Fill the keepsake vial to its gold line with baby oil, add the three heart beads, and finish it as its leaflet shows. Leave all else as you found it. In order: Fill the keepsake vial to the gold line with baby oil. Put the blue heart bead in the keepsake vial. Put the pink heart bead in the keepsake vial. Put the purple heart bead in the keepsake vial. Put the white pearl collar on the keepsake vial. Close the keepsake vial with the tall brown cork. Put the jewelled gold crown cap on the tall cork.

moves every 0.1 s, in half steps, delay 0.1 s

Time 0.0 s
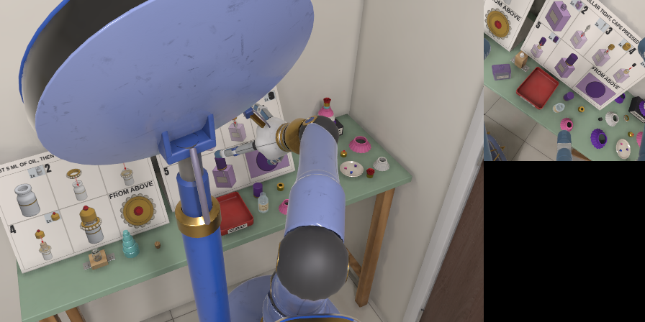C541 R498673465447555564579505561142t500418647i571541647m429541647e519627345

hold
B498497500
B494490500
B488481500
B483473500
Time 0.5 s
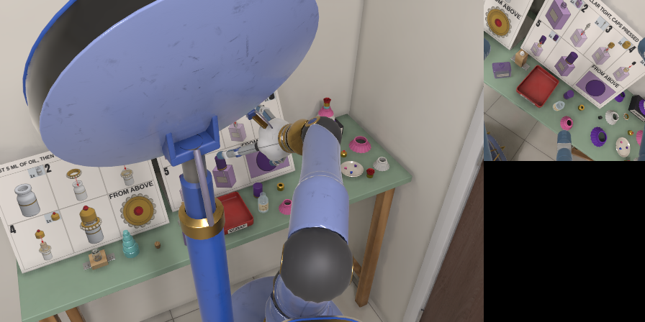C541 R502673463447555564579505561142t500418647i571541647m429541647e523627343

B480468500
B479466500
B480468500
B483472500
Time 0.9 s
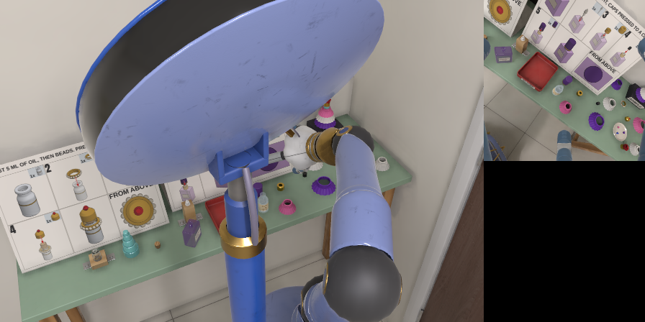C541 R514673456447555564579505561142t500418647i571541647m429541647e533627337

B487480500
B493489500
hold
hold
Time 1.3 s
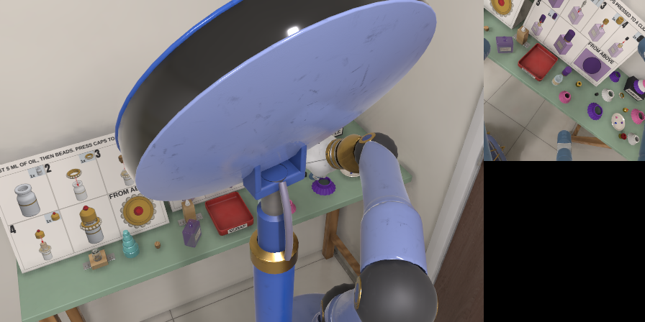C541 R521673451447555564579505561142t500418647i571541647m429541647e542627332

hold
hold
hold
R498502506501498496500t500501500i499500500m501500500
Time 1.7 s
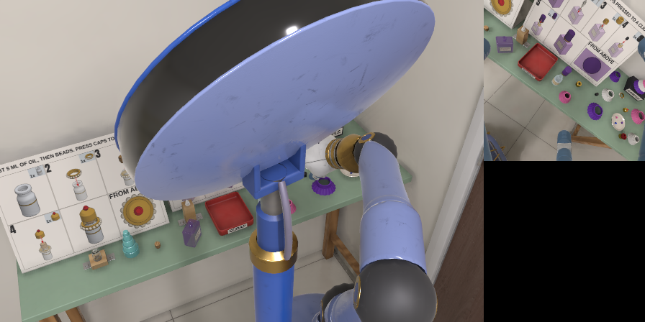C541 R521673451447555564579505561142t500418647i571541647m429541647e542627332

R498502514500494492500t500507500i494497500m506497500
R494506527501486484500t500512500i490494500m510494500
R490508539501482477500t500511500i490494500m510494500
R490510541502478473500t500509499i491495499m509495499
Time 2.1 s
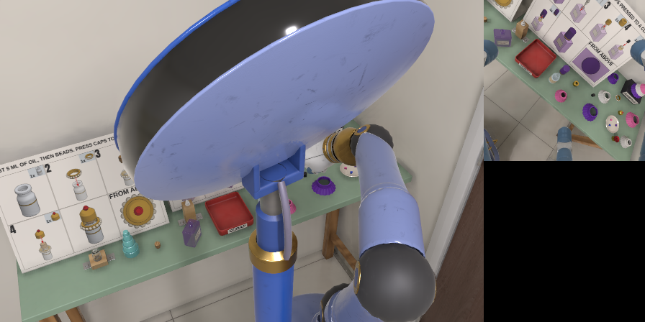C541 R520674455447559561575498566130t500427647i563537647m437537647e542625336

R491510537502476471500t500506500i491495500m509495500
R494512525502476471500t500505500i491495500m509495500
R497514516502476471500t500505500i490494500m510494500
R500514506502474471500t500507500i490494500m510494500
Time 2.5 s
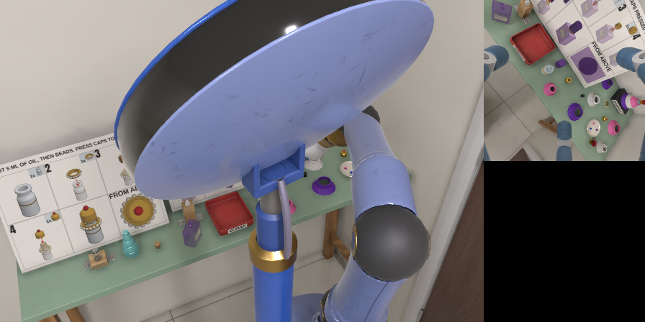C541 R519677462451569553560483578108t500435647i553531647m447531647e543621348

R501514502500474471500t500508500i490494500m510494500
R499514502500474471500t500508500i490494500m510494500
R499514502500472473500t500508500i490494500m510494500
R501516502500472473500t500508500i496498500m504498500
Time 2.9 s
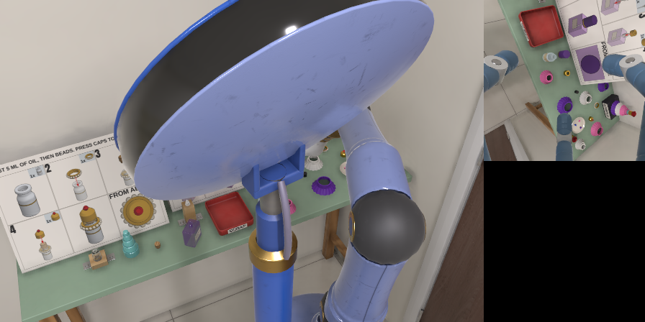C541 R519680462457578545539472588084t500444647i541524647m459524647e543619353

R501516502500472473500t500509500i496497500m504497500
R499516502498472472500t500509500i497498500m503498500
R499516502498472472500t500501500i498499500m502499500
R499516504497472474500t500506499i489494498m511494498
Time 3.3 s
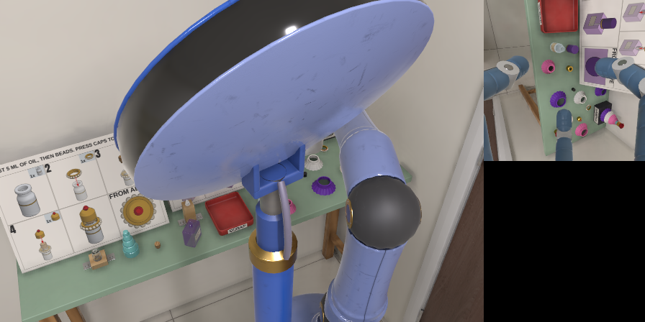C541 R519684463466587535511467594069t500455647i536520647m464520647e543618360

R499516504497472474500t500502500i499499500m501499500
R500516506495472474500t500505500
R498518508495472474500t500503500
R497518511498472472500t500503500
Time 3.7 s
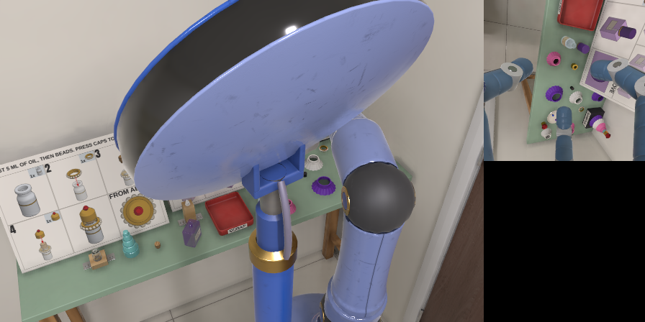C541 R519688463477594526485470594063t500459647i534519647m466519647e542618367

R497518511498472472500
R496518513499472475500
R496520513501470477500
R496522513501468482500
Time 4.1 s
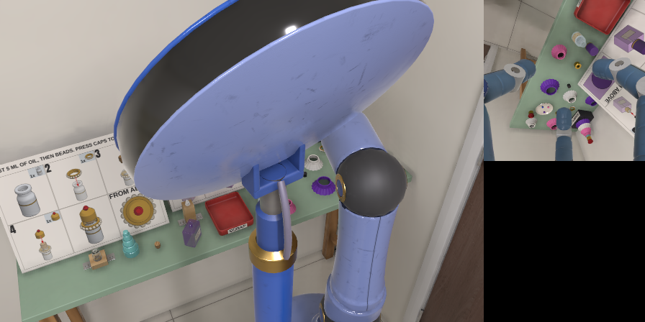C541 R519692466488597523464475590063t500460646i534519647m466519647e542618372

R498524514503466484500
R498524514507466485500
R498524514508464488500
R498524514509464490500
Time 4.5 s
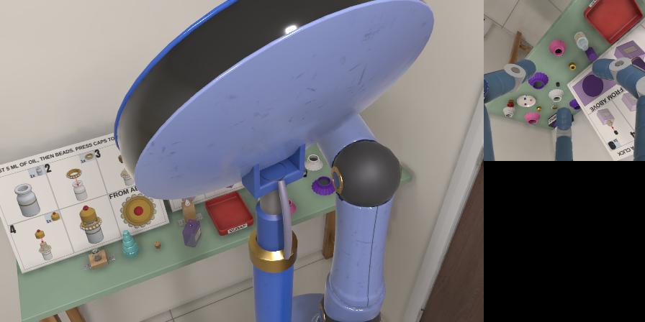C541 R519697469494597523437478575063t500460646i534519647m466519647e541618377

R498524514511464491500
R498524512511464493500
R498526512510464495500
R500526515512464495500
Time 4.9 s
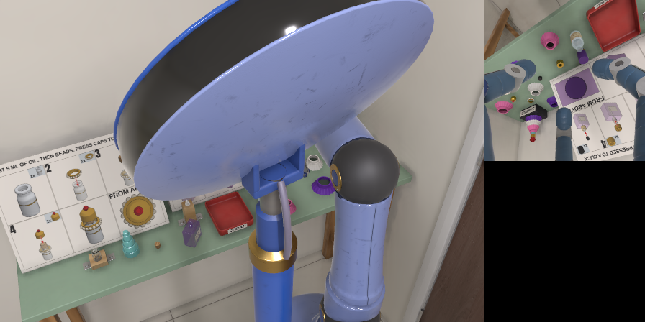C541 R518702472493596528421477557063t500460646i534519647m466519647e541618378

R500526515514464496500
R498526514514464496500
R500526515513464498500
R500526513513464500500
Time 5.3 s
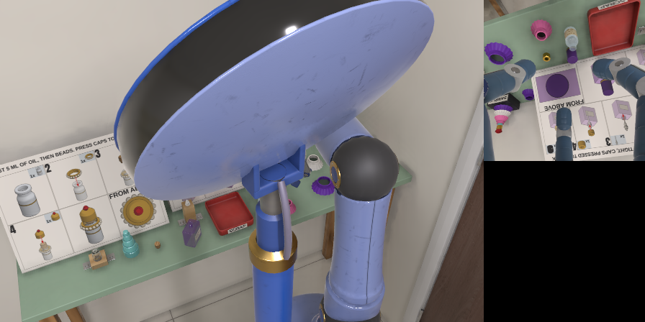C541 R518708475487593534408476531063t500460646i534519647m466519647e541618380

R500526513515464500500
R500528513515464500500
R500528515515464500500
R500528515515462500500
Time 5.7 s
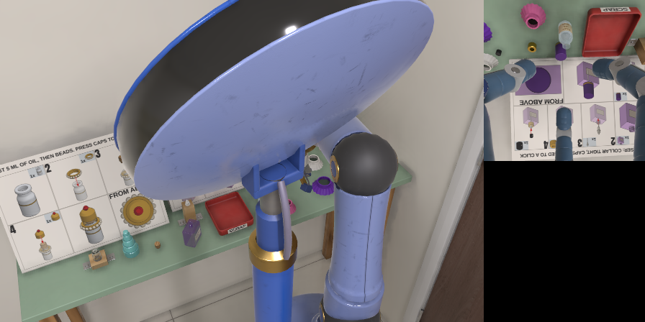C541 R517713478478590538403474504063t500460646i534519647m466519647e541619382

R500528513515462500500
R500528513515464498500
R500528515515464498500
R498530514515462498500
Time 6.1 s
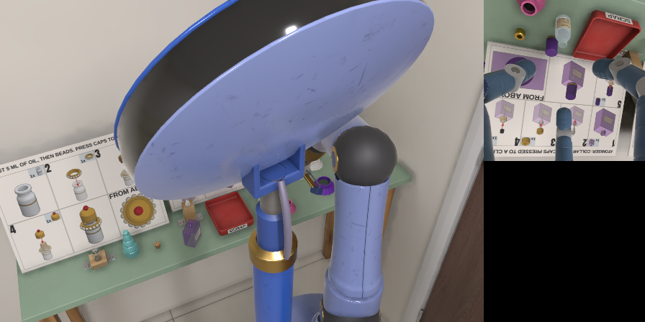C541 R517719481468586540406476476063t500460646i534519647m466519647e542619388

R500532515515464500500
R500532513515464500500
R500532515515464498500
R496536513513470498500e533518543
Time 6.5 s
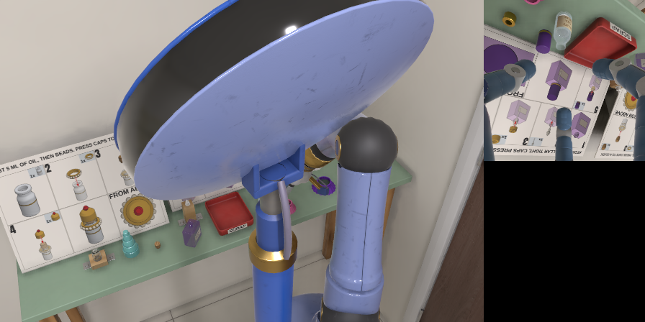C541 R516727484457582538417481447063t500460646i534519647m466519647e546623398

R492540512511476499500e562524544
R490538514506486500500e569526542
R489534515504494501500e553526539
R488528511e532520531
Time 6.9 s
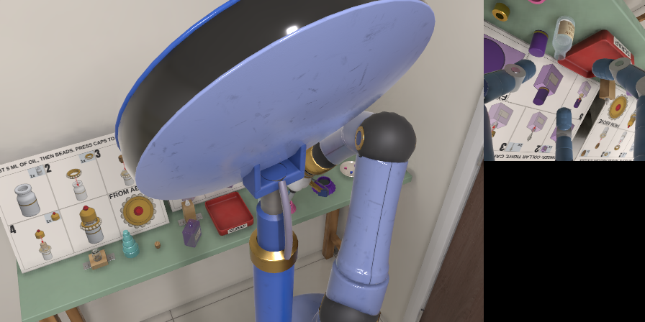C541 R515734487453580537424484437063t500460646i534519647m466519647e555626405

R492520506e521514519
R498510501
hold
hold
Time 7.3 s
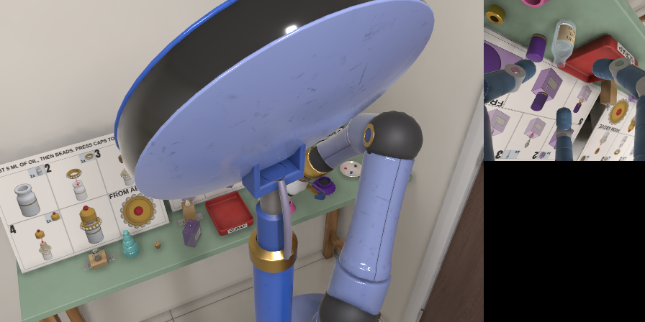C541 R513738488453580537424484437063t500460646i534519647m466519647e560630410

hold
R496510505
R491524510
R487540515e528532538
R486548519e536542546
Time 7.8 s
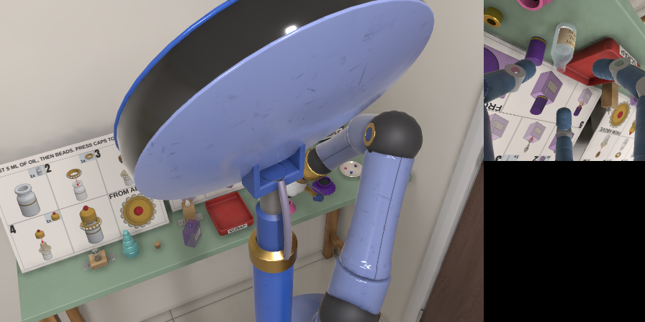C541 R512741489453580537424484437063t500460646i534519647m466519647e561631413

R485550521e533546550
R482550518e523544547
R483544514e517540541
R486538511e513536533
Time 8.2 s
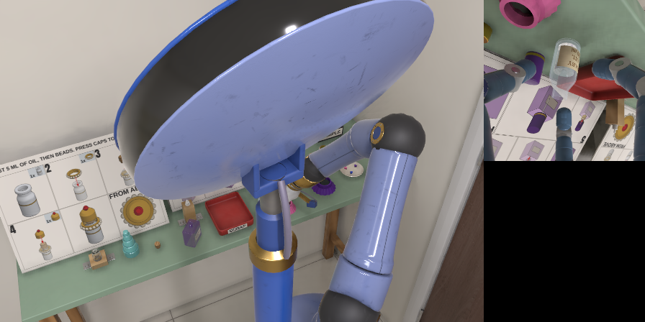C541 R508752493452580537424484437063t500460646i534519647m466519647e567640423

R489528509e508526523
R494516506e504516514
R498506501e503506505
hold
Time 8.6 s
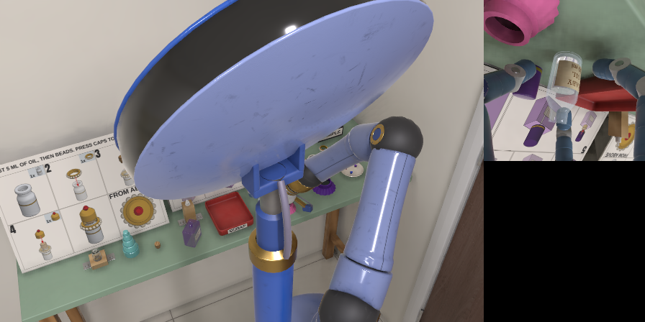C541 R507757495453580537424484437063t500460646i534519647m466519647e569646428

hold
R500500500
Rt500503500i497499500m503499500
Rt500505500i495498500m505498500
hold
Rt500505500i495497500m505497500
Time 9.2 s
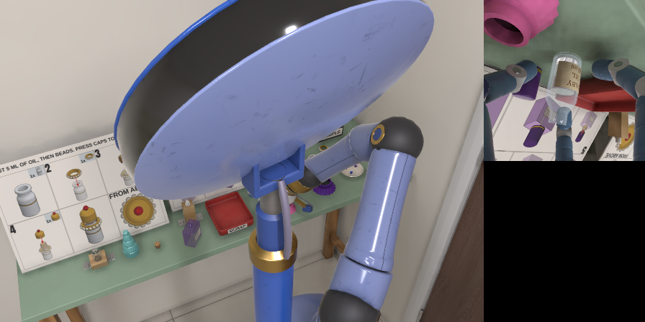C541 R507757495453580537424484437057t500464646i531518647m468518647e569646428

Rt500505500i495497500m505497500
Rt500505500i495497500m505497500
Rt500505500i495497500m505497500
Rt500505500i495497500m505497500
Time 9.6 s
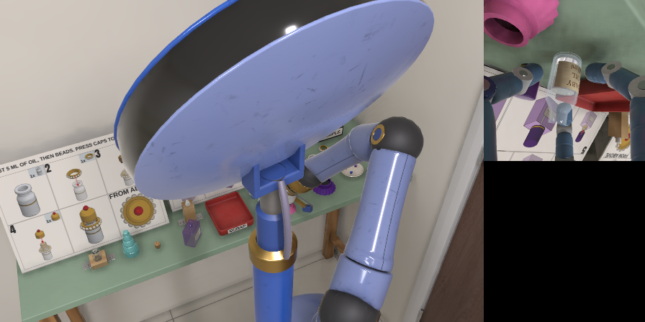C541 R507757495453580537424484437046t500469646i527515647m473515647e569646428

Rt500505500i495497500m505497500
Rt500505500i495497500m505497500
Rt500505500i495497500m505497500
Rt500502500i499500500m501500500
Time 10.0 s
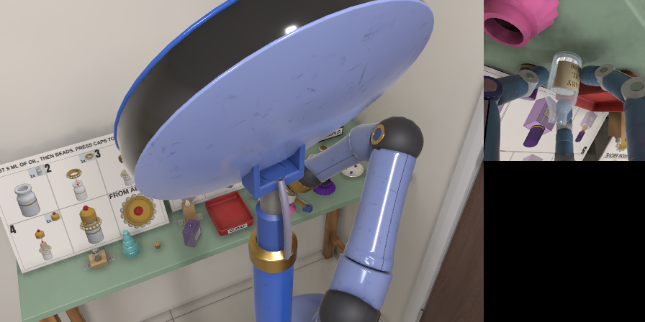C541 R507757495453580537424484437034t500475647i521512647m478512647e569646428

Rt500503499i495497498m505497498
Ri495497497m505497497
hold
hold
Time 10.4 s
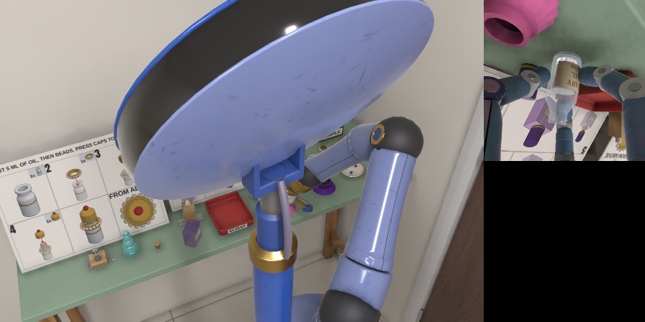C541 R507757495453580537424484437031t500476647i520512647m480511647e569646428

hold
hold
hold
hold
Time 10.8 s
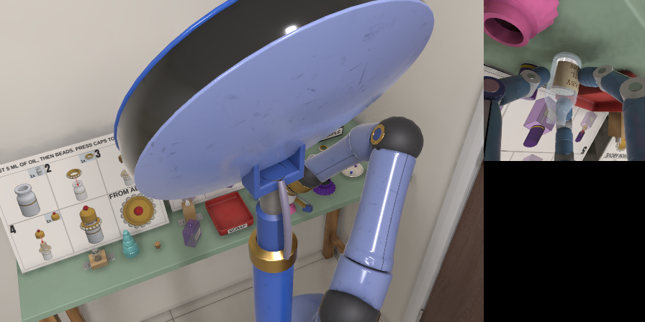C541 R507757495453580537424484437031t500476647i520512646m480511646e569646428

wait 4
R500492500i497497498m503499499
R498482499
R496464499
R490446499498502499500e478464470
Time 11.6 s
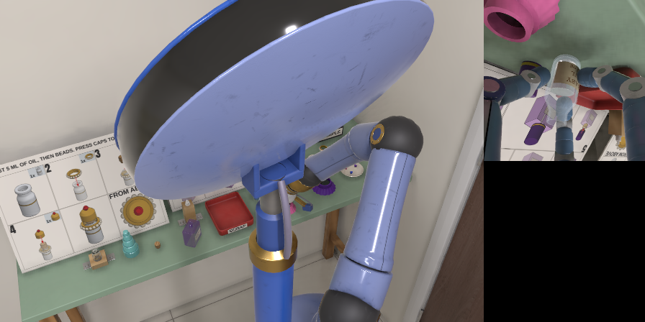C541 R506754494453580537424484437030t500476647i520511646m481511646e567643426

R475430499496506499500e451450462
R457422497492510498500e422442455
R435422493490516499500t500503498i497497499m500499500e398444450
R423428485488522498500e391452446
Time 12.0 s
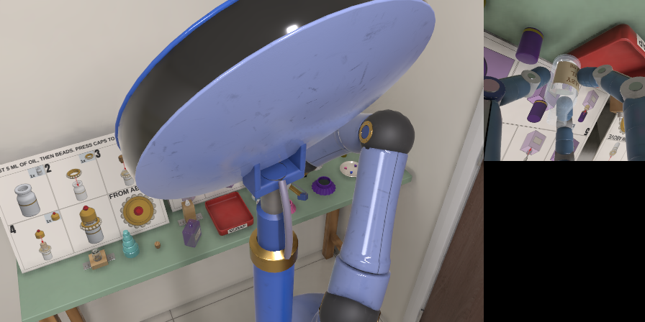C541 R502742494455581537421483441030t500476647i520511646m481511646e559635419

R414434474490524497500
R410440465492526498500
R408448460496528499500
R405454456496530499500
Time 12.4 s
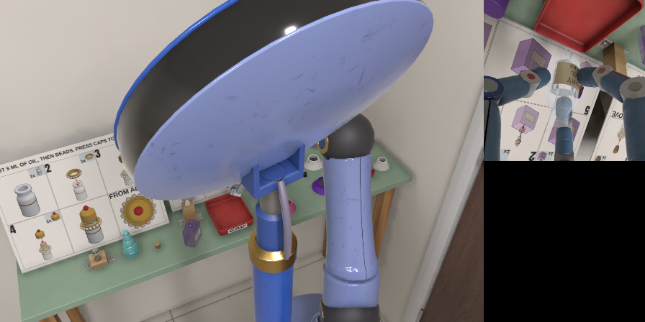C541 R485728489462584538412481456030t500476646i520511646m481511646e537626407

R399462455496530499500
R396468456496532501500
R395476460498532501500
R395482462498532501500
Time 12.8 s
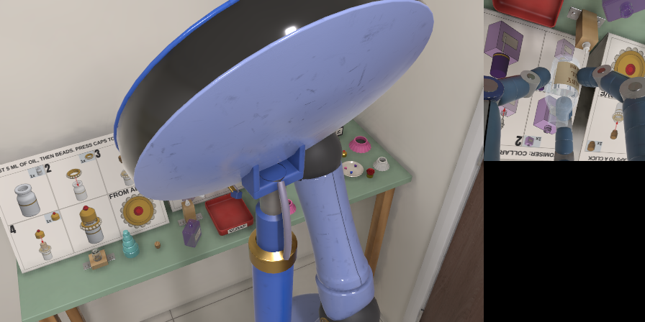C541 R465720481471586543405480476030t500476646i520511646m481511646e522624396

R398490463496532505500
R406496465495530509500
R415500470493526517500
R423504472489524524500
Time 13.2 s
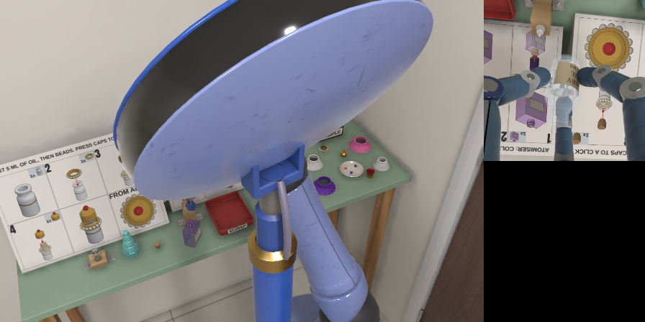C541 R445718473479586546403477499030t500476646i520511646m481511646e508628391

R430510475487524528500
R434512476489522528500e470514495
R434514476489520530500e472514496
R434518476487520529500
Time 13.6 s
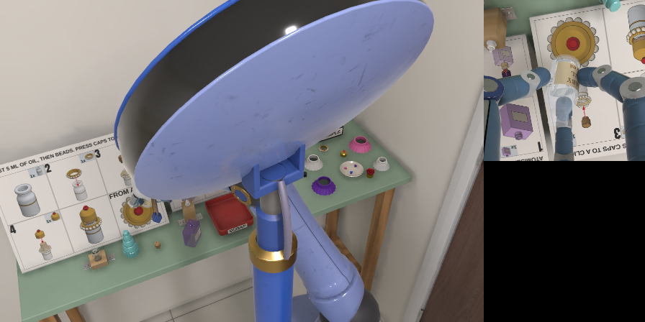C541 R427720467470585543411459520030t500476646i520511646m481511646e500632390

R434522478487520529500
R434524478487520529500
R436528476487522529500
R436530476487522529500
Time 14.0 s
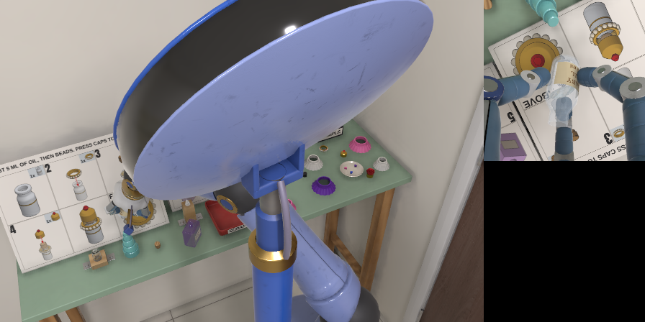C541 R413724462459582541426445537030t500476646i520511646m481511646e493637390

R434534476487520529500
R434538478485520529500
R434544478485520529500
R432552475487520529500
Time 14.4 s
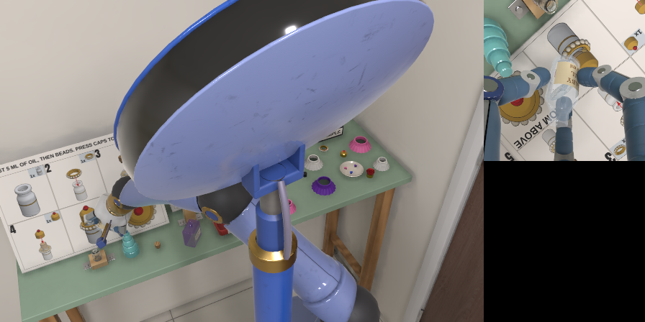C541 R401731458451578540442437552030t500476646i520511646m481511646e488641390

R432560475487520529500
R436566476487518529500
R447564482488516526500
R460558486492512519500
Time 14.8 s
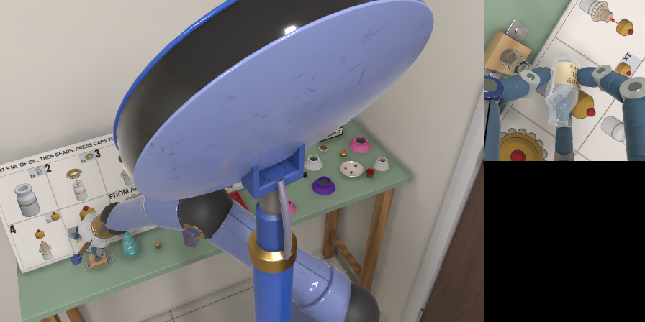C541 R386743453442571540464434566030t500476646i520511646m481511646e478651391

R478542491497506511500
R490524497498502506500
R498510499
hold
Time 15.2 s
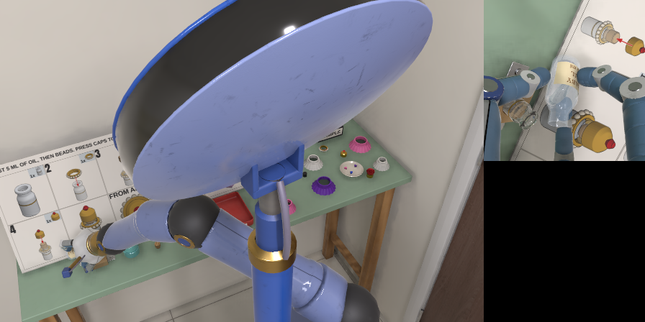C541 R380752451438567541474434570030t500476646i520511646m481511646e474659393

hold
hold
R502498501
hold
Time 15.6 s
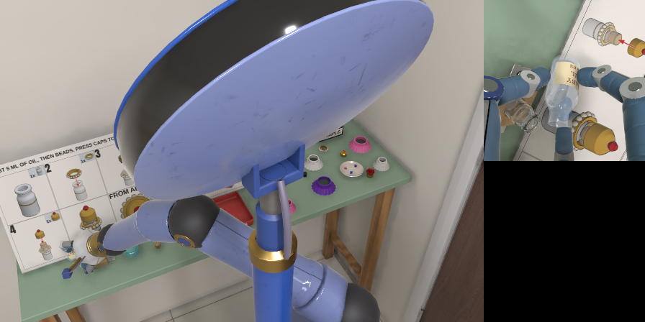C541 R380752451438567541474434570030t500476646i520511646m481511646e474659393

hold
hold
hold
hold
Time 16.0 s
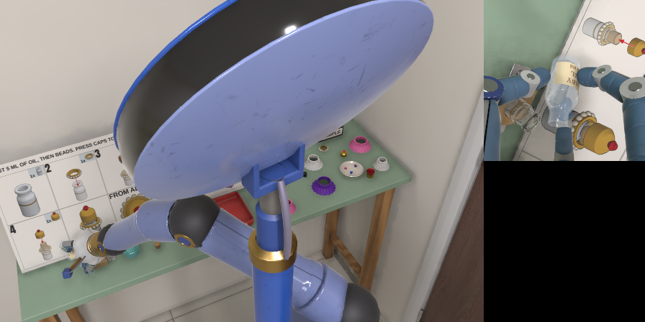C541 R380752451438567541474434570030t500476646i520511646m481511646e474659393

hold
hold
hold
R501500502499502504500
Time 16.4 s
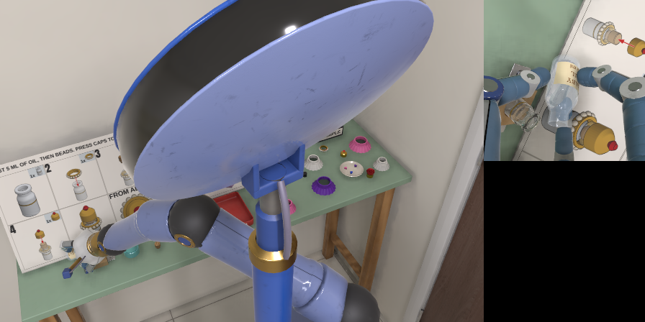C541 R380752451438567541474434570030t500476646i520511646m481511646e474659393

R501500502496504505500
R501500502493506508500
R501500504491506510500
R504500507490506512500
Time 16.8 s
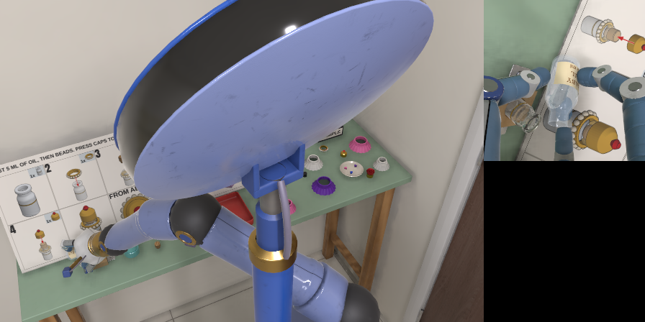C541 R380752452436565541480435573030t500476646i520511646m481511646e475659396

R504498507492506512500
R503498505492508512500
R503500505490508512500
R503500505490508514500
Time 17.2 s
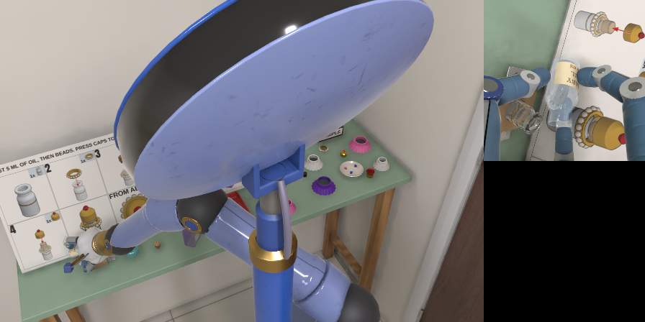C541 R381752453433563540488438577030t500476646i520511646m481511646e477658400

R502500507490506514500
R503500505492506512500
R505502506494504513500
R506502502498502514500
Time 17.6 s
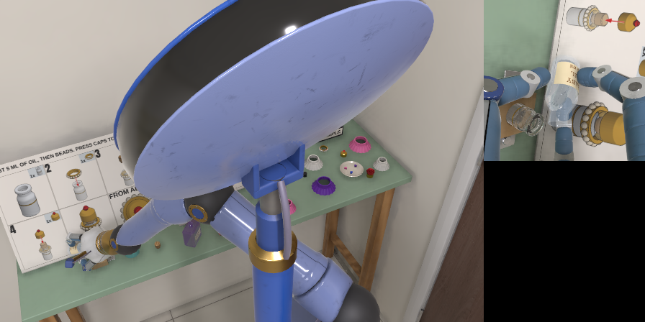C541 R381752454430559540498443582030t500476646i520511646m481511646e480659407

R504500501501502517500
R502500499502500513500
R502500499501500511500
hold
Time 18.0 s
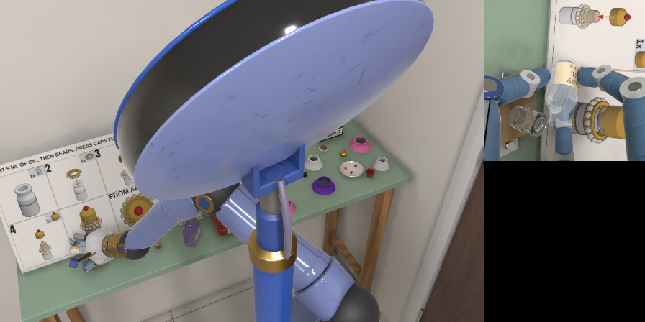C541 R382752454424552540505443582030t500476646i520511646m481511646e483661414

hold
hold
hold
hold
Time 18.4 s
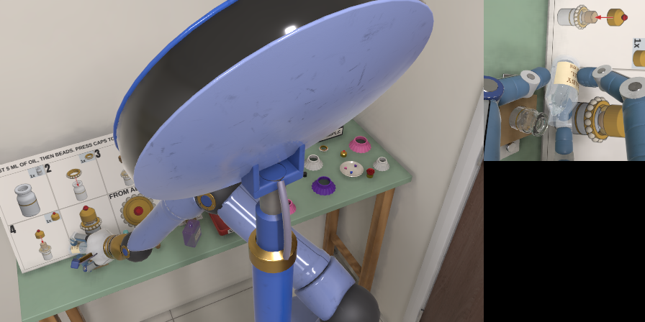C541 R382752454424550540506443582030t500476646i520511646m481511646e483661414

R500500500502498501500
R501502498501498502500
hold
R501500498501500504500
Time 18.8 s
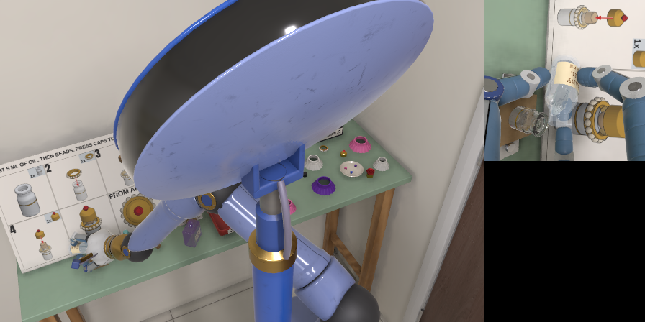C541 R382752454423550540506443582030t500476646i520511646m481511646e483661415

hold
R502500501
R502498501501500502500
R502498501501500504500
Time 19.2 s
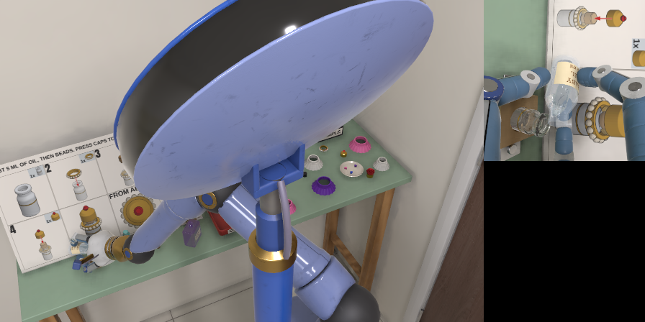C541 R382752454422548540507443582030t500476646i520511646m481511646e484662415

hold
R500498500501500504500
R500498500
hold
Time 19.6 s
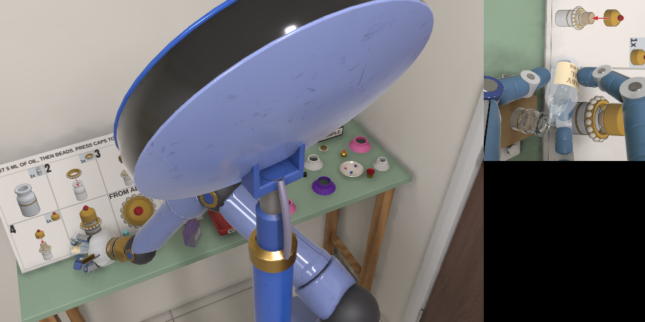C541 R382752454421545541509442581030t500476646i520511646m481511646e484663417

R500498500499500502500
R500498500501500504500
R500500500501500504500
R500500500501500504500
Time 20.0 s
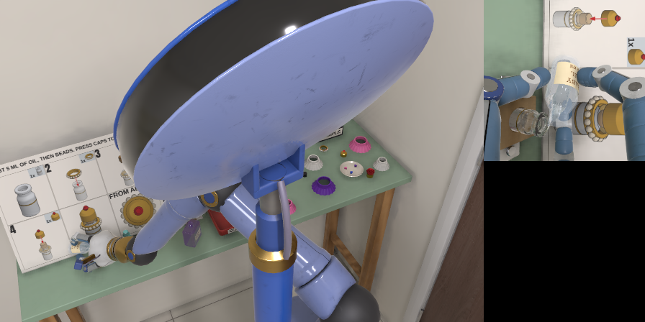C541 R382752454420544541510442581030t500476646i520511646m481511646e484663417

hold
R502498501501500502500
R502498501501500504500
hold
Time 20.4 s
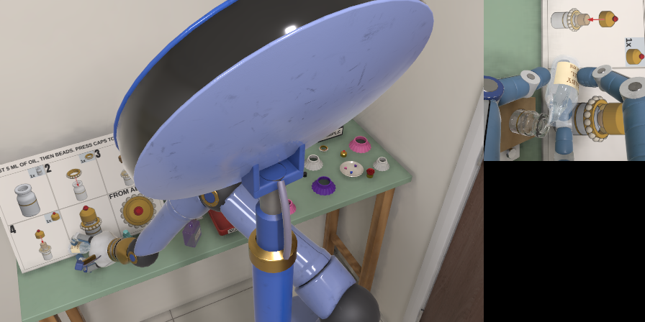C541 R382752454419542541511442581030t500476646i520511646m481511646e485664418

R500500500499500502500
R501498498501500502500
R501498498501500504500
hold
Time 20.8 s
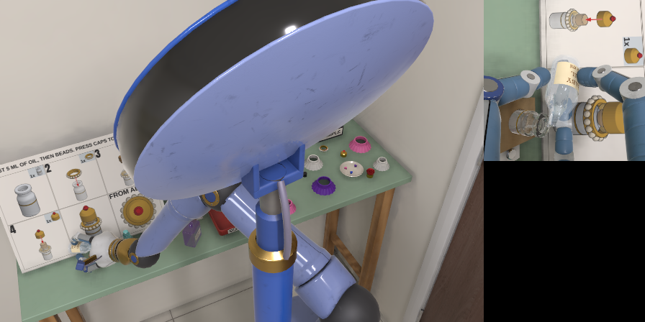C541 R382752454418540541512442581030t500476646i520511646m481511646e485664419

hold
hold
hold
hold
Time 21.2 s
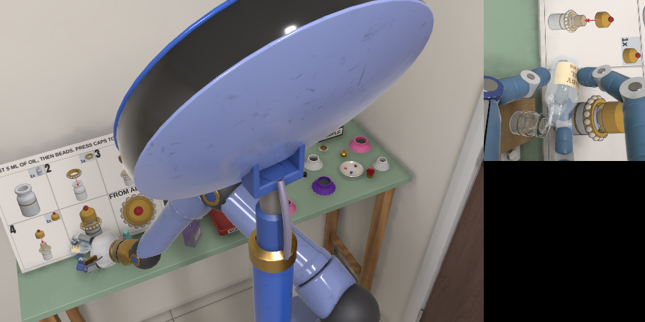C541 R382752454418539541513442581030t500476646i520511646m481511646e485665419

hold
hold
hold
hold
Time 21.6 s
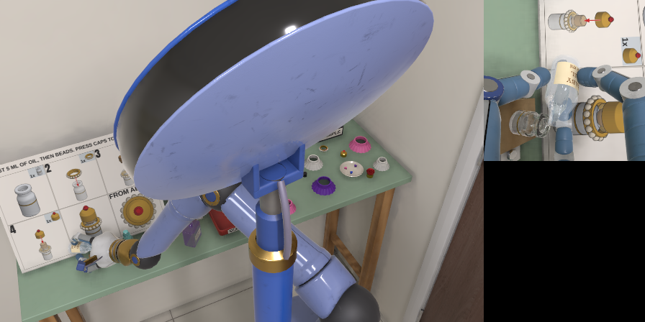C541 R382752454418539541513442581030t500476646i520511646m481511646e485665419

hold
hold
hold
hold
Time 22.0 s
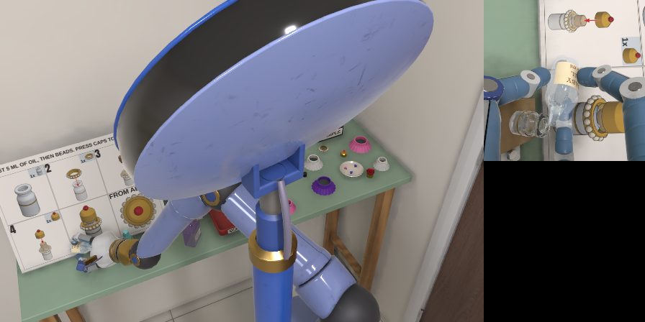C541 R382752454418539541513442581030t500476646i520511646m481511646e485665419

hold
hold
hold
hold
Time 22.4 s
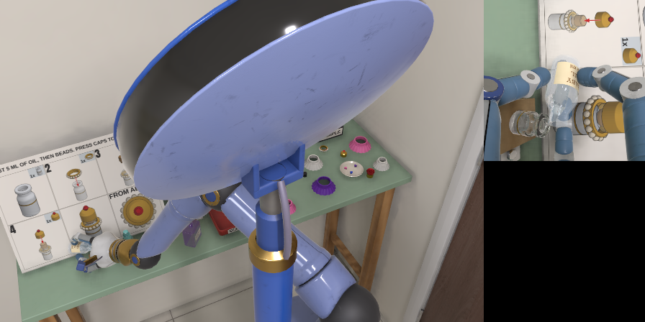C541 R382752454418539541513442581030t500476646i520511646m481511646e485665419

hold
hold
hold
hold
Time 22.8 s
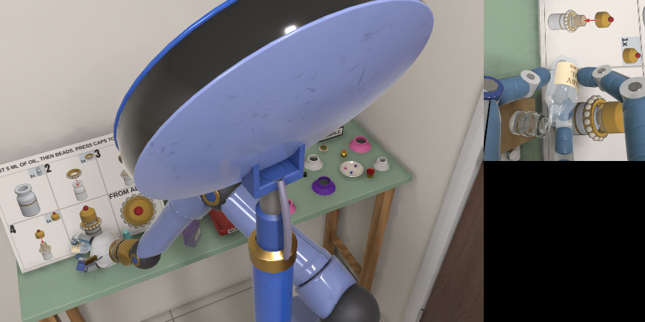C541 R382752454418539541513442581030t500476646i520511646m481511646e485665419

hold
hold
hold
hold
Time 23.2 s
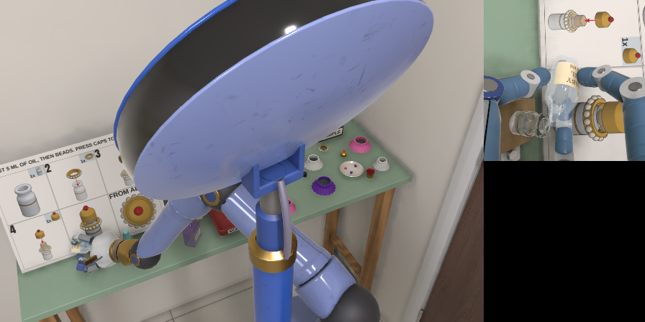C541 R382752454418539541513442581030t500476646i520511646m481511646e485665419

hold
hold
hold
hold
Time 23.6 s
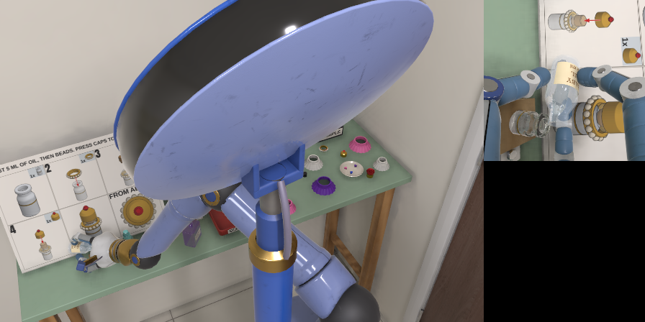C541 R382752454418539541513442581030t500476646i520511646m481511646e485665419

hold
hold
hold
hold
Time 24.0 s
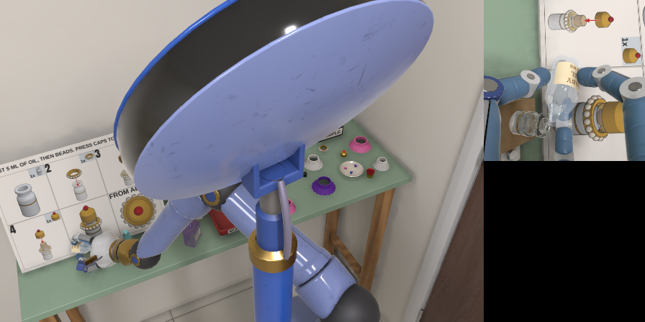C541 R382752454418539541513442581030t500476646i520511646m481511646e485665419

hold
hold
hold
hold
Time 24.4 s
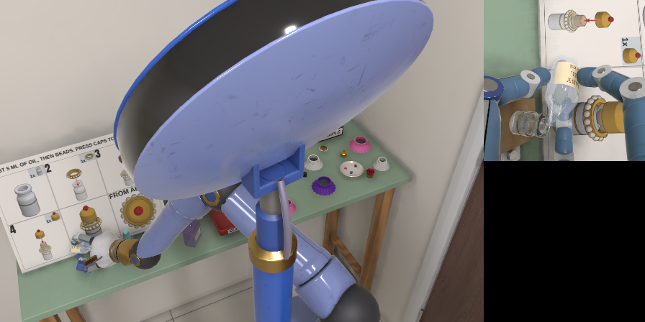C541 R382752454418539541513442581030t500476646i520511646m481511646e485665419

hold
hold
hold
hold
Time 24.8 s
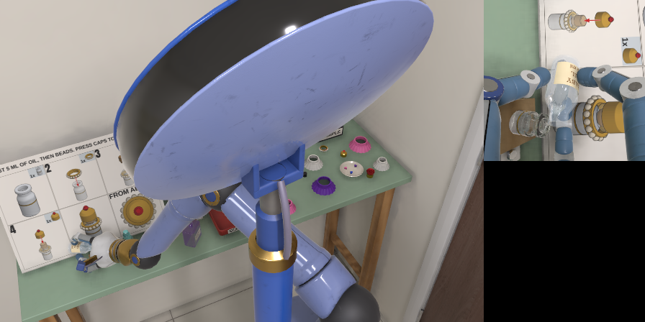C541 R382752454418539541513442581030t500476646i520511646m481511646e485665419

hold
hold
hold
hold
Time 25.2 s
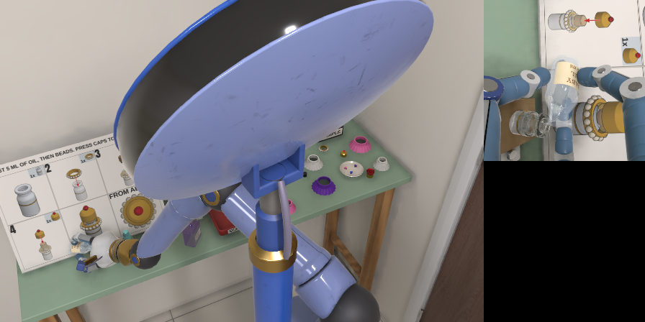C541 R382752454418539541513442581030t500476646i520511646m481511646e485665419

hold
hold
hold
hold
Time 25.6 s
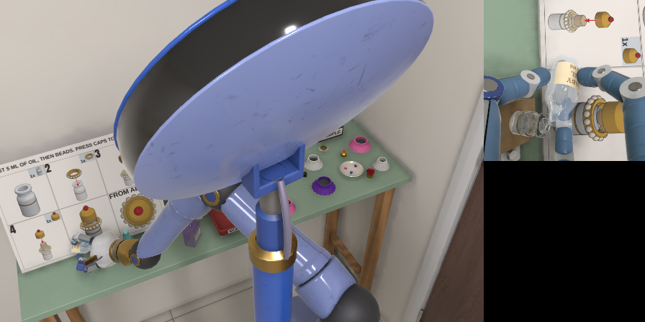C541 R382752454418539541513442581030t500476646i520511646m481511646e485665419

hold
hold
hold
hold
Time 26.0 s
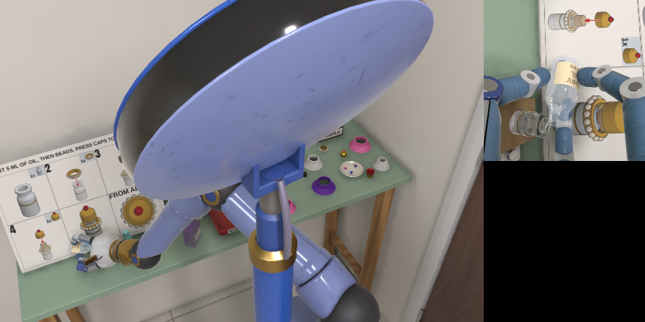C541 R382752454418539541513442581030t500476646i520511646m481511646e485665419

hold
hold
hold
hold
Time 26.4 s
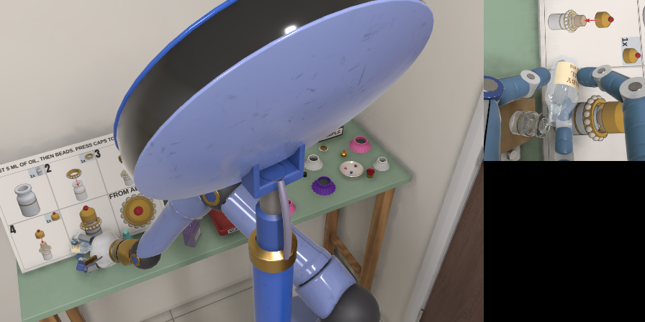C541 R382752454418539541513442581030t500476646i520511646m481511646e485665419

hold
hold
hold
hold
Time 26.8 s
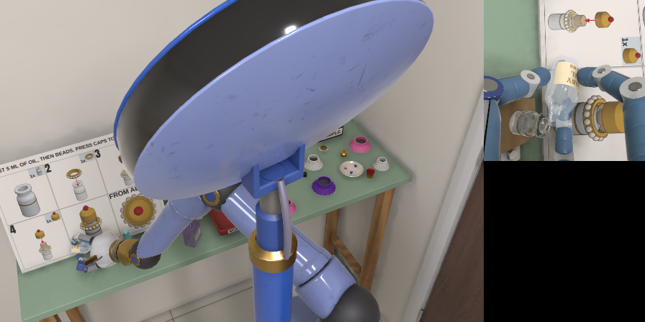C541 R382752454418539541513442581030t500476646i520511646m481511646e485665419

hold
hold
hold
hold
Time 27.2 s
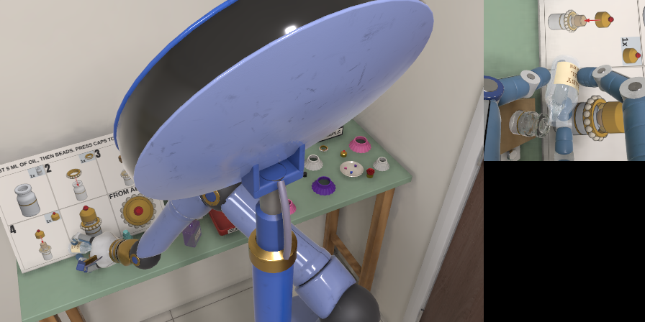C541 R382752454418539541513442581030t500476646i520511646m481511646e485665419

R500500500499500496500
R500500500498500491500
R500498500497500482500
R499500502495500474500
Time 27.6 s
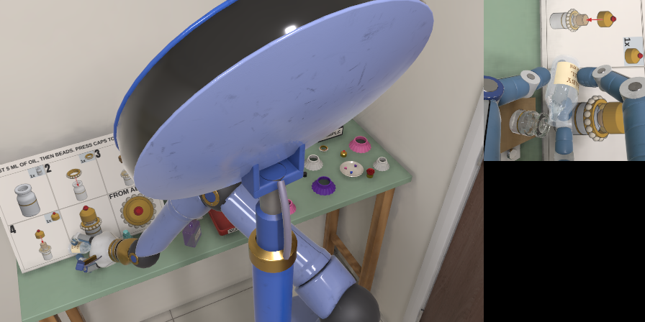C541 R382752454419542541511442581030t500476646i520511646m481511646e485664418

R498498501493500467500
R498494501495500463500
R502484501497498461500
R510472503498496464500
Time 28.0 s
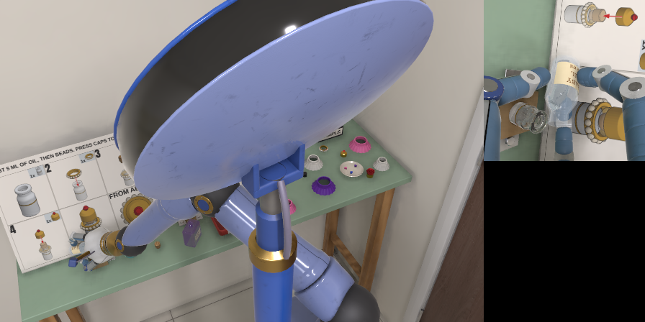C541 R382752454432562538496444583030t500476646i520511646m481510646e479658404

R525454508502492467500
R542444515505486468500
R554440521507482469500
R560442522509478469500
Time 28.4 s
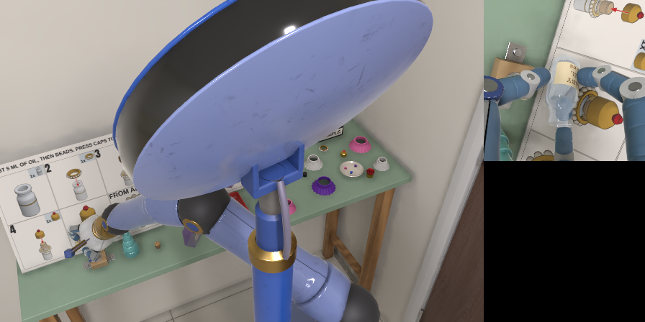C541 R387745455443574535480446581030t500476646i520511646m481510646e479653396

R560446522509476469500
R562452523509476471500
R562460523511478472500
R560464522511478472500
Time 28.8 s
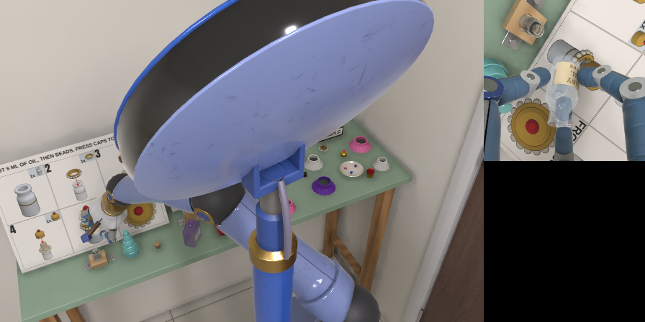C541 R401733460455583531453448571030t500476646i520511646m481510646e487643395

R559466520509476469500
R560468522509476469500e516484496
R562472523511476472500
R561476520511476472500
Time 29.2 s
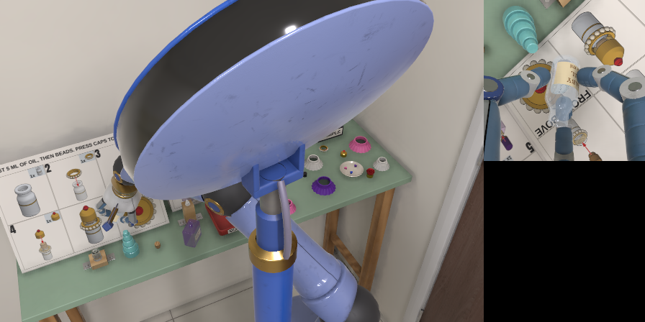C541 R414726464467589531432455557030t500476646i520511646m481510646e491639394

R560478522509476469500
R558480522509476469500
R557482519511476472500
R559484520511478472500
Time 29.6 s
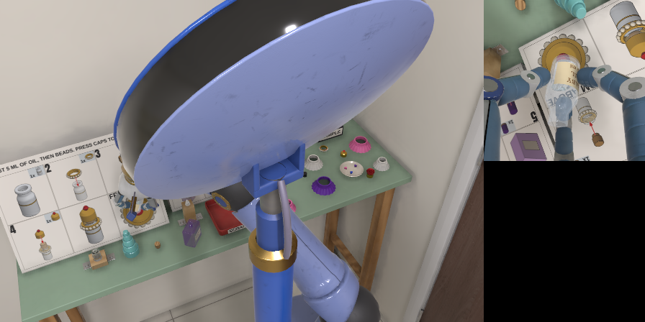C541 R425722468478592532417465543030t500476646i520511646m481510646e494637395

R559488520509478471500
R556490521509476471500
R561492520510476474500
R567496520509474478500
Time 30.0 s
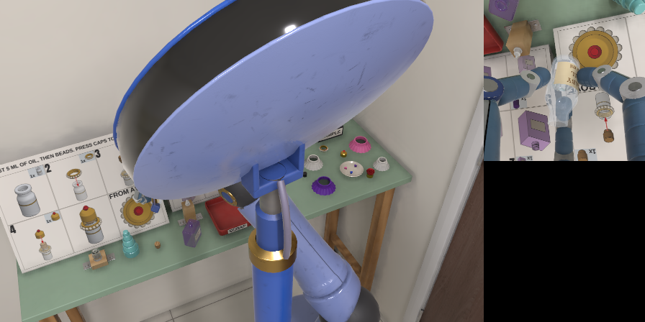C541 R438719473491593536404482523030t500476646i520511646m481510646e498634394

R576500525507470485500
R586502528502468492500
R593506530501466496500
R595512531500464500500
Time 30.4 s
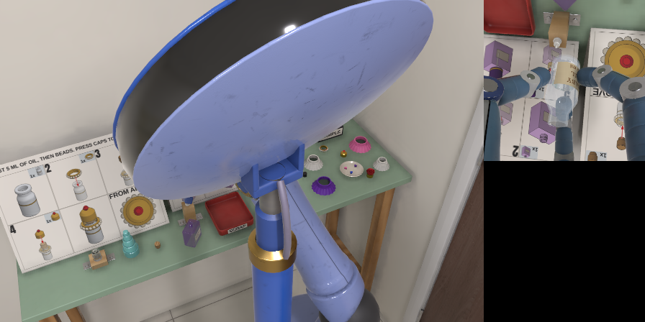C541 R453719477492592539401490504030t500476646i520511646m481510646e505630395

R596520533500464500500
R598526536500464500500
R595532539500464500500
R594538541500464500500e548506542
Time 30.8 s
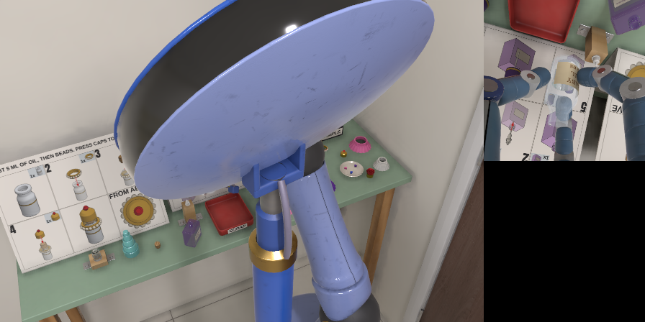C541 R472723484483592536403490478030t500476646i520511646m481510646e519626400

R592546540501464498500
R590554535501464498500
R586560528500468500500
R580566520500472500500
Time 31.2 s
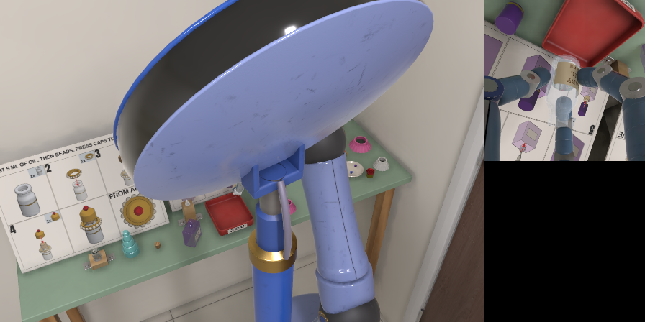C541 R491733492475592530412491454030t500476646i520511646m481510646e529629410

R565568511500476500500
R548566506500482500500
R529558502
R513548500
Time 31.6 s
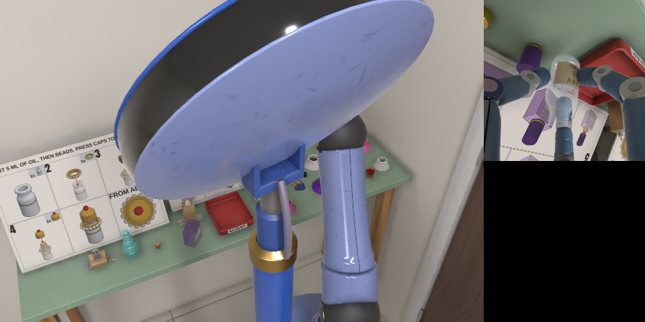C541 R505748495470592525421491439030t500476646i520511646m481510646e541636423

R502534499
R500520500
R500508500
hold
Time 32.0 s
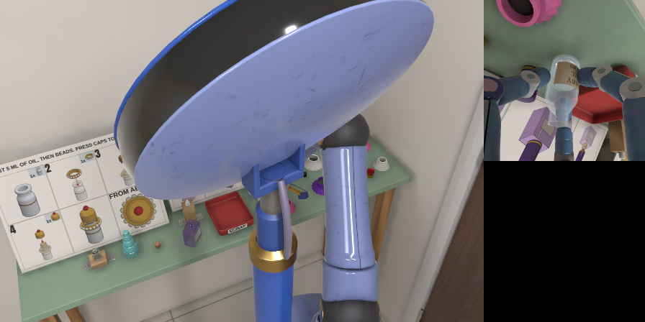C541 R506754495470592525421491439030t500476646i520511646m481510646e542638426

hold
hold
R500500500500498500500
R500504500
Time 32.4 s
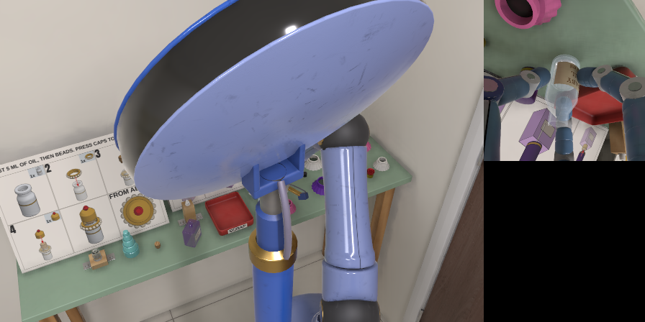C541 R506755495470592525421491439030t500476646i520511646m481510646e542638426

R500508500
R500510500
R500510500
R500508500
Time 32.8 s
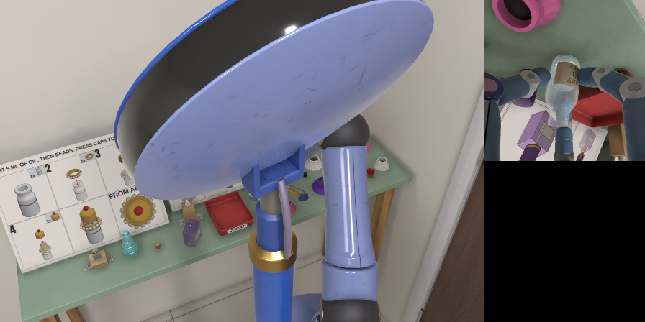C541 R506756495469592525422491438030t500476646i520511646m481510646e543639427

R501506498
hold
hold
hold
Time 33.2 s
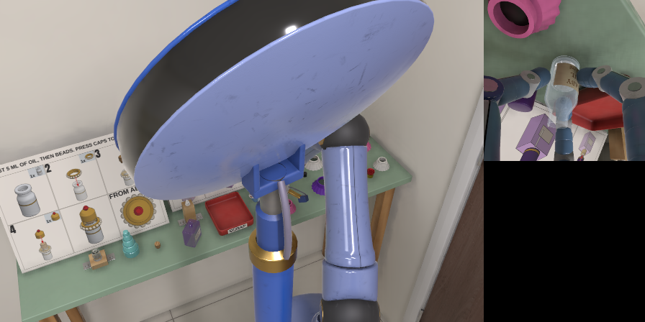C541 R506758495469592525422491438029t500476646i519511646m480511646e543640427

Rt500502500i499498500
Rt500501500i500500501m501500500
Rt500499500i501501500m499501500
Rt500498500i502501500m498501500
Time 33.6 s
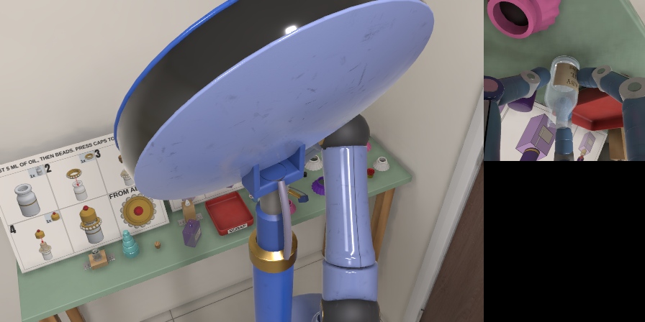C541 R506758495469592525422491438030t500476646i519511646m480511646e543640427

Rt500497500m497501500
Rt500497500i503501500m497502500
Rt500494500i507504500m493504500
Rm494504500
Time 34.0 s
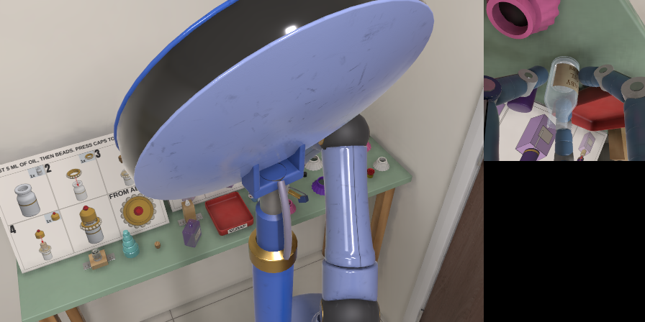C541 R506758495469592525422491438036t500473646i522512646m477512646e543640427

hold
Rt500498500i503502500
Rm499501500
hold
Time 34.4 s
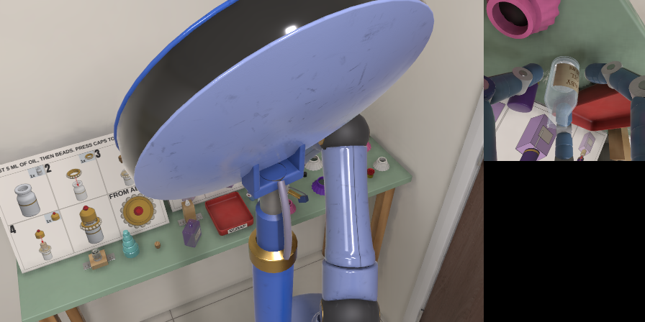C541 R506758495469592525422491438048t500468646i528516646m472516646e543640427

hold
R500492500
R503482497
R508468494
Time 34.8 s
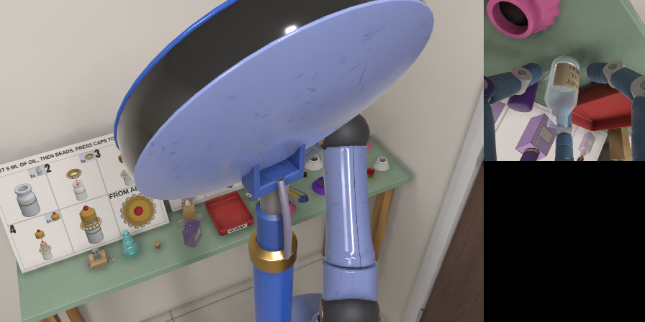C541 R506757495469592525422491438049t500467646i528516646m472516646e543639426

R511456491
R516448490500502500500
R520446489500506500500
R532452491499512502500
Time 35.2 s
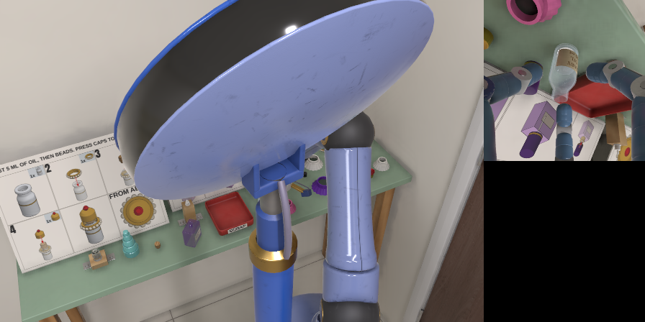C541 R509747493470592526421491439049t500467646i528516646m472516646e544633419

R542464494501520502500
R547478496501526504500
R547488496503526505500
R538496499503520503500
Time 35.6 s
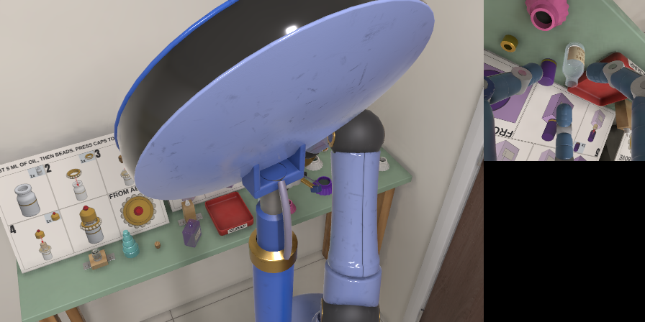C541 R516741492472591530414490450049t500467646i528516646m472516646e546630414

R525500499502514501500
hold
hold
hold
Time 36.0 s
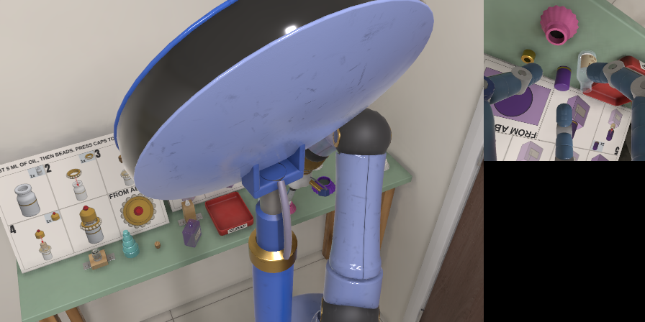C541 R522740492474590535409489459049t500467646i528516646m472516646e547628411

Rt500497501i502501501m497502501
Rt500485504i512507504m487508504
Rt500470505i526515504m473516504
Rt500459501i533519501m467519501
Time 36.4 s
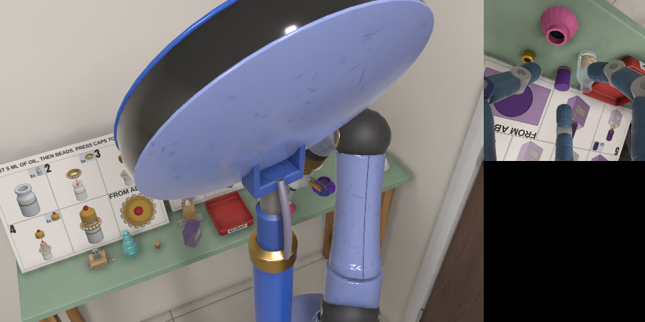C541 R522740492474590534409489459056t500464647i531518647m469518648e547628411

Rt500465497i532519497m469518497
Rm480512496
Rt500490497
hold
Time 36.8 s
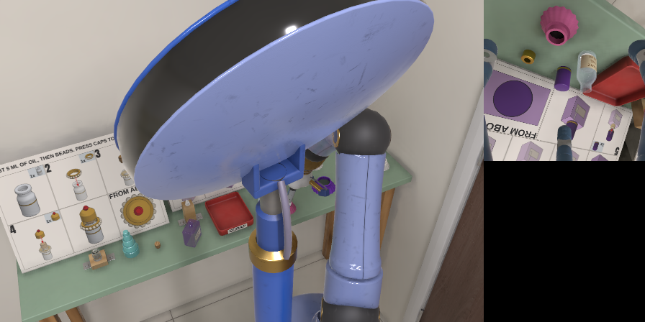C541 R522740492474590534409489459142t500420647i569540648m431540648e547628411

hold
R506496500500504500500t500502500i500500499m500500499
R515494500502510501500t500512500i495497500m505497500
R527494500504518501500t500513500i490494500m510494500
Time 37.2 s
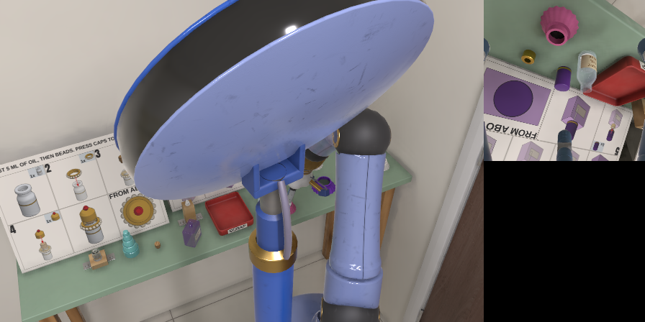C541 R522740492474590535409489460142t500418647i570541647m430541647e547628411

R540492500508524500500t500511500i490494500m510494500
R548492500508530500500t500507499i491495499m509495499
R552494499510534501500t500506499i491495499m509495499
R554498502510536501500t500505500i491494500m509495500
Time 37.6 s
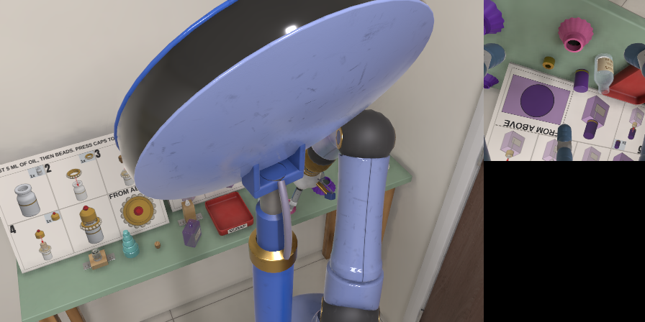C541 R531739492481588544403490478118t500433647i558534647m442534647e548626407

R554500502510536501500t500505500i490494500m510494500
R554504502508536500500t500506500i489494500m510494500
R554508500508536500500t500507500i490494500m510494500
R550510501509532498500t500508500i490494499m510494500
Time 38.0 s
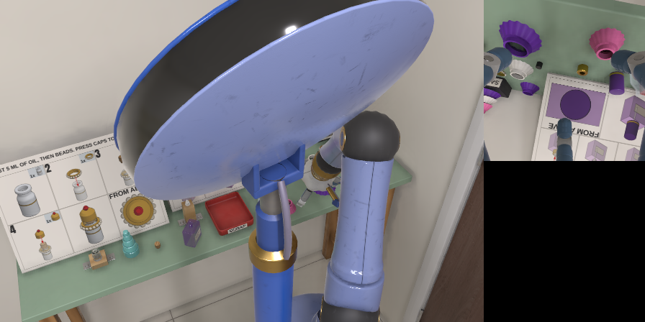C541 R541739493491585552401490500099t500439647i548528647m452528647e549625405

R544510501509528498500t500508500i490494495m510494496
R531508501506522500500t500509500i490494491m510494492
R519506499504514501500t500508500i489494488m510494488
R509504498t500510497i490494490m510494489
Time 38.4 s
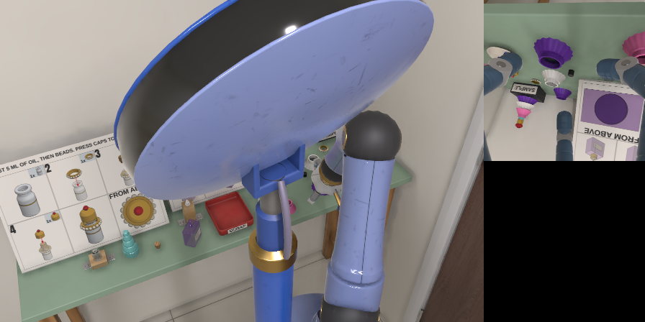C541 R551740493502582558402489519073t500448647i535520642m464521643e550626406

Rt500512492i490494494m510494493
R500500500t500512490i491495498m510494497
Rt500512489i490494499m509495499
Rt500510493i489494500m511494500
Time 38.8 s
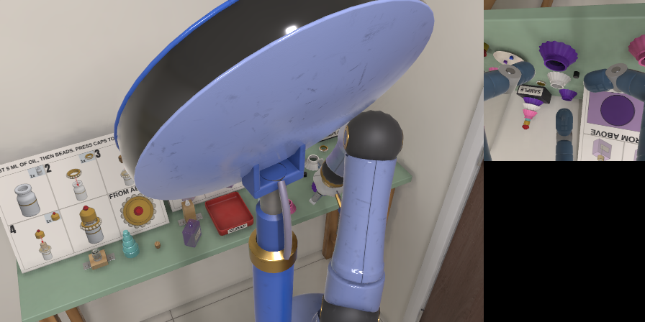C541 R552741493504581558403489521045t500462640i523513633m476514633e550626406

Rt500508496i491495500m509495500 B502500500
Rt500506499i496497500m505497500 B509501500
Rt500505500i497498500m504498500 B519503500
Rt500505500 B528506500
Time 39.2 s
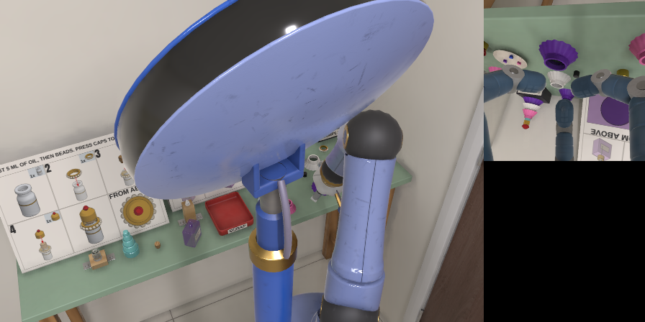C541 R552741495504581558403489521022t500474633i513507633m487508633e550626410

Rt500507500 B535507500
Rt500506500 B539507500
Rt500506500 B542508500
Rt500506500 B542508500
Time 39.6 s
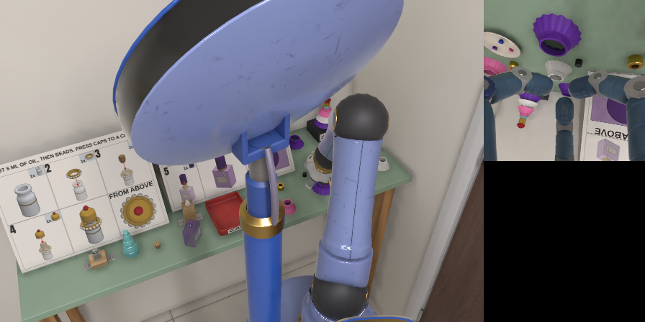C541 R549741508504581558403489521015t500480633i512507633m488507633e547626421

Rt500501499i498499499m502499499 B540508500
Rt500501499i497499498m503498498 B536506500
Rt500502500i500501500m499500500 B529505499
Ri501501500 B520504500
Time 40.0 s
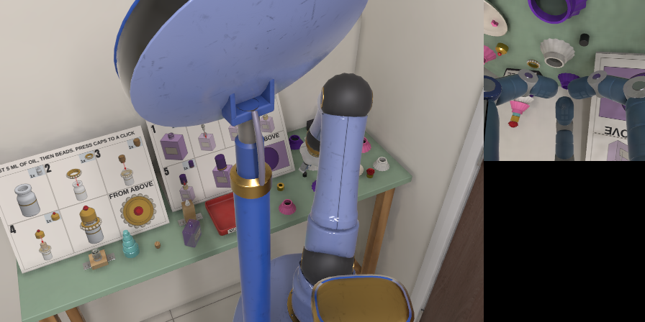C541 R545741526504581558403489521010t500484632i510506632m490506632e543626440

Rm498501501 B510502500
hold
hold
hold
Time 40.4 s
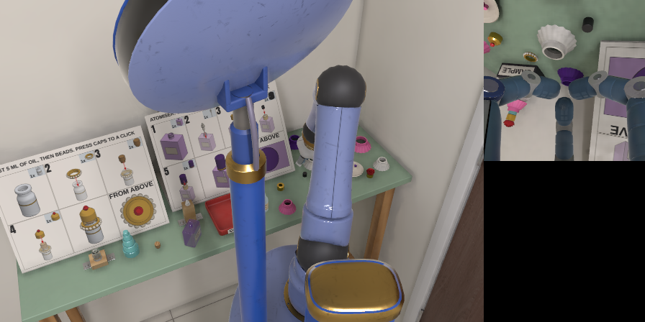C541 R545741530504581558403489522011t500487633i511507632m488507633e543626443

hold
hold
R507498498500504500500
R515498498501508502500
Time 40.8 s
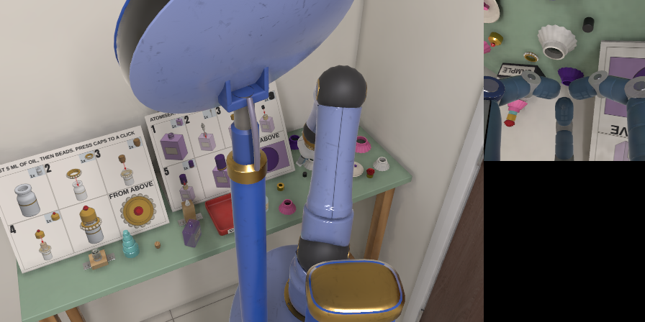C541 R545741530504581558403489522011t500487633i511507632m488507633e543626443

R528500498501514504500
R541502496500520506500
R550502494502526509500
R559506493503528509500
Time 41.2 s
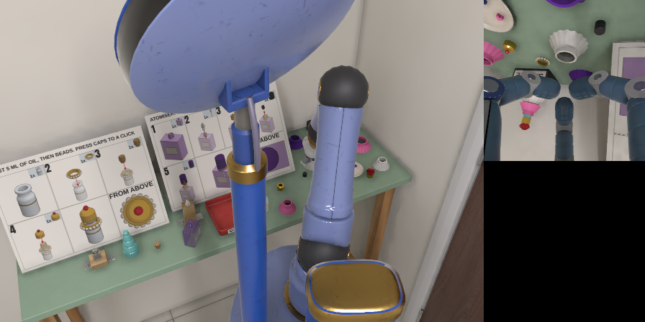C541 R550741529507581558406486531011t500487633i511507632m488507633e544626443

R563510492505530512500
R563514492505530512500
R561518493505530510500
R558520495503530509500
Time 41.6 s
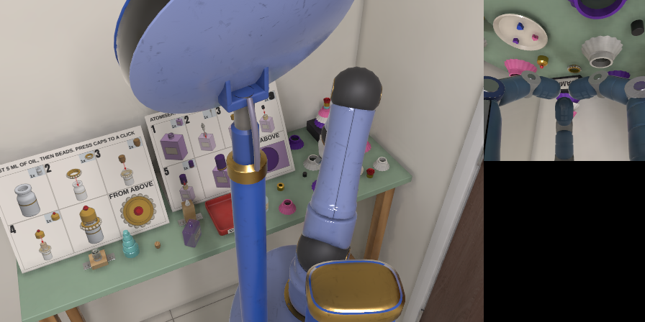C541 R564743528513580558417477551011t500487633i511507632m488507633e553628443

R554520495499526510500
R545518495495522509500
R530514497496514507500
R517508499496508505500
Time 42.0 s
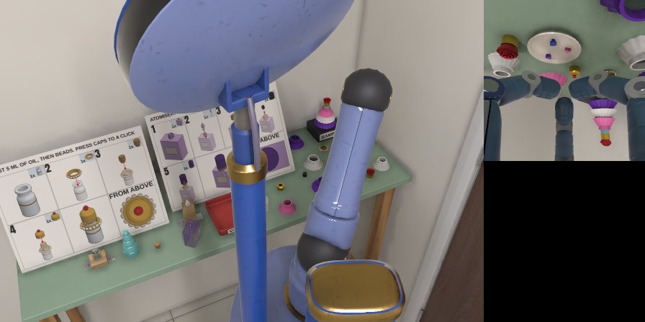C541 R575747527518582554429472565011t500487633i511507632m488507633e556630446

hold
hold
R500500500
hold
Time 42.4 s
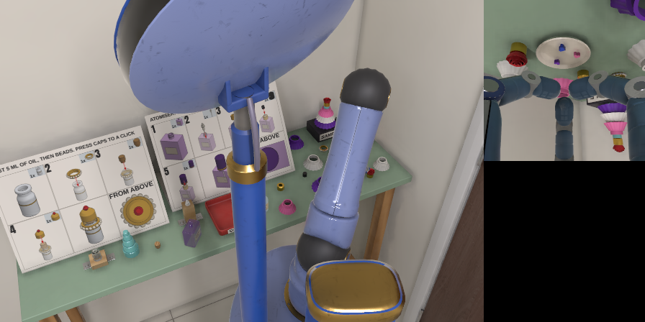C541 R576748526518583553431472567011t500487633i511507632m488507633e556630447

hold
R500502500496500501500
R501504502491500502500
R502504507484498506500
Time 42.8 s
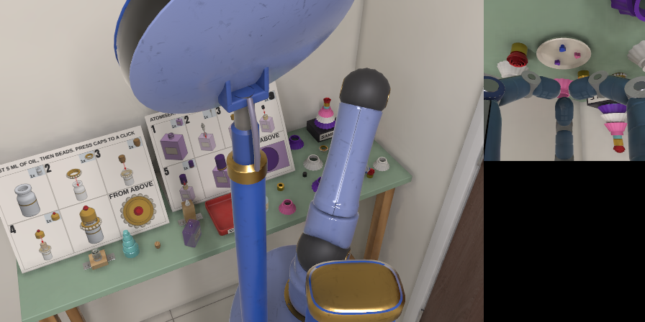C541 R576748526518583552432472567011t500487633i511507632m488507633e555630447

R503506509477496508500
R502506513470496508500
R504508514466496509500
R507510512464496508500
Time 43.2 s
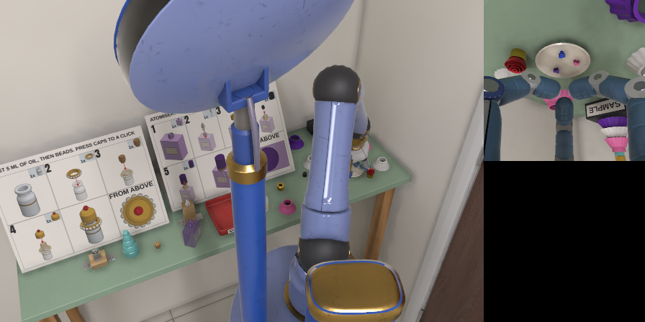C541 R577750528512591539431479569011t500487633i511507632m488507633e541633455

R509512511464496508500
R507516511465496510500
R507518511468496509500
R505522510475496507500
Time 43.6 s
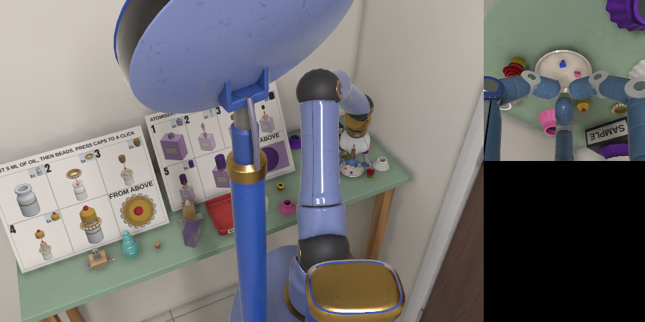C541 R578753530505599515430492571011t500487633i512507632m488507633e537642467

R502522507481496507500e504544537
R501520502488498505500e503530524
R501514502
hold
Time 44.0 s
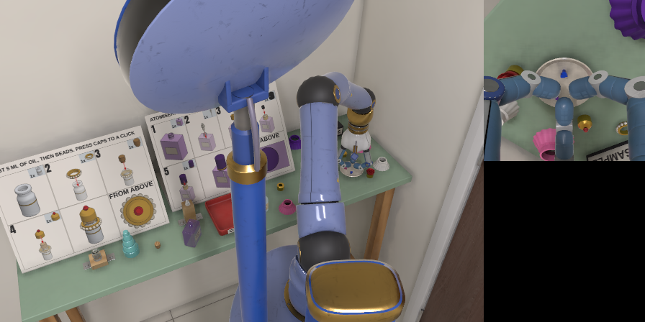C541 R578757531500600500428500570011t500487633i512507632m488507633e538651474

R500502500
hold
hold
R500506500
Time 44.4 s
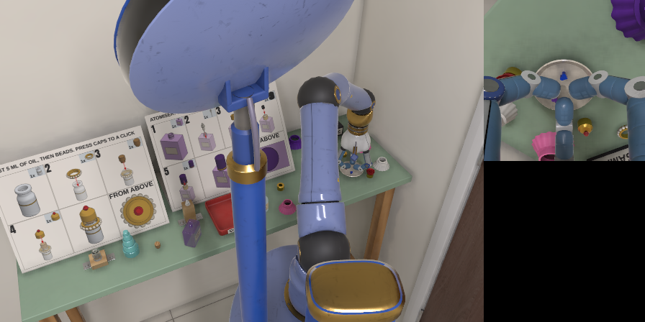C541 R578758531500600500428500570011t500487633i512507632m488507633e538652475

R501514498
R502520499
R502522501
R500522500
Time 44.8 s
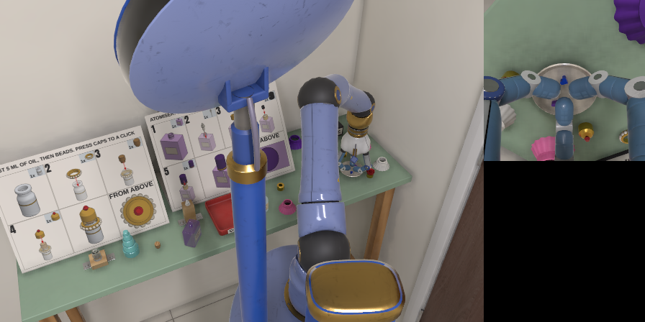C541 R579761531500600500428500570011t500487633i512507632m488507633e539653476

R498518499
R500512500
R500506500
R500502500
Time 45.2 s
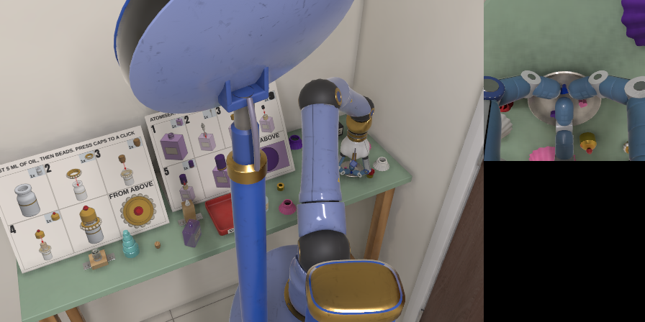C541 R579764531500600500428500570011t500487633i512507632m488507633e539655477

Rt500499500
hold
hold
R500502500t500503501i497498501m504498500
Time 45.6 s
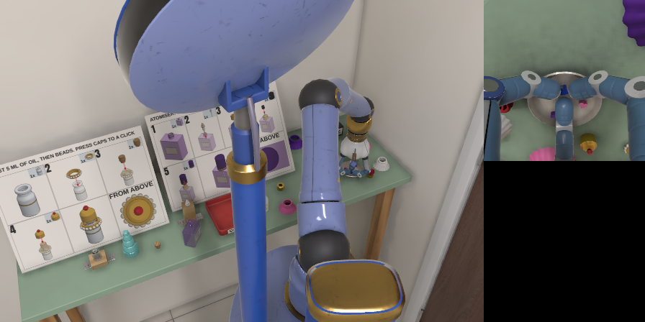C541 R579765531500600500428500570010t500487632i511507632m488507633e539655477

Rt500504501
Rt500504501i496498501m505497500
Rt500505500i496497500m505497500
R500502500t500501500i500499500m501500500
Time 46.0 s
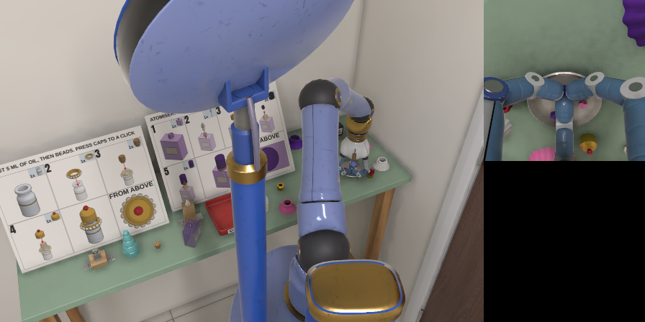C541 R579765531500600500428500570003t500491633i508505633m492505633e539655477

Rt500502498i497498497m503498497
Rt500503497i495497496m505497495
hold
hold
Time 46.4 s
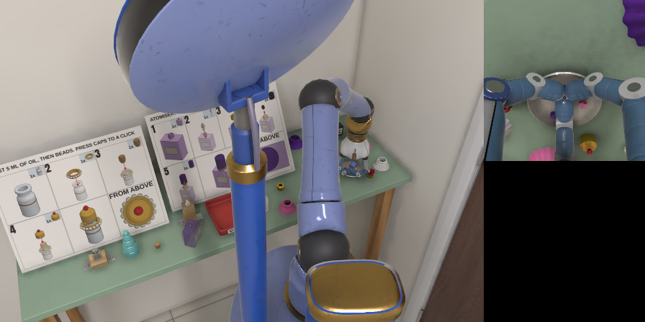C541 R579765531500600500428500570002t500491632i508505632m492504633e539655477

Rm504497497
Re518494495
Re539488487
R502502499e551486484
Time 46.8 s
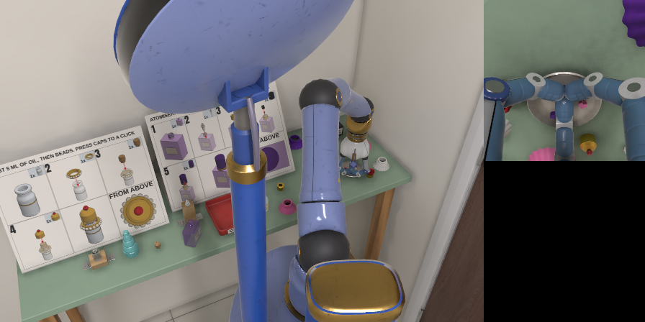C541 R578765531500600500428500570002t500491632i508505632m492504633e543653476

Re551488482
Re551490482
Re544494484
R500498500
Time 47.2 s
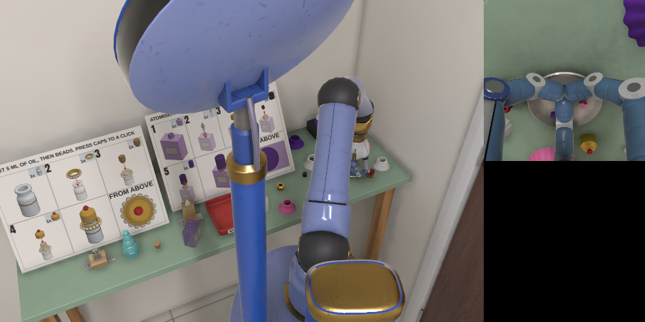C541 R579765531500600500428500570002t500491632i508505632m492504633e551652473

R498488499e512490489
R492476498502500499500i497498497m503498497
R481466492509498498500t500502499i498498498m503499498
R460458486518494497500
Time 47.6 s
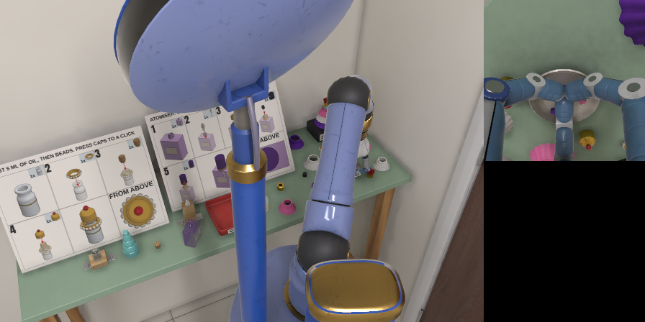C541 R578762531500600501428500570002t500491632i508505633m492504633e554649471

R443456483526492495500
R431458481533490493500
R425464486535490494500
R425466494537490495500
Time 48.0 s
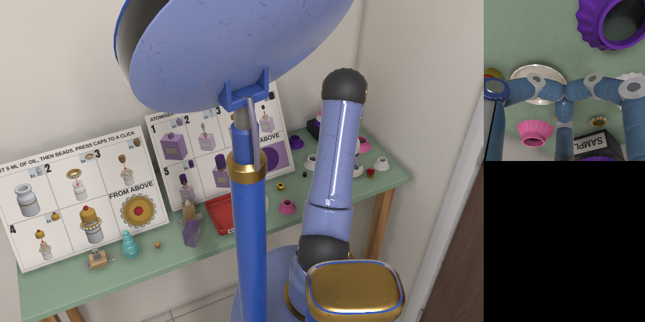C541 R567754528503598519424490565002t500491633i508504632m493504632e548637459

R423470500535490496500
R419472505534488498500
R412474507530488499500
R403474504525488501500
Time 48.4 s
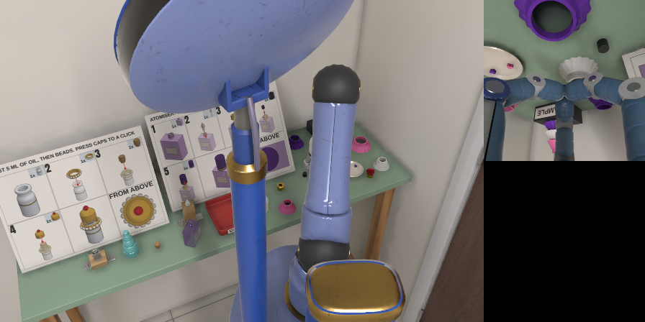C541 R551747528504590544419477554002t500491633i508504632m493504632e541629449

R395474502520486504500
R392474497513484506500
R389476494508484509500
R386478489503484509500
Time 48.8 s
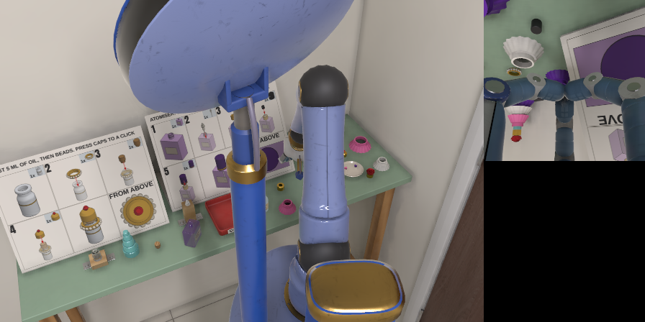C541 R530741529498583556415469542002t500491633i508504632m493505632e534626443

R388480483500484508500
R390482477498484508500
R390484471498482508500
R391484467498482508500
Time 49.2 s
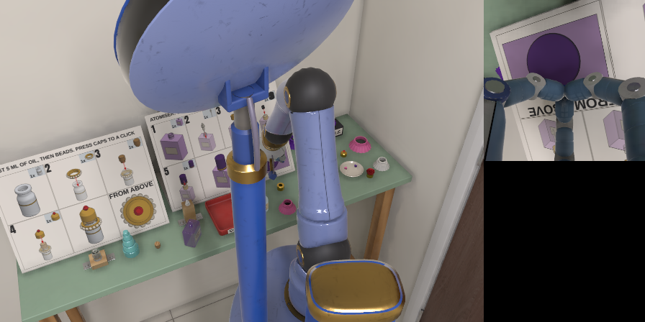C541 R504737525486582556412463531002t500491633i508504632m493505632e526624438

R393484461498484508500
R394486455498484508500
R398488450496482507500
R399490447496482507500
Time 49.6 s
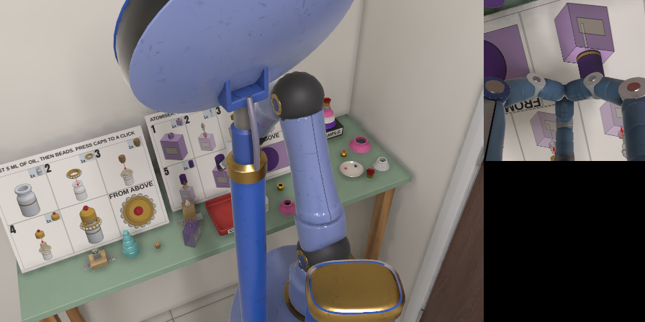C541 R484734517476582553411460523002t500491633i508504632m493505632e521623434

R401490441496482507500t500502498i497499498m502498498
R403490435496482507500
R408492430496482507500
R411494427496480507500
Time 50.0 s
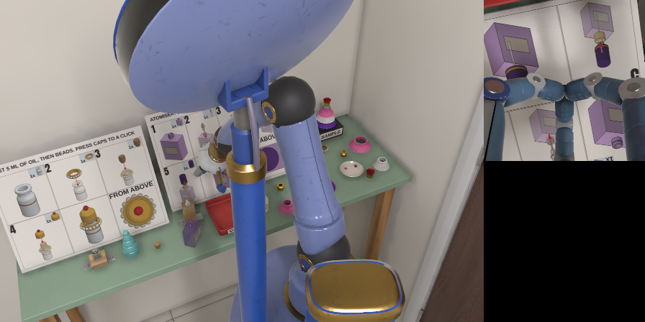C541 R461732503465582546411456511002t500491632i508505632m492504632e516623428

R415496422494480505500
R419496417494480505500t500503498i496499497m503498498
R420498413497478503500i497499498m502498499
R424500412497478503500
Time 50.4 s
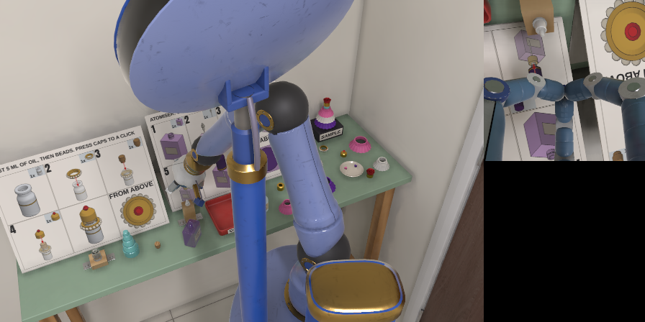C541 R443731487457582538412453500002t500491632i508505632m492504632e512622424

R422504414498478506500t500502499
R418506419500478506500
R411506427503478503500
R405508436507482498500t500503498m503498497
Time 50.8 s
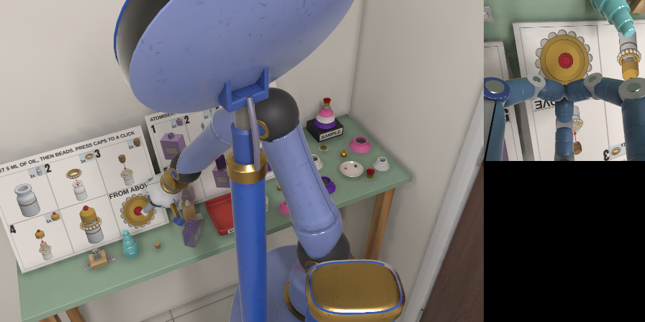C541 R429732471450581531414451489002t500491632i508505632m492504633e508623421

R400514445509488492500i496498497m504497497
R396516450512494487500m503497497
R397520454517498484500
R404526458522502482500m504497497
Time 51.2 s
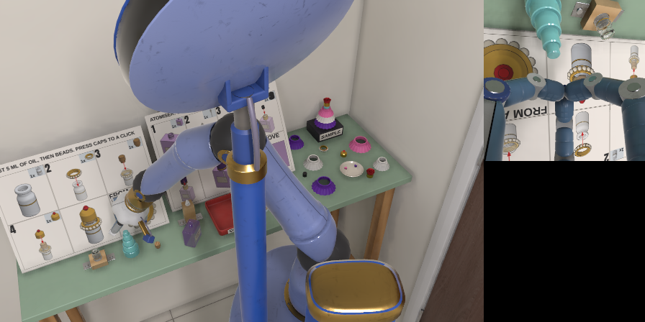C541 R408735459452582531413457478002t500491632i508505632m492504633e491630409

R422532466520504483500
R448540478514504489500
R474548490508502494500
R490550497
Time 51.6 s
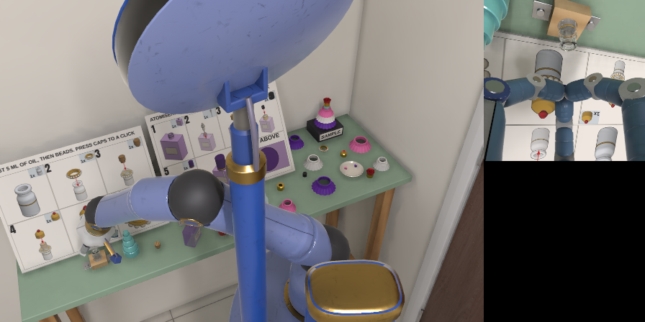C541 R392742452462582542408470475002t500491632i508505632m492504633e475645392

R500542500502500501500
R501530502
R502518501
hold
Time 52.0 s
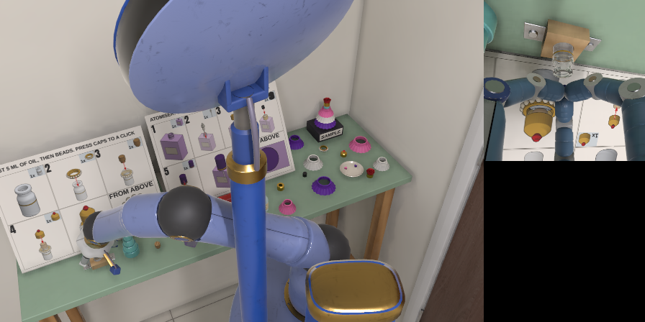C541 R391751452463582544408472474002t500491632i508505632m492504633e470651390

hold
hold
hold
R499502502
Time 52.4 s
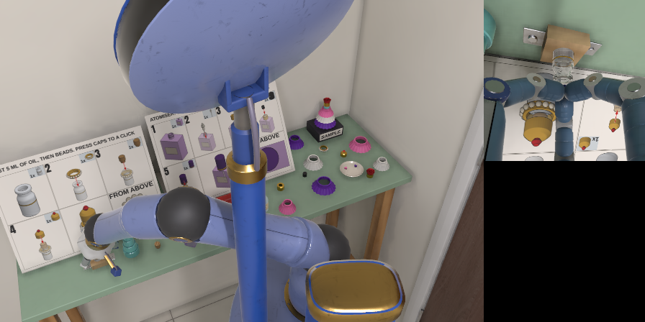C541 R391752452463582543408471474002t500491632i508505632m492504633e470651390

R499504504
R499506504
R499506504
hold
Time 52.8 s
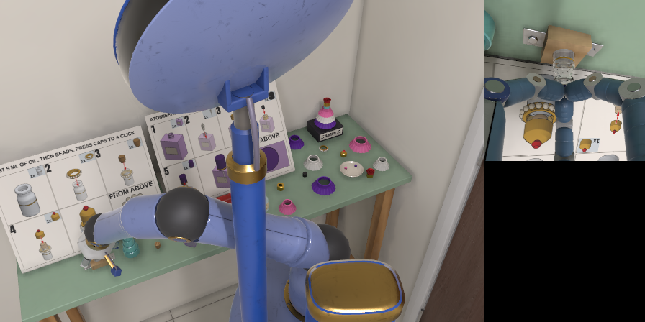C541 R391753453463582543408471474002t500491632i508505632m492504633e469652391

hold
hold
Rt500502499i498499499m502499499
Rt500501500i499500500m501500500
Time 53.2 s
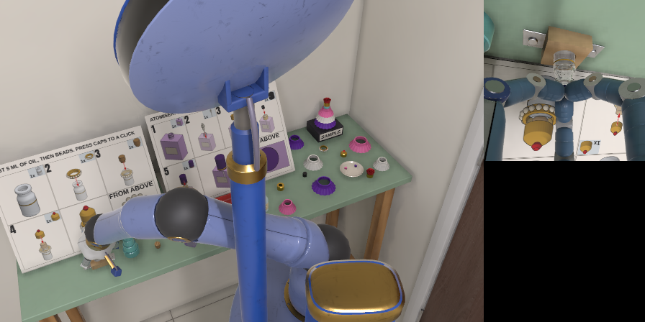C541 R391753453463582543408471474002t500491632i508505632m492504633e469652391

Rt500499500i501501500m499500500
Rt500498500i502501500m498501500
Rt500496500i503501500m497502500
Rt500496500i503501500m497502500
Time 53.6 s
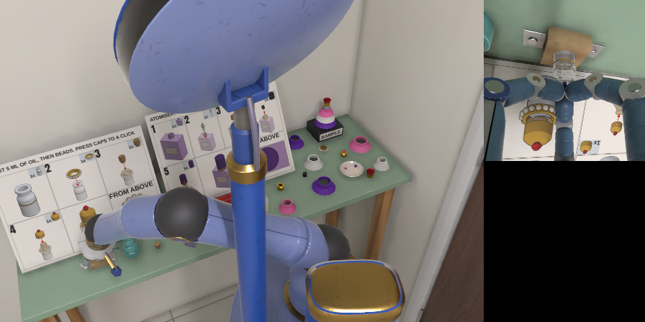C541 R391753453463582543408471474004t500490633i509506632m491505633e469652391

hold
hold
hold
hold
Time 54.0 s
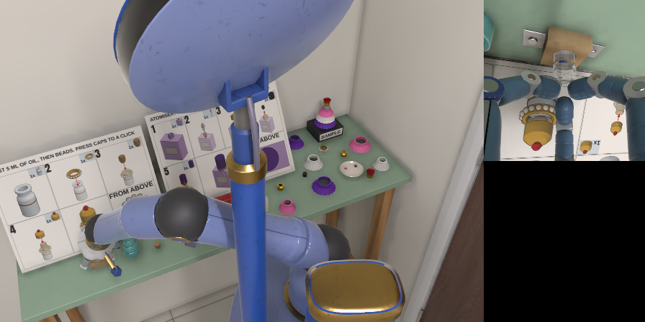C541 R391753453463582543408471474010t500487633i511506632m489506633e469652391

Ri501500500
hold
hold
hold
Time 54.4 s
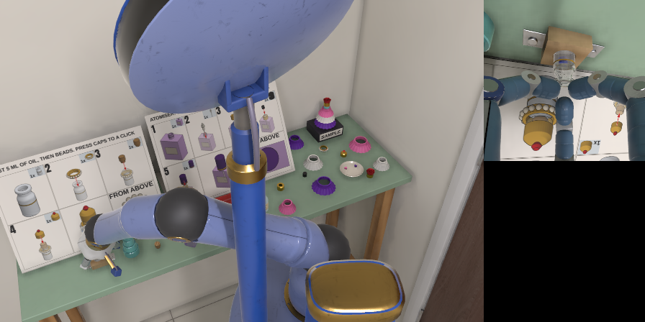C541 R391753453463582543408471474010t500487632i511506632m489506633e469652391

hold
R502492501
R502482501
R502462501
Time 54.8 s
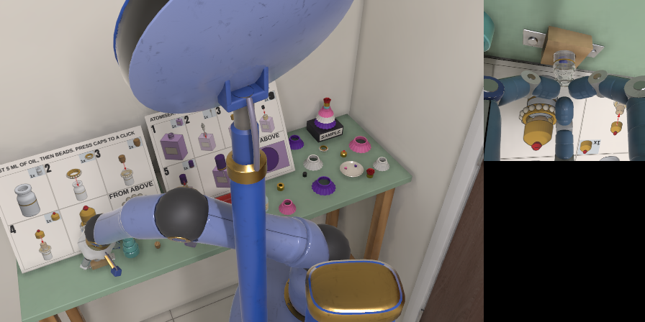C541 R391753453463582543408471474010t500487632i512506632m489506633e469652391

R506446502499500502500
R522438511496496505500
R542440521491494510500
R565450532485492514500
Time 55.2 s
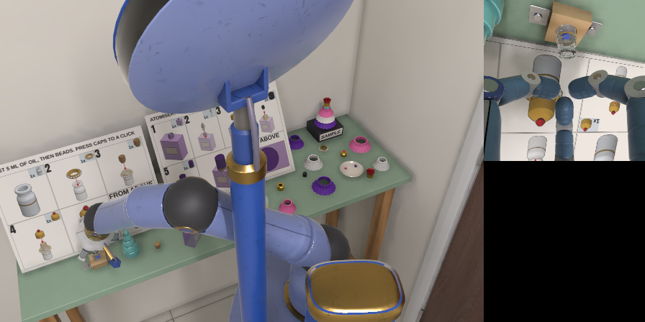C541 R392743453461582542408470474010t500487632i512506632m489506633e475645393

R584462540482490518500
R597472546485492516500
R600476549490496514500
R600480549494502506500
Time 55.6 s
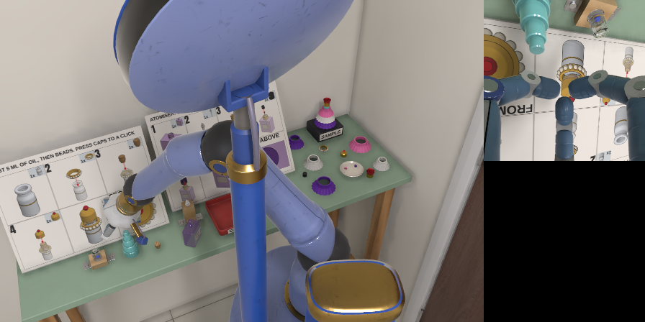C541 R408734461449580531414456472010t500487632i512506632m489506633e493629412

R596484554496508499500
R592490561498512493500
R587492570500512492500
R581494577503514490500
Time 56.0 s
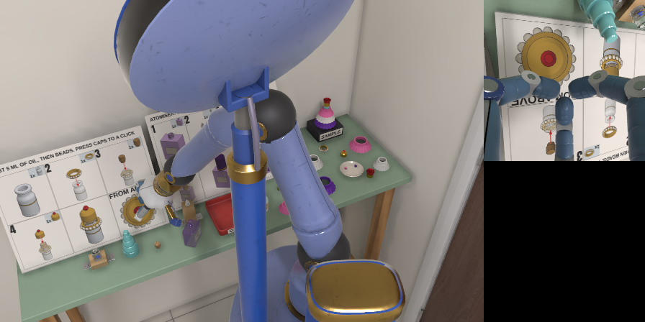C541 R430731474450580532413455478010t500487632i512506632m489506633e511623423

R578496582505514491500
R576498581507514492500
R577498584506514494500
R579500578506514494500
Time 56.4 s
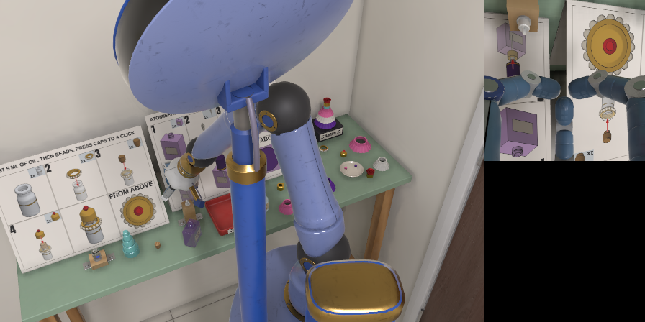C541 R447730491458582540409460485010t500487632i512506632m489506633e516622426

R584502575507514492500
R587504570507512490500
R590506567507512492500
R594506562507512492500
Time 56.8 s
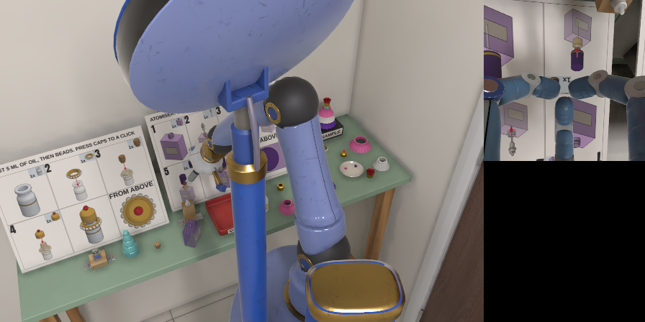C541 R464730506466582546406466491010t500487632i512506632m489506633e520622430

R597508559507512490500
R599508553505512489500
R603510548505512489500
R606512543505512489500
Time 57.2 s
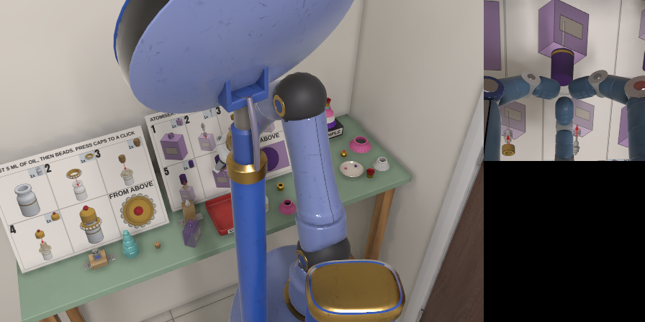C541 R482732517474582552404472497010t500487632i512506632m489506633e523623433

R606512536503512489500
R607514532503512489500
R608514529503510489500
R610516523502510488500
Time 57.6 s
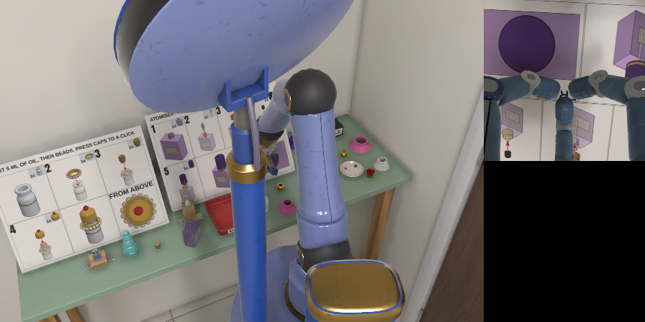C541 R504734525485582556402479504010t500487632i512506632m489506633e528623437

R610518517502510488500
R609520512497510489500
R610522508493510489500
R607524505486508492500
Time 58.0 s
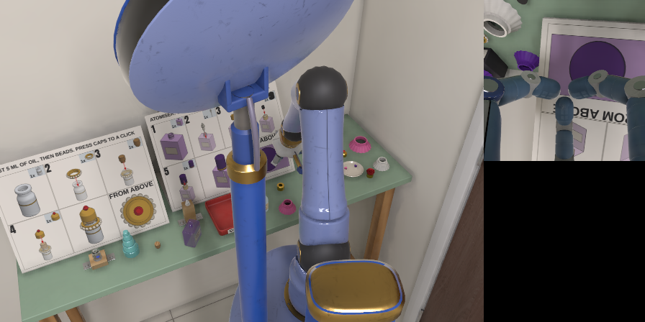C541 R527738529495582556401487510010t500487632i512506632m489506633e534625441

R599524503481506494500
R593524503473504498500e561522527
R587524503468502503500e559528533
R581526510463502505500e556536542
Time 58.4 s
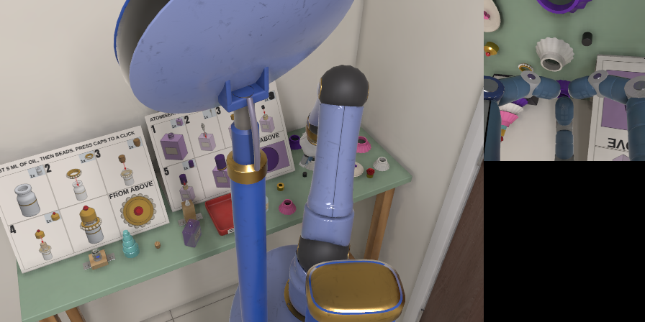C541 R550744529500591542402493516010t500487632i512506632m489506633e549629448

R579528516463502505500
R576534525463502505500
R574536531465502506500
R562538529471502506500
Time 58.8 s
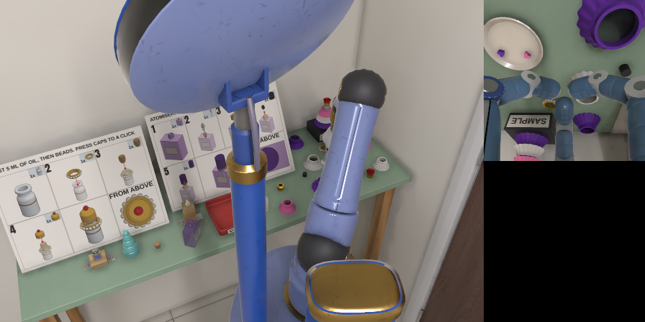C541 R566751533496599516402493519011t500487632i512506632m489507633e560642461

R548534521480500504500
R528526513489500503500
R513518506496500501500
hold
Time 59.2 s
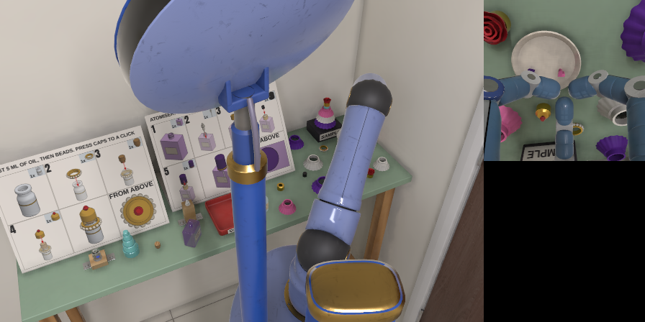C541 R575757536493600503402493521011t500487632i512506632m489507633e565650467

hold
hold
hold
R498510499
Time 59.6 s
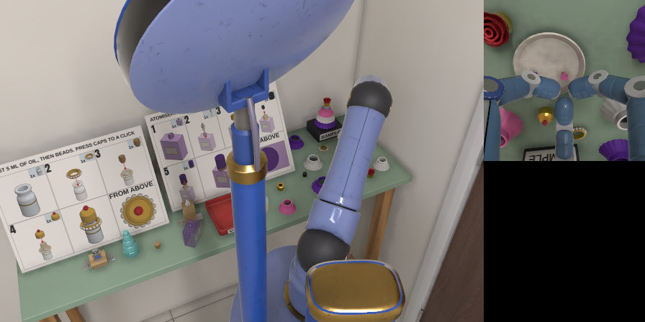C541 R575758536493600503402493521011t500487632i512506632m489507633e565651468

R498518499
R498524501
R499524502
R500520500
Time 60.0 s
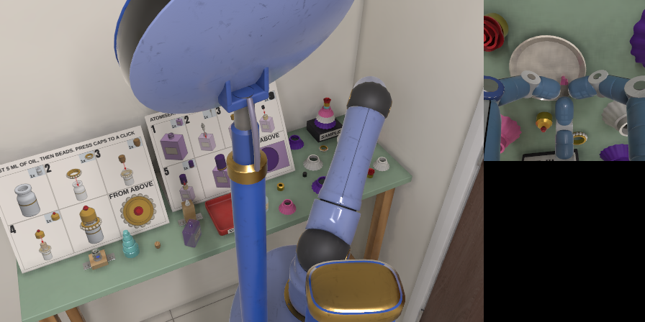C541 R575762537493600503402493521011t500487632i512506632m489507633e565653470

R500512500
hold
hold
hold
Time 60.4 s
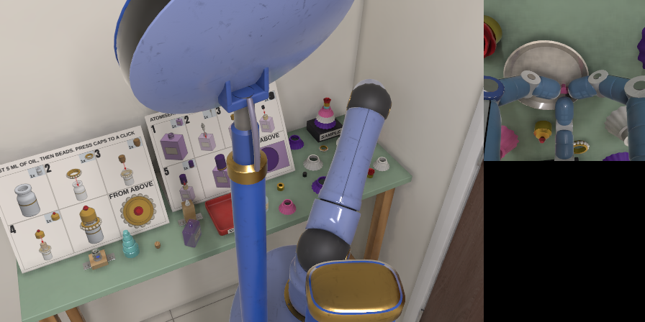C541 R575764537493600503402493521010t500487632i512506632m489506633e565654470

R500502500t500505500i496498500m504497500
R500504500
Rt500505500i496498500m504498500
Rt500505500i496498500m504498500
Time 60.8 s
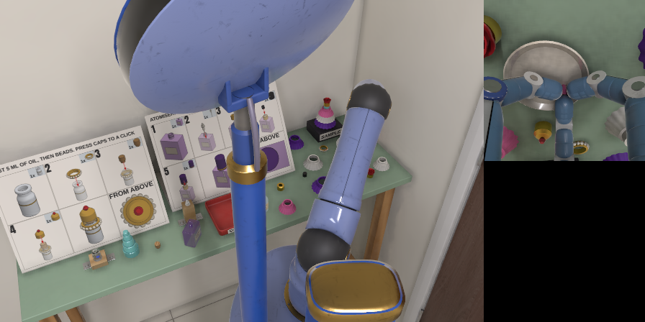C541 R575764537493600503402493521004t500490633i510505632m491505633e565654470

R501500498498500499500t500501499i498499499m502499499
Rt500502497i496498496m504498496
R500502500t500502497i495497496m505497496
Ri496498497
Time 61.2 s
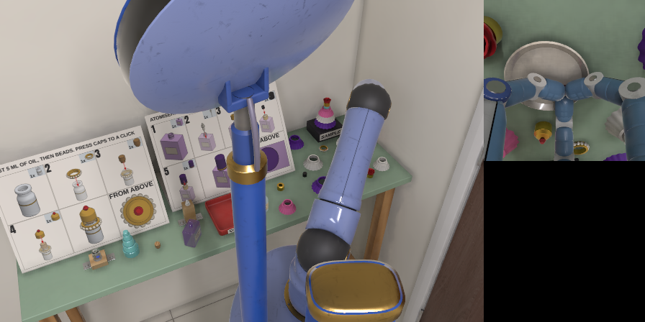C541 R575764536494600502402493521002t500492633i508505633m492504633e565654470

hold
hold
R500498500
R500492500
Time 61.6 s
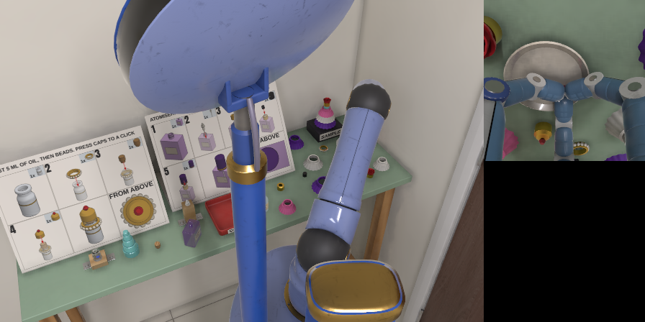C541 R575764536494600502402493521002t500491632i508505632m492504633e565654470

R495480496502500499500
R486470492507500498500
R469460484515500498500
R451456477522500496500
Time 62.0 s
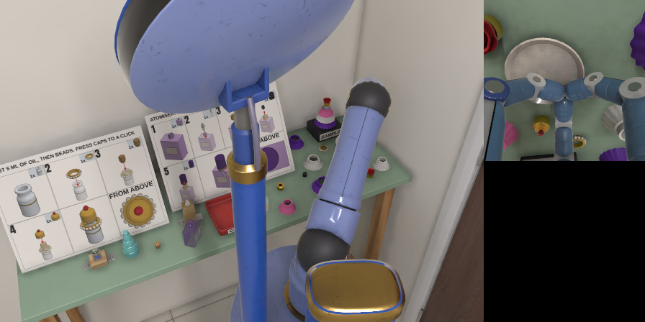C541 R574761536494600505402494520002t500491632i508505632m492504633e564651468

R433456471531498495500
R423460471536498492500
R422464476538500493500
R419468484537500495500
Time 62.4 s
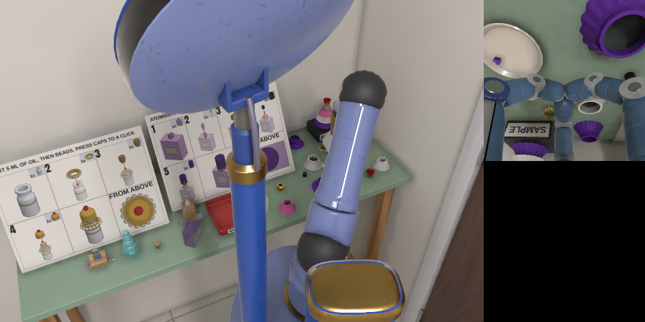C541 R561752531498597525402493518002t500491632i508505632m492504633e556636456

R417472492534498498500
R411472496530496499500
R404474498524496503500
R398474498519494506500
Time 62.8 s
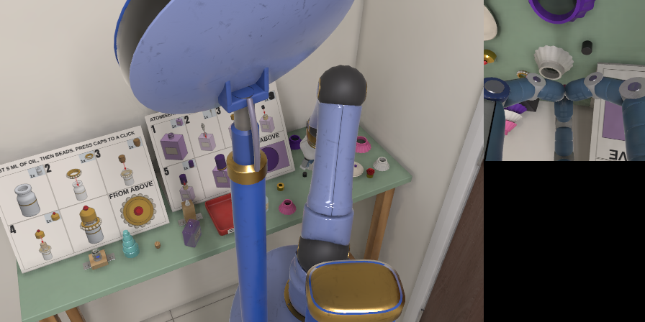C541 R544746529501587548402492515002t500491632i508505632m493504633e542628447

R395474495512492508500
R390474490507492511500
R390478485503490511500
R391480482498490512500
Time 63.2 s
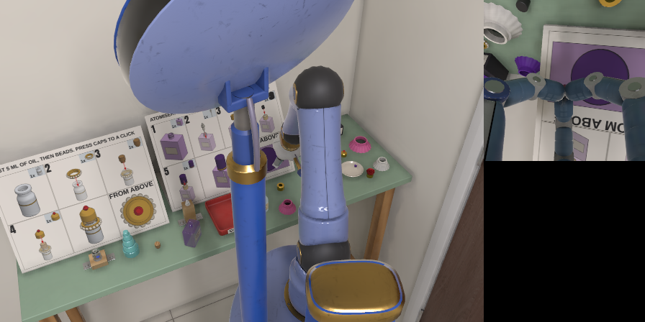C541 R522740528493582557402485510002t500491632i508505632m493504633e531625442

R390482477497490511500
R390482471497488511500
R391484465497488511500
R393484459497488511500
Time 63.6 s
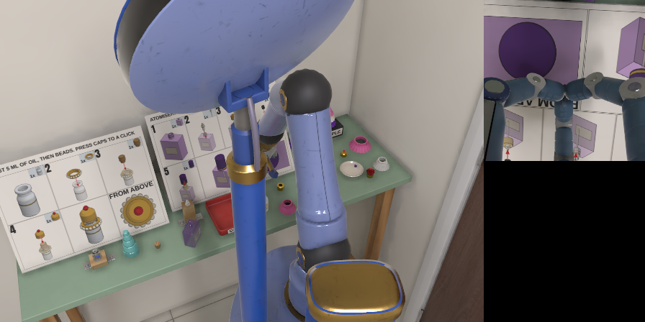C541 R496736523482582555403477502002t500491632i508505632m493504633e524624436

R395486454495488511500
R397488448495488511500
R400490443495488511500t500502499i496497497m505498496
R403492439493488510500
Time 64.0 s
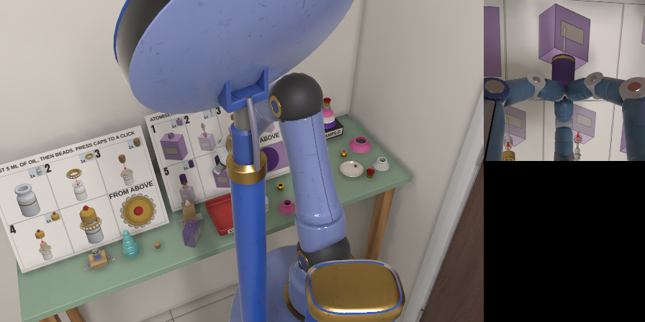C541 R477733514473582551405470496002t500491632i508505632m493504633e520623433

R407492434493488510500
R408494430493488510500
R412496425493486508500
R415496422493486508500
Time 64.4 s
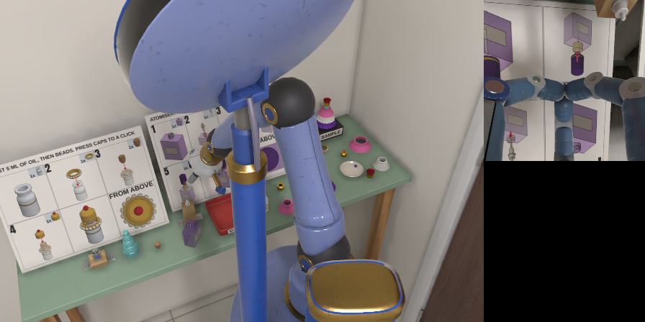C541 R457732501463582544407464490002t500491632i508504632m493504632e516623429

R421498417491486508500
R424500414491486508500
R423502416493484508500
R418504419495484509500
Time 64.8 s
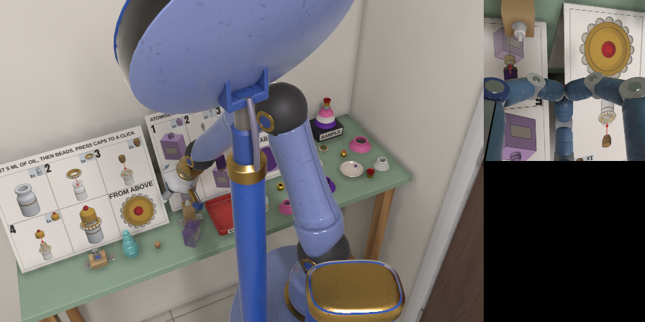C541 R440732484455582536411458483002t500491632i508504632m493504632e513623425

R411506427498486508500
R405508436500488506500
R402512443502492501500
R401514447504496495500
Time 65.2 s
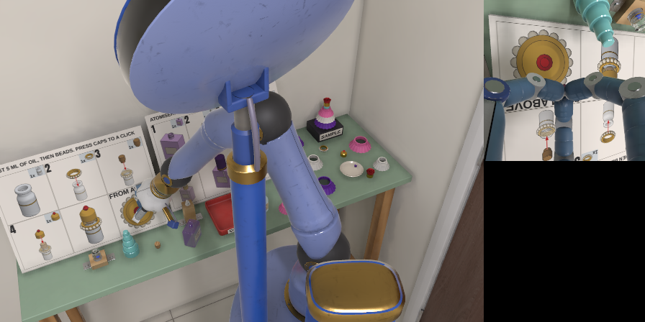C541 R421733468448580530415454475002t500491632i508504632m493504632e504625421

R398518450509502490500e400548403
R401522453515506486500e394568380
R411526456518508482500
R431532466517510484500
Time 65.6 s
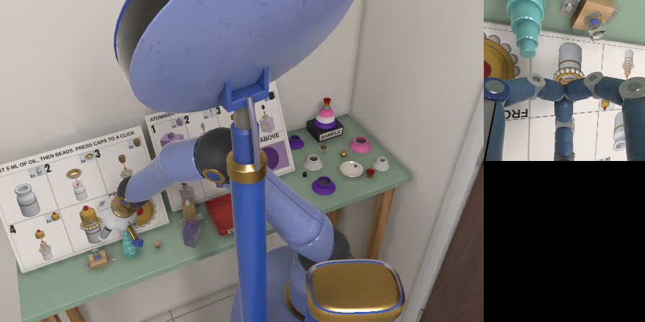C541 R401737458454582534412461473002t500491633i508504632m493504632e484635404

R456540480514508489500
R478548491
R494550498
R500546500
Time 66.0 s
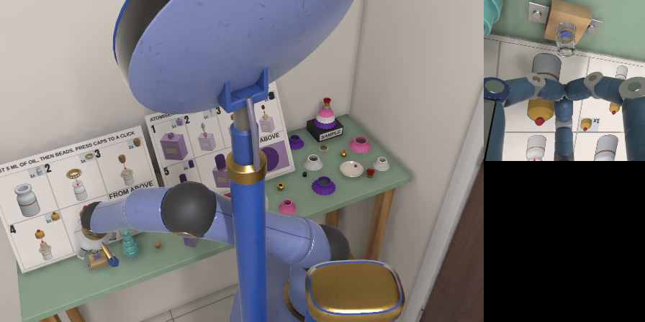C541 R390747453463582543407471475002t500491633i508504632m493504632e471651390

R500536500
R500522500
R502510501
hold
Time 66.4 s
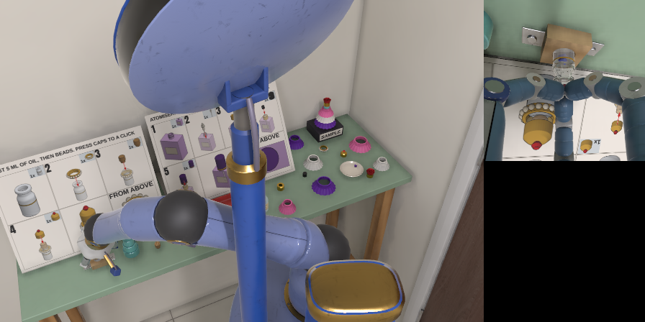C541 R390753453463582543408471475002t500491633i508504632m493504632e469653390

hold
hold
hold
Rt500502499i498498498m503499497
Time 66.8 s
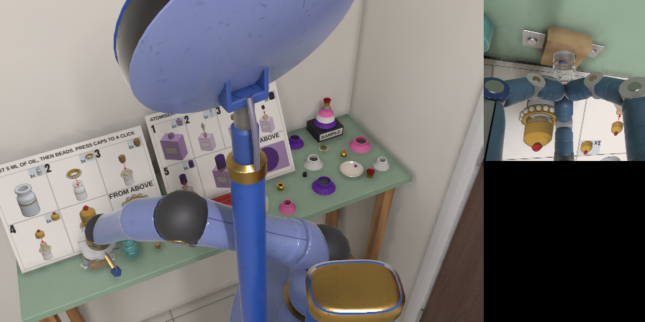C541 R390753453462582543408471475002t500491632i508504632m493504632e469653390

Rt500501499i499499499m501500499
Rt500499500i501500500m499500500
Rt500498500i501501500m499501500
Rt500497500i502501500m498501500
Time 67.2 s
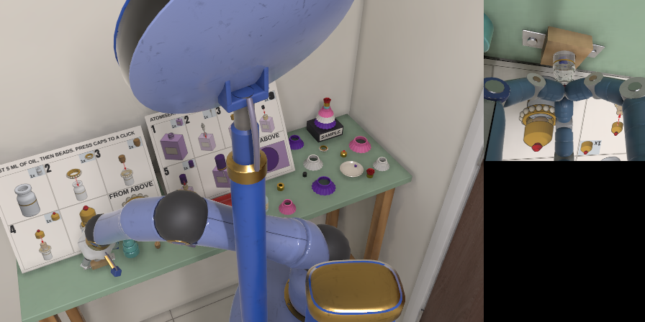C541 R390753453462582543408471475002t500491632i508505632m492504632e469653390

Rt500496500i503502500m497502500
Ri504502500m497502500
Rt500497501i503502501
Rt500497501i502501501
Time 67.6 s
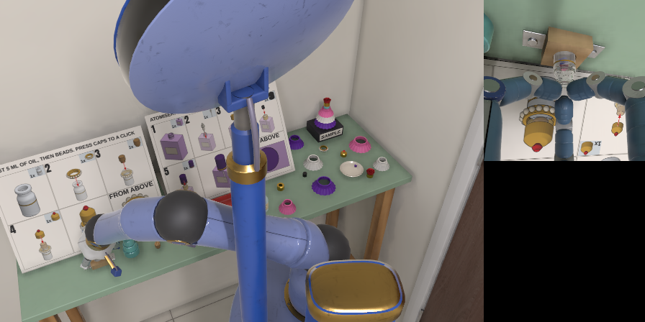C541 R390753453462582543408471475008t500488632i511506632m490505632e469653390

Ri501500501
Rt500498501
hold
hold
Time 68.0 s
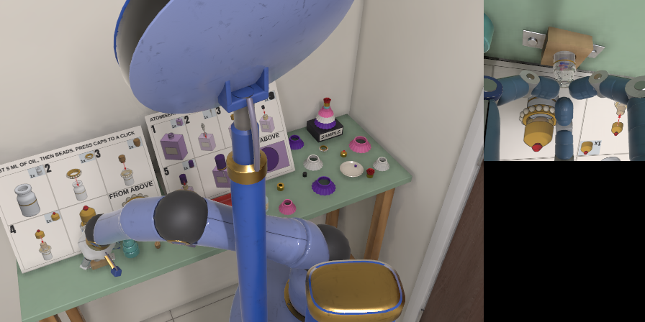C541 R391753453462582543408471475011t500486632i512507632m489506632e469653390

Rt500499501
hold
Rt500500501
hold
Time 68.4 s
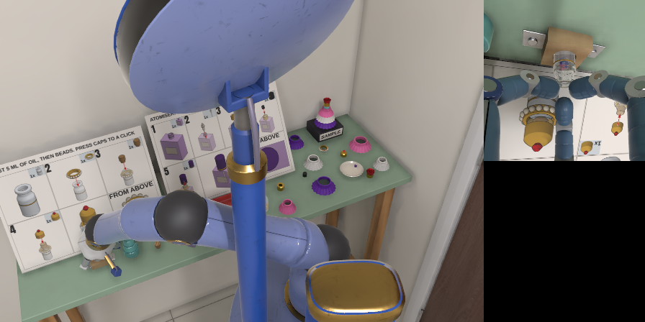C541 R391753453462582543408471475011t500486632i512507632m489506632e469653390

hold
Rt500500501
hold
hold
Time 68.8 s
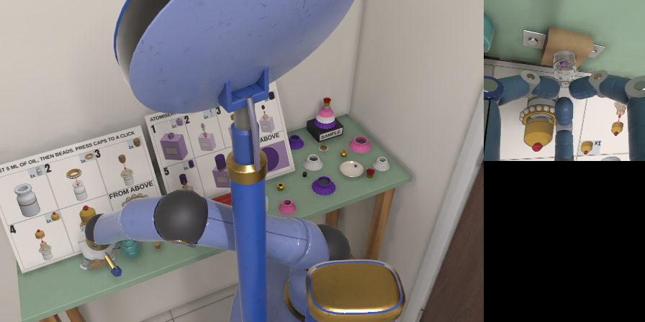C541 R391753453462582543408471475011t500486632i512507632m489506632e469653390

R499500502t500500501
R499494502i501499501
R500482500
R502460501i499500500
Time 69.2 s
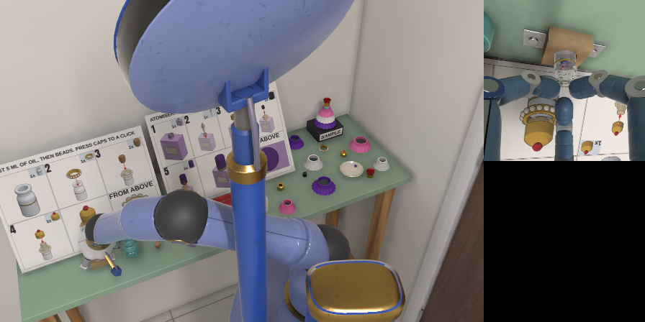C541 R391753453463582543408471475011t500487633i512506632m489506632e469653390

R507442504499500502500t500500499
R526438512494502506500
R548442521488502511500
R573456535485502516500
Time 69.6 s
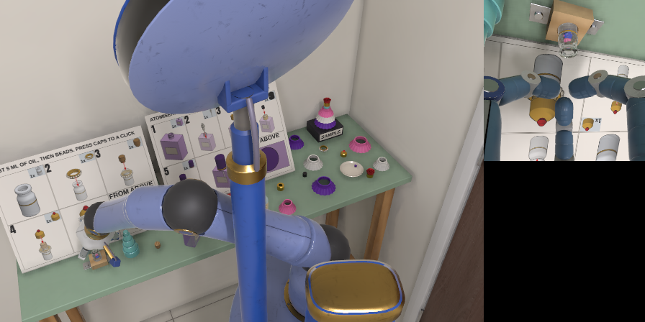C541 R393743454461582542408469476011t500487633i512507633m489506632e474646392

R591470544480504519500
R599480547480506519500
R599484547482508518500
R598486550486512512500
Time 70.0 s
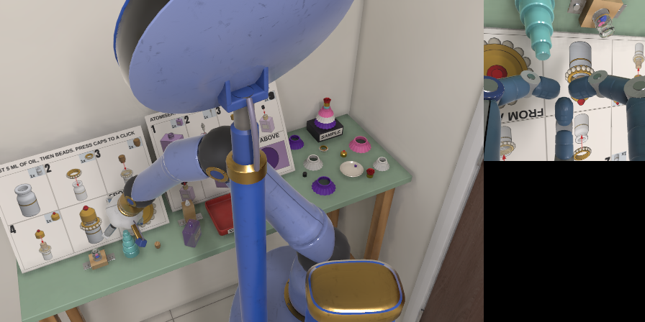C541 R412735463450580533413453484011t500487632i512507633m489506632e496628414

R596488556487518509500
R591492565489522503500
R586494574492524498500
R581496579495526496500
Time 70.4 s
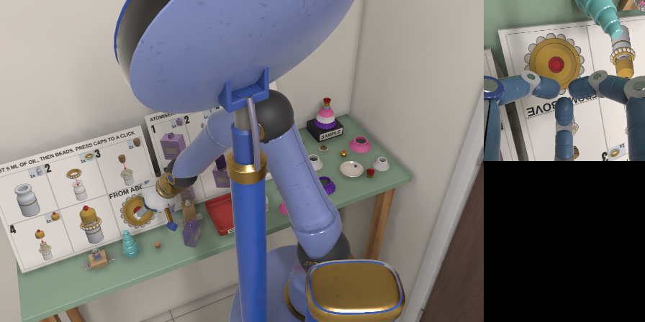C541 R429733473449580532415447497011t500487632i512507633m489506632e508624423

R578498582497528497500
R579500584499528498500
R581502585501526498500
R584502580502526499500
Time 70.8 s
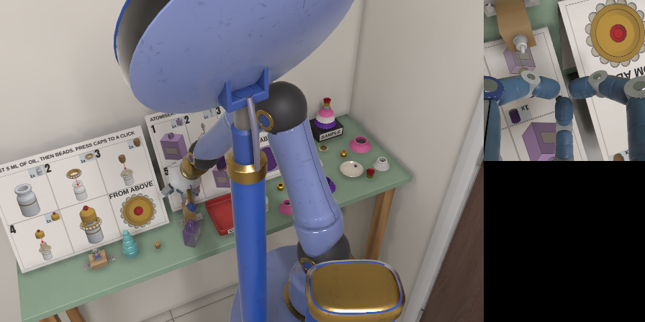C541 R446733490458582539415449515011t500487632i512507633m489506632e514623427

R588502575502526499500
R594504570503524497500
R597506567501524496500
R599506561501524496500
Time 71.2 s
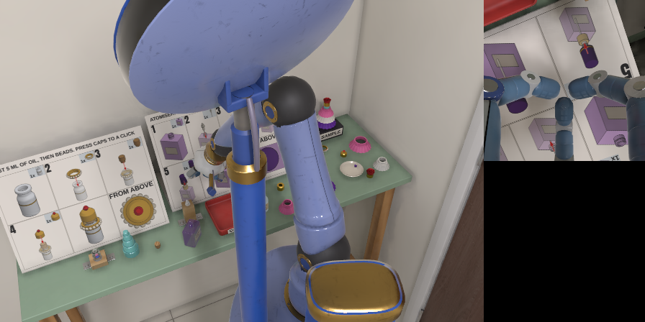C541 R467733508467582548419450531011t500487632i512507633m489506632e519623432

R600506555503524497500
R604508550503522497500
R607510547501522496500
R609510541501524496500
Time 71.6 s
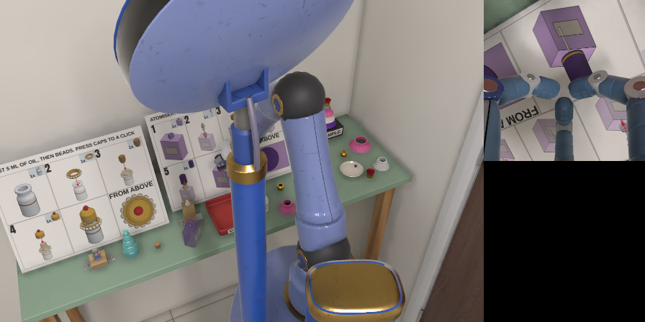C541 R488735520477582553424451543011t500487632i512507633m489506632e525624436

R609512535501524496500
R610512529502522494500
R612514523502522494500
R612514517501524496500
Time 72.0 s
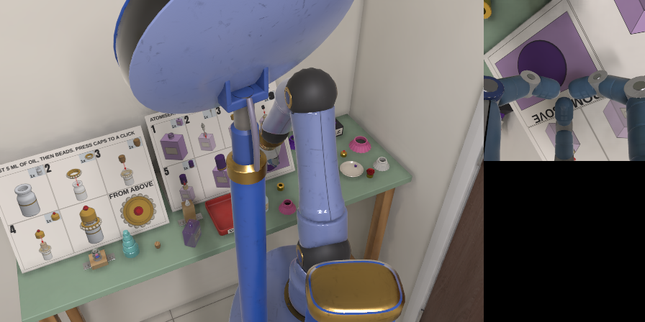C541 R508737526487582556430452553011t500487632i512507633m489506632e529624439

R613516513501524496500
R613518507501524496500
R612520503501524498500
R611520500497524497500
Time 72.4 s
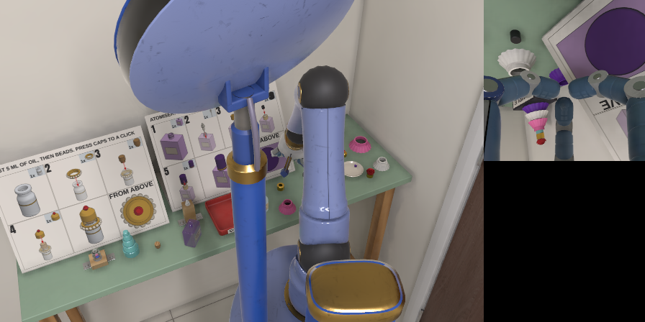C541 R532740529498581558439453564011t500487632i512507633m489506632e535625442

R606522501492524498500
R596522506484524497500
R591522511477522499500
R585522517473522500500
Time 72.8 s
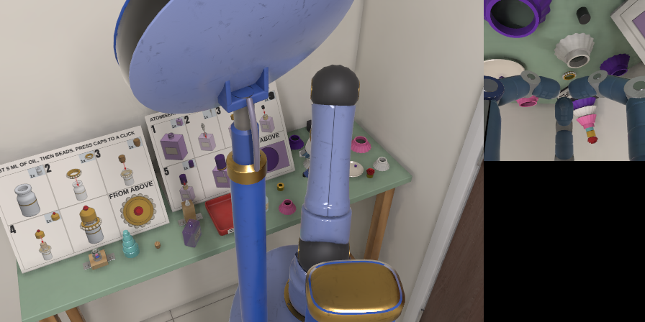C541 R554745530509585552450458576011t500487632i512507633m489506632e541628447

R583522523468522501500e492538560
R579524530468520503500e496550570
R576526533468520503500e507560573
R566530530472518502500e515562567
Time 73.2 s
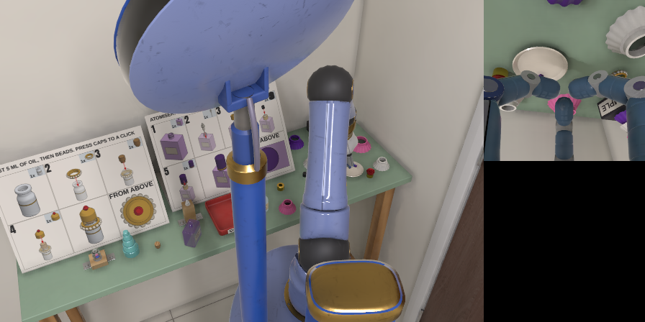C541 R571750534513594531463475590011t500487632i512507633m489506632e541636459

R551530524479514502500e517556555
R531526516487508502500
R517518507
R506510502
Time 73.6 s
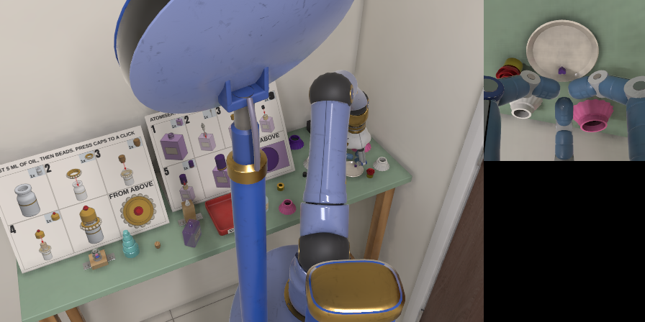C541 R583756538514598514473490596011t500487632i512507633m489506632e544647471

hold
hold
hold
R500506500
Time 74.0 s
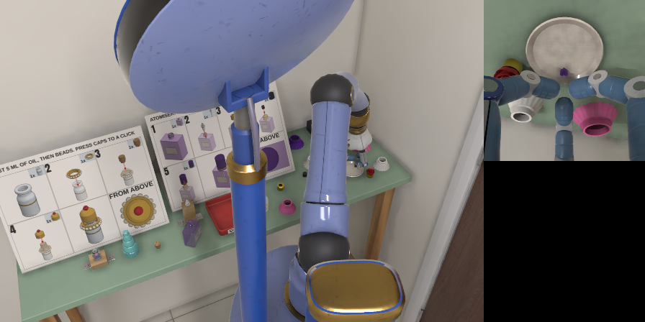C541 R583758539514598514473490596011t500487632i512507633m489506632e545648471

R500514500
R500522500
R500524500
R500522500
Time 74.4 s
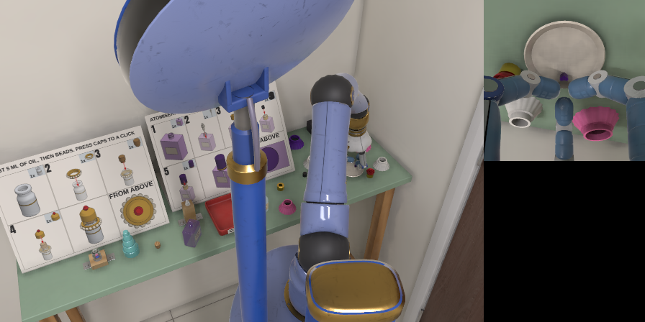C541 R583760539514598514473490596011t500487632i512507633m489506632e545649472

R500516500
R500510500
R500506500
hold
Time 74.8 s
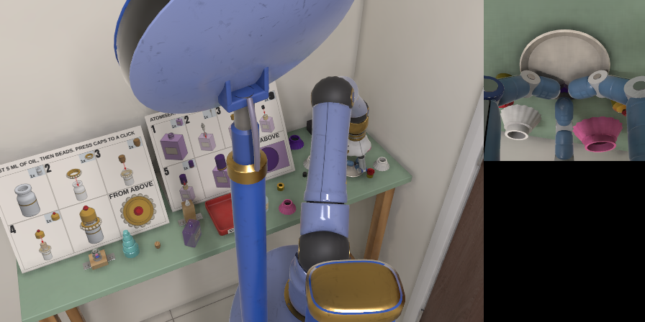C541 R583764539514598514473490596011t500487632i512507633m489506632e546651474

hold
hold
R500504500t500505500i496498500m504498500
hold
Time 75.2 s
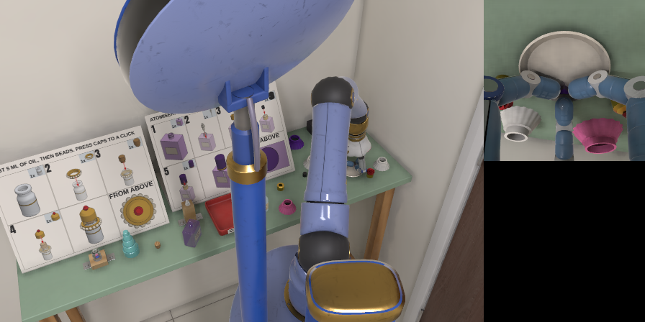C541 R583764539514598514473490596010t500487632i511507633m489506632e546651474

R500504500i496498500
Rt500504500i496497500m503498501
Rt500501500i499499499m501500500
Rt500502498i496498497m504498498
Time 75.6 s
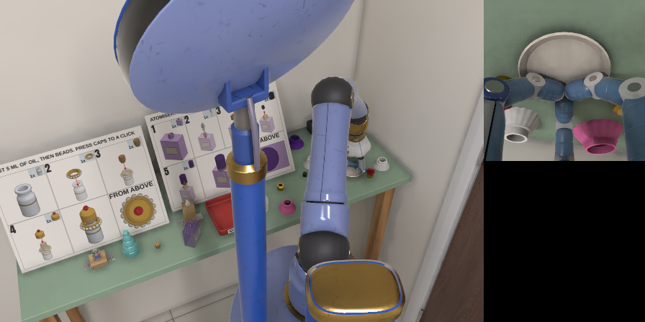C541 R583765539514598514473490596002t500491633i508505633m492505632e546652474

Rt500503497m504498496
Ri496498496m504498497
hold
hold
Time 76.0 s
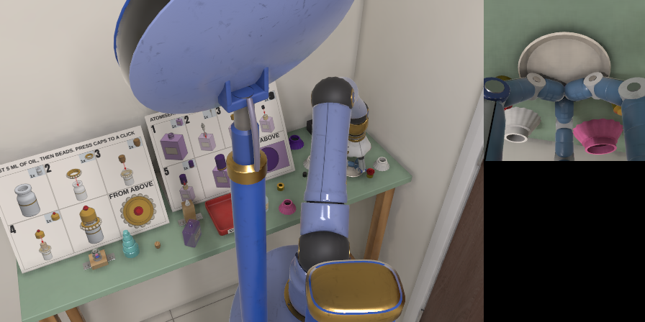C541 R583765539514598514473490596002t500491632i508505632m492505632e546652474

R500498500
R498494499
R495482496
R488470492504498499500
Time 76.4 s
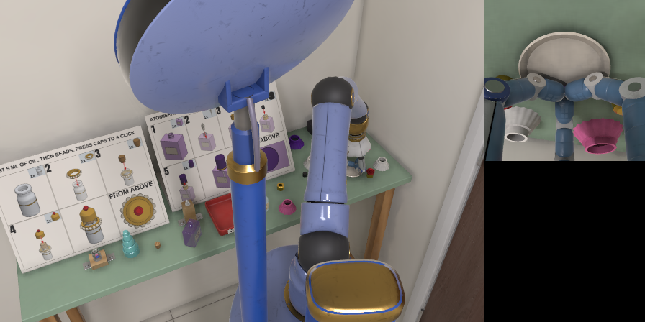C541 R583764539514598514473490596002t500492632i508505632m492505632e546651474

R473462486513492498500
R454460478520488496500
R438460471525484495500
R428462468528482496500
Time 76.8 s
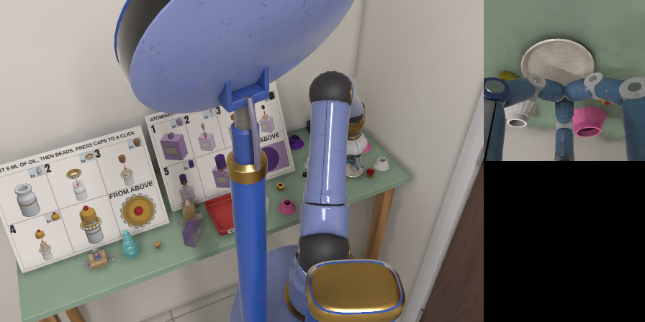C541 R578757536514596523468483593002t500492632i508505632m492505632e543643467

R423466471530480497500
R422468474530480499500
R418472481527480500500
R416472487525478501500
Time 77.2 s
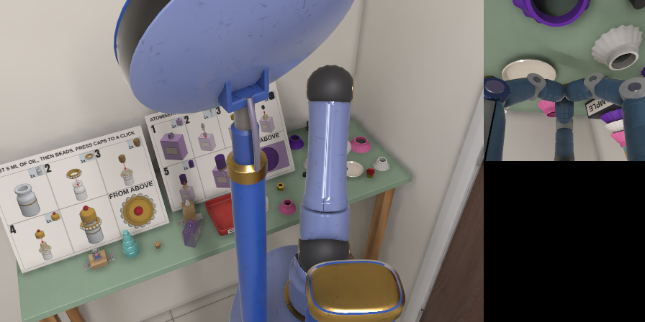C541 R562750531512589545455465582002t500492632i508505632m492505632e540631453

R407472495518478501500
R400472499510476501500
R393474501503476503500t500502499i497499499m503498498
R392474499501476504500t500501499
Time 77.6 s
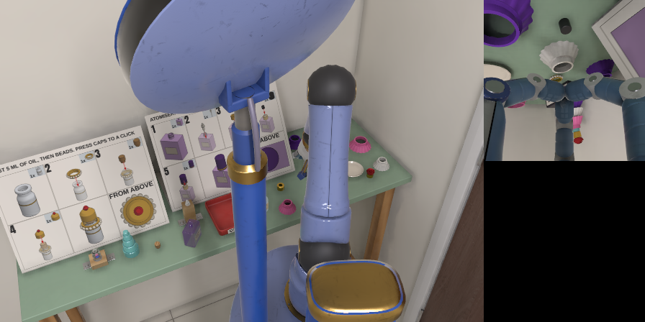C541 R543744529504582558443454569002t500492632i508505632m492505632e538627445

R391476494501478504500
R390480490499478504500
R390480485499478504500
R391482480499478504500t500502499
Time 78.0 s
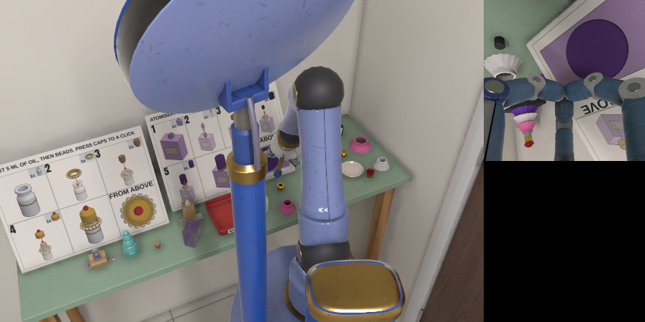C541 R520739528493582558434453559002t500491632i508505632m492504632e531625441

R391484473499478504500i497499498
R392484469499476504500
R394486464499476504500
R395488460499478504500m504498497
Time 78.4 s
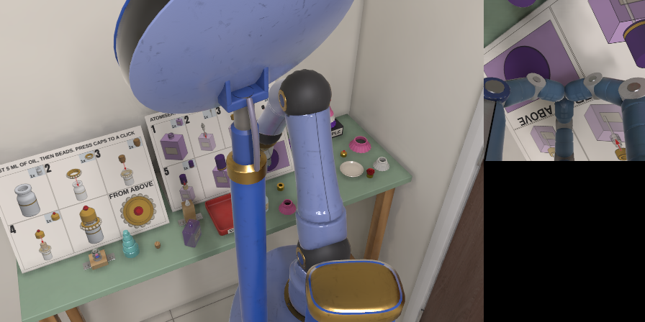C541 R494735522481582554426452546002t500491632i508505632m492504632e524623436

R397488454499478504500m503498498
R399488448499478504500t500501499i498499499
R404490444497478503500
R403492439497476503500t500502499
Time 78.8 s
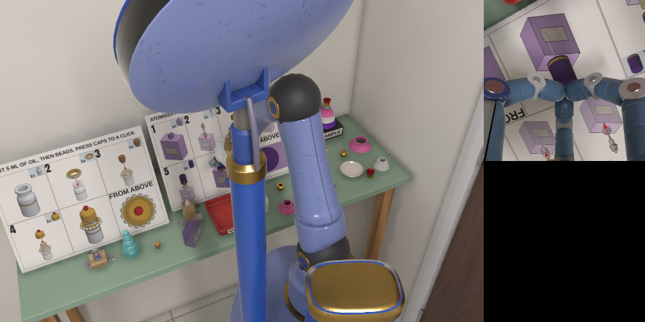C541 R475733513472581551421450536002t500491632i508505632m492504632e519623432

R407494434499476504500i497499498
R411494429499476504500
R414496424498476501500t500502498i496499498m504498497
R419498421498474501500
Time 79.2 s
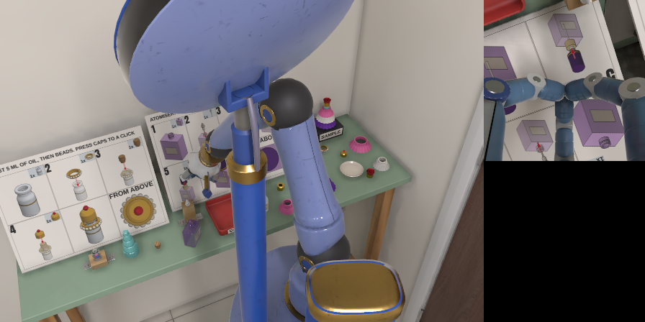C541 R454732498462581543417449522002t500491632i508505632m492504632e514623427

R422500418499474502500
R424500419499474502500
R422502418501472502500
R421504422503472503500
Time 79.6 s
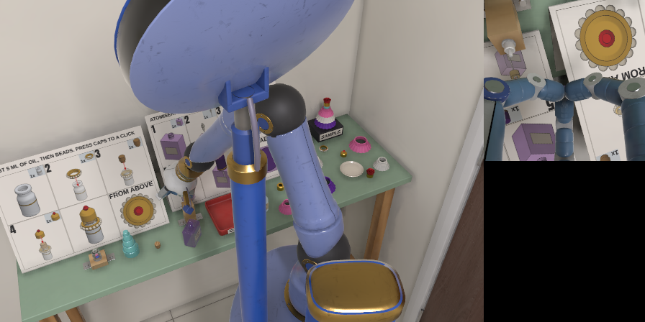C541 R439732483455581536414449508002t500491632i508505632m492504632e512623424

R415504428506474502500
R409508435509478498500
R407512442511482491500
R405514448515488486500
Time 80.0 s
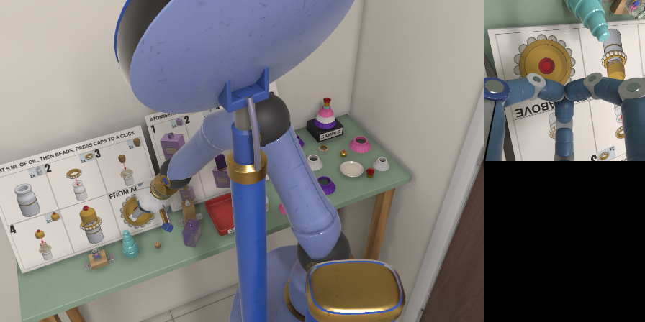C541 R419734466449580531414450489002t500491632i508505632m492504632e499627416

R401516453518492482500
R401518455520494481500
R412526459520496483500
R429534466517498484500e430576422
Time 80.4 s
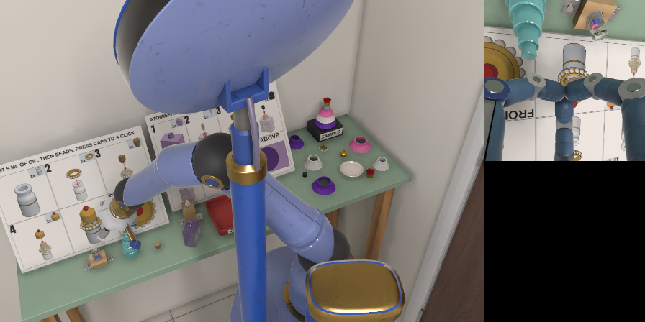C541 R402737458457582536410462479002t500491632i508505632m492504632e484635402

R454542480513500491500e447564448
R476548491507500496500e462546474
R494550498e473532492
R500546500
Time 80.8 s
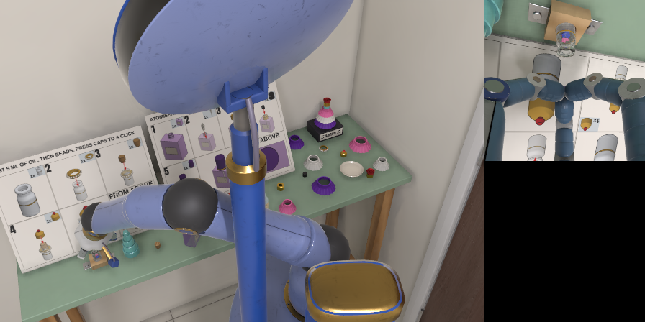C541 R391745453463582544407471475002t500491632i508505633m492504632e472648391

R502536501
R502522501
R502510501
hold
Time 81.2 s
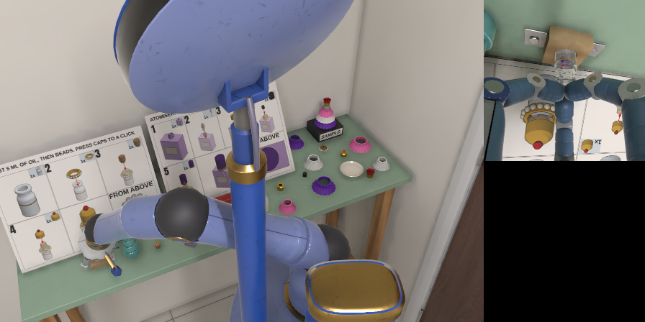C541 R391753453463582544408471475002t500491632i508505633m492504632e469652391

hold
Rt500501499i498499498m502498498
Rt500501500i499500500m501500500
Rt500499500i501500500m499500500
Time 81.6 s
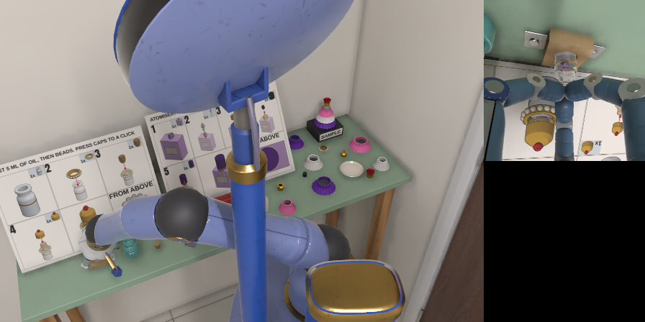C541 R391753453463582544408471475002t500491632i508505632m492504632e469652391

Rt500498500i502501500m498501500
Rt500497500i503501500m497502500
Rt500497500i503502500
R500500500i503502501
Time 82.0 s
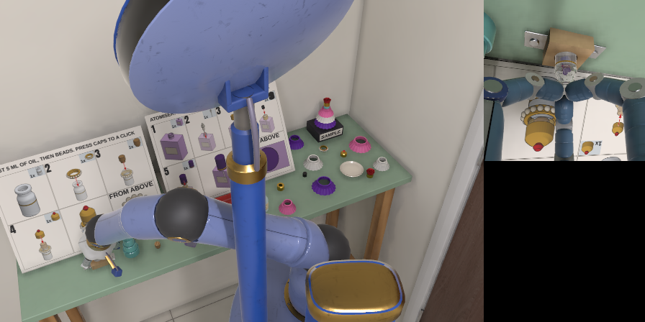C541 R391753453463582544408471475005t500490632i508506632m491505632e469652391

hold
hold
Ri502500501
hold
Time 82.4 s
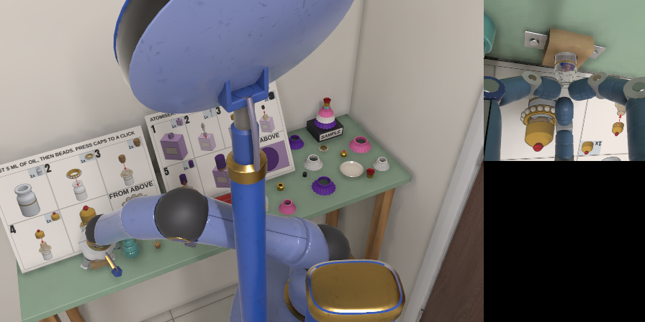C541 R391753453463582544408471475009t500488632i510507632m489506632e469652391

hold
hold
hold
hold
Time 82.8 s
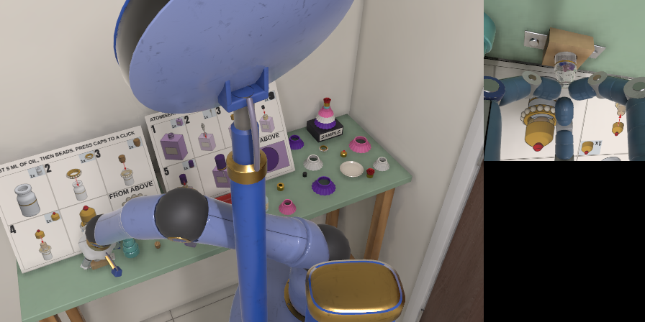C541 R391753453463582544408471475009t500488632i511507632m489506632e469652391

hold
Ri502500501
hold
hold
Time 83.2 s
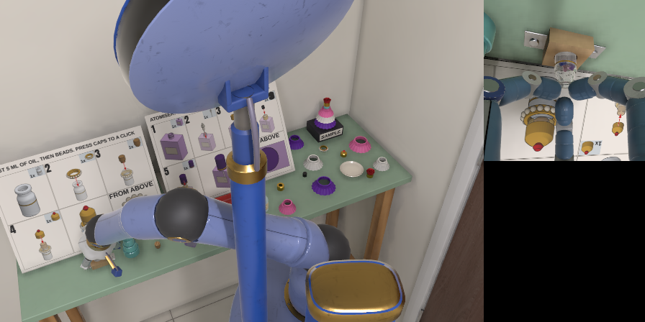C541 R391753453463582544408471475009t500488632i511507632m489506632e469652391

hold
hold
R500494500t500498500i504501501m498501500
R500482500t500492500i510504500m493504500
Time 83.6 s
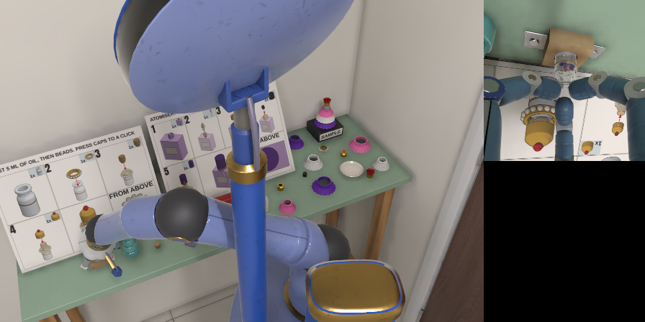C541 R391753453463582544408471475009t500488632i511507632m489506632e469652391

R502460501t500486502i514507500m488507501
R505442504498500501500t500485501i512507500m487508501
R522434511494502505500i508505500
R541438523489504509500
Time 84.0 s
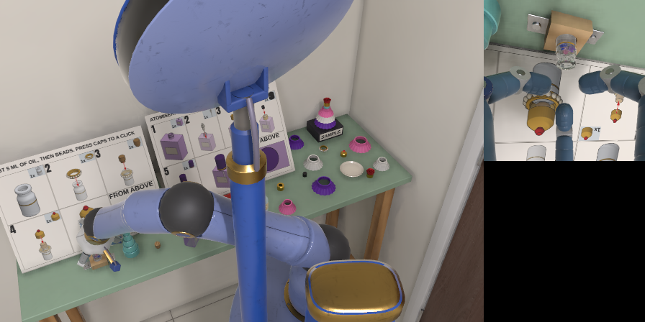C541 R391746453462582543408471475033t500475633i523513633m479512633e472648391

R567452535481504515500t500498500
R587468545475506520500t500499500
R597476552475508522500
R598478555475512520500
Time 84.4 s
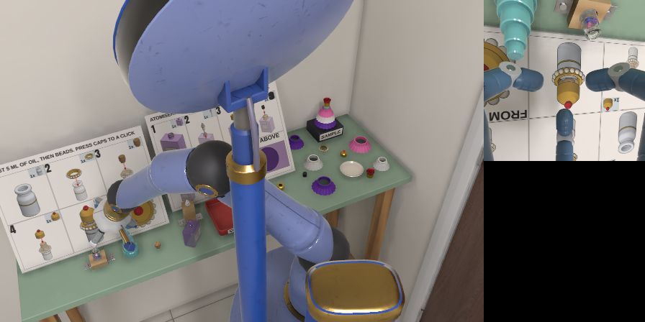C541 R406735461454582533411457484044t500470633i526515633m474515633e491630410

R597480561483516514500
R595484566489520507500
R592488568493522502500
R591492571494526498500
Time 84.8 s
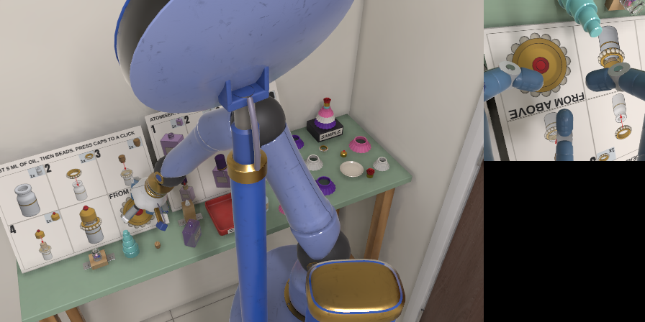C541 R423732471450581530415448497044t500470633i526515633m474515633e505625421

R589494573497528497500
R587494572497528497500
R591496571497528497500
R594498570498530499500
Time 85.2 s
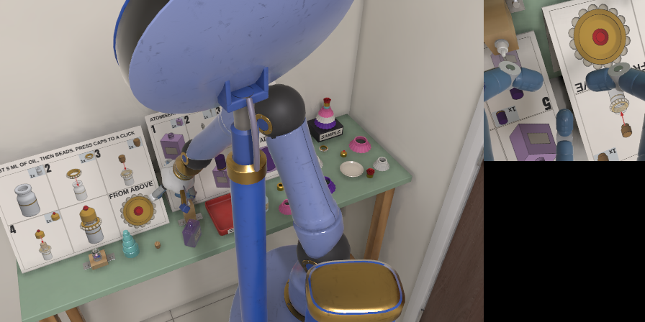C541 R442730486457582537416449515044t500470633i526515633m474515633e513622424

R594498568498530499500
R595500564498530499500
R599502559497530497500
R601504553497530497500e508500502
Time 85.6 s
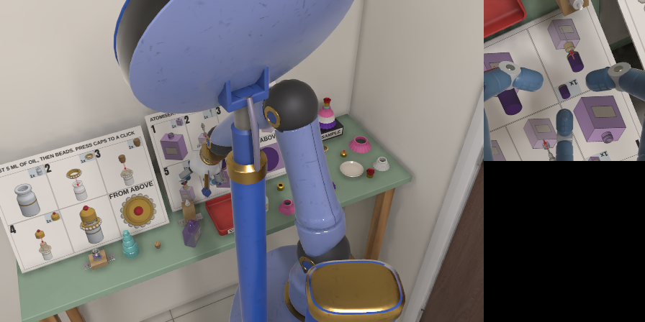C541 R462730500465583543421449533044t500470633i526515633m474515633e518621426

R604504550498532499500e509500505
R605506546498532499500e512500508
R608508543498530499500e513500512
R607510539498530499500e514502515
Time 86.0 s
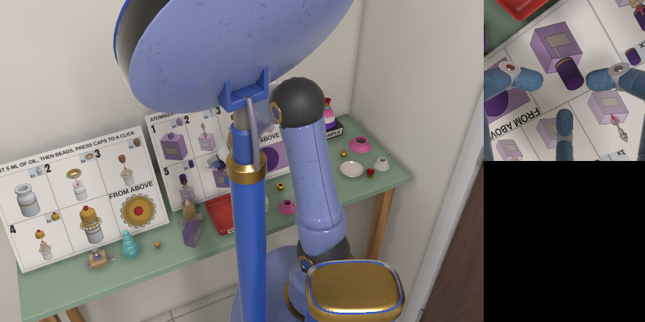C541 R483731511476584548430451551044t500470633i526515633m474515633e521621427

R609512535500532500500
R609514533500532500500
R611516534498530499500
R609520533498530499500
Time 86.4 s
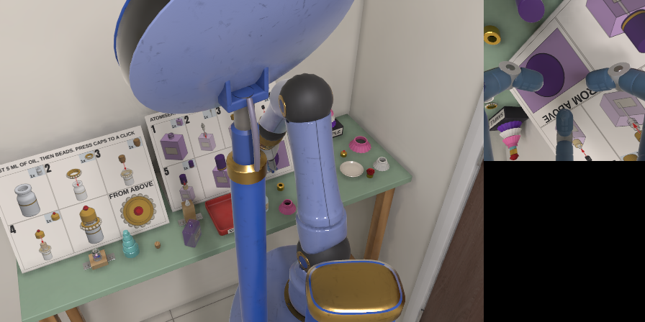C541 R506733519486585551443451566044t500470633i526515633m474515633e525622430

R607522532496530499500
R605524532494528500500
R602526541489526501500
R599528551485526500500
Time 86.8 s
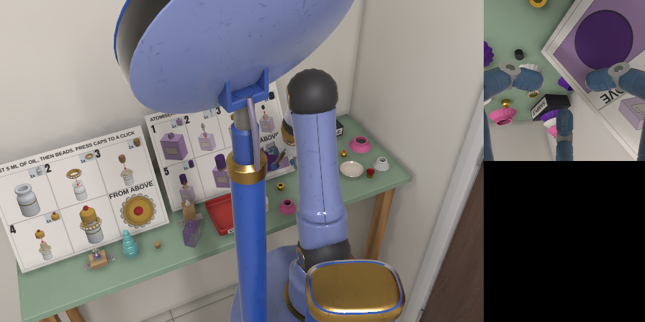C541 R529737526496586550458453578044t500470633i526515633m474515633e529624438

R590528563481524501500
R582530569475520501500e482558593
R572532578470516501500e485576604
R560532585470512503500e497592608
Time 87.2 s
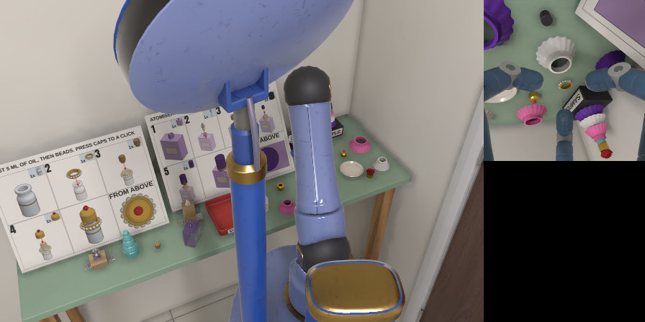C541 R548743538503593537473465590044t500470633i526515633m474515633e528633455

R549534588470508503500
R537536584470506503500
R522538572474504503500
R514536557482502503500
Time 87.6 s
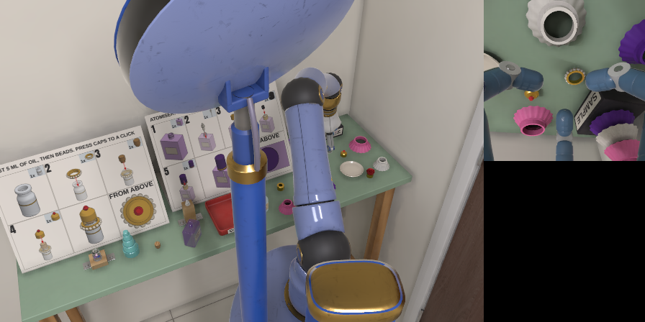C541 R559751555502599514480487597044t500470633i526515633m474515633e530655477

R507526533493500502500
R501516517
R496506505502500501500
hold
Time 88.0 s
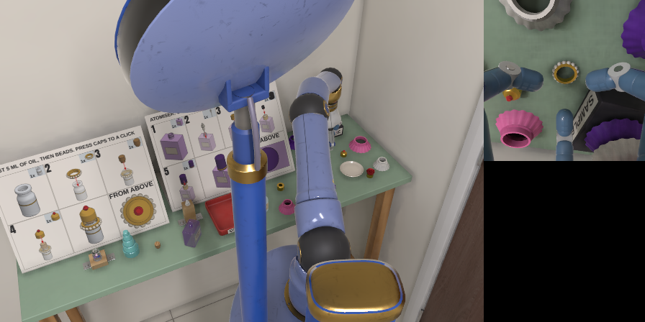C541 R561757562501600505481495598044t500470633i526515633m474515633e535670485

hold
hold
hold
hold
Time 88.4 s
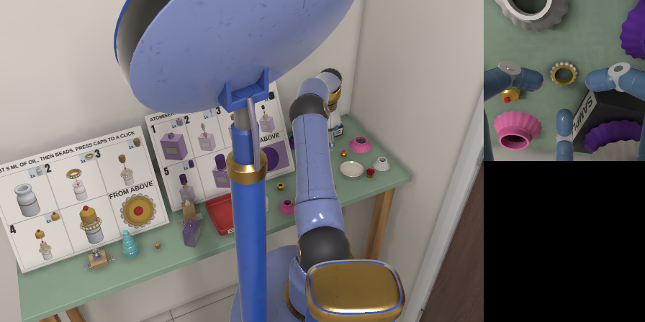C541 R561757562501600505481495598044t500470633i526515633m474515633e535670486

R501506502
R501514502
R502522501
R502524501
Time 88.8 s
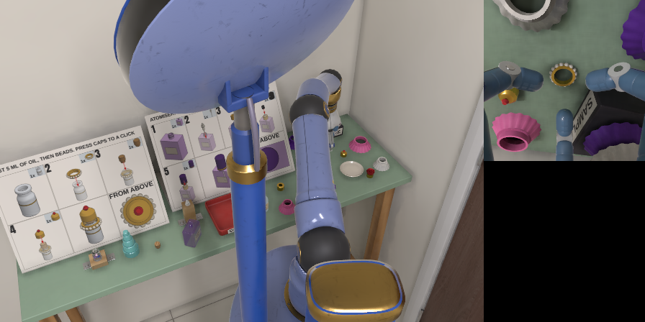C541 R561759563501600505481495598044t500470633i526515633m474515633e535671486

R502526501
R501526502
R499518502
R500510500
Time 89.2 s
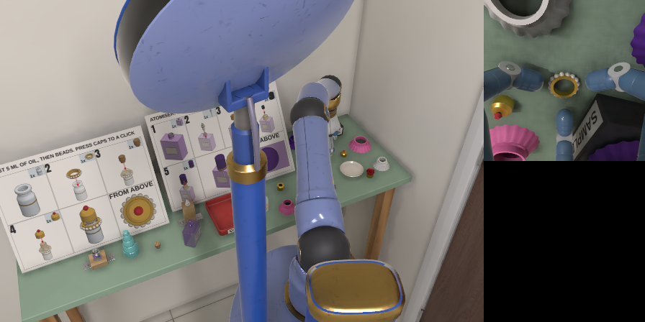C541 R561765563501600505481495598044t500470633i526515633m474515633e535675487

R500506500
R500502500
hold
hold
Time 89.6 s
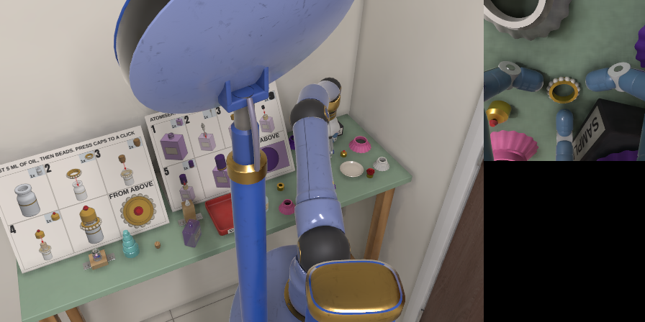C541 R561766563501600505481495598044t500470633i526515633m474515633e535675487

Rt500504500i497499500m503498500
R500500500t500506500i495498500m505497500
Rt500506500
R500502500t500504500i496497500m505497500
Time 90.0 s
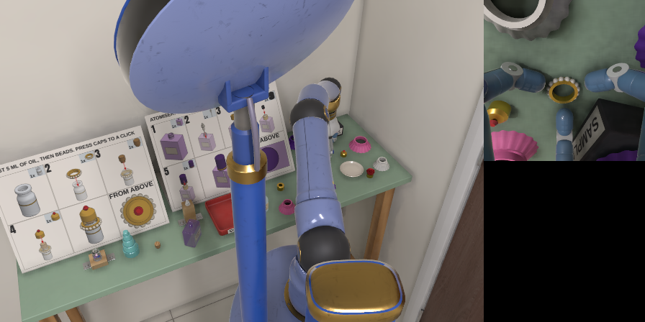C541 R561766563501600505481495598039t500473633i524514633m476514633e535675487

Rt500503500i496497500m505497500
Rt500503500i496497500m505497500
R500500500i495497500m505497499
Rt500499499i498499498m503498498
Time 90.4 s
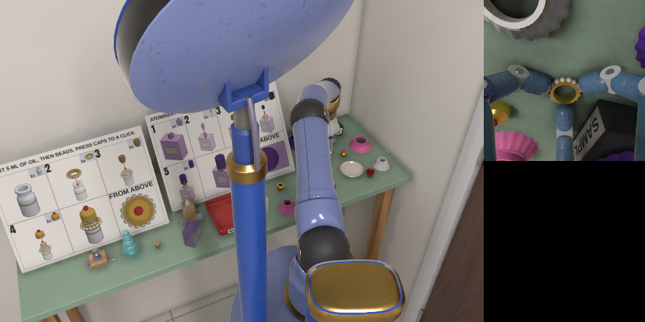C541 R561766563501600505481495598029t500477633i520512633m481511634e535675487

Rt500501498i495497496m505497496
Rt500504496i492496494m508495494
Rm508496495
Rt500506498m508496496
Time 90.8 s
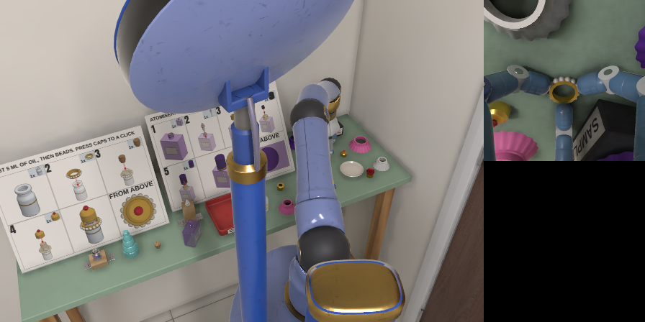C541 R561766563501600505481495598027t500477632i519510631m483510632e535675487

Rt500506498i492496497
hold
Ri493495496
hold
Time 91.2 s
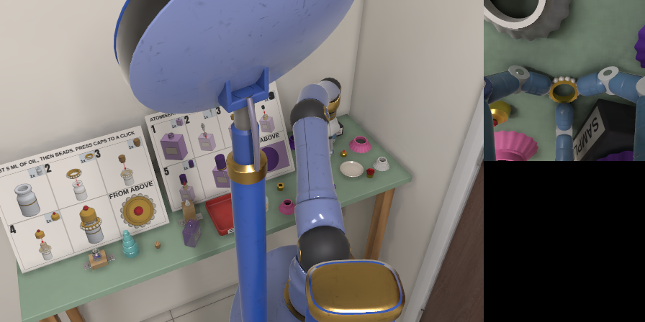C541 R561766563501600505481495598026t500477632i519511632m483510632e535675487

hold
R500496500
R501490498
R501476498
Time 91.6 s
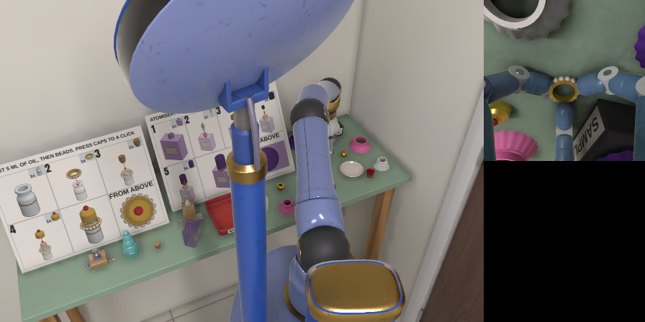C541 R561765563501600505481495598026t500477632i519511632m483510632e535674487

R498462493502500501500
R494450477509498498500
R489446459514494496500
R479442437522492496500
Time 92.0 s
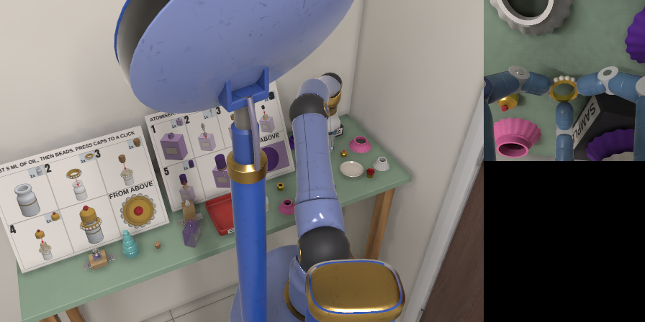C541 R560759561501600508481492598026t500477632i519511632m483510632e534667484

R474446421527490494500
R464452412530486492500
R453460413529482494500t500506497i493494496m506495496
R443466420525480493500
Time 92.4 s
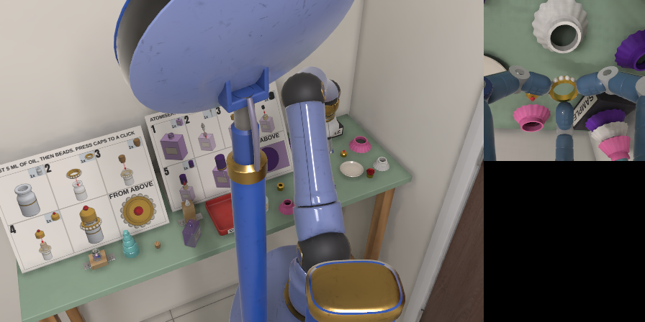C541 R555748547504596528473474593026t500477632i519510632m484510632e528642466

R434470428523476492500
R423472437521472494500
R421474443516470494500
R416476454512468493500
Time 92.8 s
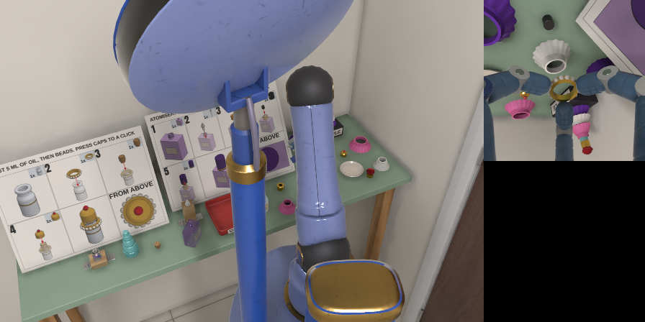C541 R541740532502589546456460580026t500477632i519510633m483510632e529627446

R409478462508466494500
R403480469506464495500
R402482470504464495500
R404484473502464494500
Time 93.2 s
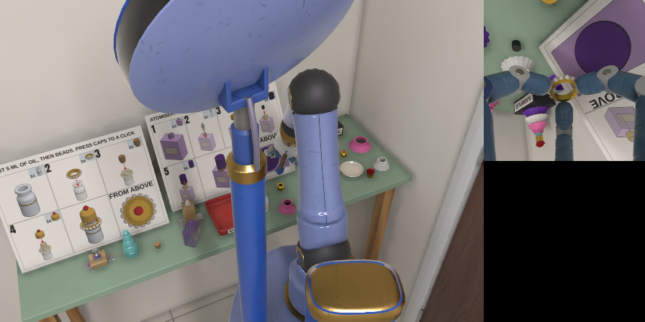C541 R522736524494585552436457564026t500477632i519510633m483509632e529623435

R402484470502462492500
R402486470502462492500
R402488470502462494500
R404490471502464494500
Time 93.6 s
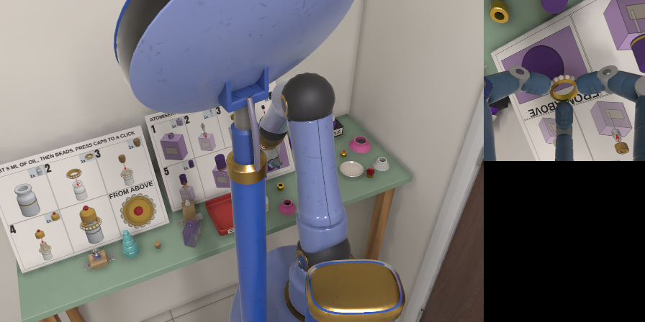C541 R502733517485585551419460543026t500477632i519510633m483509632e525621430

R405490467504464495500
R405492463506464495500
R407492461506462495500
R408494458506462495500t500506496m505494496
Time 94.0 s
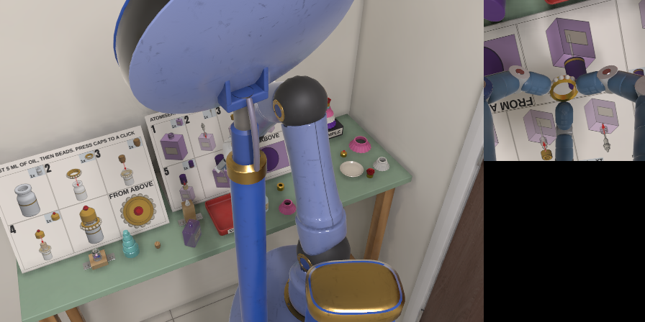C541 R480731510475584548409463516026t500477632i519510633m483509632e521621427

R408496453506464495500
R409498447506464495500
R410498446506462495500
R413498442505462497500
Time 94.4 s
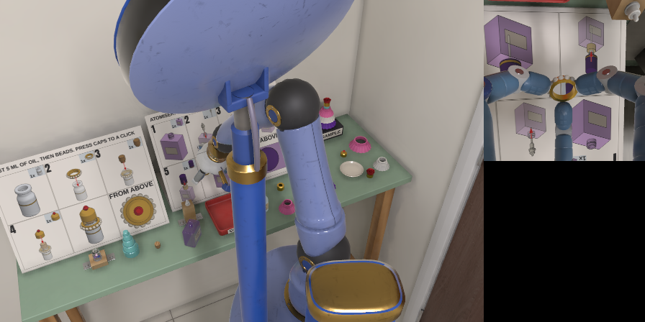C541 R463730501467583544406466493026t500477632i519510632m483509632e518622426

R414500438507462498500
R415504435507464498500
R416504433507464496500
R416504431506462495500
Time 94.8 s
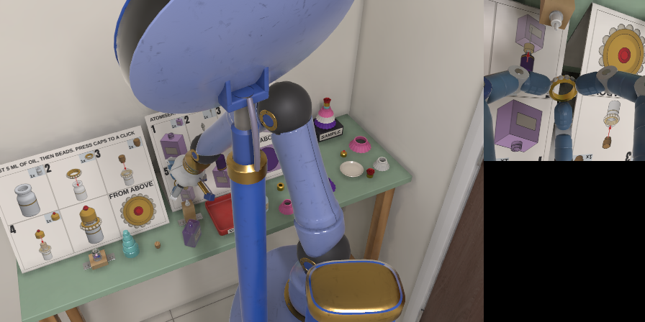C541 R445730488458582538411470467026t500477632i519510632m483509632e514622425

R416504431504462493500e465508491
R414502432504464493500
R410504431503464490500m506496497
R412510438502466488500
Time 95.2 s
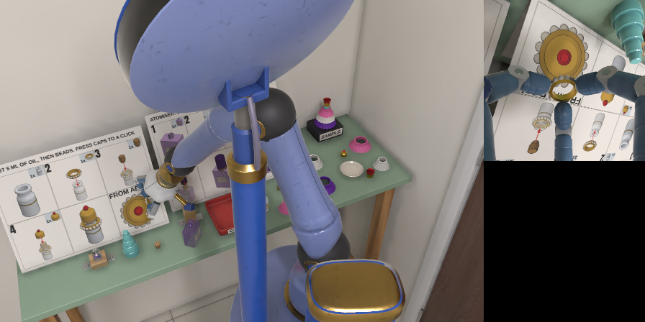C541 R427731474453583530421476443026t500477632i519510632m483509632e507624422

R411518442500468487500
R408528445500468485500
R408534451501470484500
R415542456499474483500
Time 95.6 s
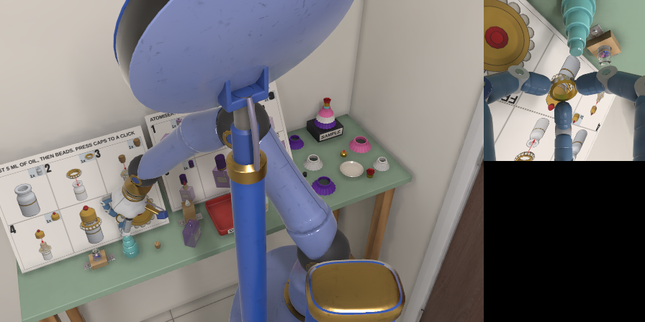C541 R408735461456588519435484426026t500477632i519510633m483509633e494630423

R426546463498478485500
R447550474499482489500i493494495
R469550484499490496500
R488540492500496500500
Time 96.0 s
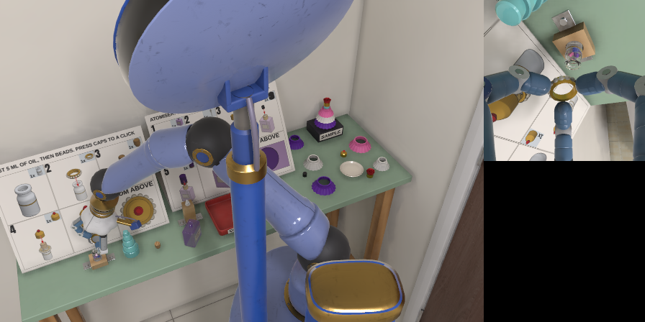C541 R393745453464593512447490416026t500477632i519510633m483509633e480641425

R497526497
hold
hold
hold
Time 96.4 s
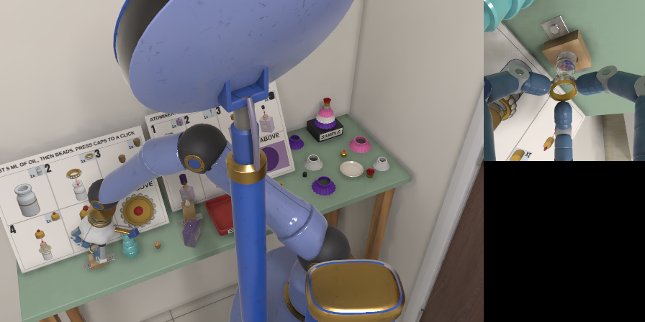C541 R391751452464593511448491415026t500477632i519510633m483509633e476645426

hold
R502500501498500501500
R501502502489500507500
R501502502481498513500
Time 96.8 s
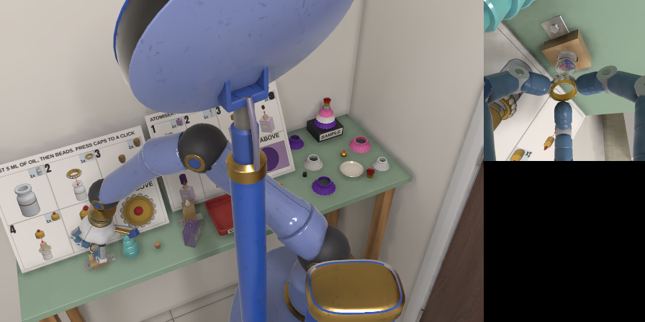C541 R391751452464593511448490415026t500477632i519510633m483509633e477644426

R503502503478498516500
R501502502478498516500
R501504502484500512500
R499506502
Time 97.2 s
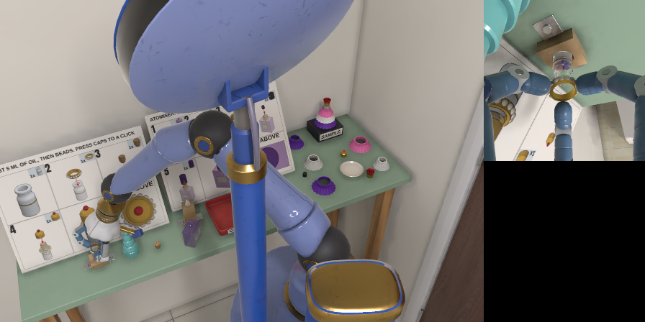C541 R391752452454589497451472418026t500477632i519510633m483509633e482645440

R501508498
R498510499
R495506503499498498500
R493502502498498491500
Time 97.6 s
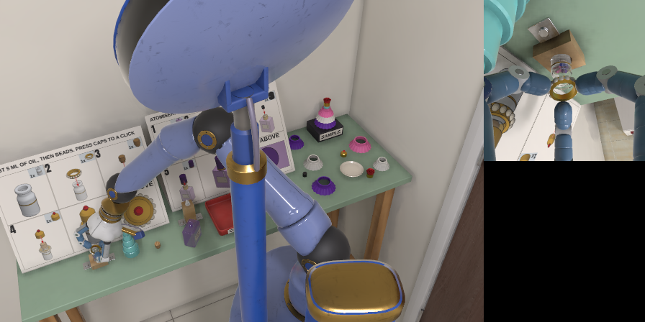C541 R391753452453588495451470418026t500477632i519510633m483509633e482647442

R493502502495500482500
R494504500492502472500i494493495
R496506501489500467500e457538485
R498506501490500465500
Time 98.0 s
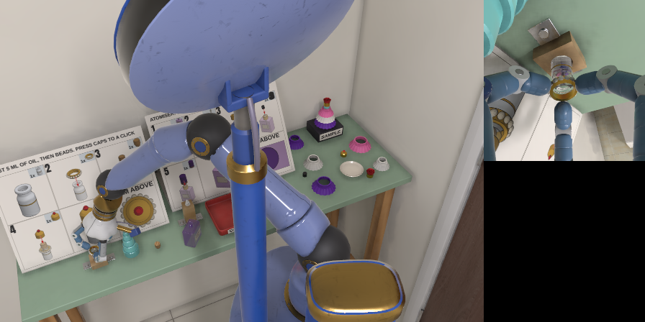C541 R390754452464593492448473419026t500477632i519509632m483509633e478650440

R498506499490500470500
R500506500494500477500t500506498i492496496m507495496
R500508500496500486500
R500508500498500493500
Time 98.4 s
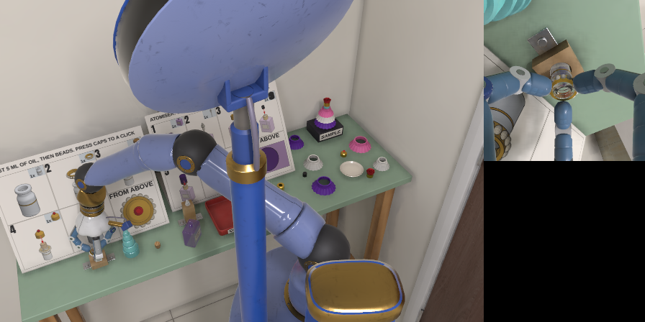C541 R390756452485598485442479421025t500478631i519507632m483508633e469660438

hold
R500500500i491496495m508494494
R500500500499500502500
hold
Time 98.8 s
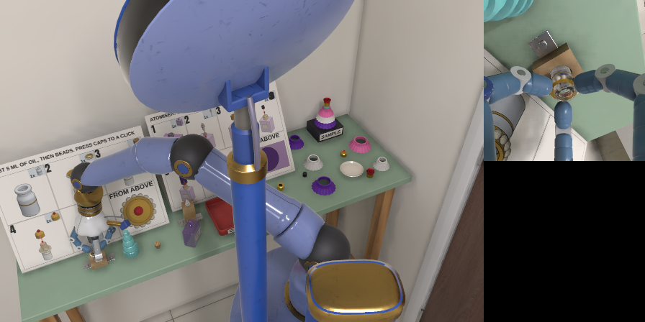C541 R390756452487598485442480421025t500479632i519507632m483508634e469661438

hold
hold
hold
hold
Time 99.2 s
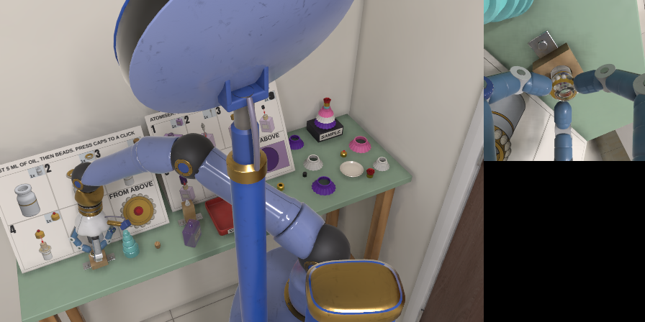C541 R390756452487598485442480421025t500478632i519507632m483508634e469660439

hold
Ri490497495
hold
hold
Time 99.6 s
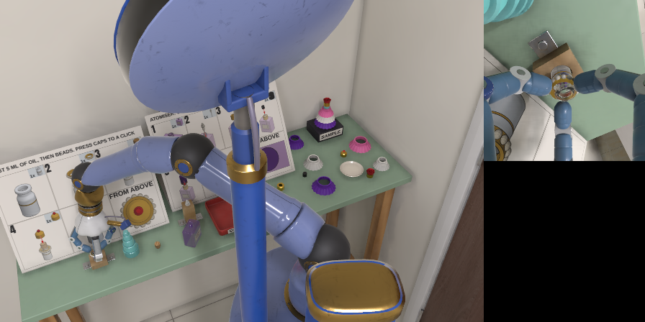C541 R390756452486598485442480421025t500478632i519507632m483508634e469660439

hold
hold
hold
hold
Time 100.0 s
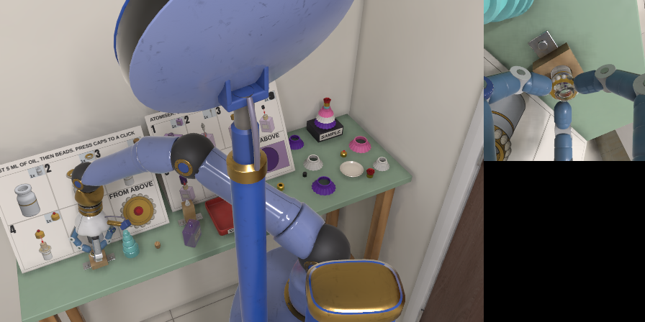C541 R390756452486598485442480421025t500478632i519508632m482508634e469660439

Rt500505498i490498495m509494493
hold
hold
hold
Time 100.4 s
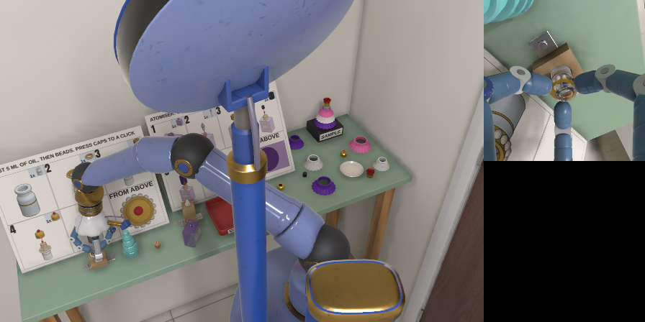C541 R390756452486598485442480421025t500478632i519508632m482508634e469660439

hold
hold
hold
hold
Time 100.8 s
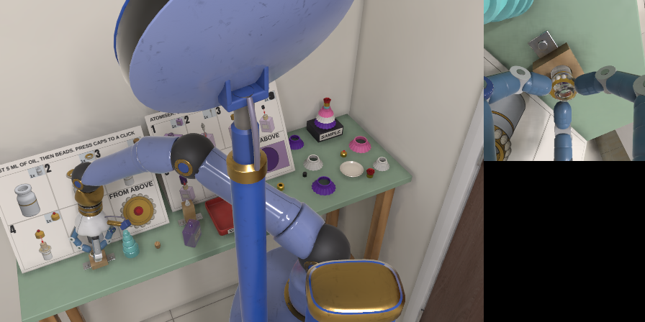C541 R390756452486598485442480421025t500478632i518509632m482508634e469660439

hold
hold
hold
hold
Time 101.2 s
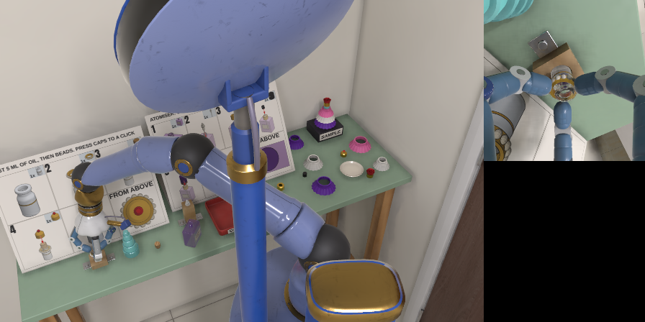C541 R390756452486598485442480421025t500478632i518509632m482508634e469660439

hold
hold
hold
Rm510495493
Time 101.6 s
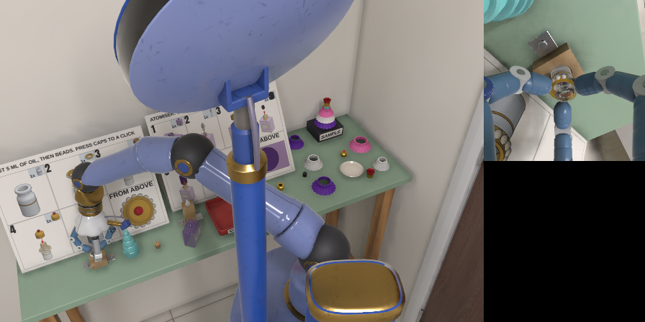C541 R390756452486598485442480421025t500478632i518509632m482508634e469660439

hold
hold
hold
hold
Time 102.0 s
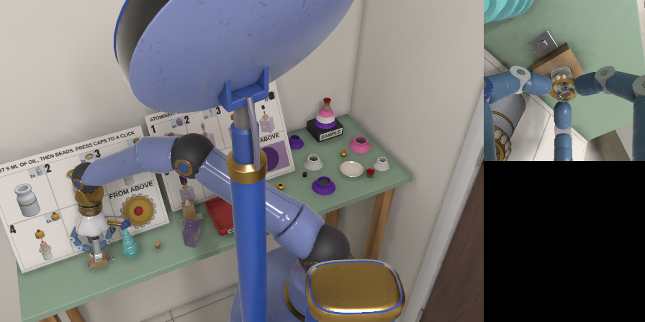C541 R390756452486598485442480421025t500478632i518509632m483508634e469660439

hold
hold
hold
hold
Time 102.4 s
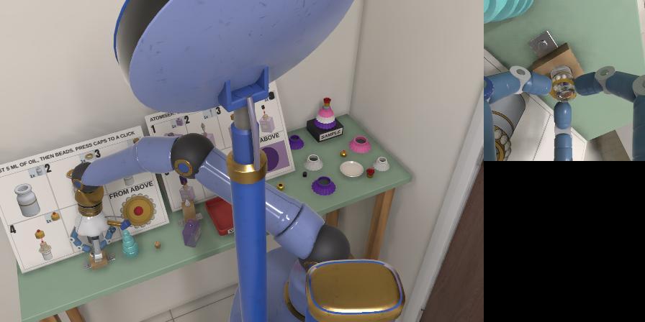C541 R390756452486598485442480421025t500478632i518509632m483508634e469660439

hold
R500500500502500501500t500505498i493498496
R498500499506500500500t500504499i494499497m508496494
R499500498514500496500t500503499i495499497
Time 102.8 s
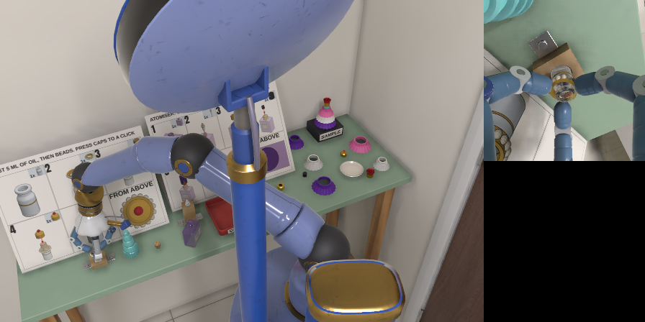C541 R390756452486598486442480421025t500478632i518509632m483508634e469660438

R497502495519500493500t500502500i496499498m507497495
R497504495521500492500i496500498m506497495
R499504498516500494500m505498496
Rt500502499i496501499
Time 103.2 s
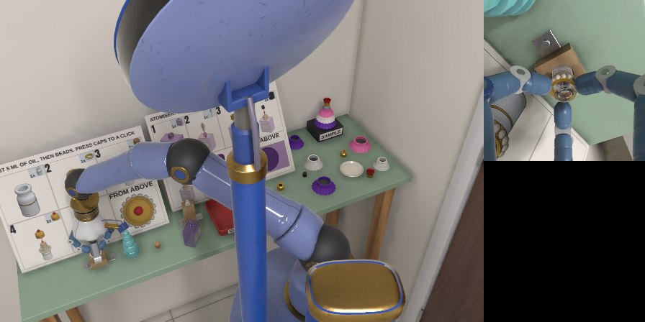C541 R390756452490599496442491419025t500478633i519508632m483508633e467660433

R500500500498500499500m504499497
hold
hold
hold
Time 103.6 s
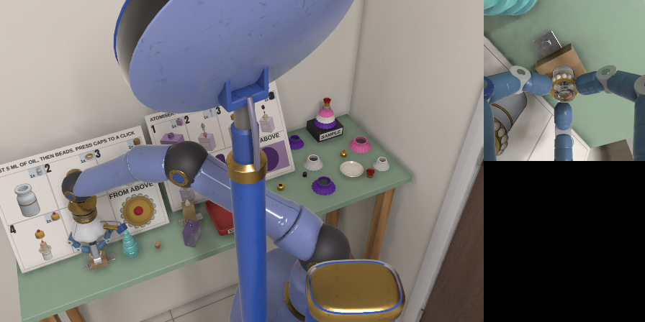C541 R390756452491600498442494419025t500478633i519509632m483508632e466660432

Rm505498498
hold
Ri497498499m504499499
Rt500501500i499499499m502499499
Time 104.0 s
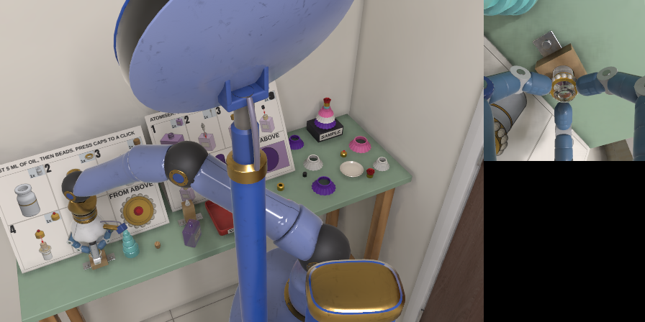C541 R390756452491600498442493419025t500478633i518510633m483508632e466660432

Rt500500499i500499500m500500499
Rt500499500i501501500m499501500
Rt500498500i502501500m498501500
Rt500497500i503502500m497502500
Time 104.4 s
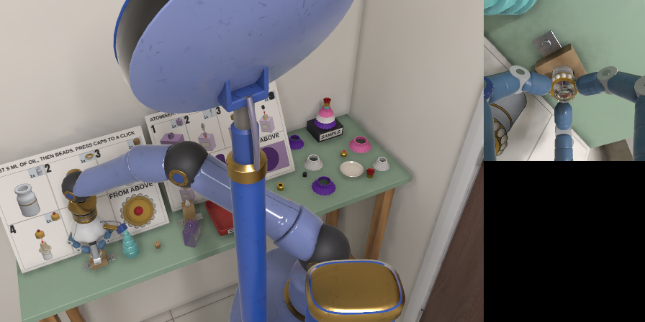C541 R390756452491600498442493419026t500477632i519510633m483509632e466660432

Rt500496500i504502500m496502500
Rt500496500i504503500m494504500
hold
hold
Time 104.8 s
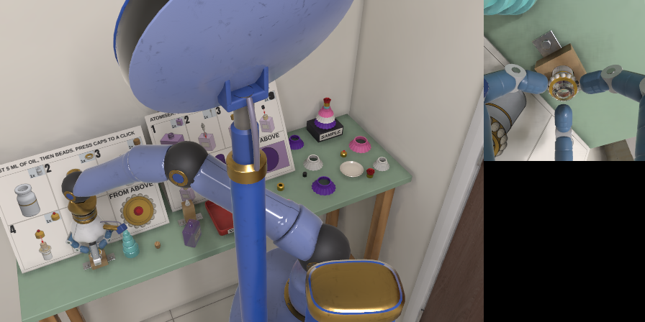C541 R390756452491600498442493419034t500474633i522512633m479511632e466660432

hold
hold
hold
hold
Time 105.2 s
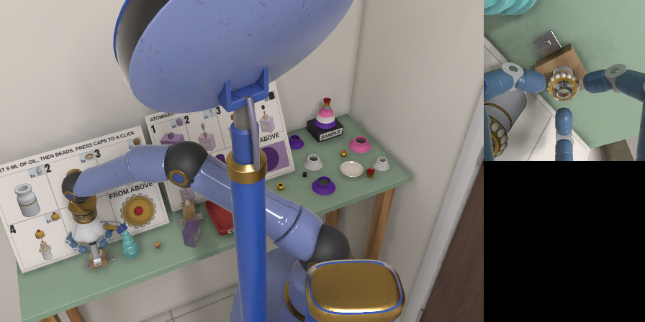C541 R390756452491600498442493419039t500472633i524514633m476513632e466660432

R500492500
R500484500
R502466501
R506450502499500502500
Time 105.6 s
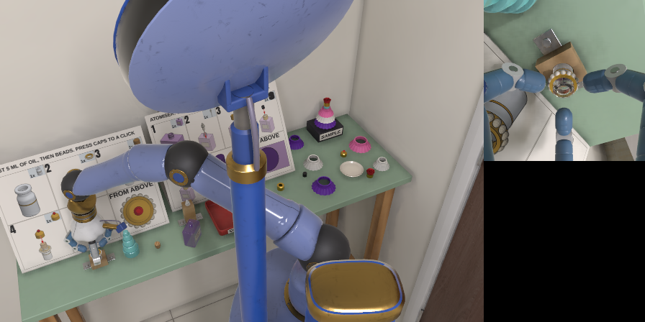C541 R390754452491600498442493419039t500472633i524514633m476513632e467658432

R517438505503504505500
R535436509504508507500
R560448516507514512500
R581466522507518517500
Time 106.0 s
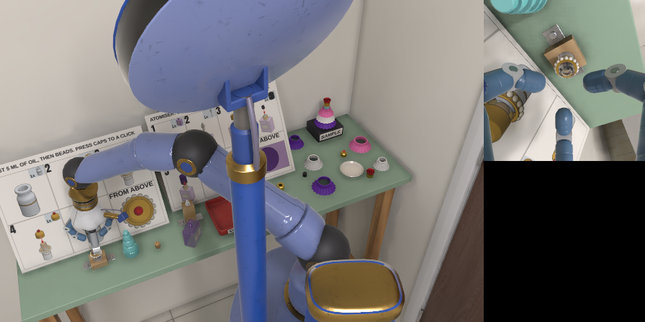C541 R395742454486599501439492421039t500472633i524514633m476513632e477645430

R591480525507520512500
R591490525503520503500
R584500525497518491500
R578506524491516481500
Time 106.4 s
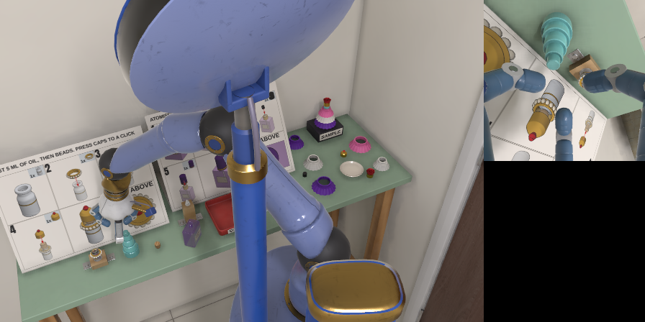C541 R413738459480598507429490430039t500472633i524514633m476513632e490634428

R568512523489516476500
R559520520490514476500
R545532516493510481500e483514509
R529542509496506486500
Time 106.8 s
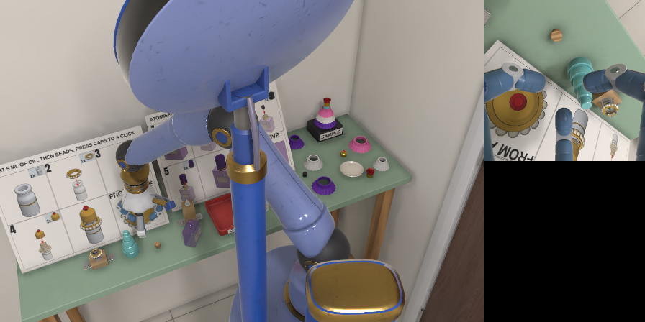C541 R426741463493600502422496438039t500472633i524514633m476513632e491634430

R513548504
R504552501499500498500
R500550500
R500544500
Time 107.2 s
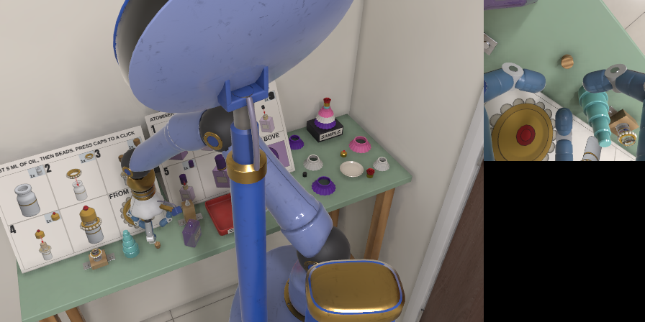C541 R430750464499600500420500440039t500472633i524514633m476513632e487638432

R500532500
R500520500
R500510500
hold
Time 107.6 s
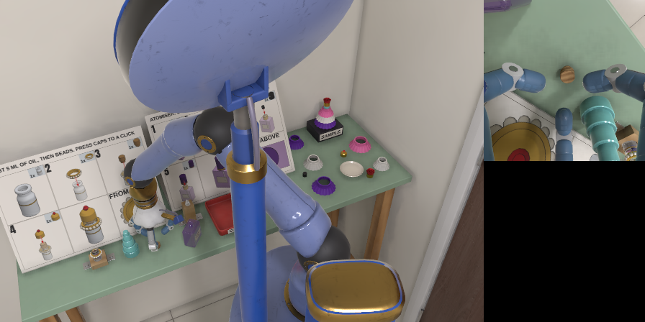C541 R430758464500600500420500440039t500472633i524514633m476513632e484641434

hold
R501504498t500504500i497498500m502499500
R501510496t500507500i495497500m504498500
R501518496
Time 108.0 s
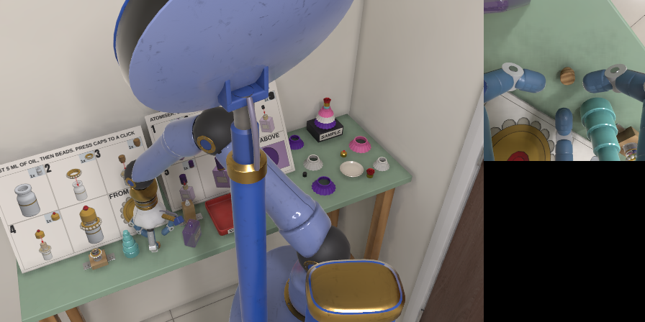C541 R430758464499600500420500440039t500473633i523514633m476513632e483641434

R501520496i496498500m504498500
R503522497t500499499i498499498m502499499
R502518499t500500499i497498498m503499499
R500514500t500498500i499499500m501500500
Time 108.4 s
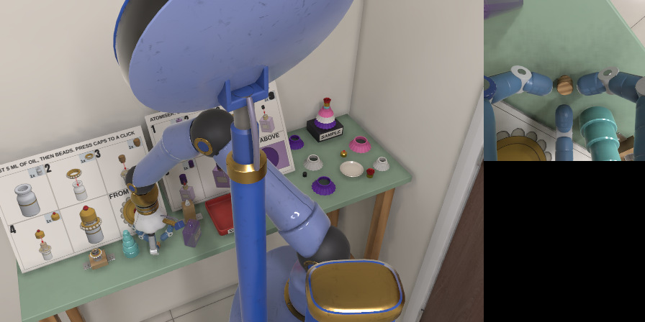C541 R431763463500600500420500440028t500478632i518511632m481511632e481643435

R500508500t500501500i498498500m502499500
Rt500501501i501500501m500500501
Rt500502499i498499499m502499499
Rt500501501i501501501m500500501
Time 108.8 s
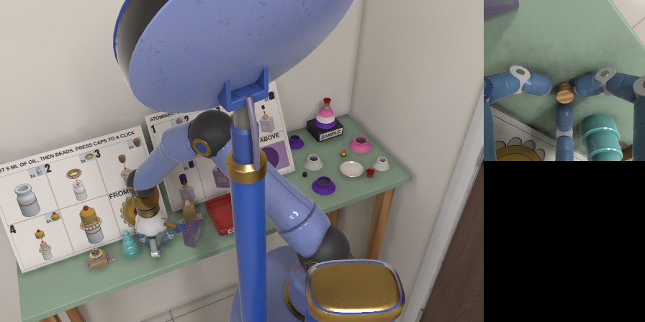C541 R431765463499600500420500440025t500479632i517509632m482511632e481644436

R500500500
Rt500502501i498499501m501499501
Rt500505500i496498500m504498500
Rm504497500
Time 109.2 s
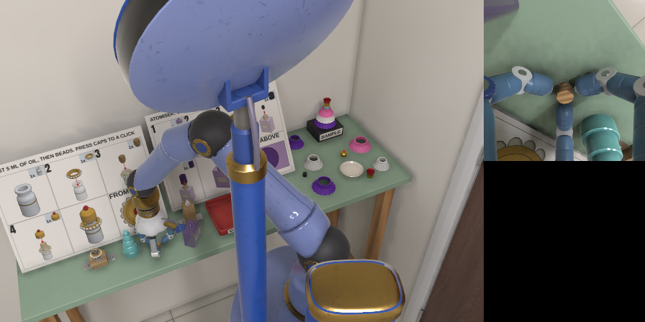C541 R430765463499600500420500440024t500480633i517510633m482510633e481644436

Rt500505500i495497500m505497500
Rt500504500i496497500m504497500
Rt500504500i496497500m505498500
Rt500501498i498499498m503499498
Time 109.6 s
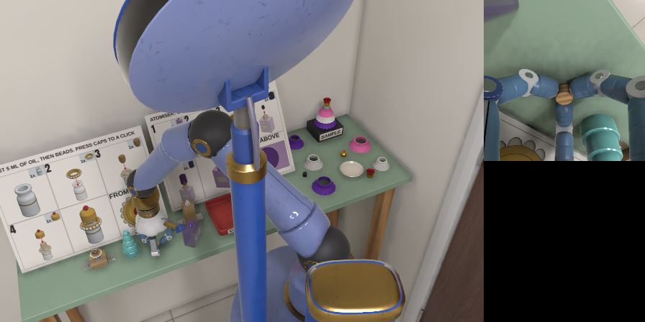C541 R430765463499600500420500440014t500485633i512507633m487507633e481644436

Rt500504496i493496494m507496494
Rt500507494i488494491m511493491
Rt500508495i488493491m512493491
Rt500508495m511494492
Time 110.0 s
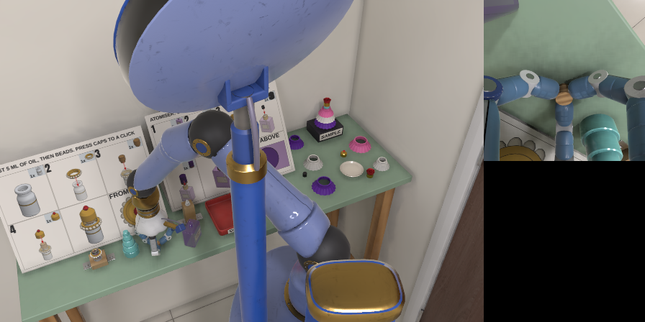C541 R430765463499600500420500440011t500486632i511506632m488507632e481644436

Ri489494492
hold
hold
R500494500
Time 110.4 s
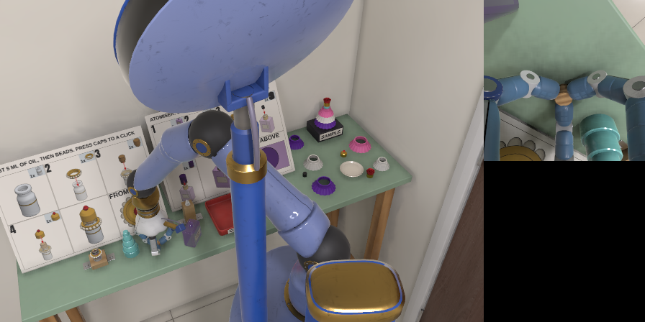C541 R430765463499600500420500440010t500486632i511506632m488506632e481644436

R500488500
R500472500
R500456500
R500434500
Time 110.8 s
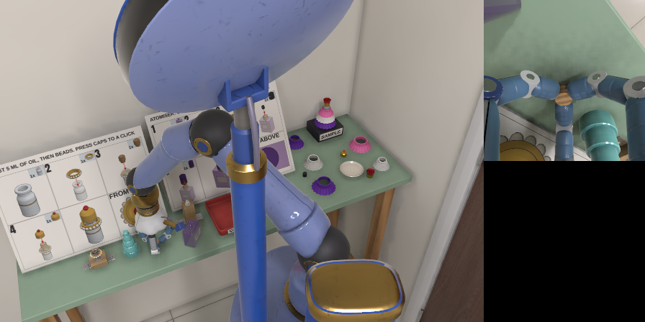C541 R430762463499600500420500440010t500486631i511506632m488506632e482642435

R498420499
R490418497501498504500
R479428494503494509500e527472473
R462446488508490515500e519478472
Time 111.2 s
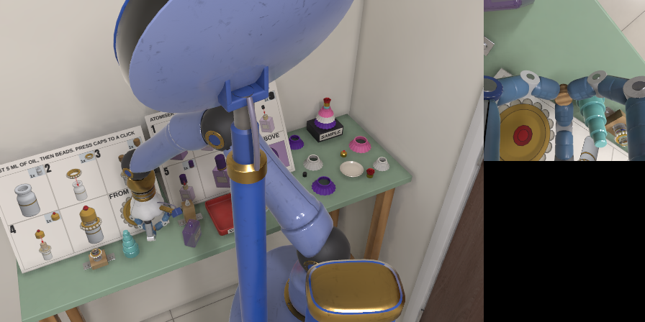C541 R430747463498600501420499440010t500486631i511506632m488506632e489636432

R449464482513486521500
R439480481513484525500
R433488480513484527500
R423494477512482522500
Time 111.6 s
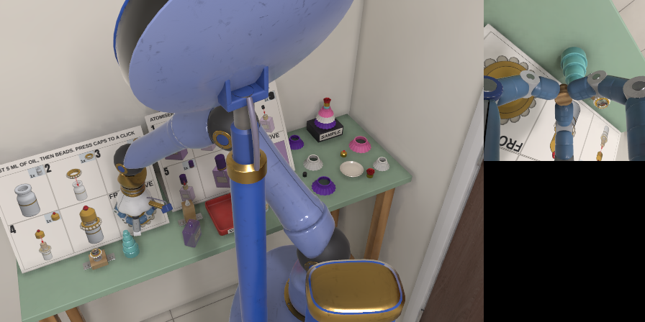C541 R419738460484598507427493432010t500486631i511506632m488506632e492632427

R417498477509482517500
R411506477505480510500
R411516475505480504500
R429530480504482501500
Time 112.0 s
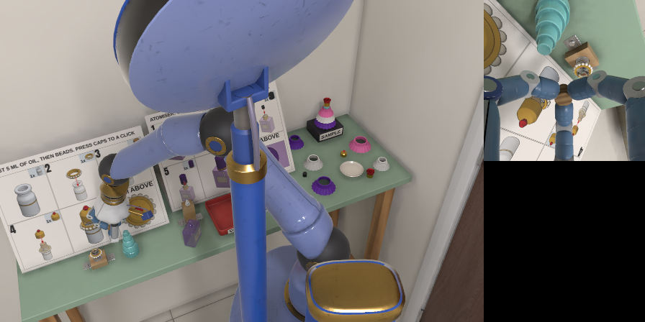C541 R402738455471595510437489423010t500486631i511506632m488506632e486636426

R450540485502488501500
R475544494
R490544497
R500534500
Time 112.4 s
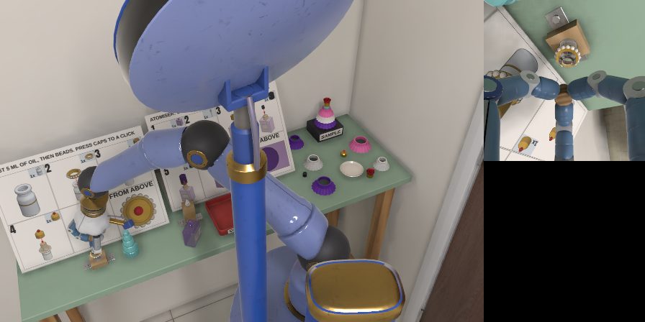C541 R391746452471595509445491417010t500486631i511506632m488506632e476645428

R502522501
hold
R500504500
R500500500
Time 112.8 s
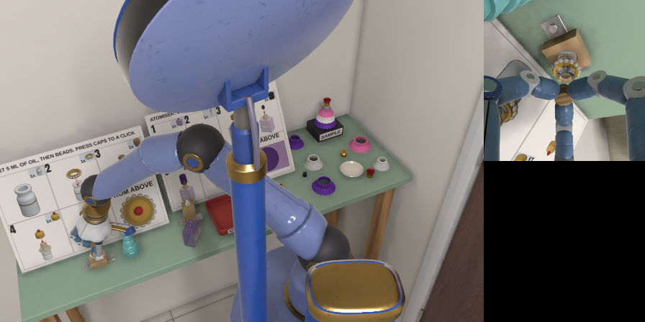C541 R391750452470595509445491417010t500486631i511506632m488506632e475646428

hold
Rm510493493
R500504500
R500508500
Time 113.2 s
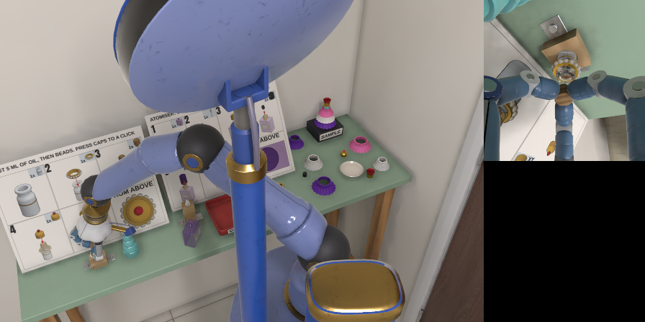C541 R391750452470595509445491417010t500486632i511506632m488506632e475647428

R500510500502500499500
R500510500
R500508500
R502506501
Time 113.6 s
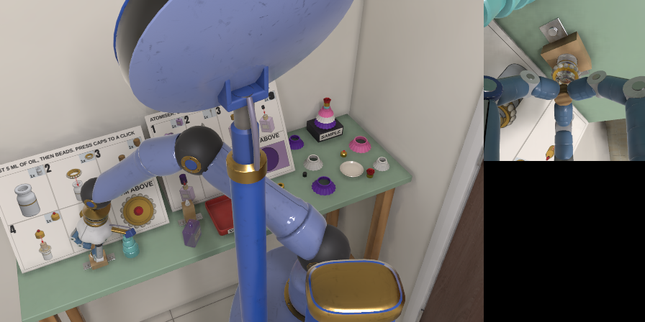C541 R390752452471595510445492417010t500486632i511506632m488506632e474647428

R502506499498500499500
R505504497499500498500
R502502499498500493500
R500502500496498486500
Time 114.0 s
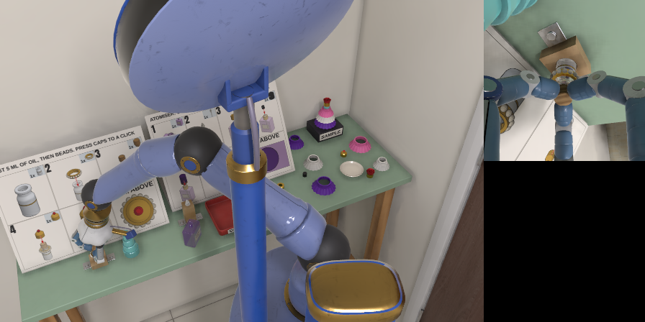C541 R391754452471595510444492417010t500486632i511506632m488506632e474648428

R498504501494500479500e476530503
R496504501491500474500
R494504500490500470500
R495502503490500470500
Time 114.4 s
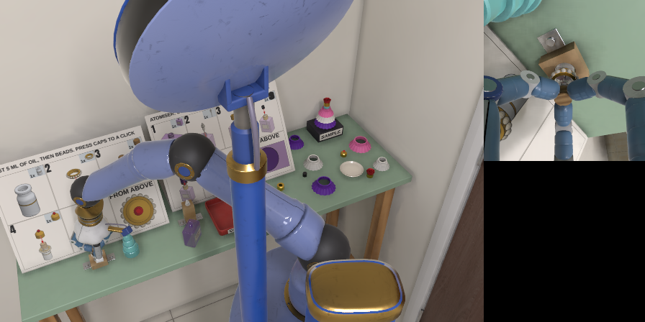C541 R391754452487599505444497417010t500486632i510506631m488506632e467657430

R498502501494500479500
R500502500497500491500
hold
hold
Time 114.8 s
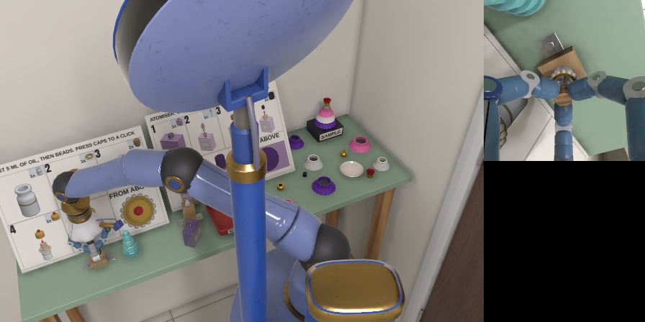C541 R391755452500600501444500417010t500486631i510506631m488506632e464663431

R500504500
R500508500
R500510500501500498500
R500514500
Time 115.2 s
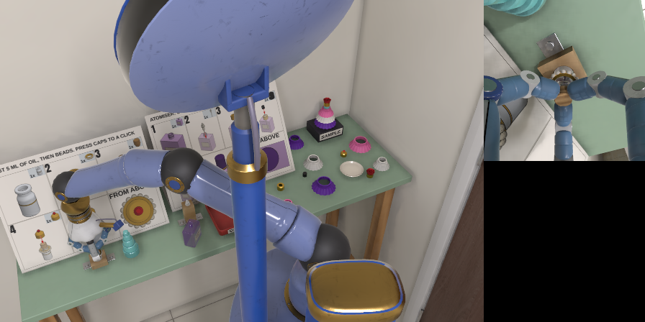C541 R391755452500600501444500417010t500486631i510506631m488506631e464663431

hold
R502512501
R502506501t500507497i491493494m511494494
R502502501
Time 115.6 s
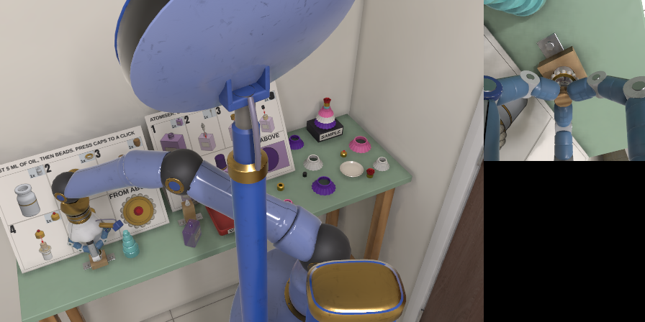C541 R391755452500600501444501417010t500486631i510506631m488506631e464664431

R500500500
hold
hold
hold
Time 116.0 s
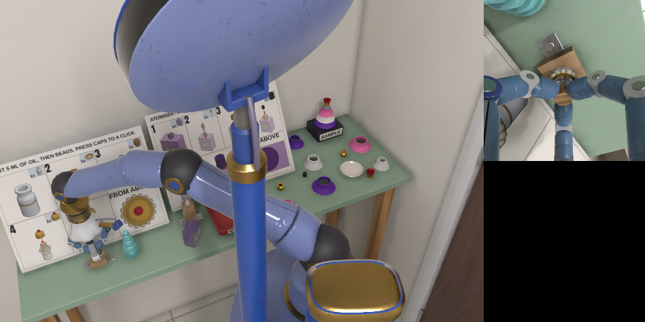C541 R391755452501600501444501417010t500486632i511505631m488506632e464664431

R502506501
R502510501
R500514500
R500518500
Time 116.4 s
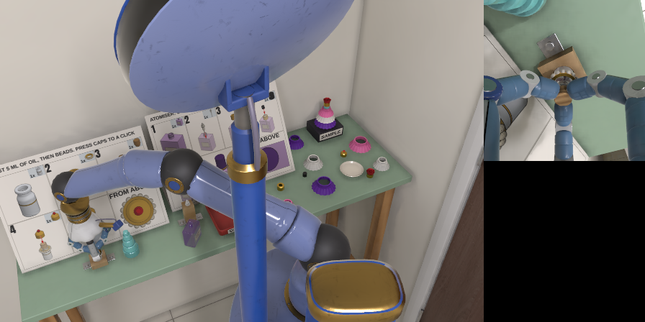C541 R391755452500600501444501417010t500486631i511505631m488506631e464664431

hold
Rt500508496i489495493m511495493
R502508501
R502502501
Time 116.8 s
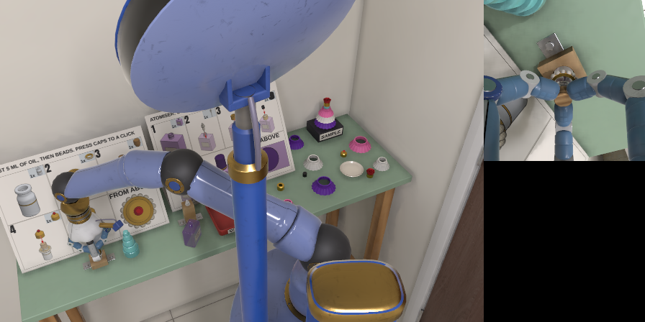C541 R391755452500600501444501417010t500486631i511505630m489506631e464664431

R500500500
hold
hold
R500506500t500509494i487492490m514492490
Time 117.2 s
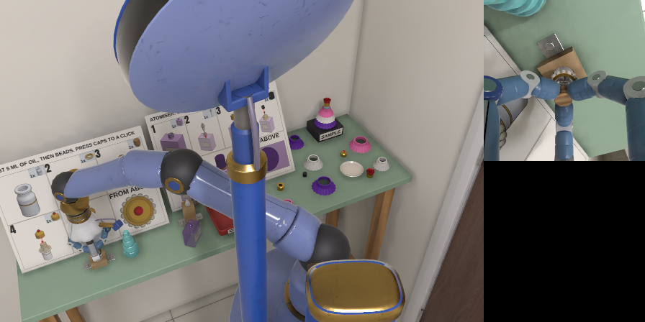C541 R391755452501600501444501417010t500486631i511506631m488506631e464664431

R502512501i486492489
R502516501t500510494
R500518500
R500518500i487492491
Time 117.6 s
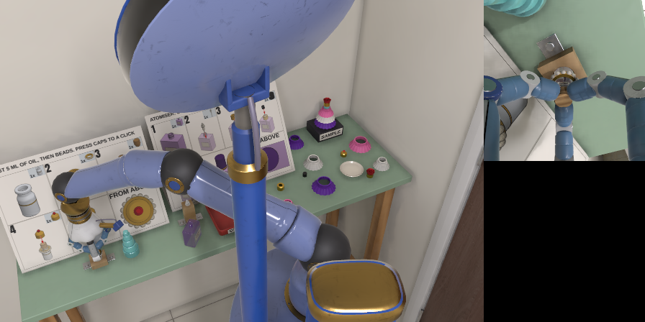C541 R391755452500600501444501417010t500487630i510506630m489506630e464664431

hold
hold
hold
hold
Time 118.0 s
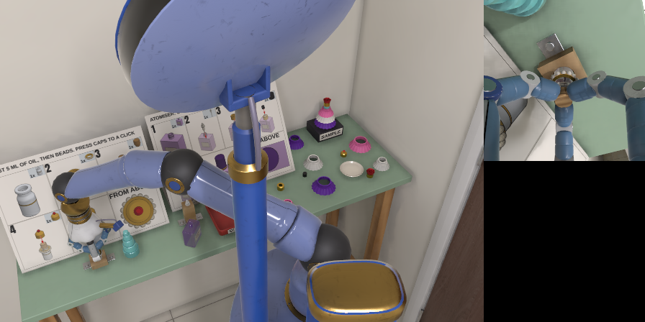C541 R391755452500600501444501417009t500487630i510506630m489506630e464664431

R502520501
hold
R500522500
hold
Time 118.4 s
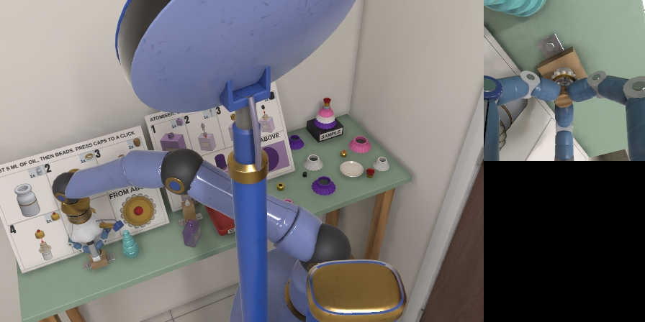C541 R391755452500600501444501417009t500487630i510506630m489506630e464664431

R502524501
hold
hold
hold
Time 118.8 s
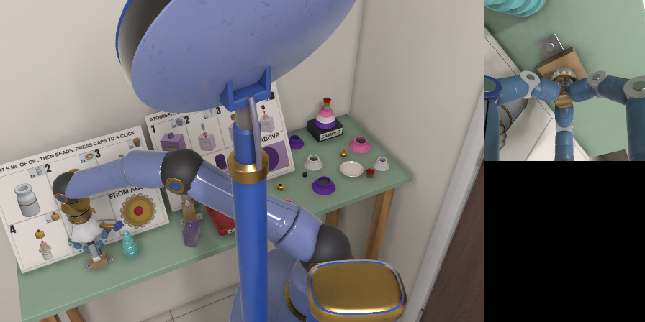C541 R391755452500600501444501417009t500487629i510506629m489506629e464664431

hold
hold
R500526500
hold
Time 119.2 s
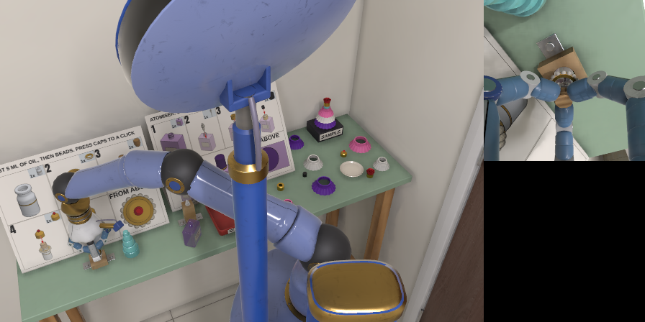C541 R391755452500600501444501417009t500487629i510506629m489506629e464664431

R502528501
hold
hold
hold
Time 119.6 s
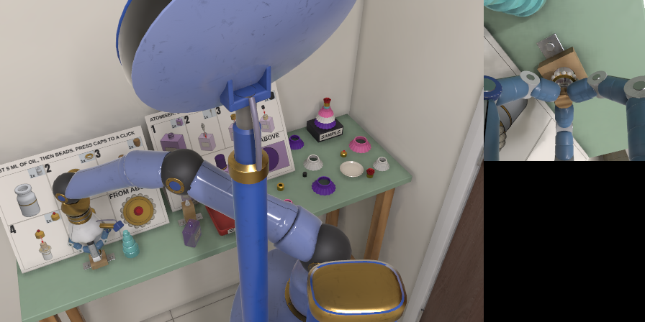C541 R391756452500600501444501417009t500487629i510506629m489506629e464664431

hold
hold
R500520500
R500512500
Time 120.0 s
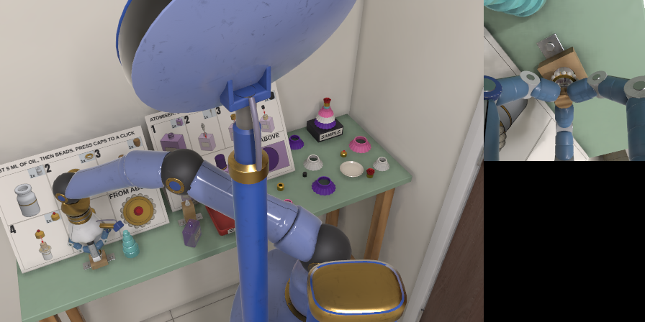C541 R391756452500600501444501417009t500487629i510506629m489506629e464664431

R502506501
R502500501
R502500501
hold
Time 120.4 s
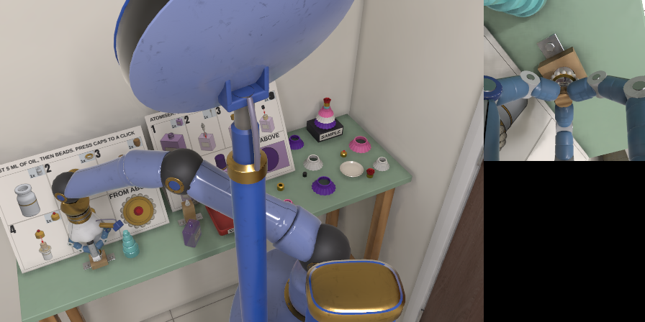C541 R391755452500600501444501417010t500487630i511506630m489506630e464664431

hold
Rt500505497i493496495m508496495
R500500500t500500499i499500500m501500500
Rt500499500i501500500m499500500
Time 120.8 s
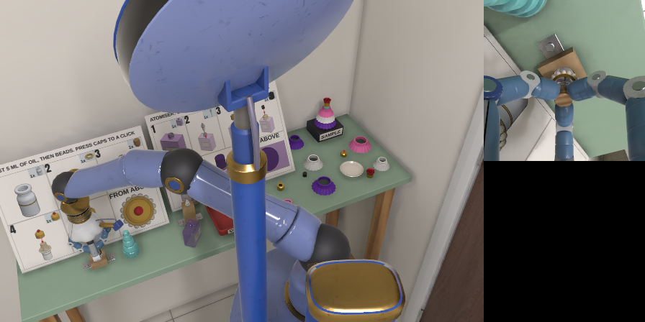C541 R391755452500600501444501417010t500486631i511506631m488507631e464664431

Rt500498500i501501500m499501500
Rt500498500i501501500m499501500
Rt500498500i502501500m498501500
Rt500498500
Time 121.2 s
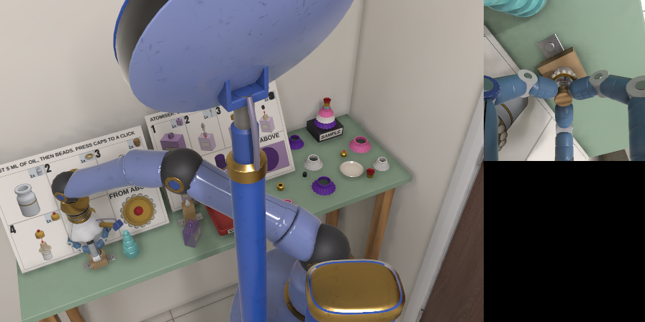C541 R391755452500600501444501417014t500484631i512507631m487507631e464664431

Ri502501500m498501500
Ri502501500
hold
Rt500501500
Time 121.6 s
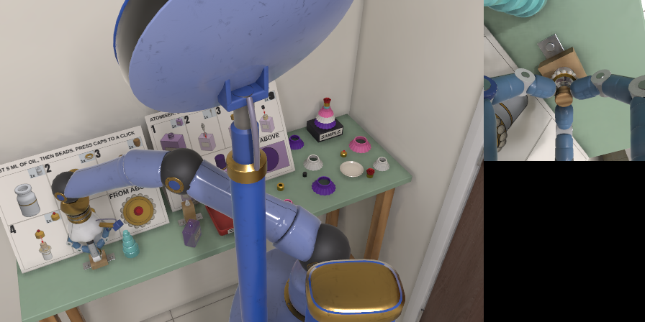C541 R391755452501600501444501417018t500482631i514508631m485508631e464664431

hold
Rt500500501i502501501m500500501
Rt500498501m499501501
hold
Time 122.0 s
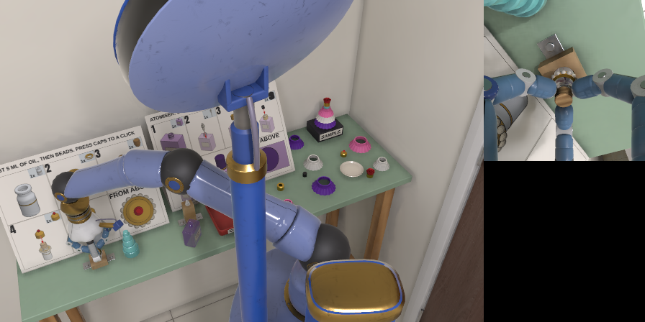C541 R391755452501600501444501417019t500483631i515508631m485509631e464664431

Ri501501501
hold
hold
R500492500
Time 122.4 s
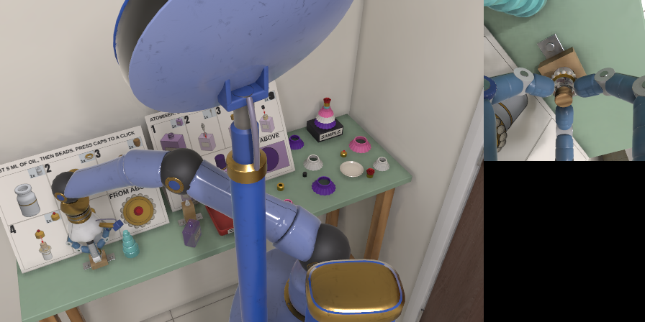C541 R391755452501600501444501417022t500481632i516509632m484509632e464664431

R500484500m499500501
R499480502
R499480502
R500486500
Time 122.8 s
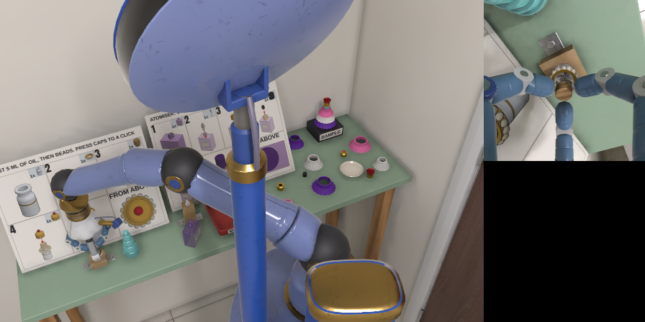C541 R391753452500600501444501417022t500481632i516509632m483509633e464663431

hold
R500498500
hold
Rt500501501i499500501m502499500
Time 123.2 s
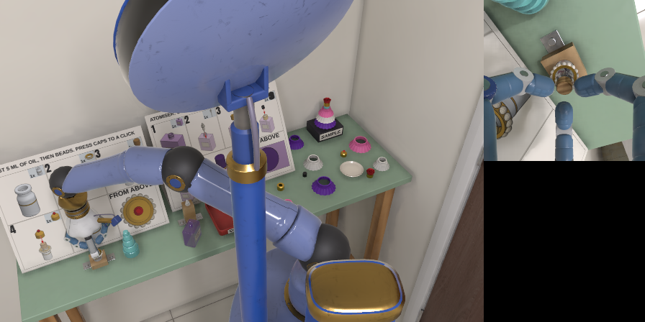C541 R391751452501600501444501417022t500481632i516509632m483509633e465662431

Rt500505501i496498501m505498500
Rt500505500i496498500
Rt500505500i495497500m505497500
Rt500504500i495497500m505497500
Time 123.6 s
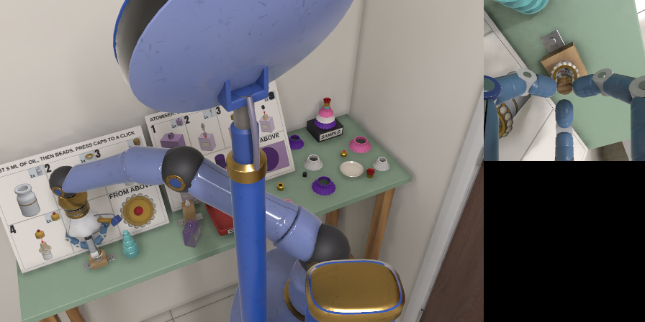C541 R391751452501600501444501417016t500484633i514508633m486508633e465662431

Rt500504500m505497500
Rt500505500i495497500m505497500
Rt500505500i495497500m505497500
Rt500505500i495497500m505497500
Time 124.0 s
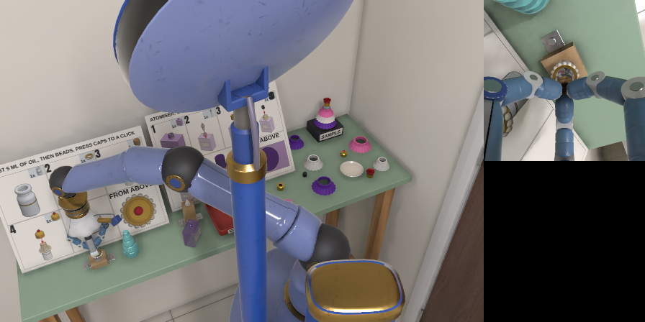C541 R391751452501600501444501417003t500490633i509505633m492504633e465662431

Rt500505499i496497499
Rt500503498i495497497m505497497
Rt500507495i491495492m510494492
R500500500t500510492i486492488m514492487
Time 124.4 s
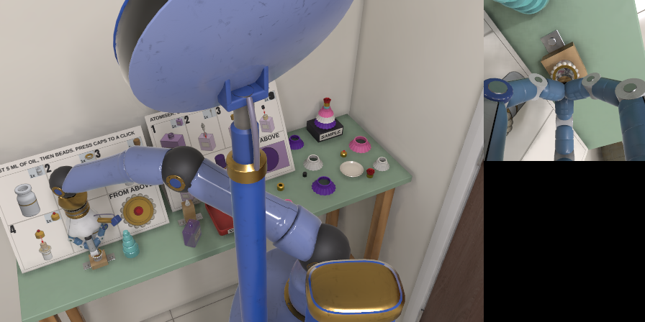C541 R391751452501600501444501417000t500493634i507504634m494504635e465662431

Rt500511492i485492487m515492487
R500502500
Ri486492489
R500504500
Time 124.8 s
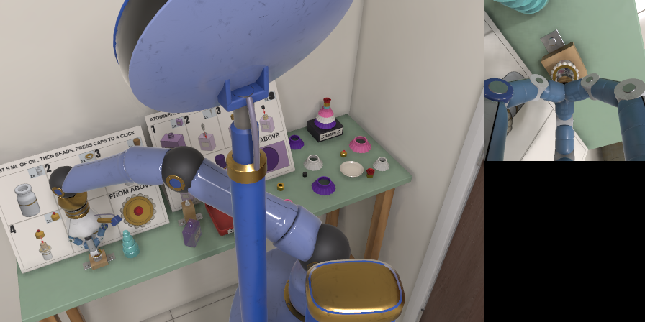C541 R391751452501600501444501417000t500494632i506503633m495503633e464662431

R502506501
R502510501
R502514501
R502518501
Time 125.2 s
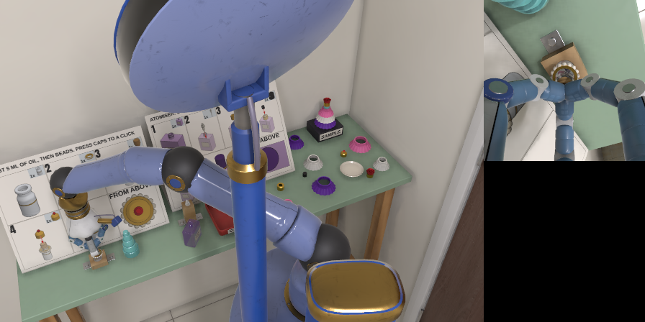C541 R391752452500600501444501417000t500494632i506503633m495503633e464662431

R502518501
hold
hold
hold
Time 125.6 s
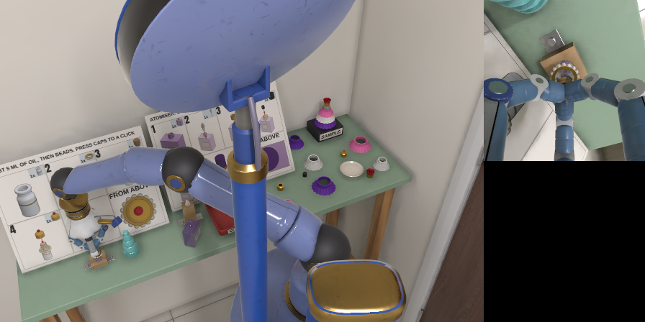C541 R391752452500600501444501417000t500494632i506503632m495503633e464663431

hold
R502510501
R502504501
R502494501
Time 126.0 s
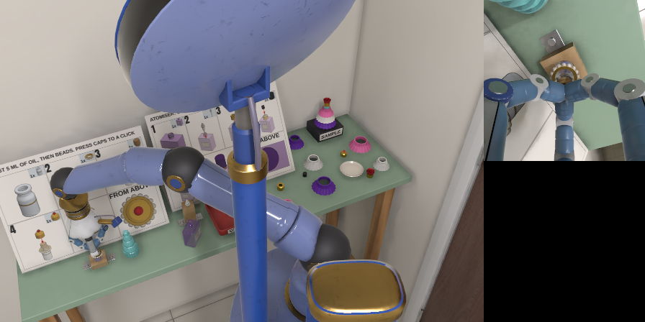C541 R391752452500600501444501417000t500494632i506503632m495503633e464663431

R502488501
R500488500
R500494500
hold
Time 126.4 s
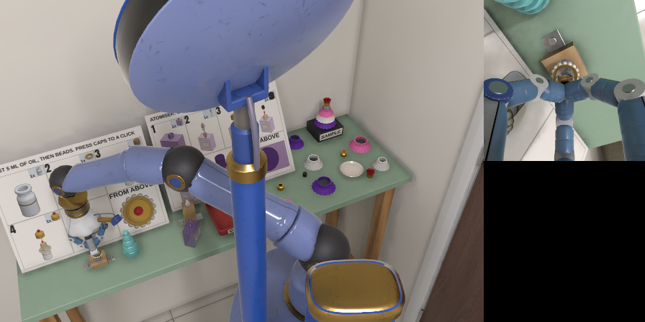C541 R391750453500600501444501417000t500494632i506503633m495503633e465662431

hold
R500490500t500507494i489494490m511493490
R502480501499500502500t500497498i499499496m501499496
R510464503501500504500t500487501i511506499m489506499
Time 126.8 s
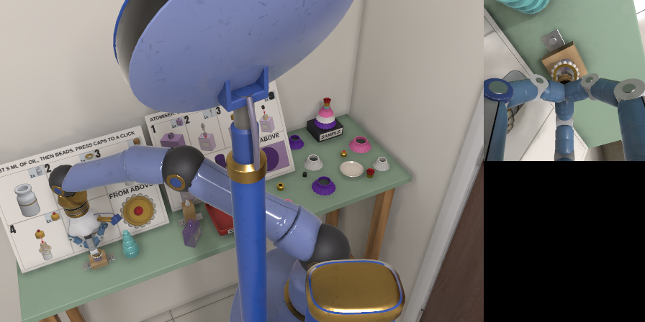C541 R391749453500600501444501417000t500494632i506503633m495503633e465661431

R520454508503502509500t500485501i515509500m485509500
R537452517507506517500t500486502e554422487
R553458526510508524500e574408485
R565464532512508531500t500497500e588406485
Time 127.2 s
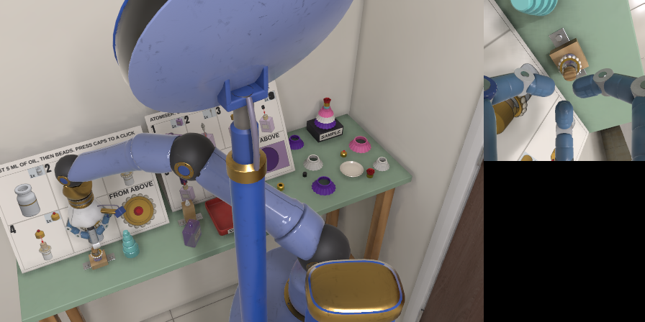C541 R394741454493600503442499418024t500479633i517510632m483510632e472651430

R573470535513508533500
R577474536514510531500
R580478541514512529500
R583484550513514527500
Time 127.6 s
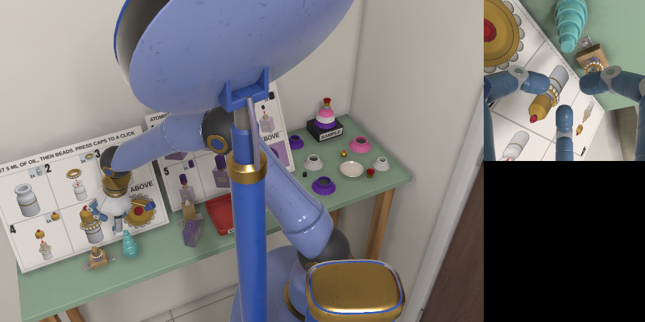C541 R408734462471595513438492422032t500476633i521512632m479512633e491633427

R587488558513516525500
R589492565513520521500
R590494567512522516500
R589494571509522511500
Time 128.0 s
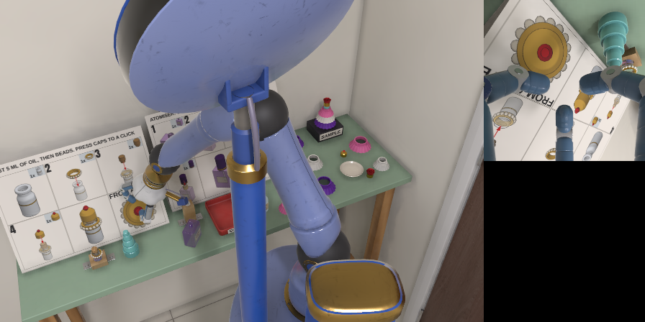C541 R428731475455585528430487430032t500476633i521512632m479512633e509624425

R589494573506522506500
R588498575504524501500
R586498574502526499500
R587498570501526496500
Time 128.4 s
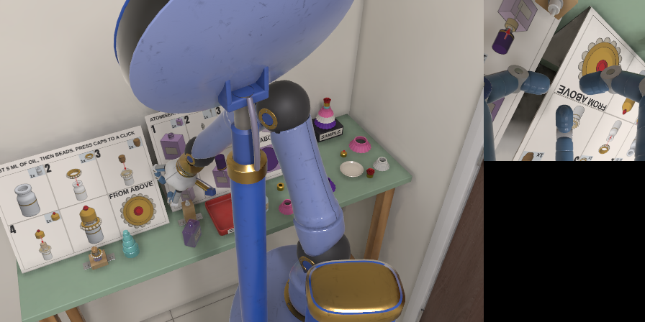C541 R446730491457582539420486442032t500476633i521512632m479512633e516622427

R593500566499524496500
R596502562499524496500
R599504559499526498500
R601504553499526498500
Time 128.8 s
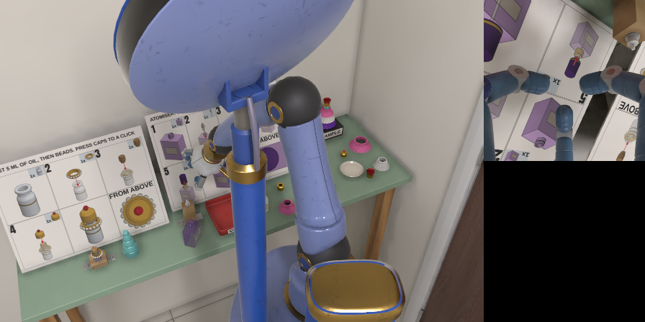C541 R463730503465582545412488454032t500476633i521512632m479512633e520622429

R604504548499526496500
R606506545499524496500
R605508540499524496500
R609510535499526498500
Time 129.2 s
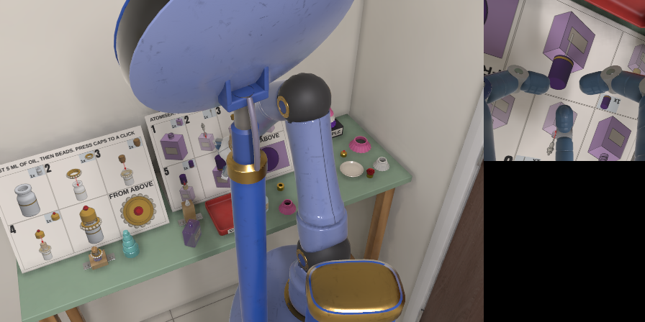C541 R484731513475583549405489471032t500476633i521512632m479512633e525622431

R610512529499526498500
R611512527499526498500
R611514527497526495500
R609516527497526495500
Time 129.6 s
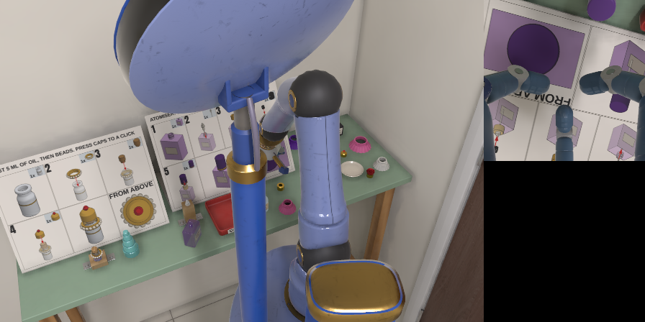C541 R507734520486584552401490489032t500476633i521512632m479512633e530622433

R609518527497526497500
R610520529496524499500
R609522533492522498500
R605524540486522498500e518524551
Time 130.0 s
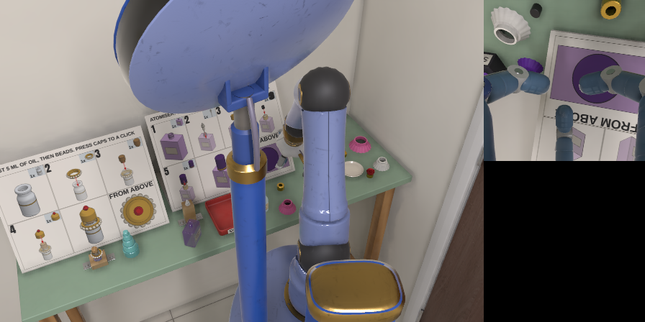C541 R530738526497586551401492507032t500476633i521512632m479512633e535624439

R600524549482520499500e514532563
R595526554477518499500
R592526555475516501500
R585528557470514503500
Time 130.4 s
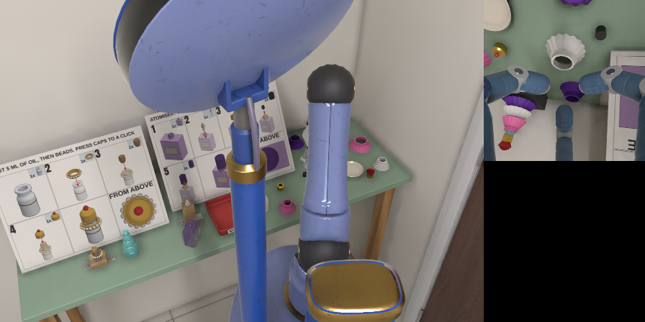C541 R554744537504593537403495524032t500476633i521512632m479512633e541633456

R578532559467512505500
R569536561467510505500
R560536558469508505500
R551536547473506506500
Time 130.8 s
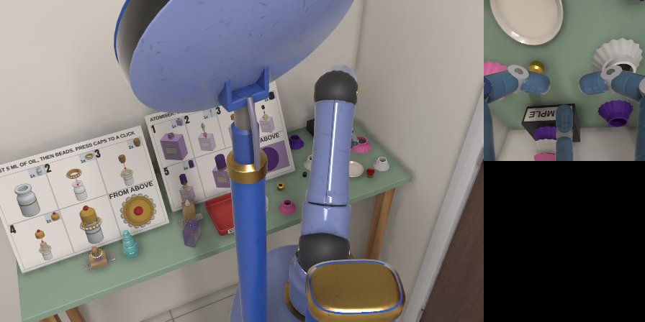C541 R568750547503599516405497532032t500476633i521512632m479512633e547646470

R538534534480504504500
R521528519489502501500
R508518509
R501508502500500500500
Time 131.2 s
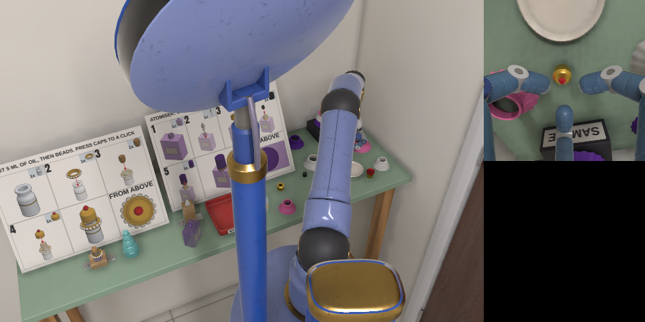C541 R576757554500600500406500535032t500476633i521512632m479512633e553665481

hold
hold
hold
hold
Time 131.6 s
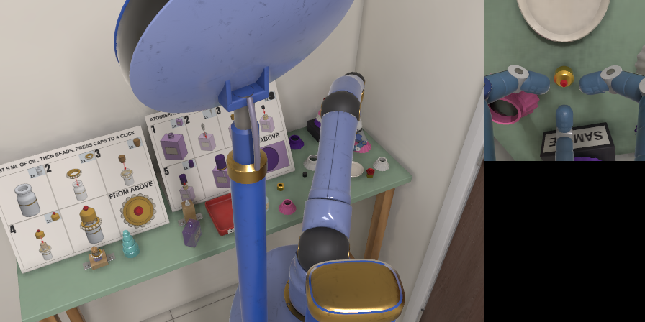C541 R576758554500600500406500535032t500476633i521512632m479512633e553666482

hold
R500504500
R502512501
R502518501
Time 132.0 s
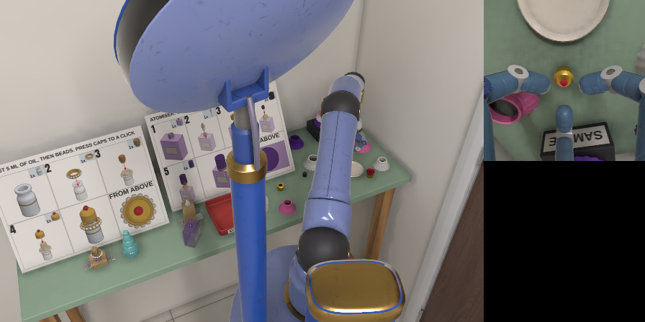C541 R576759554500600500406500535032t500476633i521512632m479512633e553667482

R500522500
R500524500
R500522500
R500516500
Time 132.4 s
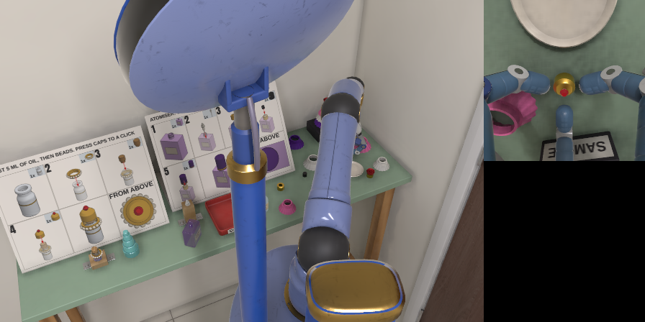C541 R576764554500600500406500535032t500476633i521512632m479512633e553669483

R500508500
R500504500
hold
hold
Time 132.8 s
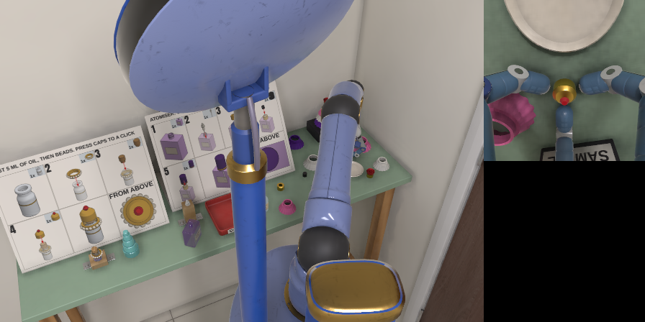C541 R576765554500600500406500535032t500476633i521512632m479512633e553670483

hold
Rt500507500i496497500m505497500
hold
hold
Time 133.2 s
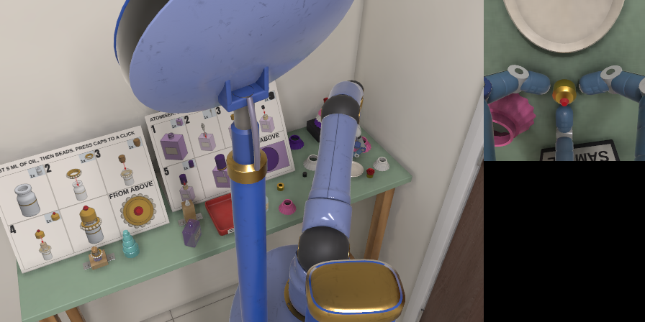C541 R576766554500600500406500535030t500477633i520512632m480512633e553670483

Rt500504500i496498500m505497500
Rt500503500i496498500m505497500
Rt500501500i499500500m501500500
Rt500501497i496498497m504498496
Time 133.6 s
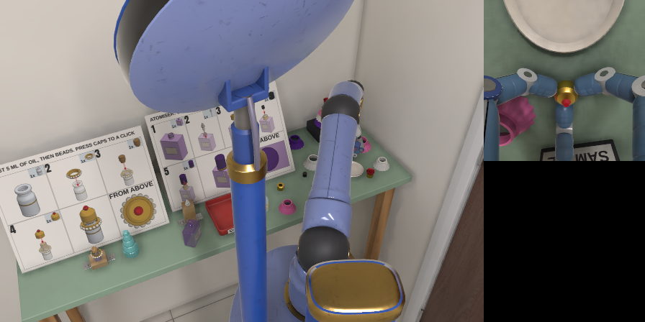C541 R576765554500600500406500535019t500484634i516509633m485509634e553670483

Rt500504495i492496494m508495493
Rt500507494i489494492m511493491
Rt500506496m510495493
Ri490495494m510495494
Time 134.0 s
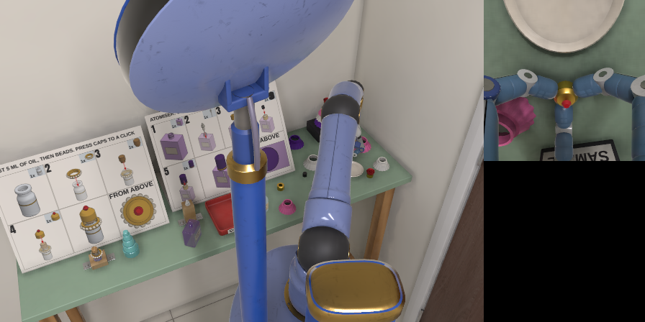C541 R576766554500600500406500535017t500484631i515508631m486508632e553670483

Rt500505497
hold
hold
R500494500
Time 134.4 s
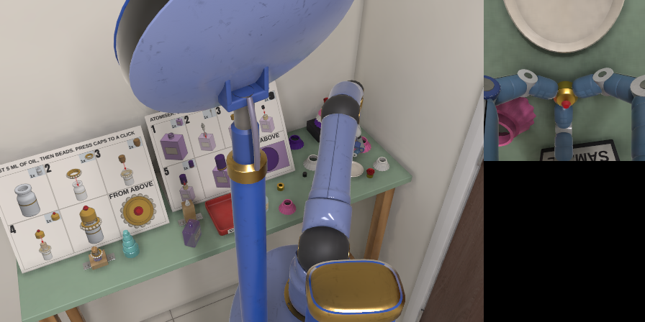C541 R576766554500600500406500535017t500484631i515508631m486507632e553670483

R500488500
R499474498
R495460494502500499500
R486450485509498498500
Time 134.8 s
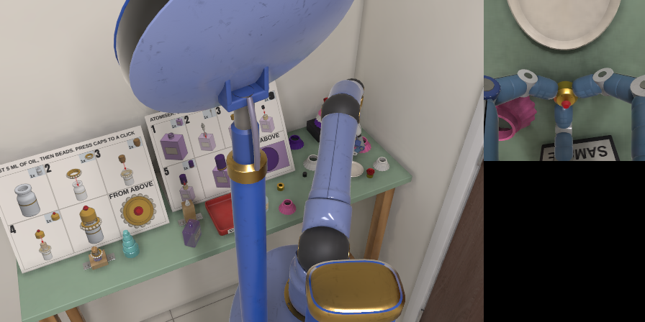C541 R576763554500600500406500535017t500484631i515508631m486507632e553668483

R473446473518496497500
R455448457526494495500
R441450447531494493500
R433454440533492493500
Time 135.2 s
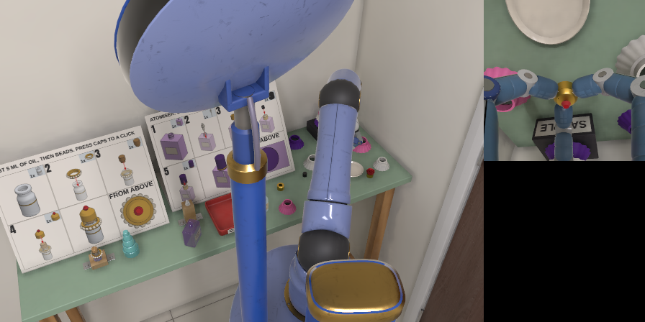C541 R571753549502599512405498532017t500484631i515508631m486507632e549651473

R425460438533490495500
R419466438530488497500
R409470441526486497500
R404474444523482499500
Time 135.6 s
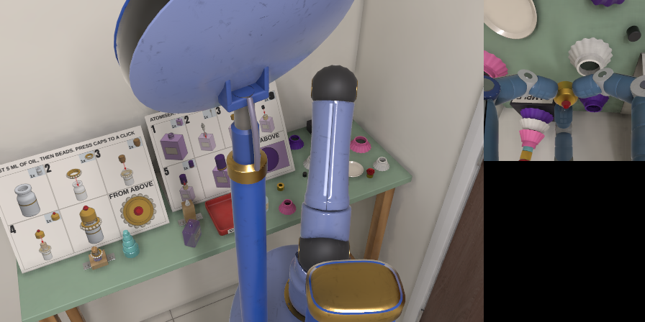C541 R553743536504592539403495523017t500484631i515508631m486507632e540629450

R401476447521480500500
R397476454515478500500
R392478463508478500500
R390480471503476503500
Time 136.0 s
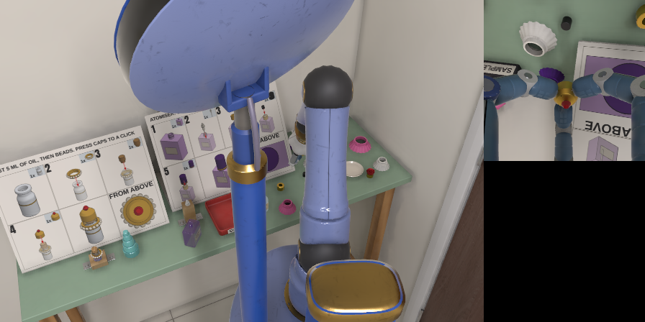C541 R535738527499586551401493510017t500484631i515508631m486507632e535624440

R389480473501474502500
R391482473501474502500t500505498i491494494m511496494
R387484474501474504500
R389486473501474504500
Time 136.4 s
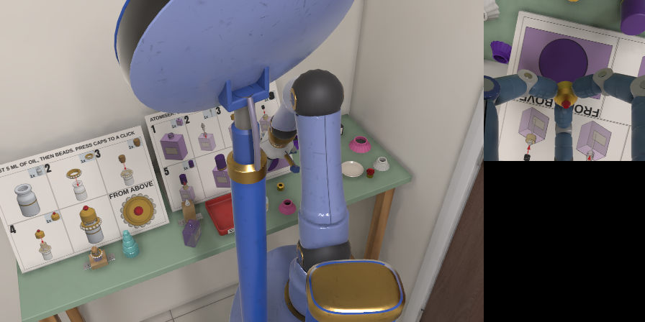C541 R512734521489585552401492493017t500484631i515508631m486507632e530622433

R390488471501474502500
R389490466501474502500
R390492463501474504500
R394492457501476504500
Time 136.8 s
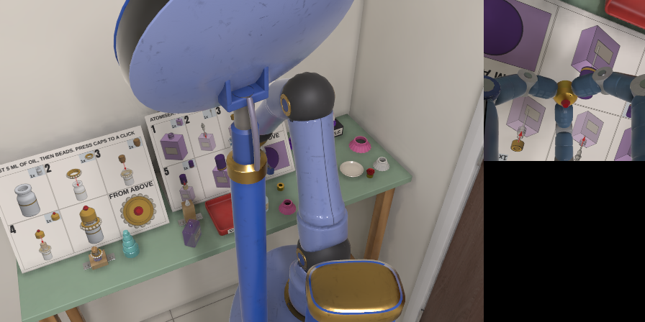C541 R488731515478584550404491474017t500484632i516507631m486507632e525621430

R395494454501474504500
R397496448501474504500t500504498i491496495m508497495
R400496443501474504500i492497496m507498496
R402498437501474504500t500503498i493497496
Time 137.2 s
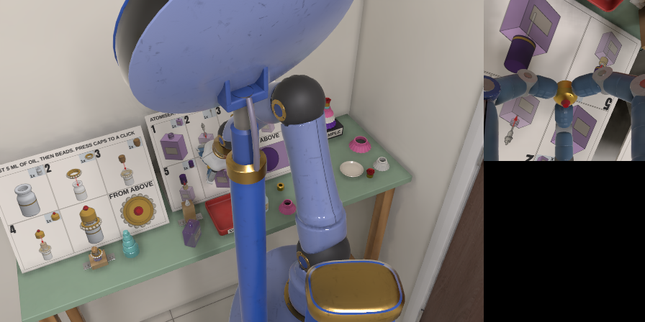C541 R464730504466583545411488455017t500484632i516507631m486507632e520622428

R406500432501476502500t500504498i492497495m508497495
R411502429499476502500i491496495
R412502425498474501500t500505497i490496494m509496494
R414502426496476499500e467506490
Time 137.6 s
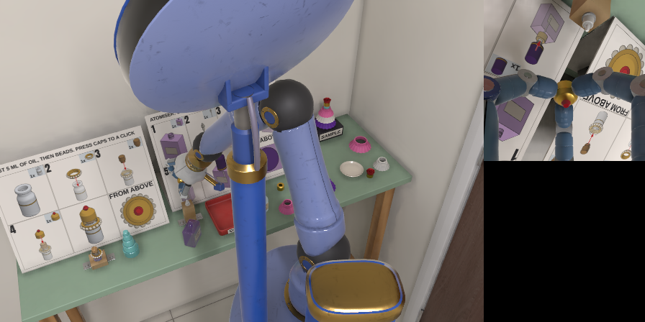C541 R444730489458582538421487440017t500484632i516507632m486508632e514622426

R412504425493476496500m510496494e460510488
R407504426491478489500i489496493e454514494
R408506430488478484500e448520505
R407510434487480479500e438528511
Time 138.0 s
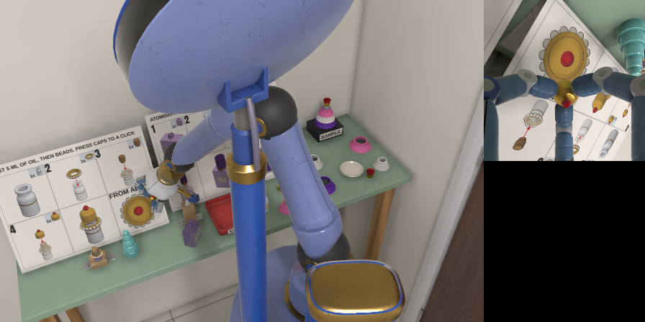C541 R428731475457585529430488430017t500484632i516507632m486508632e507624424

R406514438484480476500e427538513
R408520445485484474500
R410528452486486471500
R413534457486488469500
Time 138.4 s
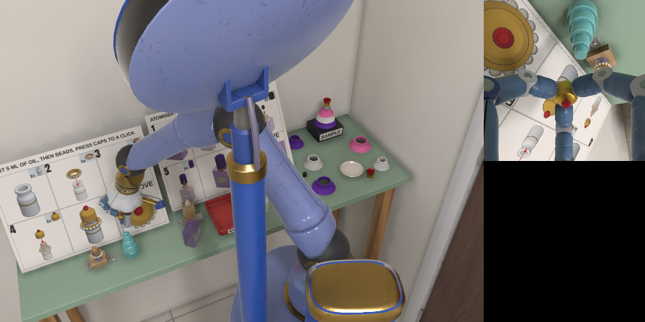C541 R409734462469594514438492422017t500484632i516507631m486508632e492632426

R419538463488488471500
R437542473489492480500
R460544482493494488500
R480536492497498495500
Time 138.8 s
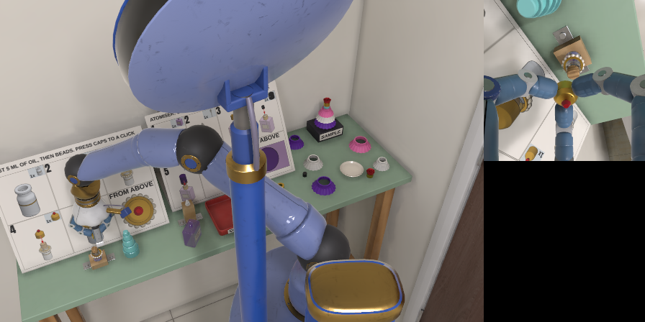C541 R393742454489599504443497418017t500484632i516507631m486508632e473650429

R493524496
R500510500
hold
hold
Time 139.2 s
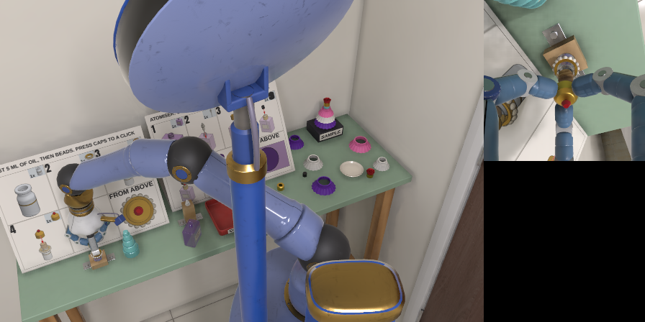C541 R391748453492600503444498417017t500484632i516508631m486508632e469655430

R500500500
hold
R500504500498500501500
R500508500497500503500
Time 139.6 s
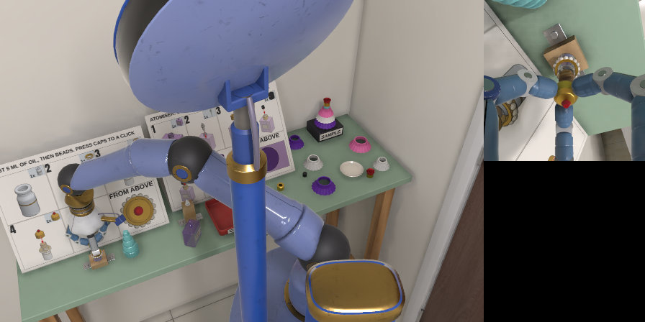C541 R391748453491600503444497417017t500484632i516508631m486508632e469655430

R500512500495500503500
R500510500495498503500
R499510502
R500508500500500500500
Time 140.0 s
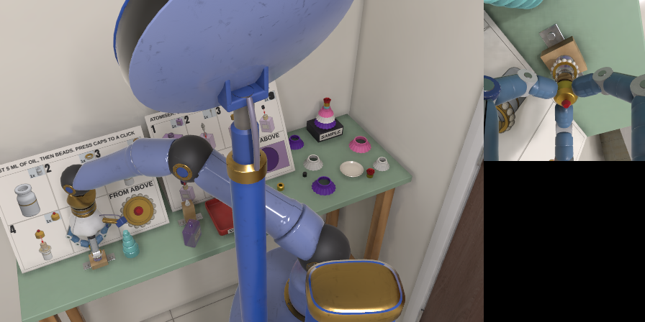C541 R391750453489599500444494417017t500484632i516508631m486508632e469656432

R500508500499500496500
R500508500497500491500
R499510502495500488500
R498508501497500489500m509495493
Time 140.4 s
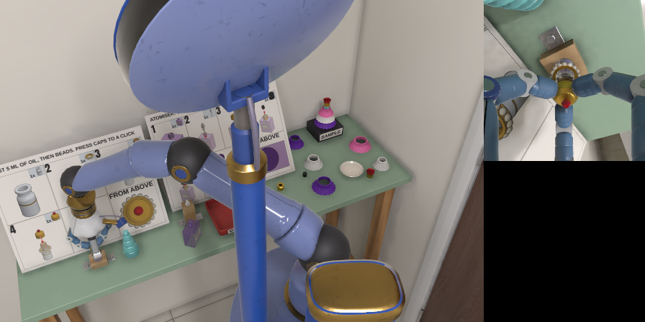C541 R391752453494600498444495417017t500484632i516508631m486508632e467660433

R498508499
R500506500
R502502501
hold
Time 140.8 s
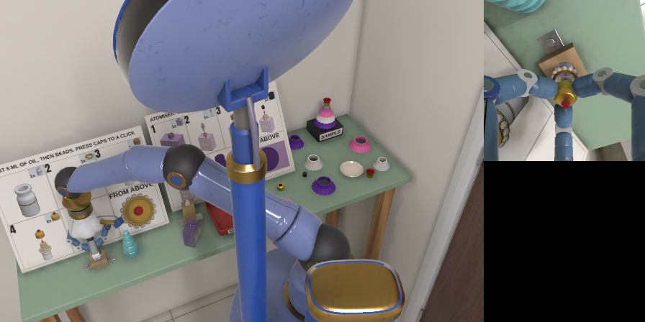C541 R390754453497600497444496417017t500484632i516508631m486507632e465662433

hold
R500504500
R501510498
R501514498
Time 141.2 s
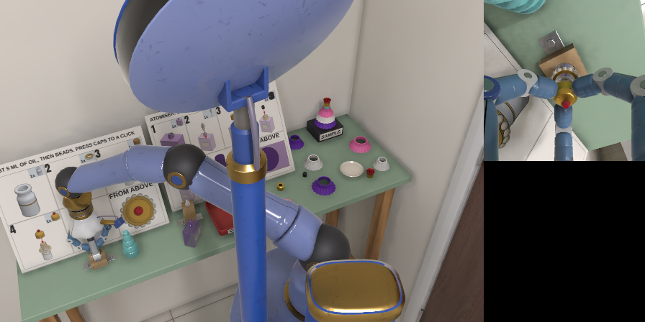C541 R391754453497600497444496417017t500484632i515508631m486507631e465662433

R500516500
hold
Rm510496495
R500504500
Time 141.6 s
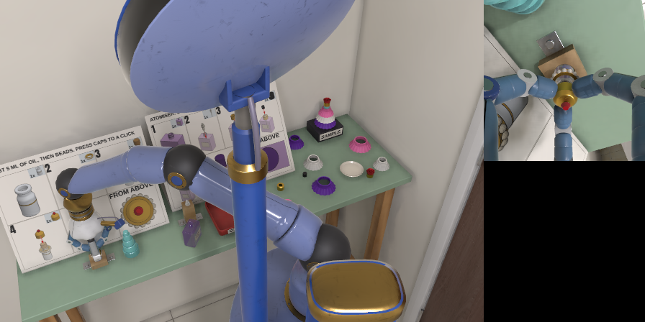C541 R391755453497600497444496417017t500484631i515508630m485507630e465663433

R502496501
R500496500
R500496500
hold
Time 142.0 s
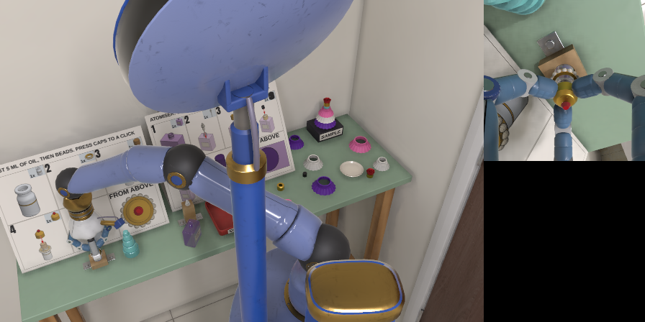C541 R391754453497600497444496417017t500484631i515508631m486507631e465663433

hold
Rt500504498i492496496m508498496
Rt500501500i497499499m503499499
Rt500499500i501500500m499500500
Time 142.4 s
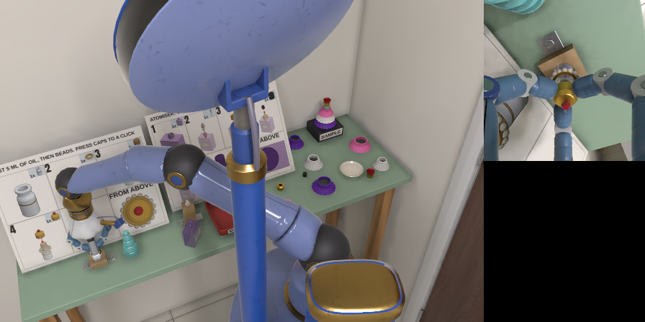C541 R390754453497600497444496417017t500484631i515508631m486507631e465662433

Rt500498500i501501500m499501500
Rt500498499i501501499m498501499
Rt500498499i502501499
Rt500497500i502502500m498501500
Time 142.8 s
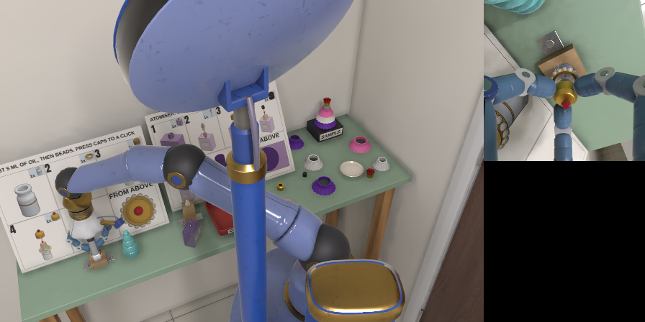C541 R390754453497600497444496417021t500482631i517509631m484508632e465662433

Ri502501500m498501500
Rt500497501i501501501m498502501
Rm498502501
Rm499502501
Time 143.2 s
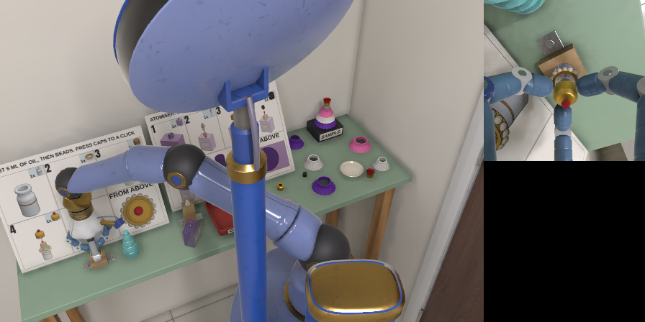C541 R390754453497600497444496417026t500479632i519510631m482509631e465662433

Ri500501501
hold
hold
Rm499501500e502502509
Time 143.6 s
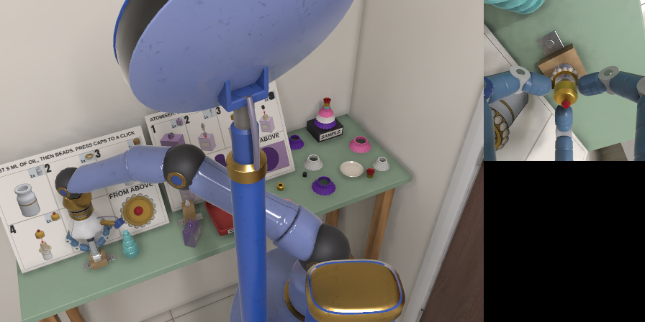C541 R390754453497600497444496417028t500478632i519511632m481510632e465662433

Re506504521
R502500501e508506530
Rt500497500i503501500m498502500e508506530
R500494500t500491500i507504500m493504500
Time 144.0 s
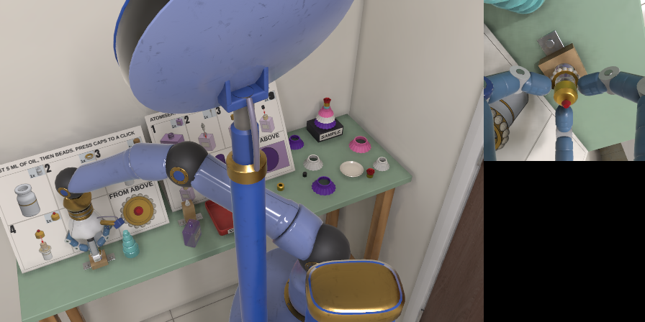C541 R391754453497600497444496417029t500478632i519511632m480511632e466663436

R500486500t500488504i512507505m488507505
R501472498500502500500t500486510i514508512m488507510
R503462497501502502500t500487512i509505510m488507512
R509456492504506507500t500491509i508504508
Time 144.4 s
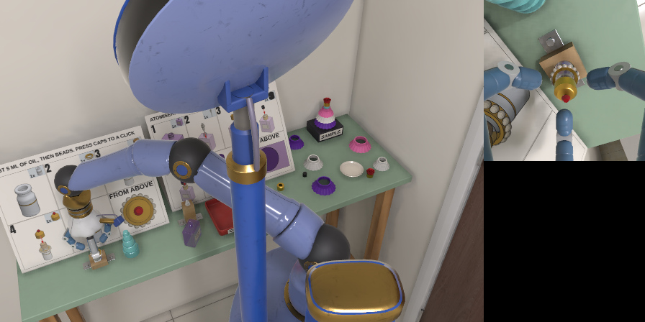C541 R391751453497600497443496418052t500466636i530517637m470517637e468662438

R516458488507512512500
R522464482512518516500
R526468477515520521500
R527472473514522523500
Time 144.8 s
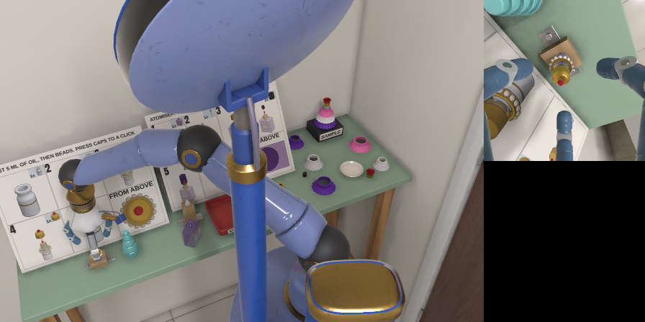C541 R393743450489599503437496422070t500458646i537521645m463521645e474650434

R529474473513524525500
R529480473516524524500
R529480473516524524500
R529482473516524524500
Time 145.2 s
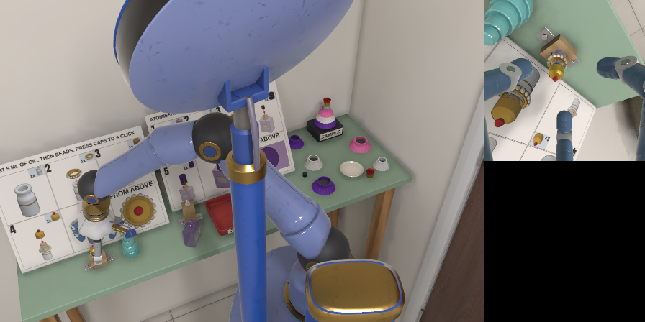C541 R398738445473595517426491433070t500457645i538521645m463521645e484637424

R529486473516524524500
R526488475514522523500
R522490477513518521500
R515494484511514514500
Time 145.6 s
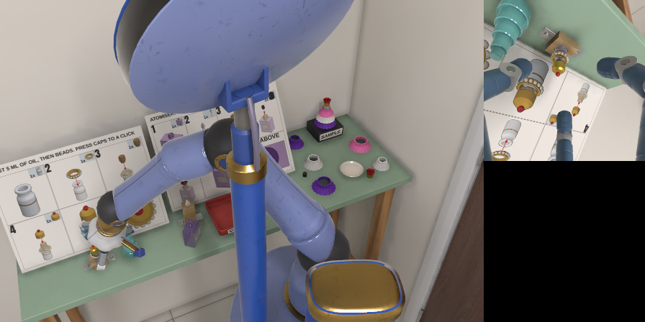C541 R405734440460585533418483446070t500457645i538521645m463521645e492629405

R509498490506510508500
R505500497
R502500501502502501500
hold
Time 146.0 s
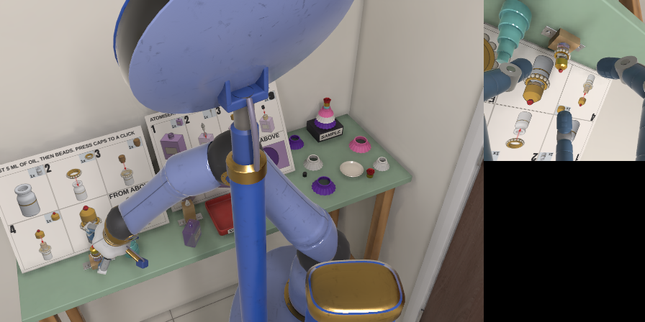C541 R406734438457582538416480449070t500457645i538521645m463521645e493629401

hold
hold
hold
hold
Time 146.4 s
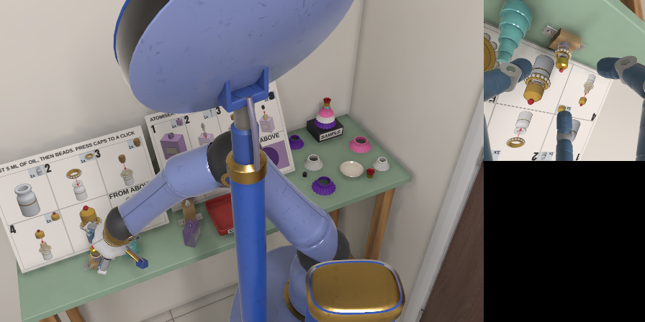C541 R406734438458582539416480450070t500457645i538521645m463521645e493629400

hold
hold
hold
hold
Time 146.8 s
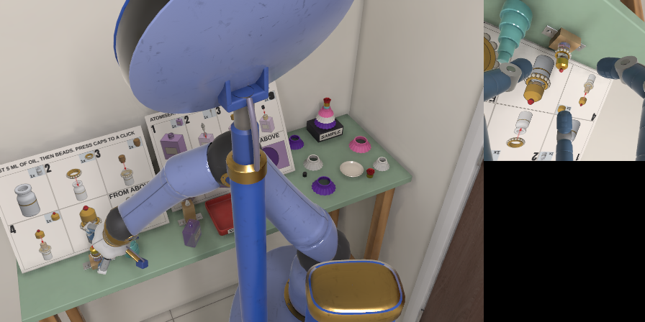C541 R406734438458582539416480450070t500457645i538521645m463521645e493629400

hold
hold
hold
hold
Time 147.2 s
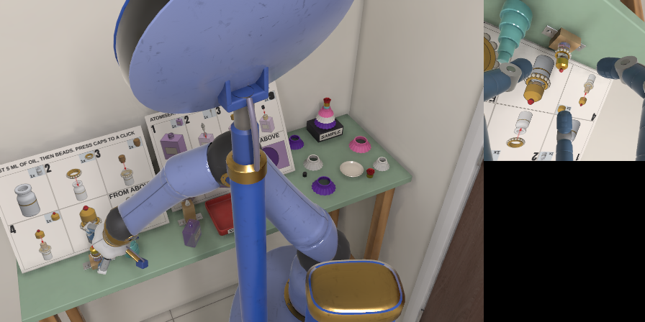C541 R406734438458582539416480450070t500457645i538521645m463521645e493629400

hold
hold
hold
hold
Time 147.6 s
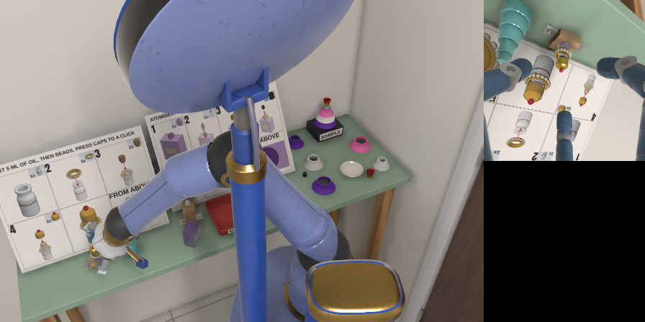C541 R406734438458582539416480450070t500457645i538521645m463521645e493629400

done
